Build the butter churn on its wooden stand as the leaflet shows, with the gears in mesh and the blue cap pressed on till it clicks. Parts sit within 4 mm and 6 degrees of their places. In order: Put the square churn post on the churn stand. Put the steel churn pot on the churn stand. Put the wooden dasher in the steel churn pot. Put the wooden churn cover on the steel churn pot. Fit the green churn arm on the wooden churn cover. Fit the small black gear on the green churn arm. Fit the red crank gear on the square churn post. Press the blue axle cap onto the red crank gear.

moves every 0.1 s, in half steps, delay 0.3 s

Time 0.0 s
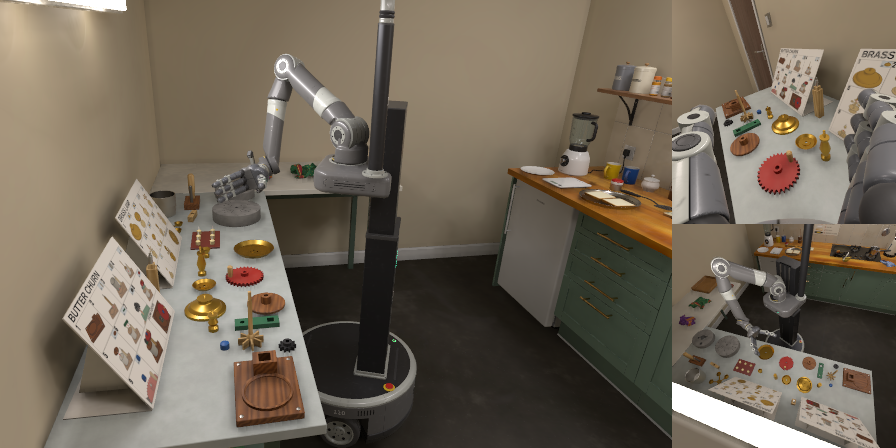C522 R417636666476507403407525525152t500408676i530590678m500590678r470590678e452536755

hold
Ri500503499r500503499
Ri500513494r500513494
Ri500520490r500520490
Ri500528483r500528483
Ri500522485r500522485
Ri500512491r500512491
Ri500506495r500506495
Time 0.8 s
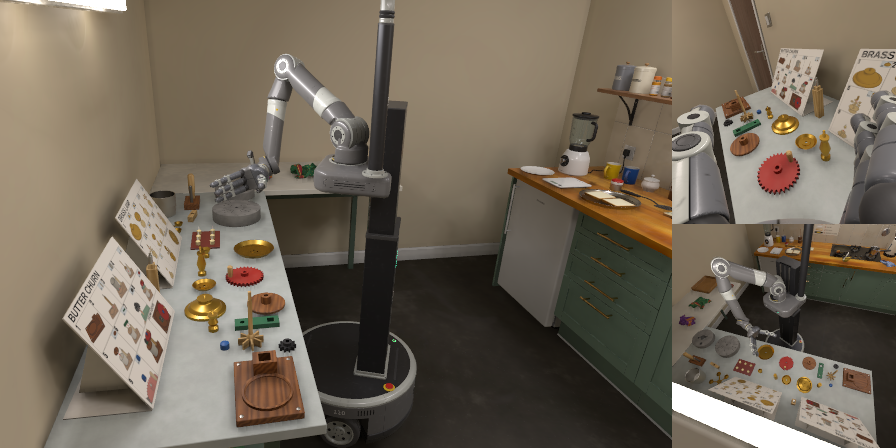C522 R417636666475507403407525525152t500408676i530606671m500590678r470606671e452536755

hold
Rt500501500m500499500
R500498500t500509500m500491500
R500496500t500512500m500488500
Rt500511499m500489499
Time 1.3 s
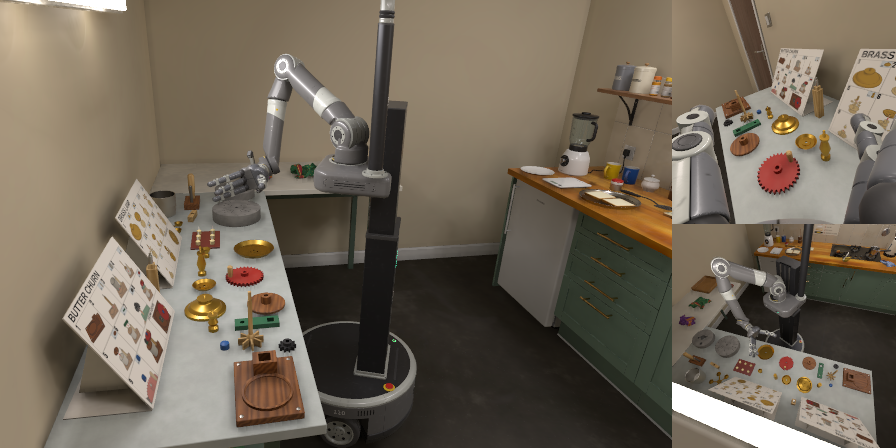C522 R417636666475507403407525525152t500407676i530623658m500590678r470623658e452536755

Rt500509499m500490499
Rt500507500m500489500
Rt500507500m500488500
Rt500507500m500488500
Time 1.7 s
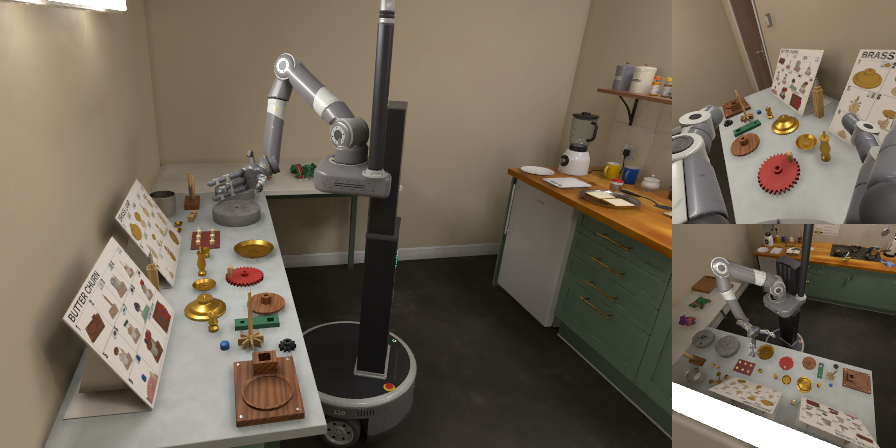C522 R417635666476507403407525525136t500418676i530623658m500578678r470623658e453536755

Rt500507500m500488500
R502500499501498498500t500508500m500488500
R503502497503498497500t500508499m500488500
R506502495503496497500t500509500m500488500
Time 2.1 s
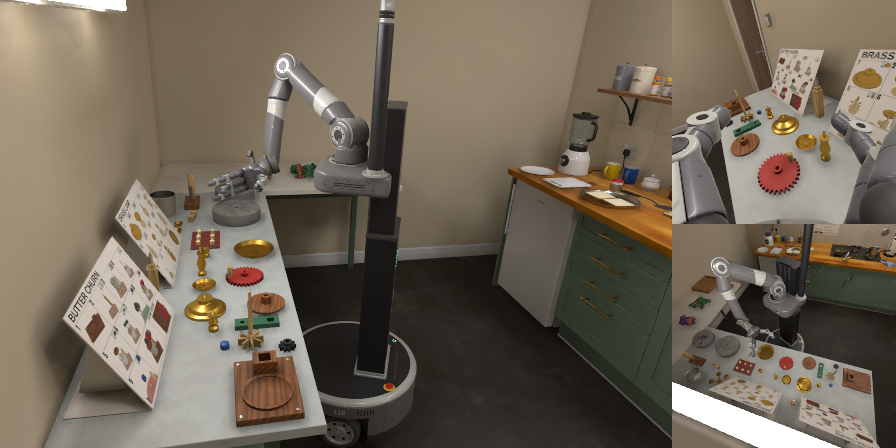C522 R417635666476507403407525525114t500427676i530623658m500564678r470623658e453536755

R508502494506494495500t500509500m500488500
R510504495507492492500t500510500m500488500
R513506491509490490500t500510500m500495500e501484482
R513506491511488491500t500510500m500495500e502480480
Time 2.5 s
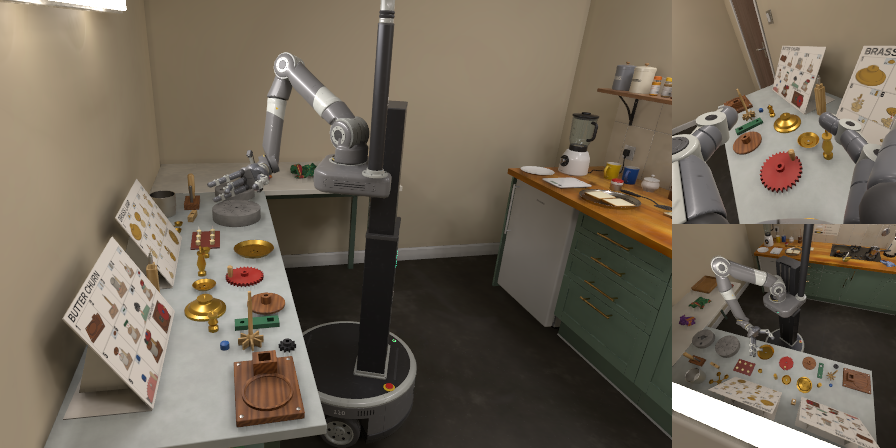C522 R418636666477509403407527524091t500436676i530623658m500550678r470623658e452535753

R515506492512488489500t500509500m500497500e501476473
R517506492514488487500t500511500m500497500e501472467
R517508492518488487500t500512500e504468464
R516508494521486485500t500503499i500501499m500494499r500501499e507466460
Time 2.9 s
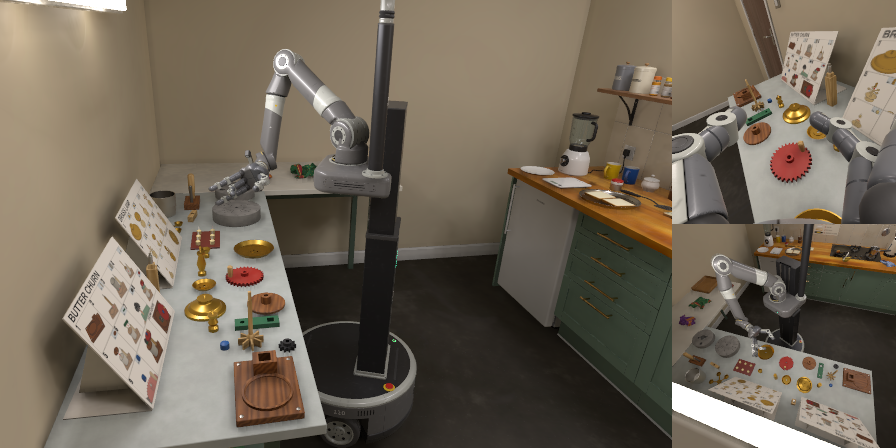C522 R420637664485516402407532519071t500446676i530623658m500540678r470623658e452531749

R516510496521486483500t500509498i500498502m500483496r500498502e508466457
R515508498523488484500t500503500i500501499m500497500r500501499e509464453
R513506499527490487500t500511499i500499501m500492498r500499501e514462452
R510506501529492487500t500501501i500503497m500510502r500503497e518462451
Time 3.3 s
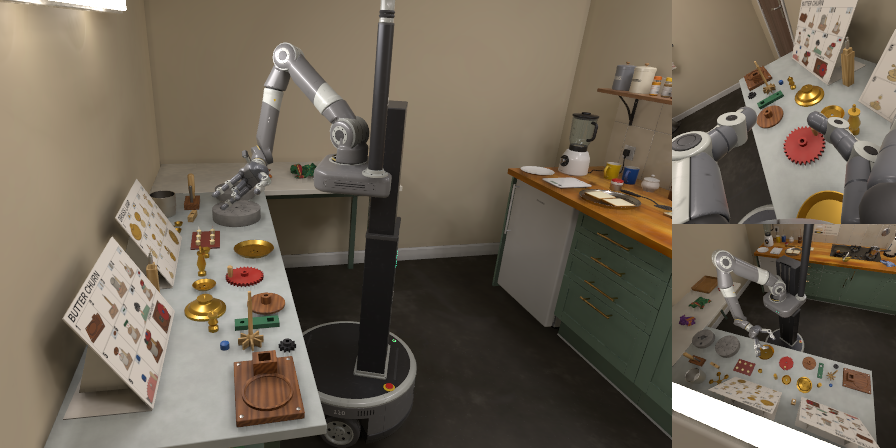C522 R424639663497530405409540515056t500457676i530623658m500537678r470623658e453524742

R507506504531494488500e521464448
R502504507532496489500e526462447
R497500510534496491500i500504497r500504497
R493496510535500494500
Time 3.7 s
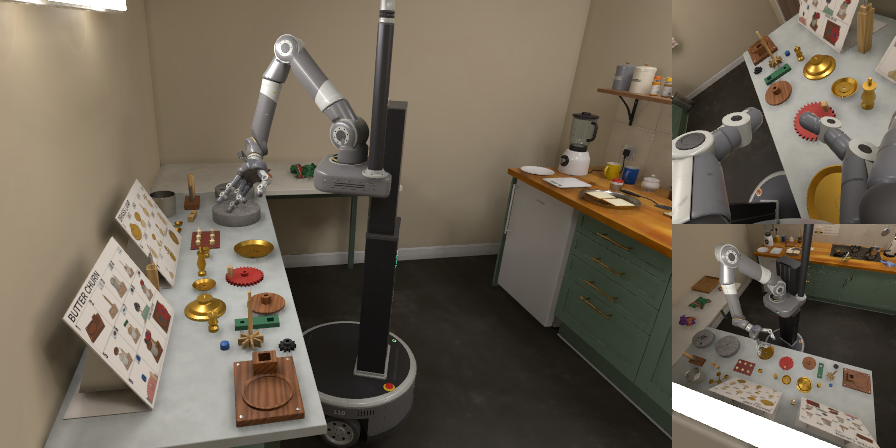C522 R428641663509547412413547517041t500464675i530622659m500528676r470622659e456517731

R488494511535502495500i500502498r500502498e539464453
R485488510534504497500e541466458
R478482512533508501500e546466455
R472478509532510505500e552468457
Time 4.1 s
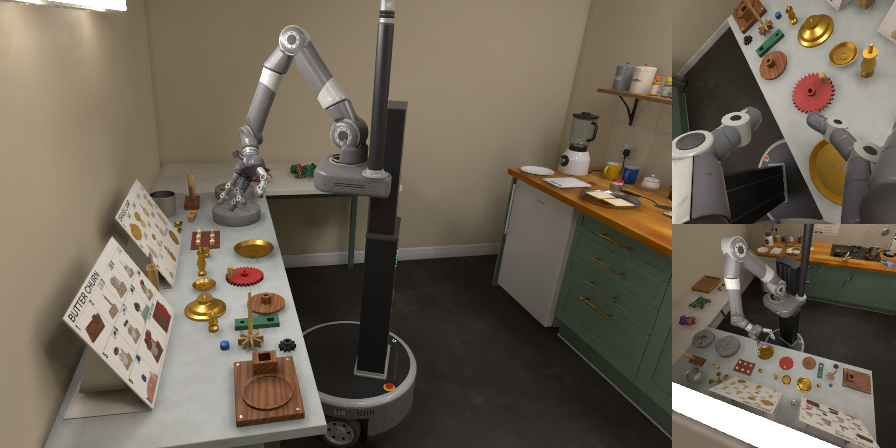C522 R427642665514566427417548528052t500462676i530624658m500537678r470624658e462508719

R469472506531512507500e555470460
R465464505530516511500
R464458502527518514500
R463454500523518515500
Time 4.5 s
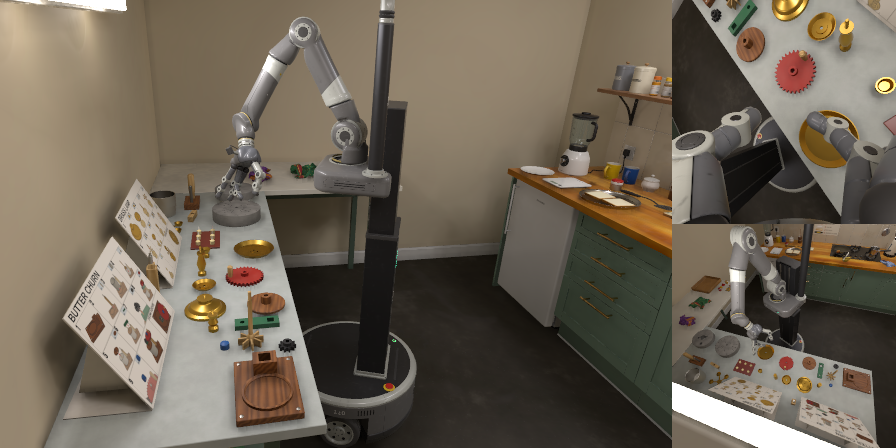C522 R422639668510583445419539544052t500461676i530625657m500537678r470625657e472501710

R460448495518518518500
R459440490515518521500
R460434486512520522500
R463430483508520523500
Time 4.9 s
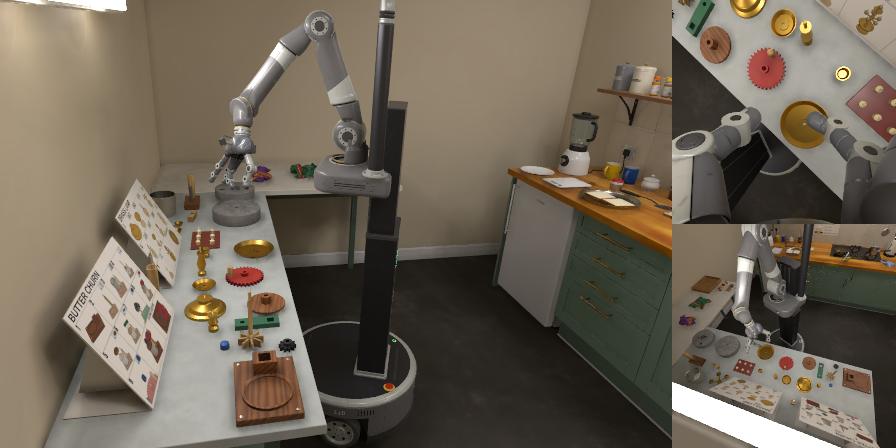C522 R414630669496592462424522561052t500461676i530625657m500537678r470625657e485495702

R464428479503520524500
R467426478499518525500
R472422475497516524500
R476420474495516524500
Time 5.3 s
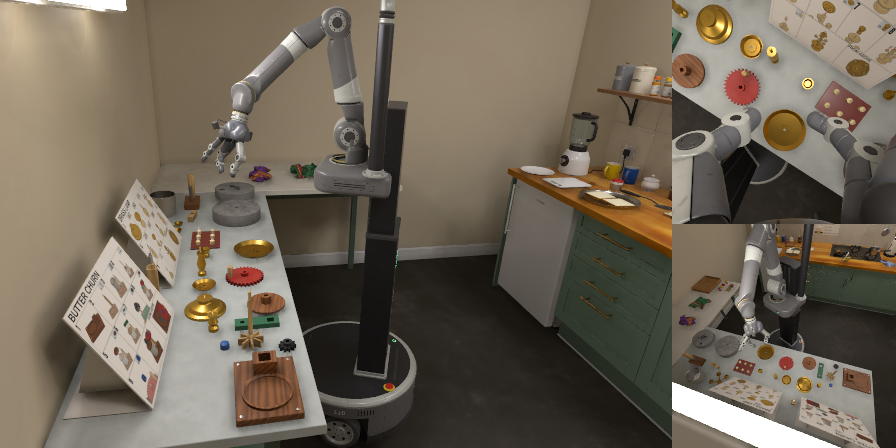C522 R405616666476593473432504573052t500461676i530625657m500537678r470625657e499492699

R481420474491516524500e554498509
R485424473489514522500e550500514
R489426472488512519500e546502515
R491428474488510519500e542502514
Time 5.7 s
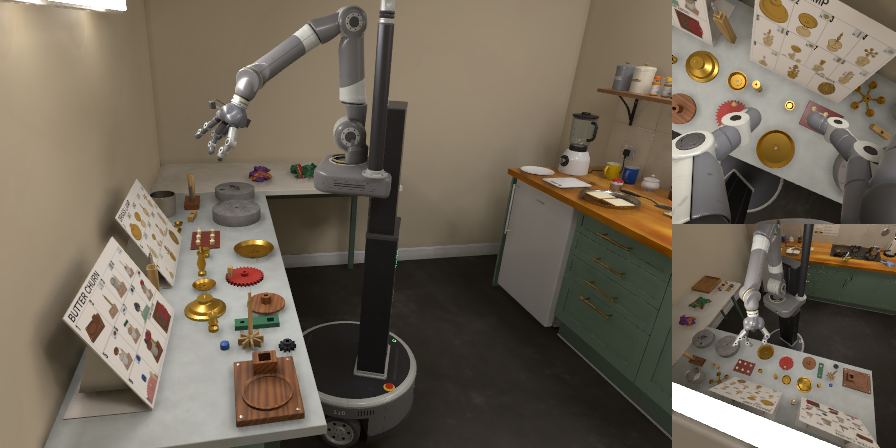C522 R398598661456587476443493582052t500461676i530625657m500537678r470625657e512491699

R495430474486508519500e540502514
R498436477487508517500e535504514
R500442479487506515500e531504515
R501446482488504513500e527504514
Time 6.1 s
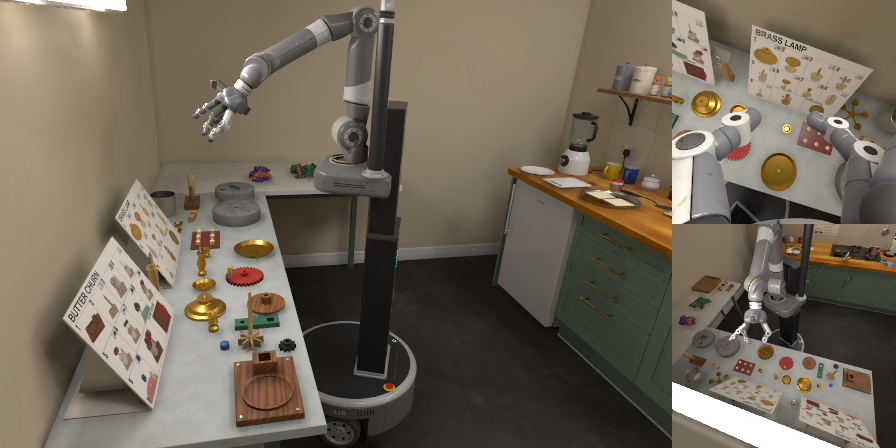C522 R395581655441576474452492587052t500461676i530625657m500537678r470625657e522491702

R503452484488504511500e523504513
R503460484489504509500e519504512
R503468488491502508500
R503474490494500505500
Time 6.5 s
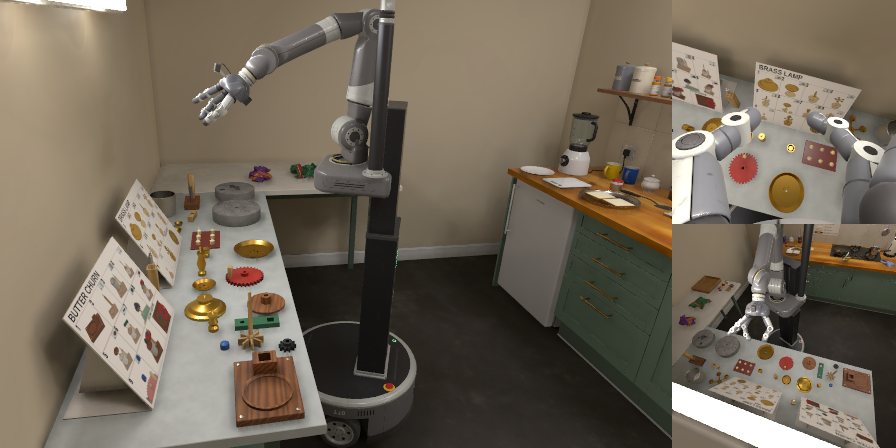C522 R394568650431566471457496590052t500461676i530625657m500537678r470625657e530492705

R502482492495500503500
R501490496
R500496500498500501500
hold
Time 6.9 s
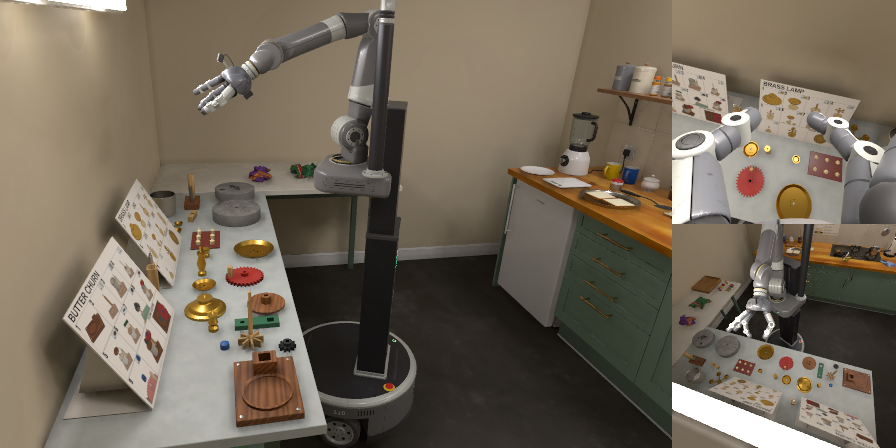C522 R395560647427560468459499591052t500461676i530625657m500537678r470625657e533492706

hold
R499518489
R495540476500496500500
R490562462502494501500
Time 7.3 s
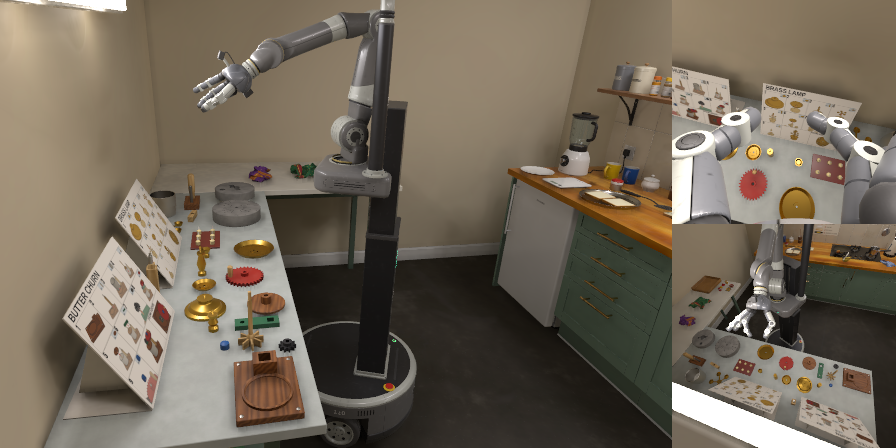C522 R395558647426559467459500591052t500461676i530625657m500537678r470625657e534493707

R488576455500492500500
R489584451500492500500
R490586447499492502500
R488588447499492502500
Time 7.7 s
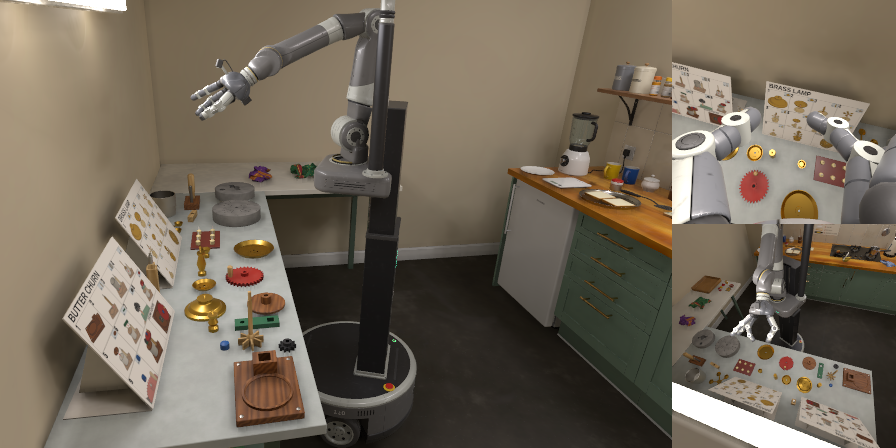C522 R394566642427559465457500590052t500461676i530625657m500537678r470625657e528492705

R489590445500492500500
R489588445500492500500
R491588445498494501500
R491588445498496501500
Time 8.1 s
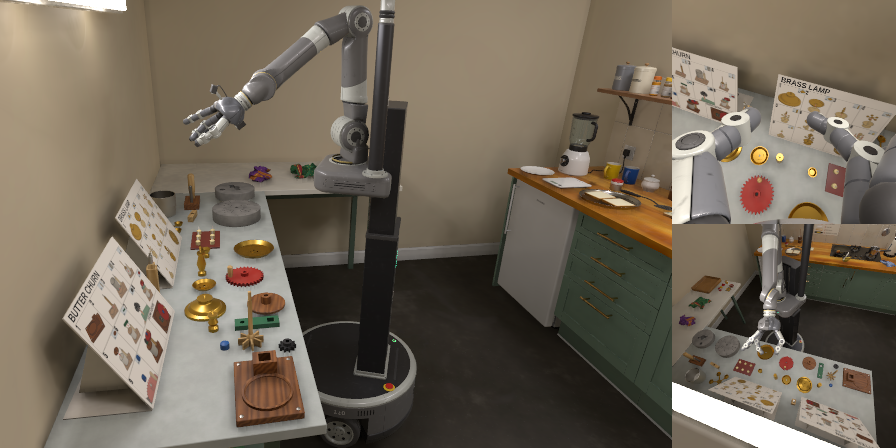C522 R391586631429559461451500587052t500461676i530625657m500537678r470625657e512491698

R489588445e418530439
R489588445e424536430
R491588445500502500500
R489588445500506500500
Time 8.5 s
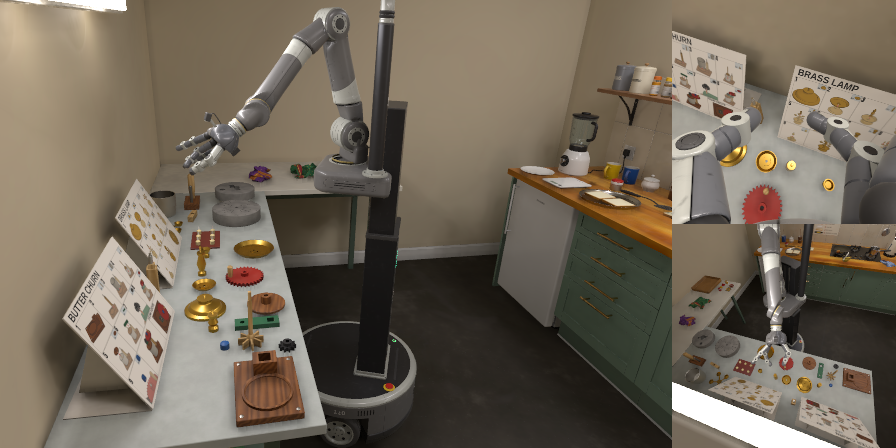C522 R388605619431559458448500585052t500461676i530625657m500537678r470625657e492494688

R489588445499510502500
R489588445499514502500
R491588443500518500500
R491588443502520501500
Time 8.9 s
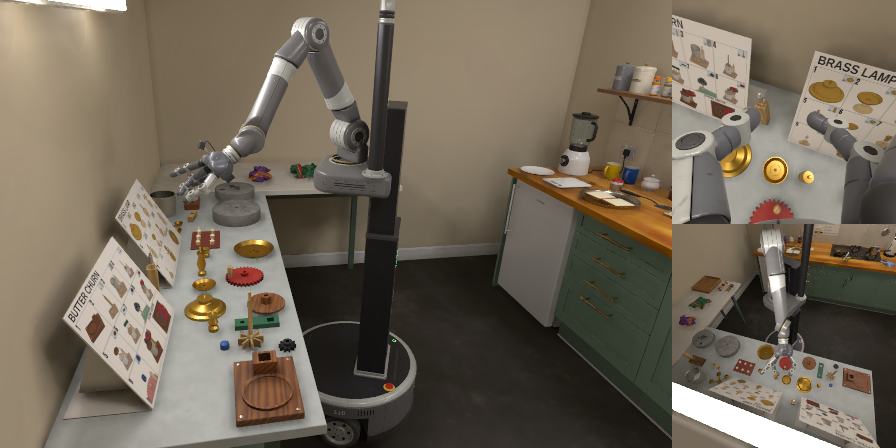C522 R386625606431559459449500586052t500461676i530625657m500537678r470625657e476503673

R491588445501520502500
R490582447499520502500
R491572452500520500500
R494554465500514500500
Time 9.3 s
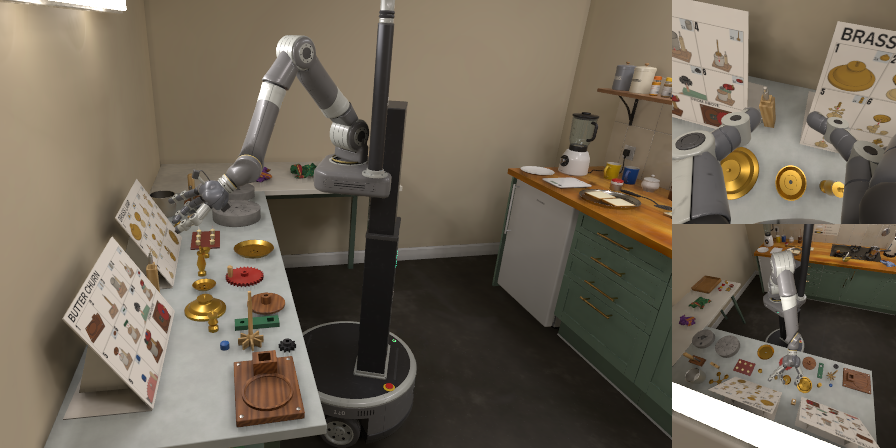C522 R383645594426559468460500592052t500461676i530625657m500537678r470625657e467518653

R497536476499508502500
R499516489
R501504496500502500500
hold
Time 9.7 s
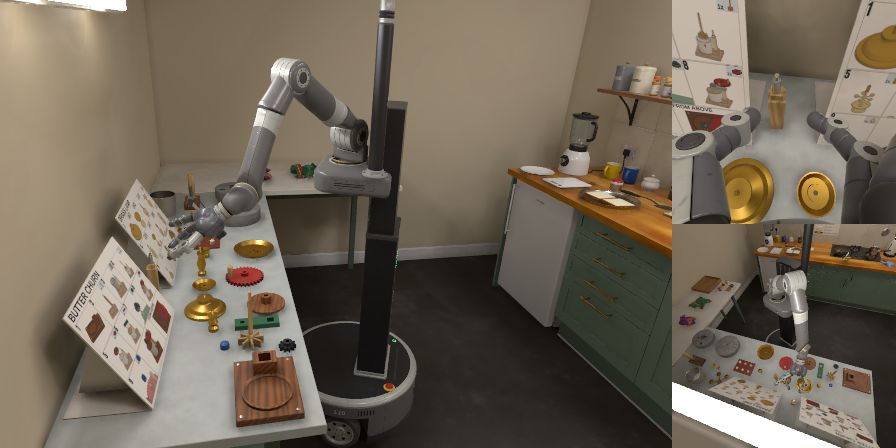C522 R381661584422559478472500596052t500461676i530625657m500537678r470625657e466534637

hold
R494498492500506500500t500504500m500496500
R489502482500512500500t500503499i500499501m500496499r500499501
R479518479500512500500t500509498i500495504m500486497r500495504
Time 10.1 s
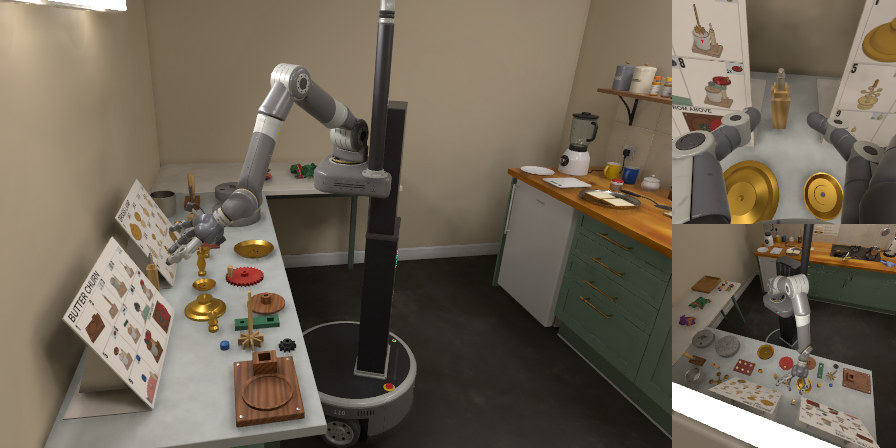C522 R381663583422559480475500597052t500461676i530625657m500537678r470625657e466536634

R469536485500508500500t500502500i500499500m500497500r500499500
R465538490t500508499i500497503m500489498r500497503
R468534495t500499501i500503497m500504502r500503497
R474526495
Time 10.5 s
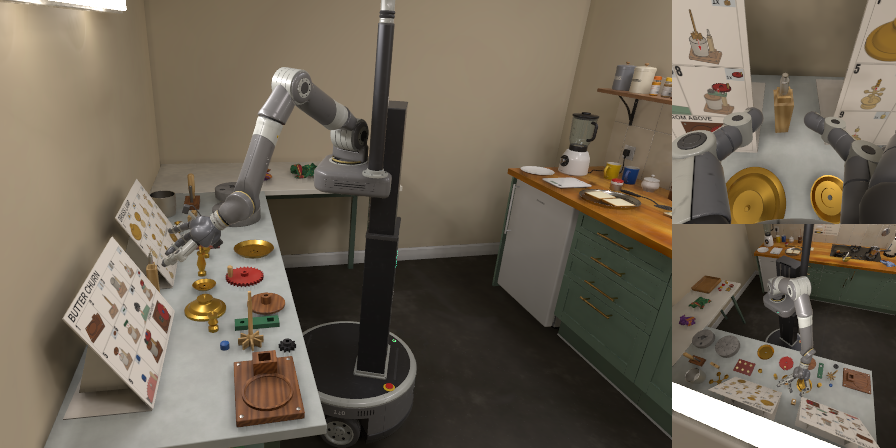C522 R378665580421559485481500598043t500465675i530623658m500531677r470623658e466540631

R476520495t500502501m500499502
R476518497t500504500
R478514498t500505500
R488510499t500505500m500494500
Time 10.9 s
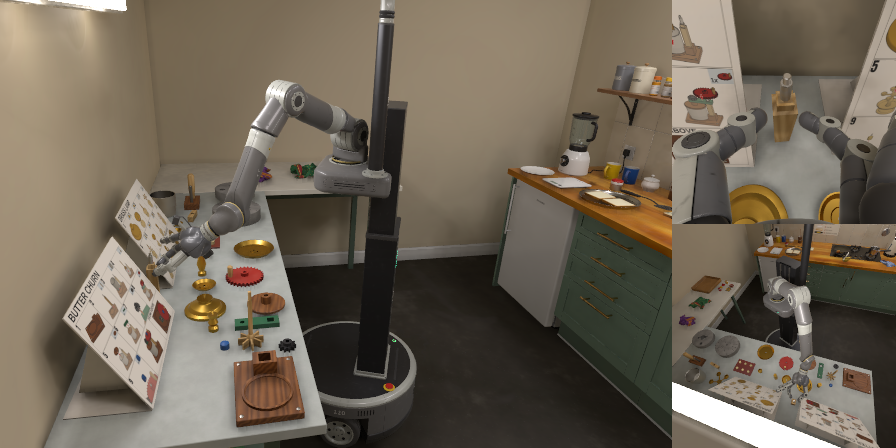C522 R371672578420559486483500598038t500468676i530621660m500529678r470621660e462549629

Rt500505500
Rt500505500
Rt500506498i500504496m500489496r500504496
Rt500512495i500501500m500479491r500501500
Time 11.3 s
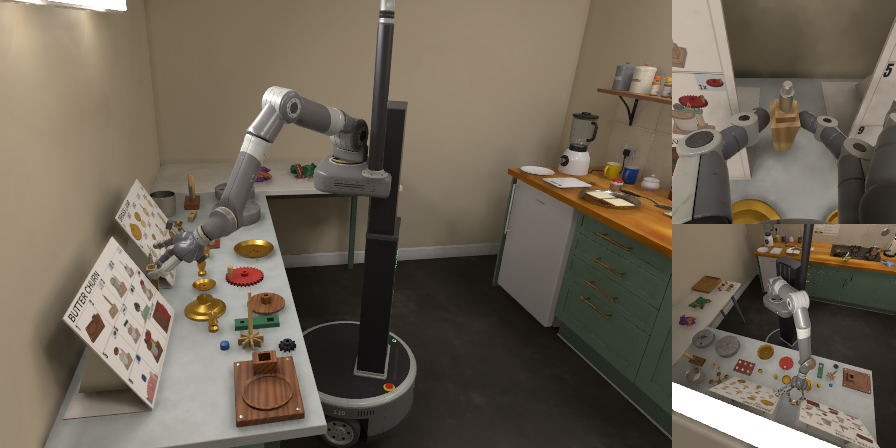C522 R367676577420559486483500598029t500472676i530619662m500525679r470619662e460553628

Rt500513495i500496503m500476490r500496503
R500496500t500512496i500494505m500480492r500494505
R503478503500498500500t500515495i500492506m500476491r500492506
R513458506500492500500i500492505r500492505
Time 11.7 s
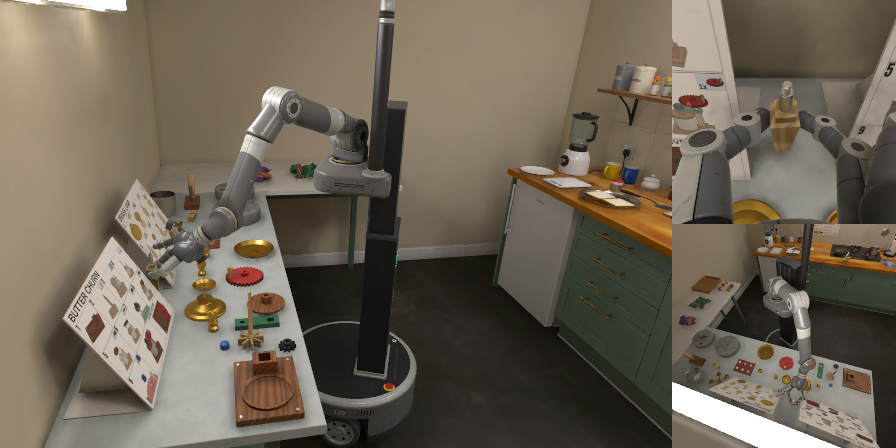C522 R367676577420559486482500598025t500474676i530619662m500522678r470619662e460554628

R533440514500484500500t500516494i500494504m500475490r500494504
R555434524500476500500i500494504m500476490r500494504
R571436527500470500500t500515495i500493504m500476491r500493504
R578444525500468500500i500495503m500477491r500495503
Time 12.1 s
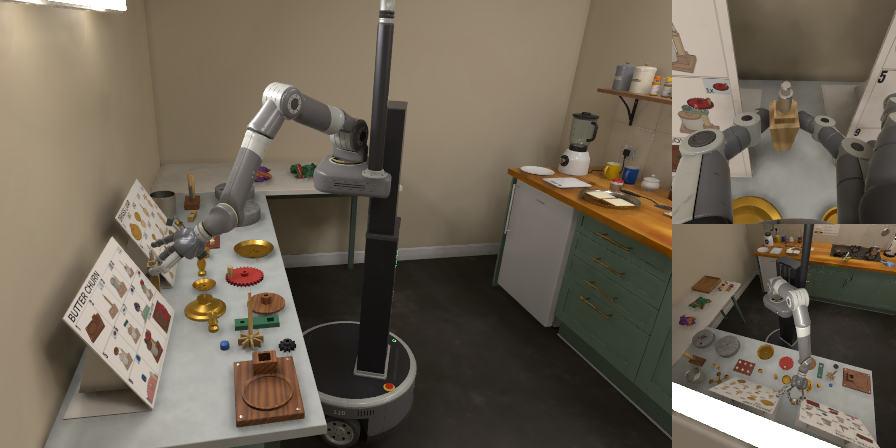C522 R368671578421559484480500598024t500474675i530610668m500522678r470610668e461549630

R580450519500466500500
R578454512500464500500i500497501r500497501
R575458507499464498500
R574462505499464498500
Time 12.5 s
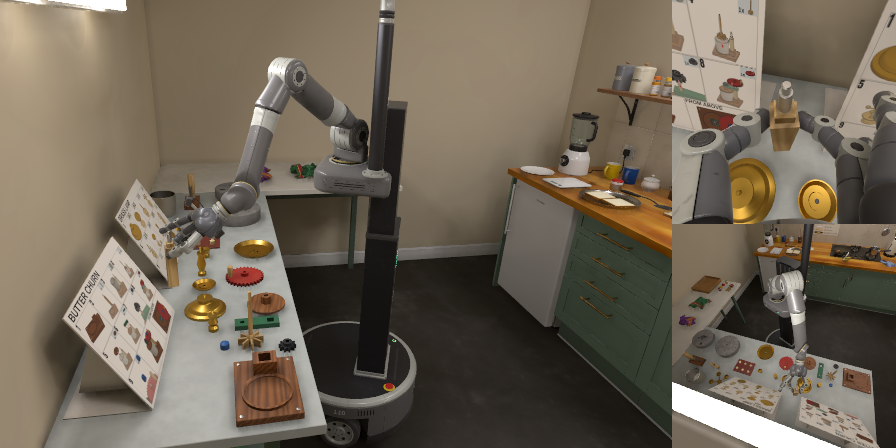C522 R383658582426558467459500591024t500474675i530603673m500522678r470603673e463530642

R573462500500464500500i500496502r500496502
R573462494500464500500e513462548
R572464488501462498500e512468545
R572464481501462498500e510472545
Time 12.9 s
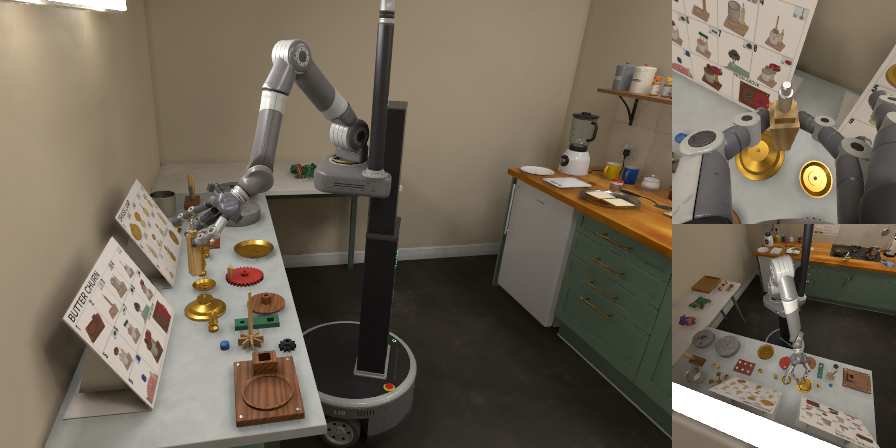C522 R400648584437559449437500577024t500474675i530600674m500522678r470600674e465518655

R571464477498464499500e509476540
R573466471498464499500e508480536
R574466461501462498500e508484529
R575466451501462498500e505488524
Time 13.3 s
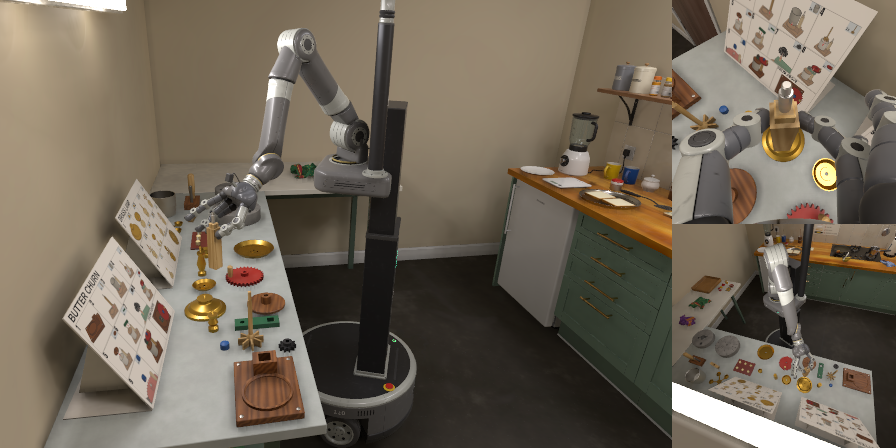C522 R417640581454559434418499557024t500474675i530596676m500522678r470596676e468510665

R572466440500466500500
R569470433500468500500
R564474423498470499500
R559480419499474498500
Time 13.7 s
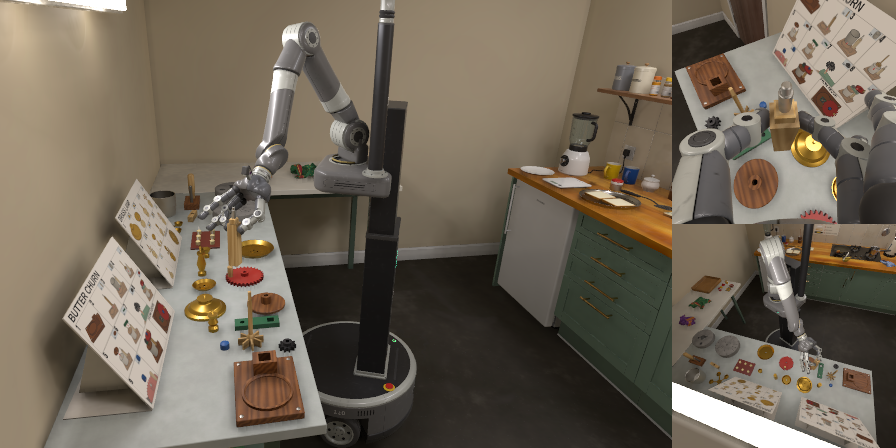C522 R434633572473559424405500533024t500474675i530596676m500522678r470596676e471506671

R552486413501478498500
R548490408500480500500
R542498404498484499500e478536454
R536504404498486499500e481542444
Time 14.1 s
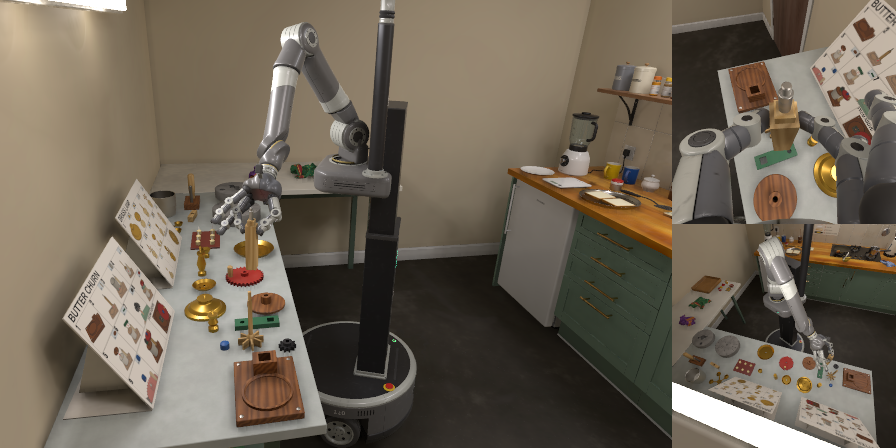C522 R448627556491559420401500511024t500474675i530596676m500522678r470596676e469508670

R530514403500488500500
R524522403500490500500
R519534406498492499500
R513546412498494499500
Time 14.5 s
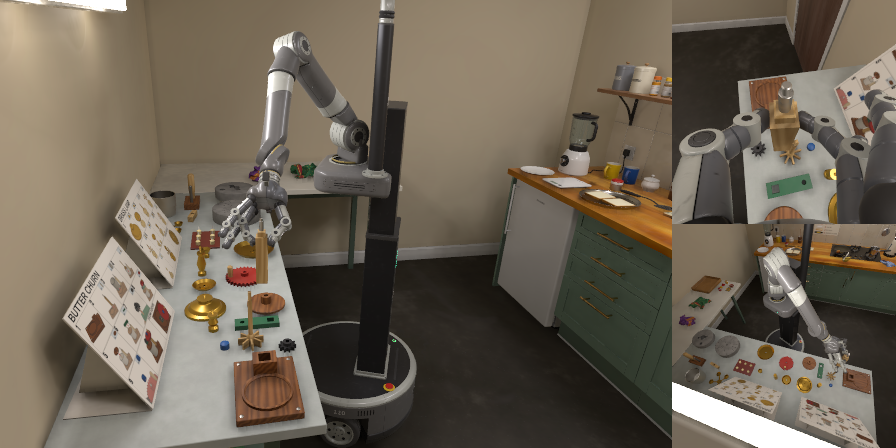C522 R458627534501559419400500498024t500474675i530596676m500522678r470596676e464516660

R510562422
R505574433499498502500
R503580453499496502500
R500578473
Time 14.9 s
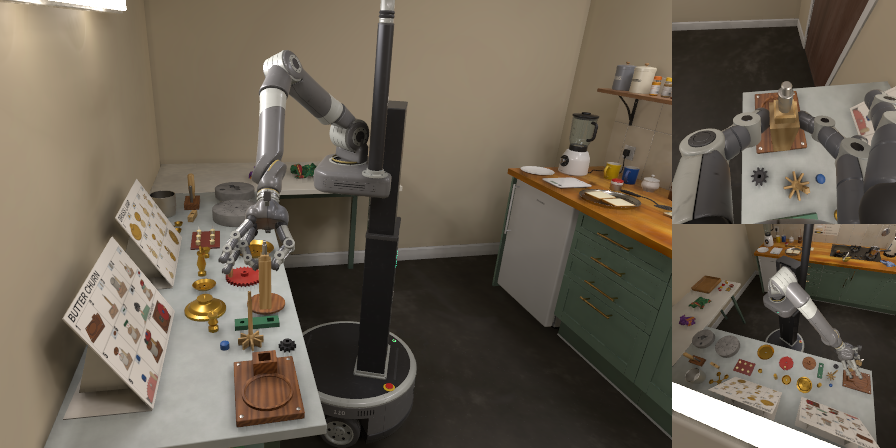C522 R462634513507559420400500491024t500474675i530596676m500522678r470596676e458531646

R497564489498500499500
R499544496
R500522500e505512489
Re508498494
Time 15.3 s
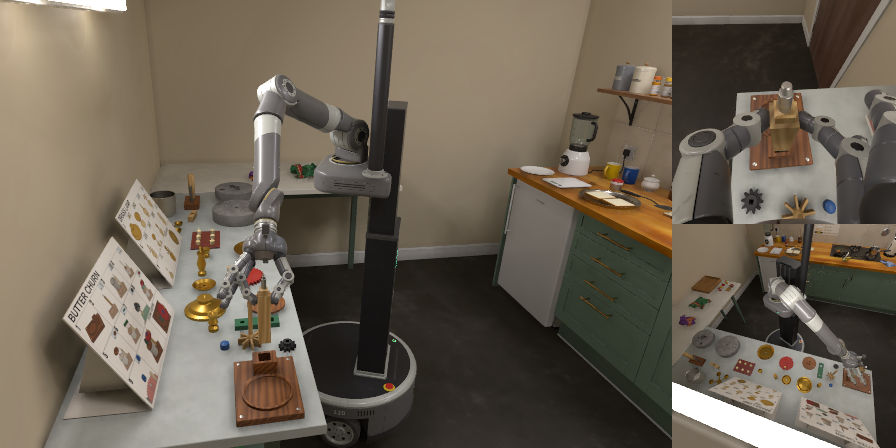C522 R463651502509560420401500489024t500474675i530596676m500522678r470596676e455548635

hold
hold
R499506502500498500500
R501512502500496500500
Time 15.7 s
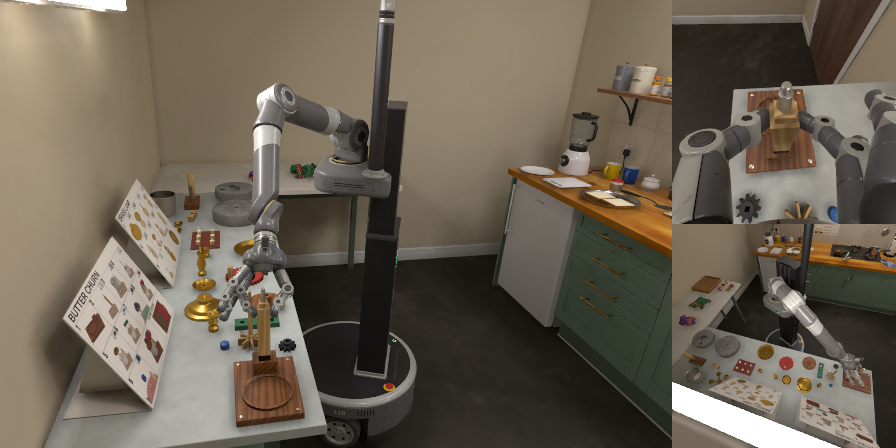C522 R463657501509559420401500489024t500474675i530596676m500522678r470596676e455552632

R499514502
R500512500
R502516501
R499518502
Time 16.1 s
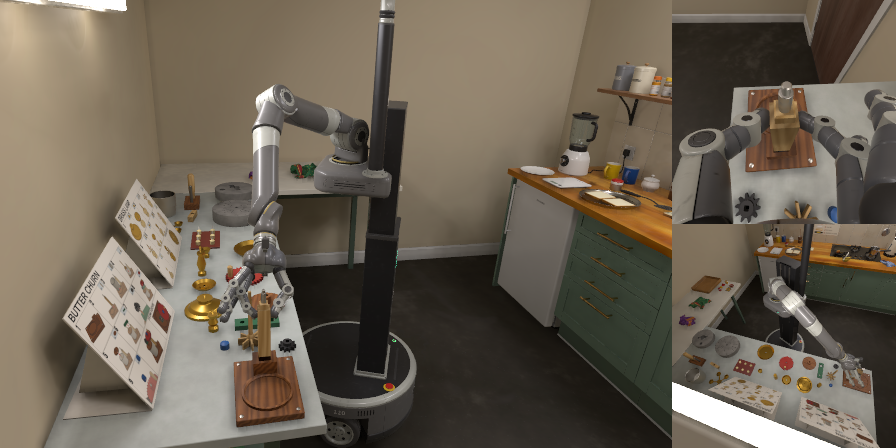C522 R463659502510559420401500487024t500474675i530596676m500522678r470596676e454554633

R499522502
R500528500
R500530500
R499528502i500499500m500478492r500499500
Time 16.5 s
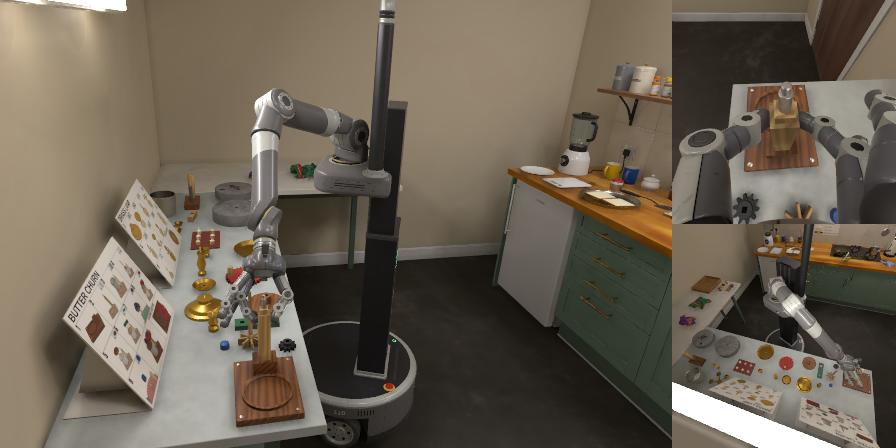C522 R463663502510559420401500487024t500474675i530596676m500522678r470596676e453557632

R499522502
R499516502
R500506500
hold
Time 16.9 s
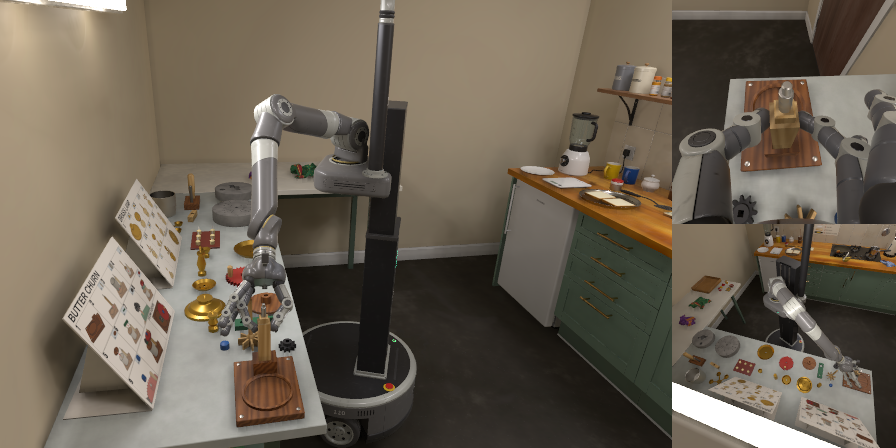C522 R463669501510559420401500487024t500475675i530596676m500522678r470596676e453562630

hold
Rt500507498m500489497
Rt500499500m500499500
Rt500498500m500501500
R500500500t500498500m500503500
Rt500497500m500503500
Rt500493500i500508496m500508500r500508496
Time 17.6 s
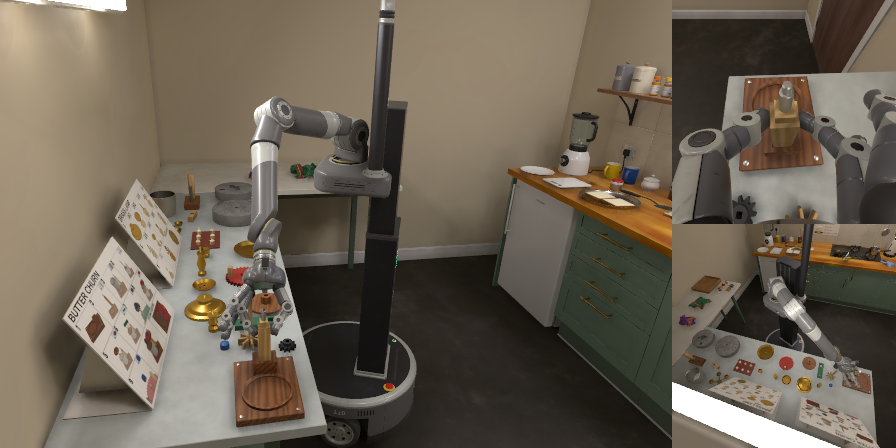C522 R463671502510559420401500487026t500473676i530595676m500523678r470595676e453563630

Rt500493500i500517491r500517491
Rt500496500i500517490r500517490
Ri500516489r500516489
R499492510i500514489r500514489
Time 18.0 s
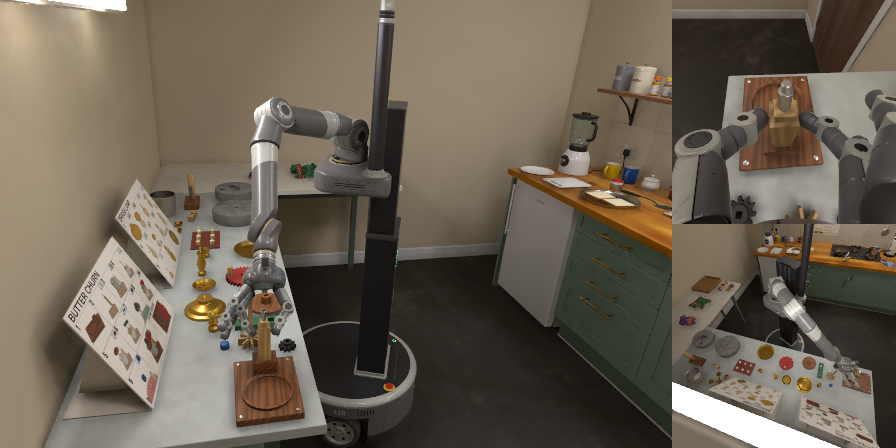C522 R463671501510559420401500487037t500468676i530599674m500529678r470599674e453563630

R496480528i500511492r500511492e497466516
R490466549t500492500i500507495m500508500r500507495e496444528
R482458568502502501500t500484500m500516500e493432540
R473456578502504499500t500476500i500501499m500523500r500501499e490428549
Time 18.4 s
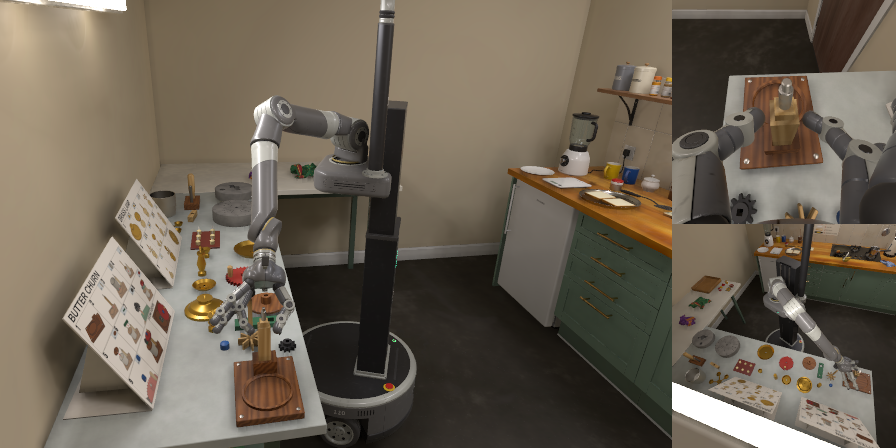C522 R463670503510559420401500487043t500466676i530619661m500532679r470620661e453562630

R461460584501506498500t500473500m500526500e486434554
R454466589500508500500t500473500m500527499e485440558
R451470592500510500500t500475500i500502498m500524499r500502498
R449474591502510499500
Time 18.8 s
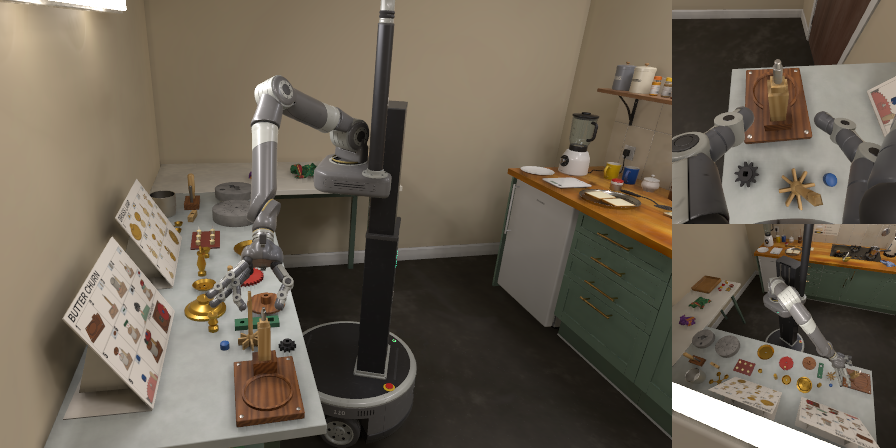C522 R458661518508559420401500490078t500449676i530623658m500550679r470623658e453547638

R447476591502510499500
R447476591500512500500t500495499i500503497r500503497e492458562
R449476589500512500500e497460562
R449480591501512498500e496464563
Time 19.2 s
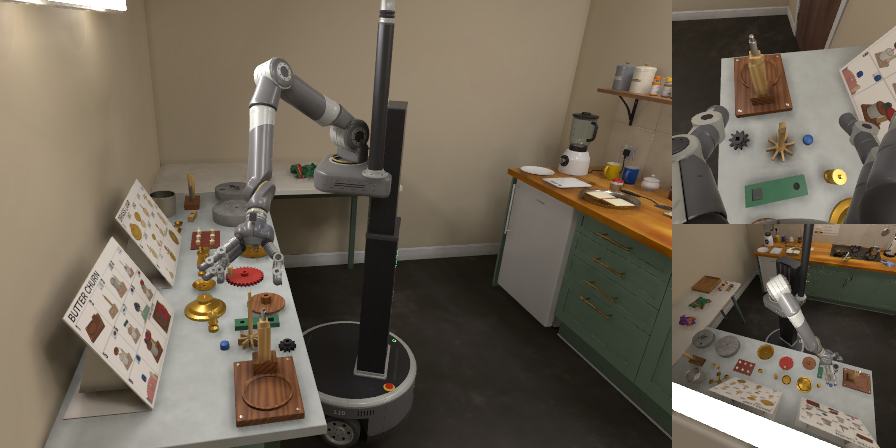C522 R447654538502560420400500498131t500423677i530623659m500577678r470623659e450535651

R446482593501512498500
R444482592502512501500
R447484591502514501500
R447486589500514500500
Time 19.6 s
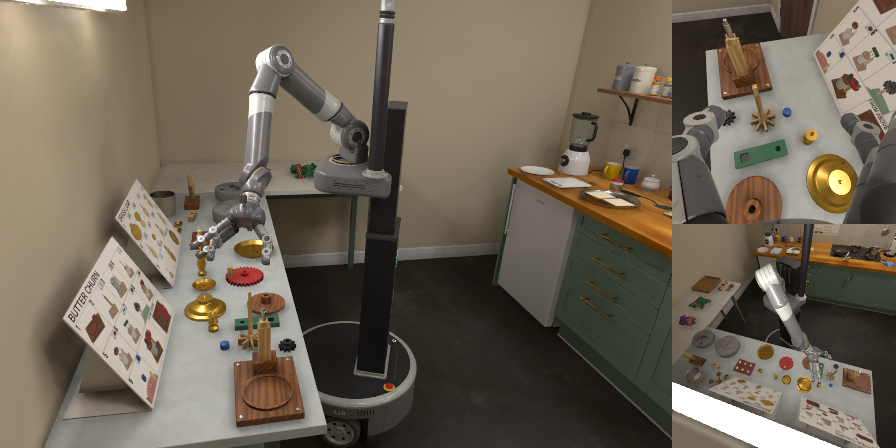C522 R435649559494560420400500508135t500420676i530623659m500578678r470622659e449526665

R445486590500514500500e505476556
R446488593501516498500e510476551
R447488591501516498500
R445490590502518501500
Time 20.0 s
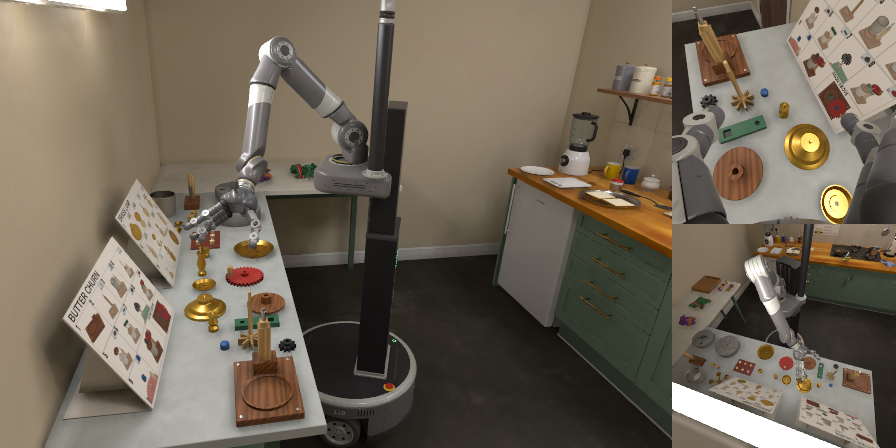C522 R423646579485560422402500518135t500419676i530622659m500578678r470622659e450519679

R445492590502520501500
R447492589500520500500
R447494591500520500500
R444496592502522501500e514486531
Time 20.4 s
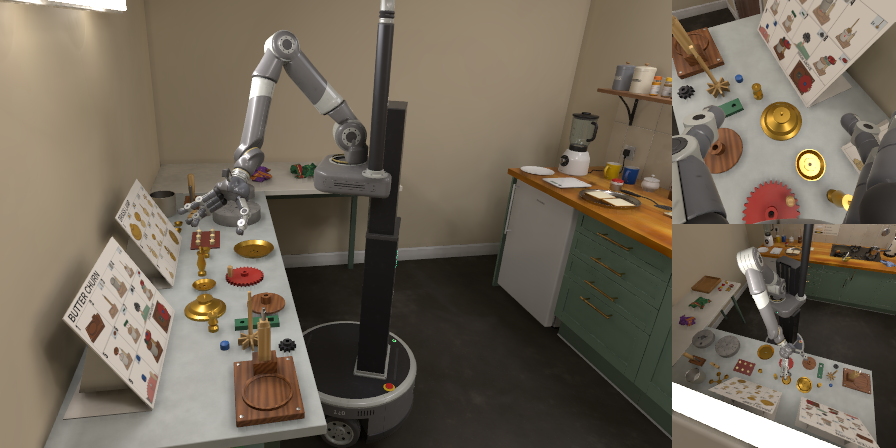C522 R411643600475561425405500531135t500419676i530622659m500578678r470622659e452514690

R447498591502524499500e514488525
R448498587500526500500e511492526
R445498590500528500500e509494526
R447500591500528500500e508494521
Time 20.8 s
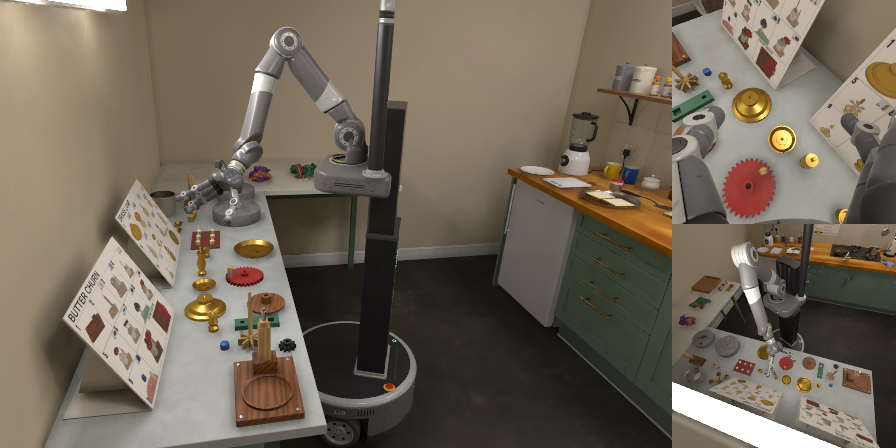C522 R399642620463561430411500546135t500419676i530622659m500578678r470622659e455511699

R447500589502528501500e505496518
R445502588502530501500e504498516
R445502590500530500500e501500513
R447504591501532498500e499502510
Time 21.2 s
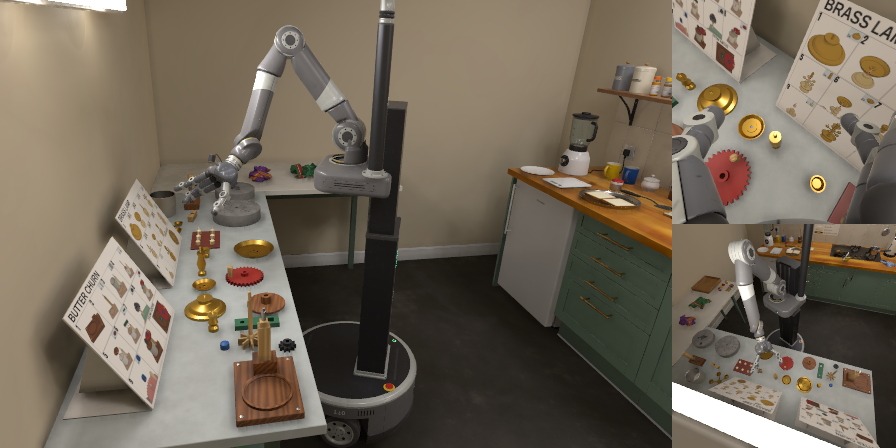C522 R387642641450562439423500564135t500419676i530622659m500578678r470622659e457510705

R445506588502534499500
R446508586502534501500
R445508588502534501500
R445508588502534501500
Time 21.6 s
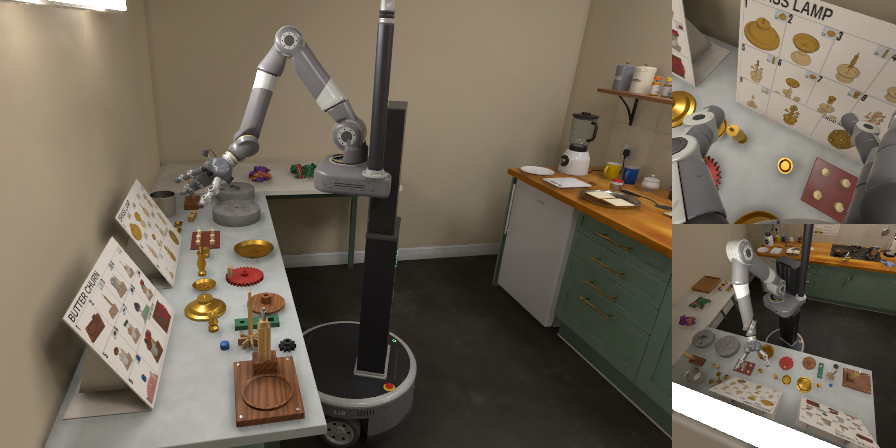C522 R375643661438562453440501580135t500419676i530622659m500578678r470622659e457510709

R447510589500536500500
R445512588500536500500
R446514586502536499500e476518481
R444514586502536499500e474520474
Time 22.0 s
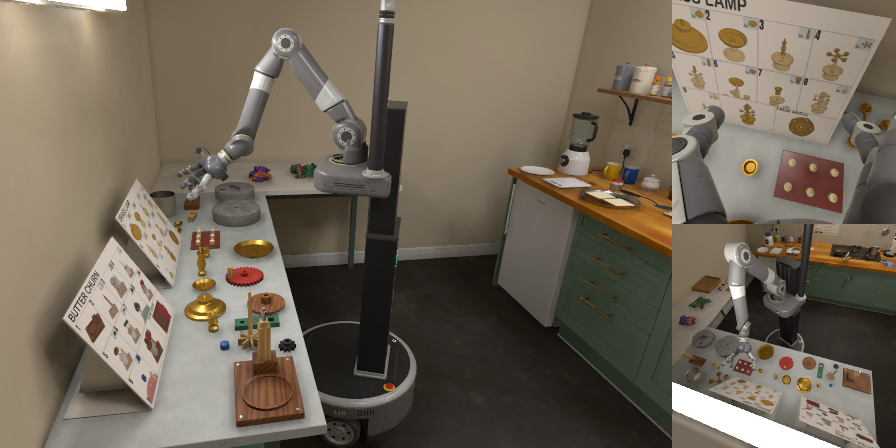C522 R362644681428563471463500593135t500419676i530622659m500578678r470622659e455512710

R445516584502536501500
R446518586502536501500
R446520586502536501500
R445520584502536501500
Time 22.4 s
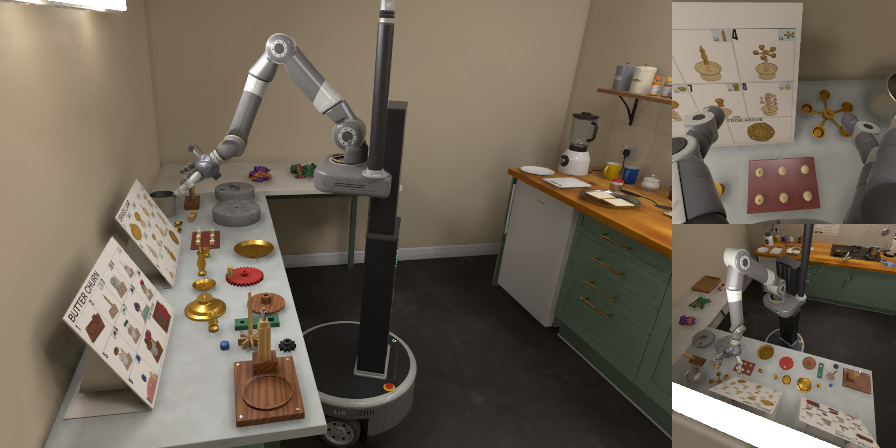C522 R350648701423563491489501599135t500419676i530622659m500578678r470622659e450516709

R445522584500536500500
R445524584501534498500
R444526586502532499500
R443528583502532501500
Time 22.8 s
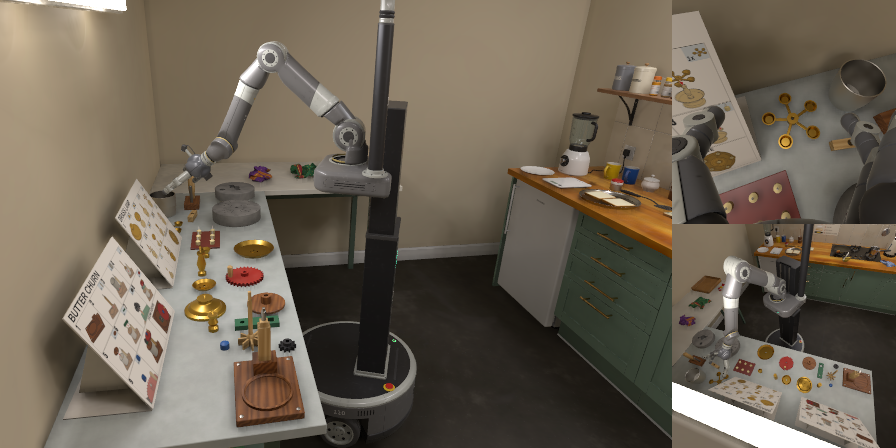C522 R338652721424563512516501599135t500419676i530622659m500578678r470622659e443523706

R445530582502532501500
R445532582502530501500
R445536582502528501500
R449538577500526500500
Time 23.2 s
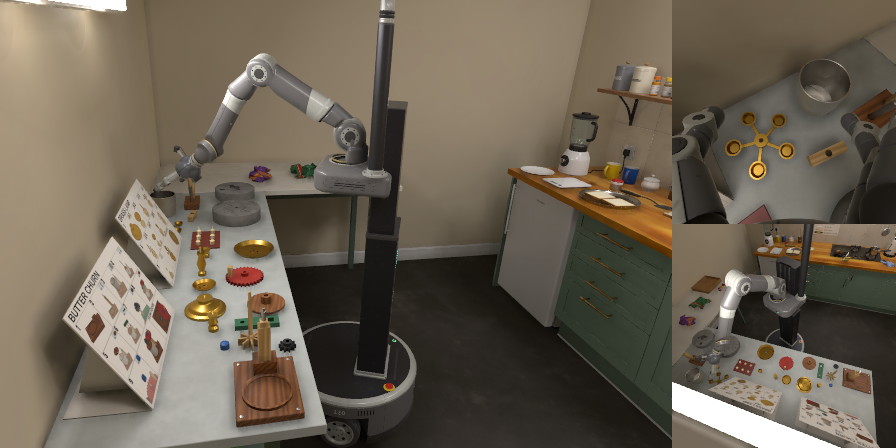C522 R326658741429564530539501592135t500419676i530622659m500578678r470622659e434534701

R451538569502522501500
R462536553502516501500
R474532532502510501500
R487522517502506501500
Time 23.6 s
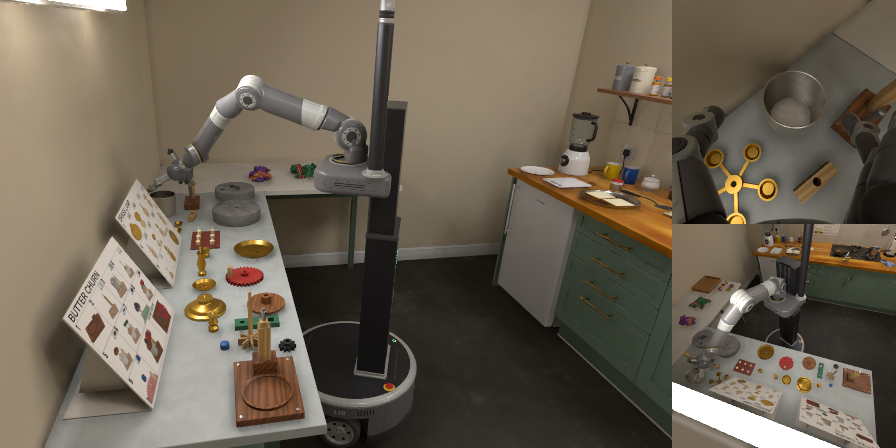C522 R315666760437565543557501582135t500419676i530622659m500578678r470622659e424554694

hold
R498502499
R500500500
hold
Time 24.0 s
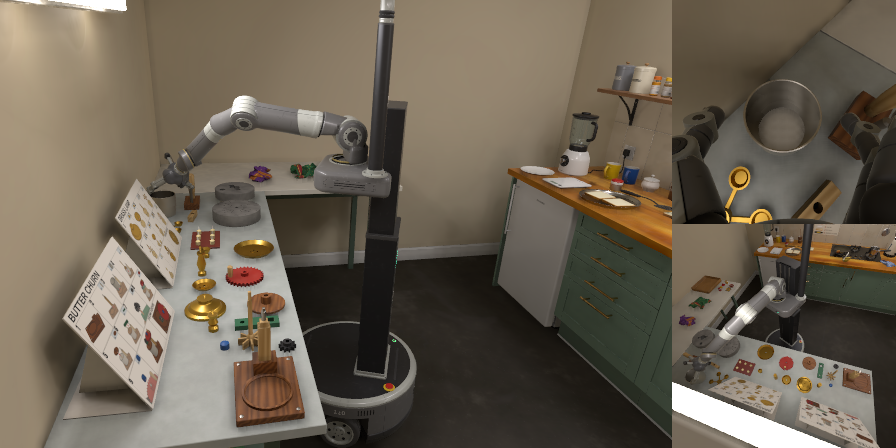C522 R310672767441565548563500578135t500419676i530622659m500578678r470622659e420571690

R494510505500502500500t500504500i500502498m500498500r500502498
R487526511t500510501i500501499m500489502r500501499
R483544514t500504500i500502498m500497500r500502498
R483550516t500505501i500502498m500492501r500502498
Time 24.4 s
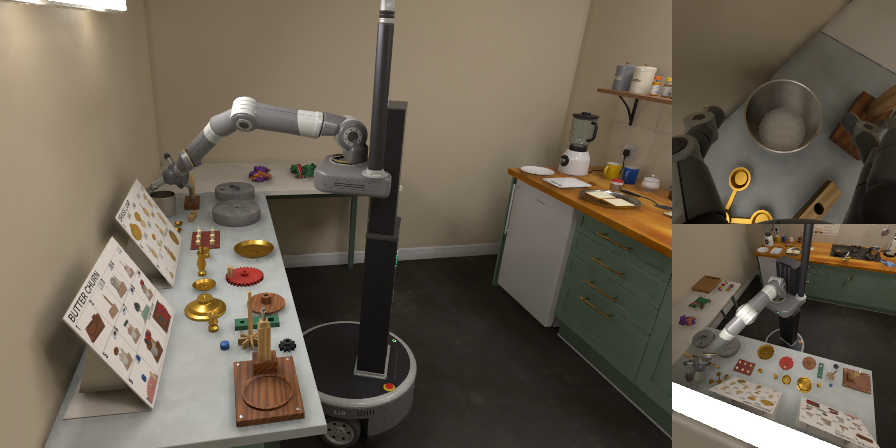C522 R310672767440564548563500578135t500419676i530622659m500578678r470622659e420572689

R487546511t500510502i500499501m500484502r500499501
R493538504t500503499i500504497m500495499r500504496
R498524501t500508499m500493498
R500510500t500498499m500500499r500504496
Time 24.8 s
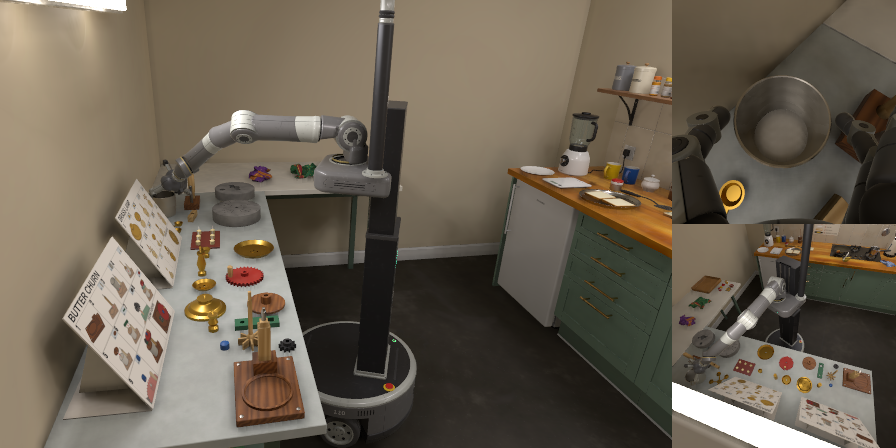C522 R306682770441565549564500577121t500426676i530621661m500570679r470621661e418584691

Rt500508502i500499500m500485501r500501499
Rt500517502i500495504m500471500r500497502
Rt500521501i500492506m500467498r500494505
Rt500525500i500493505m500463496r500493505
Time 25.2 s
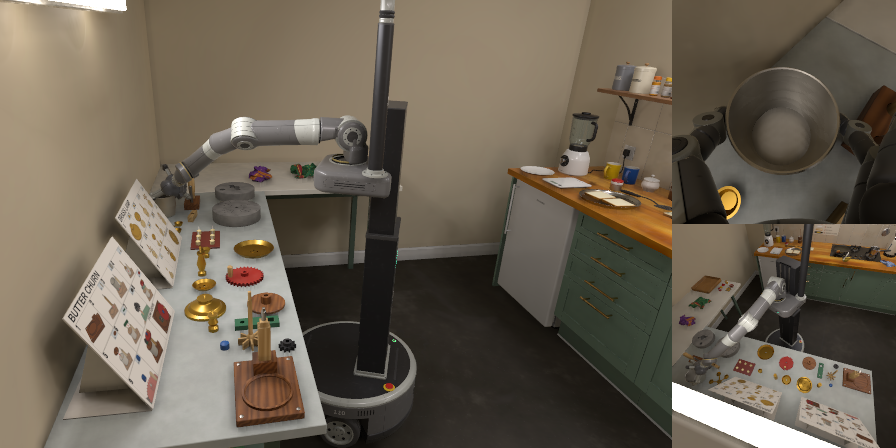C522 R306686771441564549564500577111t500430676i530623659m500564678r470620661e418590692

Rt500527499i500496503r500495503
R502492499t500526499i500499501r500496503
R508474494m500462496r500494504
R522456481
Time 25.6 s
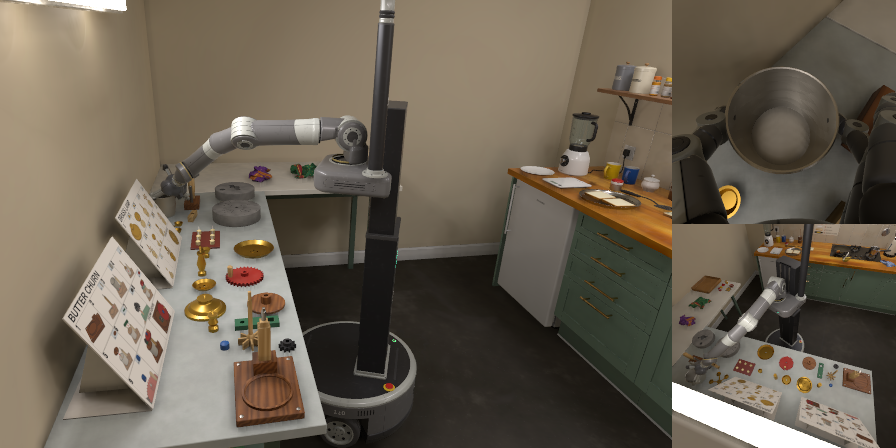C522 R306686771441564549564500577106t500432677i530608670m500562679r470612668e418590692

R544450463500498500500m500462495r500498501
R563456447500496500500i500499500r500499501
R571462441500494500500r500498501e523394478
R574468438501494498500e528406475
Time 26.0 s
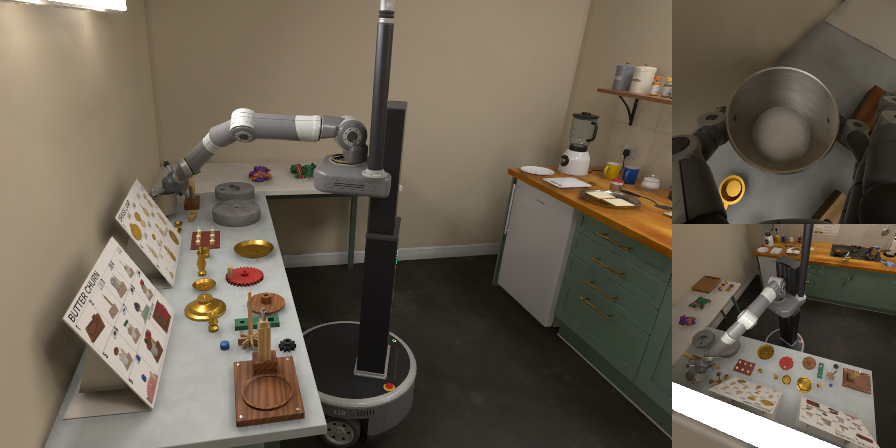C522 R309680768441564549563500577106t500432676i530609670m500562679r470606672e418583690

R575472436501494498500i500495503r500500499e529418479
R575474436500494500500t500525499i500493504r500499500
R576476439498494499500m500463496r500497501
R576476439498494499500r500494503
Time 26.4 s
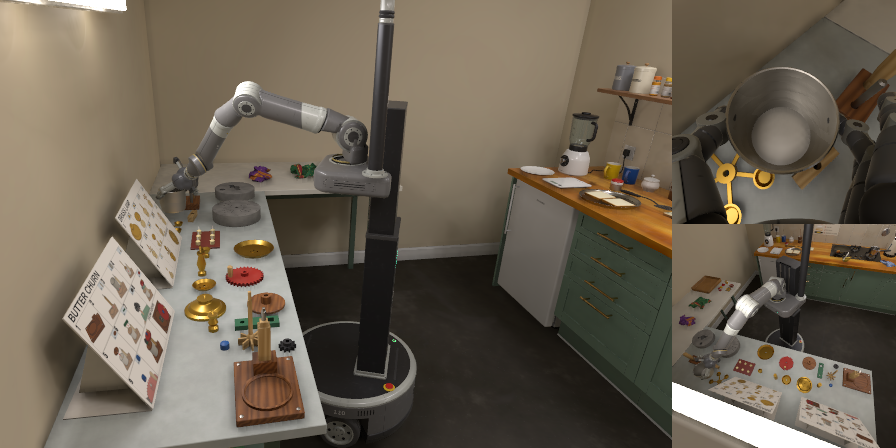C522 R325672754438564546560500580106t500432676i530607670m500562679r470603673e423559686

R576476439501494498500t500524500i500497501m500464496r500494503
R576478439501494498500r500495502
R577478437500494500500i500497501r500496502e540452468
R576478439500494500500t500525500i500496501m500463496r500497501e541456466
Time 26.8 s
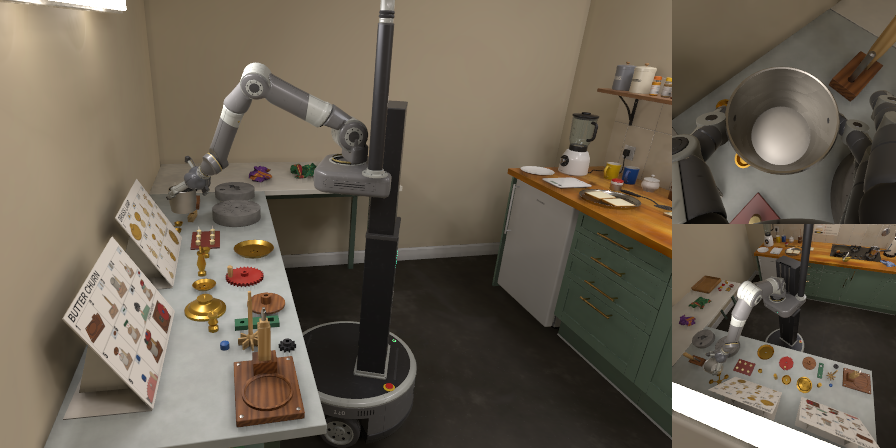C522 R341667740436564542555500583106t500432676i530601674m500562679r470600674e431542682

R576480439500494500500e542458469
R576480439500494500500e544462469
R576480439500494500500
R572480440500496500500
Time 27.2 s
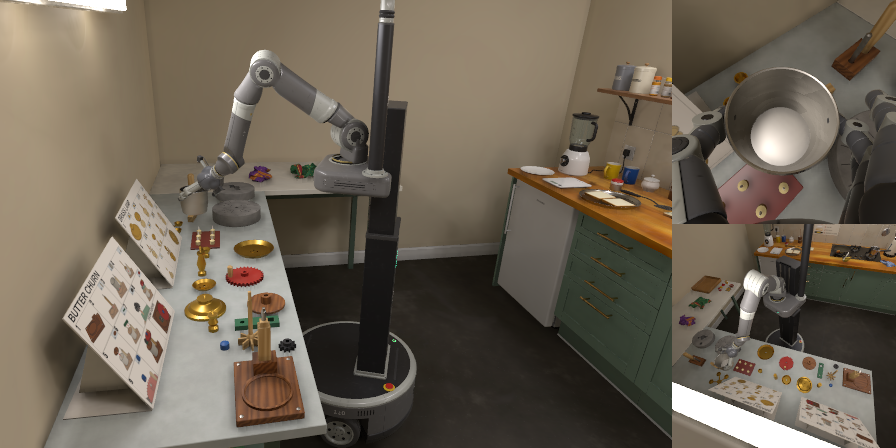C522 R358662725434564539551500586106t500432676i530596676m500562679r470595676e440531676

R566484444500498500500
R555486455500498500500
R540490470
R521494483
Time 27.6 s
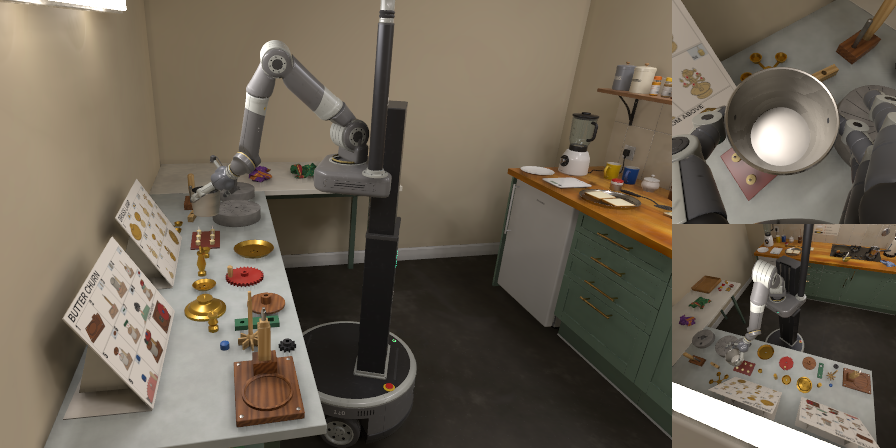C522 R374658712432564536547500588106t500432676i530595676m500562679r470594676e450522669

R508498494
hold
hold
hold
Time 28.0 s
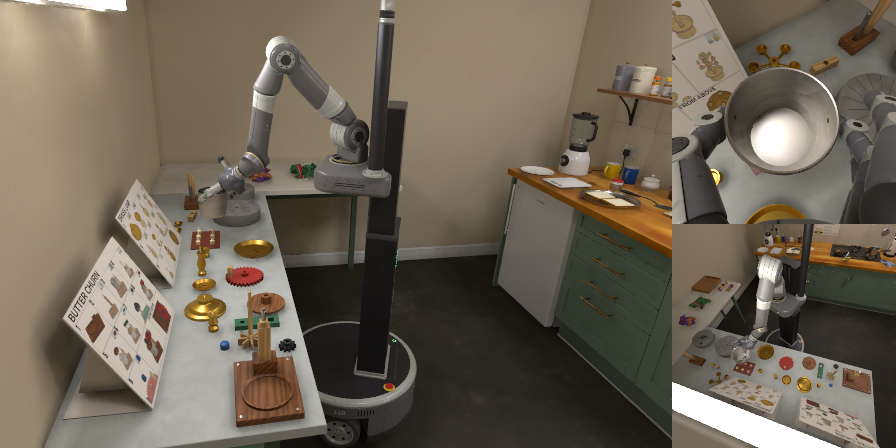C522 R382657705432564535546500589106t500432676i530595676m500562679r470594676e456519665

hold
B500500495
B500500486
B500500475
B500500466
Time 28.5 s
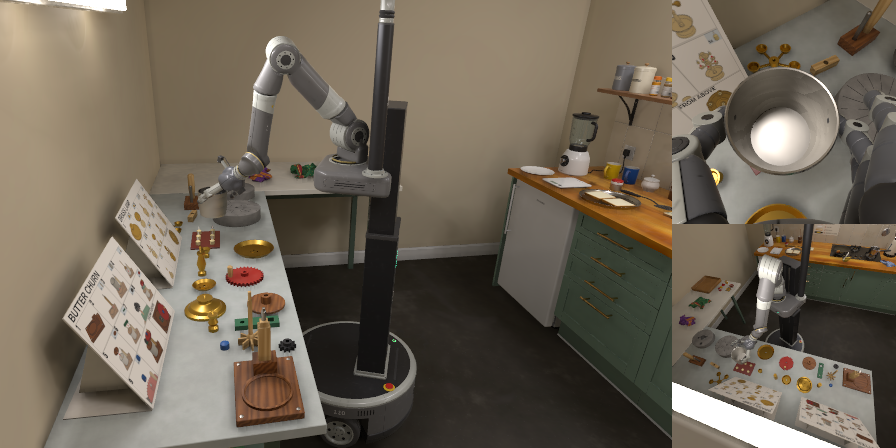C522 R382657706432564536546500589106t500432676i530595676m500562679r470594676e456519665

R501498502 B500500457
B500500449
B500500441
R500498502 B500500435
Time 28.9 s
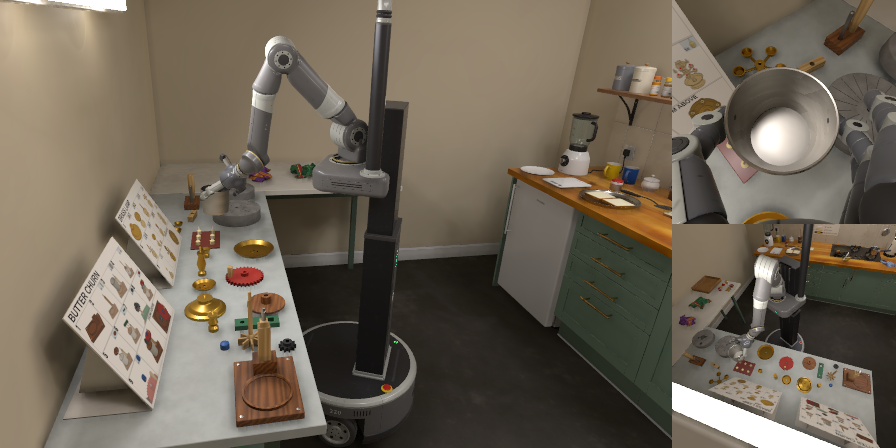C522 R383657716435564540552500585106t500432676i530595676m500562679r470594676e454519670

B500500430
B500500426
R502498500 B500500423
B500500422
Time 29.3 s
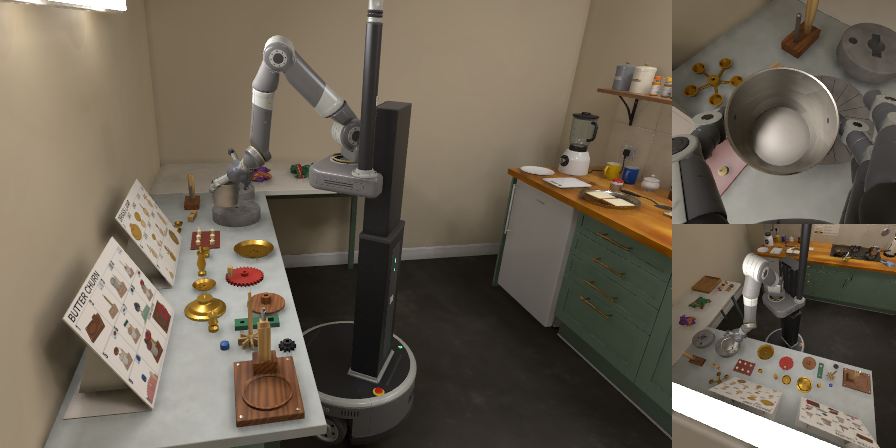C522 R388657742443564551567500575106t500432676i530595676m500562679r470594676e450519684

B500500422
B500500423
B500500425
B500500428
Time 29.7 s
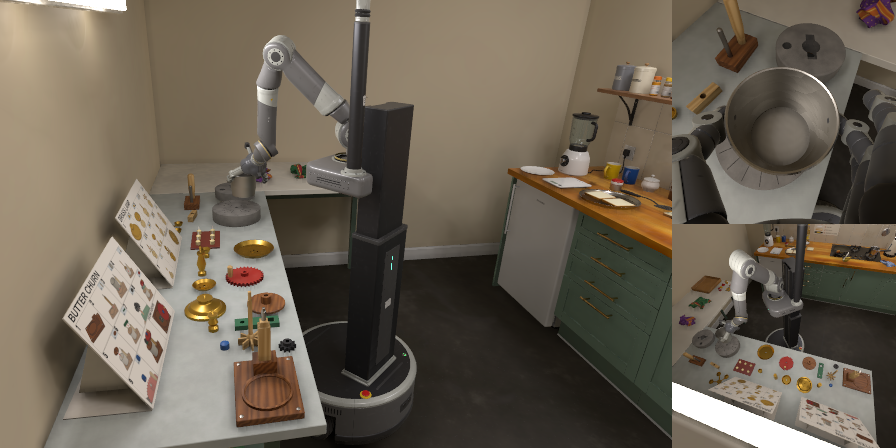C522 R402657774456564563582500557106t500432676i530595676m500562679r470594676e449519703

B500500433
B500500439
B500500447
B500500454
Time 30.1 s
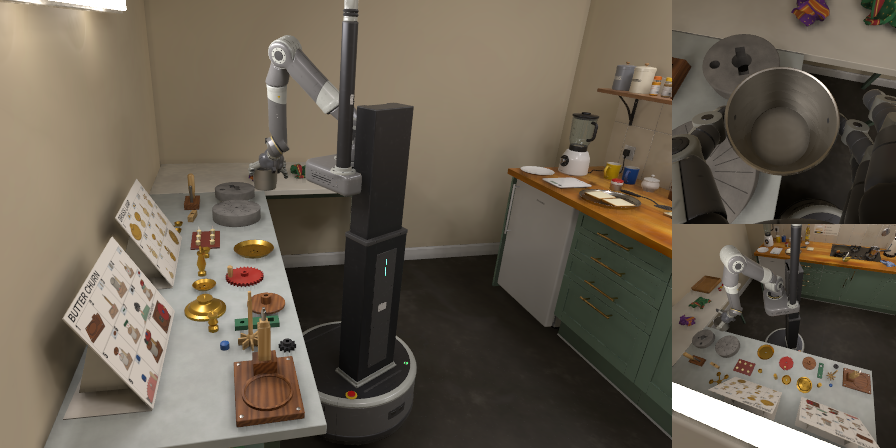C522 R423657801472564571593500536106t500432676i530595676m500562679r470594676e453519722

R499498498 B500500463
B500500472
B500500482
R498500497 B500500492
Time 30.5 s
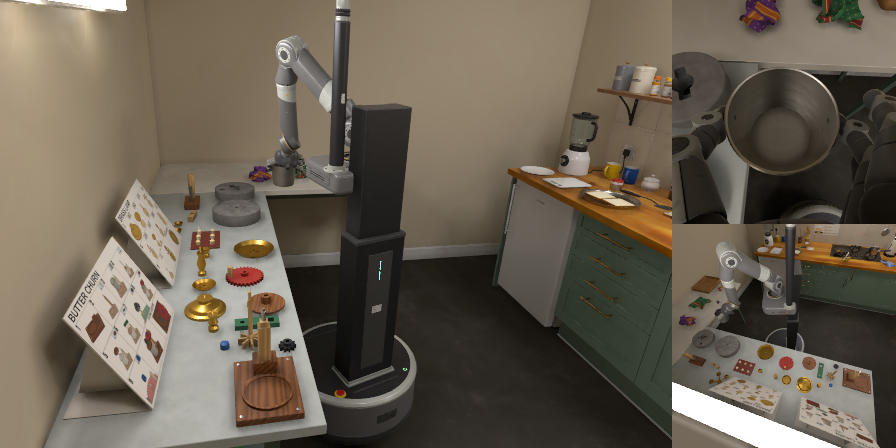C522 R442657818484564575598500520106t500432676i530595676m500562679r470594676e458519734

B498500499
B495500501
B490500501
B485500500
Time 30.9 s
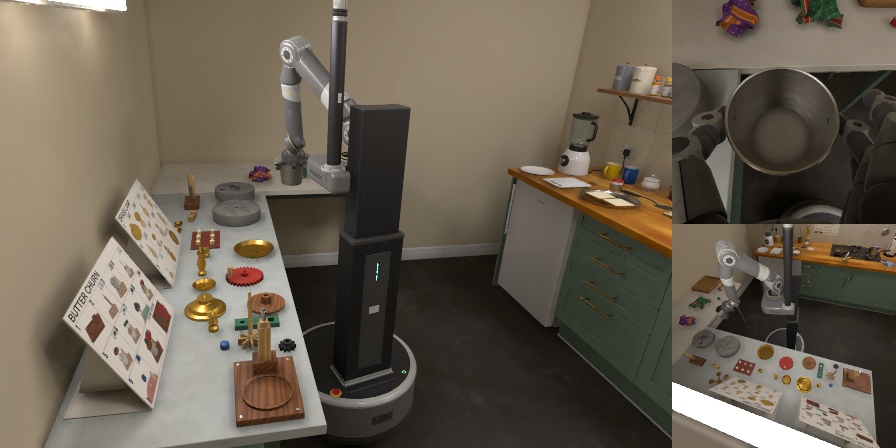C522 R449657823489564576599500514106t500432676i530595676m500562679r470594676e460519739

B480500500
B476500500
B471500500
B467500500
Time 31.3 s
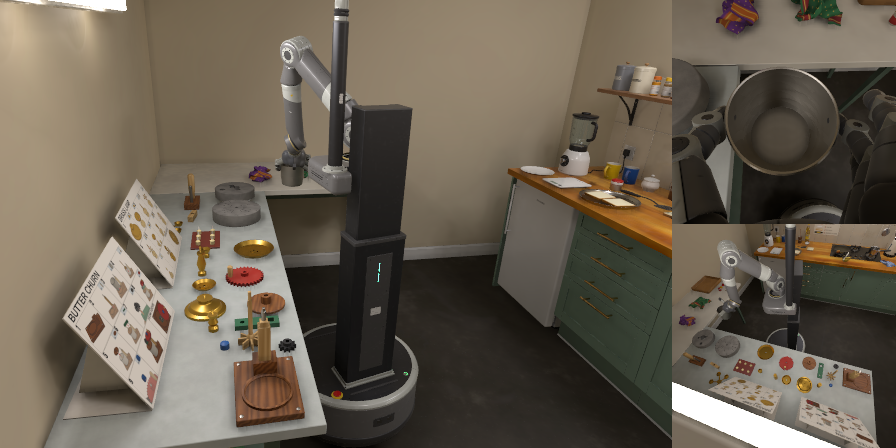C522 R451657819489564576599500514106t500432676i530595676m500562679r470594676e462519735

B463500500
B459500499
B455500499
R502496499 B451500500
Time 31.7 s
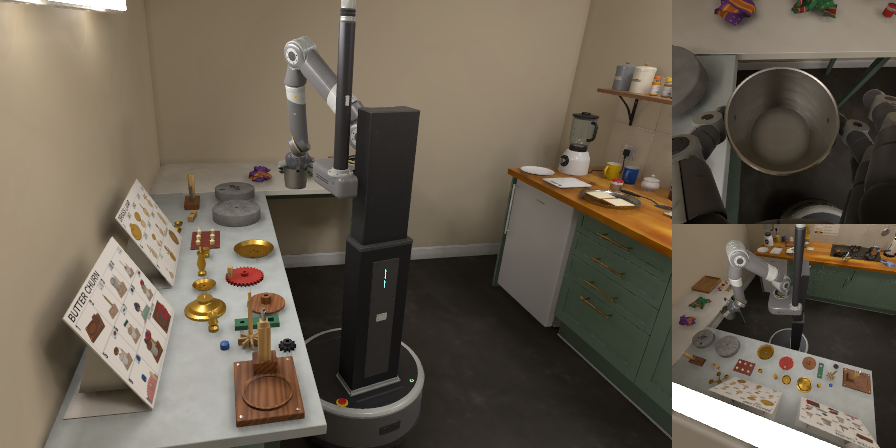C522 R456657808489564576599500514106t500432676i530595676m500562679r470594676e467519723

B447500500
B445500499
B442500499
B439500500
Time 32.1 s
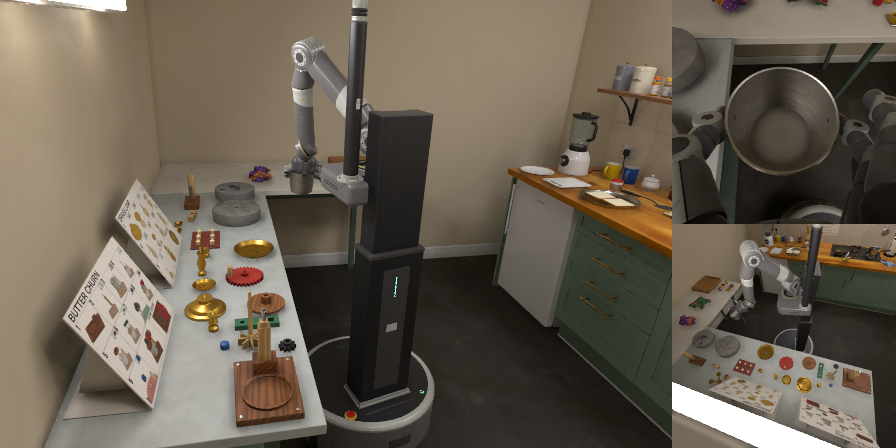C522 R465657790489564576599500514106t500432676i530595676m500562679r470594676e476519706

B436500500
B434500499
B432500499
B431500499
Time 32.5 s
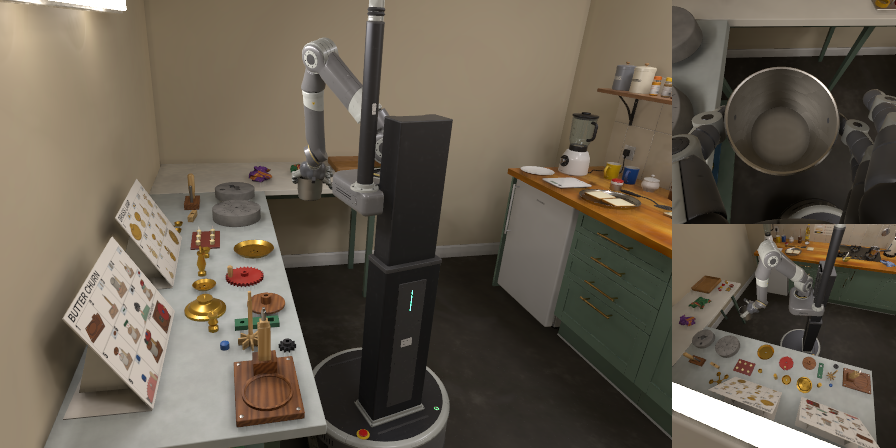C522 R477657767489564576599500514106t500432676i530595676m500562679r470594676e488519683

B429500499
B428500499
B427500500
B427500500
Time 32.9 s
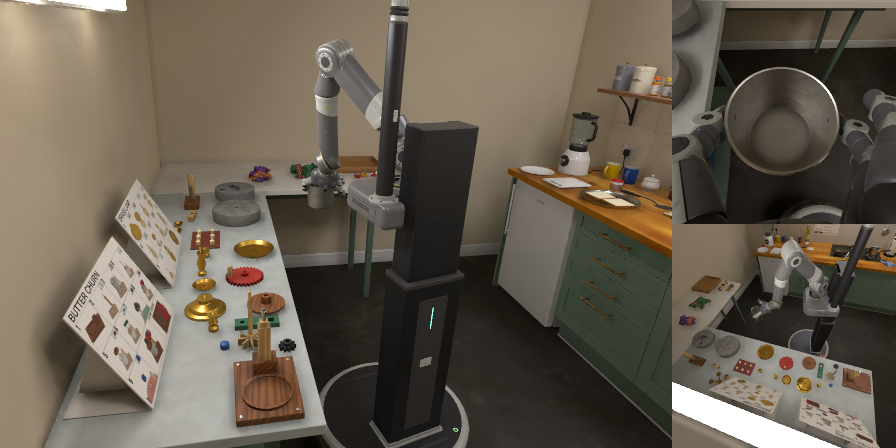C522 R490657740489564576599500514106t500432676i530595676m500562679r470594676e501519656

B426500499
B426500499
B427500499
B428500499
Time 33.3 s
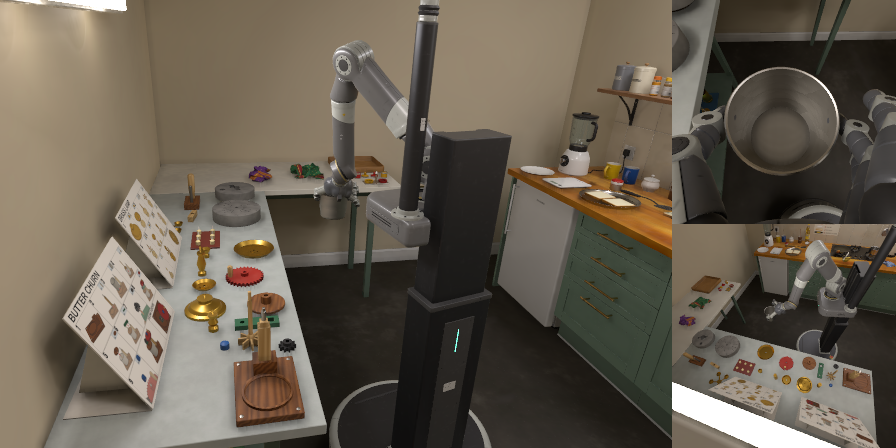C522 R505657711489564576599500514106t500432676i530595676m500562679r470594676e515519627

B429500499
B430500500
B431500500
B433500499
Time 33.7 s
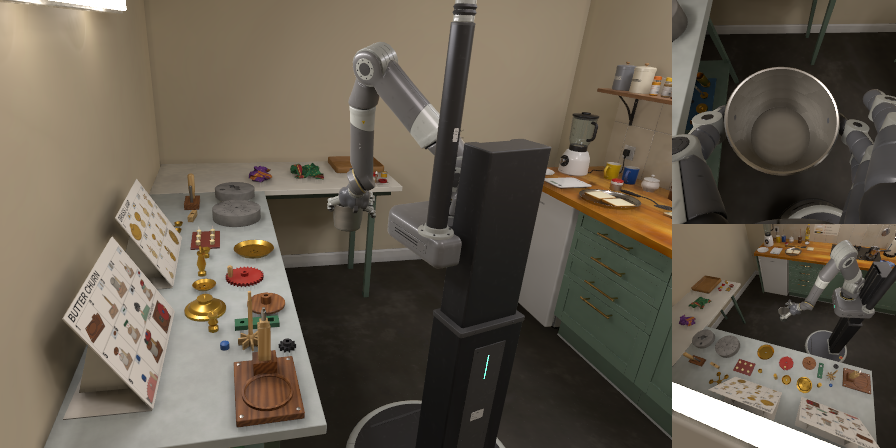C522 R519657682490564576599500513106t500432676i530595676m500562679r470594676e530519598

B435500499
B437500499
B440500500
B443500500
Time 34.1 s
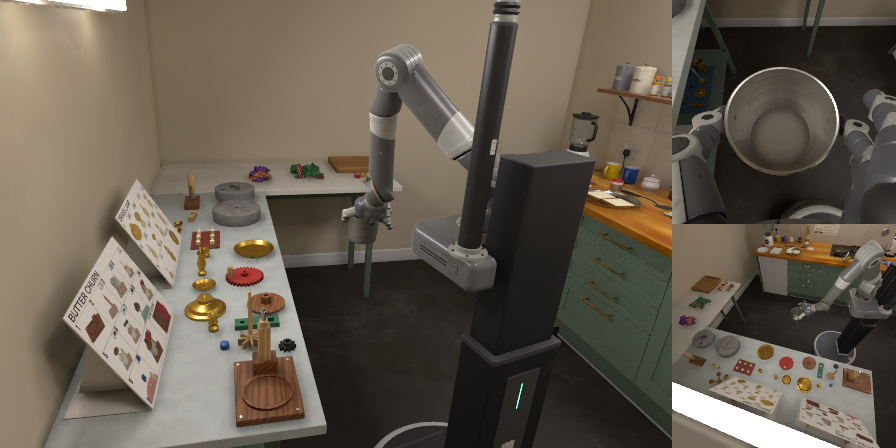C522 R533657654490564576599500513106t500432676i530595676m500562679r470594676e543519570

B446500500
B450500499
B453500499
B456500499
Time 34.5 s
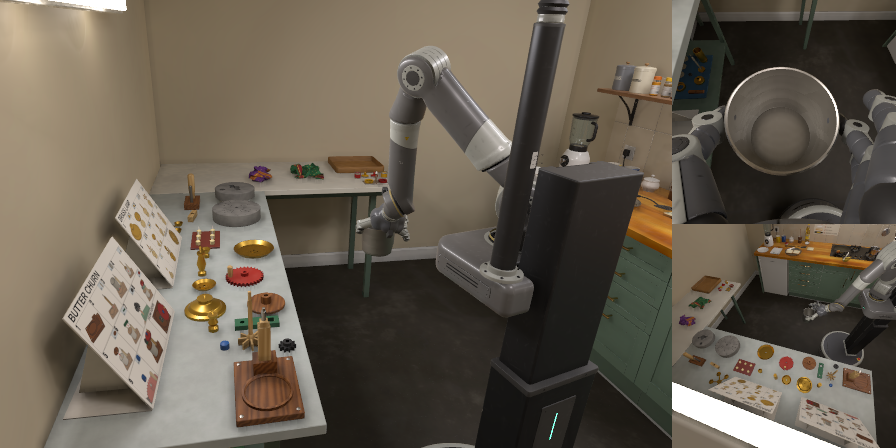C522 R545657630490564576599500513106t500432676i530595676m500562679r470594676e555519546

B461500500
B465500500
B469500500
B473500500
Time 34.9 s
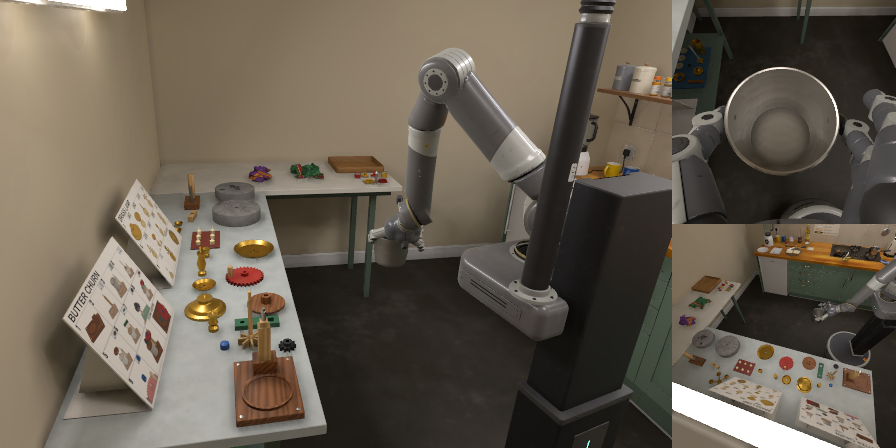C522 R554657611490564576599500513106t500432676i530595676m500562679r470594676e564519527

B478500500
B483500500
B487500500
B492500500
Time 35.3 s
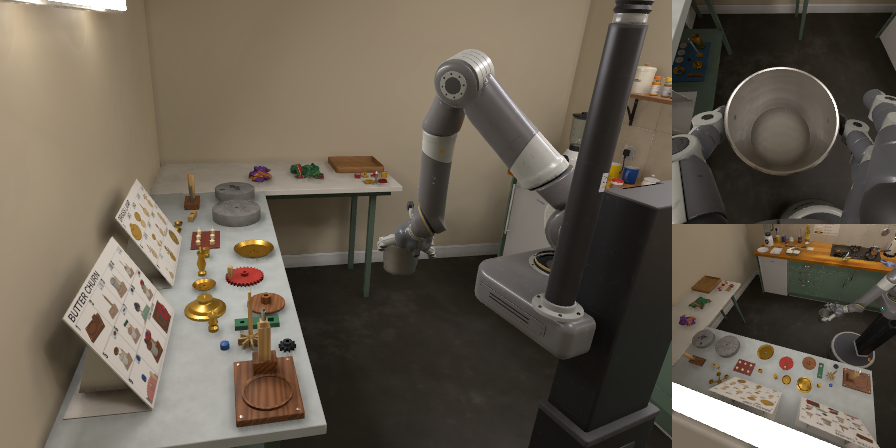C522 R561657599490564576599500513106t500432676i530595676m500562679r470594676e570519514

B496500500
B499500504
B500500514
B500500526
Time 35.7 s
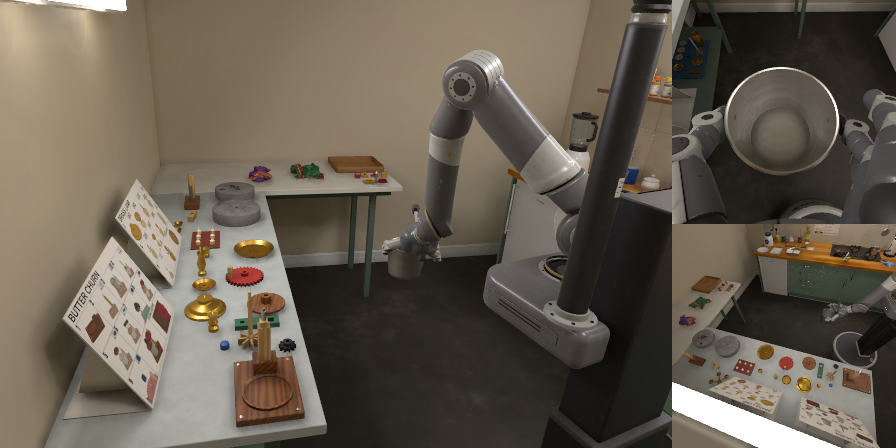C522 R563656593490564576599500513106t500432676i530595676m500562679r470594676e573519509

R499498496 B500500536
B500500546
R499498498 B500500555
R499498498 B501500563
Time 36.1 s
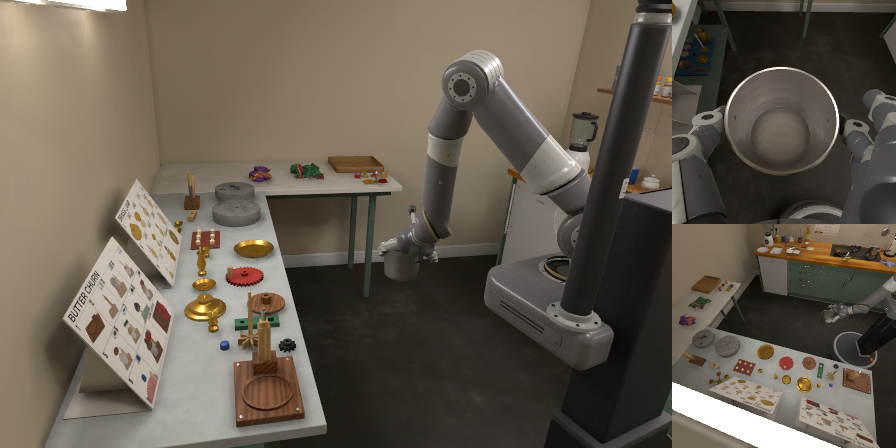C522 R558657590487564576599500517106t500432676i530595676m500562679r470594676e572519506

B501500568
B500500573
R500498500500498500500 B500500576
R501498497 B500500577
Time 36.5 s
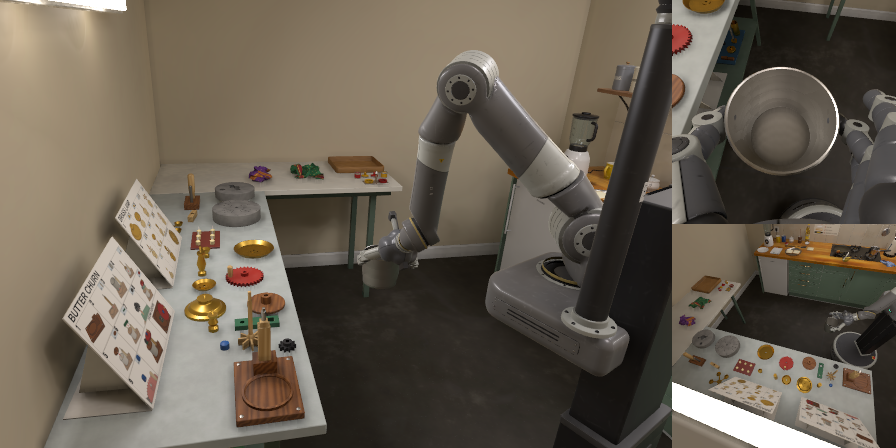C522 R539657574475564572594500533106t500432676i530595676m500562679r470594676e566519494

B500500576
B500500574
B500500570
B500500564
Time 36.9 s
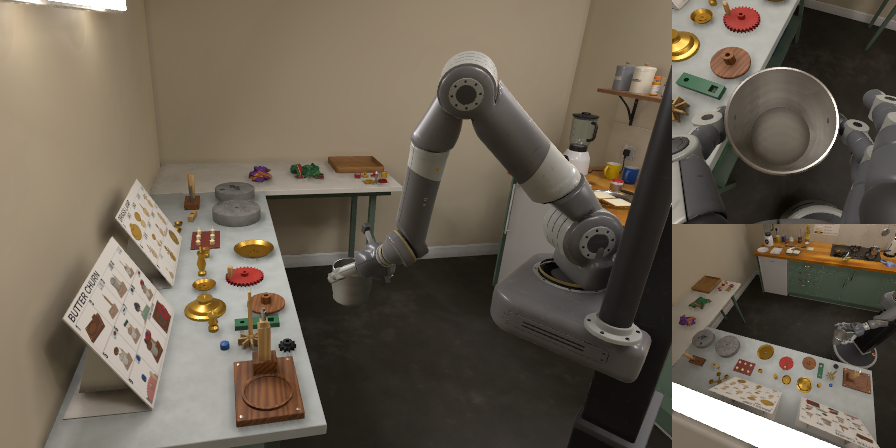C522 R517657547458564564584500554106t500432676i530595676m500562679r470594676e562519476

B500500557
B500500548
R500498502 B500500538
B500500528
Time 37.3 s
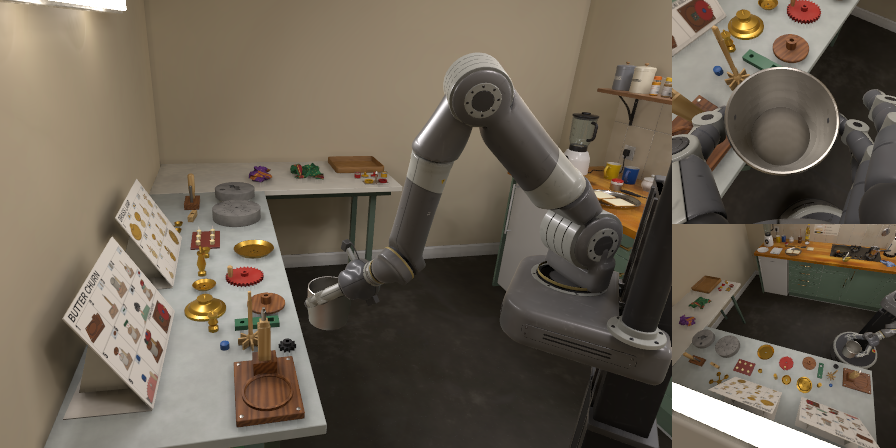C522 R503657519445564554570500571106t500432676i530595676m500562679r470594676e562519458

R502498502 B500500517
R502498504 B500500507
hold
hold
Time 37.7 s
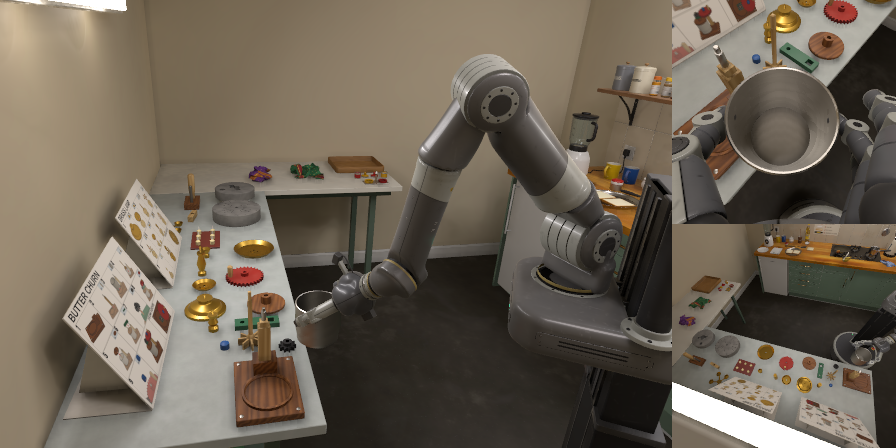C522 R498657501439564547561500579106t500432676i530595676m500562679r470594676e564519449

hold
R502494498
R505478494
R505456489500498500500
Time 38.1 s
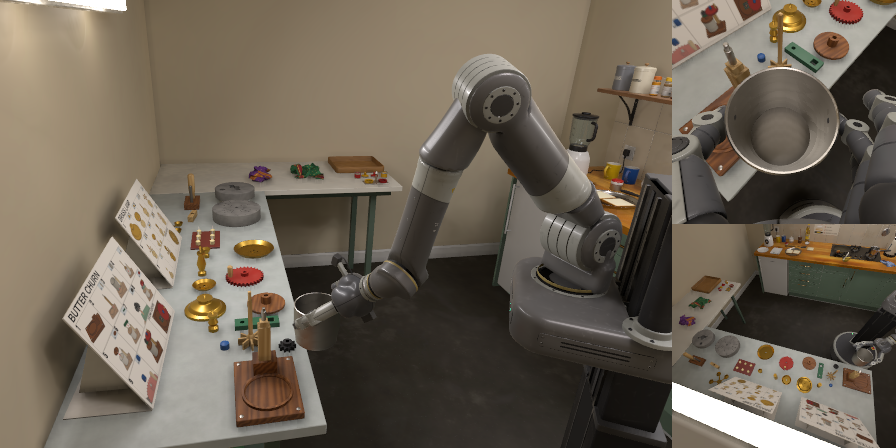C522 R498657500439564546560500580106t500432676i530595676m500562679r470594676e564518448

R501436472500496500500
R493426455500494500500
R468432444500494500500
R444452441500494500500
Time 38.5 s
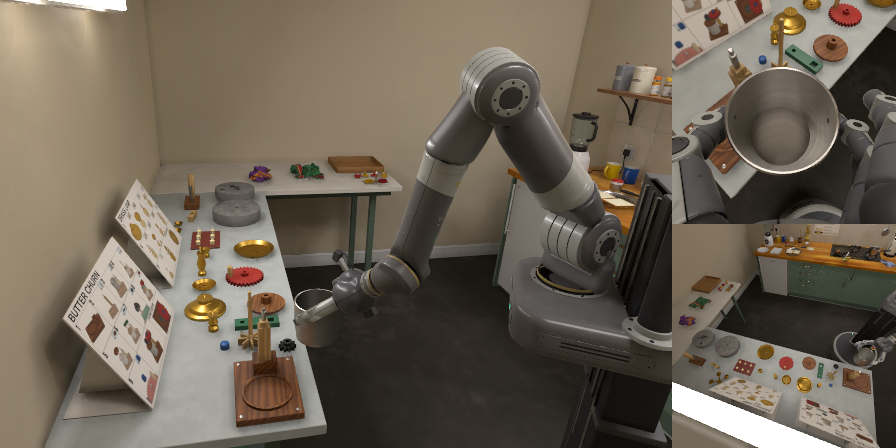C522 R498652499438564546559500580106t500432676i530595676m500562679r470594676e569514449

R423488447502492500500
R419522455502490500500
R427554468500490500500
R440576479500490500500
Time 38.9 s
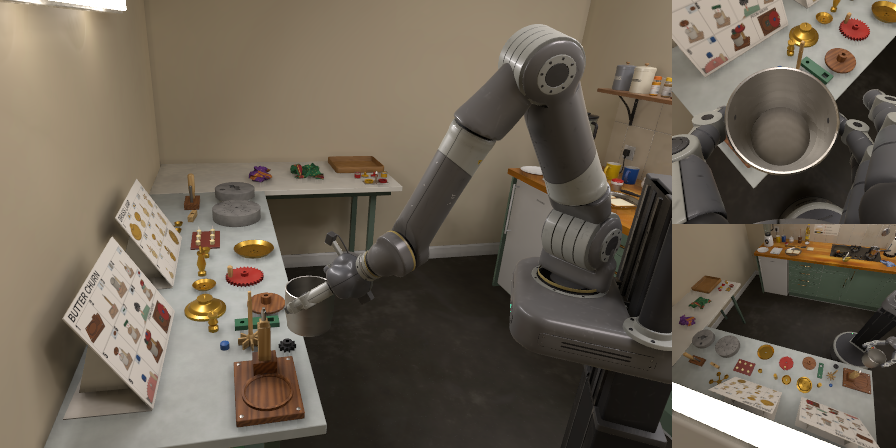C522 R492638488436564542556500583106t500432676i530595676m500562679r470594676e581507446

R457592487500492500500
R471598491500492500500
R484596496500492502500
R494586499500494502500
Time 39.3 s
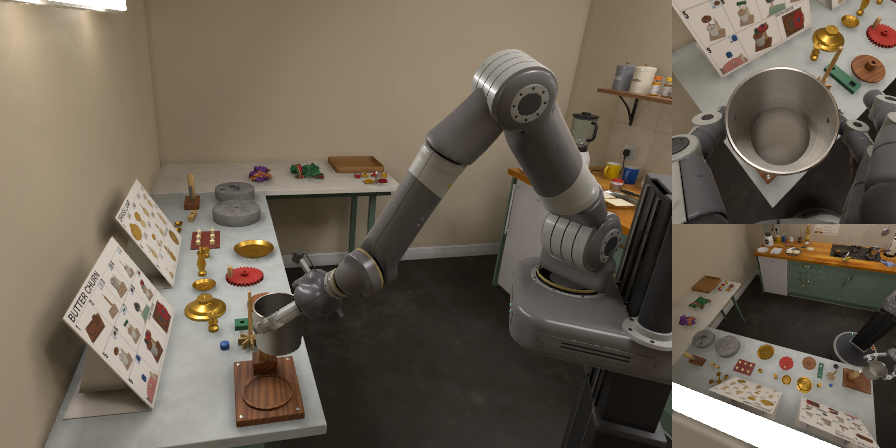C522 R475648480434564539550499587106t500432676i530595676m500562679r470594676e568518440

R500568500498496500500e462552502
R500544500
R502520500500498500500
hold
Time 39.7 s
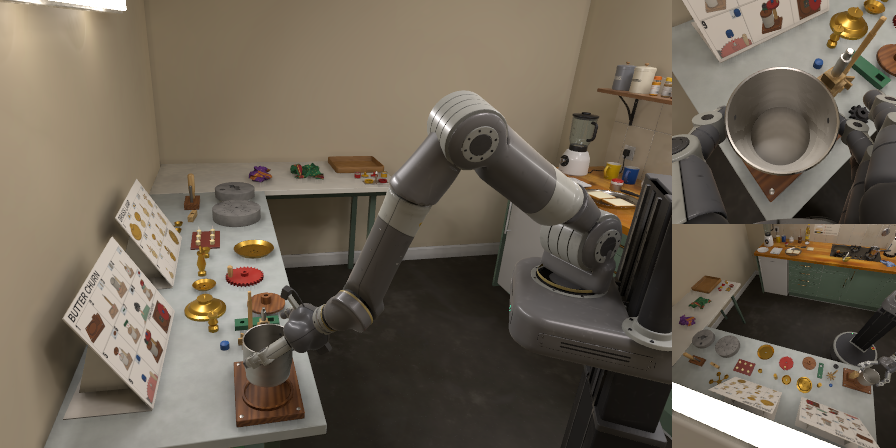C522 R470669479432564536546498589106t500432676i530595676m500562679r470594676e554534441

hold
hold
R500508500
R500516500498500502500
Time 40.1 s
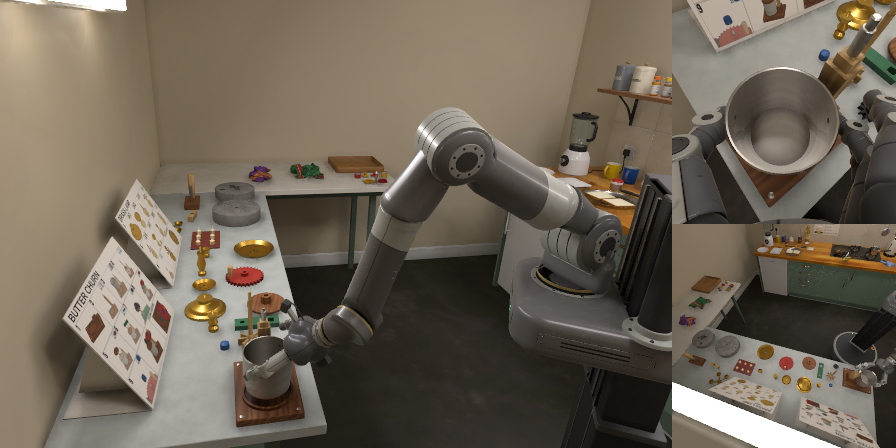C522 R470676479432564535545499589106t500432676i530595676m500562679r470594676e550539440

R500518500
R502516500
R502514498
R502512500
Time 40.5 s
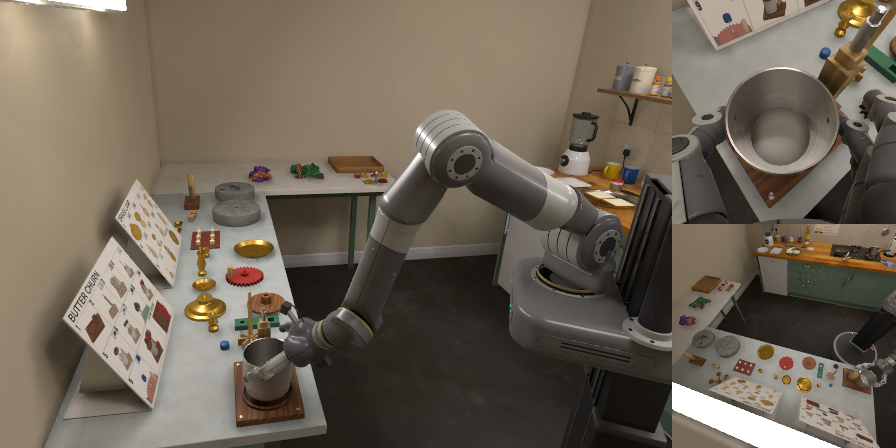C522 R470677479432564535545500589106t500432676i530595676m500562679r470594676e549540441

R500508500
hold
hold
Rt500513501m500481500
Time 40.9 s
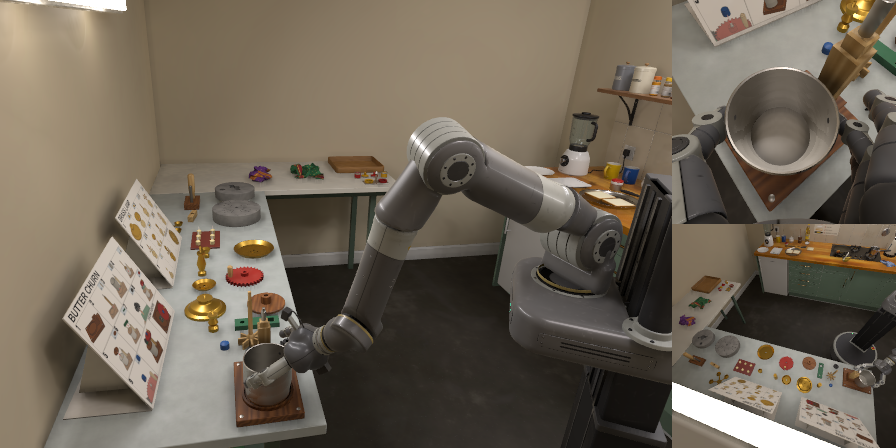C522 R470681479431564534545500589106t500432676i530595676m500562679r470594676e548543441

R500498500t500501500m500500501
Rt500499500m500501500
Rt500497500m500502500
Rt500496501m500502500
Rt500496501i500502499m500503500r500502499
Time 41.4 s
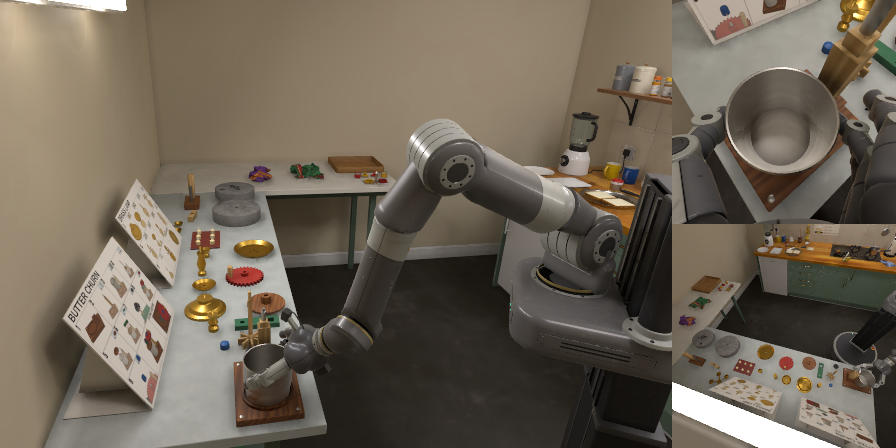C522 R470681479431564535545499589109t500431676i530595676m500564679r470594676e548544441

R502496500t500498500m500503500
R504480498i500513494m500507500r500513493
R506458499t500497499i500529482m500498499r500529481
R510438501t500504499m500490499
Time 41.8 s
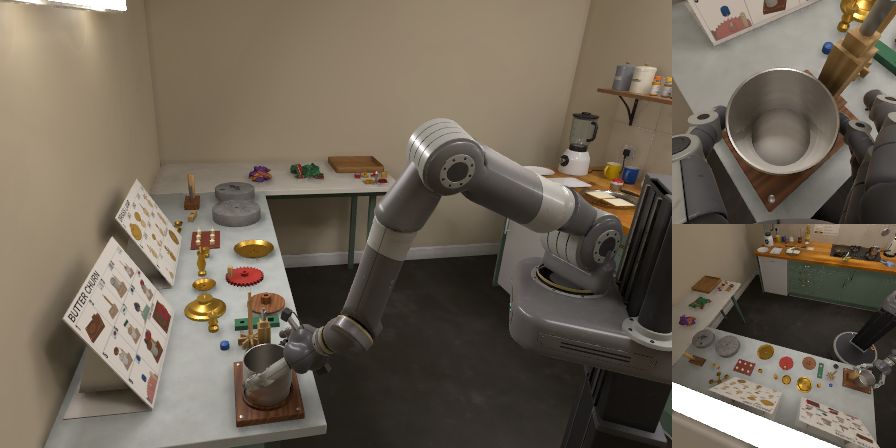C522 R470681479431564534545500589116t500427677i530595675m500566679r470595676e548543441

R509426505m500490499
R504424519500498500500m500488500
R498426536m500488500
R492430549500498500500t500505500m500488500
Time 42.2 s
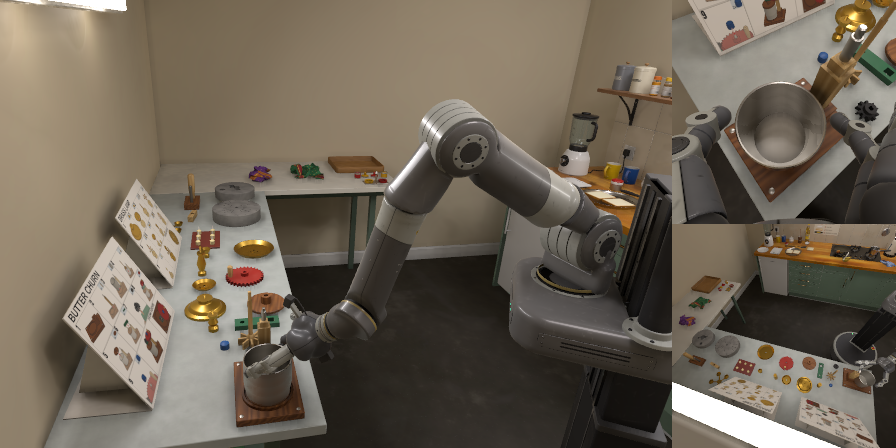C522 R472670479431564534544500590111t500428676i530622660m500563678r470621659e552536442

R492438555t500509500m500488500
R489444561500498500500t500512500m500488500
R488450569500496500500t500512500m500488500
R486458575t500511500m500488500
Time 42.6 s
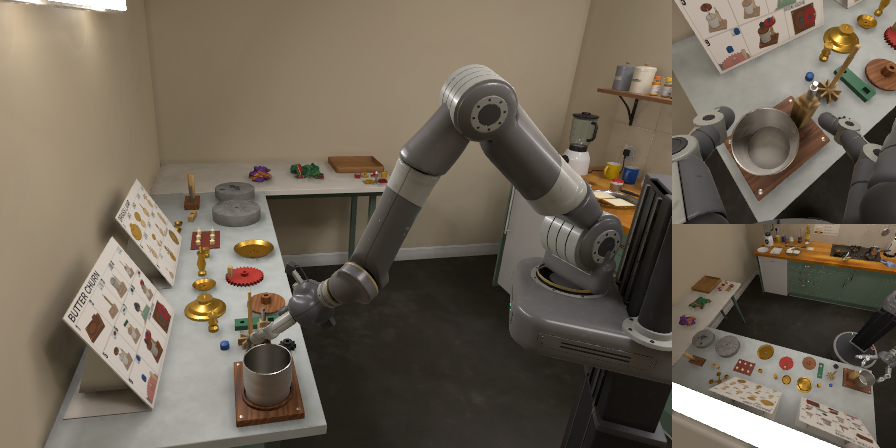C522 R471654487431564533543500590094t500432676i530624657m500549678r470624657e560523449

R485470577498498500500t500510500m500488500
R485488579498496500500t500510500m500495500
R483502581t500512500m500495500
R485526577500498500500t500512500e475522560
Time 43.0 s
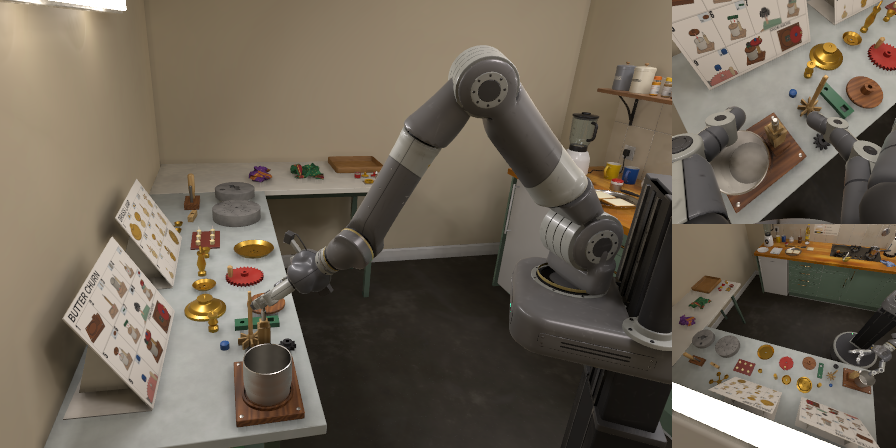C522 R469644502430564532541500591066t500445676i530624657m500535678r470624657e564515461

R486544567500498500500t500512500e466534557
R490558549t500512500e462542552
R494564534498498502500t500501500m500498500e461546542
R498556518t500503499i500499501m500492498r500498502
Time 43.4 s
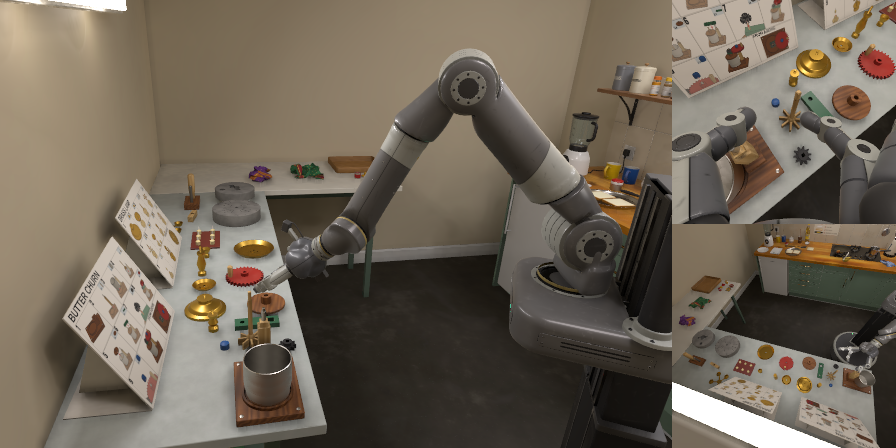C522 R465647519430564530540500592048t500457676i530624657m500529678r470624657e562517476

R499540506500498500500t500506500i500500499m500500501r500501500
R500520502t500506499i500499500m500496499r500499501
R502506500t500502500i500501499m500504501r500501499
Rt500503500i500503497
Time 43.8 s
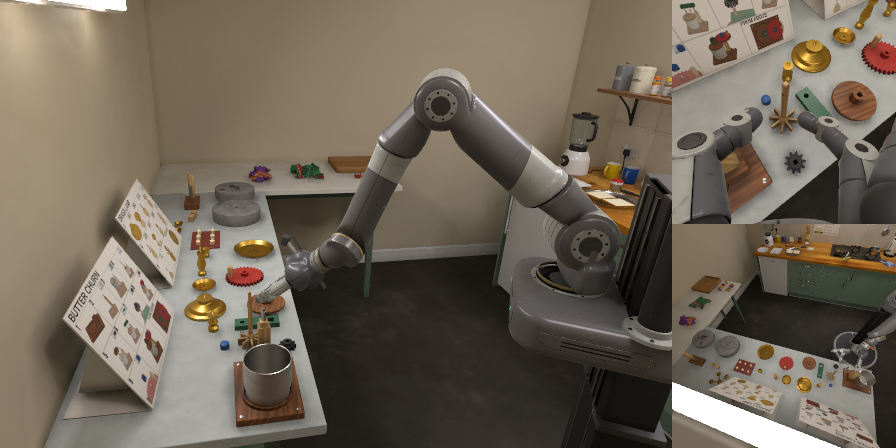C522 R464660526429564529538501592037t500464676i530624658m500524677r470624658e554526485

Ri500503497r500501499
R498502500t500504500i500504496m500497500
R483512506t500505500
R468524515m500496500
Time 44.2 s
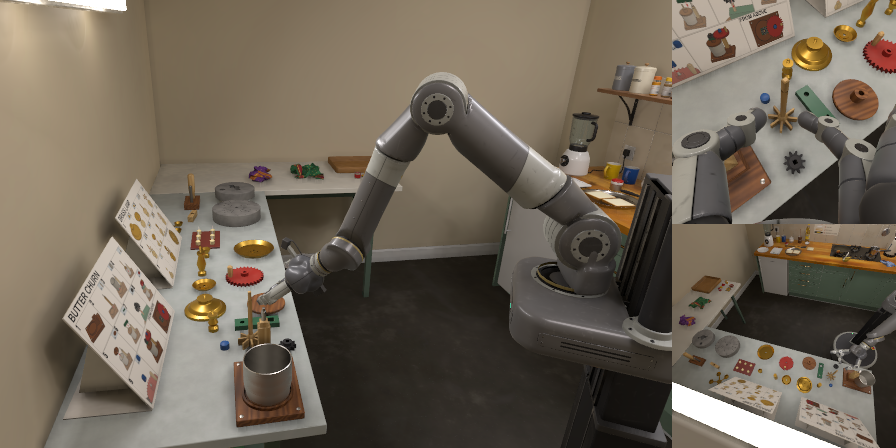C522 R464661526429564529538501592035t500469676i530620661m500527678r470624657e552528486

R462534516t500502500m500497499r500500501
R464538514t500505499i500503498m500491498r500496504
R470534513t500501500i500505496m500497500r500499501
R475524511t500505498i500502498m500493498r500497502
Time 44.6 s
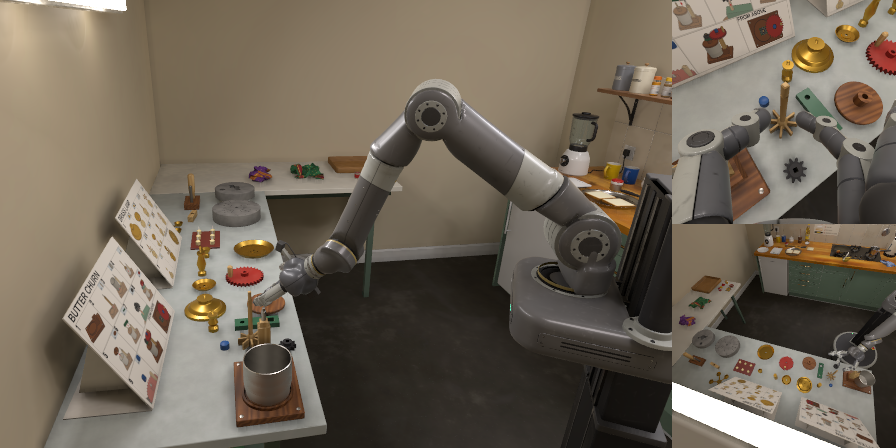C522 R459665528429564529538500592027t500473676i530620662m500524678r470625657e550532487

R477518509t500504500i500503497m500498501r500502498
R479516508t500503501m500497501
R487510505t500502501
Rt500503501m500496501
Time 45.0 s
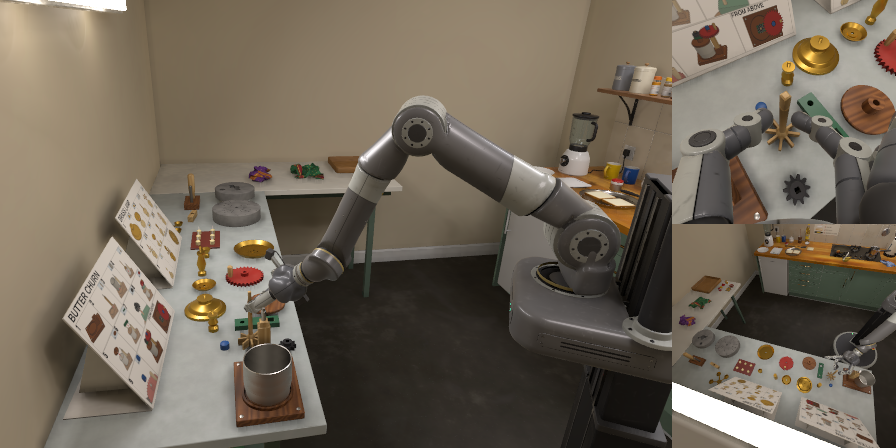C522 R453672531429564529538501592017t500476675i530621660m500517677r470620661e545540489

Rt500504500m500495500
Rt500505500m500495500
Rt500502500m500499500
Rt500504499i500503498m500493497r500502498
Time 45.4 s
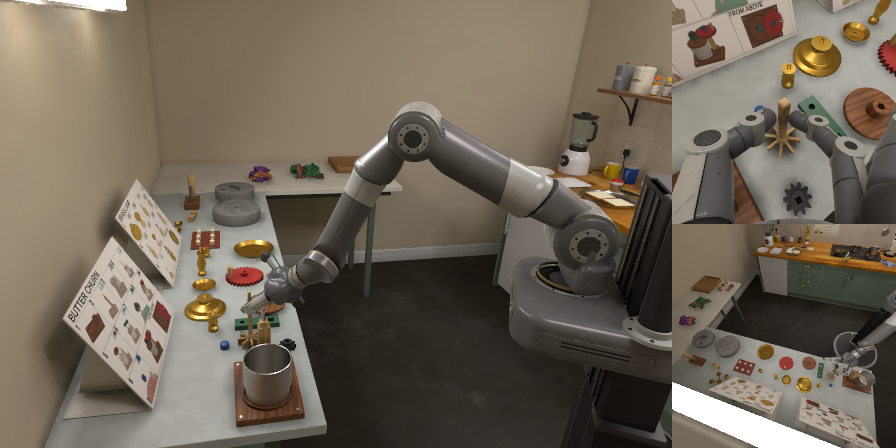C522 R450673532429564529538501592012t500480676i530621660m500515678r470621660e543543490

R500496500t500507497i500499501m500486494r500499501
R498478498t500511495i500494505m500481491r500495504
R497456494i500492506m500483492r500492506
R496430485t500511495i500491507m500482492r500492506e524452468
R495412475t500511496i500492506r500492506e531440457
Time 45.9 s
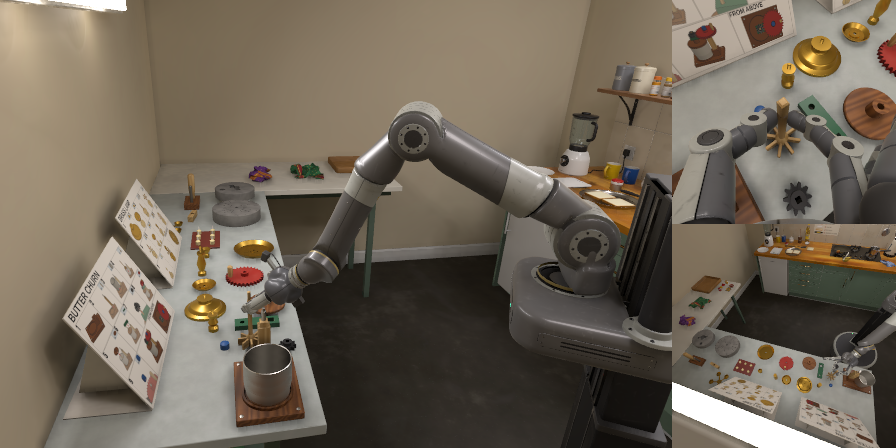C522 R450673532429564529538501592007t500481676i530622659m500512678r470620661e543543490

R492402467500502500500i500492505r500492505e539436456
R494402463
R496402459500502498500
R499402454500502498500i500495503r500495502
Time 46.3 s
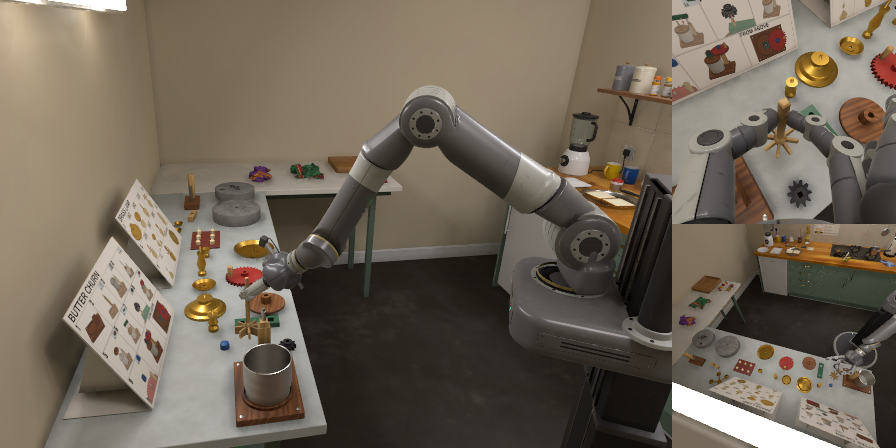C522 R449659529429564529538501593006t500482675i530613667m500512678r470612668e549533485

R504406448500502500500i500493504r500494503
R508410445500502500500r500494503
R515416441r500493503
R519422438500502500500
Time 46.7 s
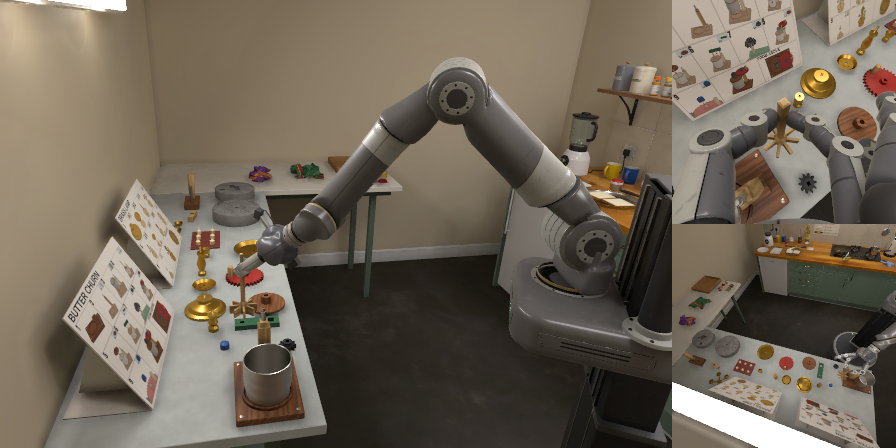C522 R449637520430565530539501592006t500482675i530605671m500512678r470604672e559519474

R525440438500504500500i500498501
R529458439
R533474439
R540500432500502500500
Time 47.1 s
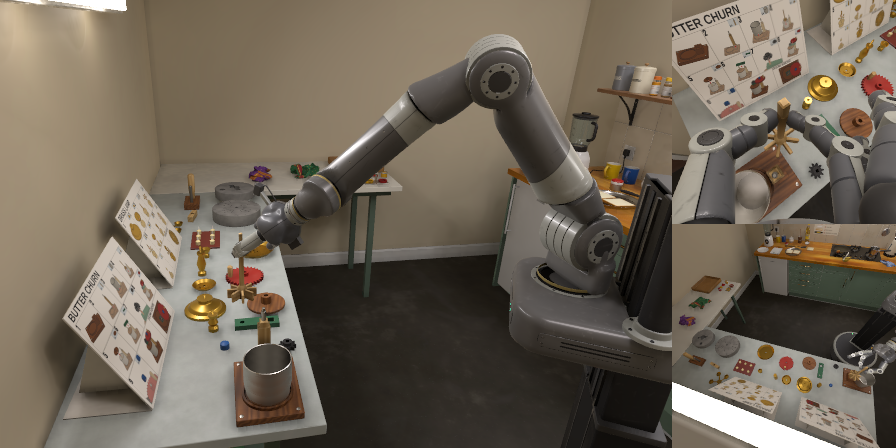C522 R452619507430564530540501592006t500482675i530600675m500512678r470596675e571510459

R548530429e529506437
R545562439500502500500e507514455
R537584456500504500500e483522474
R528598469
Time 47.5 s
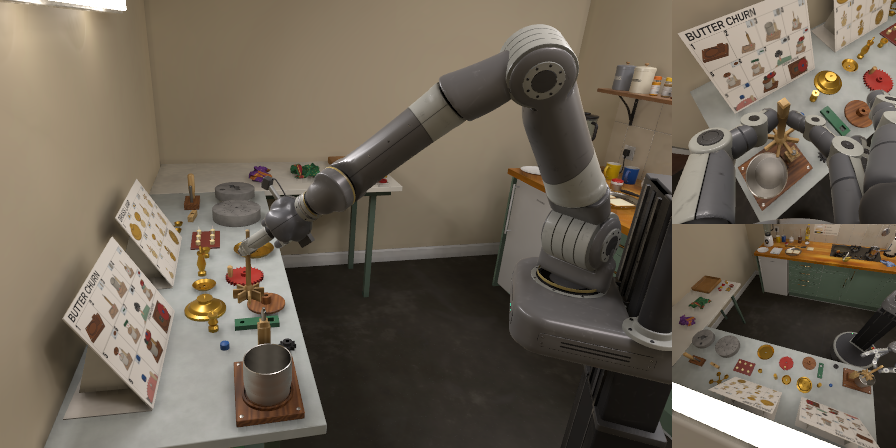C522 R459613492430565531542502591006t500482675i530598675m500512678r470595676e581508444

R521602478
R516604484
R511602487500502500500
R507596493
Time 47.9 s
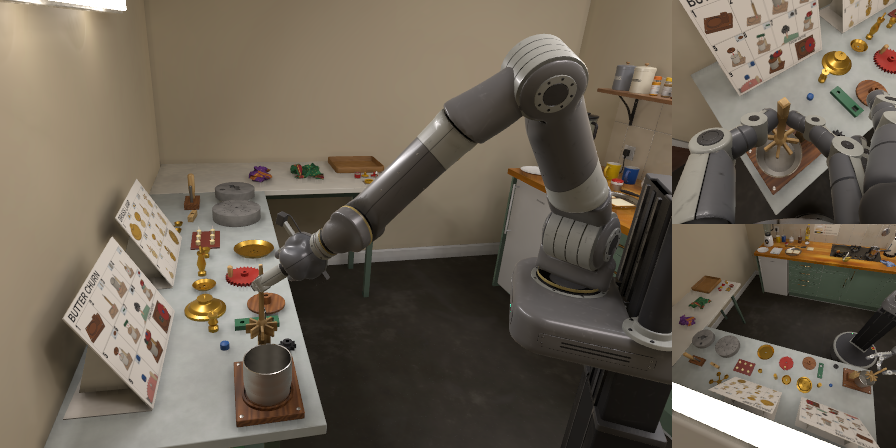C522 R468630482431564532543502590006t500482675i530598675m500512678r470595676e578512438

R504586496
R504566498
R504542500498500500500e476528495
R502518500
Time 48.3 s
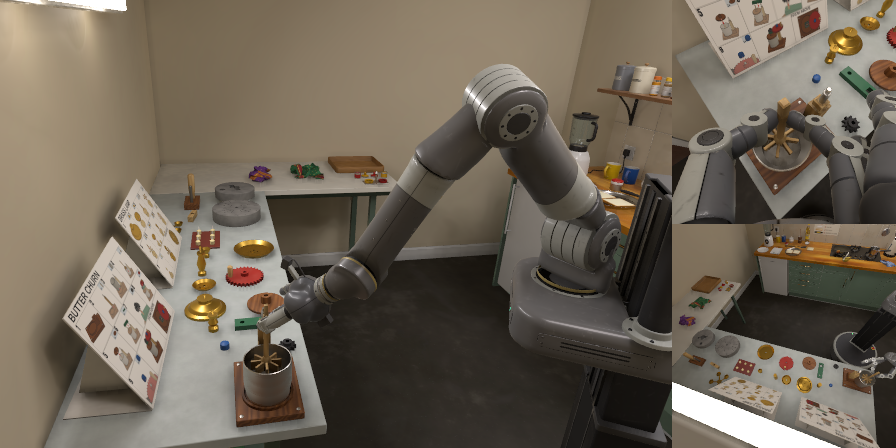C522 R470653479431564533545502589006t500482675i530598675m500512678r470595676e565523436

R500504498
hold
hold
R500502500504498498500
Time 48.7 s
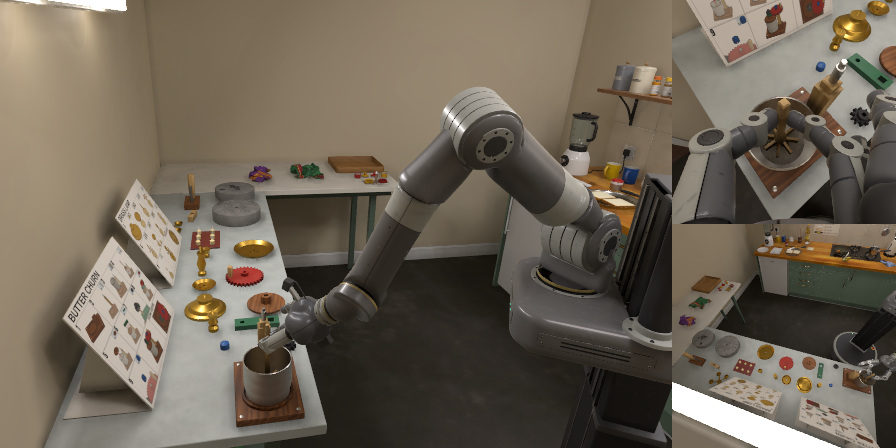C522 R471663478431565533545502589006t500482675i530598675m500512678r470595676e559531435

R500506502506498499500
R500512502504498500500
R502516502
R502516502
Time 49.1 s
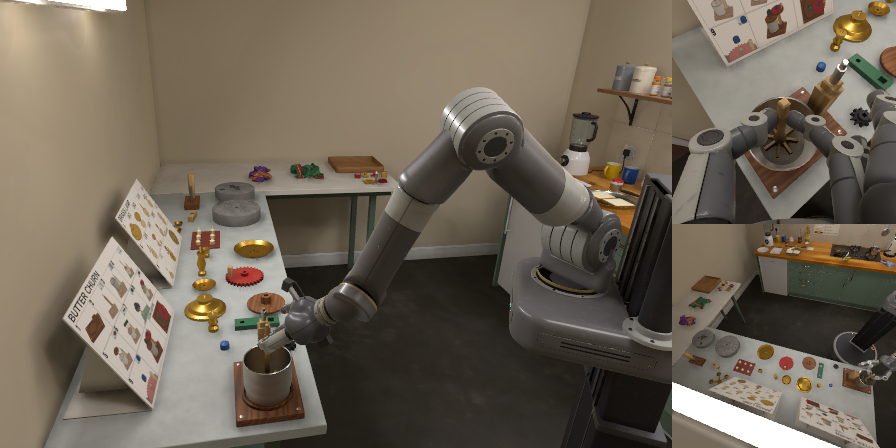C522 R470663478431564533544501590006t500482675i530598675m500512678r470595676e559531435

R500514500
R500510500
R500504500
hold
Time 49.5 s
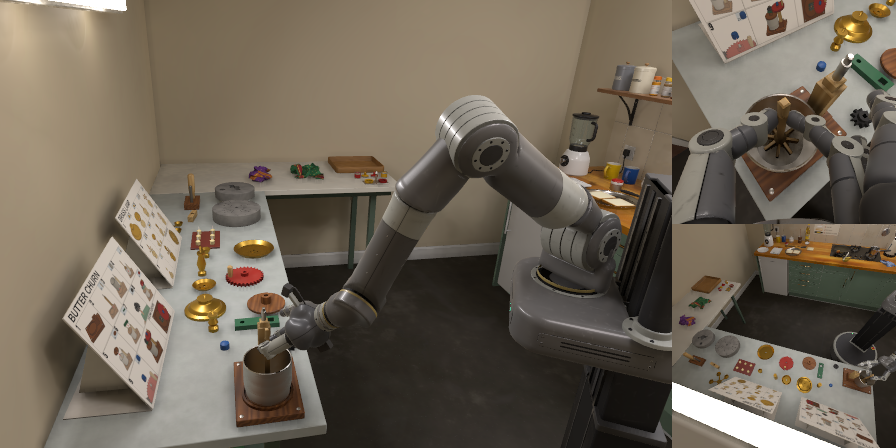C522 R470666479431564534543499590006t500482675i530598675m500512678r470595676e557534434

hold
Rt500506498m500491497
R500498500t500499500m500499500
Rt500498500m500501500
R500498500t500497500m500502500
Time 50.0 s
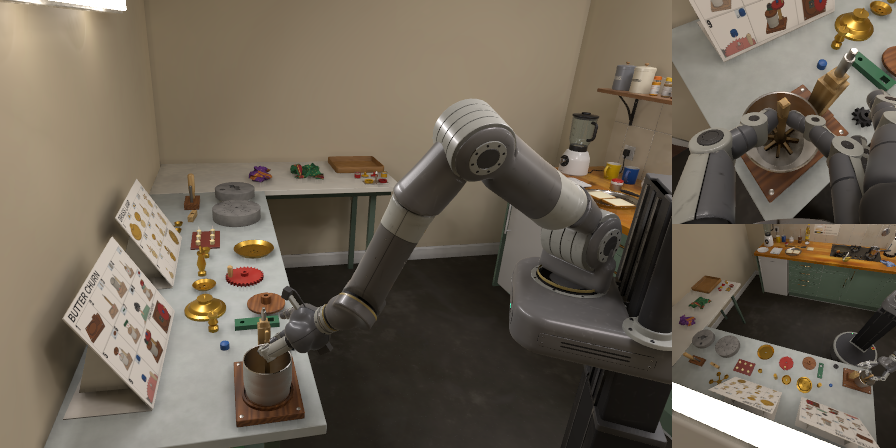C522 R470668479431564534543499590006t500482675i530598675m500512678r470595676e556535434

Rt500497499m500504499
Rt500493500i500508496m500509500r500508496
Ri500515491r500519490
Rt500497500i500515490m500506500r500520488
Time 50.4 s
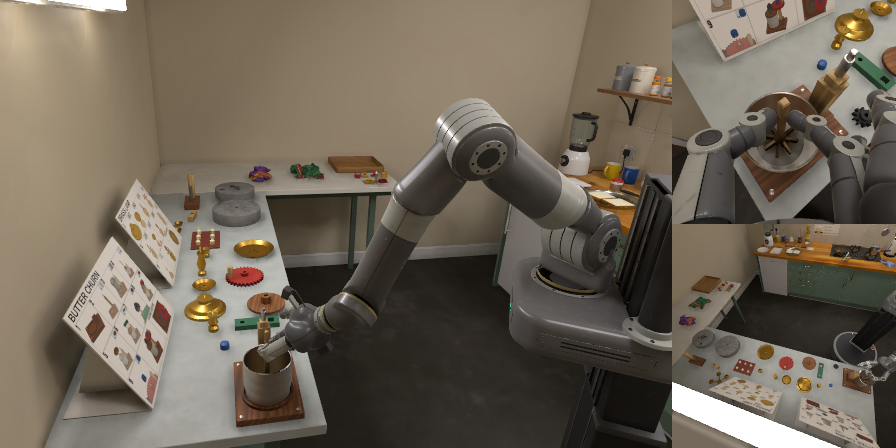C522 R470667479431564534543499590010t500480676i530598675m500514678r470595676e556535434

R502496500i500513491r500517488
R508480497t500501500i500513490r500512491
R517460496t500496500i500510492m500505500r500509493
R534442502t500488500m500513500
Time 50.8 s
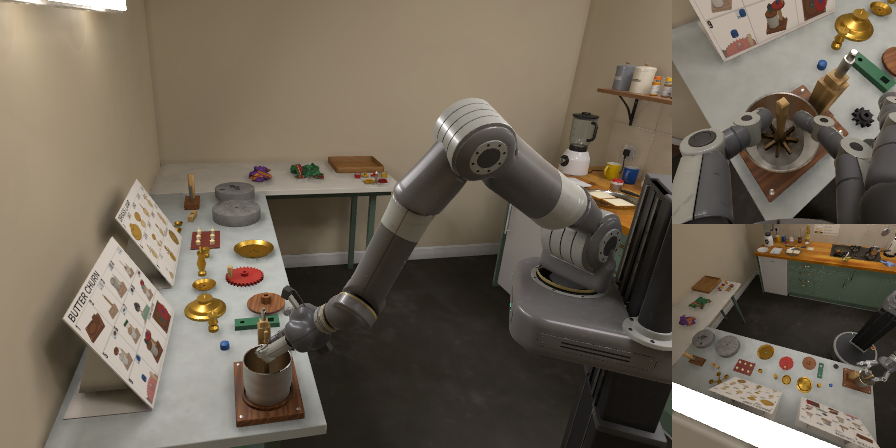C522 R470667479431564534543499590024t500474676i530610668m500522678r470611668e556535434

R547438513t500485500i500503497m500515500
R556462542502502500500r500502498
R556492573
R544514589i500501499e477494558
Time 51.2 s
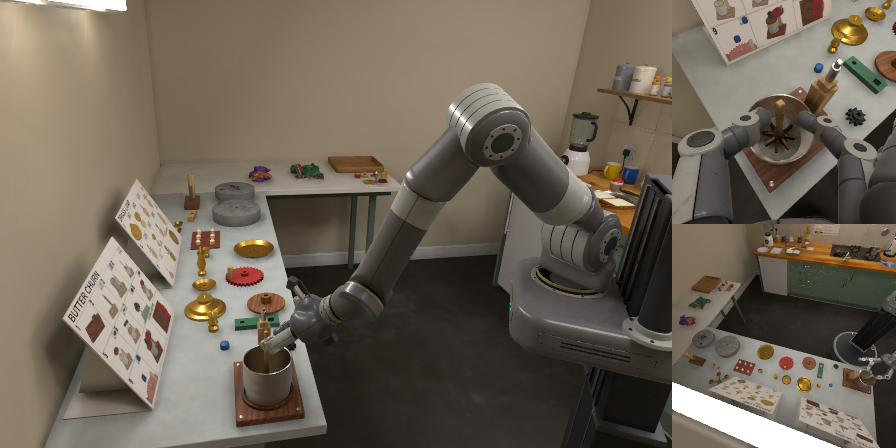C522 R474659478431564534543499590033t500471676i530623659m500527678r470623659e562527435

R530524596500502500500
R517532599r500503497
R505534597
R497536598500502500500e452536565
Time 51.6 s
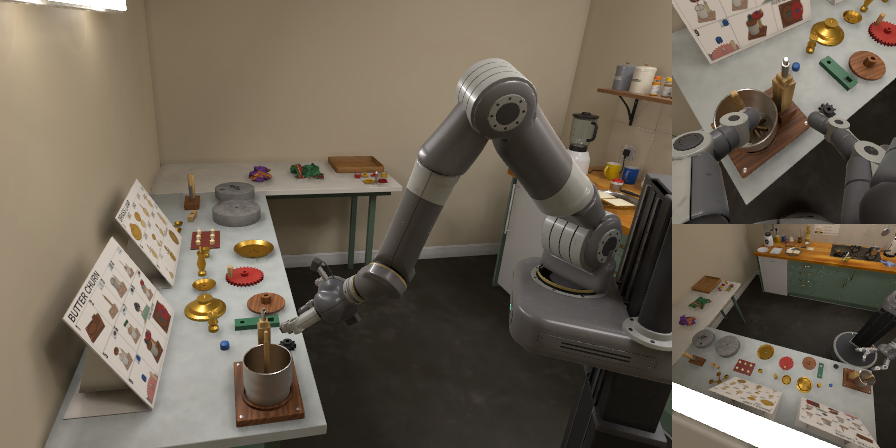C522 R486655492431563535544499590055t500460676i530624657m500538678r470622659e564520445

R491534600502502500500r500504496e457540562
R483534597502502500500r500504496e461542564
R477536596e465542564
R471534593502502500500
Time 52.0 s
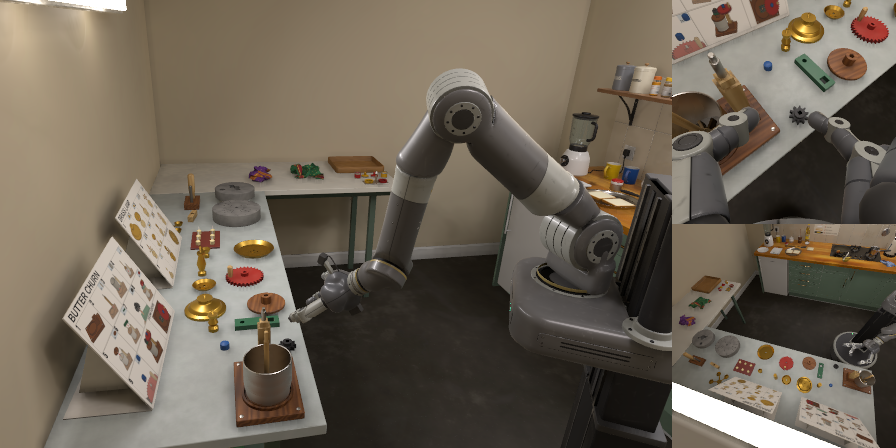C522 R488663514431563536545498589056t500459676i530625657m500538678r470622660e554527460

R468534591
R462532590
R458532590500502500500
R456532588e480552552
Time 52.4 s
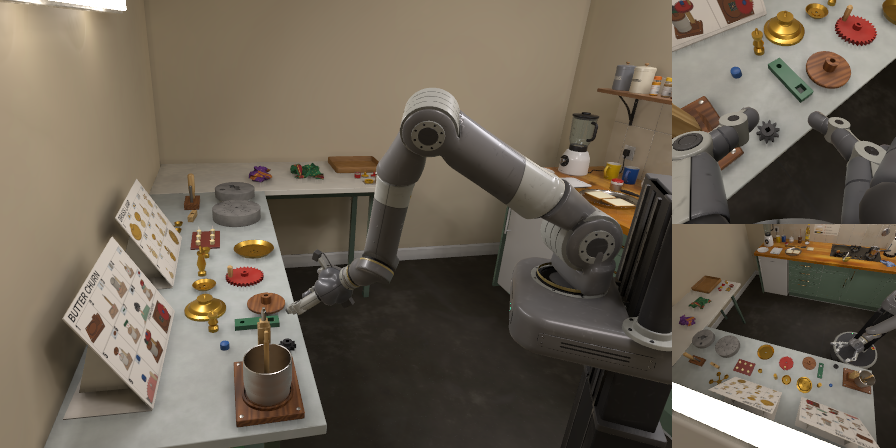C522 R483671535432563538546497589056t500459676i530625657m500538678r470622659e545537474

R452530583502502500500e483554548
R447528581502502500500e488552551
R445528580e490556549
R447526575500502500500e494554550
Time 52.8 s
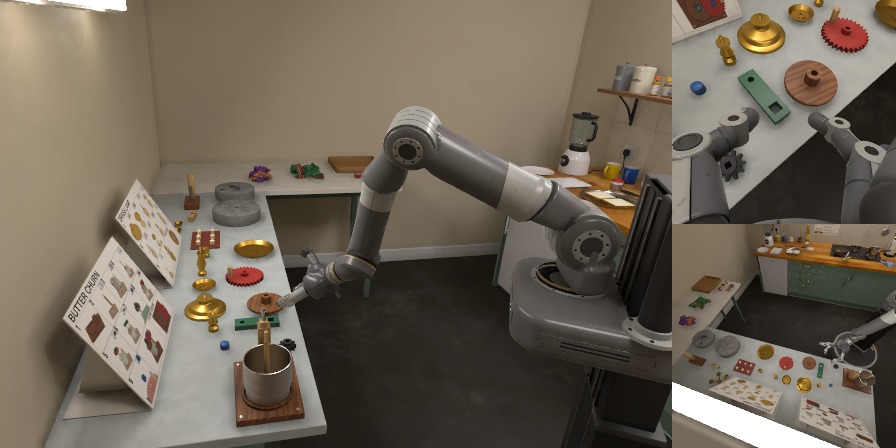C522 R474679555432562539547497588056t500459676i530625657m500538678r470622659e541548488

R450522565502502500500e497552546
R460514548e498540532
R472508531
R485502512
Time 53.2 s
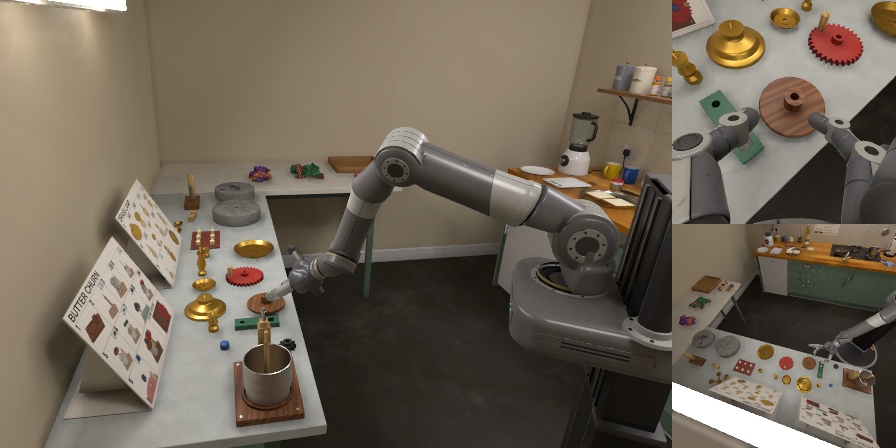C522 R462685573433562540548496587056t500459676i530625657m500538678r470622659e539560500

R496500502
hold
hold
R494512501t500504500m500496500r500503497
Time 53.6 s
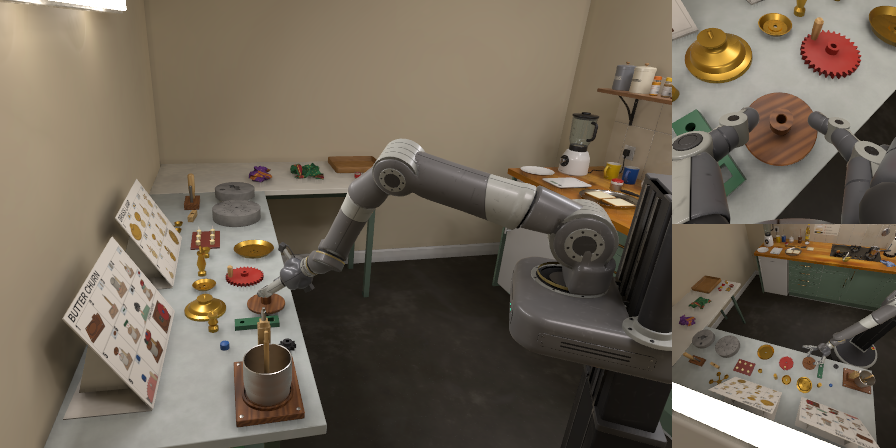C522 R456688581433562541549496587056t500459676i530625657m500538678r470622659e539566506

R489526505t500505500m500495500
R487534507
R489534505t500504500i500498502m500494499r500502498
R496530504i500500501m500497500r500503497
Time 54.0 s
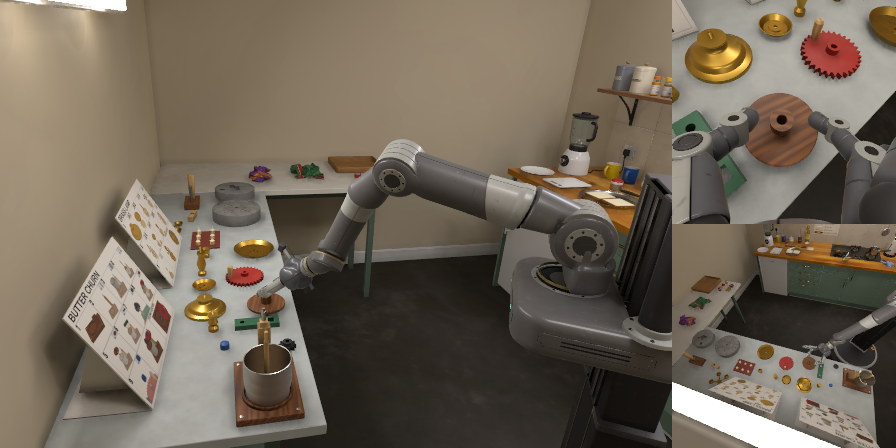C522 R456688581433562541549496587055t500460676i530625657m500538678r470622660e539567506

R498522502t500505500m500495500
R500512500t500505500
Rt500505500m500496500
Rt500505500i500501499m500496500
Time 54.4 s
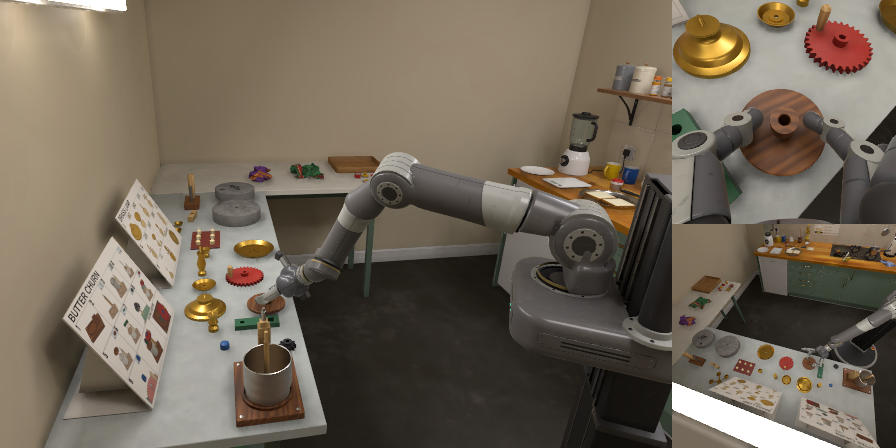C522 R454696583433562541549496587044t500464676i530624657m500532678r470620661e538575507

R500500500t500502500
Rt500508498i500499501m500487496r500502498
Rt500514495i500495504m500478492r500498502
R500496500t500517494i500491507m500474490r500495504
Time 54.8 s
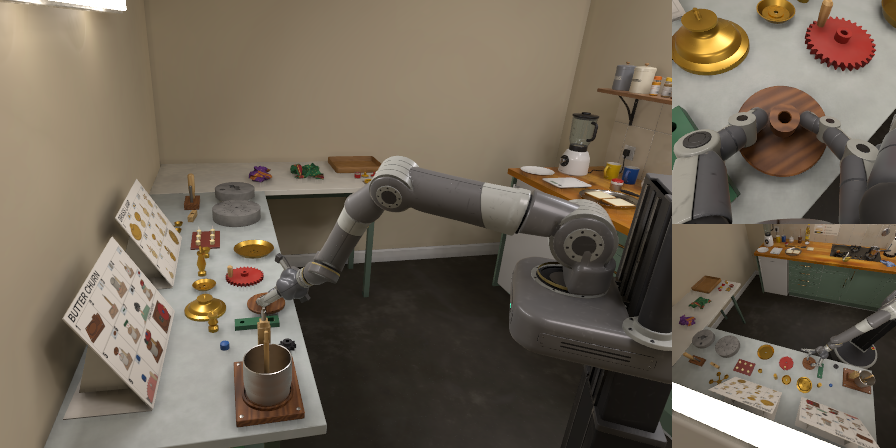C522 R453697583433562541549496587033t500471676i530623658m500527678r470620661e538576508

R500478496t500519493i500491507m500472488r500493505e499480488
R497454490t500519493i500492506m500471488r500493505
R493432473t500521493i500492505m500470487r500493505
R491422455500498500500t500520493i500492505r500492505
R491418439500496500500i500492505e507422455
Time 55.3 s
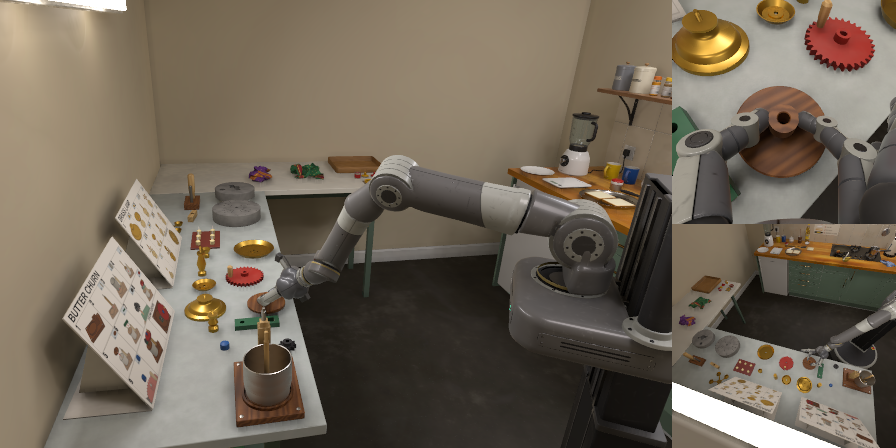C522 R454696582433562541549496587027t500473675i530615665m500524677r470615665e538575507

R492420431500496500500i500492505m500469487e510422447
R494424425500494500500r500496502e514426445
R497426423498494500500r500496502e518428446
R501430420498494498500
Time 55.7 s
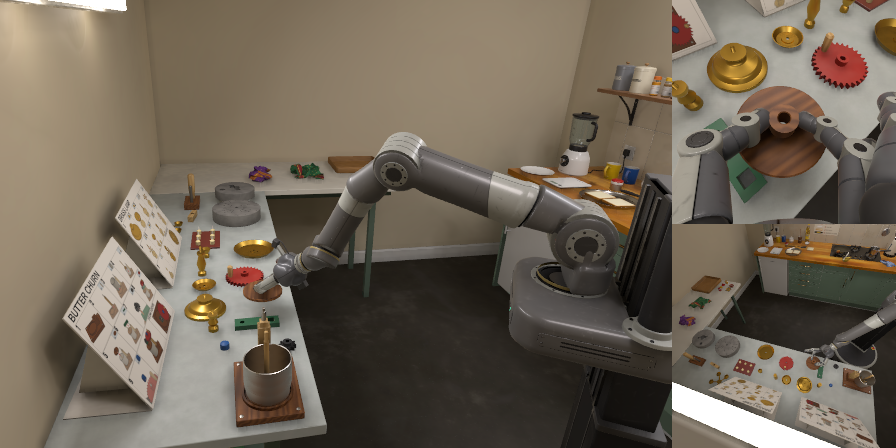C522 R452679573432561540547496588027t500474675i530606671m500524677r470605671e539559499

R501430418500494498500r500496502
R506436414500494500500
R508440412500494500500r500496502
R510444411500494500500
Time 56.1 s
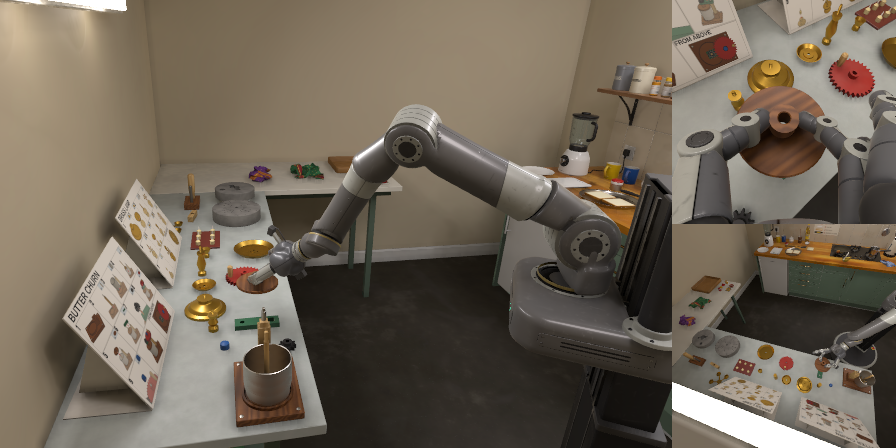C522 R451663556430562537544496590027t500474675i530600675m500524677r470601674e543543487

R512448407500494500500e537450436
R517452405500494500500e540456434
R519456405500494500500e541458436
R523462404500494498500e543462438
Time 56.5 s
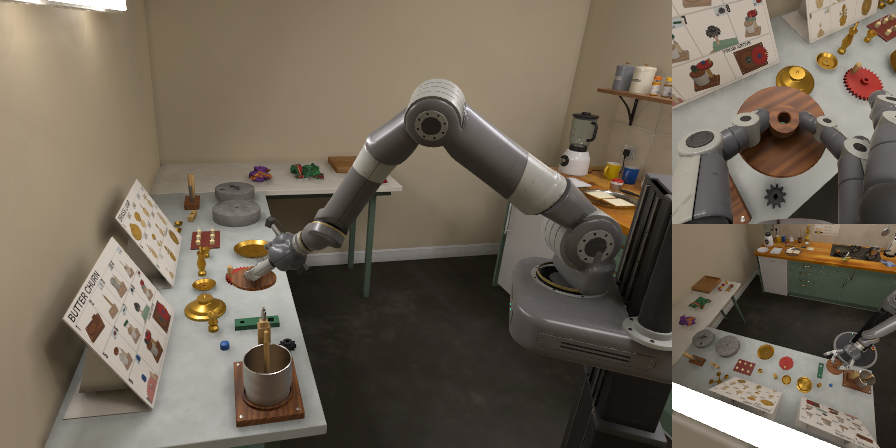C522 R453650537429561534540496592027t500474675i530600675m500524677r470597675e550530475

R525466402500494498500e545466437
R529474401500494500500e546474435
R531482401500494500500e544480432
R535494401500494500500
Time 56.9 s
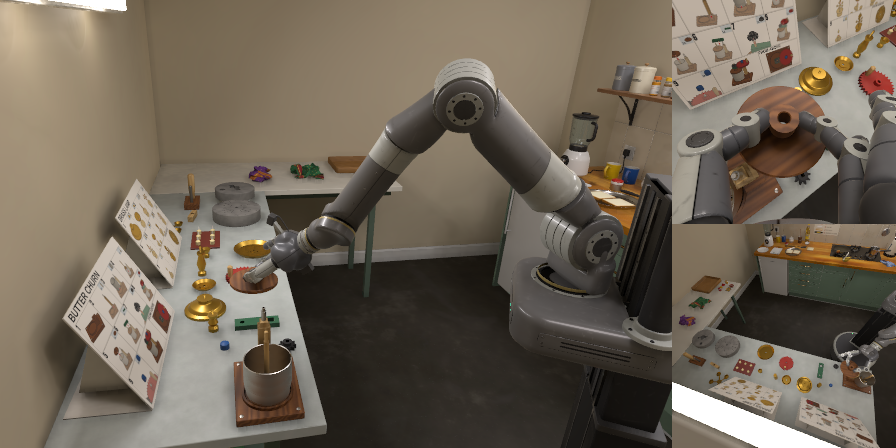C522 R457640516427562530535496594027t500474675i530600675m500524677r470597676e559520460

R537506404500496500500
R534524415500496500500
R528540433
R518544462
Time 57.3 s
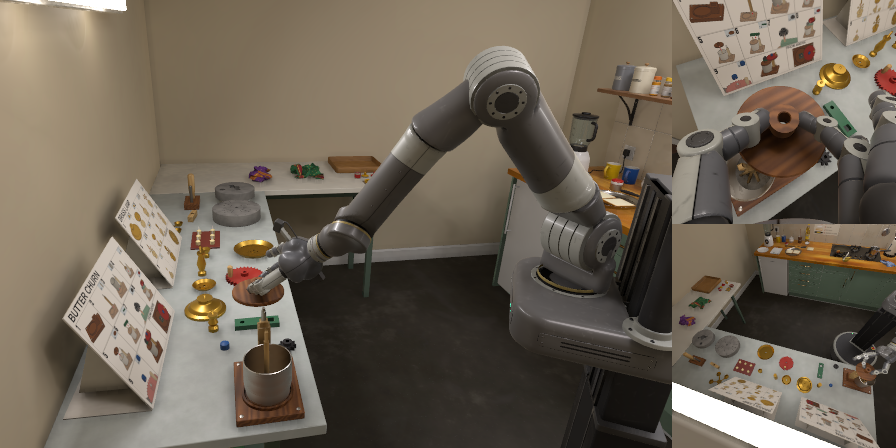C522 R464636494426562527531496595027t500474675i530600675m500524677r470597676e569516446

R508538485
R502522496
R502506500500498500500e496506496
hold
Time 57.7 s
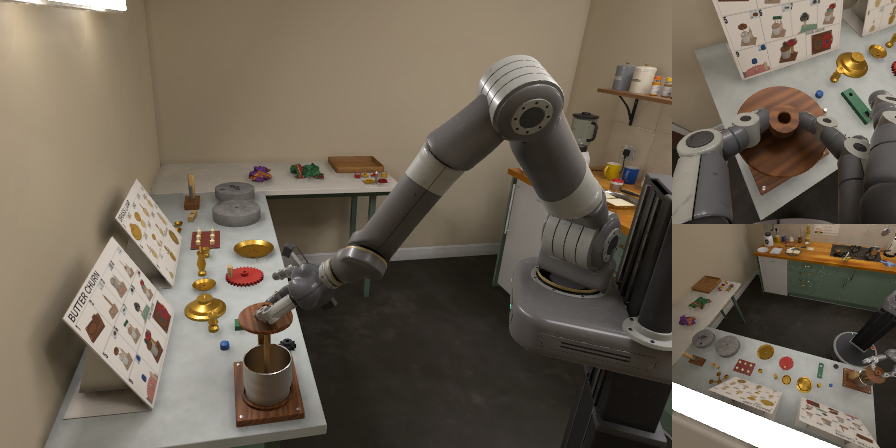C522 R470643479426562525529496596027t500474675i530600675m500524677r470597676e571519434

hold
R500508502
R500516504
R500520502
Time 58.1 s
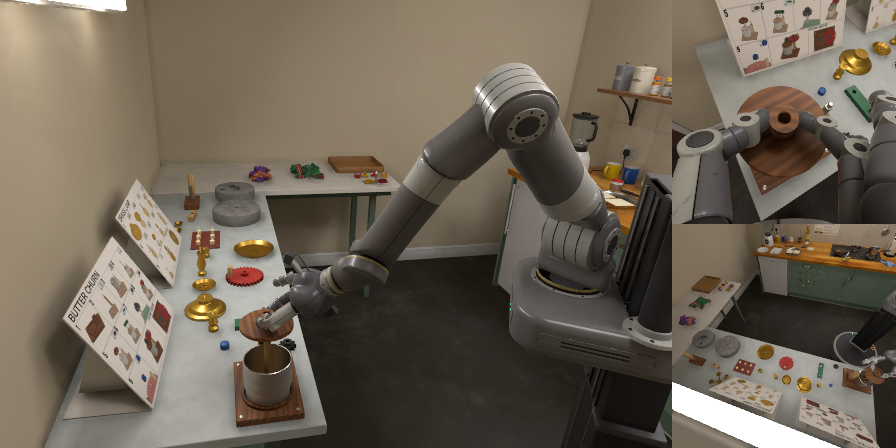C522 R470646478425562525528496596027t500474675i530600675m500524677r470597676e569521433

R500522500
R502532500
R502544500
R500550500
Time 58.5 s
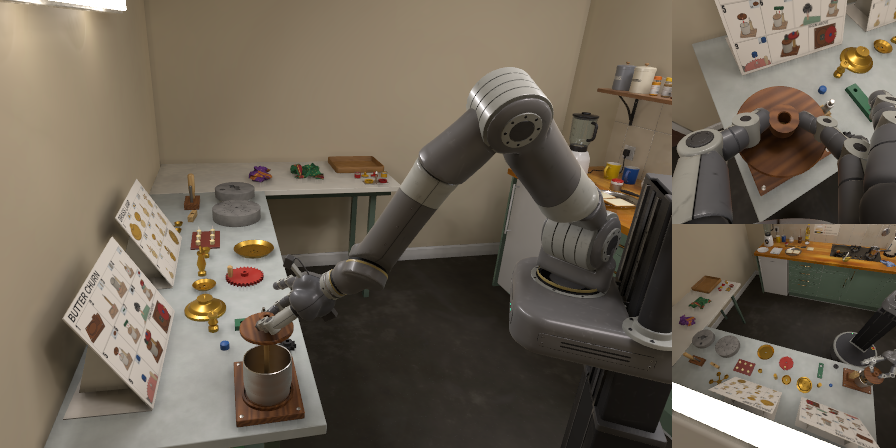C522 R470649479425562525528496596027t500474675i530600675m500524677r470597676e567523433

R500550500
R502548500e478542483
R502542500e482540482
R500532498e485528490
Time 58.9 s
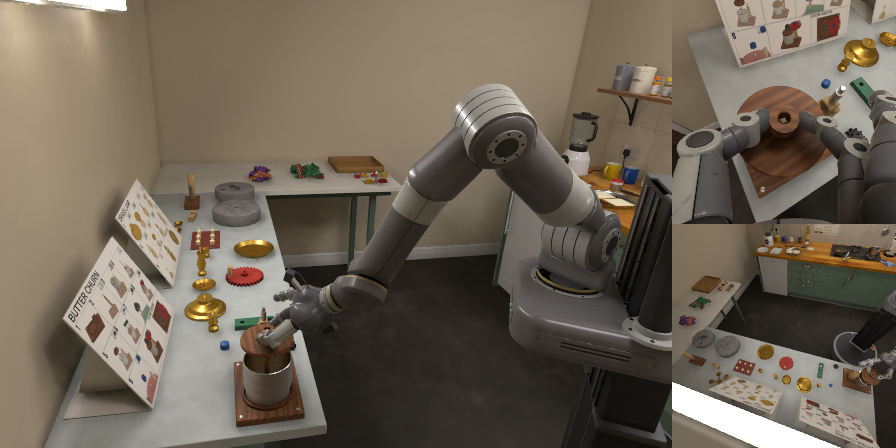C522 R470658479425562525528496596027t500474675i530600675m500524677r470597676e561530431

R500520500e488516497
R502508502e496506500
Re500502500
R502500500
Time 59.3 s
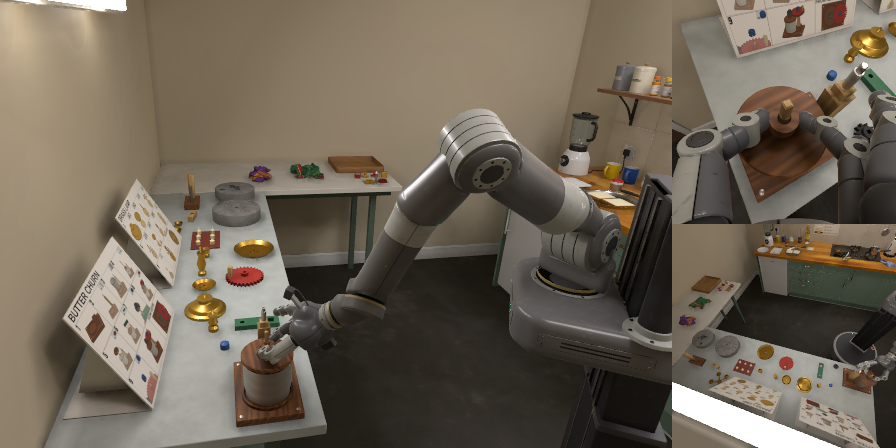C522 R470668478425562525528496596027t500474675i530600675m500524677r470597676e557538429

hold
Rt500514495m500477491r500499500
Rt500505499m500492498
R500498500t500499500m500501500r500501500
Rt500498500m500502500r500501500
Rt500497500m500502500
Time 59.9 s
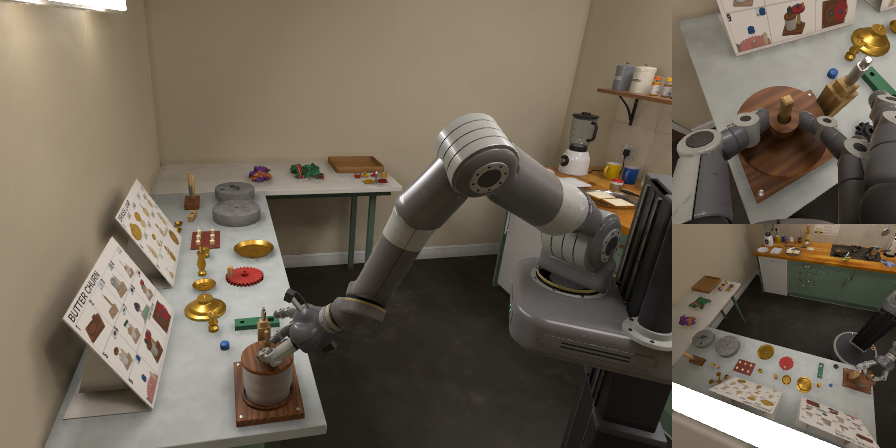C522 R470669479425562525528496596027t500473675i530600675m500524677r470596676e556539428

Rt500496500m500503500
Rt500494500i500512493m500507500r500513492
Ri500514491m500506500r500520487
Ri500512492r500520487
R500496500t500495500i500513490m500504500r500515490
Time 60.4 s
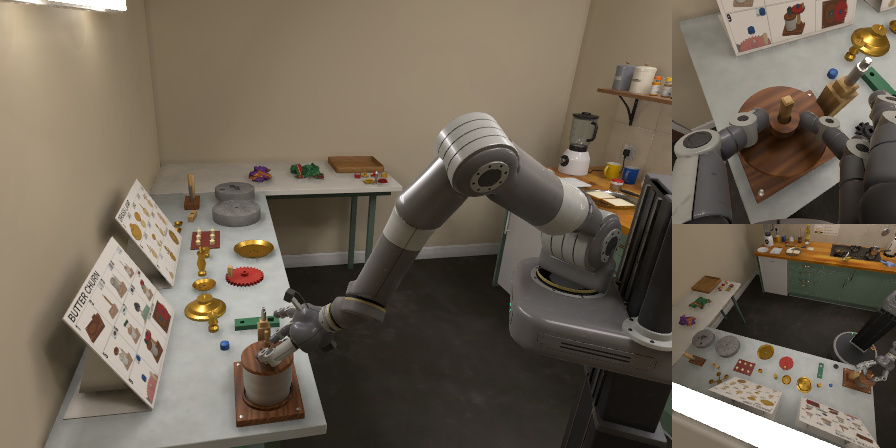C522 R470669479425562525528496596034t500470675i530600675m500527678r470597676e556539429

R504478498t500491501i500514488m500509501r500509493
R515462496500502498500i500512490m500508500r500505496
R538464480497502490500i500508493r500503497
R565478461494502481500t500497500i500503497r500504496
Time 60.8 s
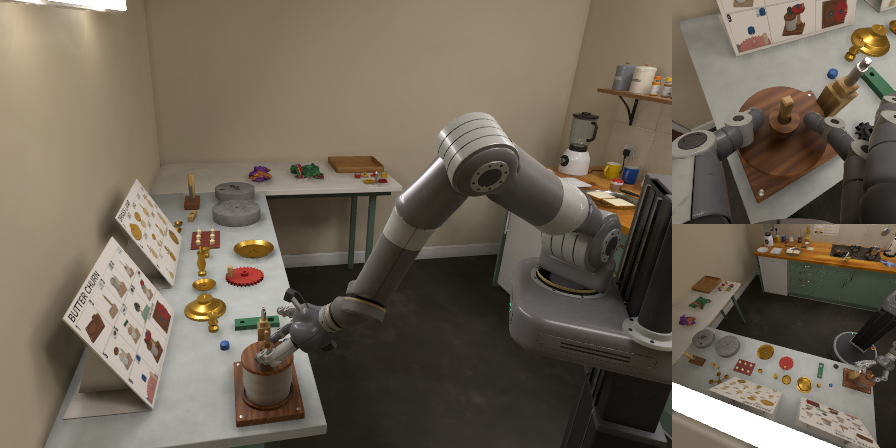C522 R470668479425562525528496596045t500465675i530612667m500534678r470619662e557539429

R578500452491504477500i500505496
R580522447489504471500r500504496
R580534447489504469500
R580536449489504469500
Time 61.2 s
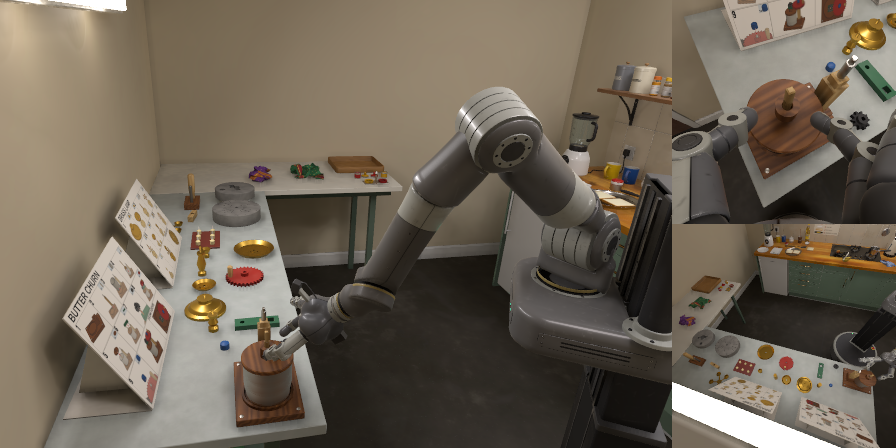C522 R479662474430568524529496596060t500457676i530622660m500541678r470622660e565528429

R576536450489504471500
R567536457491504475500
R550528467494502483500
R535518478495500491500
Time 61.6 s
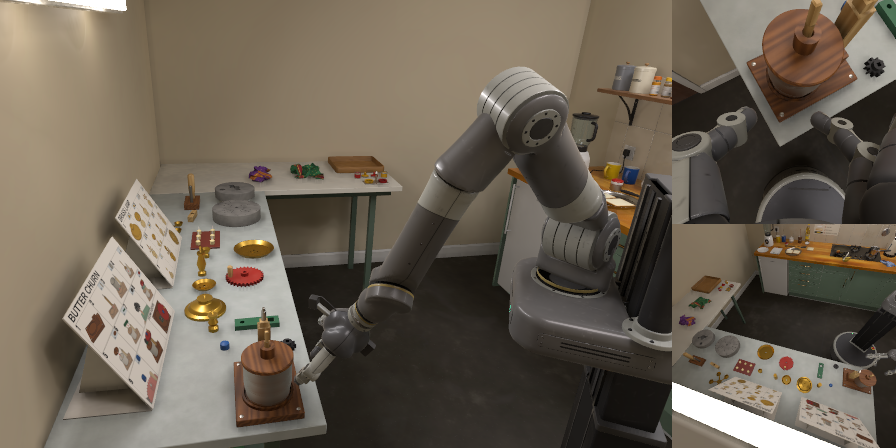C522 R497668462447583520532497595061t500457676i530623658m500542678r470622660e571522429

R519510488496500496500
hold
hold
hold
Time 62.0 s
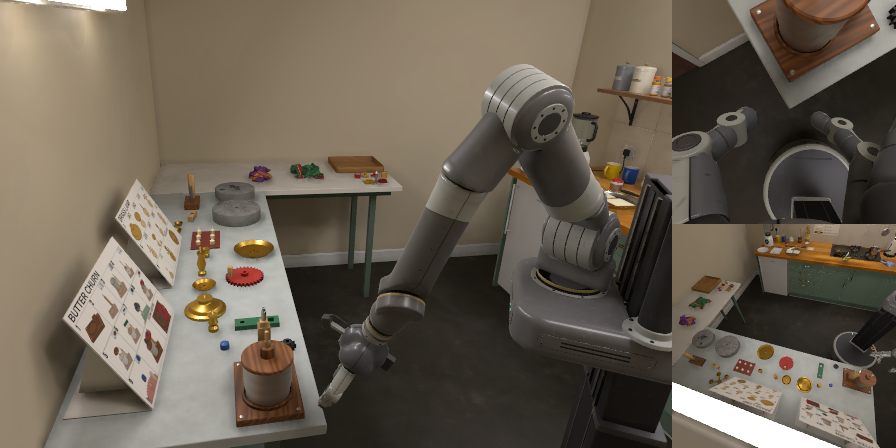C522 R509674455458589517533498594061t500457676i530623658m500542678r470622660e572521429

hold
R500500502 B500500495
B500500484
B500500471
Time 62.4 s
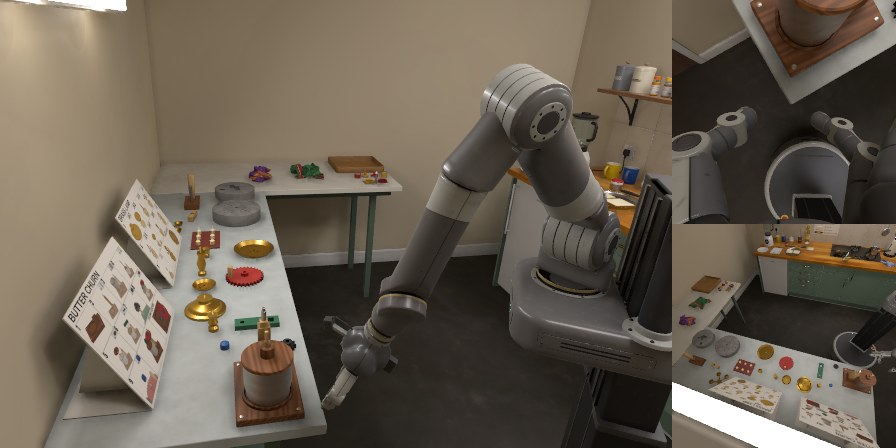C522 R509675454459590516533498594061t500457676i530623658m500542678r470622660e572521430

R500500504 B500500459
B500500449
B500500442
B500500435
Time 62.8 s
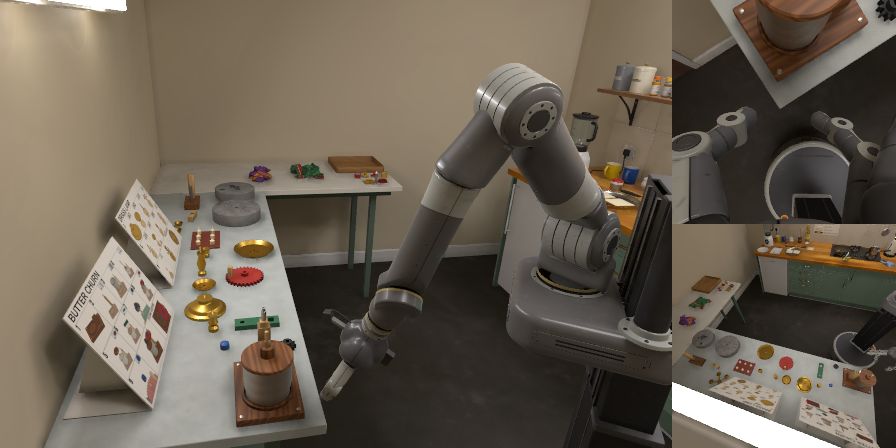C522 R509675462460590519539498592061t500457676i530623658m500542678r470622660e570521433

R500498502 B500500429
B500500426
R500500502 B500500424
B500500424
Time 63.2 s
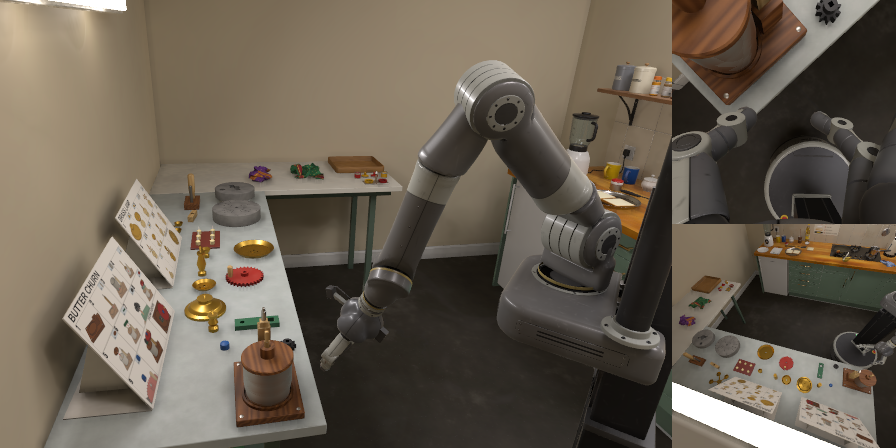C522 R510675488464590526555498583062t500457676i530623658m500542678r470622660e565521447

B500500427
B500500431
B500500437
B500500445
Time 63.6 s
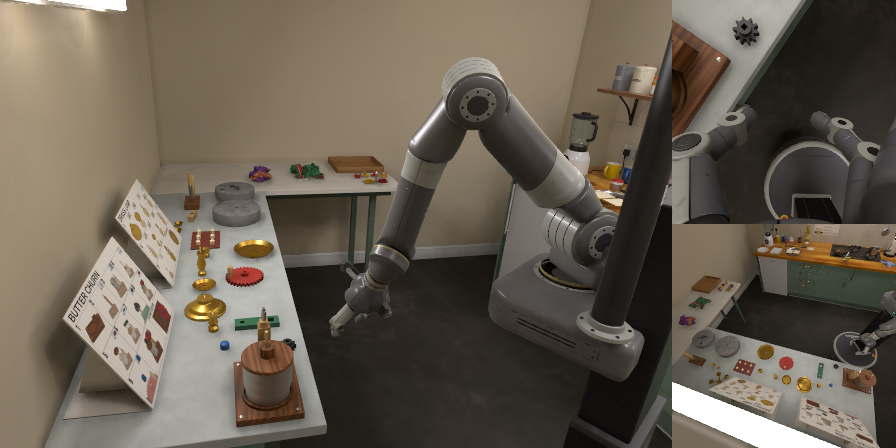C522 R518675518471590533573498568062t500457676i530623658m500542678r470622660e562521465

B500500455
R499500498 B500500465
B500500476
R501500497 B500500488
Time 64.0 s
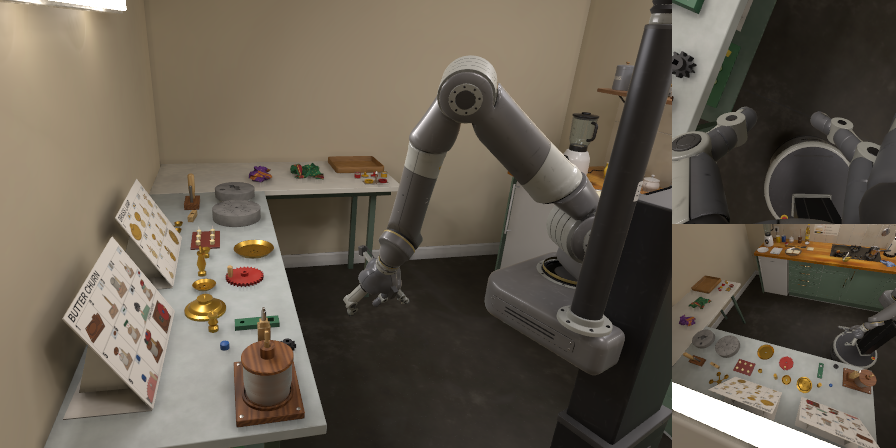C522 R530675540478590538584498554062t500457676i530623658m500542678r470622660e564521481

R499500496 B502500497
R499498498 B506500501
B512500501
B518500501
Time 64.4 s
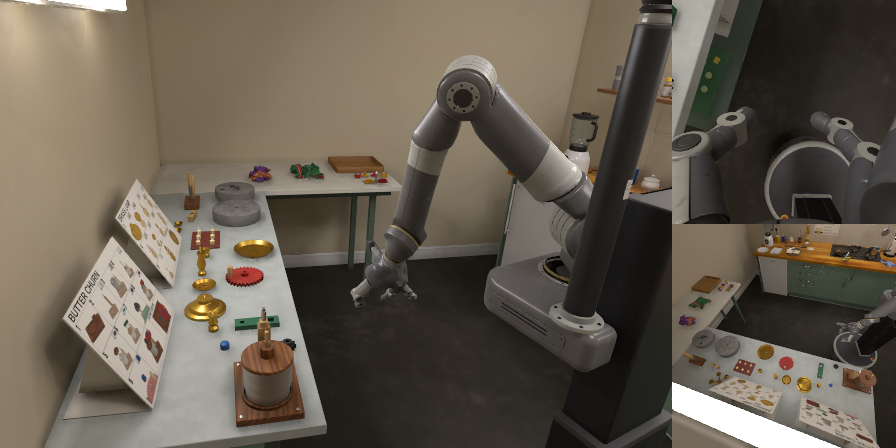C522 R534675547480590539587498548062t500457676i530623658m500542678r470622660e565521487

B525500501
B530500501
B535500501
B541500501
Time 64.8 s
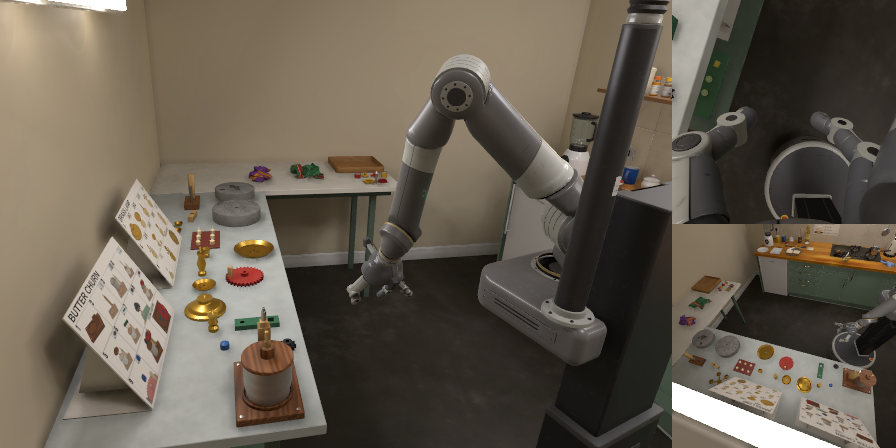C522 R531674552480590539587498549062t500457676i530623658m500542678r470622660e562521491

B546500501
B550500501
B555500501
B559500501
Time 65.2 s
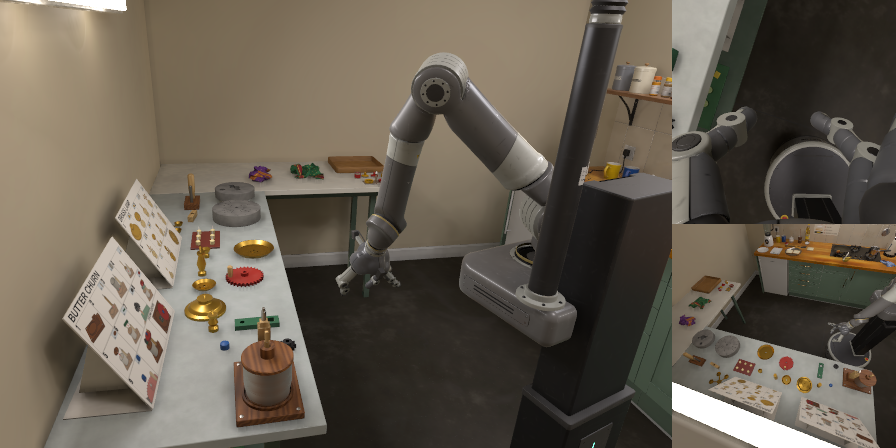C522 R523674566480590539587498549062t500457676i530623658m500542678r470622660e555521504

B562500502
B565500502
B567500502
B569500502
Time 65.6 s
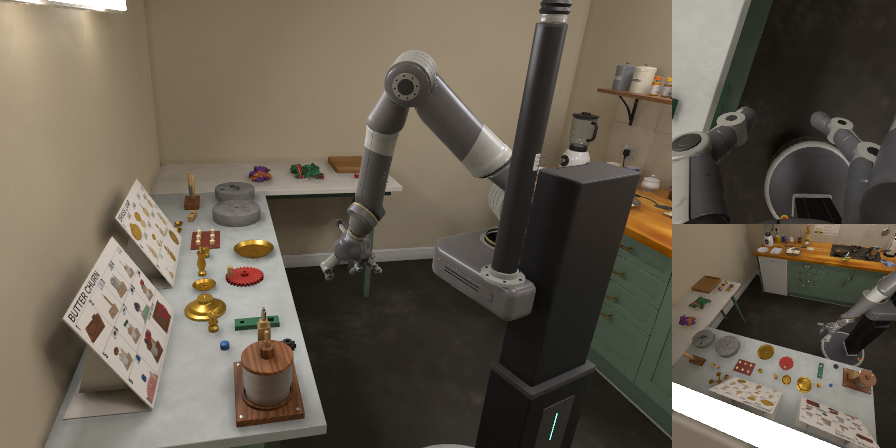C522 R510674588480590539587498549062t500457676i530623658m500542678r470622660e543521525

B571500502
B572500501
B572500501
B572500502
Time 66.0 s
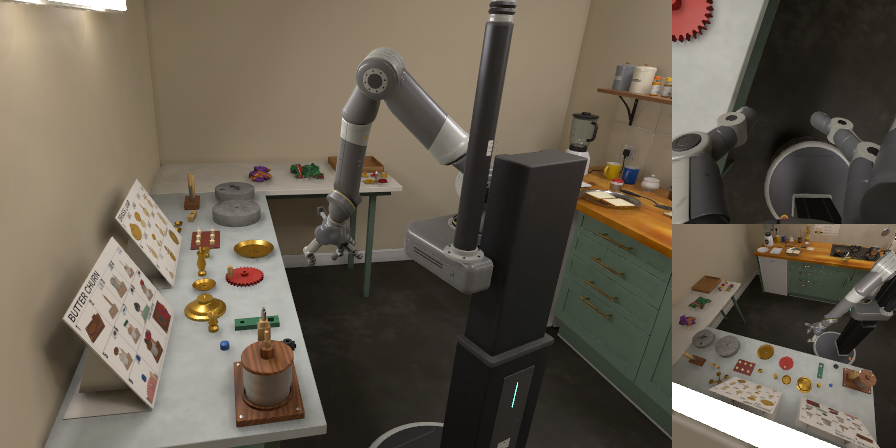C522 R495675613480590539587498550062t500457676i530623658m500542678r470622660e528521550

B572500502
B570500502
B568500502
B567500502
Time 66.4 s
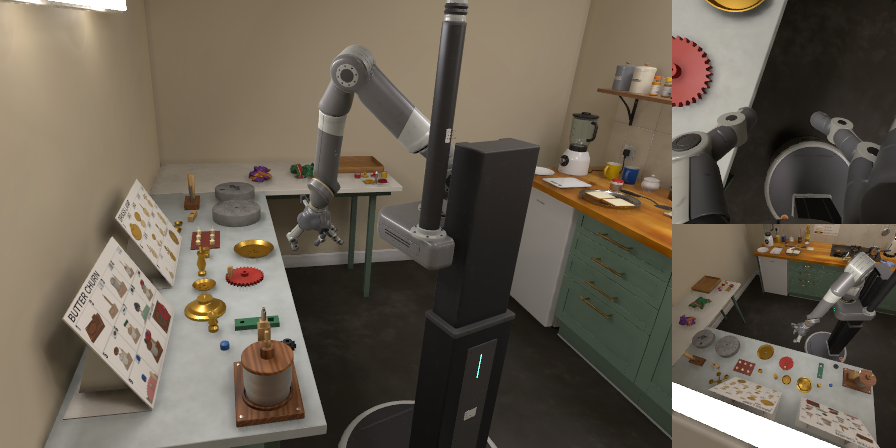C522 R478674640479590539587498550062t500457676i530623658m500542678r470622660e512521578

B564500501
B561500501
B557500501
B553500501
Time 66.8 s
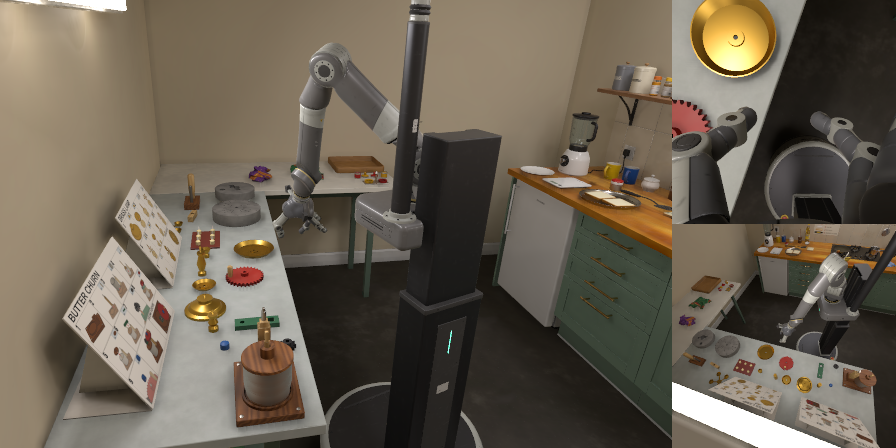C522 R463675666479590539586498550062t500457676i530623658m500542678r470622660e497521604

B548500501
B544500501
B539500501
B534500501
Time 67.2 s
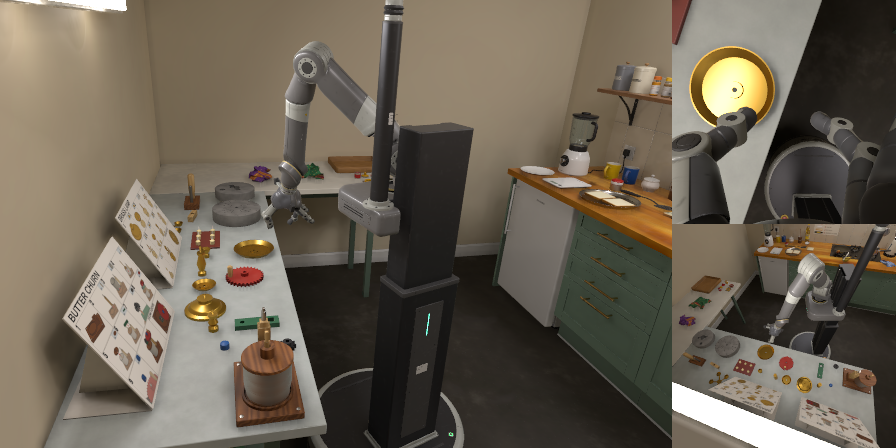C522 R450675687479590539586498551062t500457676i530623658m500542678r470622660e484521626

B528500501
B522500501
B516500500
B511500500
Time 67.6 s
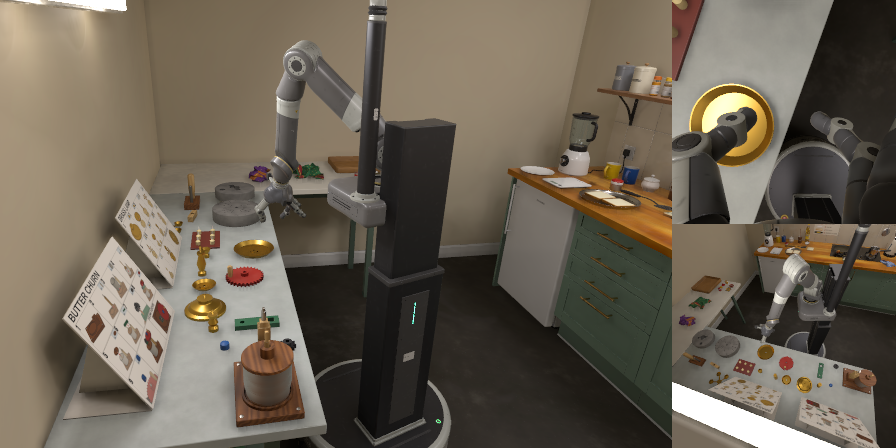C522 R441675701479590538586498551062t500457676i530623658m500542678r470622660e475521641

hold
B501500503
B499500510
B500500518
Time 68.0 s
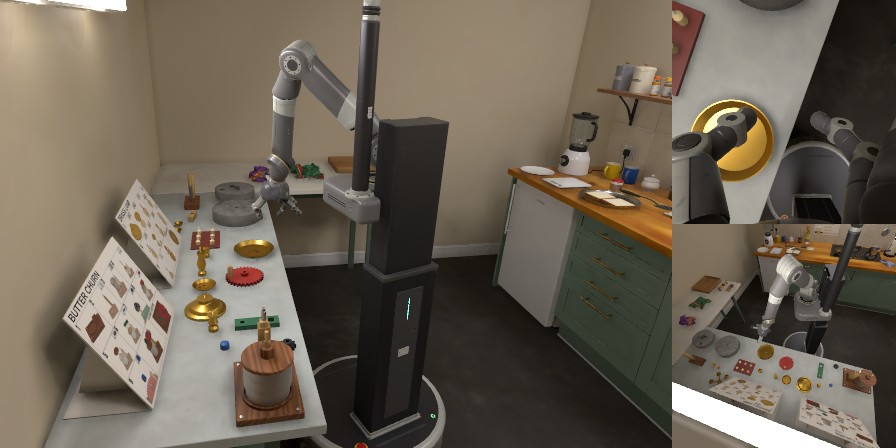C522 R438675707479590538586498551062t500457676i530623658m500542678r470622660e471521647

B500500526
R499500498 B500500533
B500500541
B500500548
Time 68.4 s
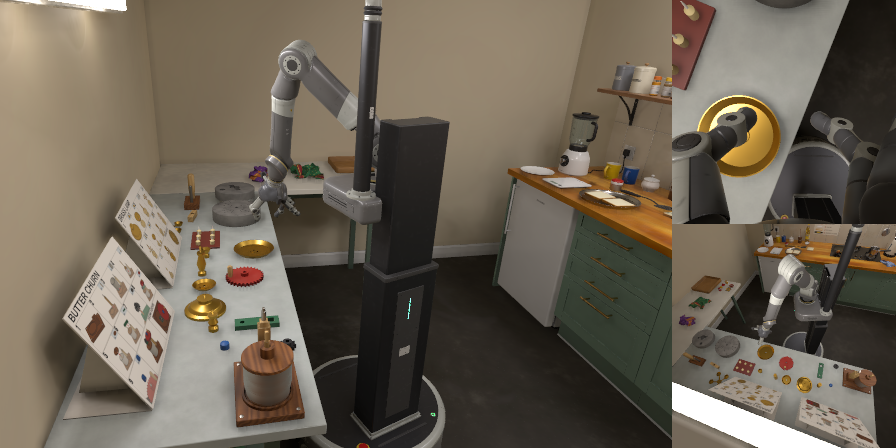C522 R435674702477590538584498554062t500457676i530623658m500542678r470622660e470521645

B500500554
R500500500 B500500559
B500500564
R499500498 B500500569
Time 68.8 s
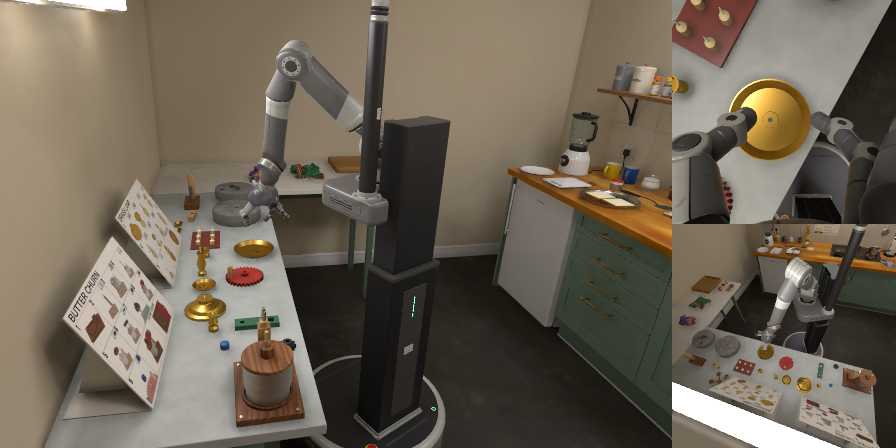C522 R427675686473590534576498565062t500457676i530623658m500542678r470622660e469521635

B500500573
B500500576
B500500579
B500500580
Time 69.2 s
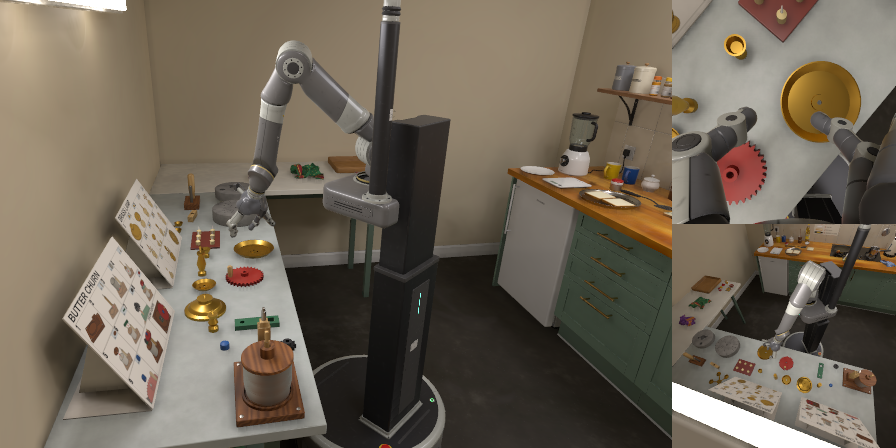C522 R418675660466590528561498579062t500457676i530623658m500542678r470622660e470521619

B500500581
R502500500 B500500582
B500500581
B500500580
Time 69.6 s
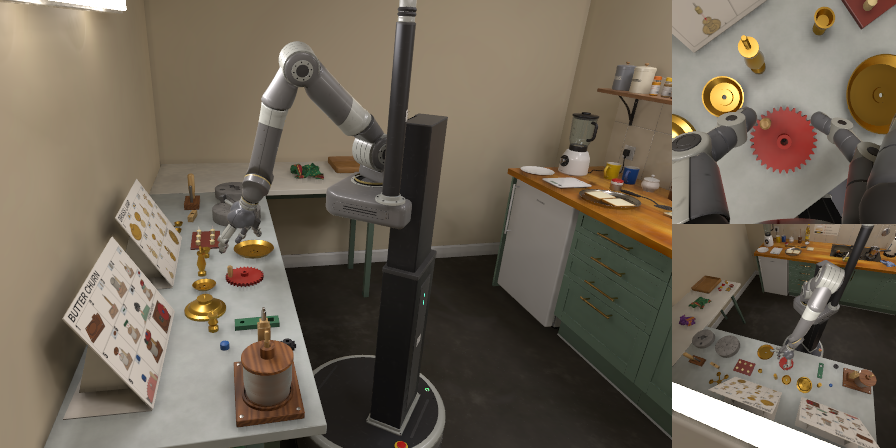C522 R415675627461590519540498592062t500457676i530623658m500542678r470622660e475521601

B500500578
B500500575
B500500571
B500500567
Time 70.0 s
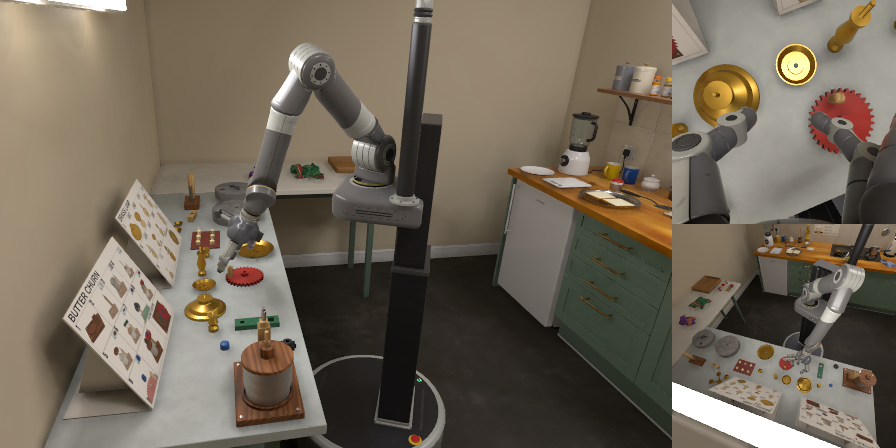C522 R420675594457590509516498599062t500457676i530623658m500542678r470622660e485521583

B500500562
B500500556
R499500502 B500500550
B500500544
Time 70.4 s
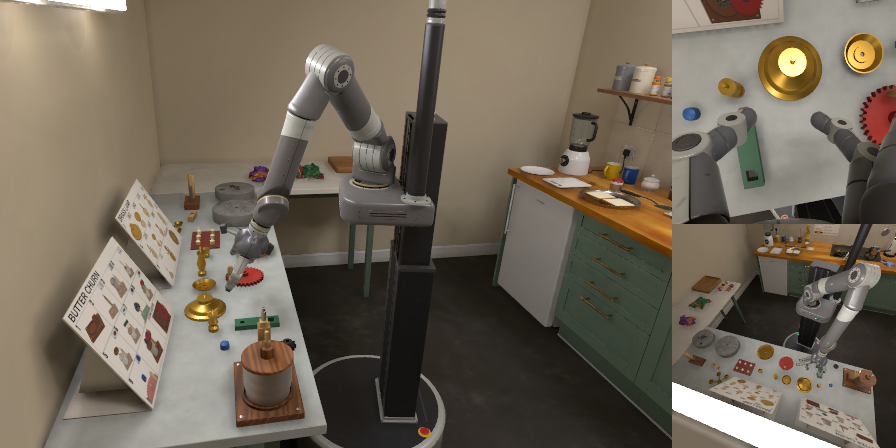C522 R431675567456590499495498600062t500457676i530623658m500542678r470622660e497521570

B500500536
B500500529
R499500502 B500500522
B500500514
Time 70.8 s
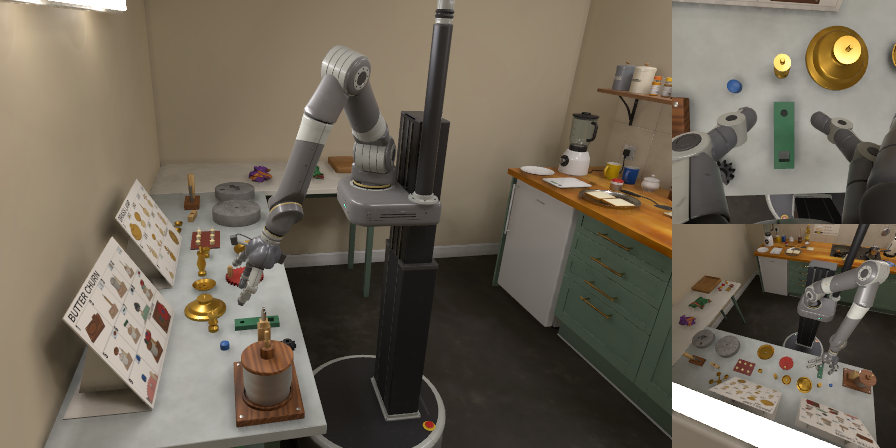C522 R442675551457590493480498598062t500457676i530623658m500542678r470622660e507521563

R499500502 B500500506
hold
R499498502
hold
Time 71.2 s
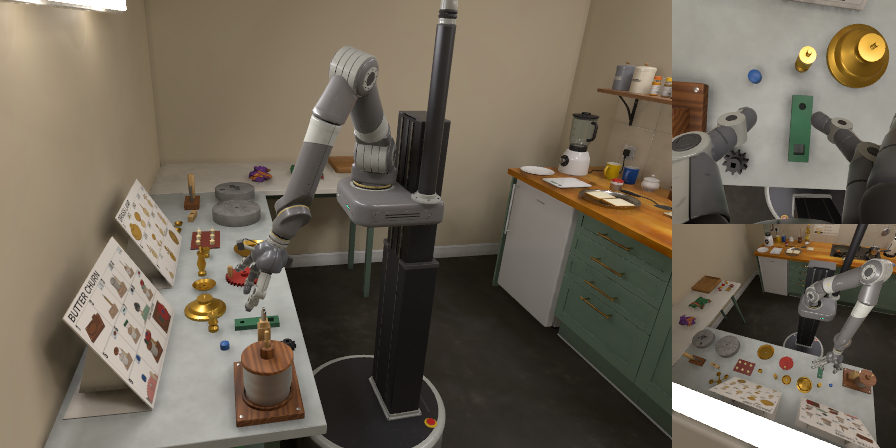C522 R446675545457590490474498597062t500457676i530623658m500542678r470622660e512521560

hold
hold
R505512510
R510524519
R517536530500502500500
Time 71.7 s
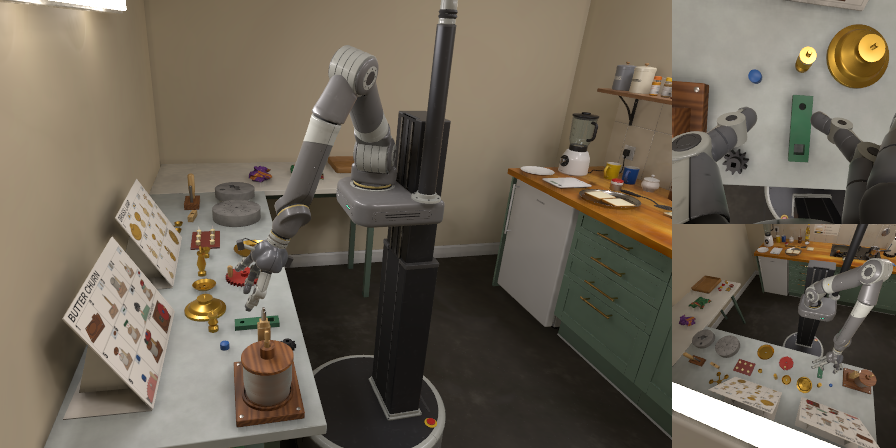C522 R446674545457590490474498597062t500457676i530623658m500542678r470622660e512521560

R520544535
R520546535500502500500
R518542534500504500500
R516530524
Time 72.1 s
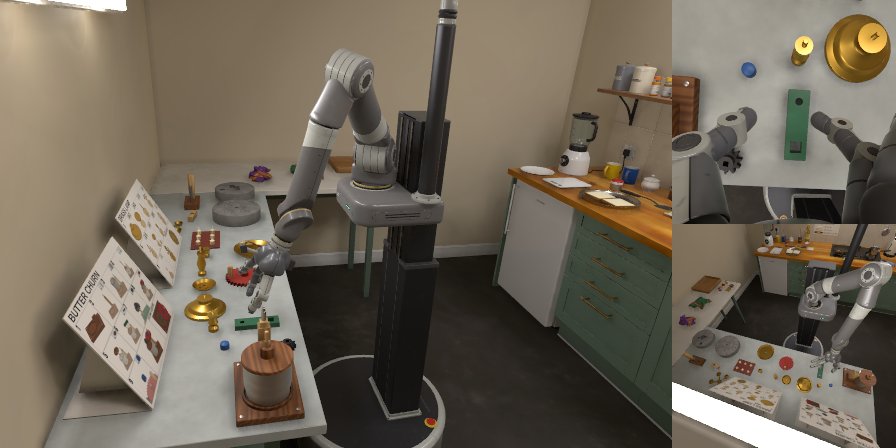C522 R448679549457590491475498597062t500457676i530623658m500542678r470622660e509523559

R511520518
R505510510
R502504504
hold
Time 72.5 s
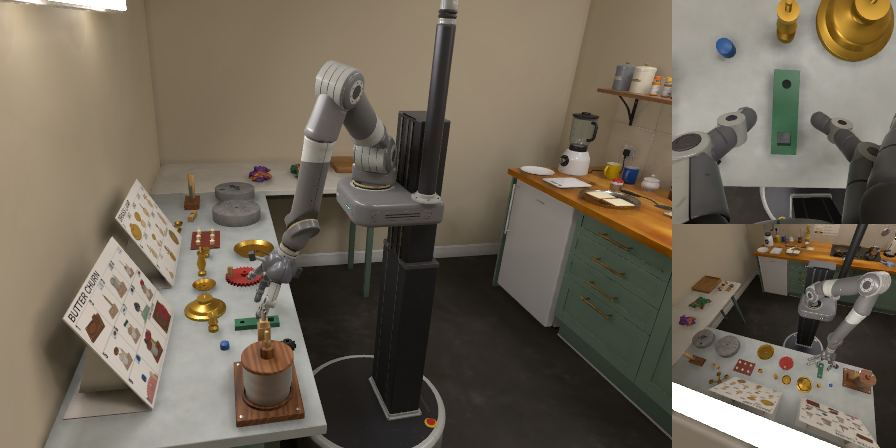C522 R452688556457590491477498597062t500457676i530623658m500542678r470622660e503530555

hold
R494514498t500504500i500501499m500496500r500503497
R488530495t500505500m500495500
R487540494t500501500m500500501e484540479
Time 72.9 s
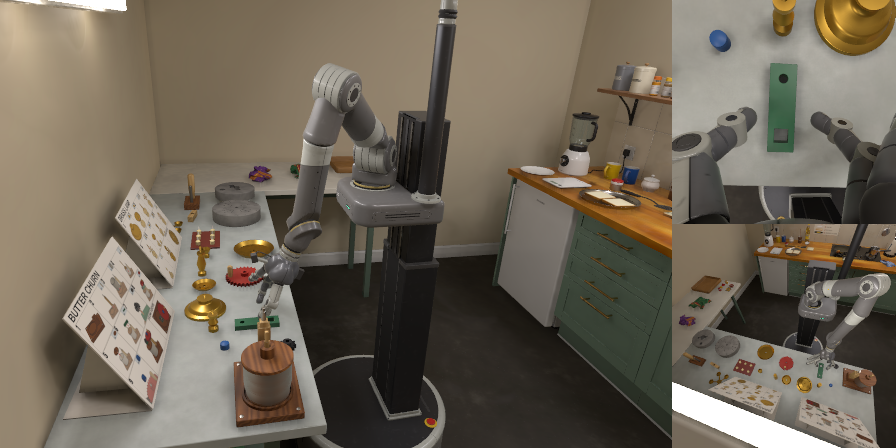C522 R453690557457590491477498597062t500457676i530623658m500542678r470622660e502531555

R490540497t500504499i500501499m500495499r500503497
R494532500t500504500i500502498m500497500r500504496
R497524500t500510500m500489500
Rt500505499i500501499m500493499r500503497
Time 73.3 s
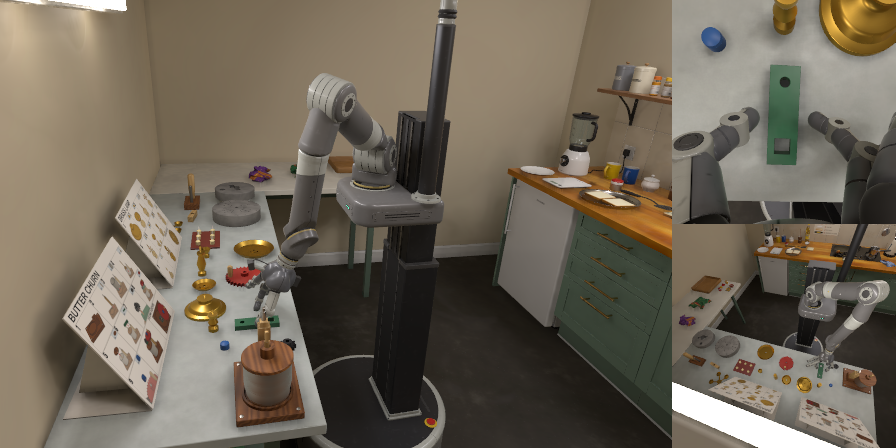C522 R451697556457590492477498597056t500459676i530623659m500539678r470621661e499537552

R500502500t500502500i500503497m500498500r500505496
Rt500501500i500503497m500498500
Rt500506499i500501499m500490498r500503498
Rt500512497i500497502m500481495r500497502
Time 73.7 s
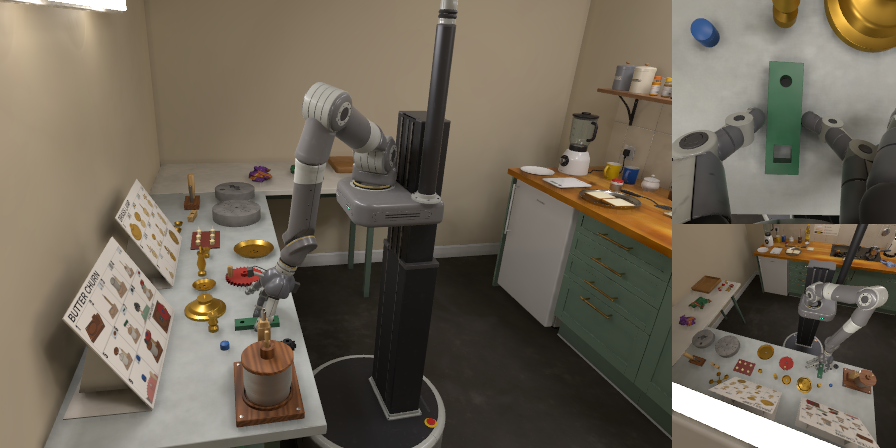C522 R450701556457590491477498597040t500466675i530621660m500530677r470620661e497542550

Rt500514496i500494505m500479493r500492507
R500498500t500516495i500493505m500478492r500492506
R498480499500498500500t500520494i500495504m500472489r500492506
R497458495500494500500t500520493i500496503m500471488r500492506
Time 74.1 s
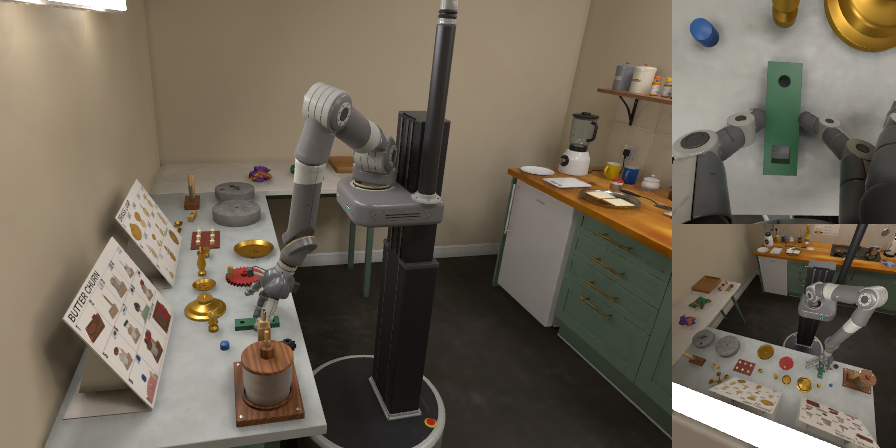C522 R450701556457590491477498597035t500468675i530617664m500526677r470620661e497542550

R496438480500484500500t500522493i500494504m500469488r500492505
R491428464500476500500t500521493i500497502r500492505
R486428451501470498500
R485436447501468498500i500498501m500469488r500495503
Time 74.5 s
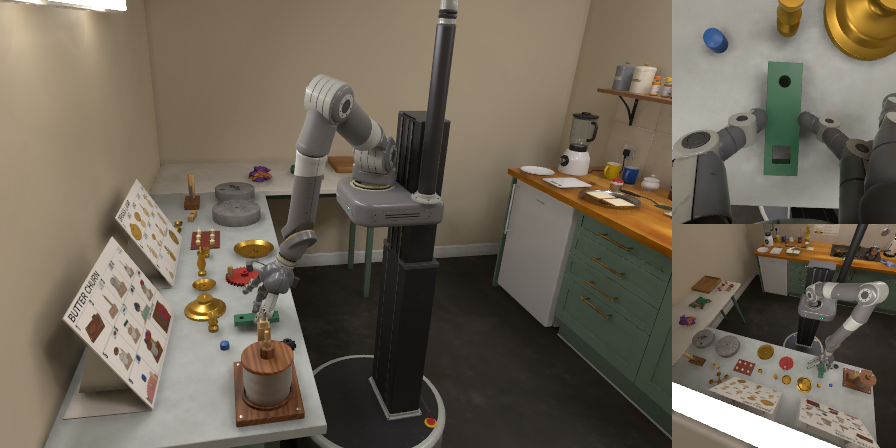C522 R450695555457590490473498596033t500469675i530611668m500526677r470611668e498538552

R487444447500466500500
R489448448500466500500t500520494m500470488r500496502
R489452448498466499500t500519494i500497502m500471489
R492456451498466499500
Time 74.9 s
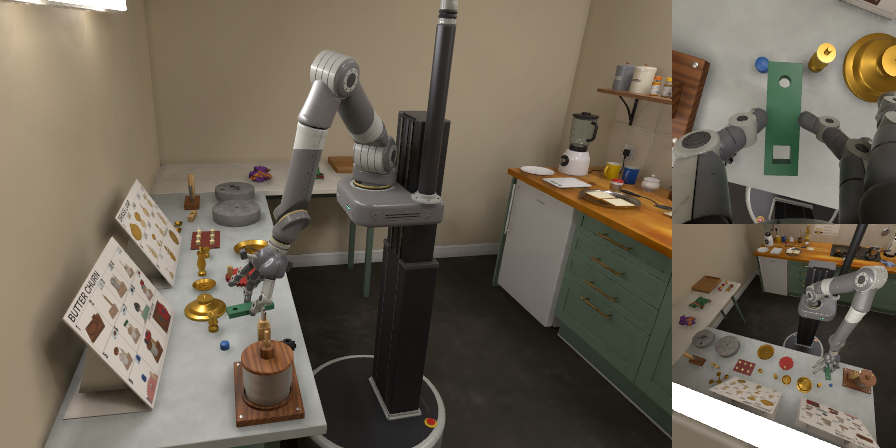C522 R447680544461590481452498587033t500470675i530607671m500526677r470603673e500523563

R492458451498466499500r500498501
R495460451500466500500
R495460451500466500500i500501499m500472489r500498501
R496462452500466497500
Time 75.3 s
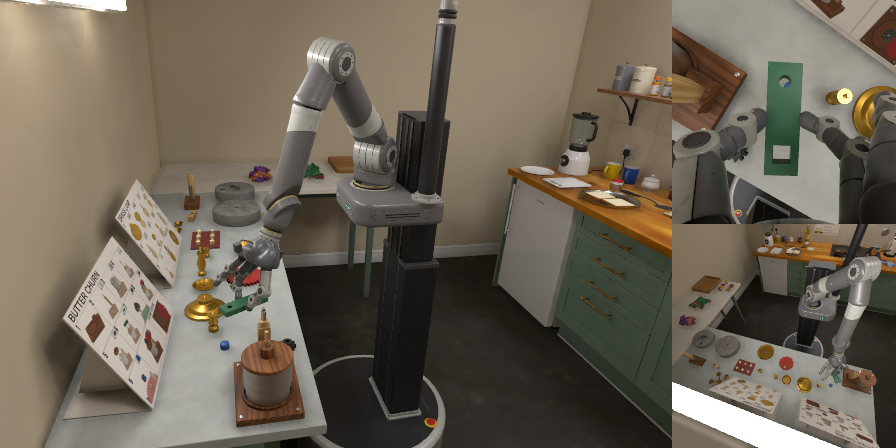C522 R445669532467590471430498572033t500470675i530604673m500527677r470600675e498516573

R496462452498466499500
R499462452498466499500t500518494i500498501r500499500
R503462447498464499500
R503464447498464499500i500496502r500499500
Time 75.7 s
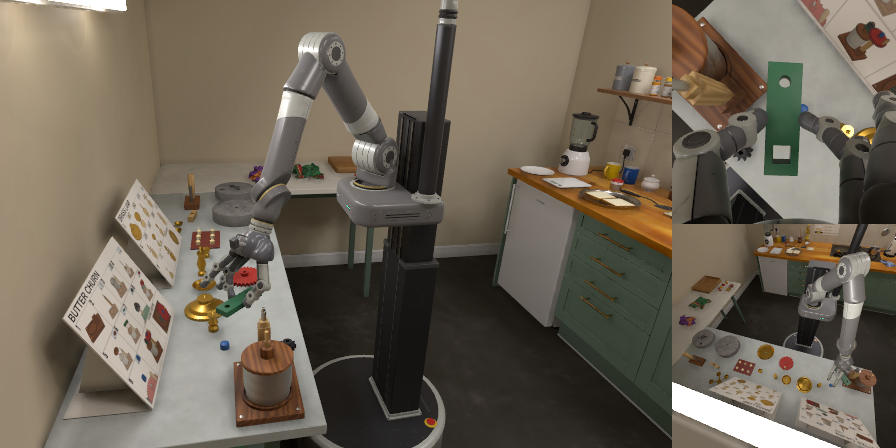C522 R444660521476590464414497551033t500470675i530604673m500527677r470598675e491512584

R506464447500466497500r500498501e436524553
R510462445500466497500e440528546
R516462445498466499500i500498501
R527464444497466497500
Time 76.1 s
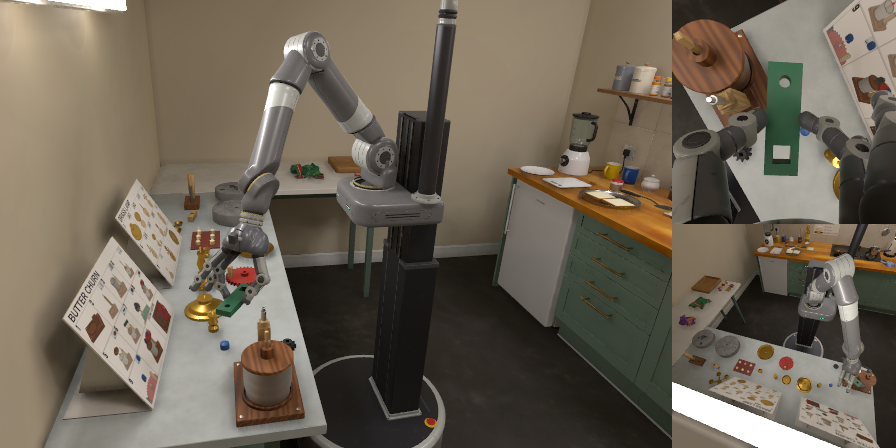C522 R445652510486590459403497526033t500470675i530601674m500527677r470597676e481513595

R542470444498466499500
R553476448498466499500
R567494462500470497500
R567512481500474497500
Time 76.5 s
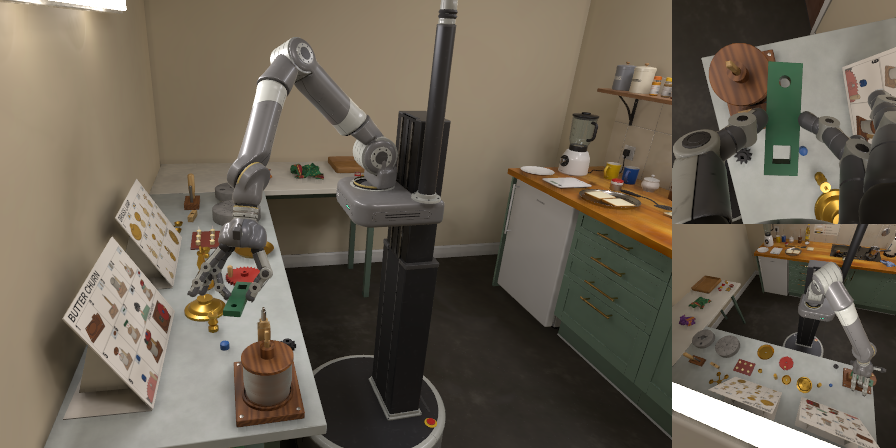C522 R450644497498590457400498500033t500470675i530599675m500527677r470595676e471519602

R548524493500482500500
R523528501500492500500
R509518502498496499500
hold
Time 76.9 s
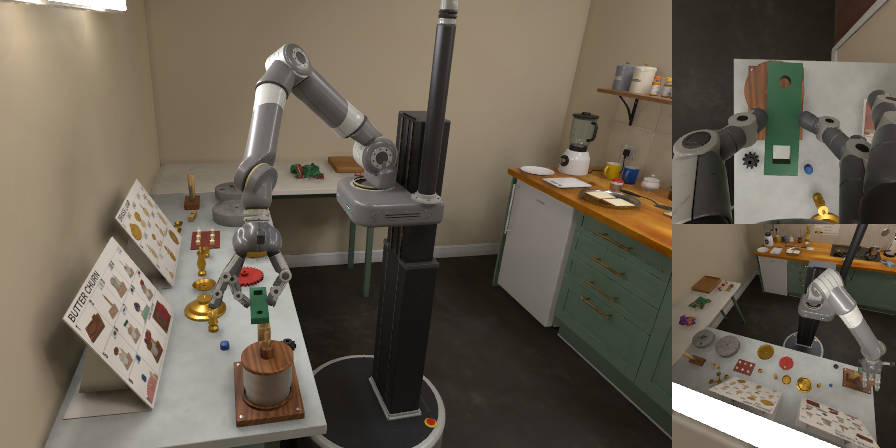C522 R463644490508590458402498478033t500470675i530599675m500527677r470595677e467523599

hold
hold
R502510501500502500500
R500520503
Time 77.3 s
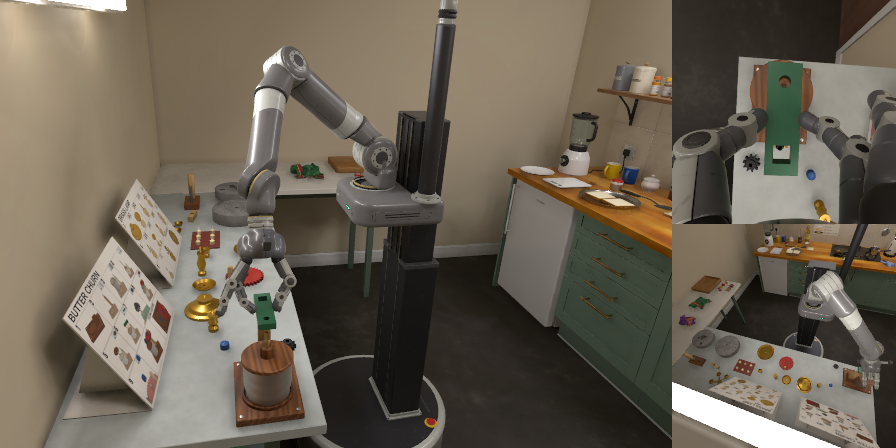C522 R465647490509590457403498475033t500470675i530599675m500527677r470595677e466525598

R500524503498502499500
R502522501
R502520501
R500518500
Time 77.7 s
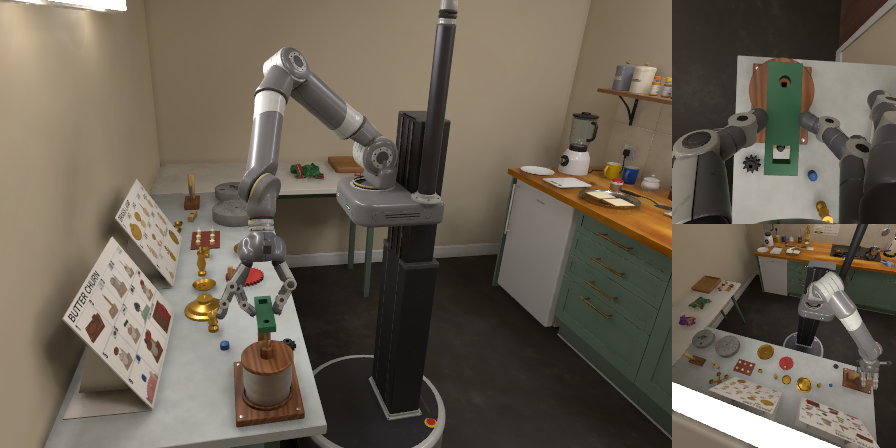C522 R465650491509590457403498476033t500470675i530599675m500527677r470595677e466525597

R500522500
R500526500
R500522500
R500516500
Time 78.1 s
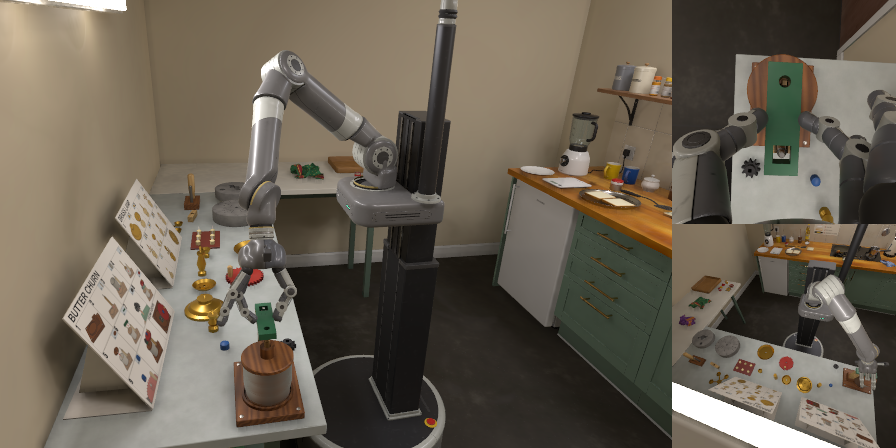C522 R465655491509590457403499477033t500470675i530599675m500527677r470595677e465527595

R500512503
R500512503
R500514500
R500514500
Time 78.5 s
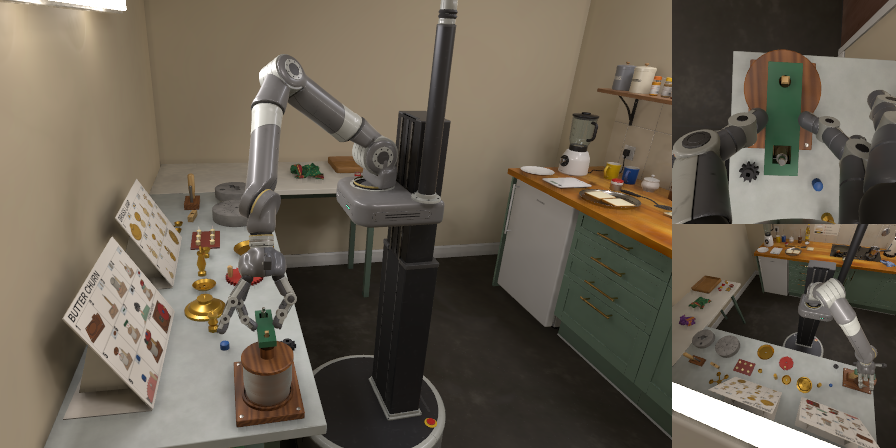C522 R466659491509590457403499477033t500470675i530599675m500527677r470595677e464530593

R500508500
hold
hold
Rt500509498i500499500m500485496
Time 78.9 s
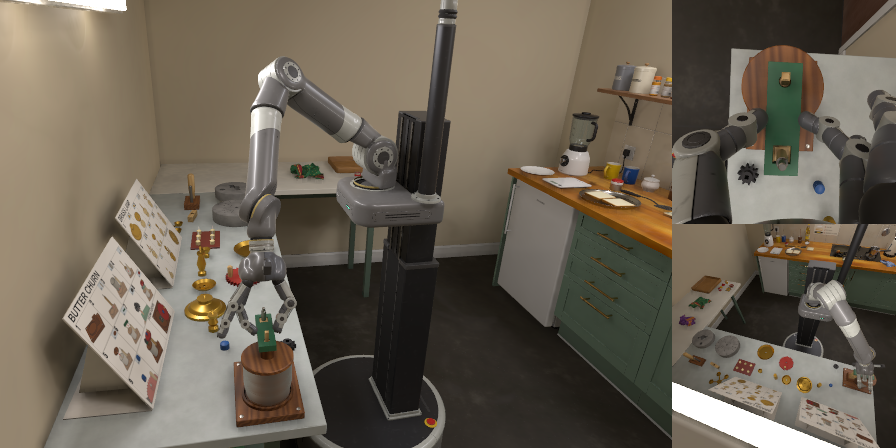C522 R465662491509590457403499477033t500470675i530599675m500527677r470595677e463531592

R500500500t500500501i500501500m500499500
Rt500498500i500501500m500501500
R500500500t500498500m500502500
Rt500497499i500499500m500503499
Rt500494500i500507496m500507500r500508496
Rt500494500i500513492m500507500r500517491
Rt500496501i500515490m500505501r500518489
R500496500t500500501i500519485m500500501r500522484
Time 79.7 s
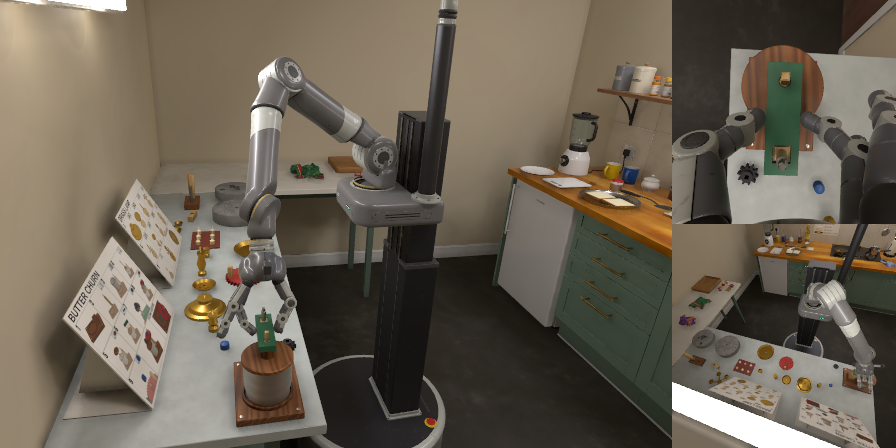C522 R465662491509590457403499477039t500467675i530599675m500529677r470595677e464531592

R499480504t500504499i500513490m500494499r500514489e501490514
R498458509t500503500i500510492m500498500r500510492e504478527
R495434515497504500500t500505499i500502498m500494499r500502498e512464542
R495420522494510500500t500500501i500501499m500502501r500502498e520452554
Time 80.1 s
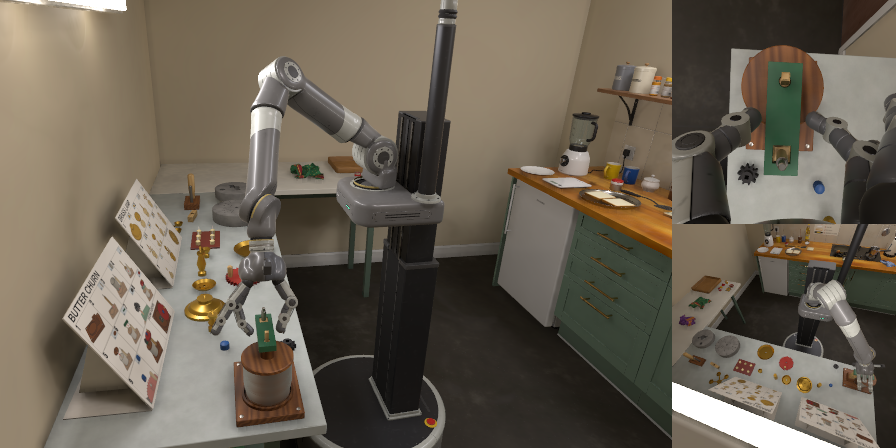C522 R465662491509590457403499477050t500462676i530615665m500536678r470614665e464531592

R499434544493512499500t500499500i500501499e525448566
R504460566490514499500
R510506577487518500500t500499500m500501500
R519546579486518498500
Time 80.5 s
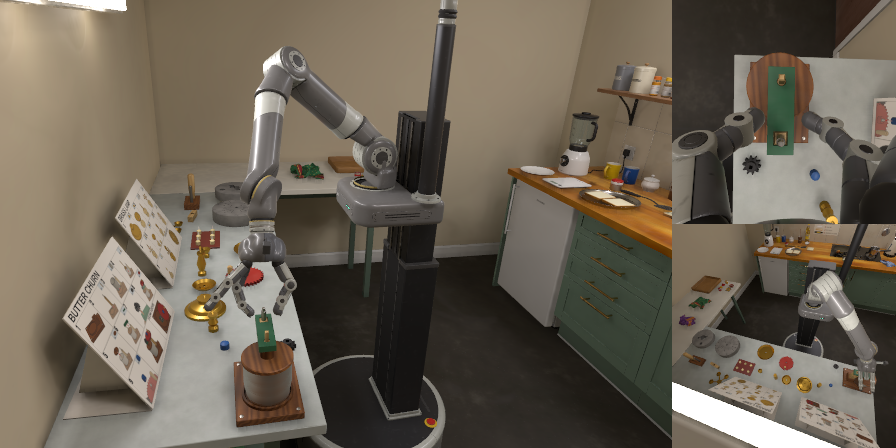C522 R465649494507589454402498481042t500466676i530623658m500531678r470623658e467523600

R523570572486520498500
R521578565487520500500
R522580561486520501500
R520582559487520502500
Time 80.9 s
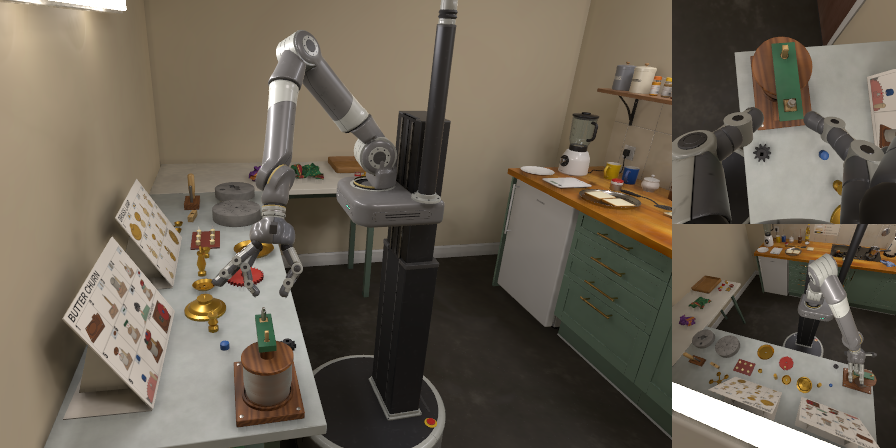C522 R467648510501584446400497494046t500464676i530624657m500533678r470625657e474514609

R517584557489520504500
R518586552490518505500
R518582547490516505500
R516576537492512503500
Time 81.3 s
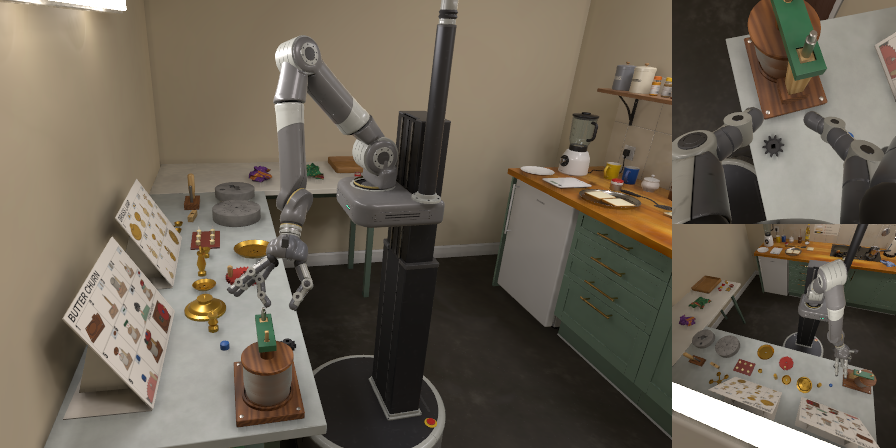C522 R472666523492578438400497509046t500464676i530624657m500533678r470625657e473518598

R510558525496508502500e456582481
R505540512499506502500e476556485
R505520504499502502500e488530492
Re497510497
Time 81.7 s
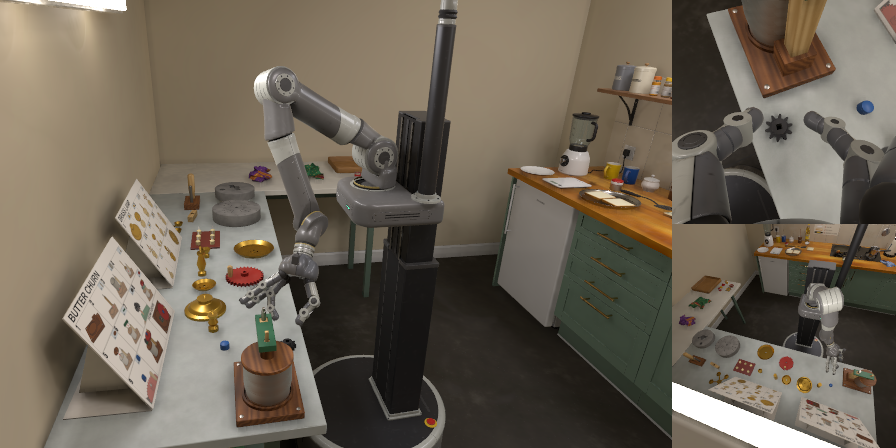C522 R475683533482573434402495521046t500464676i530624657m500533678r470625657e459539590

hold
hold
R500514494t500504500m500496500
R498530487498500499500t500505500m500495500
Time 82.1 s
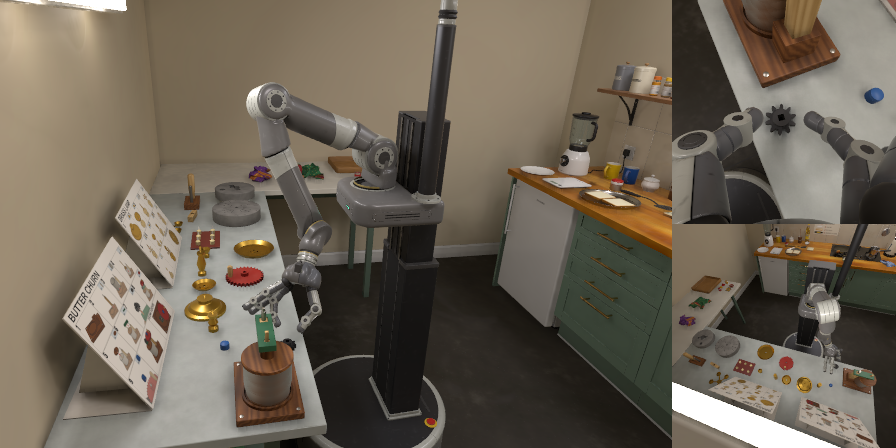C522 R476689535480572434403495523046t500464676i530624657m500533678r470625657e455547588

R496538486t500501500m500499500
R496538489t500503500i500498502m500495499r500498502
R500532494t500503500i500501500m500497500r500501500
R500524497t500505500m500495500
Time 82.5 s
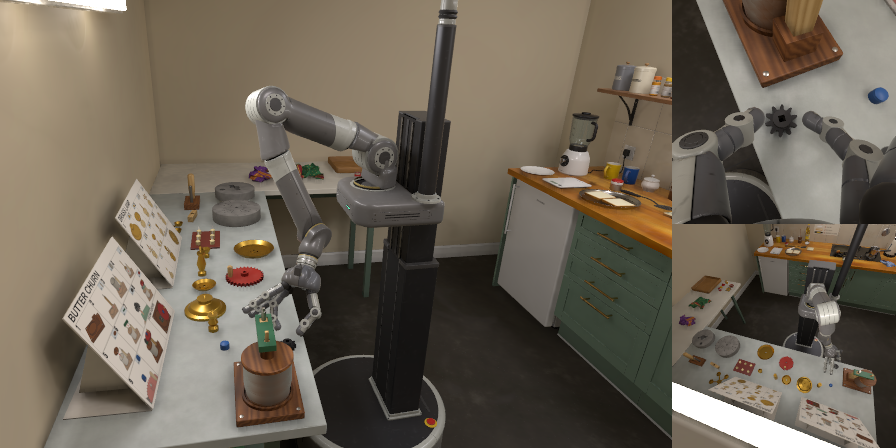C522 R476692533480572433403495523041t500467676i530624657m500531678r470625657e454550587

R500514500t500505500m500496500
Rt500505500m500495500r500499500
Rt500505500m500496500
Rt500501500m500498500
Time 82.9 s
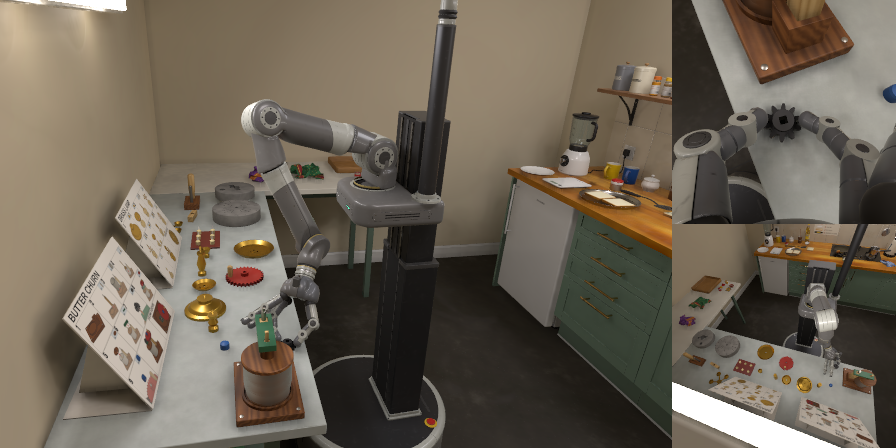C522 R475699532481572433403495523034t500470676i530625657m500527678r470625656e451558585

Rt500503499i500499501m500493498r500502499
Rt500507497i500495504m500487495r500499501
R500496500t500510497i500491507m500483494r500495504
R500478497t500510497i500492507r500492506e512472495
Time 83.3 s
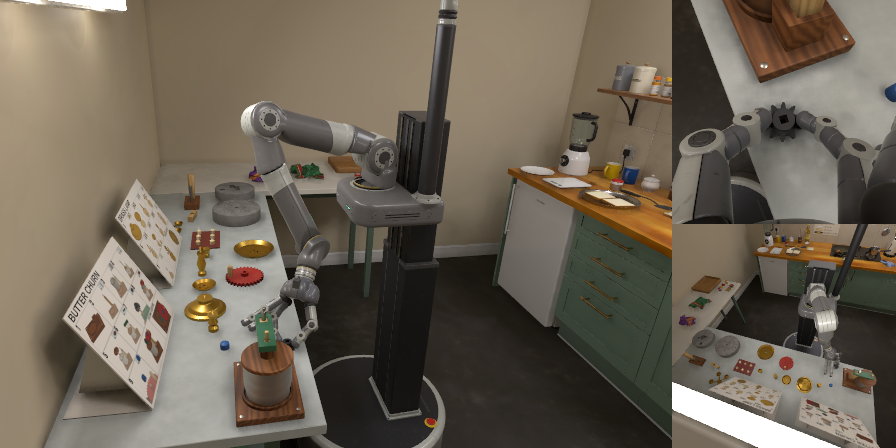C522 R475700532480572433403495523027t500474676i530624658m500525678r470620661e451559585

R500454494t500508498i500492506m500490497r500492506
R496430486t500504499i500492506m500496499r500492506
R493412478500498500500i500492505r500492505
R492402472i500493504m500494498r500495503
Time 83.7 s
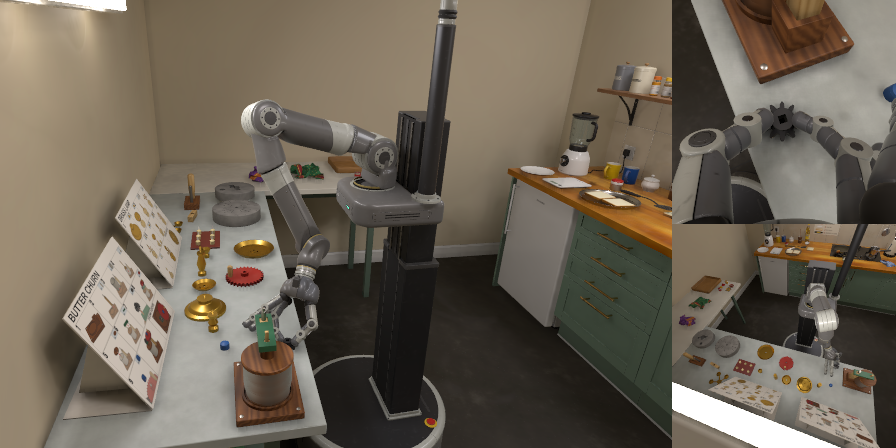C522 R475698531481572433403495523020t500476675i530616664m500519677r470616664e452557585

R492400469500496500500t500505498i500494503m500492497e569388524
R490400465t500504499i500494504m500493498r500496502e575394530
R489400464500496500500t500505499i500493504m500492498r500494503
R489402464500496500500t500506498m500490497r500494503
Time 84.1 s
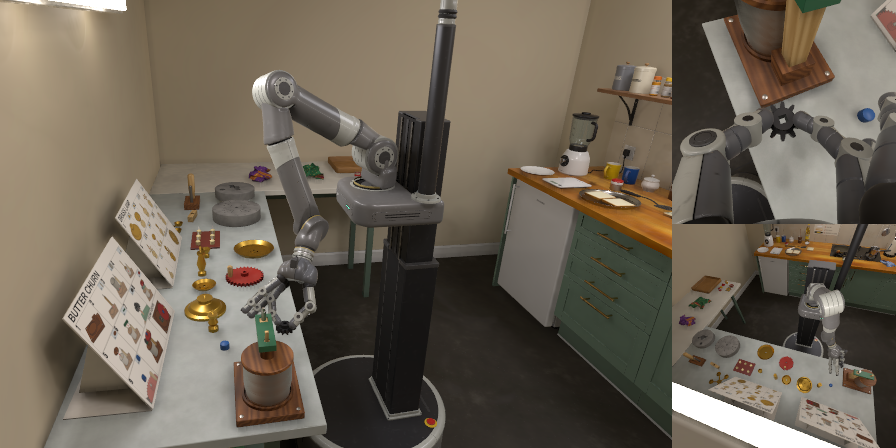C522 R474680527481572433403495523021t500476675i530607671m500520677r470606671e462536589

R490402462500496500500t500508498i500498501m500488496r500494503
R491402458500496500500t500509497i500499500m500487495r500495502
R491402455500494500500t500510496i500499500m500485494r500495502
R489406454t500510497
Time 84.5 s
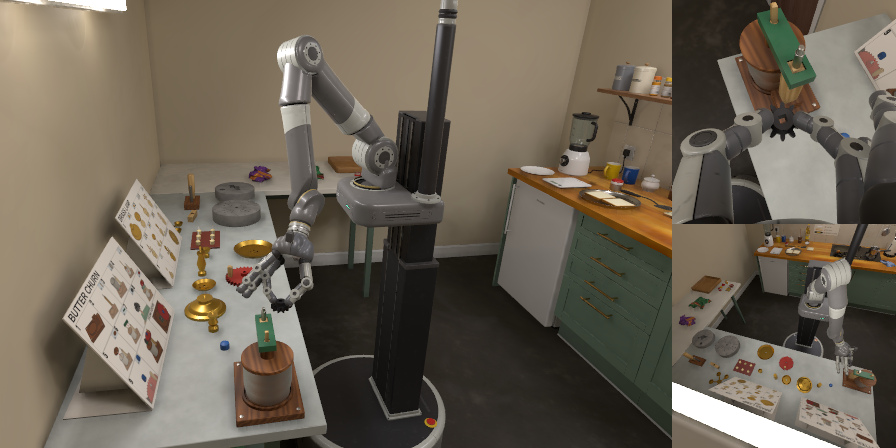C522 R471657519483572433402495520021t500476675i530599675m500520677r470602673e478514597

R489410448498496499500i500497501m500484494r500498501
R492422435497496500500t500511497i500497501
R492446430499496502500
R501502443500496500500t500509497m500487495
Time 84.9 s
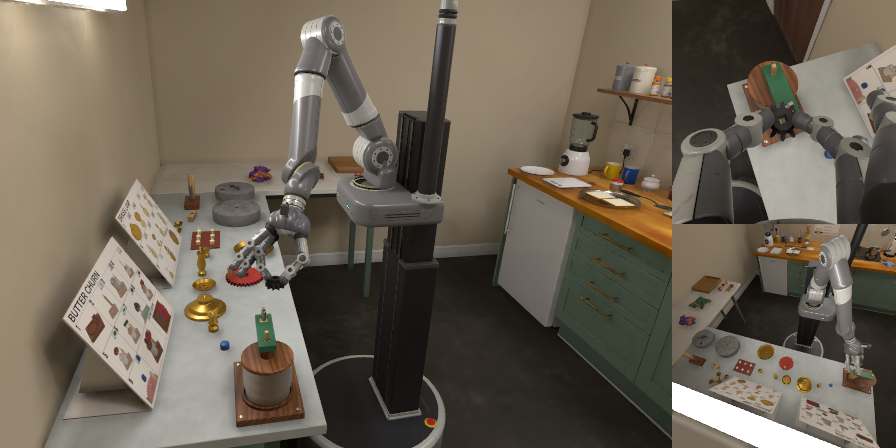C522 R469636510485572433402495517020t500476675i530598675m500520677r470596676e492502608

R506554463498496499500t500505499i500499501m500492498r500499500
R508580478t500506498i500499500m500490497
R508586491t500508497m500488496
R508576499499498502500t500509497m500486495r500501500
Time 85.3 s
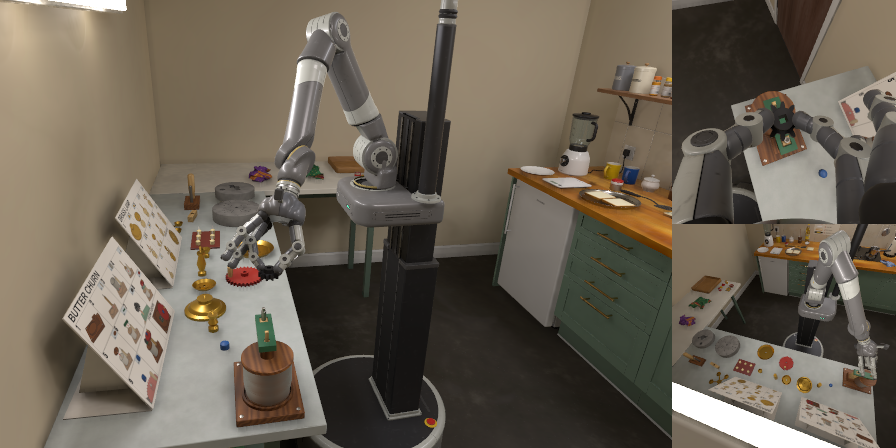C522 R468626496486572432401495514020t500477675i530595676m500520677r470595676e493502607

R505558504t500510496i500501500m500485494
R500536506m500484494
Rt500508497m500487495
R502502501t500505498i500499500m500492497r500499500
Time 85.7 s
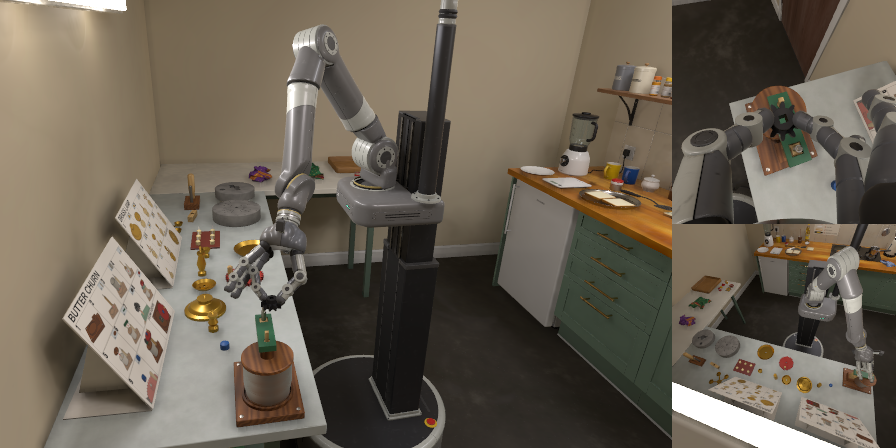C522 R470643493488571431401495512020t500477675i530594676m500520677r470594676e486510594

Rt500504499i500501500m500494498r500500499
Ri500502499r500502499
R498500490503502500500m500493498
R498500472i500502499
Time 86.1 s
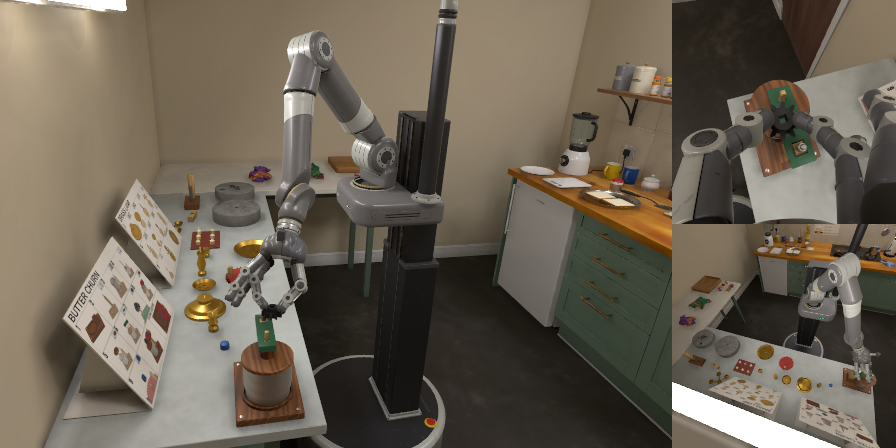C522 R470648493488571431401495512020t500477675i530594676m500520677r470595676e484513591

R495500456504504501500i500501499m500492498
R493502449504504501500m500493498
R496504455503502500500m500492497
R496508473503502500500m500493498
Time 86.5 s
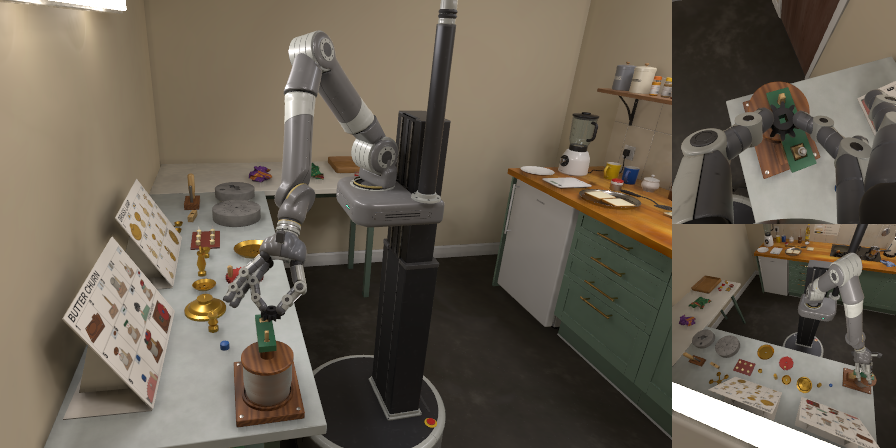C522 R470648491488572432401495513021t500476676i530596676m500520678r470597675e484513589

R498512487
R500514497
R500514500r500501500
R502514501i500501500
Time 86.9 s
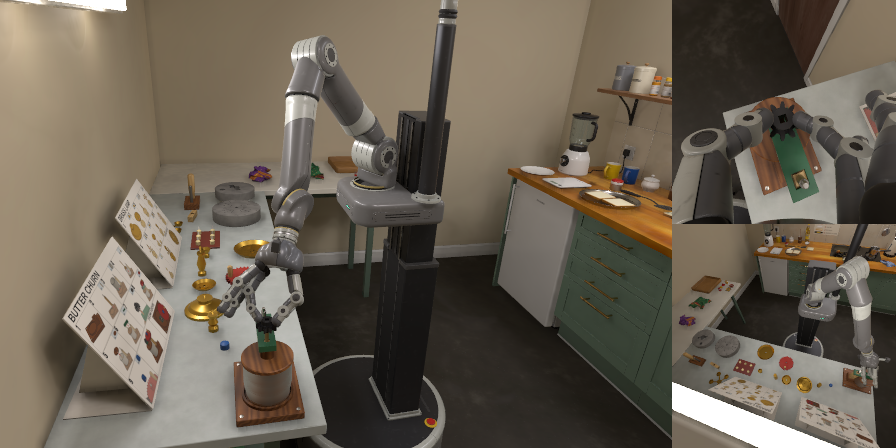C522 R469649481486574434401495515021t500476676i530597675m500520678r470597675e487516582

R502516501
R502522501
R500522500
R500518500
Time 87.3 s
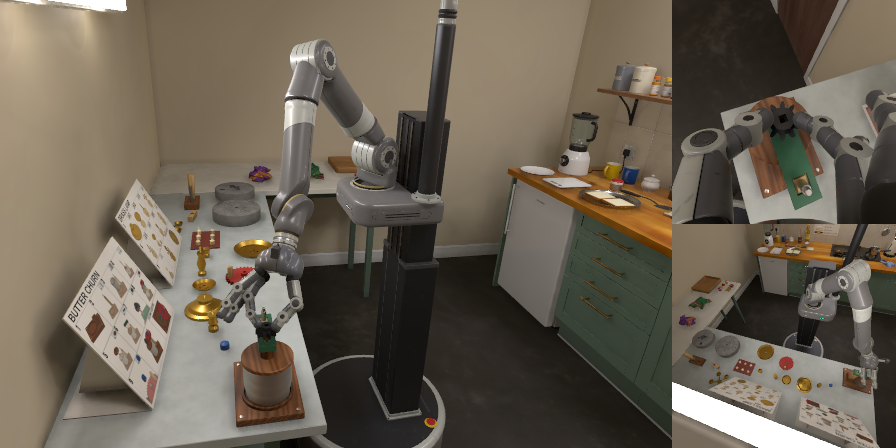C522 R469652481486574434401495515021t500476676i530597675m500520678r470598675e486518579

R499510502
R499504502
Rt500505498m500492497
Rt500507498i500498501m500490496r500499500
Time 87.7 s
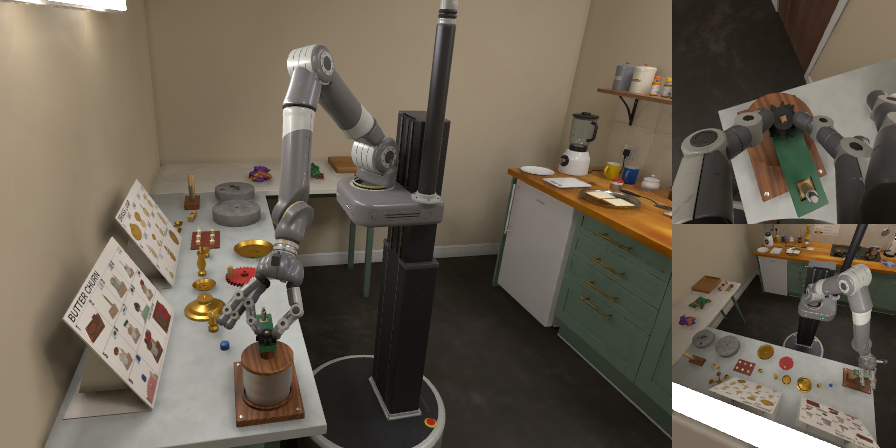C522 R469657481486574434401495515021t500476676i530598675m500520678r470598675e484521577

Rt500508498m500488496r500498501
Rt500504499i500499500m500494498r500499500
R499502502t500499500i500501499m500500501r500501500
Rt500498500m500502500
Rt500497500m500503500
Rt500496500m500504500
Rt500494500i500508496m500506500r500508496
Rt500493500i500517490r500515491
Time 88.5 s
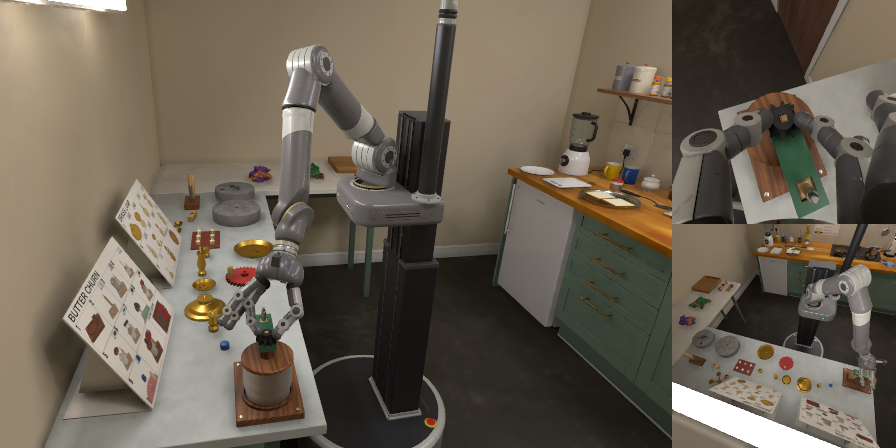C522 R469657481486574434401495515023t500475675i530597675m500522678r470598675e484521577

Rt500493501i500519488r500519487
R500500500t500494501i500517489r500517488
R500488503t500493500i500511492m500505500r500512490
R500468506t500497500i500506495r500507494
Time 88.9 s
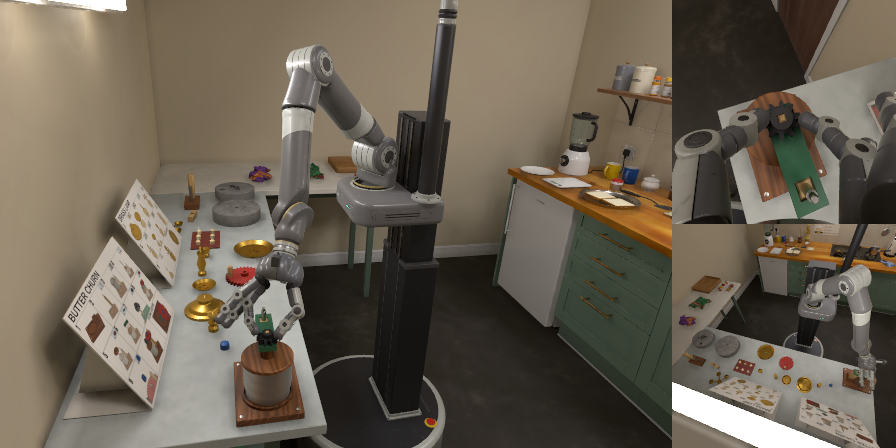C522 R469657481486574434401495515034t500470675i530609669m500527678r470608670e484521577

R490450518503502500500t500499500i500502498r500503497
R473440532t500501500i500505496r500503497
R453444546504502498500i500505496r500503497
R434460559505504497500r500503497
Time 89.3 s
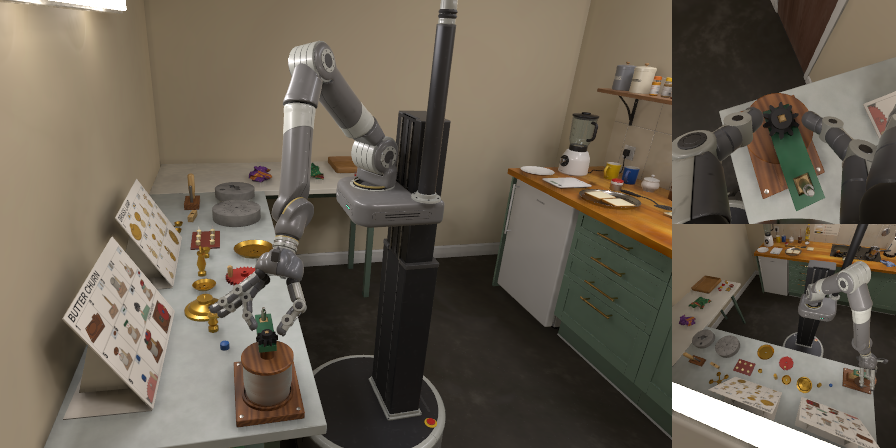C522 R469653482486574434401495515044t500464676i530620661m500532678r470620661e485519579

R427476567507504498500r500503497
R428488572507502498500i500501499r500506494
R432496576508502497500
R434502580508504497500
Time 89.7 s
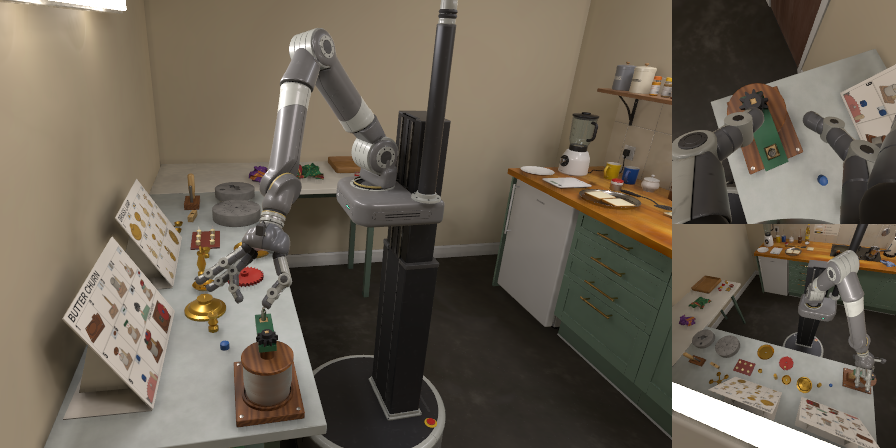C522 R457642493484577438402495518044t500465676i530624658m500533678r470618663e484512593

R438508581508502497500
R441512581508500497500
R444516584508498497500
R449518585510496498500
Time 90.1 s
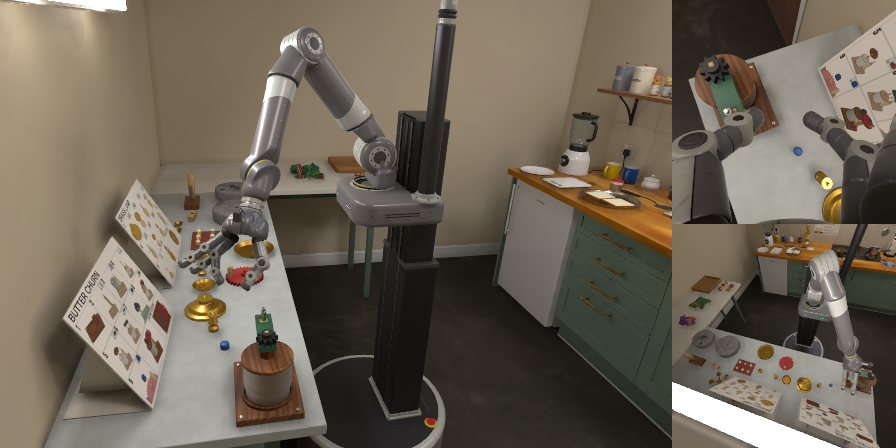C522 R442642511484581443402495520044t500465676i530623658m500533678r470619662e477511609

R452520588510494498500e468528578
R454524587511490496500
R457526590511488496500
R460528590511484496500
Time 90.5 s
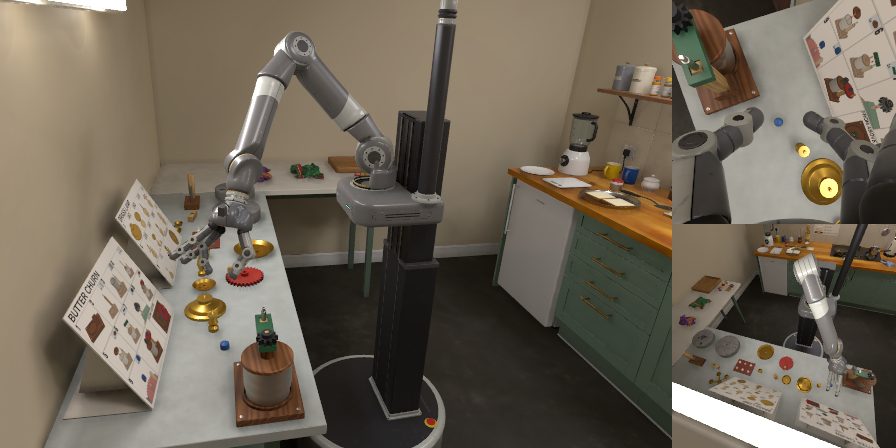C522 R431645530487585448402496517044t500465676i530623658m500533678r470619662e470515625

R466528589510480498500
R467530591510478498500
R469532592511476499500
R473534590511474499500
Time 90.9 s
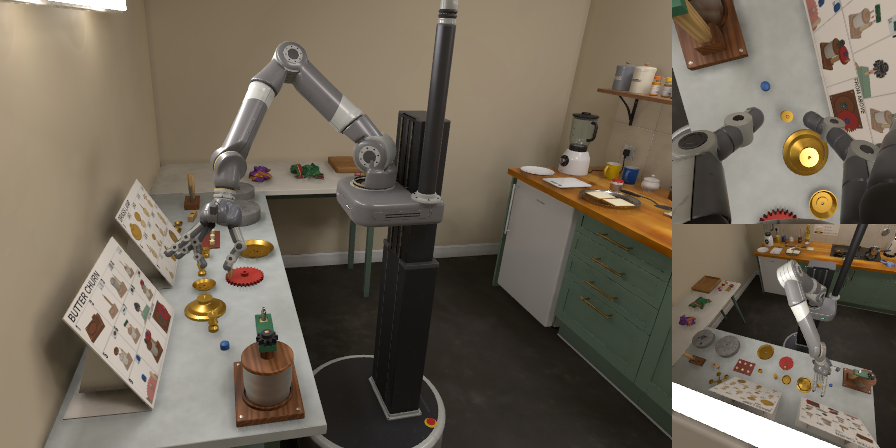C522 R422651550495589454400497506044t500465676i530623658m500533678r470619662e463523643

R477536591511470499500
R479536592512468502500e494538544
R480536594512468502500
R485536592510468501500
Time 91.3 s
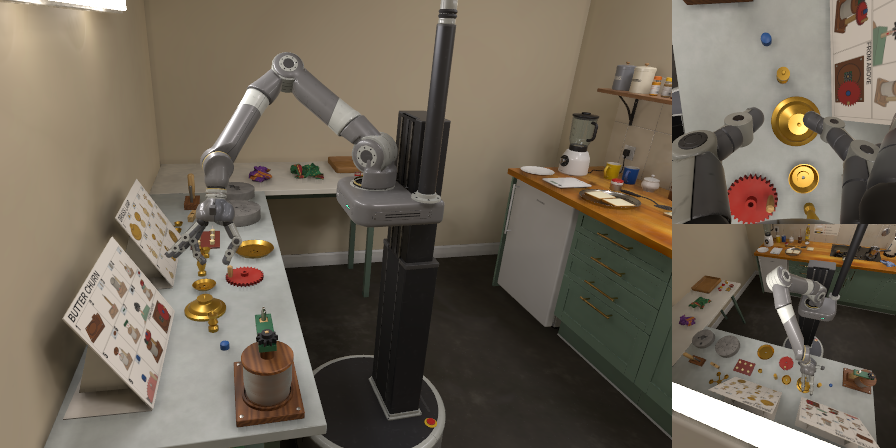C522 R416659571503592461401498486044t500465676i530623658m500533678r470619662e461532657

R486538590510468501500
R489540593510468503500
R492540593509470505500
R496540591507472504500e502524531
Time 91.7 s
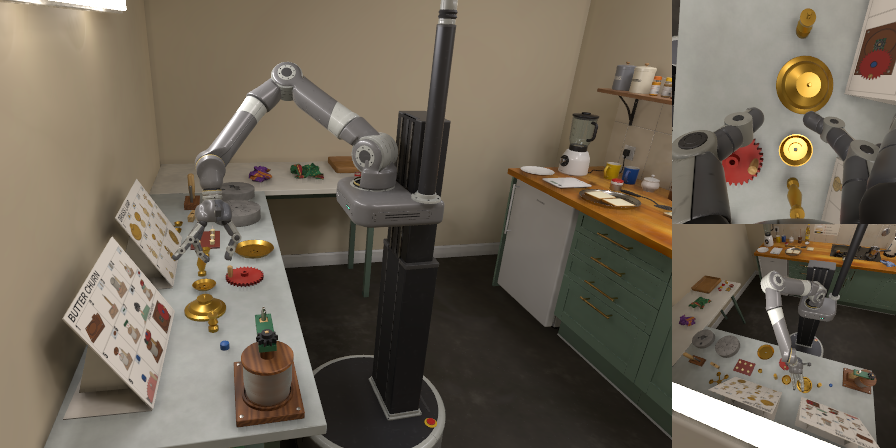C522 R412667592511595469408499462044t500465676i530623658m500533678r470619662e460540667

R500538587506474502500e505524531
R501536582506478502500e506518526
R504530566506484502500e504514520
R502522547504490501500
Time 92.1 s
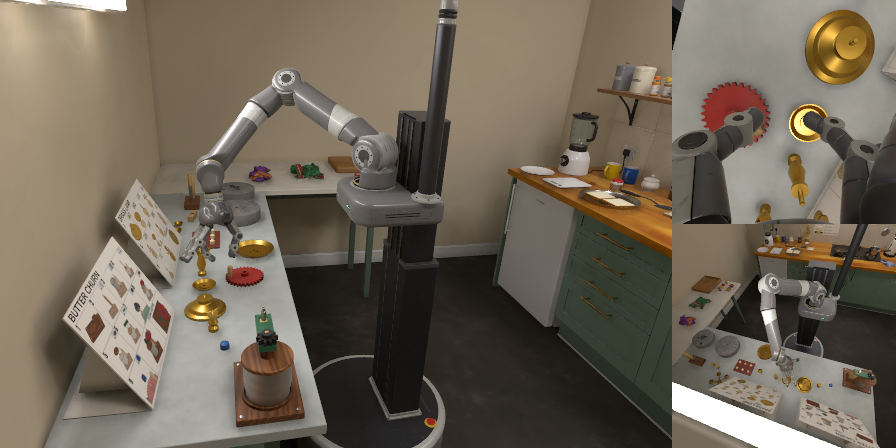C522 R411676612515596477419499442044t500465676i530623658m500533678r470619662e460545674

R501514527503494500500
R501506511502498501500
R502500501
hold
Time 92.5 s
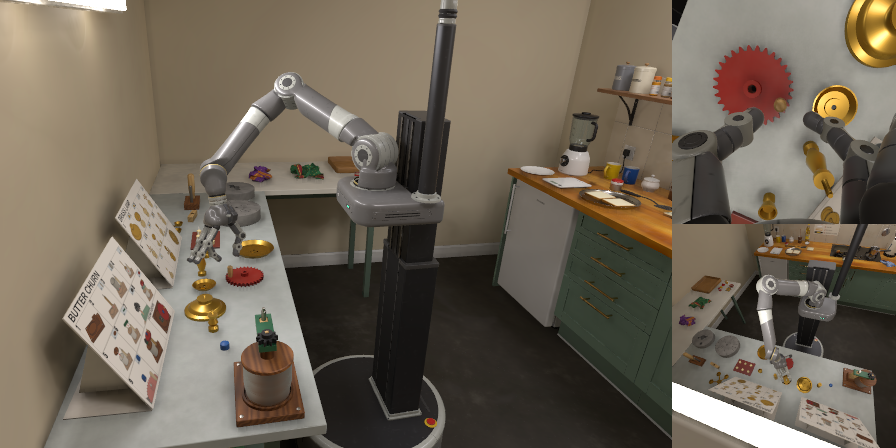C522 R412682626516597482426500433044t500465676i530623658m500533678r470619662e462549679

hold
hold
R504514495t500504500m500496500
R506530492t500505500m500495500
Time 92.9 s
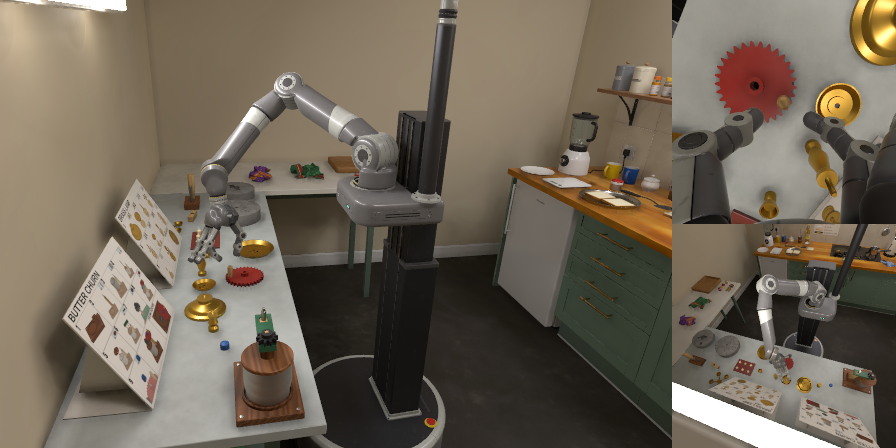C522 R412682626516597482426499432044t500465676i530623658m500533678r470619662e462549679

R508540491
R508540491i500501499m500496499r500505495
R508534494t500510498i500498501m500485496r500503498
R501524498500500500500t500507500i500502498m500493500r500506495
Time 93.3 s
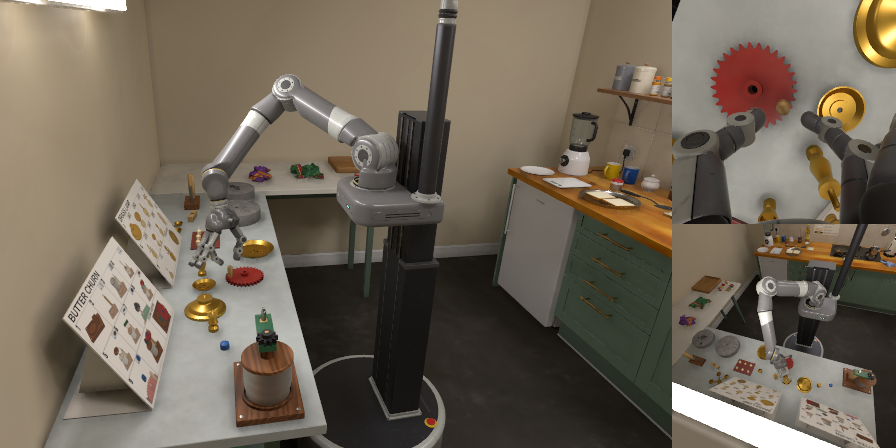C522 R413687625516597482426500433037t500468676i530623658m500529678r470619662e460550679

R500512500t500503500i500503497m500499501
R500504500t500509498i500502498m500490497r500501499
Rt500502501i500504496m500499501r500501498
Rt500503501m500498502r500501499
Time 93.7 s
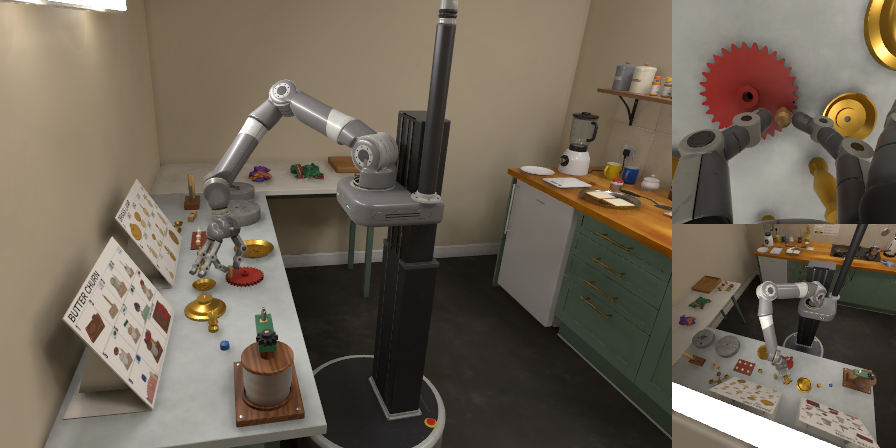C522 R414694624516597482426500433021t500475675i530620661m500520677r470622659e458555678

Rt500503499i500505496m500496499r500501499
Rt500511495i500501499m500483492r500495505
R501496498t500517492i500496503m500474487r500493506
R505480494500502500500t500515493i500492506m500477489r500493506
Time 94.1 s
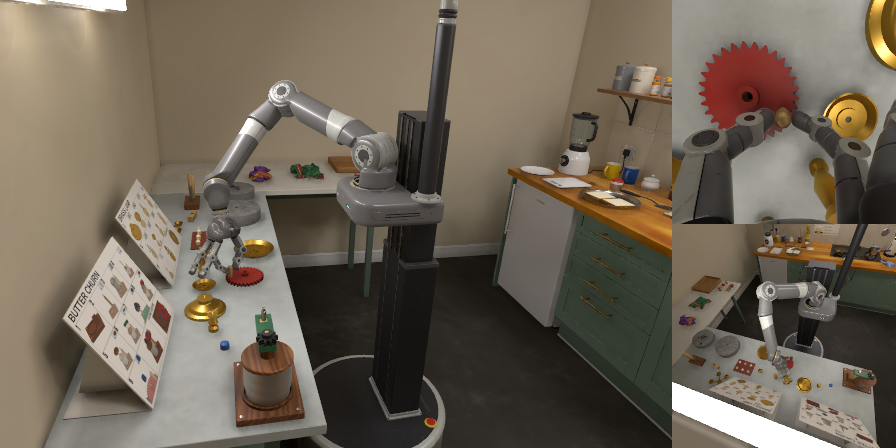C522 R414694624516597482426500433017t500478676i530620662m500518678r470624657e457555678

R513460488500506500500t500517493i500492506m500475488r500490508
R527448471501512498500i500492506r500493505e521456497
R540440453501520498500t500519492i500492505m500473487
R549438439500526497500i500492505r500497502
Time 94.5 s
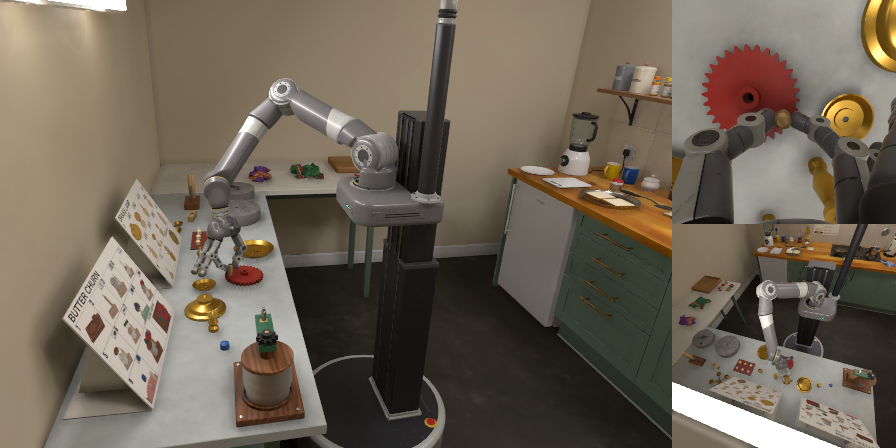C522 R414691623516597482425500433013t500479674i530616664m500516676r470615665e458554677

R553440432500528497500i500493504r500497502
R553444429500530497500i500492504r500496502
R550446429500534497500
R545448428498534496500i500494503r500497501
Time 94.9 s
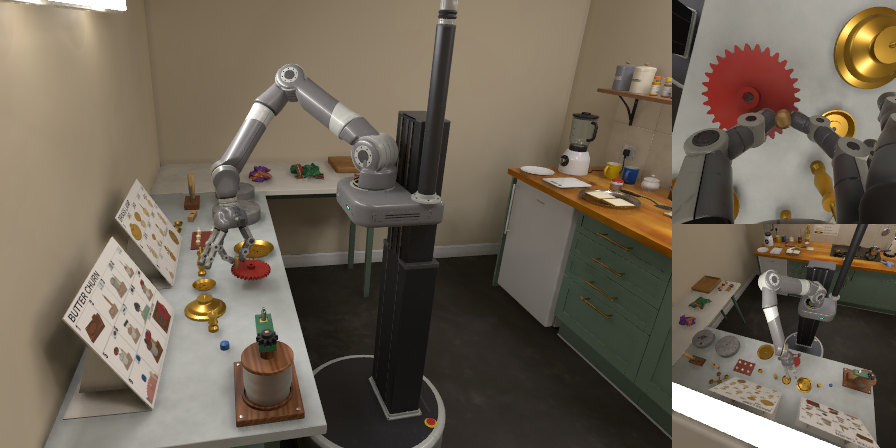C522 R423678612513597480415500447012t500480675i530606671m500516676r470609669e463542675

R541452430497534497500t500519492i500494503r500495503e521452463
R540456432497534497500r500494503e522454459
R539458433498534496500e523454451
R536458431500534497500e527456447
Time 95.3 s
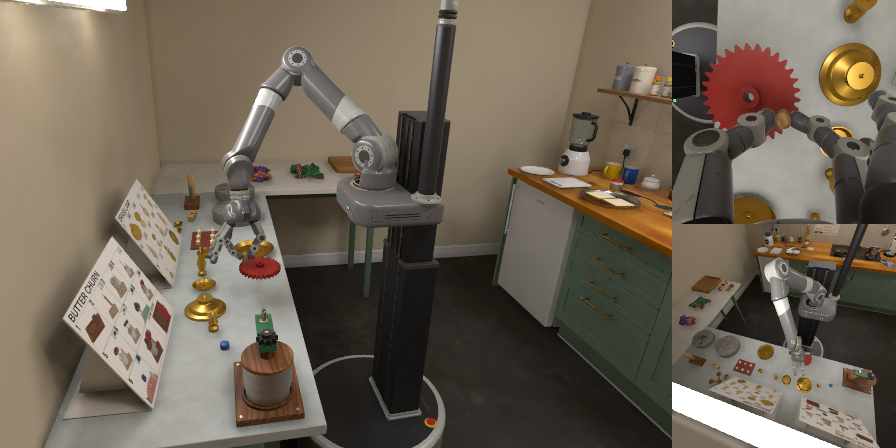C522 R434666596508597477405501470012t500480675i530598675m500516676r470604672e468527665

R533458431498534499500r500497501e530456444
R533460434497536497500e532460441
R532462432497536497500r500496501e534462439
R530464431498534499500e536466439
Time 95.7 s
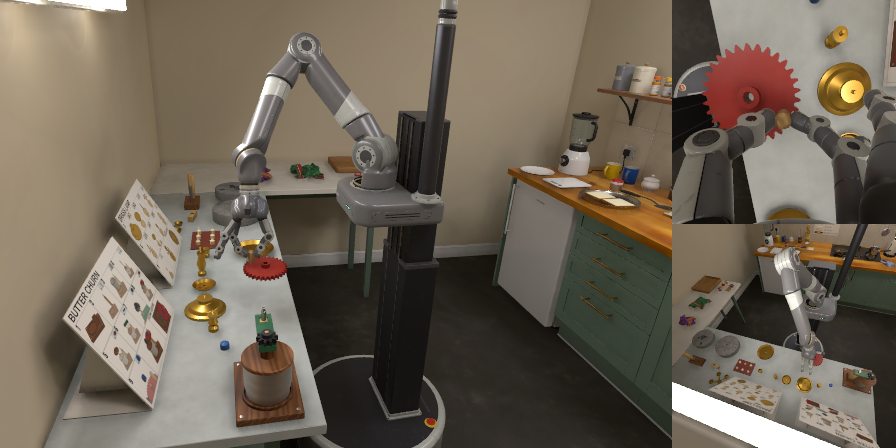C522 R442657581503597476400502496012t500480675i530595676m500516676r470598675e474516653

R530462428498534499500
R530462425497534497500
R527464423497534497500
R525466421498534499500
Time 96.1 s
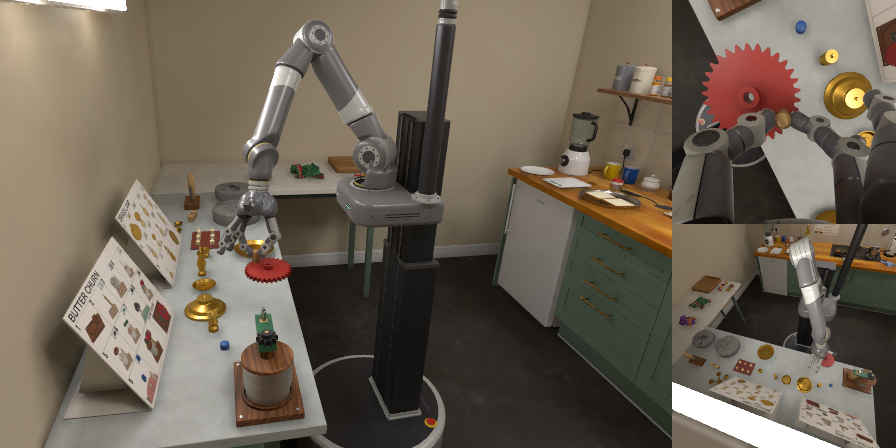C522 R448649565497597475403503524012t500480675i530595676m500516676r470594676e482506638

R526466417498532499500
R524466413497532500500e529492448
R523468414497532500500
R519474413497528500500
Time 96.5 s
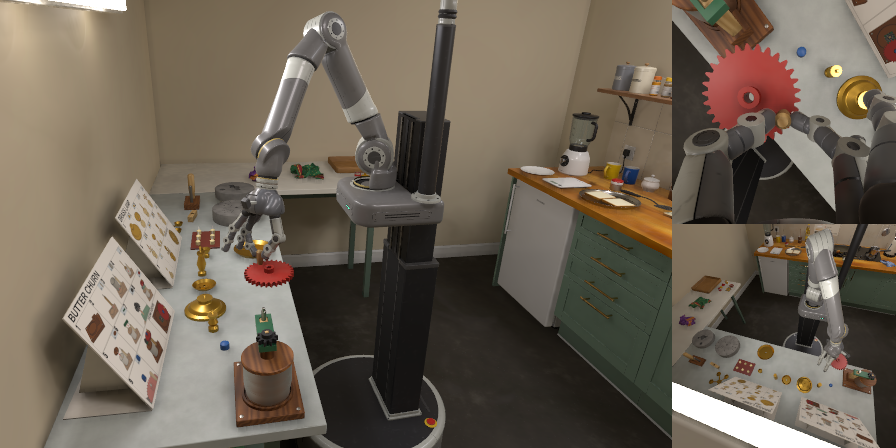C522 R454641548491597476413504549012t500480675i530595676m500516676r470594676e492500623

R517478409497526500500
R514492412497524500500
R511510420497520500500
R508524441498514499500
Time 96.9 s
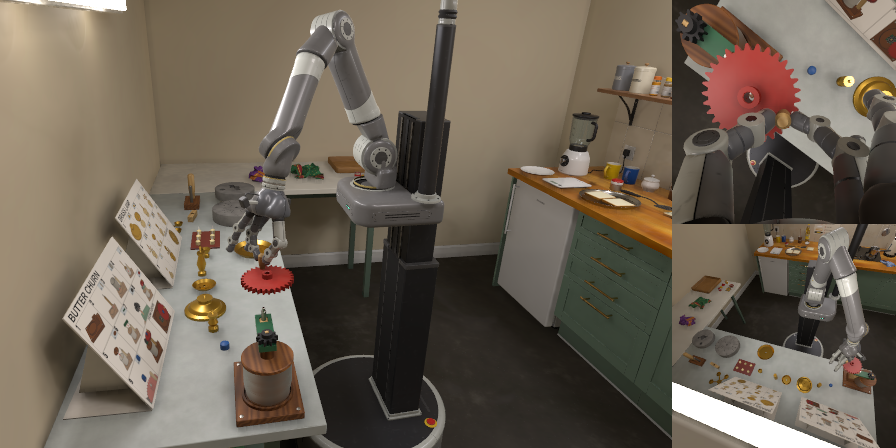C522 R459635528486596477427505568012t500480675i530595676m500516676r470594676e497499611

R503532471498510499500
R501524493
R502508501e495504496
R500500503499500502500e496500502
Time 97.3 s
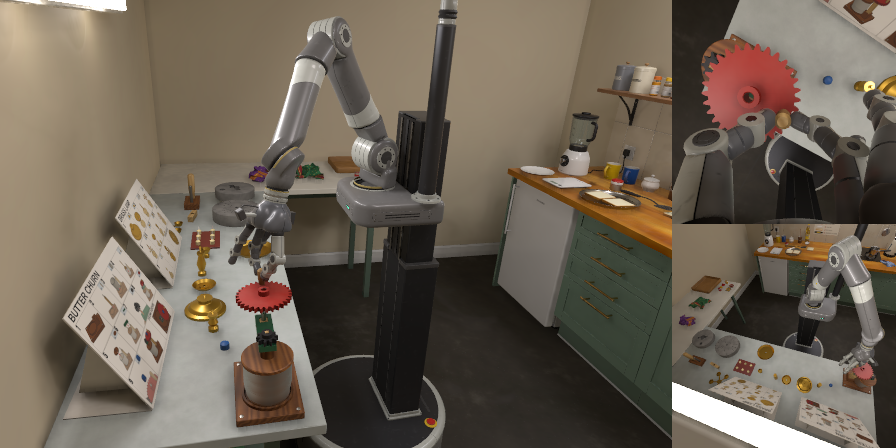C522 R461638513483596479437506577012t500480675i530595676m500516676r470594676e496504598

hold
hold
hold
R502500501500498503500
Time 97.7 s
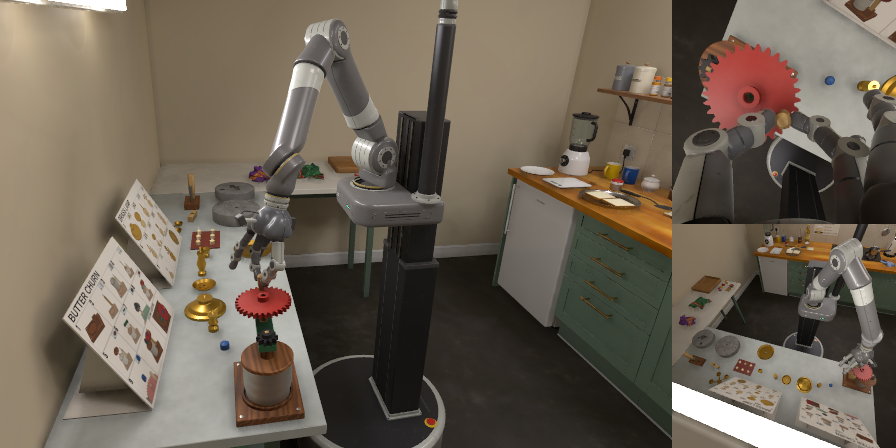C522 R461640513482596479438506578012t500480675i530595676m500516676r470594676e494505595

R502502501500496506500
R500508500
R500512500
R499514502499500502500
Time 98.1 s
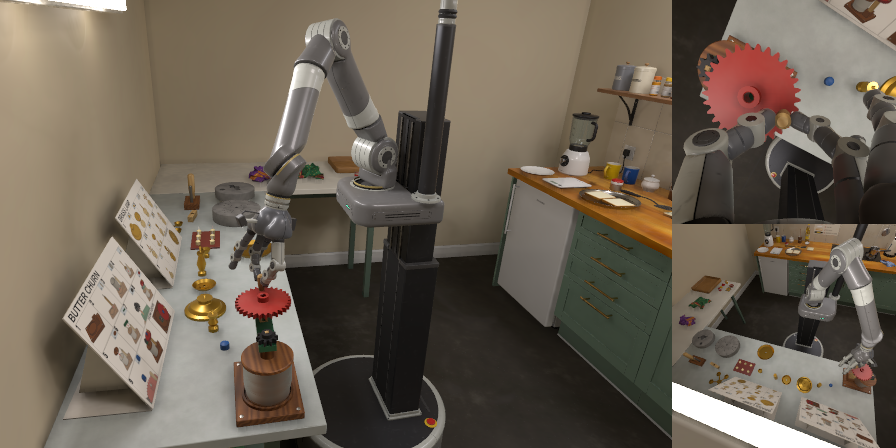C522 R461641513481596479437505577012t500480675i530595676m500516676r470594676e495505595

R499514502
R502512501
R500512500
R500516500
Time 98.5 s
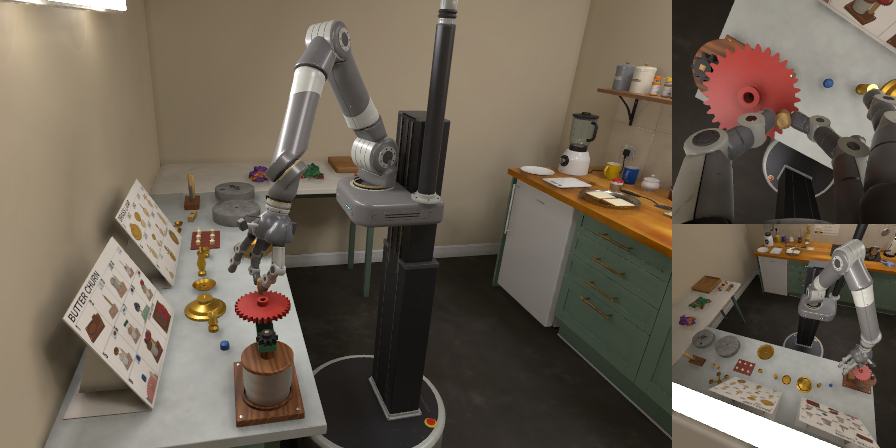C522 R460644513480596479436504577012t500480675i530595676m500516676r470594676e495506593

R502518501
R502516501
R499512502
R500512500
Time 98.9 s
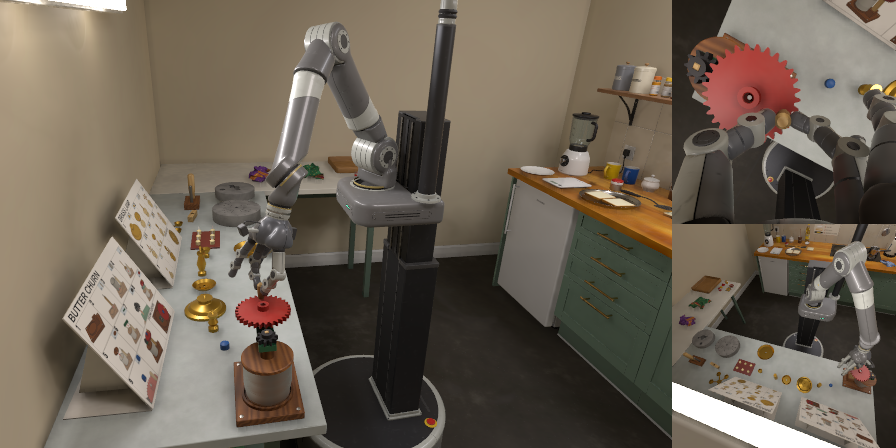C522 R461647513480596479436504577012t500480675i530595676m500516676r470594676e494507590

R500512500
R500508500
hold
hold
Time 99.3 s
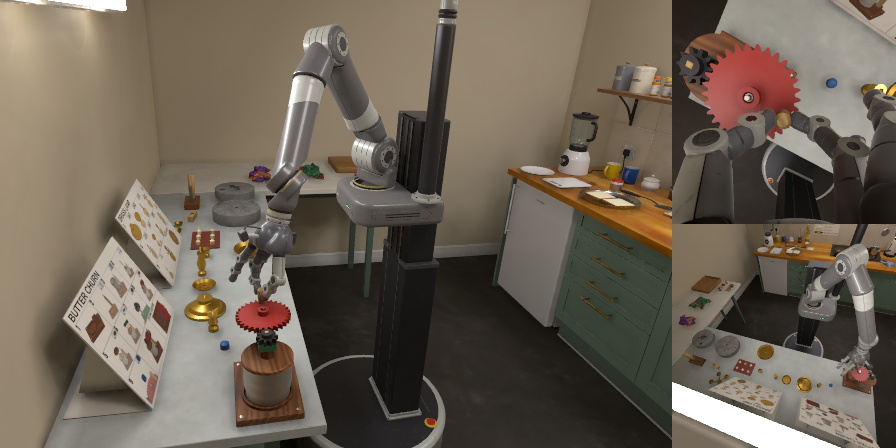C522 R461651513480596479436504577012t500480675i530595676m500516676r470594676e494508588

R502498501500500500500t500515494m500480492
Rt500505498m500493498
R500498500t500499500m500501500
Rt500498500m500502500
Rt500497500m500503500
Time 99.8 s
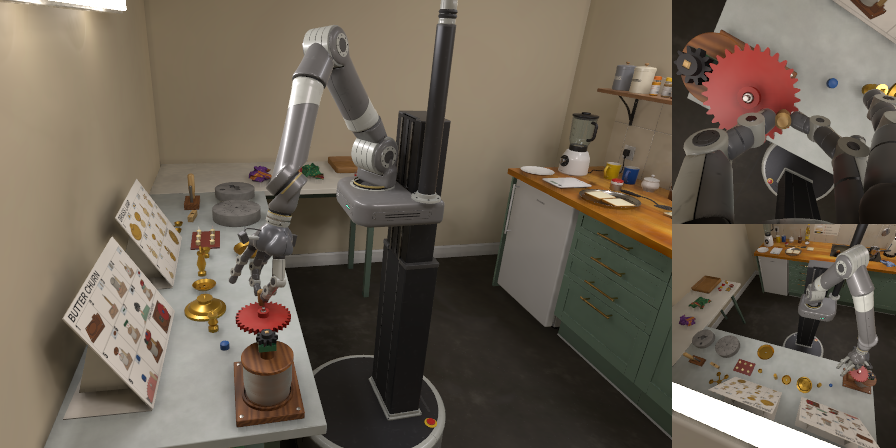C522 R461651513480596479436504577013t500480675i530595676m500516676r470594676e494509587

Rt500496500m500503500
Rt500493500i500515492m500507500r500514493
Rt500495501i500519489m500507501r500517491
Ri500519489m500506501r500521488
R500496503t500495501i500516489m500506501r500515490
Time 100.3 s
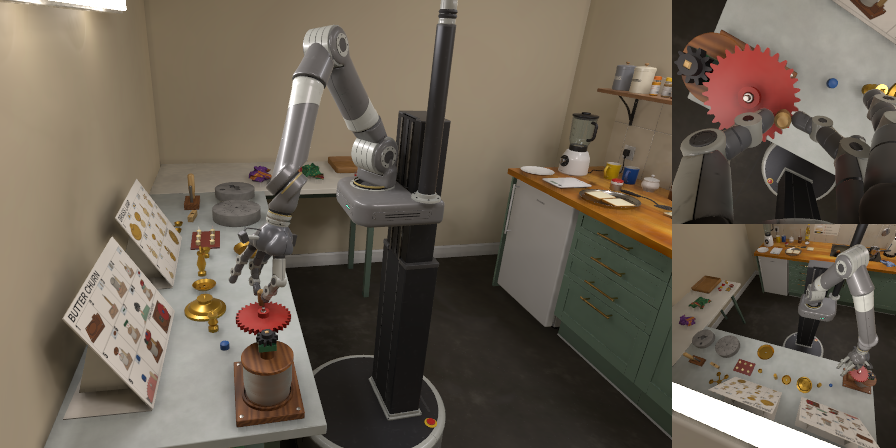C522 R461651513480596479436504577020t500476675i530595676m500519677r470594676e494509587

R503480505t500493500i500511491m500508500r500512491
R508464512500498500500i500507494m500507500r500508493
R516472540499494502500i500505496r500506495
R521494568500490503500t500498500
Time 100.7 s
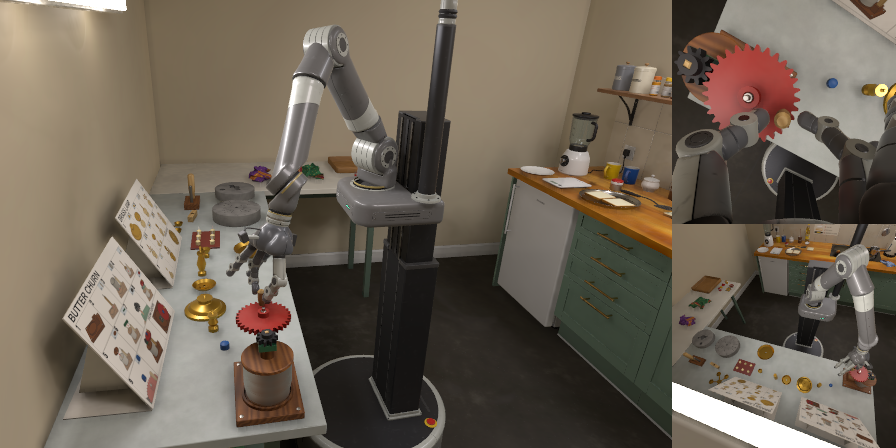C522 R461651513480596479436504577032t500471676i530617664m500527678r470616664e494508588

R514522583499486504500
R501544582499482504500
R491550563499478504500
R481550544497478503500
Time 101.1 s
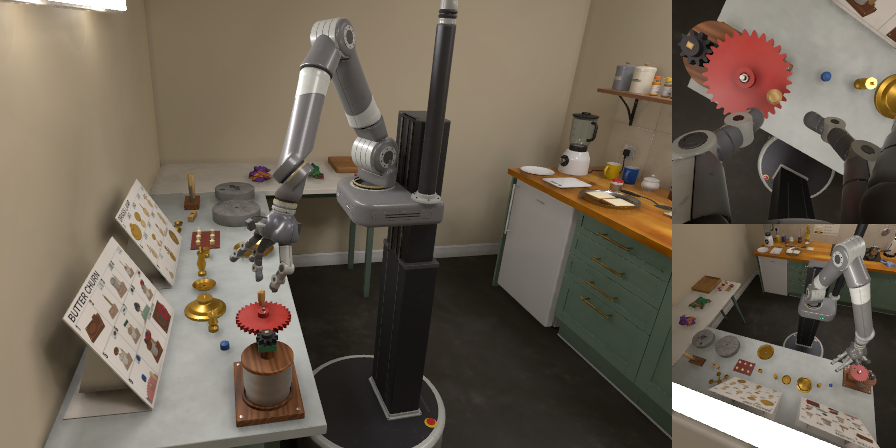C522 R464646521479595478433503574045t500465676i530624658m500533678r470624657e499503595

R477550536497480503500
R467550527499476504500
R457552516498470506500
R453550509496466505500
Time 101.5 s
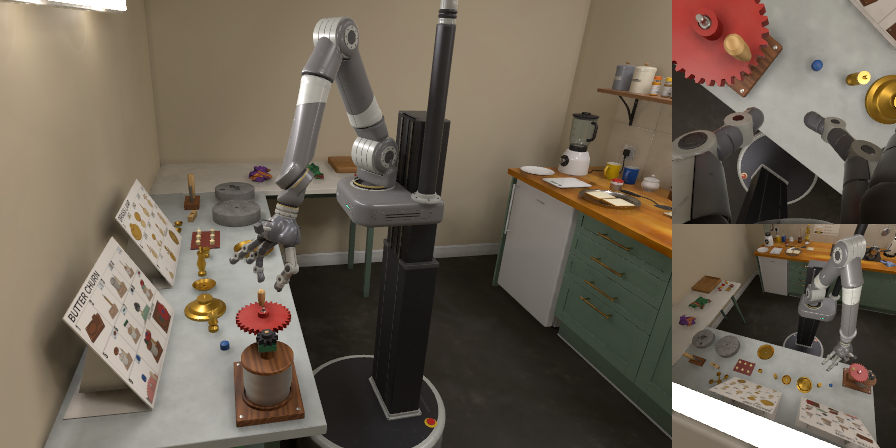C522 R462656535480594473422502563045t500465676i530625657m500534678r470625657e500503593

R452544501496466505500
R454538495497468503500
R458536491497468503500e447540491
R456534486497466503500e452542491
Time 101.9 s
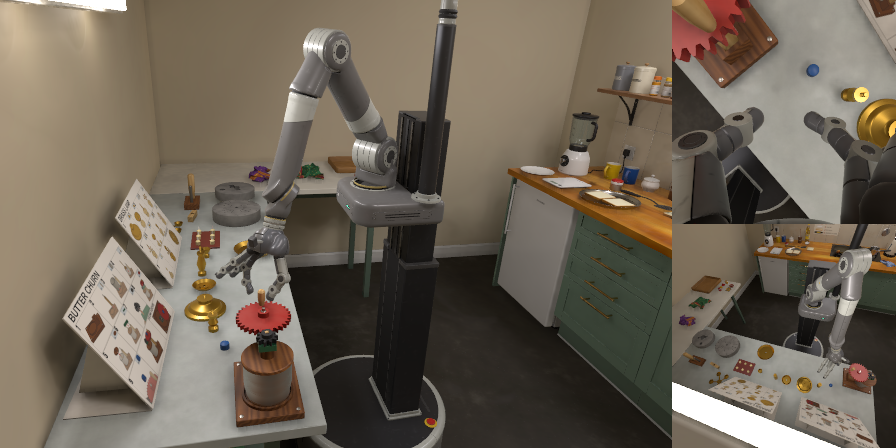C522 R454668539484593467410500543045t500465676i530625657m500534678r470625657e493511584

R456534484497466503500e454544492
R456534484496468502500e455546491
R457534482496468502500e466548479
R459534481496470502500e471550473
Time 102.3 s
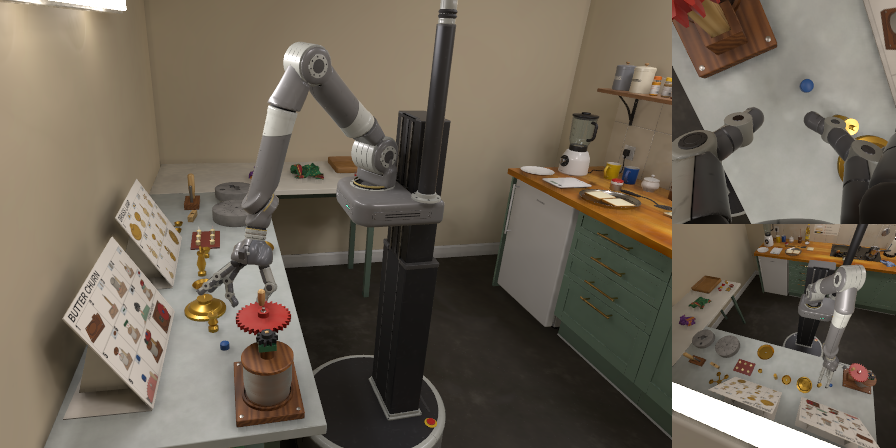C522 R444676537492592462402499518045t500465676i530625657m500534678r470625657e481520582

R462534480497474500500e471550478
R470530485499480502500
R482524490499486502500
R494514495
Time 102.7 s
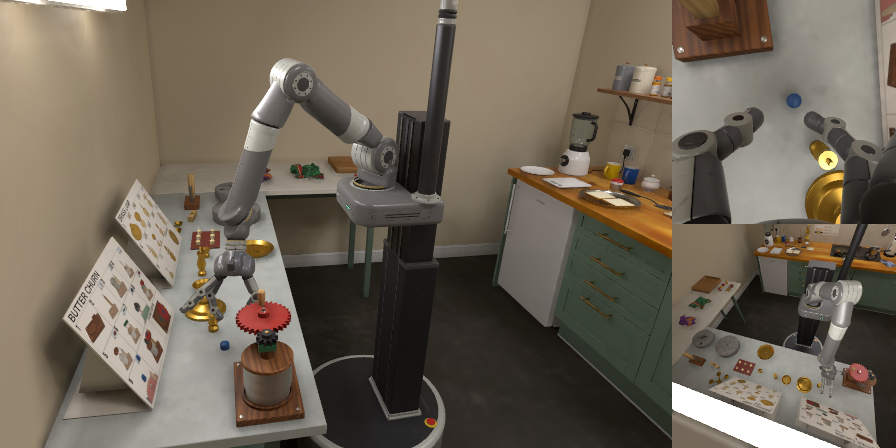C522 R435684533501591458400498493045t500465676i530625657m500534678r470625657e472531578

hold
hold
hold
hold
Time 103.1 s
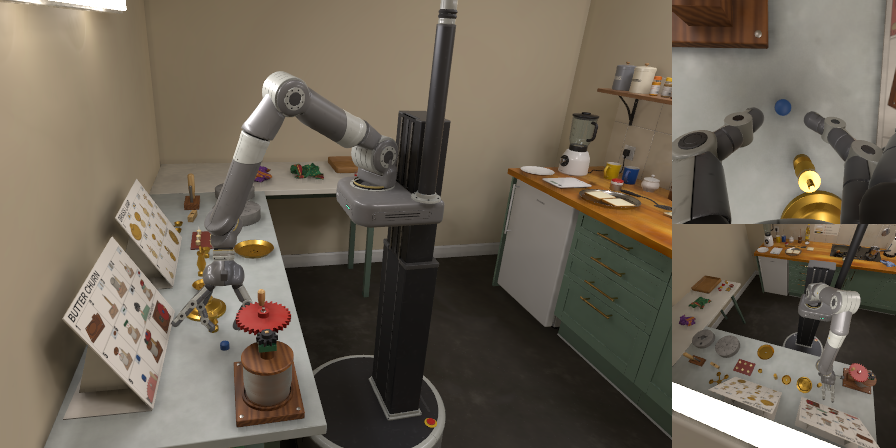C522 R431690531506591458402498481045t500465676i530625657m500534678r470625657e468539575

R501514493t500504500m500497500
R503530487m500496500
R503538487t500504500
R502540488t500501500
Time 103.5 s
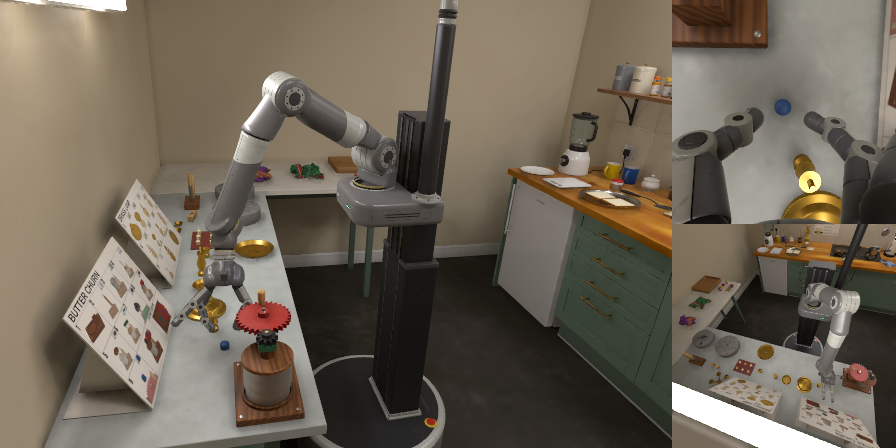C522 R431690531505591458402497482045t500465676i530625657m500534678r470625657e468538575

R501534493499500502500t500506499i500497503m500492498r500496503
R500524497t500504500i500500499m500496500r500501500
R500512500t500504500i500500499m500497501r500501499
Rt500504500m500498501
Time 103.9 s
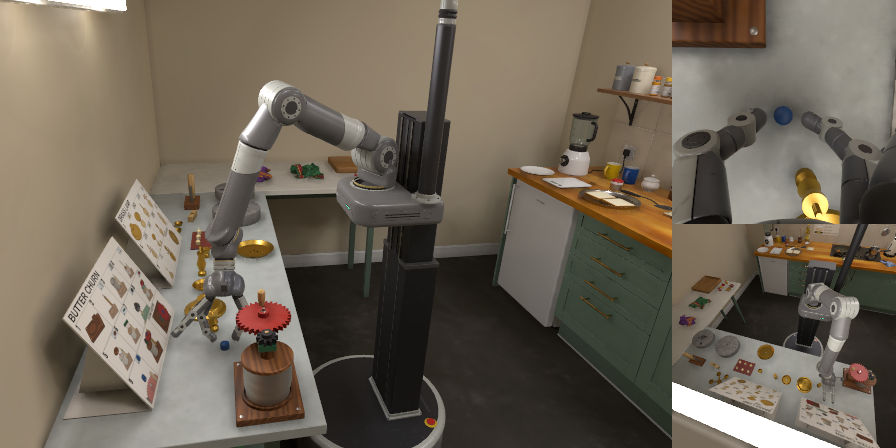C522 R431697528506591458402498482038t500468676i530625657m500530678r470625657e466545573

Rm500497501
Rt500504500i500501500m500496500
Rt500503499i500500501m500493498r500498502
Rt500509498i500496504m500486495r500494505
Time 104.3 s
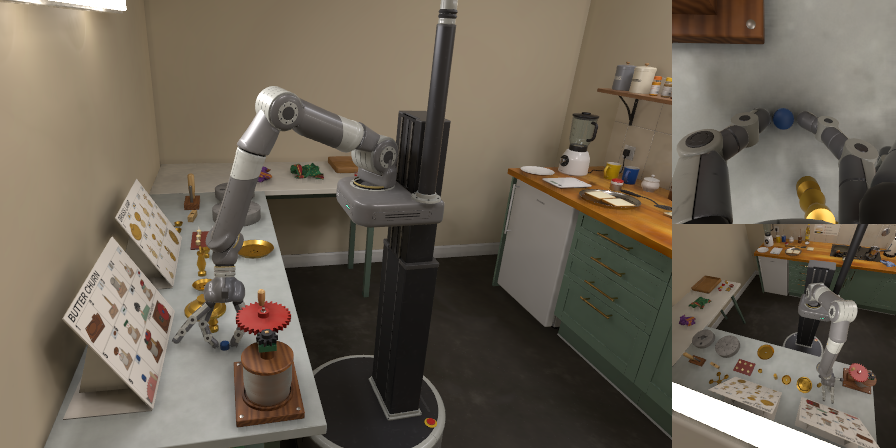C522 R431701528505590458402497482029t500473675i530624657m500525678r470624657e464548573

R500498500t500511497i500493506m500483494r500493506
R500484500500504500500t500509497i500493506m500488496r500492506
R502466501500508500500t500509497i500492506m500488496r500492506
R504452501500518500500i500492506r500492506
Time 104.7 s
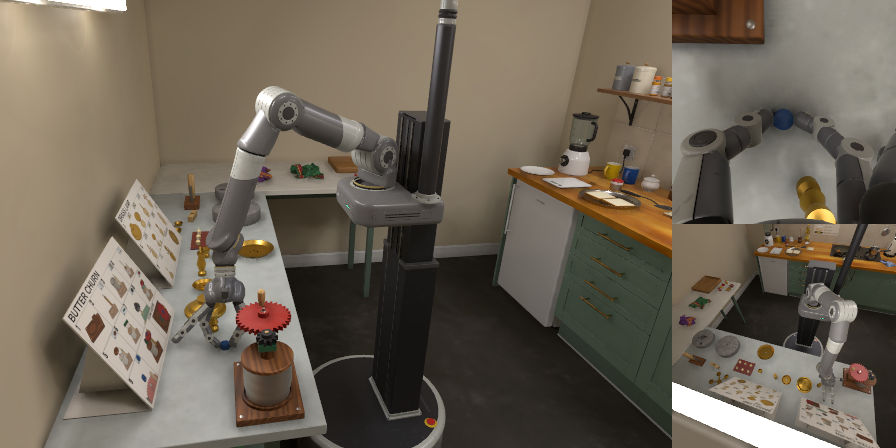C522 R431701528505590458402497482020t500476675i530624658m500520677r470623658e464548573

R504448501500530500500i500492506r500492505
R506448502500534500500i500492505r500492505
R509450505501536498500t500510497i500492505m500486495r500492505
R512452505501536498500i500492505m500485495r500492505
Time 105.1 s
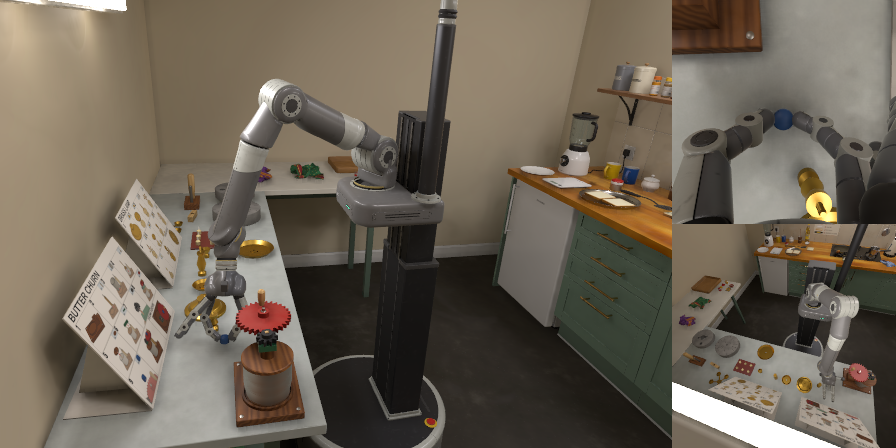C522 R432694528502590457401497489019t500477675i530614665m500520677r470613666e467541574

R512454505500536500500i500492505r500492504
R512456505500534500500i500494503r500493504
R513456506500534500500t500509497i500497501m500487495r500494503
R515456507500536500500t500508497i500498500m500488496
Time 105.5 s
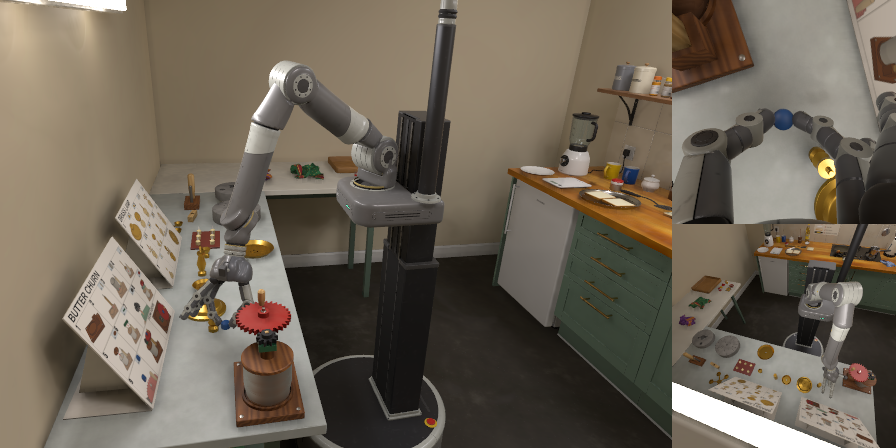C522 R433683529490591459402497517019t500477675i530605671m500520677r470603672e474530578

R518456507500536500500i500497501m500489496
R519454506500536500500t500507498i500496502
R520452507500536500500m500490497
R525448508500536500500
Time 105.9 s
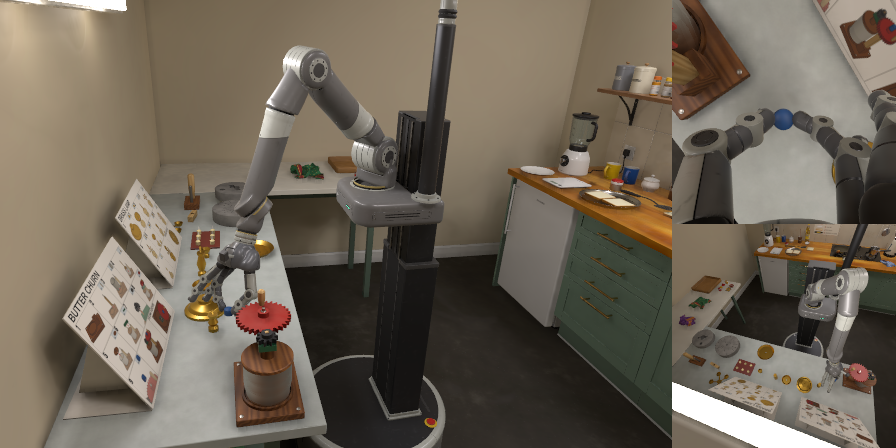C522 R436673530480590463410498543019t500477675i530599674m500520677r470596676e483520579

R531442510500534500500t500507498
R539430513500532500500t500506498i500499500m500491497
R546420513500526500500
R553414509500510500500t500505498m500492497
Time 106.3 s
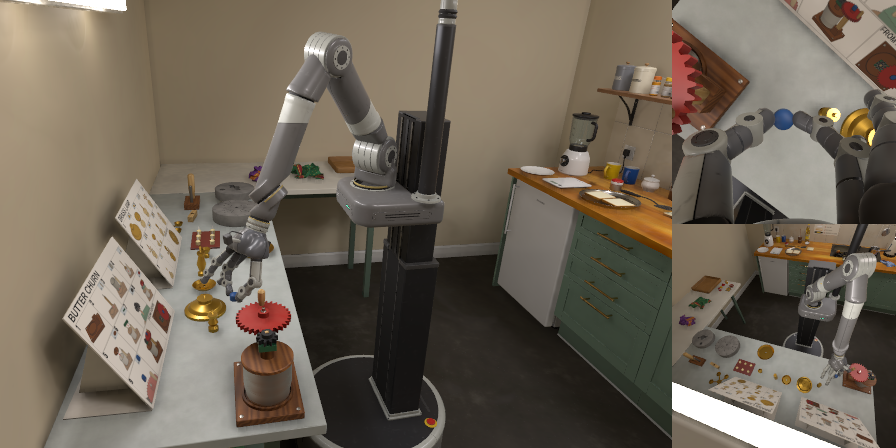C522 R440662532470590469426498567019t500477675i530595676m500520678r470595676e498511579

R557416504500492500500
R548430496500478500500m500493498
R538444490502470501500m500492497
R528456482501466498500t500506498
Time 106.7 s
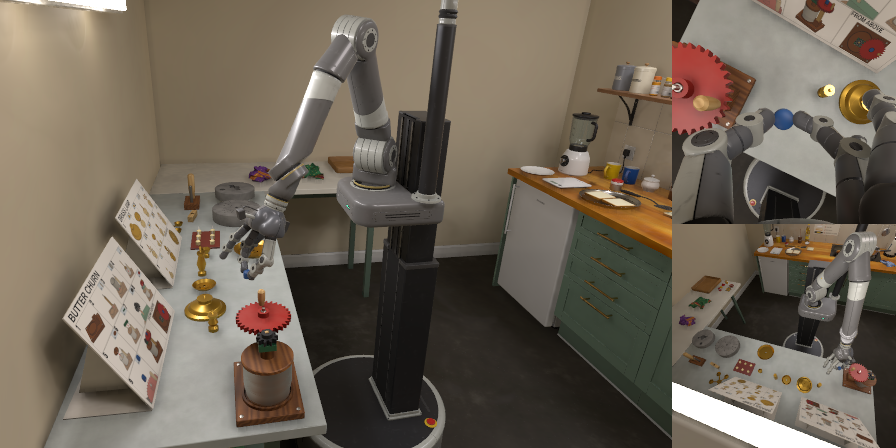C522 R450645534465590474439499579019t500477675i530594676m500520678r470595676e514500590

R524466478501466498500m500491497e496492539
R520470470498462499500m500490497e494496526
R517478465498462499500t500507498e482500518
R508484462500464500500
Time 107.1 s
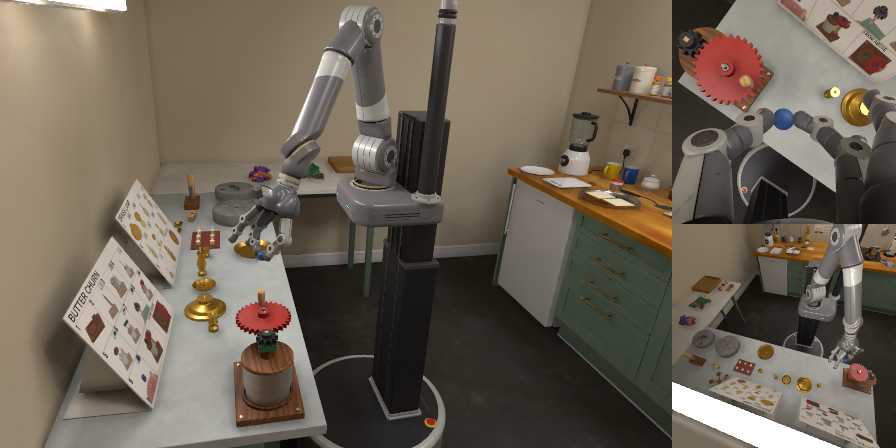C522 R459632533470590468426499567019t500477675i530594676m500520678r470595676e517494607

R503490460500464500500
R501498459498462499500t500506498m500491497
R498504459498462499500t500505498
R494510461498464499500m500492498
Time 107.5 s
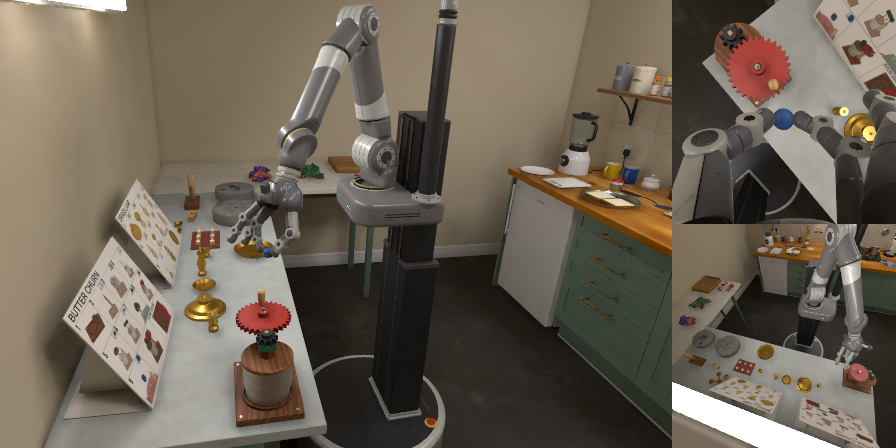C522 R463627526480590462410498544019t500477675i530594676m500520678r470595676e514494611

R493516462498464499500t500505499
R493522465498464499500
R490528468500464500500i500501500
R491532471500464500500t500504499i500502499m500494498r500502499
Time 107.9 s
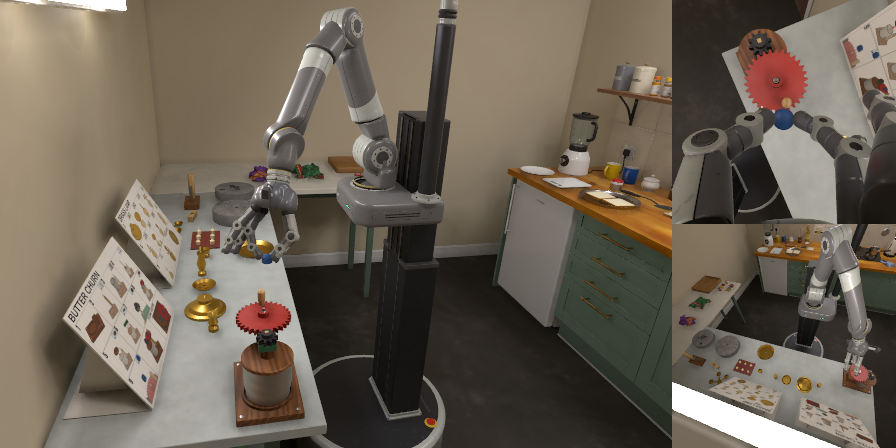C522 R463627517491590457402499517019t500477675i530594676m500520678r470595676e502498611

R492538475498464499500t500503499i500505498m500496498r500505497
R492542482498464499500t500502499i500509496m500497499r500509495
R493546486500468500500t500501499i500512494m500498499r500511494
R497544492500474500500t500502499i500511494m500496499r500511494
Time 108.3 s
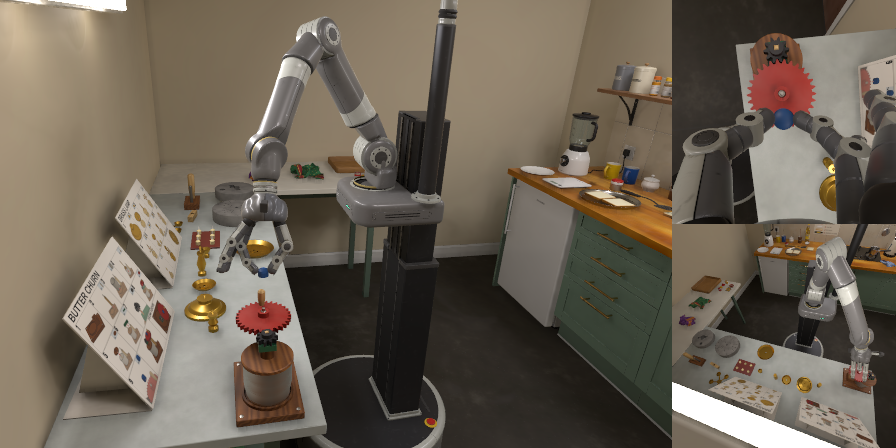C522 R462633509504590457401499489020t500477676i530595676m500521678r470595676e486506608

R500536494500482500500t500503499m500494498r500507496
R498524499500490500500t500505498i500500499m500492497r500500501
Rt500506498i500497502m500491497r500493504
Ri500494504
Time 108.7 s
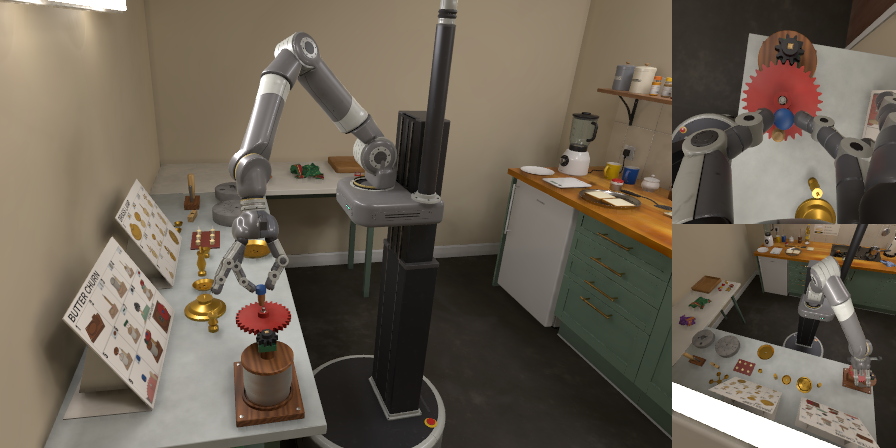C522 R461643506515590459406500465021t500477675i530607670m500521678r470607670e472516606

Rt500507498i500492505m500490497r500496502
Ri500495503r500495503
R501500496498500499500i500497501r500494503
R507502482t500506498i500498501m500491497
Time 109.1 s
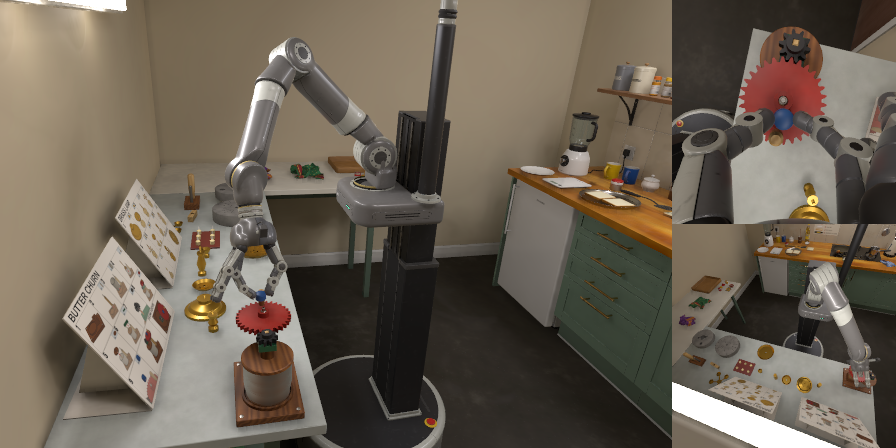C522 R461646506517590460408500460020t500477675i530607671m500520678r470603672e469519605

R512504474500498497500
R512508476t500505499i500496502m500492498r500497501
R506512487i500497501
R501512496
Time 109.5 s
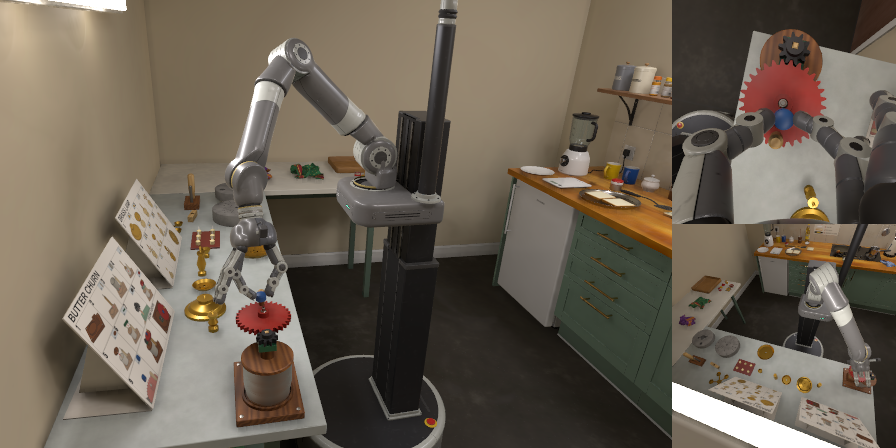C522 R461646504517590459408500460019t500478675i530600674m500520678r470598675e469520604

R500512500t500504499i500499500m500494498r500501499
R500512500t500503499i500502499m500496498r500505498
R501512498t500502499i500507496m500497499r500509496
R500512500t500501499i500510494m500498499r500511494
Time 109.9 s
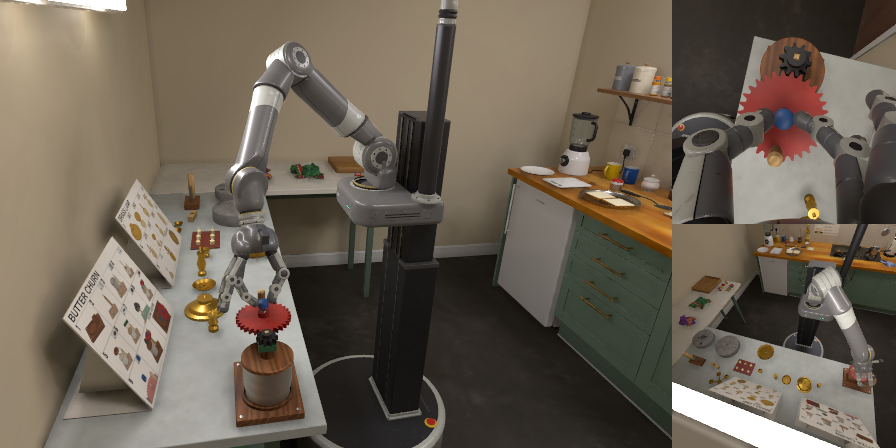C522 R463649501519590460409501460019t500478676i530597675m500521678r470595676e468522601

R499512502t500502499i500511494m500496499r500511494
R500514503t500503499m500495499
Rt500506498i500501500m500491497r500501500
R500504500t500509498i500494504m500487496r500495503
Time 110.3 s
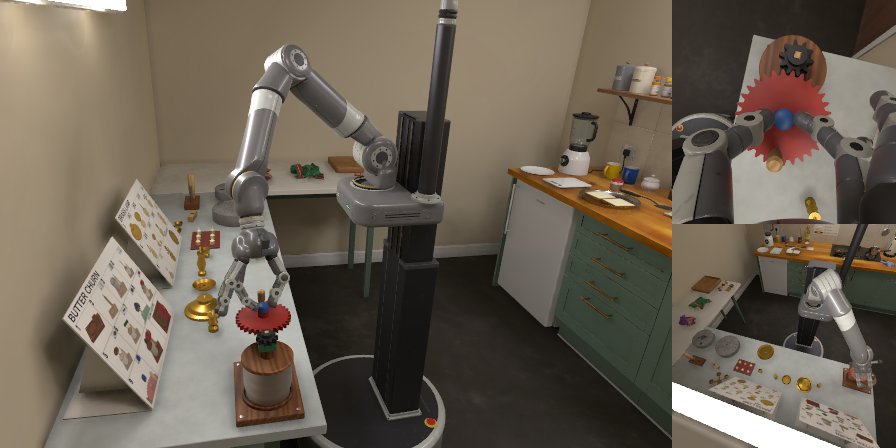C522 R463651500519590460409501460021t500477676i530602672m500521678r470603673e467523600

R500498500t500509497i500493504e495504506
R499492502i500494504m500486495r500494503e495502509
R499490502i500495503m500488496r500494503e500496506
Rt500507498i500495502m500489497r500494503e502496501
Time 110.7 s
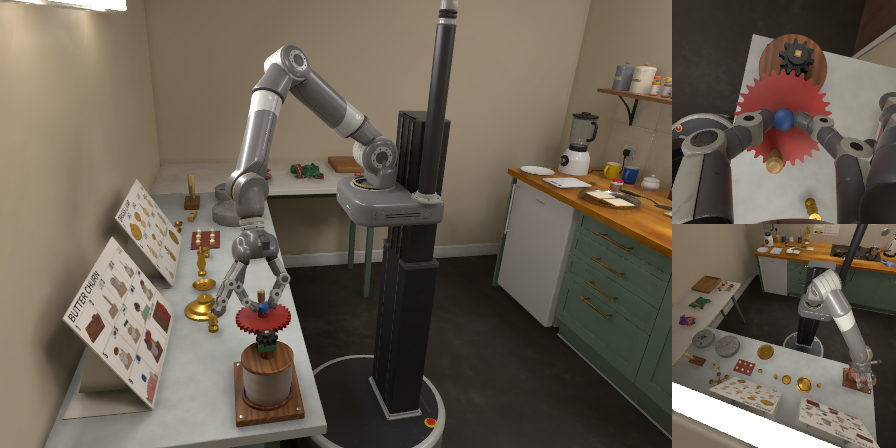C522 R463652501519590460408501460020t500477675i530607670m500520677r470608670e466524600

Ri500498501m500490497r500494503
Rt500506498i500498501m500491497r500495502
Rt500505498i500497501m500493497r500496502
Rt500503499i500500499m500496498r500501499
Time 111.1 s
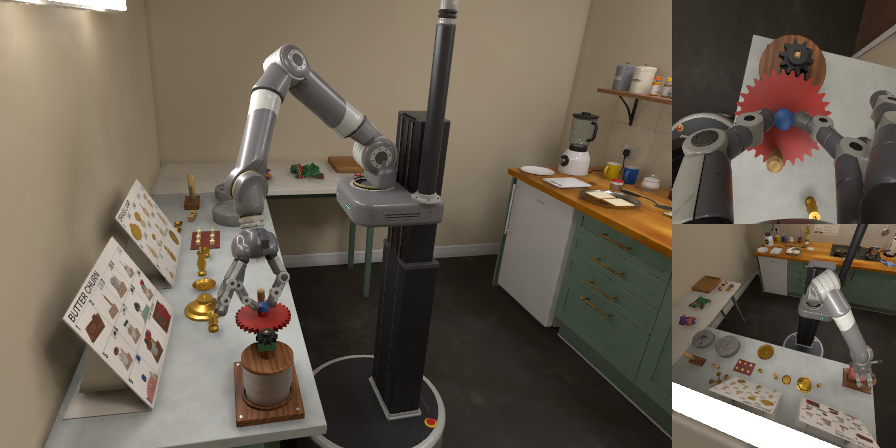C522 R463651501519590460408501460019t500477675i530600674m500520678r470600674e466524601

R502502501i500504497r500506497
R500506503t500501500i500504498m500498500r500504498
Rt500500501i500499501m500500501r500499501
Rt500498500m500502500r500496502
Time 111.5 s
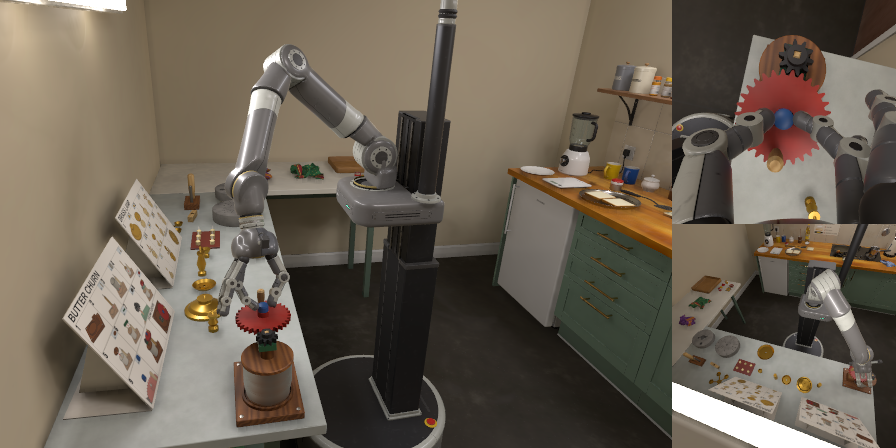C522 R463651500519590460408501460019t500477675i530597675m500520678r470596676e466523601

Rt500497500i500497502m500503500
Rt500496500m500504500
Rt500493500i500504498m500507500r500504498
Ri500515491r500515491
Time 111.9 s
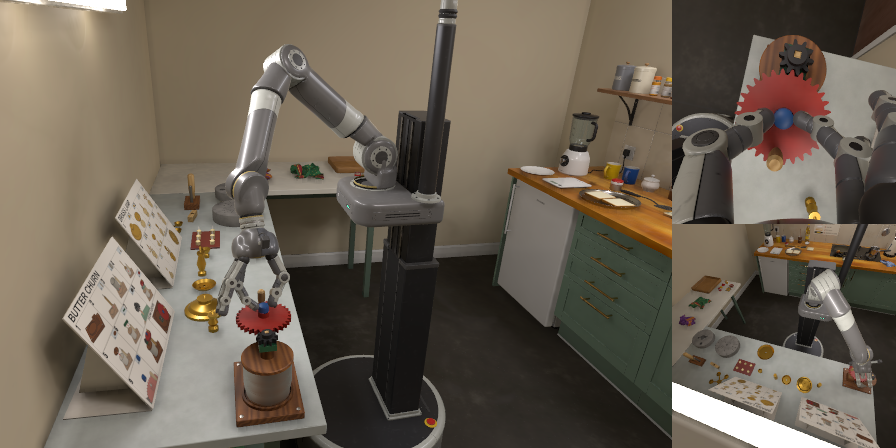C522 R463651501519590460408501460021t500477676i530599674m500521678r470598675e466524601

Rt500496500i500516490r500517490
Ri500516489m500501500r500516490
Ri500514490r500512492
R500492500t500493500i500510492m500507500r500510492
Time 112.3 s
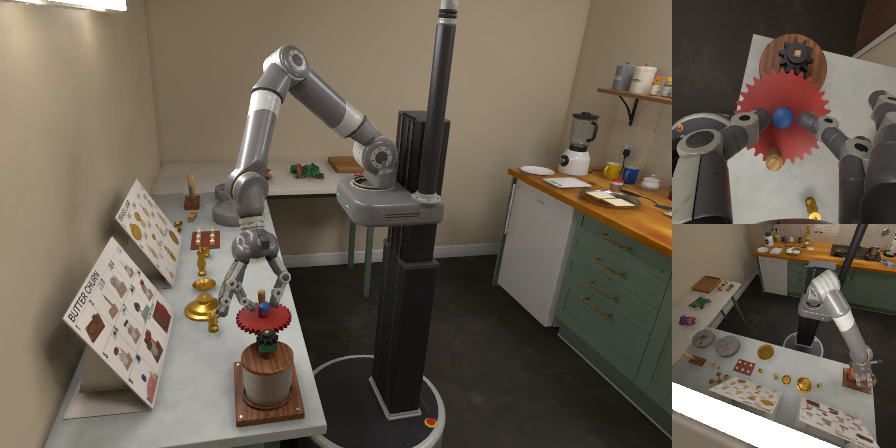C522 R463652501519590460408501460033t500471676i530603673m500527678r470601673e466524601

R500474500t500490500i500506495m500510500r500508494
R499456502i500502498
R498442506i500503497r500503498
R494432516i500505496
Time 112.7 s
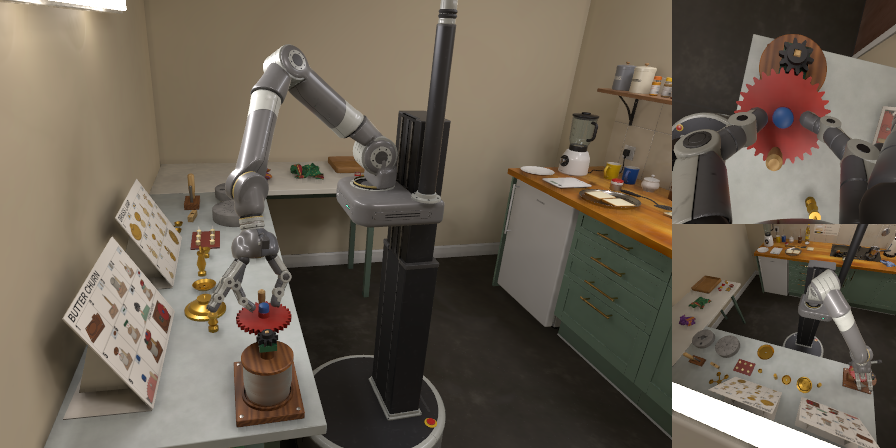C522 R463651501519590460408501460038t500468676i530623659m500530678r470619661e466523601

R486428532500500497500
R481428544
R478436547i500501499r500501499
R483448541
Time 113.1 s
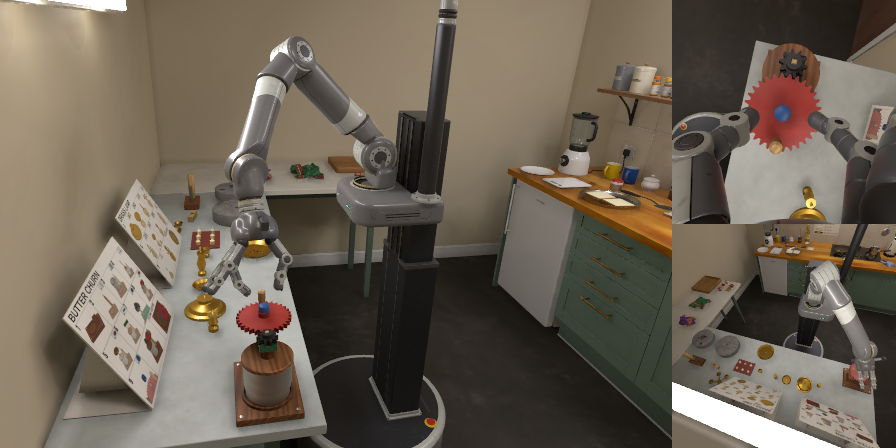C522 R462639502518590460408501460055t500460676i530621660m500538678r470624657e471517606

R488462529
R490476518r500502498
R494490508
hold
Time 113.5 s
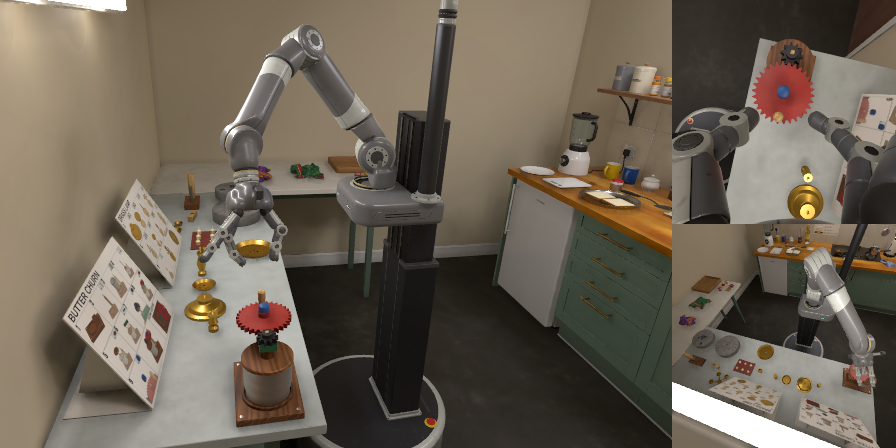C522 R458625512519589459408501460056t500459676i530625657m500539678r470623658e477510617

hold
hold
hold
hold
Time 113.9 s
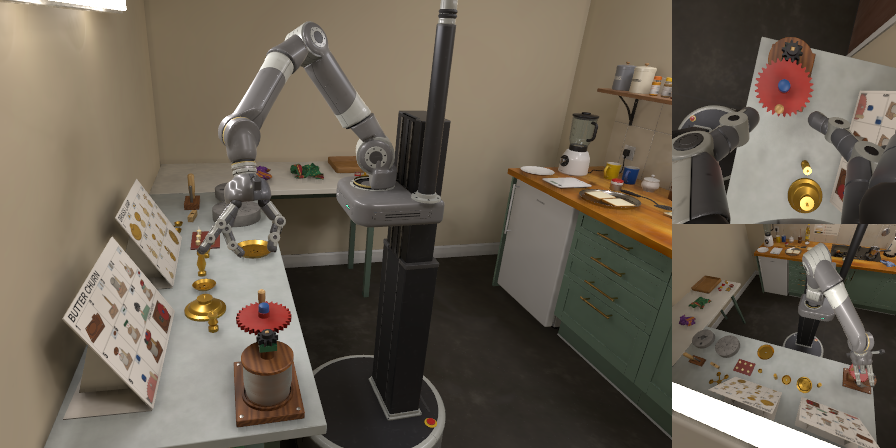C522 R457621514519589459408502460056t500459676i530625657m500539678r470623659e478508619

hold
hold
hold
hold
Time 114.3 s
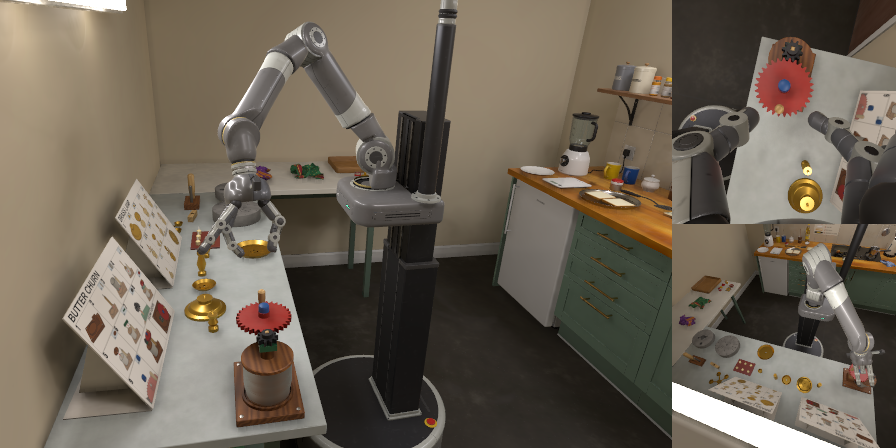C522 R457621514519589460408502460056t500459676i530625657m500539678r470623659e478508619

hold
hold
hold
hold
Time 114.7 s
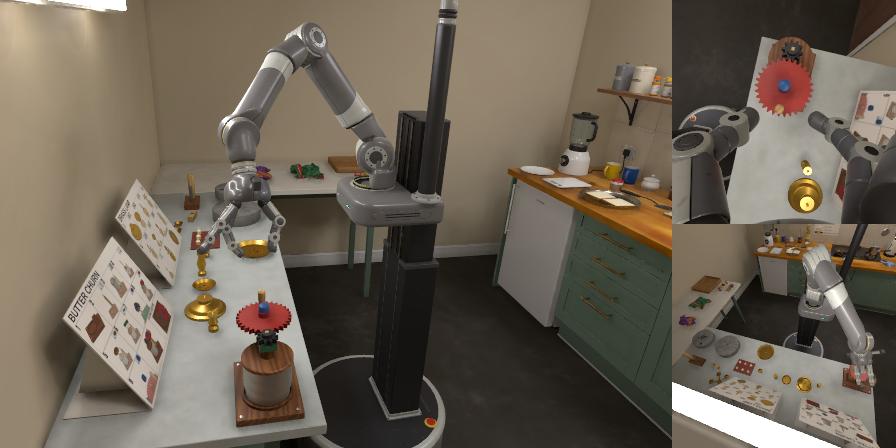C522 R457622514519589460408502460056t500459676i530625657m500539678r470623659e478508619

done
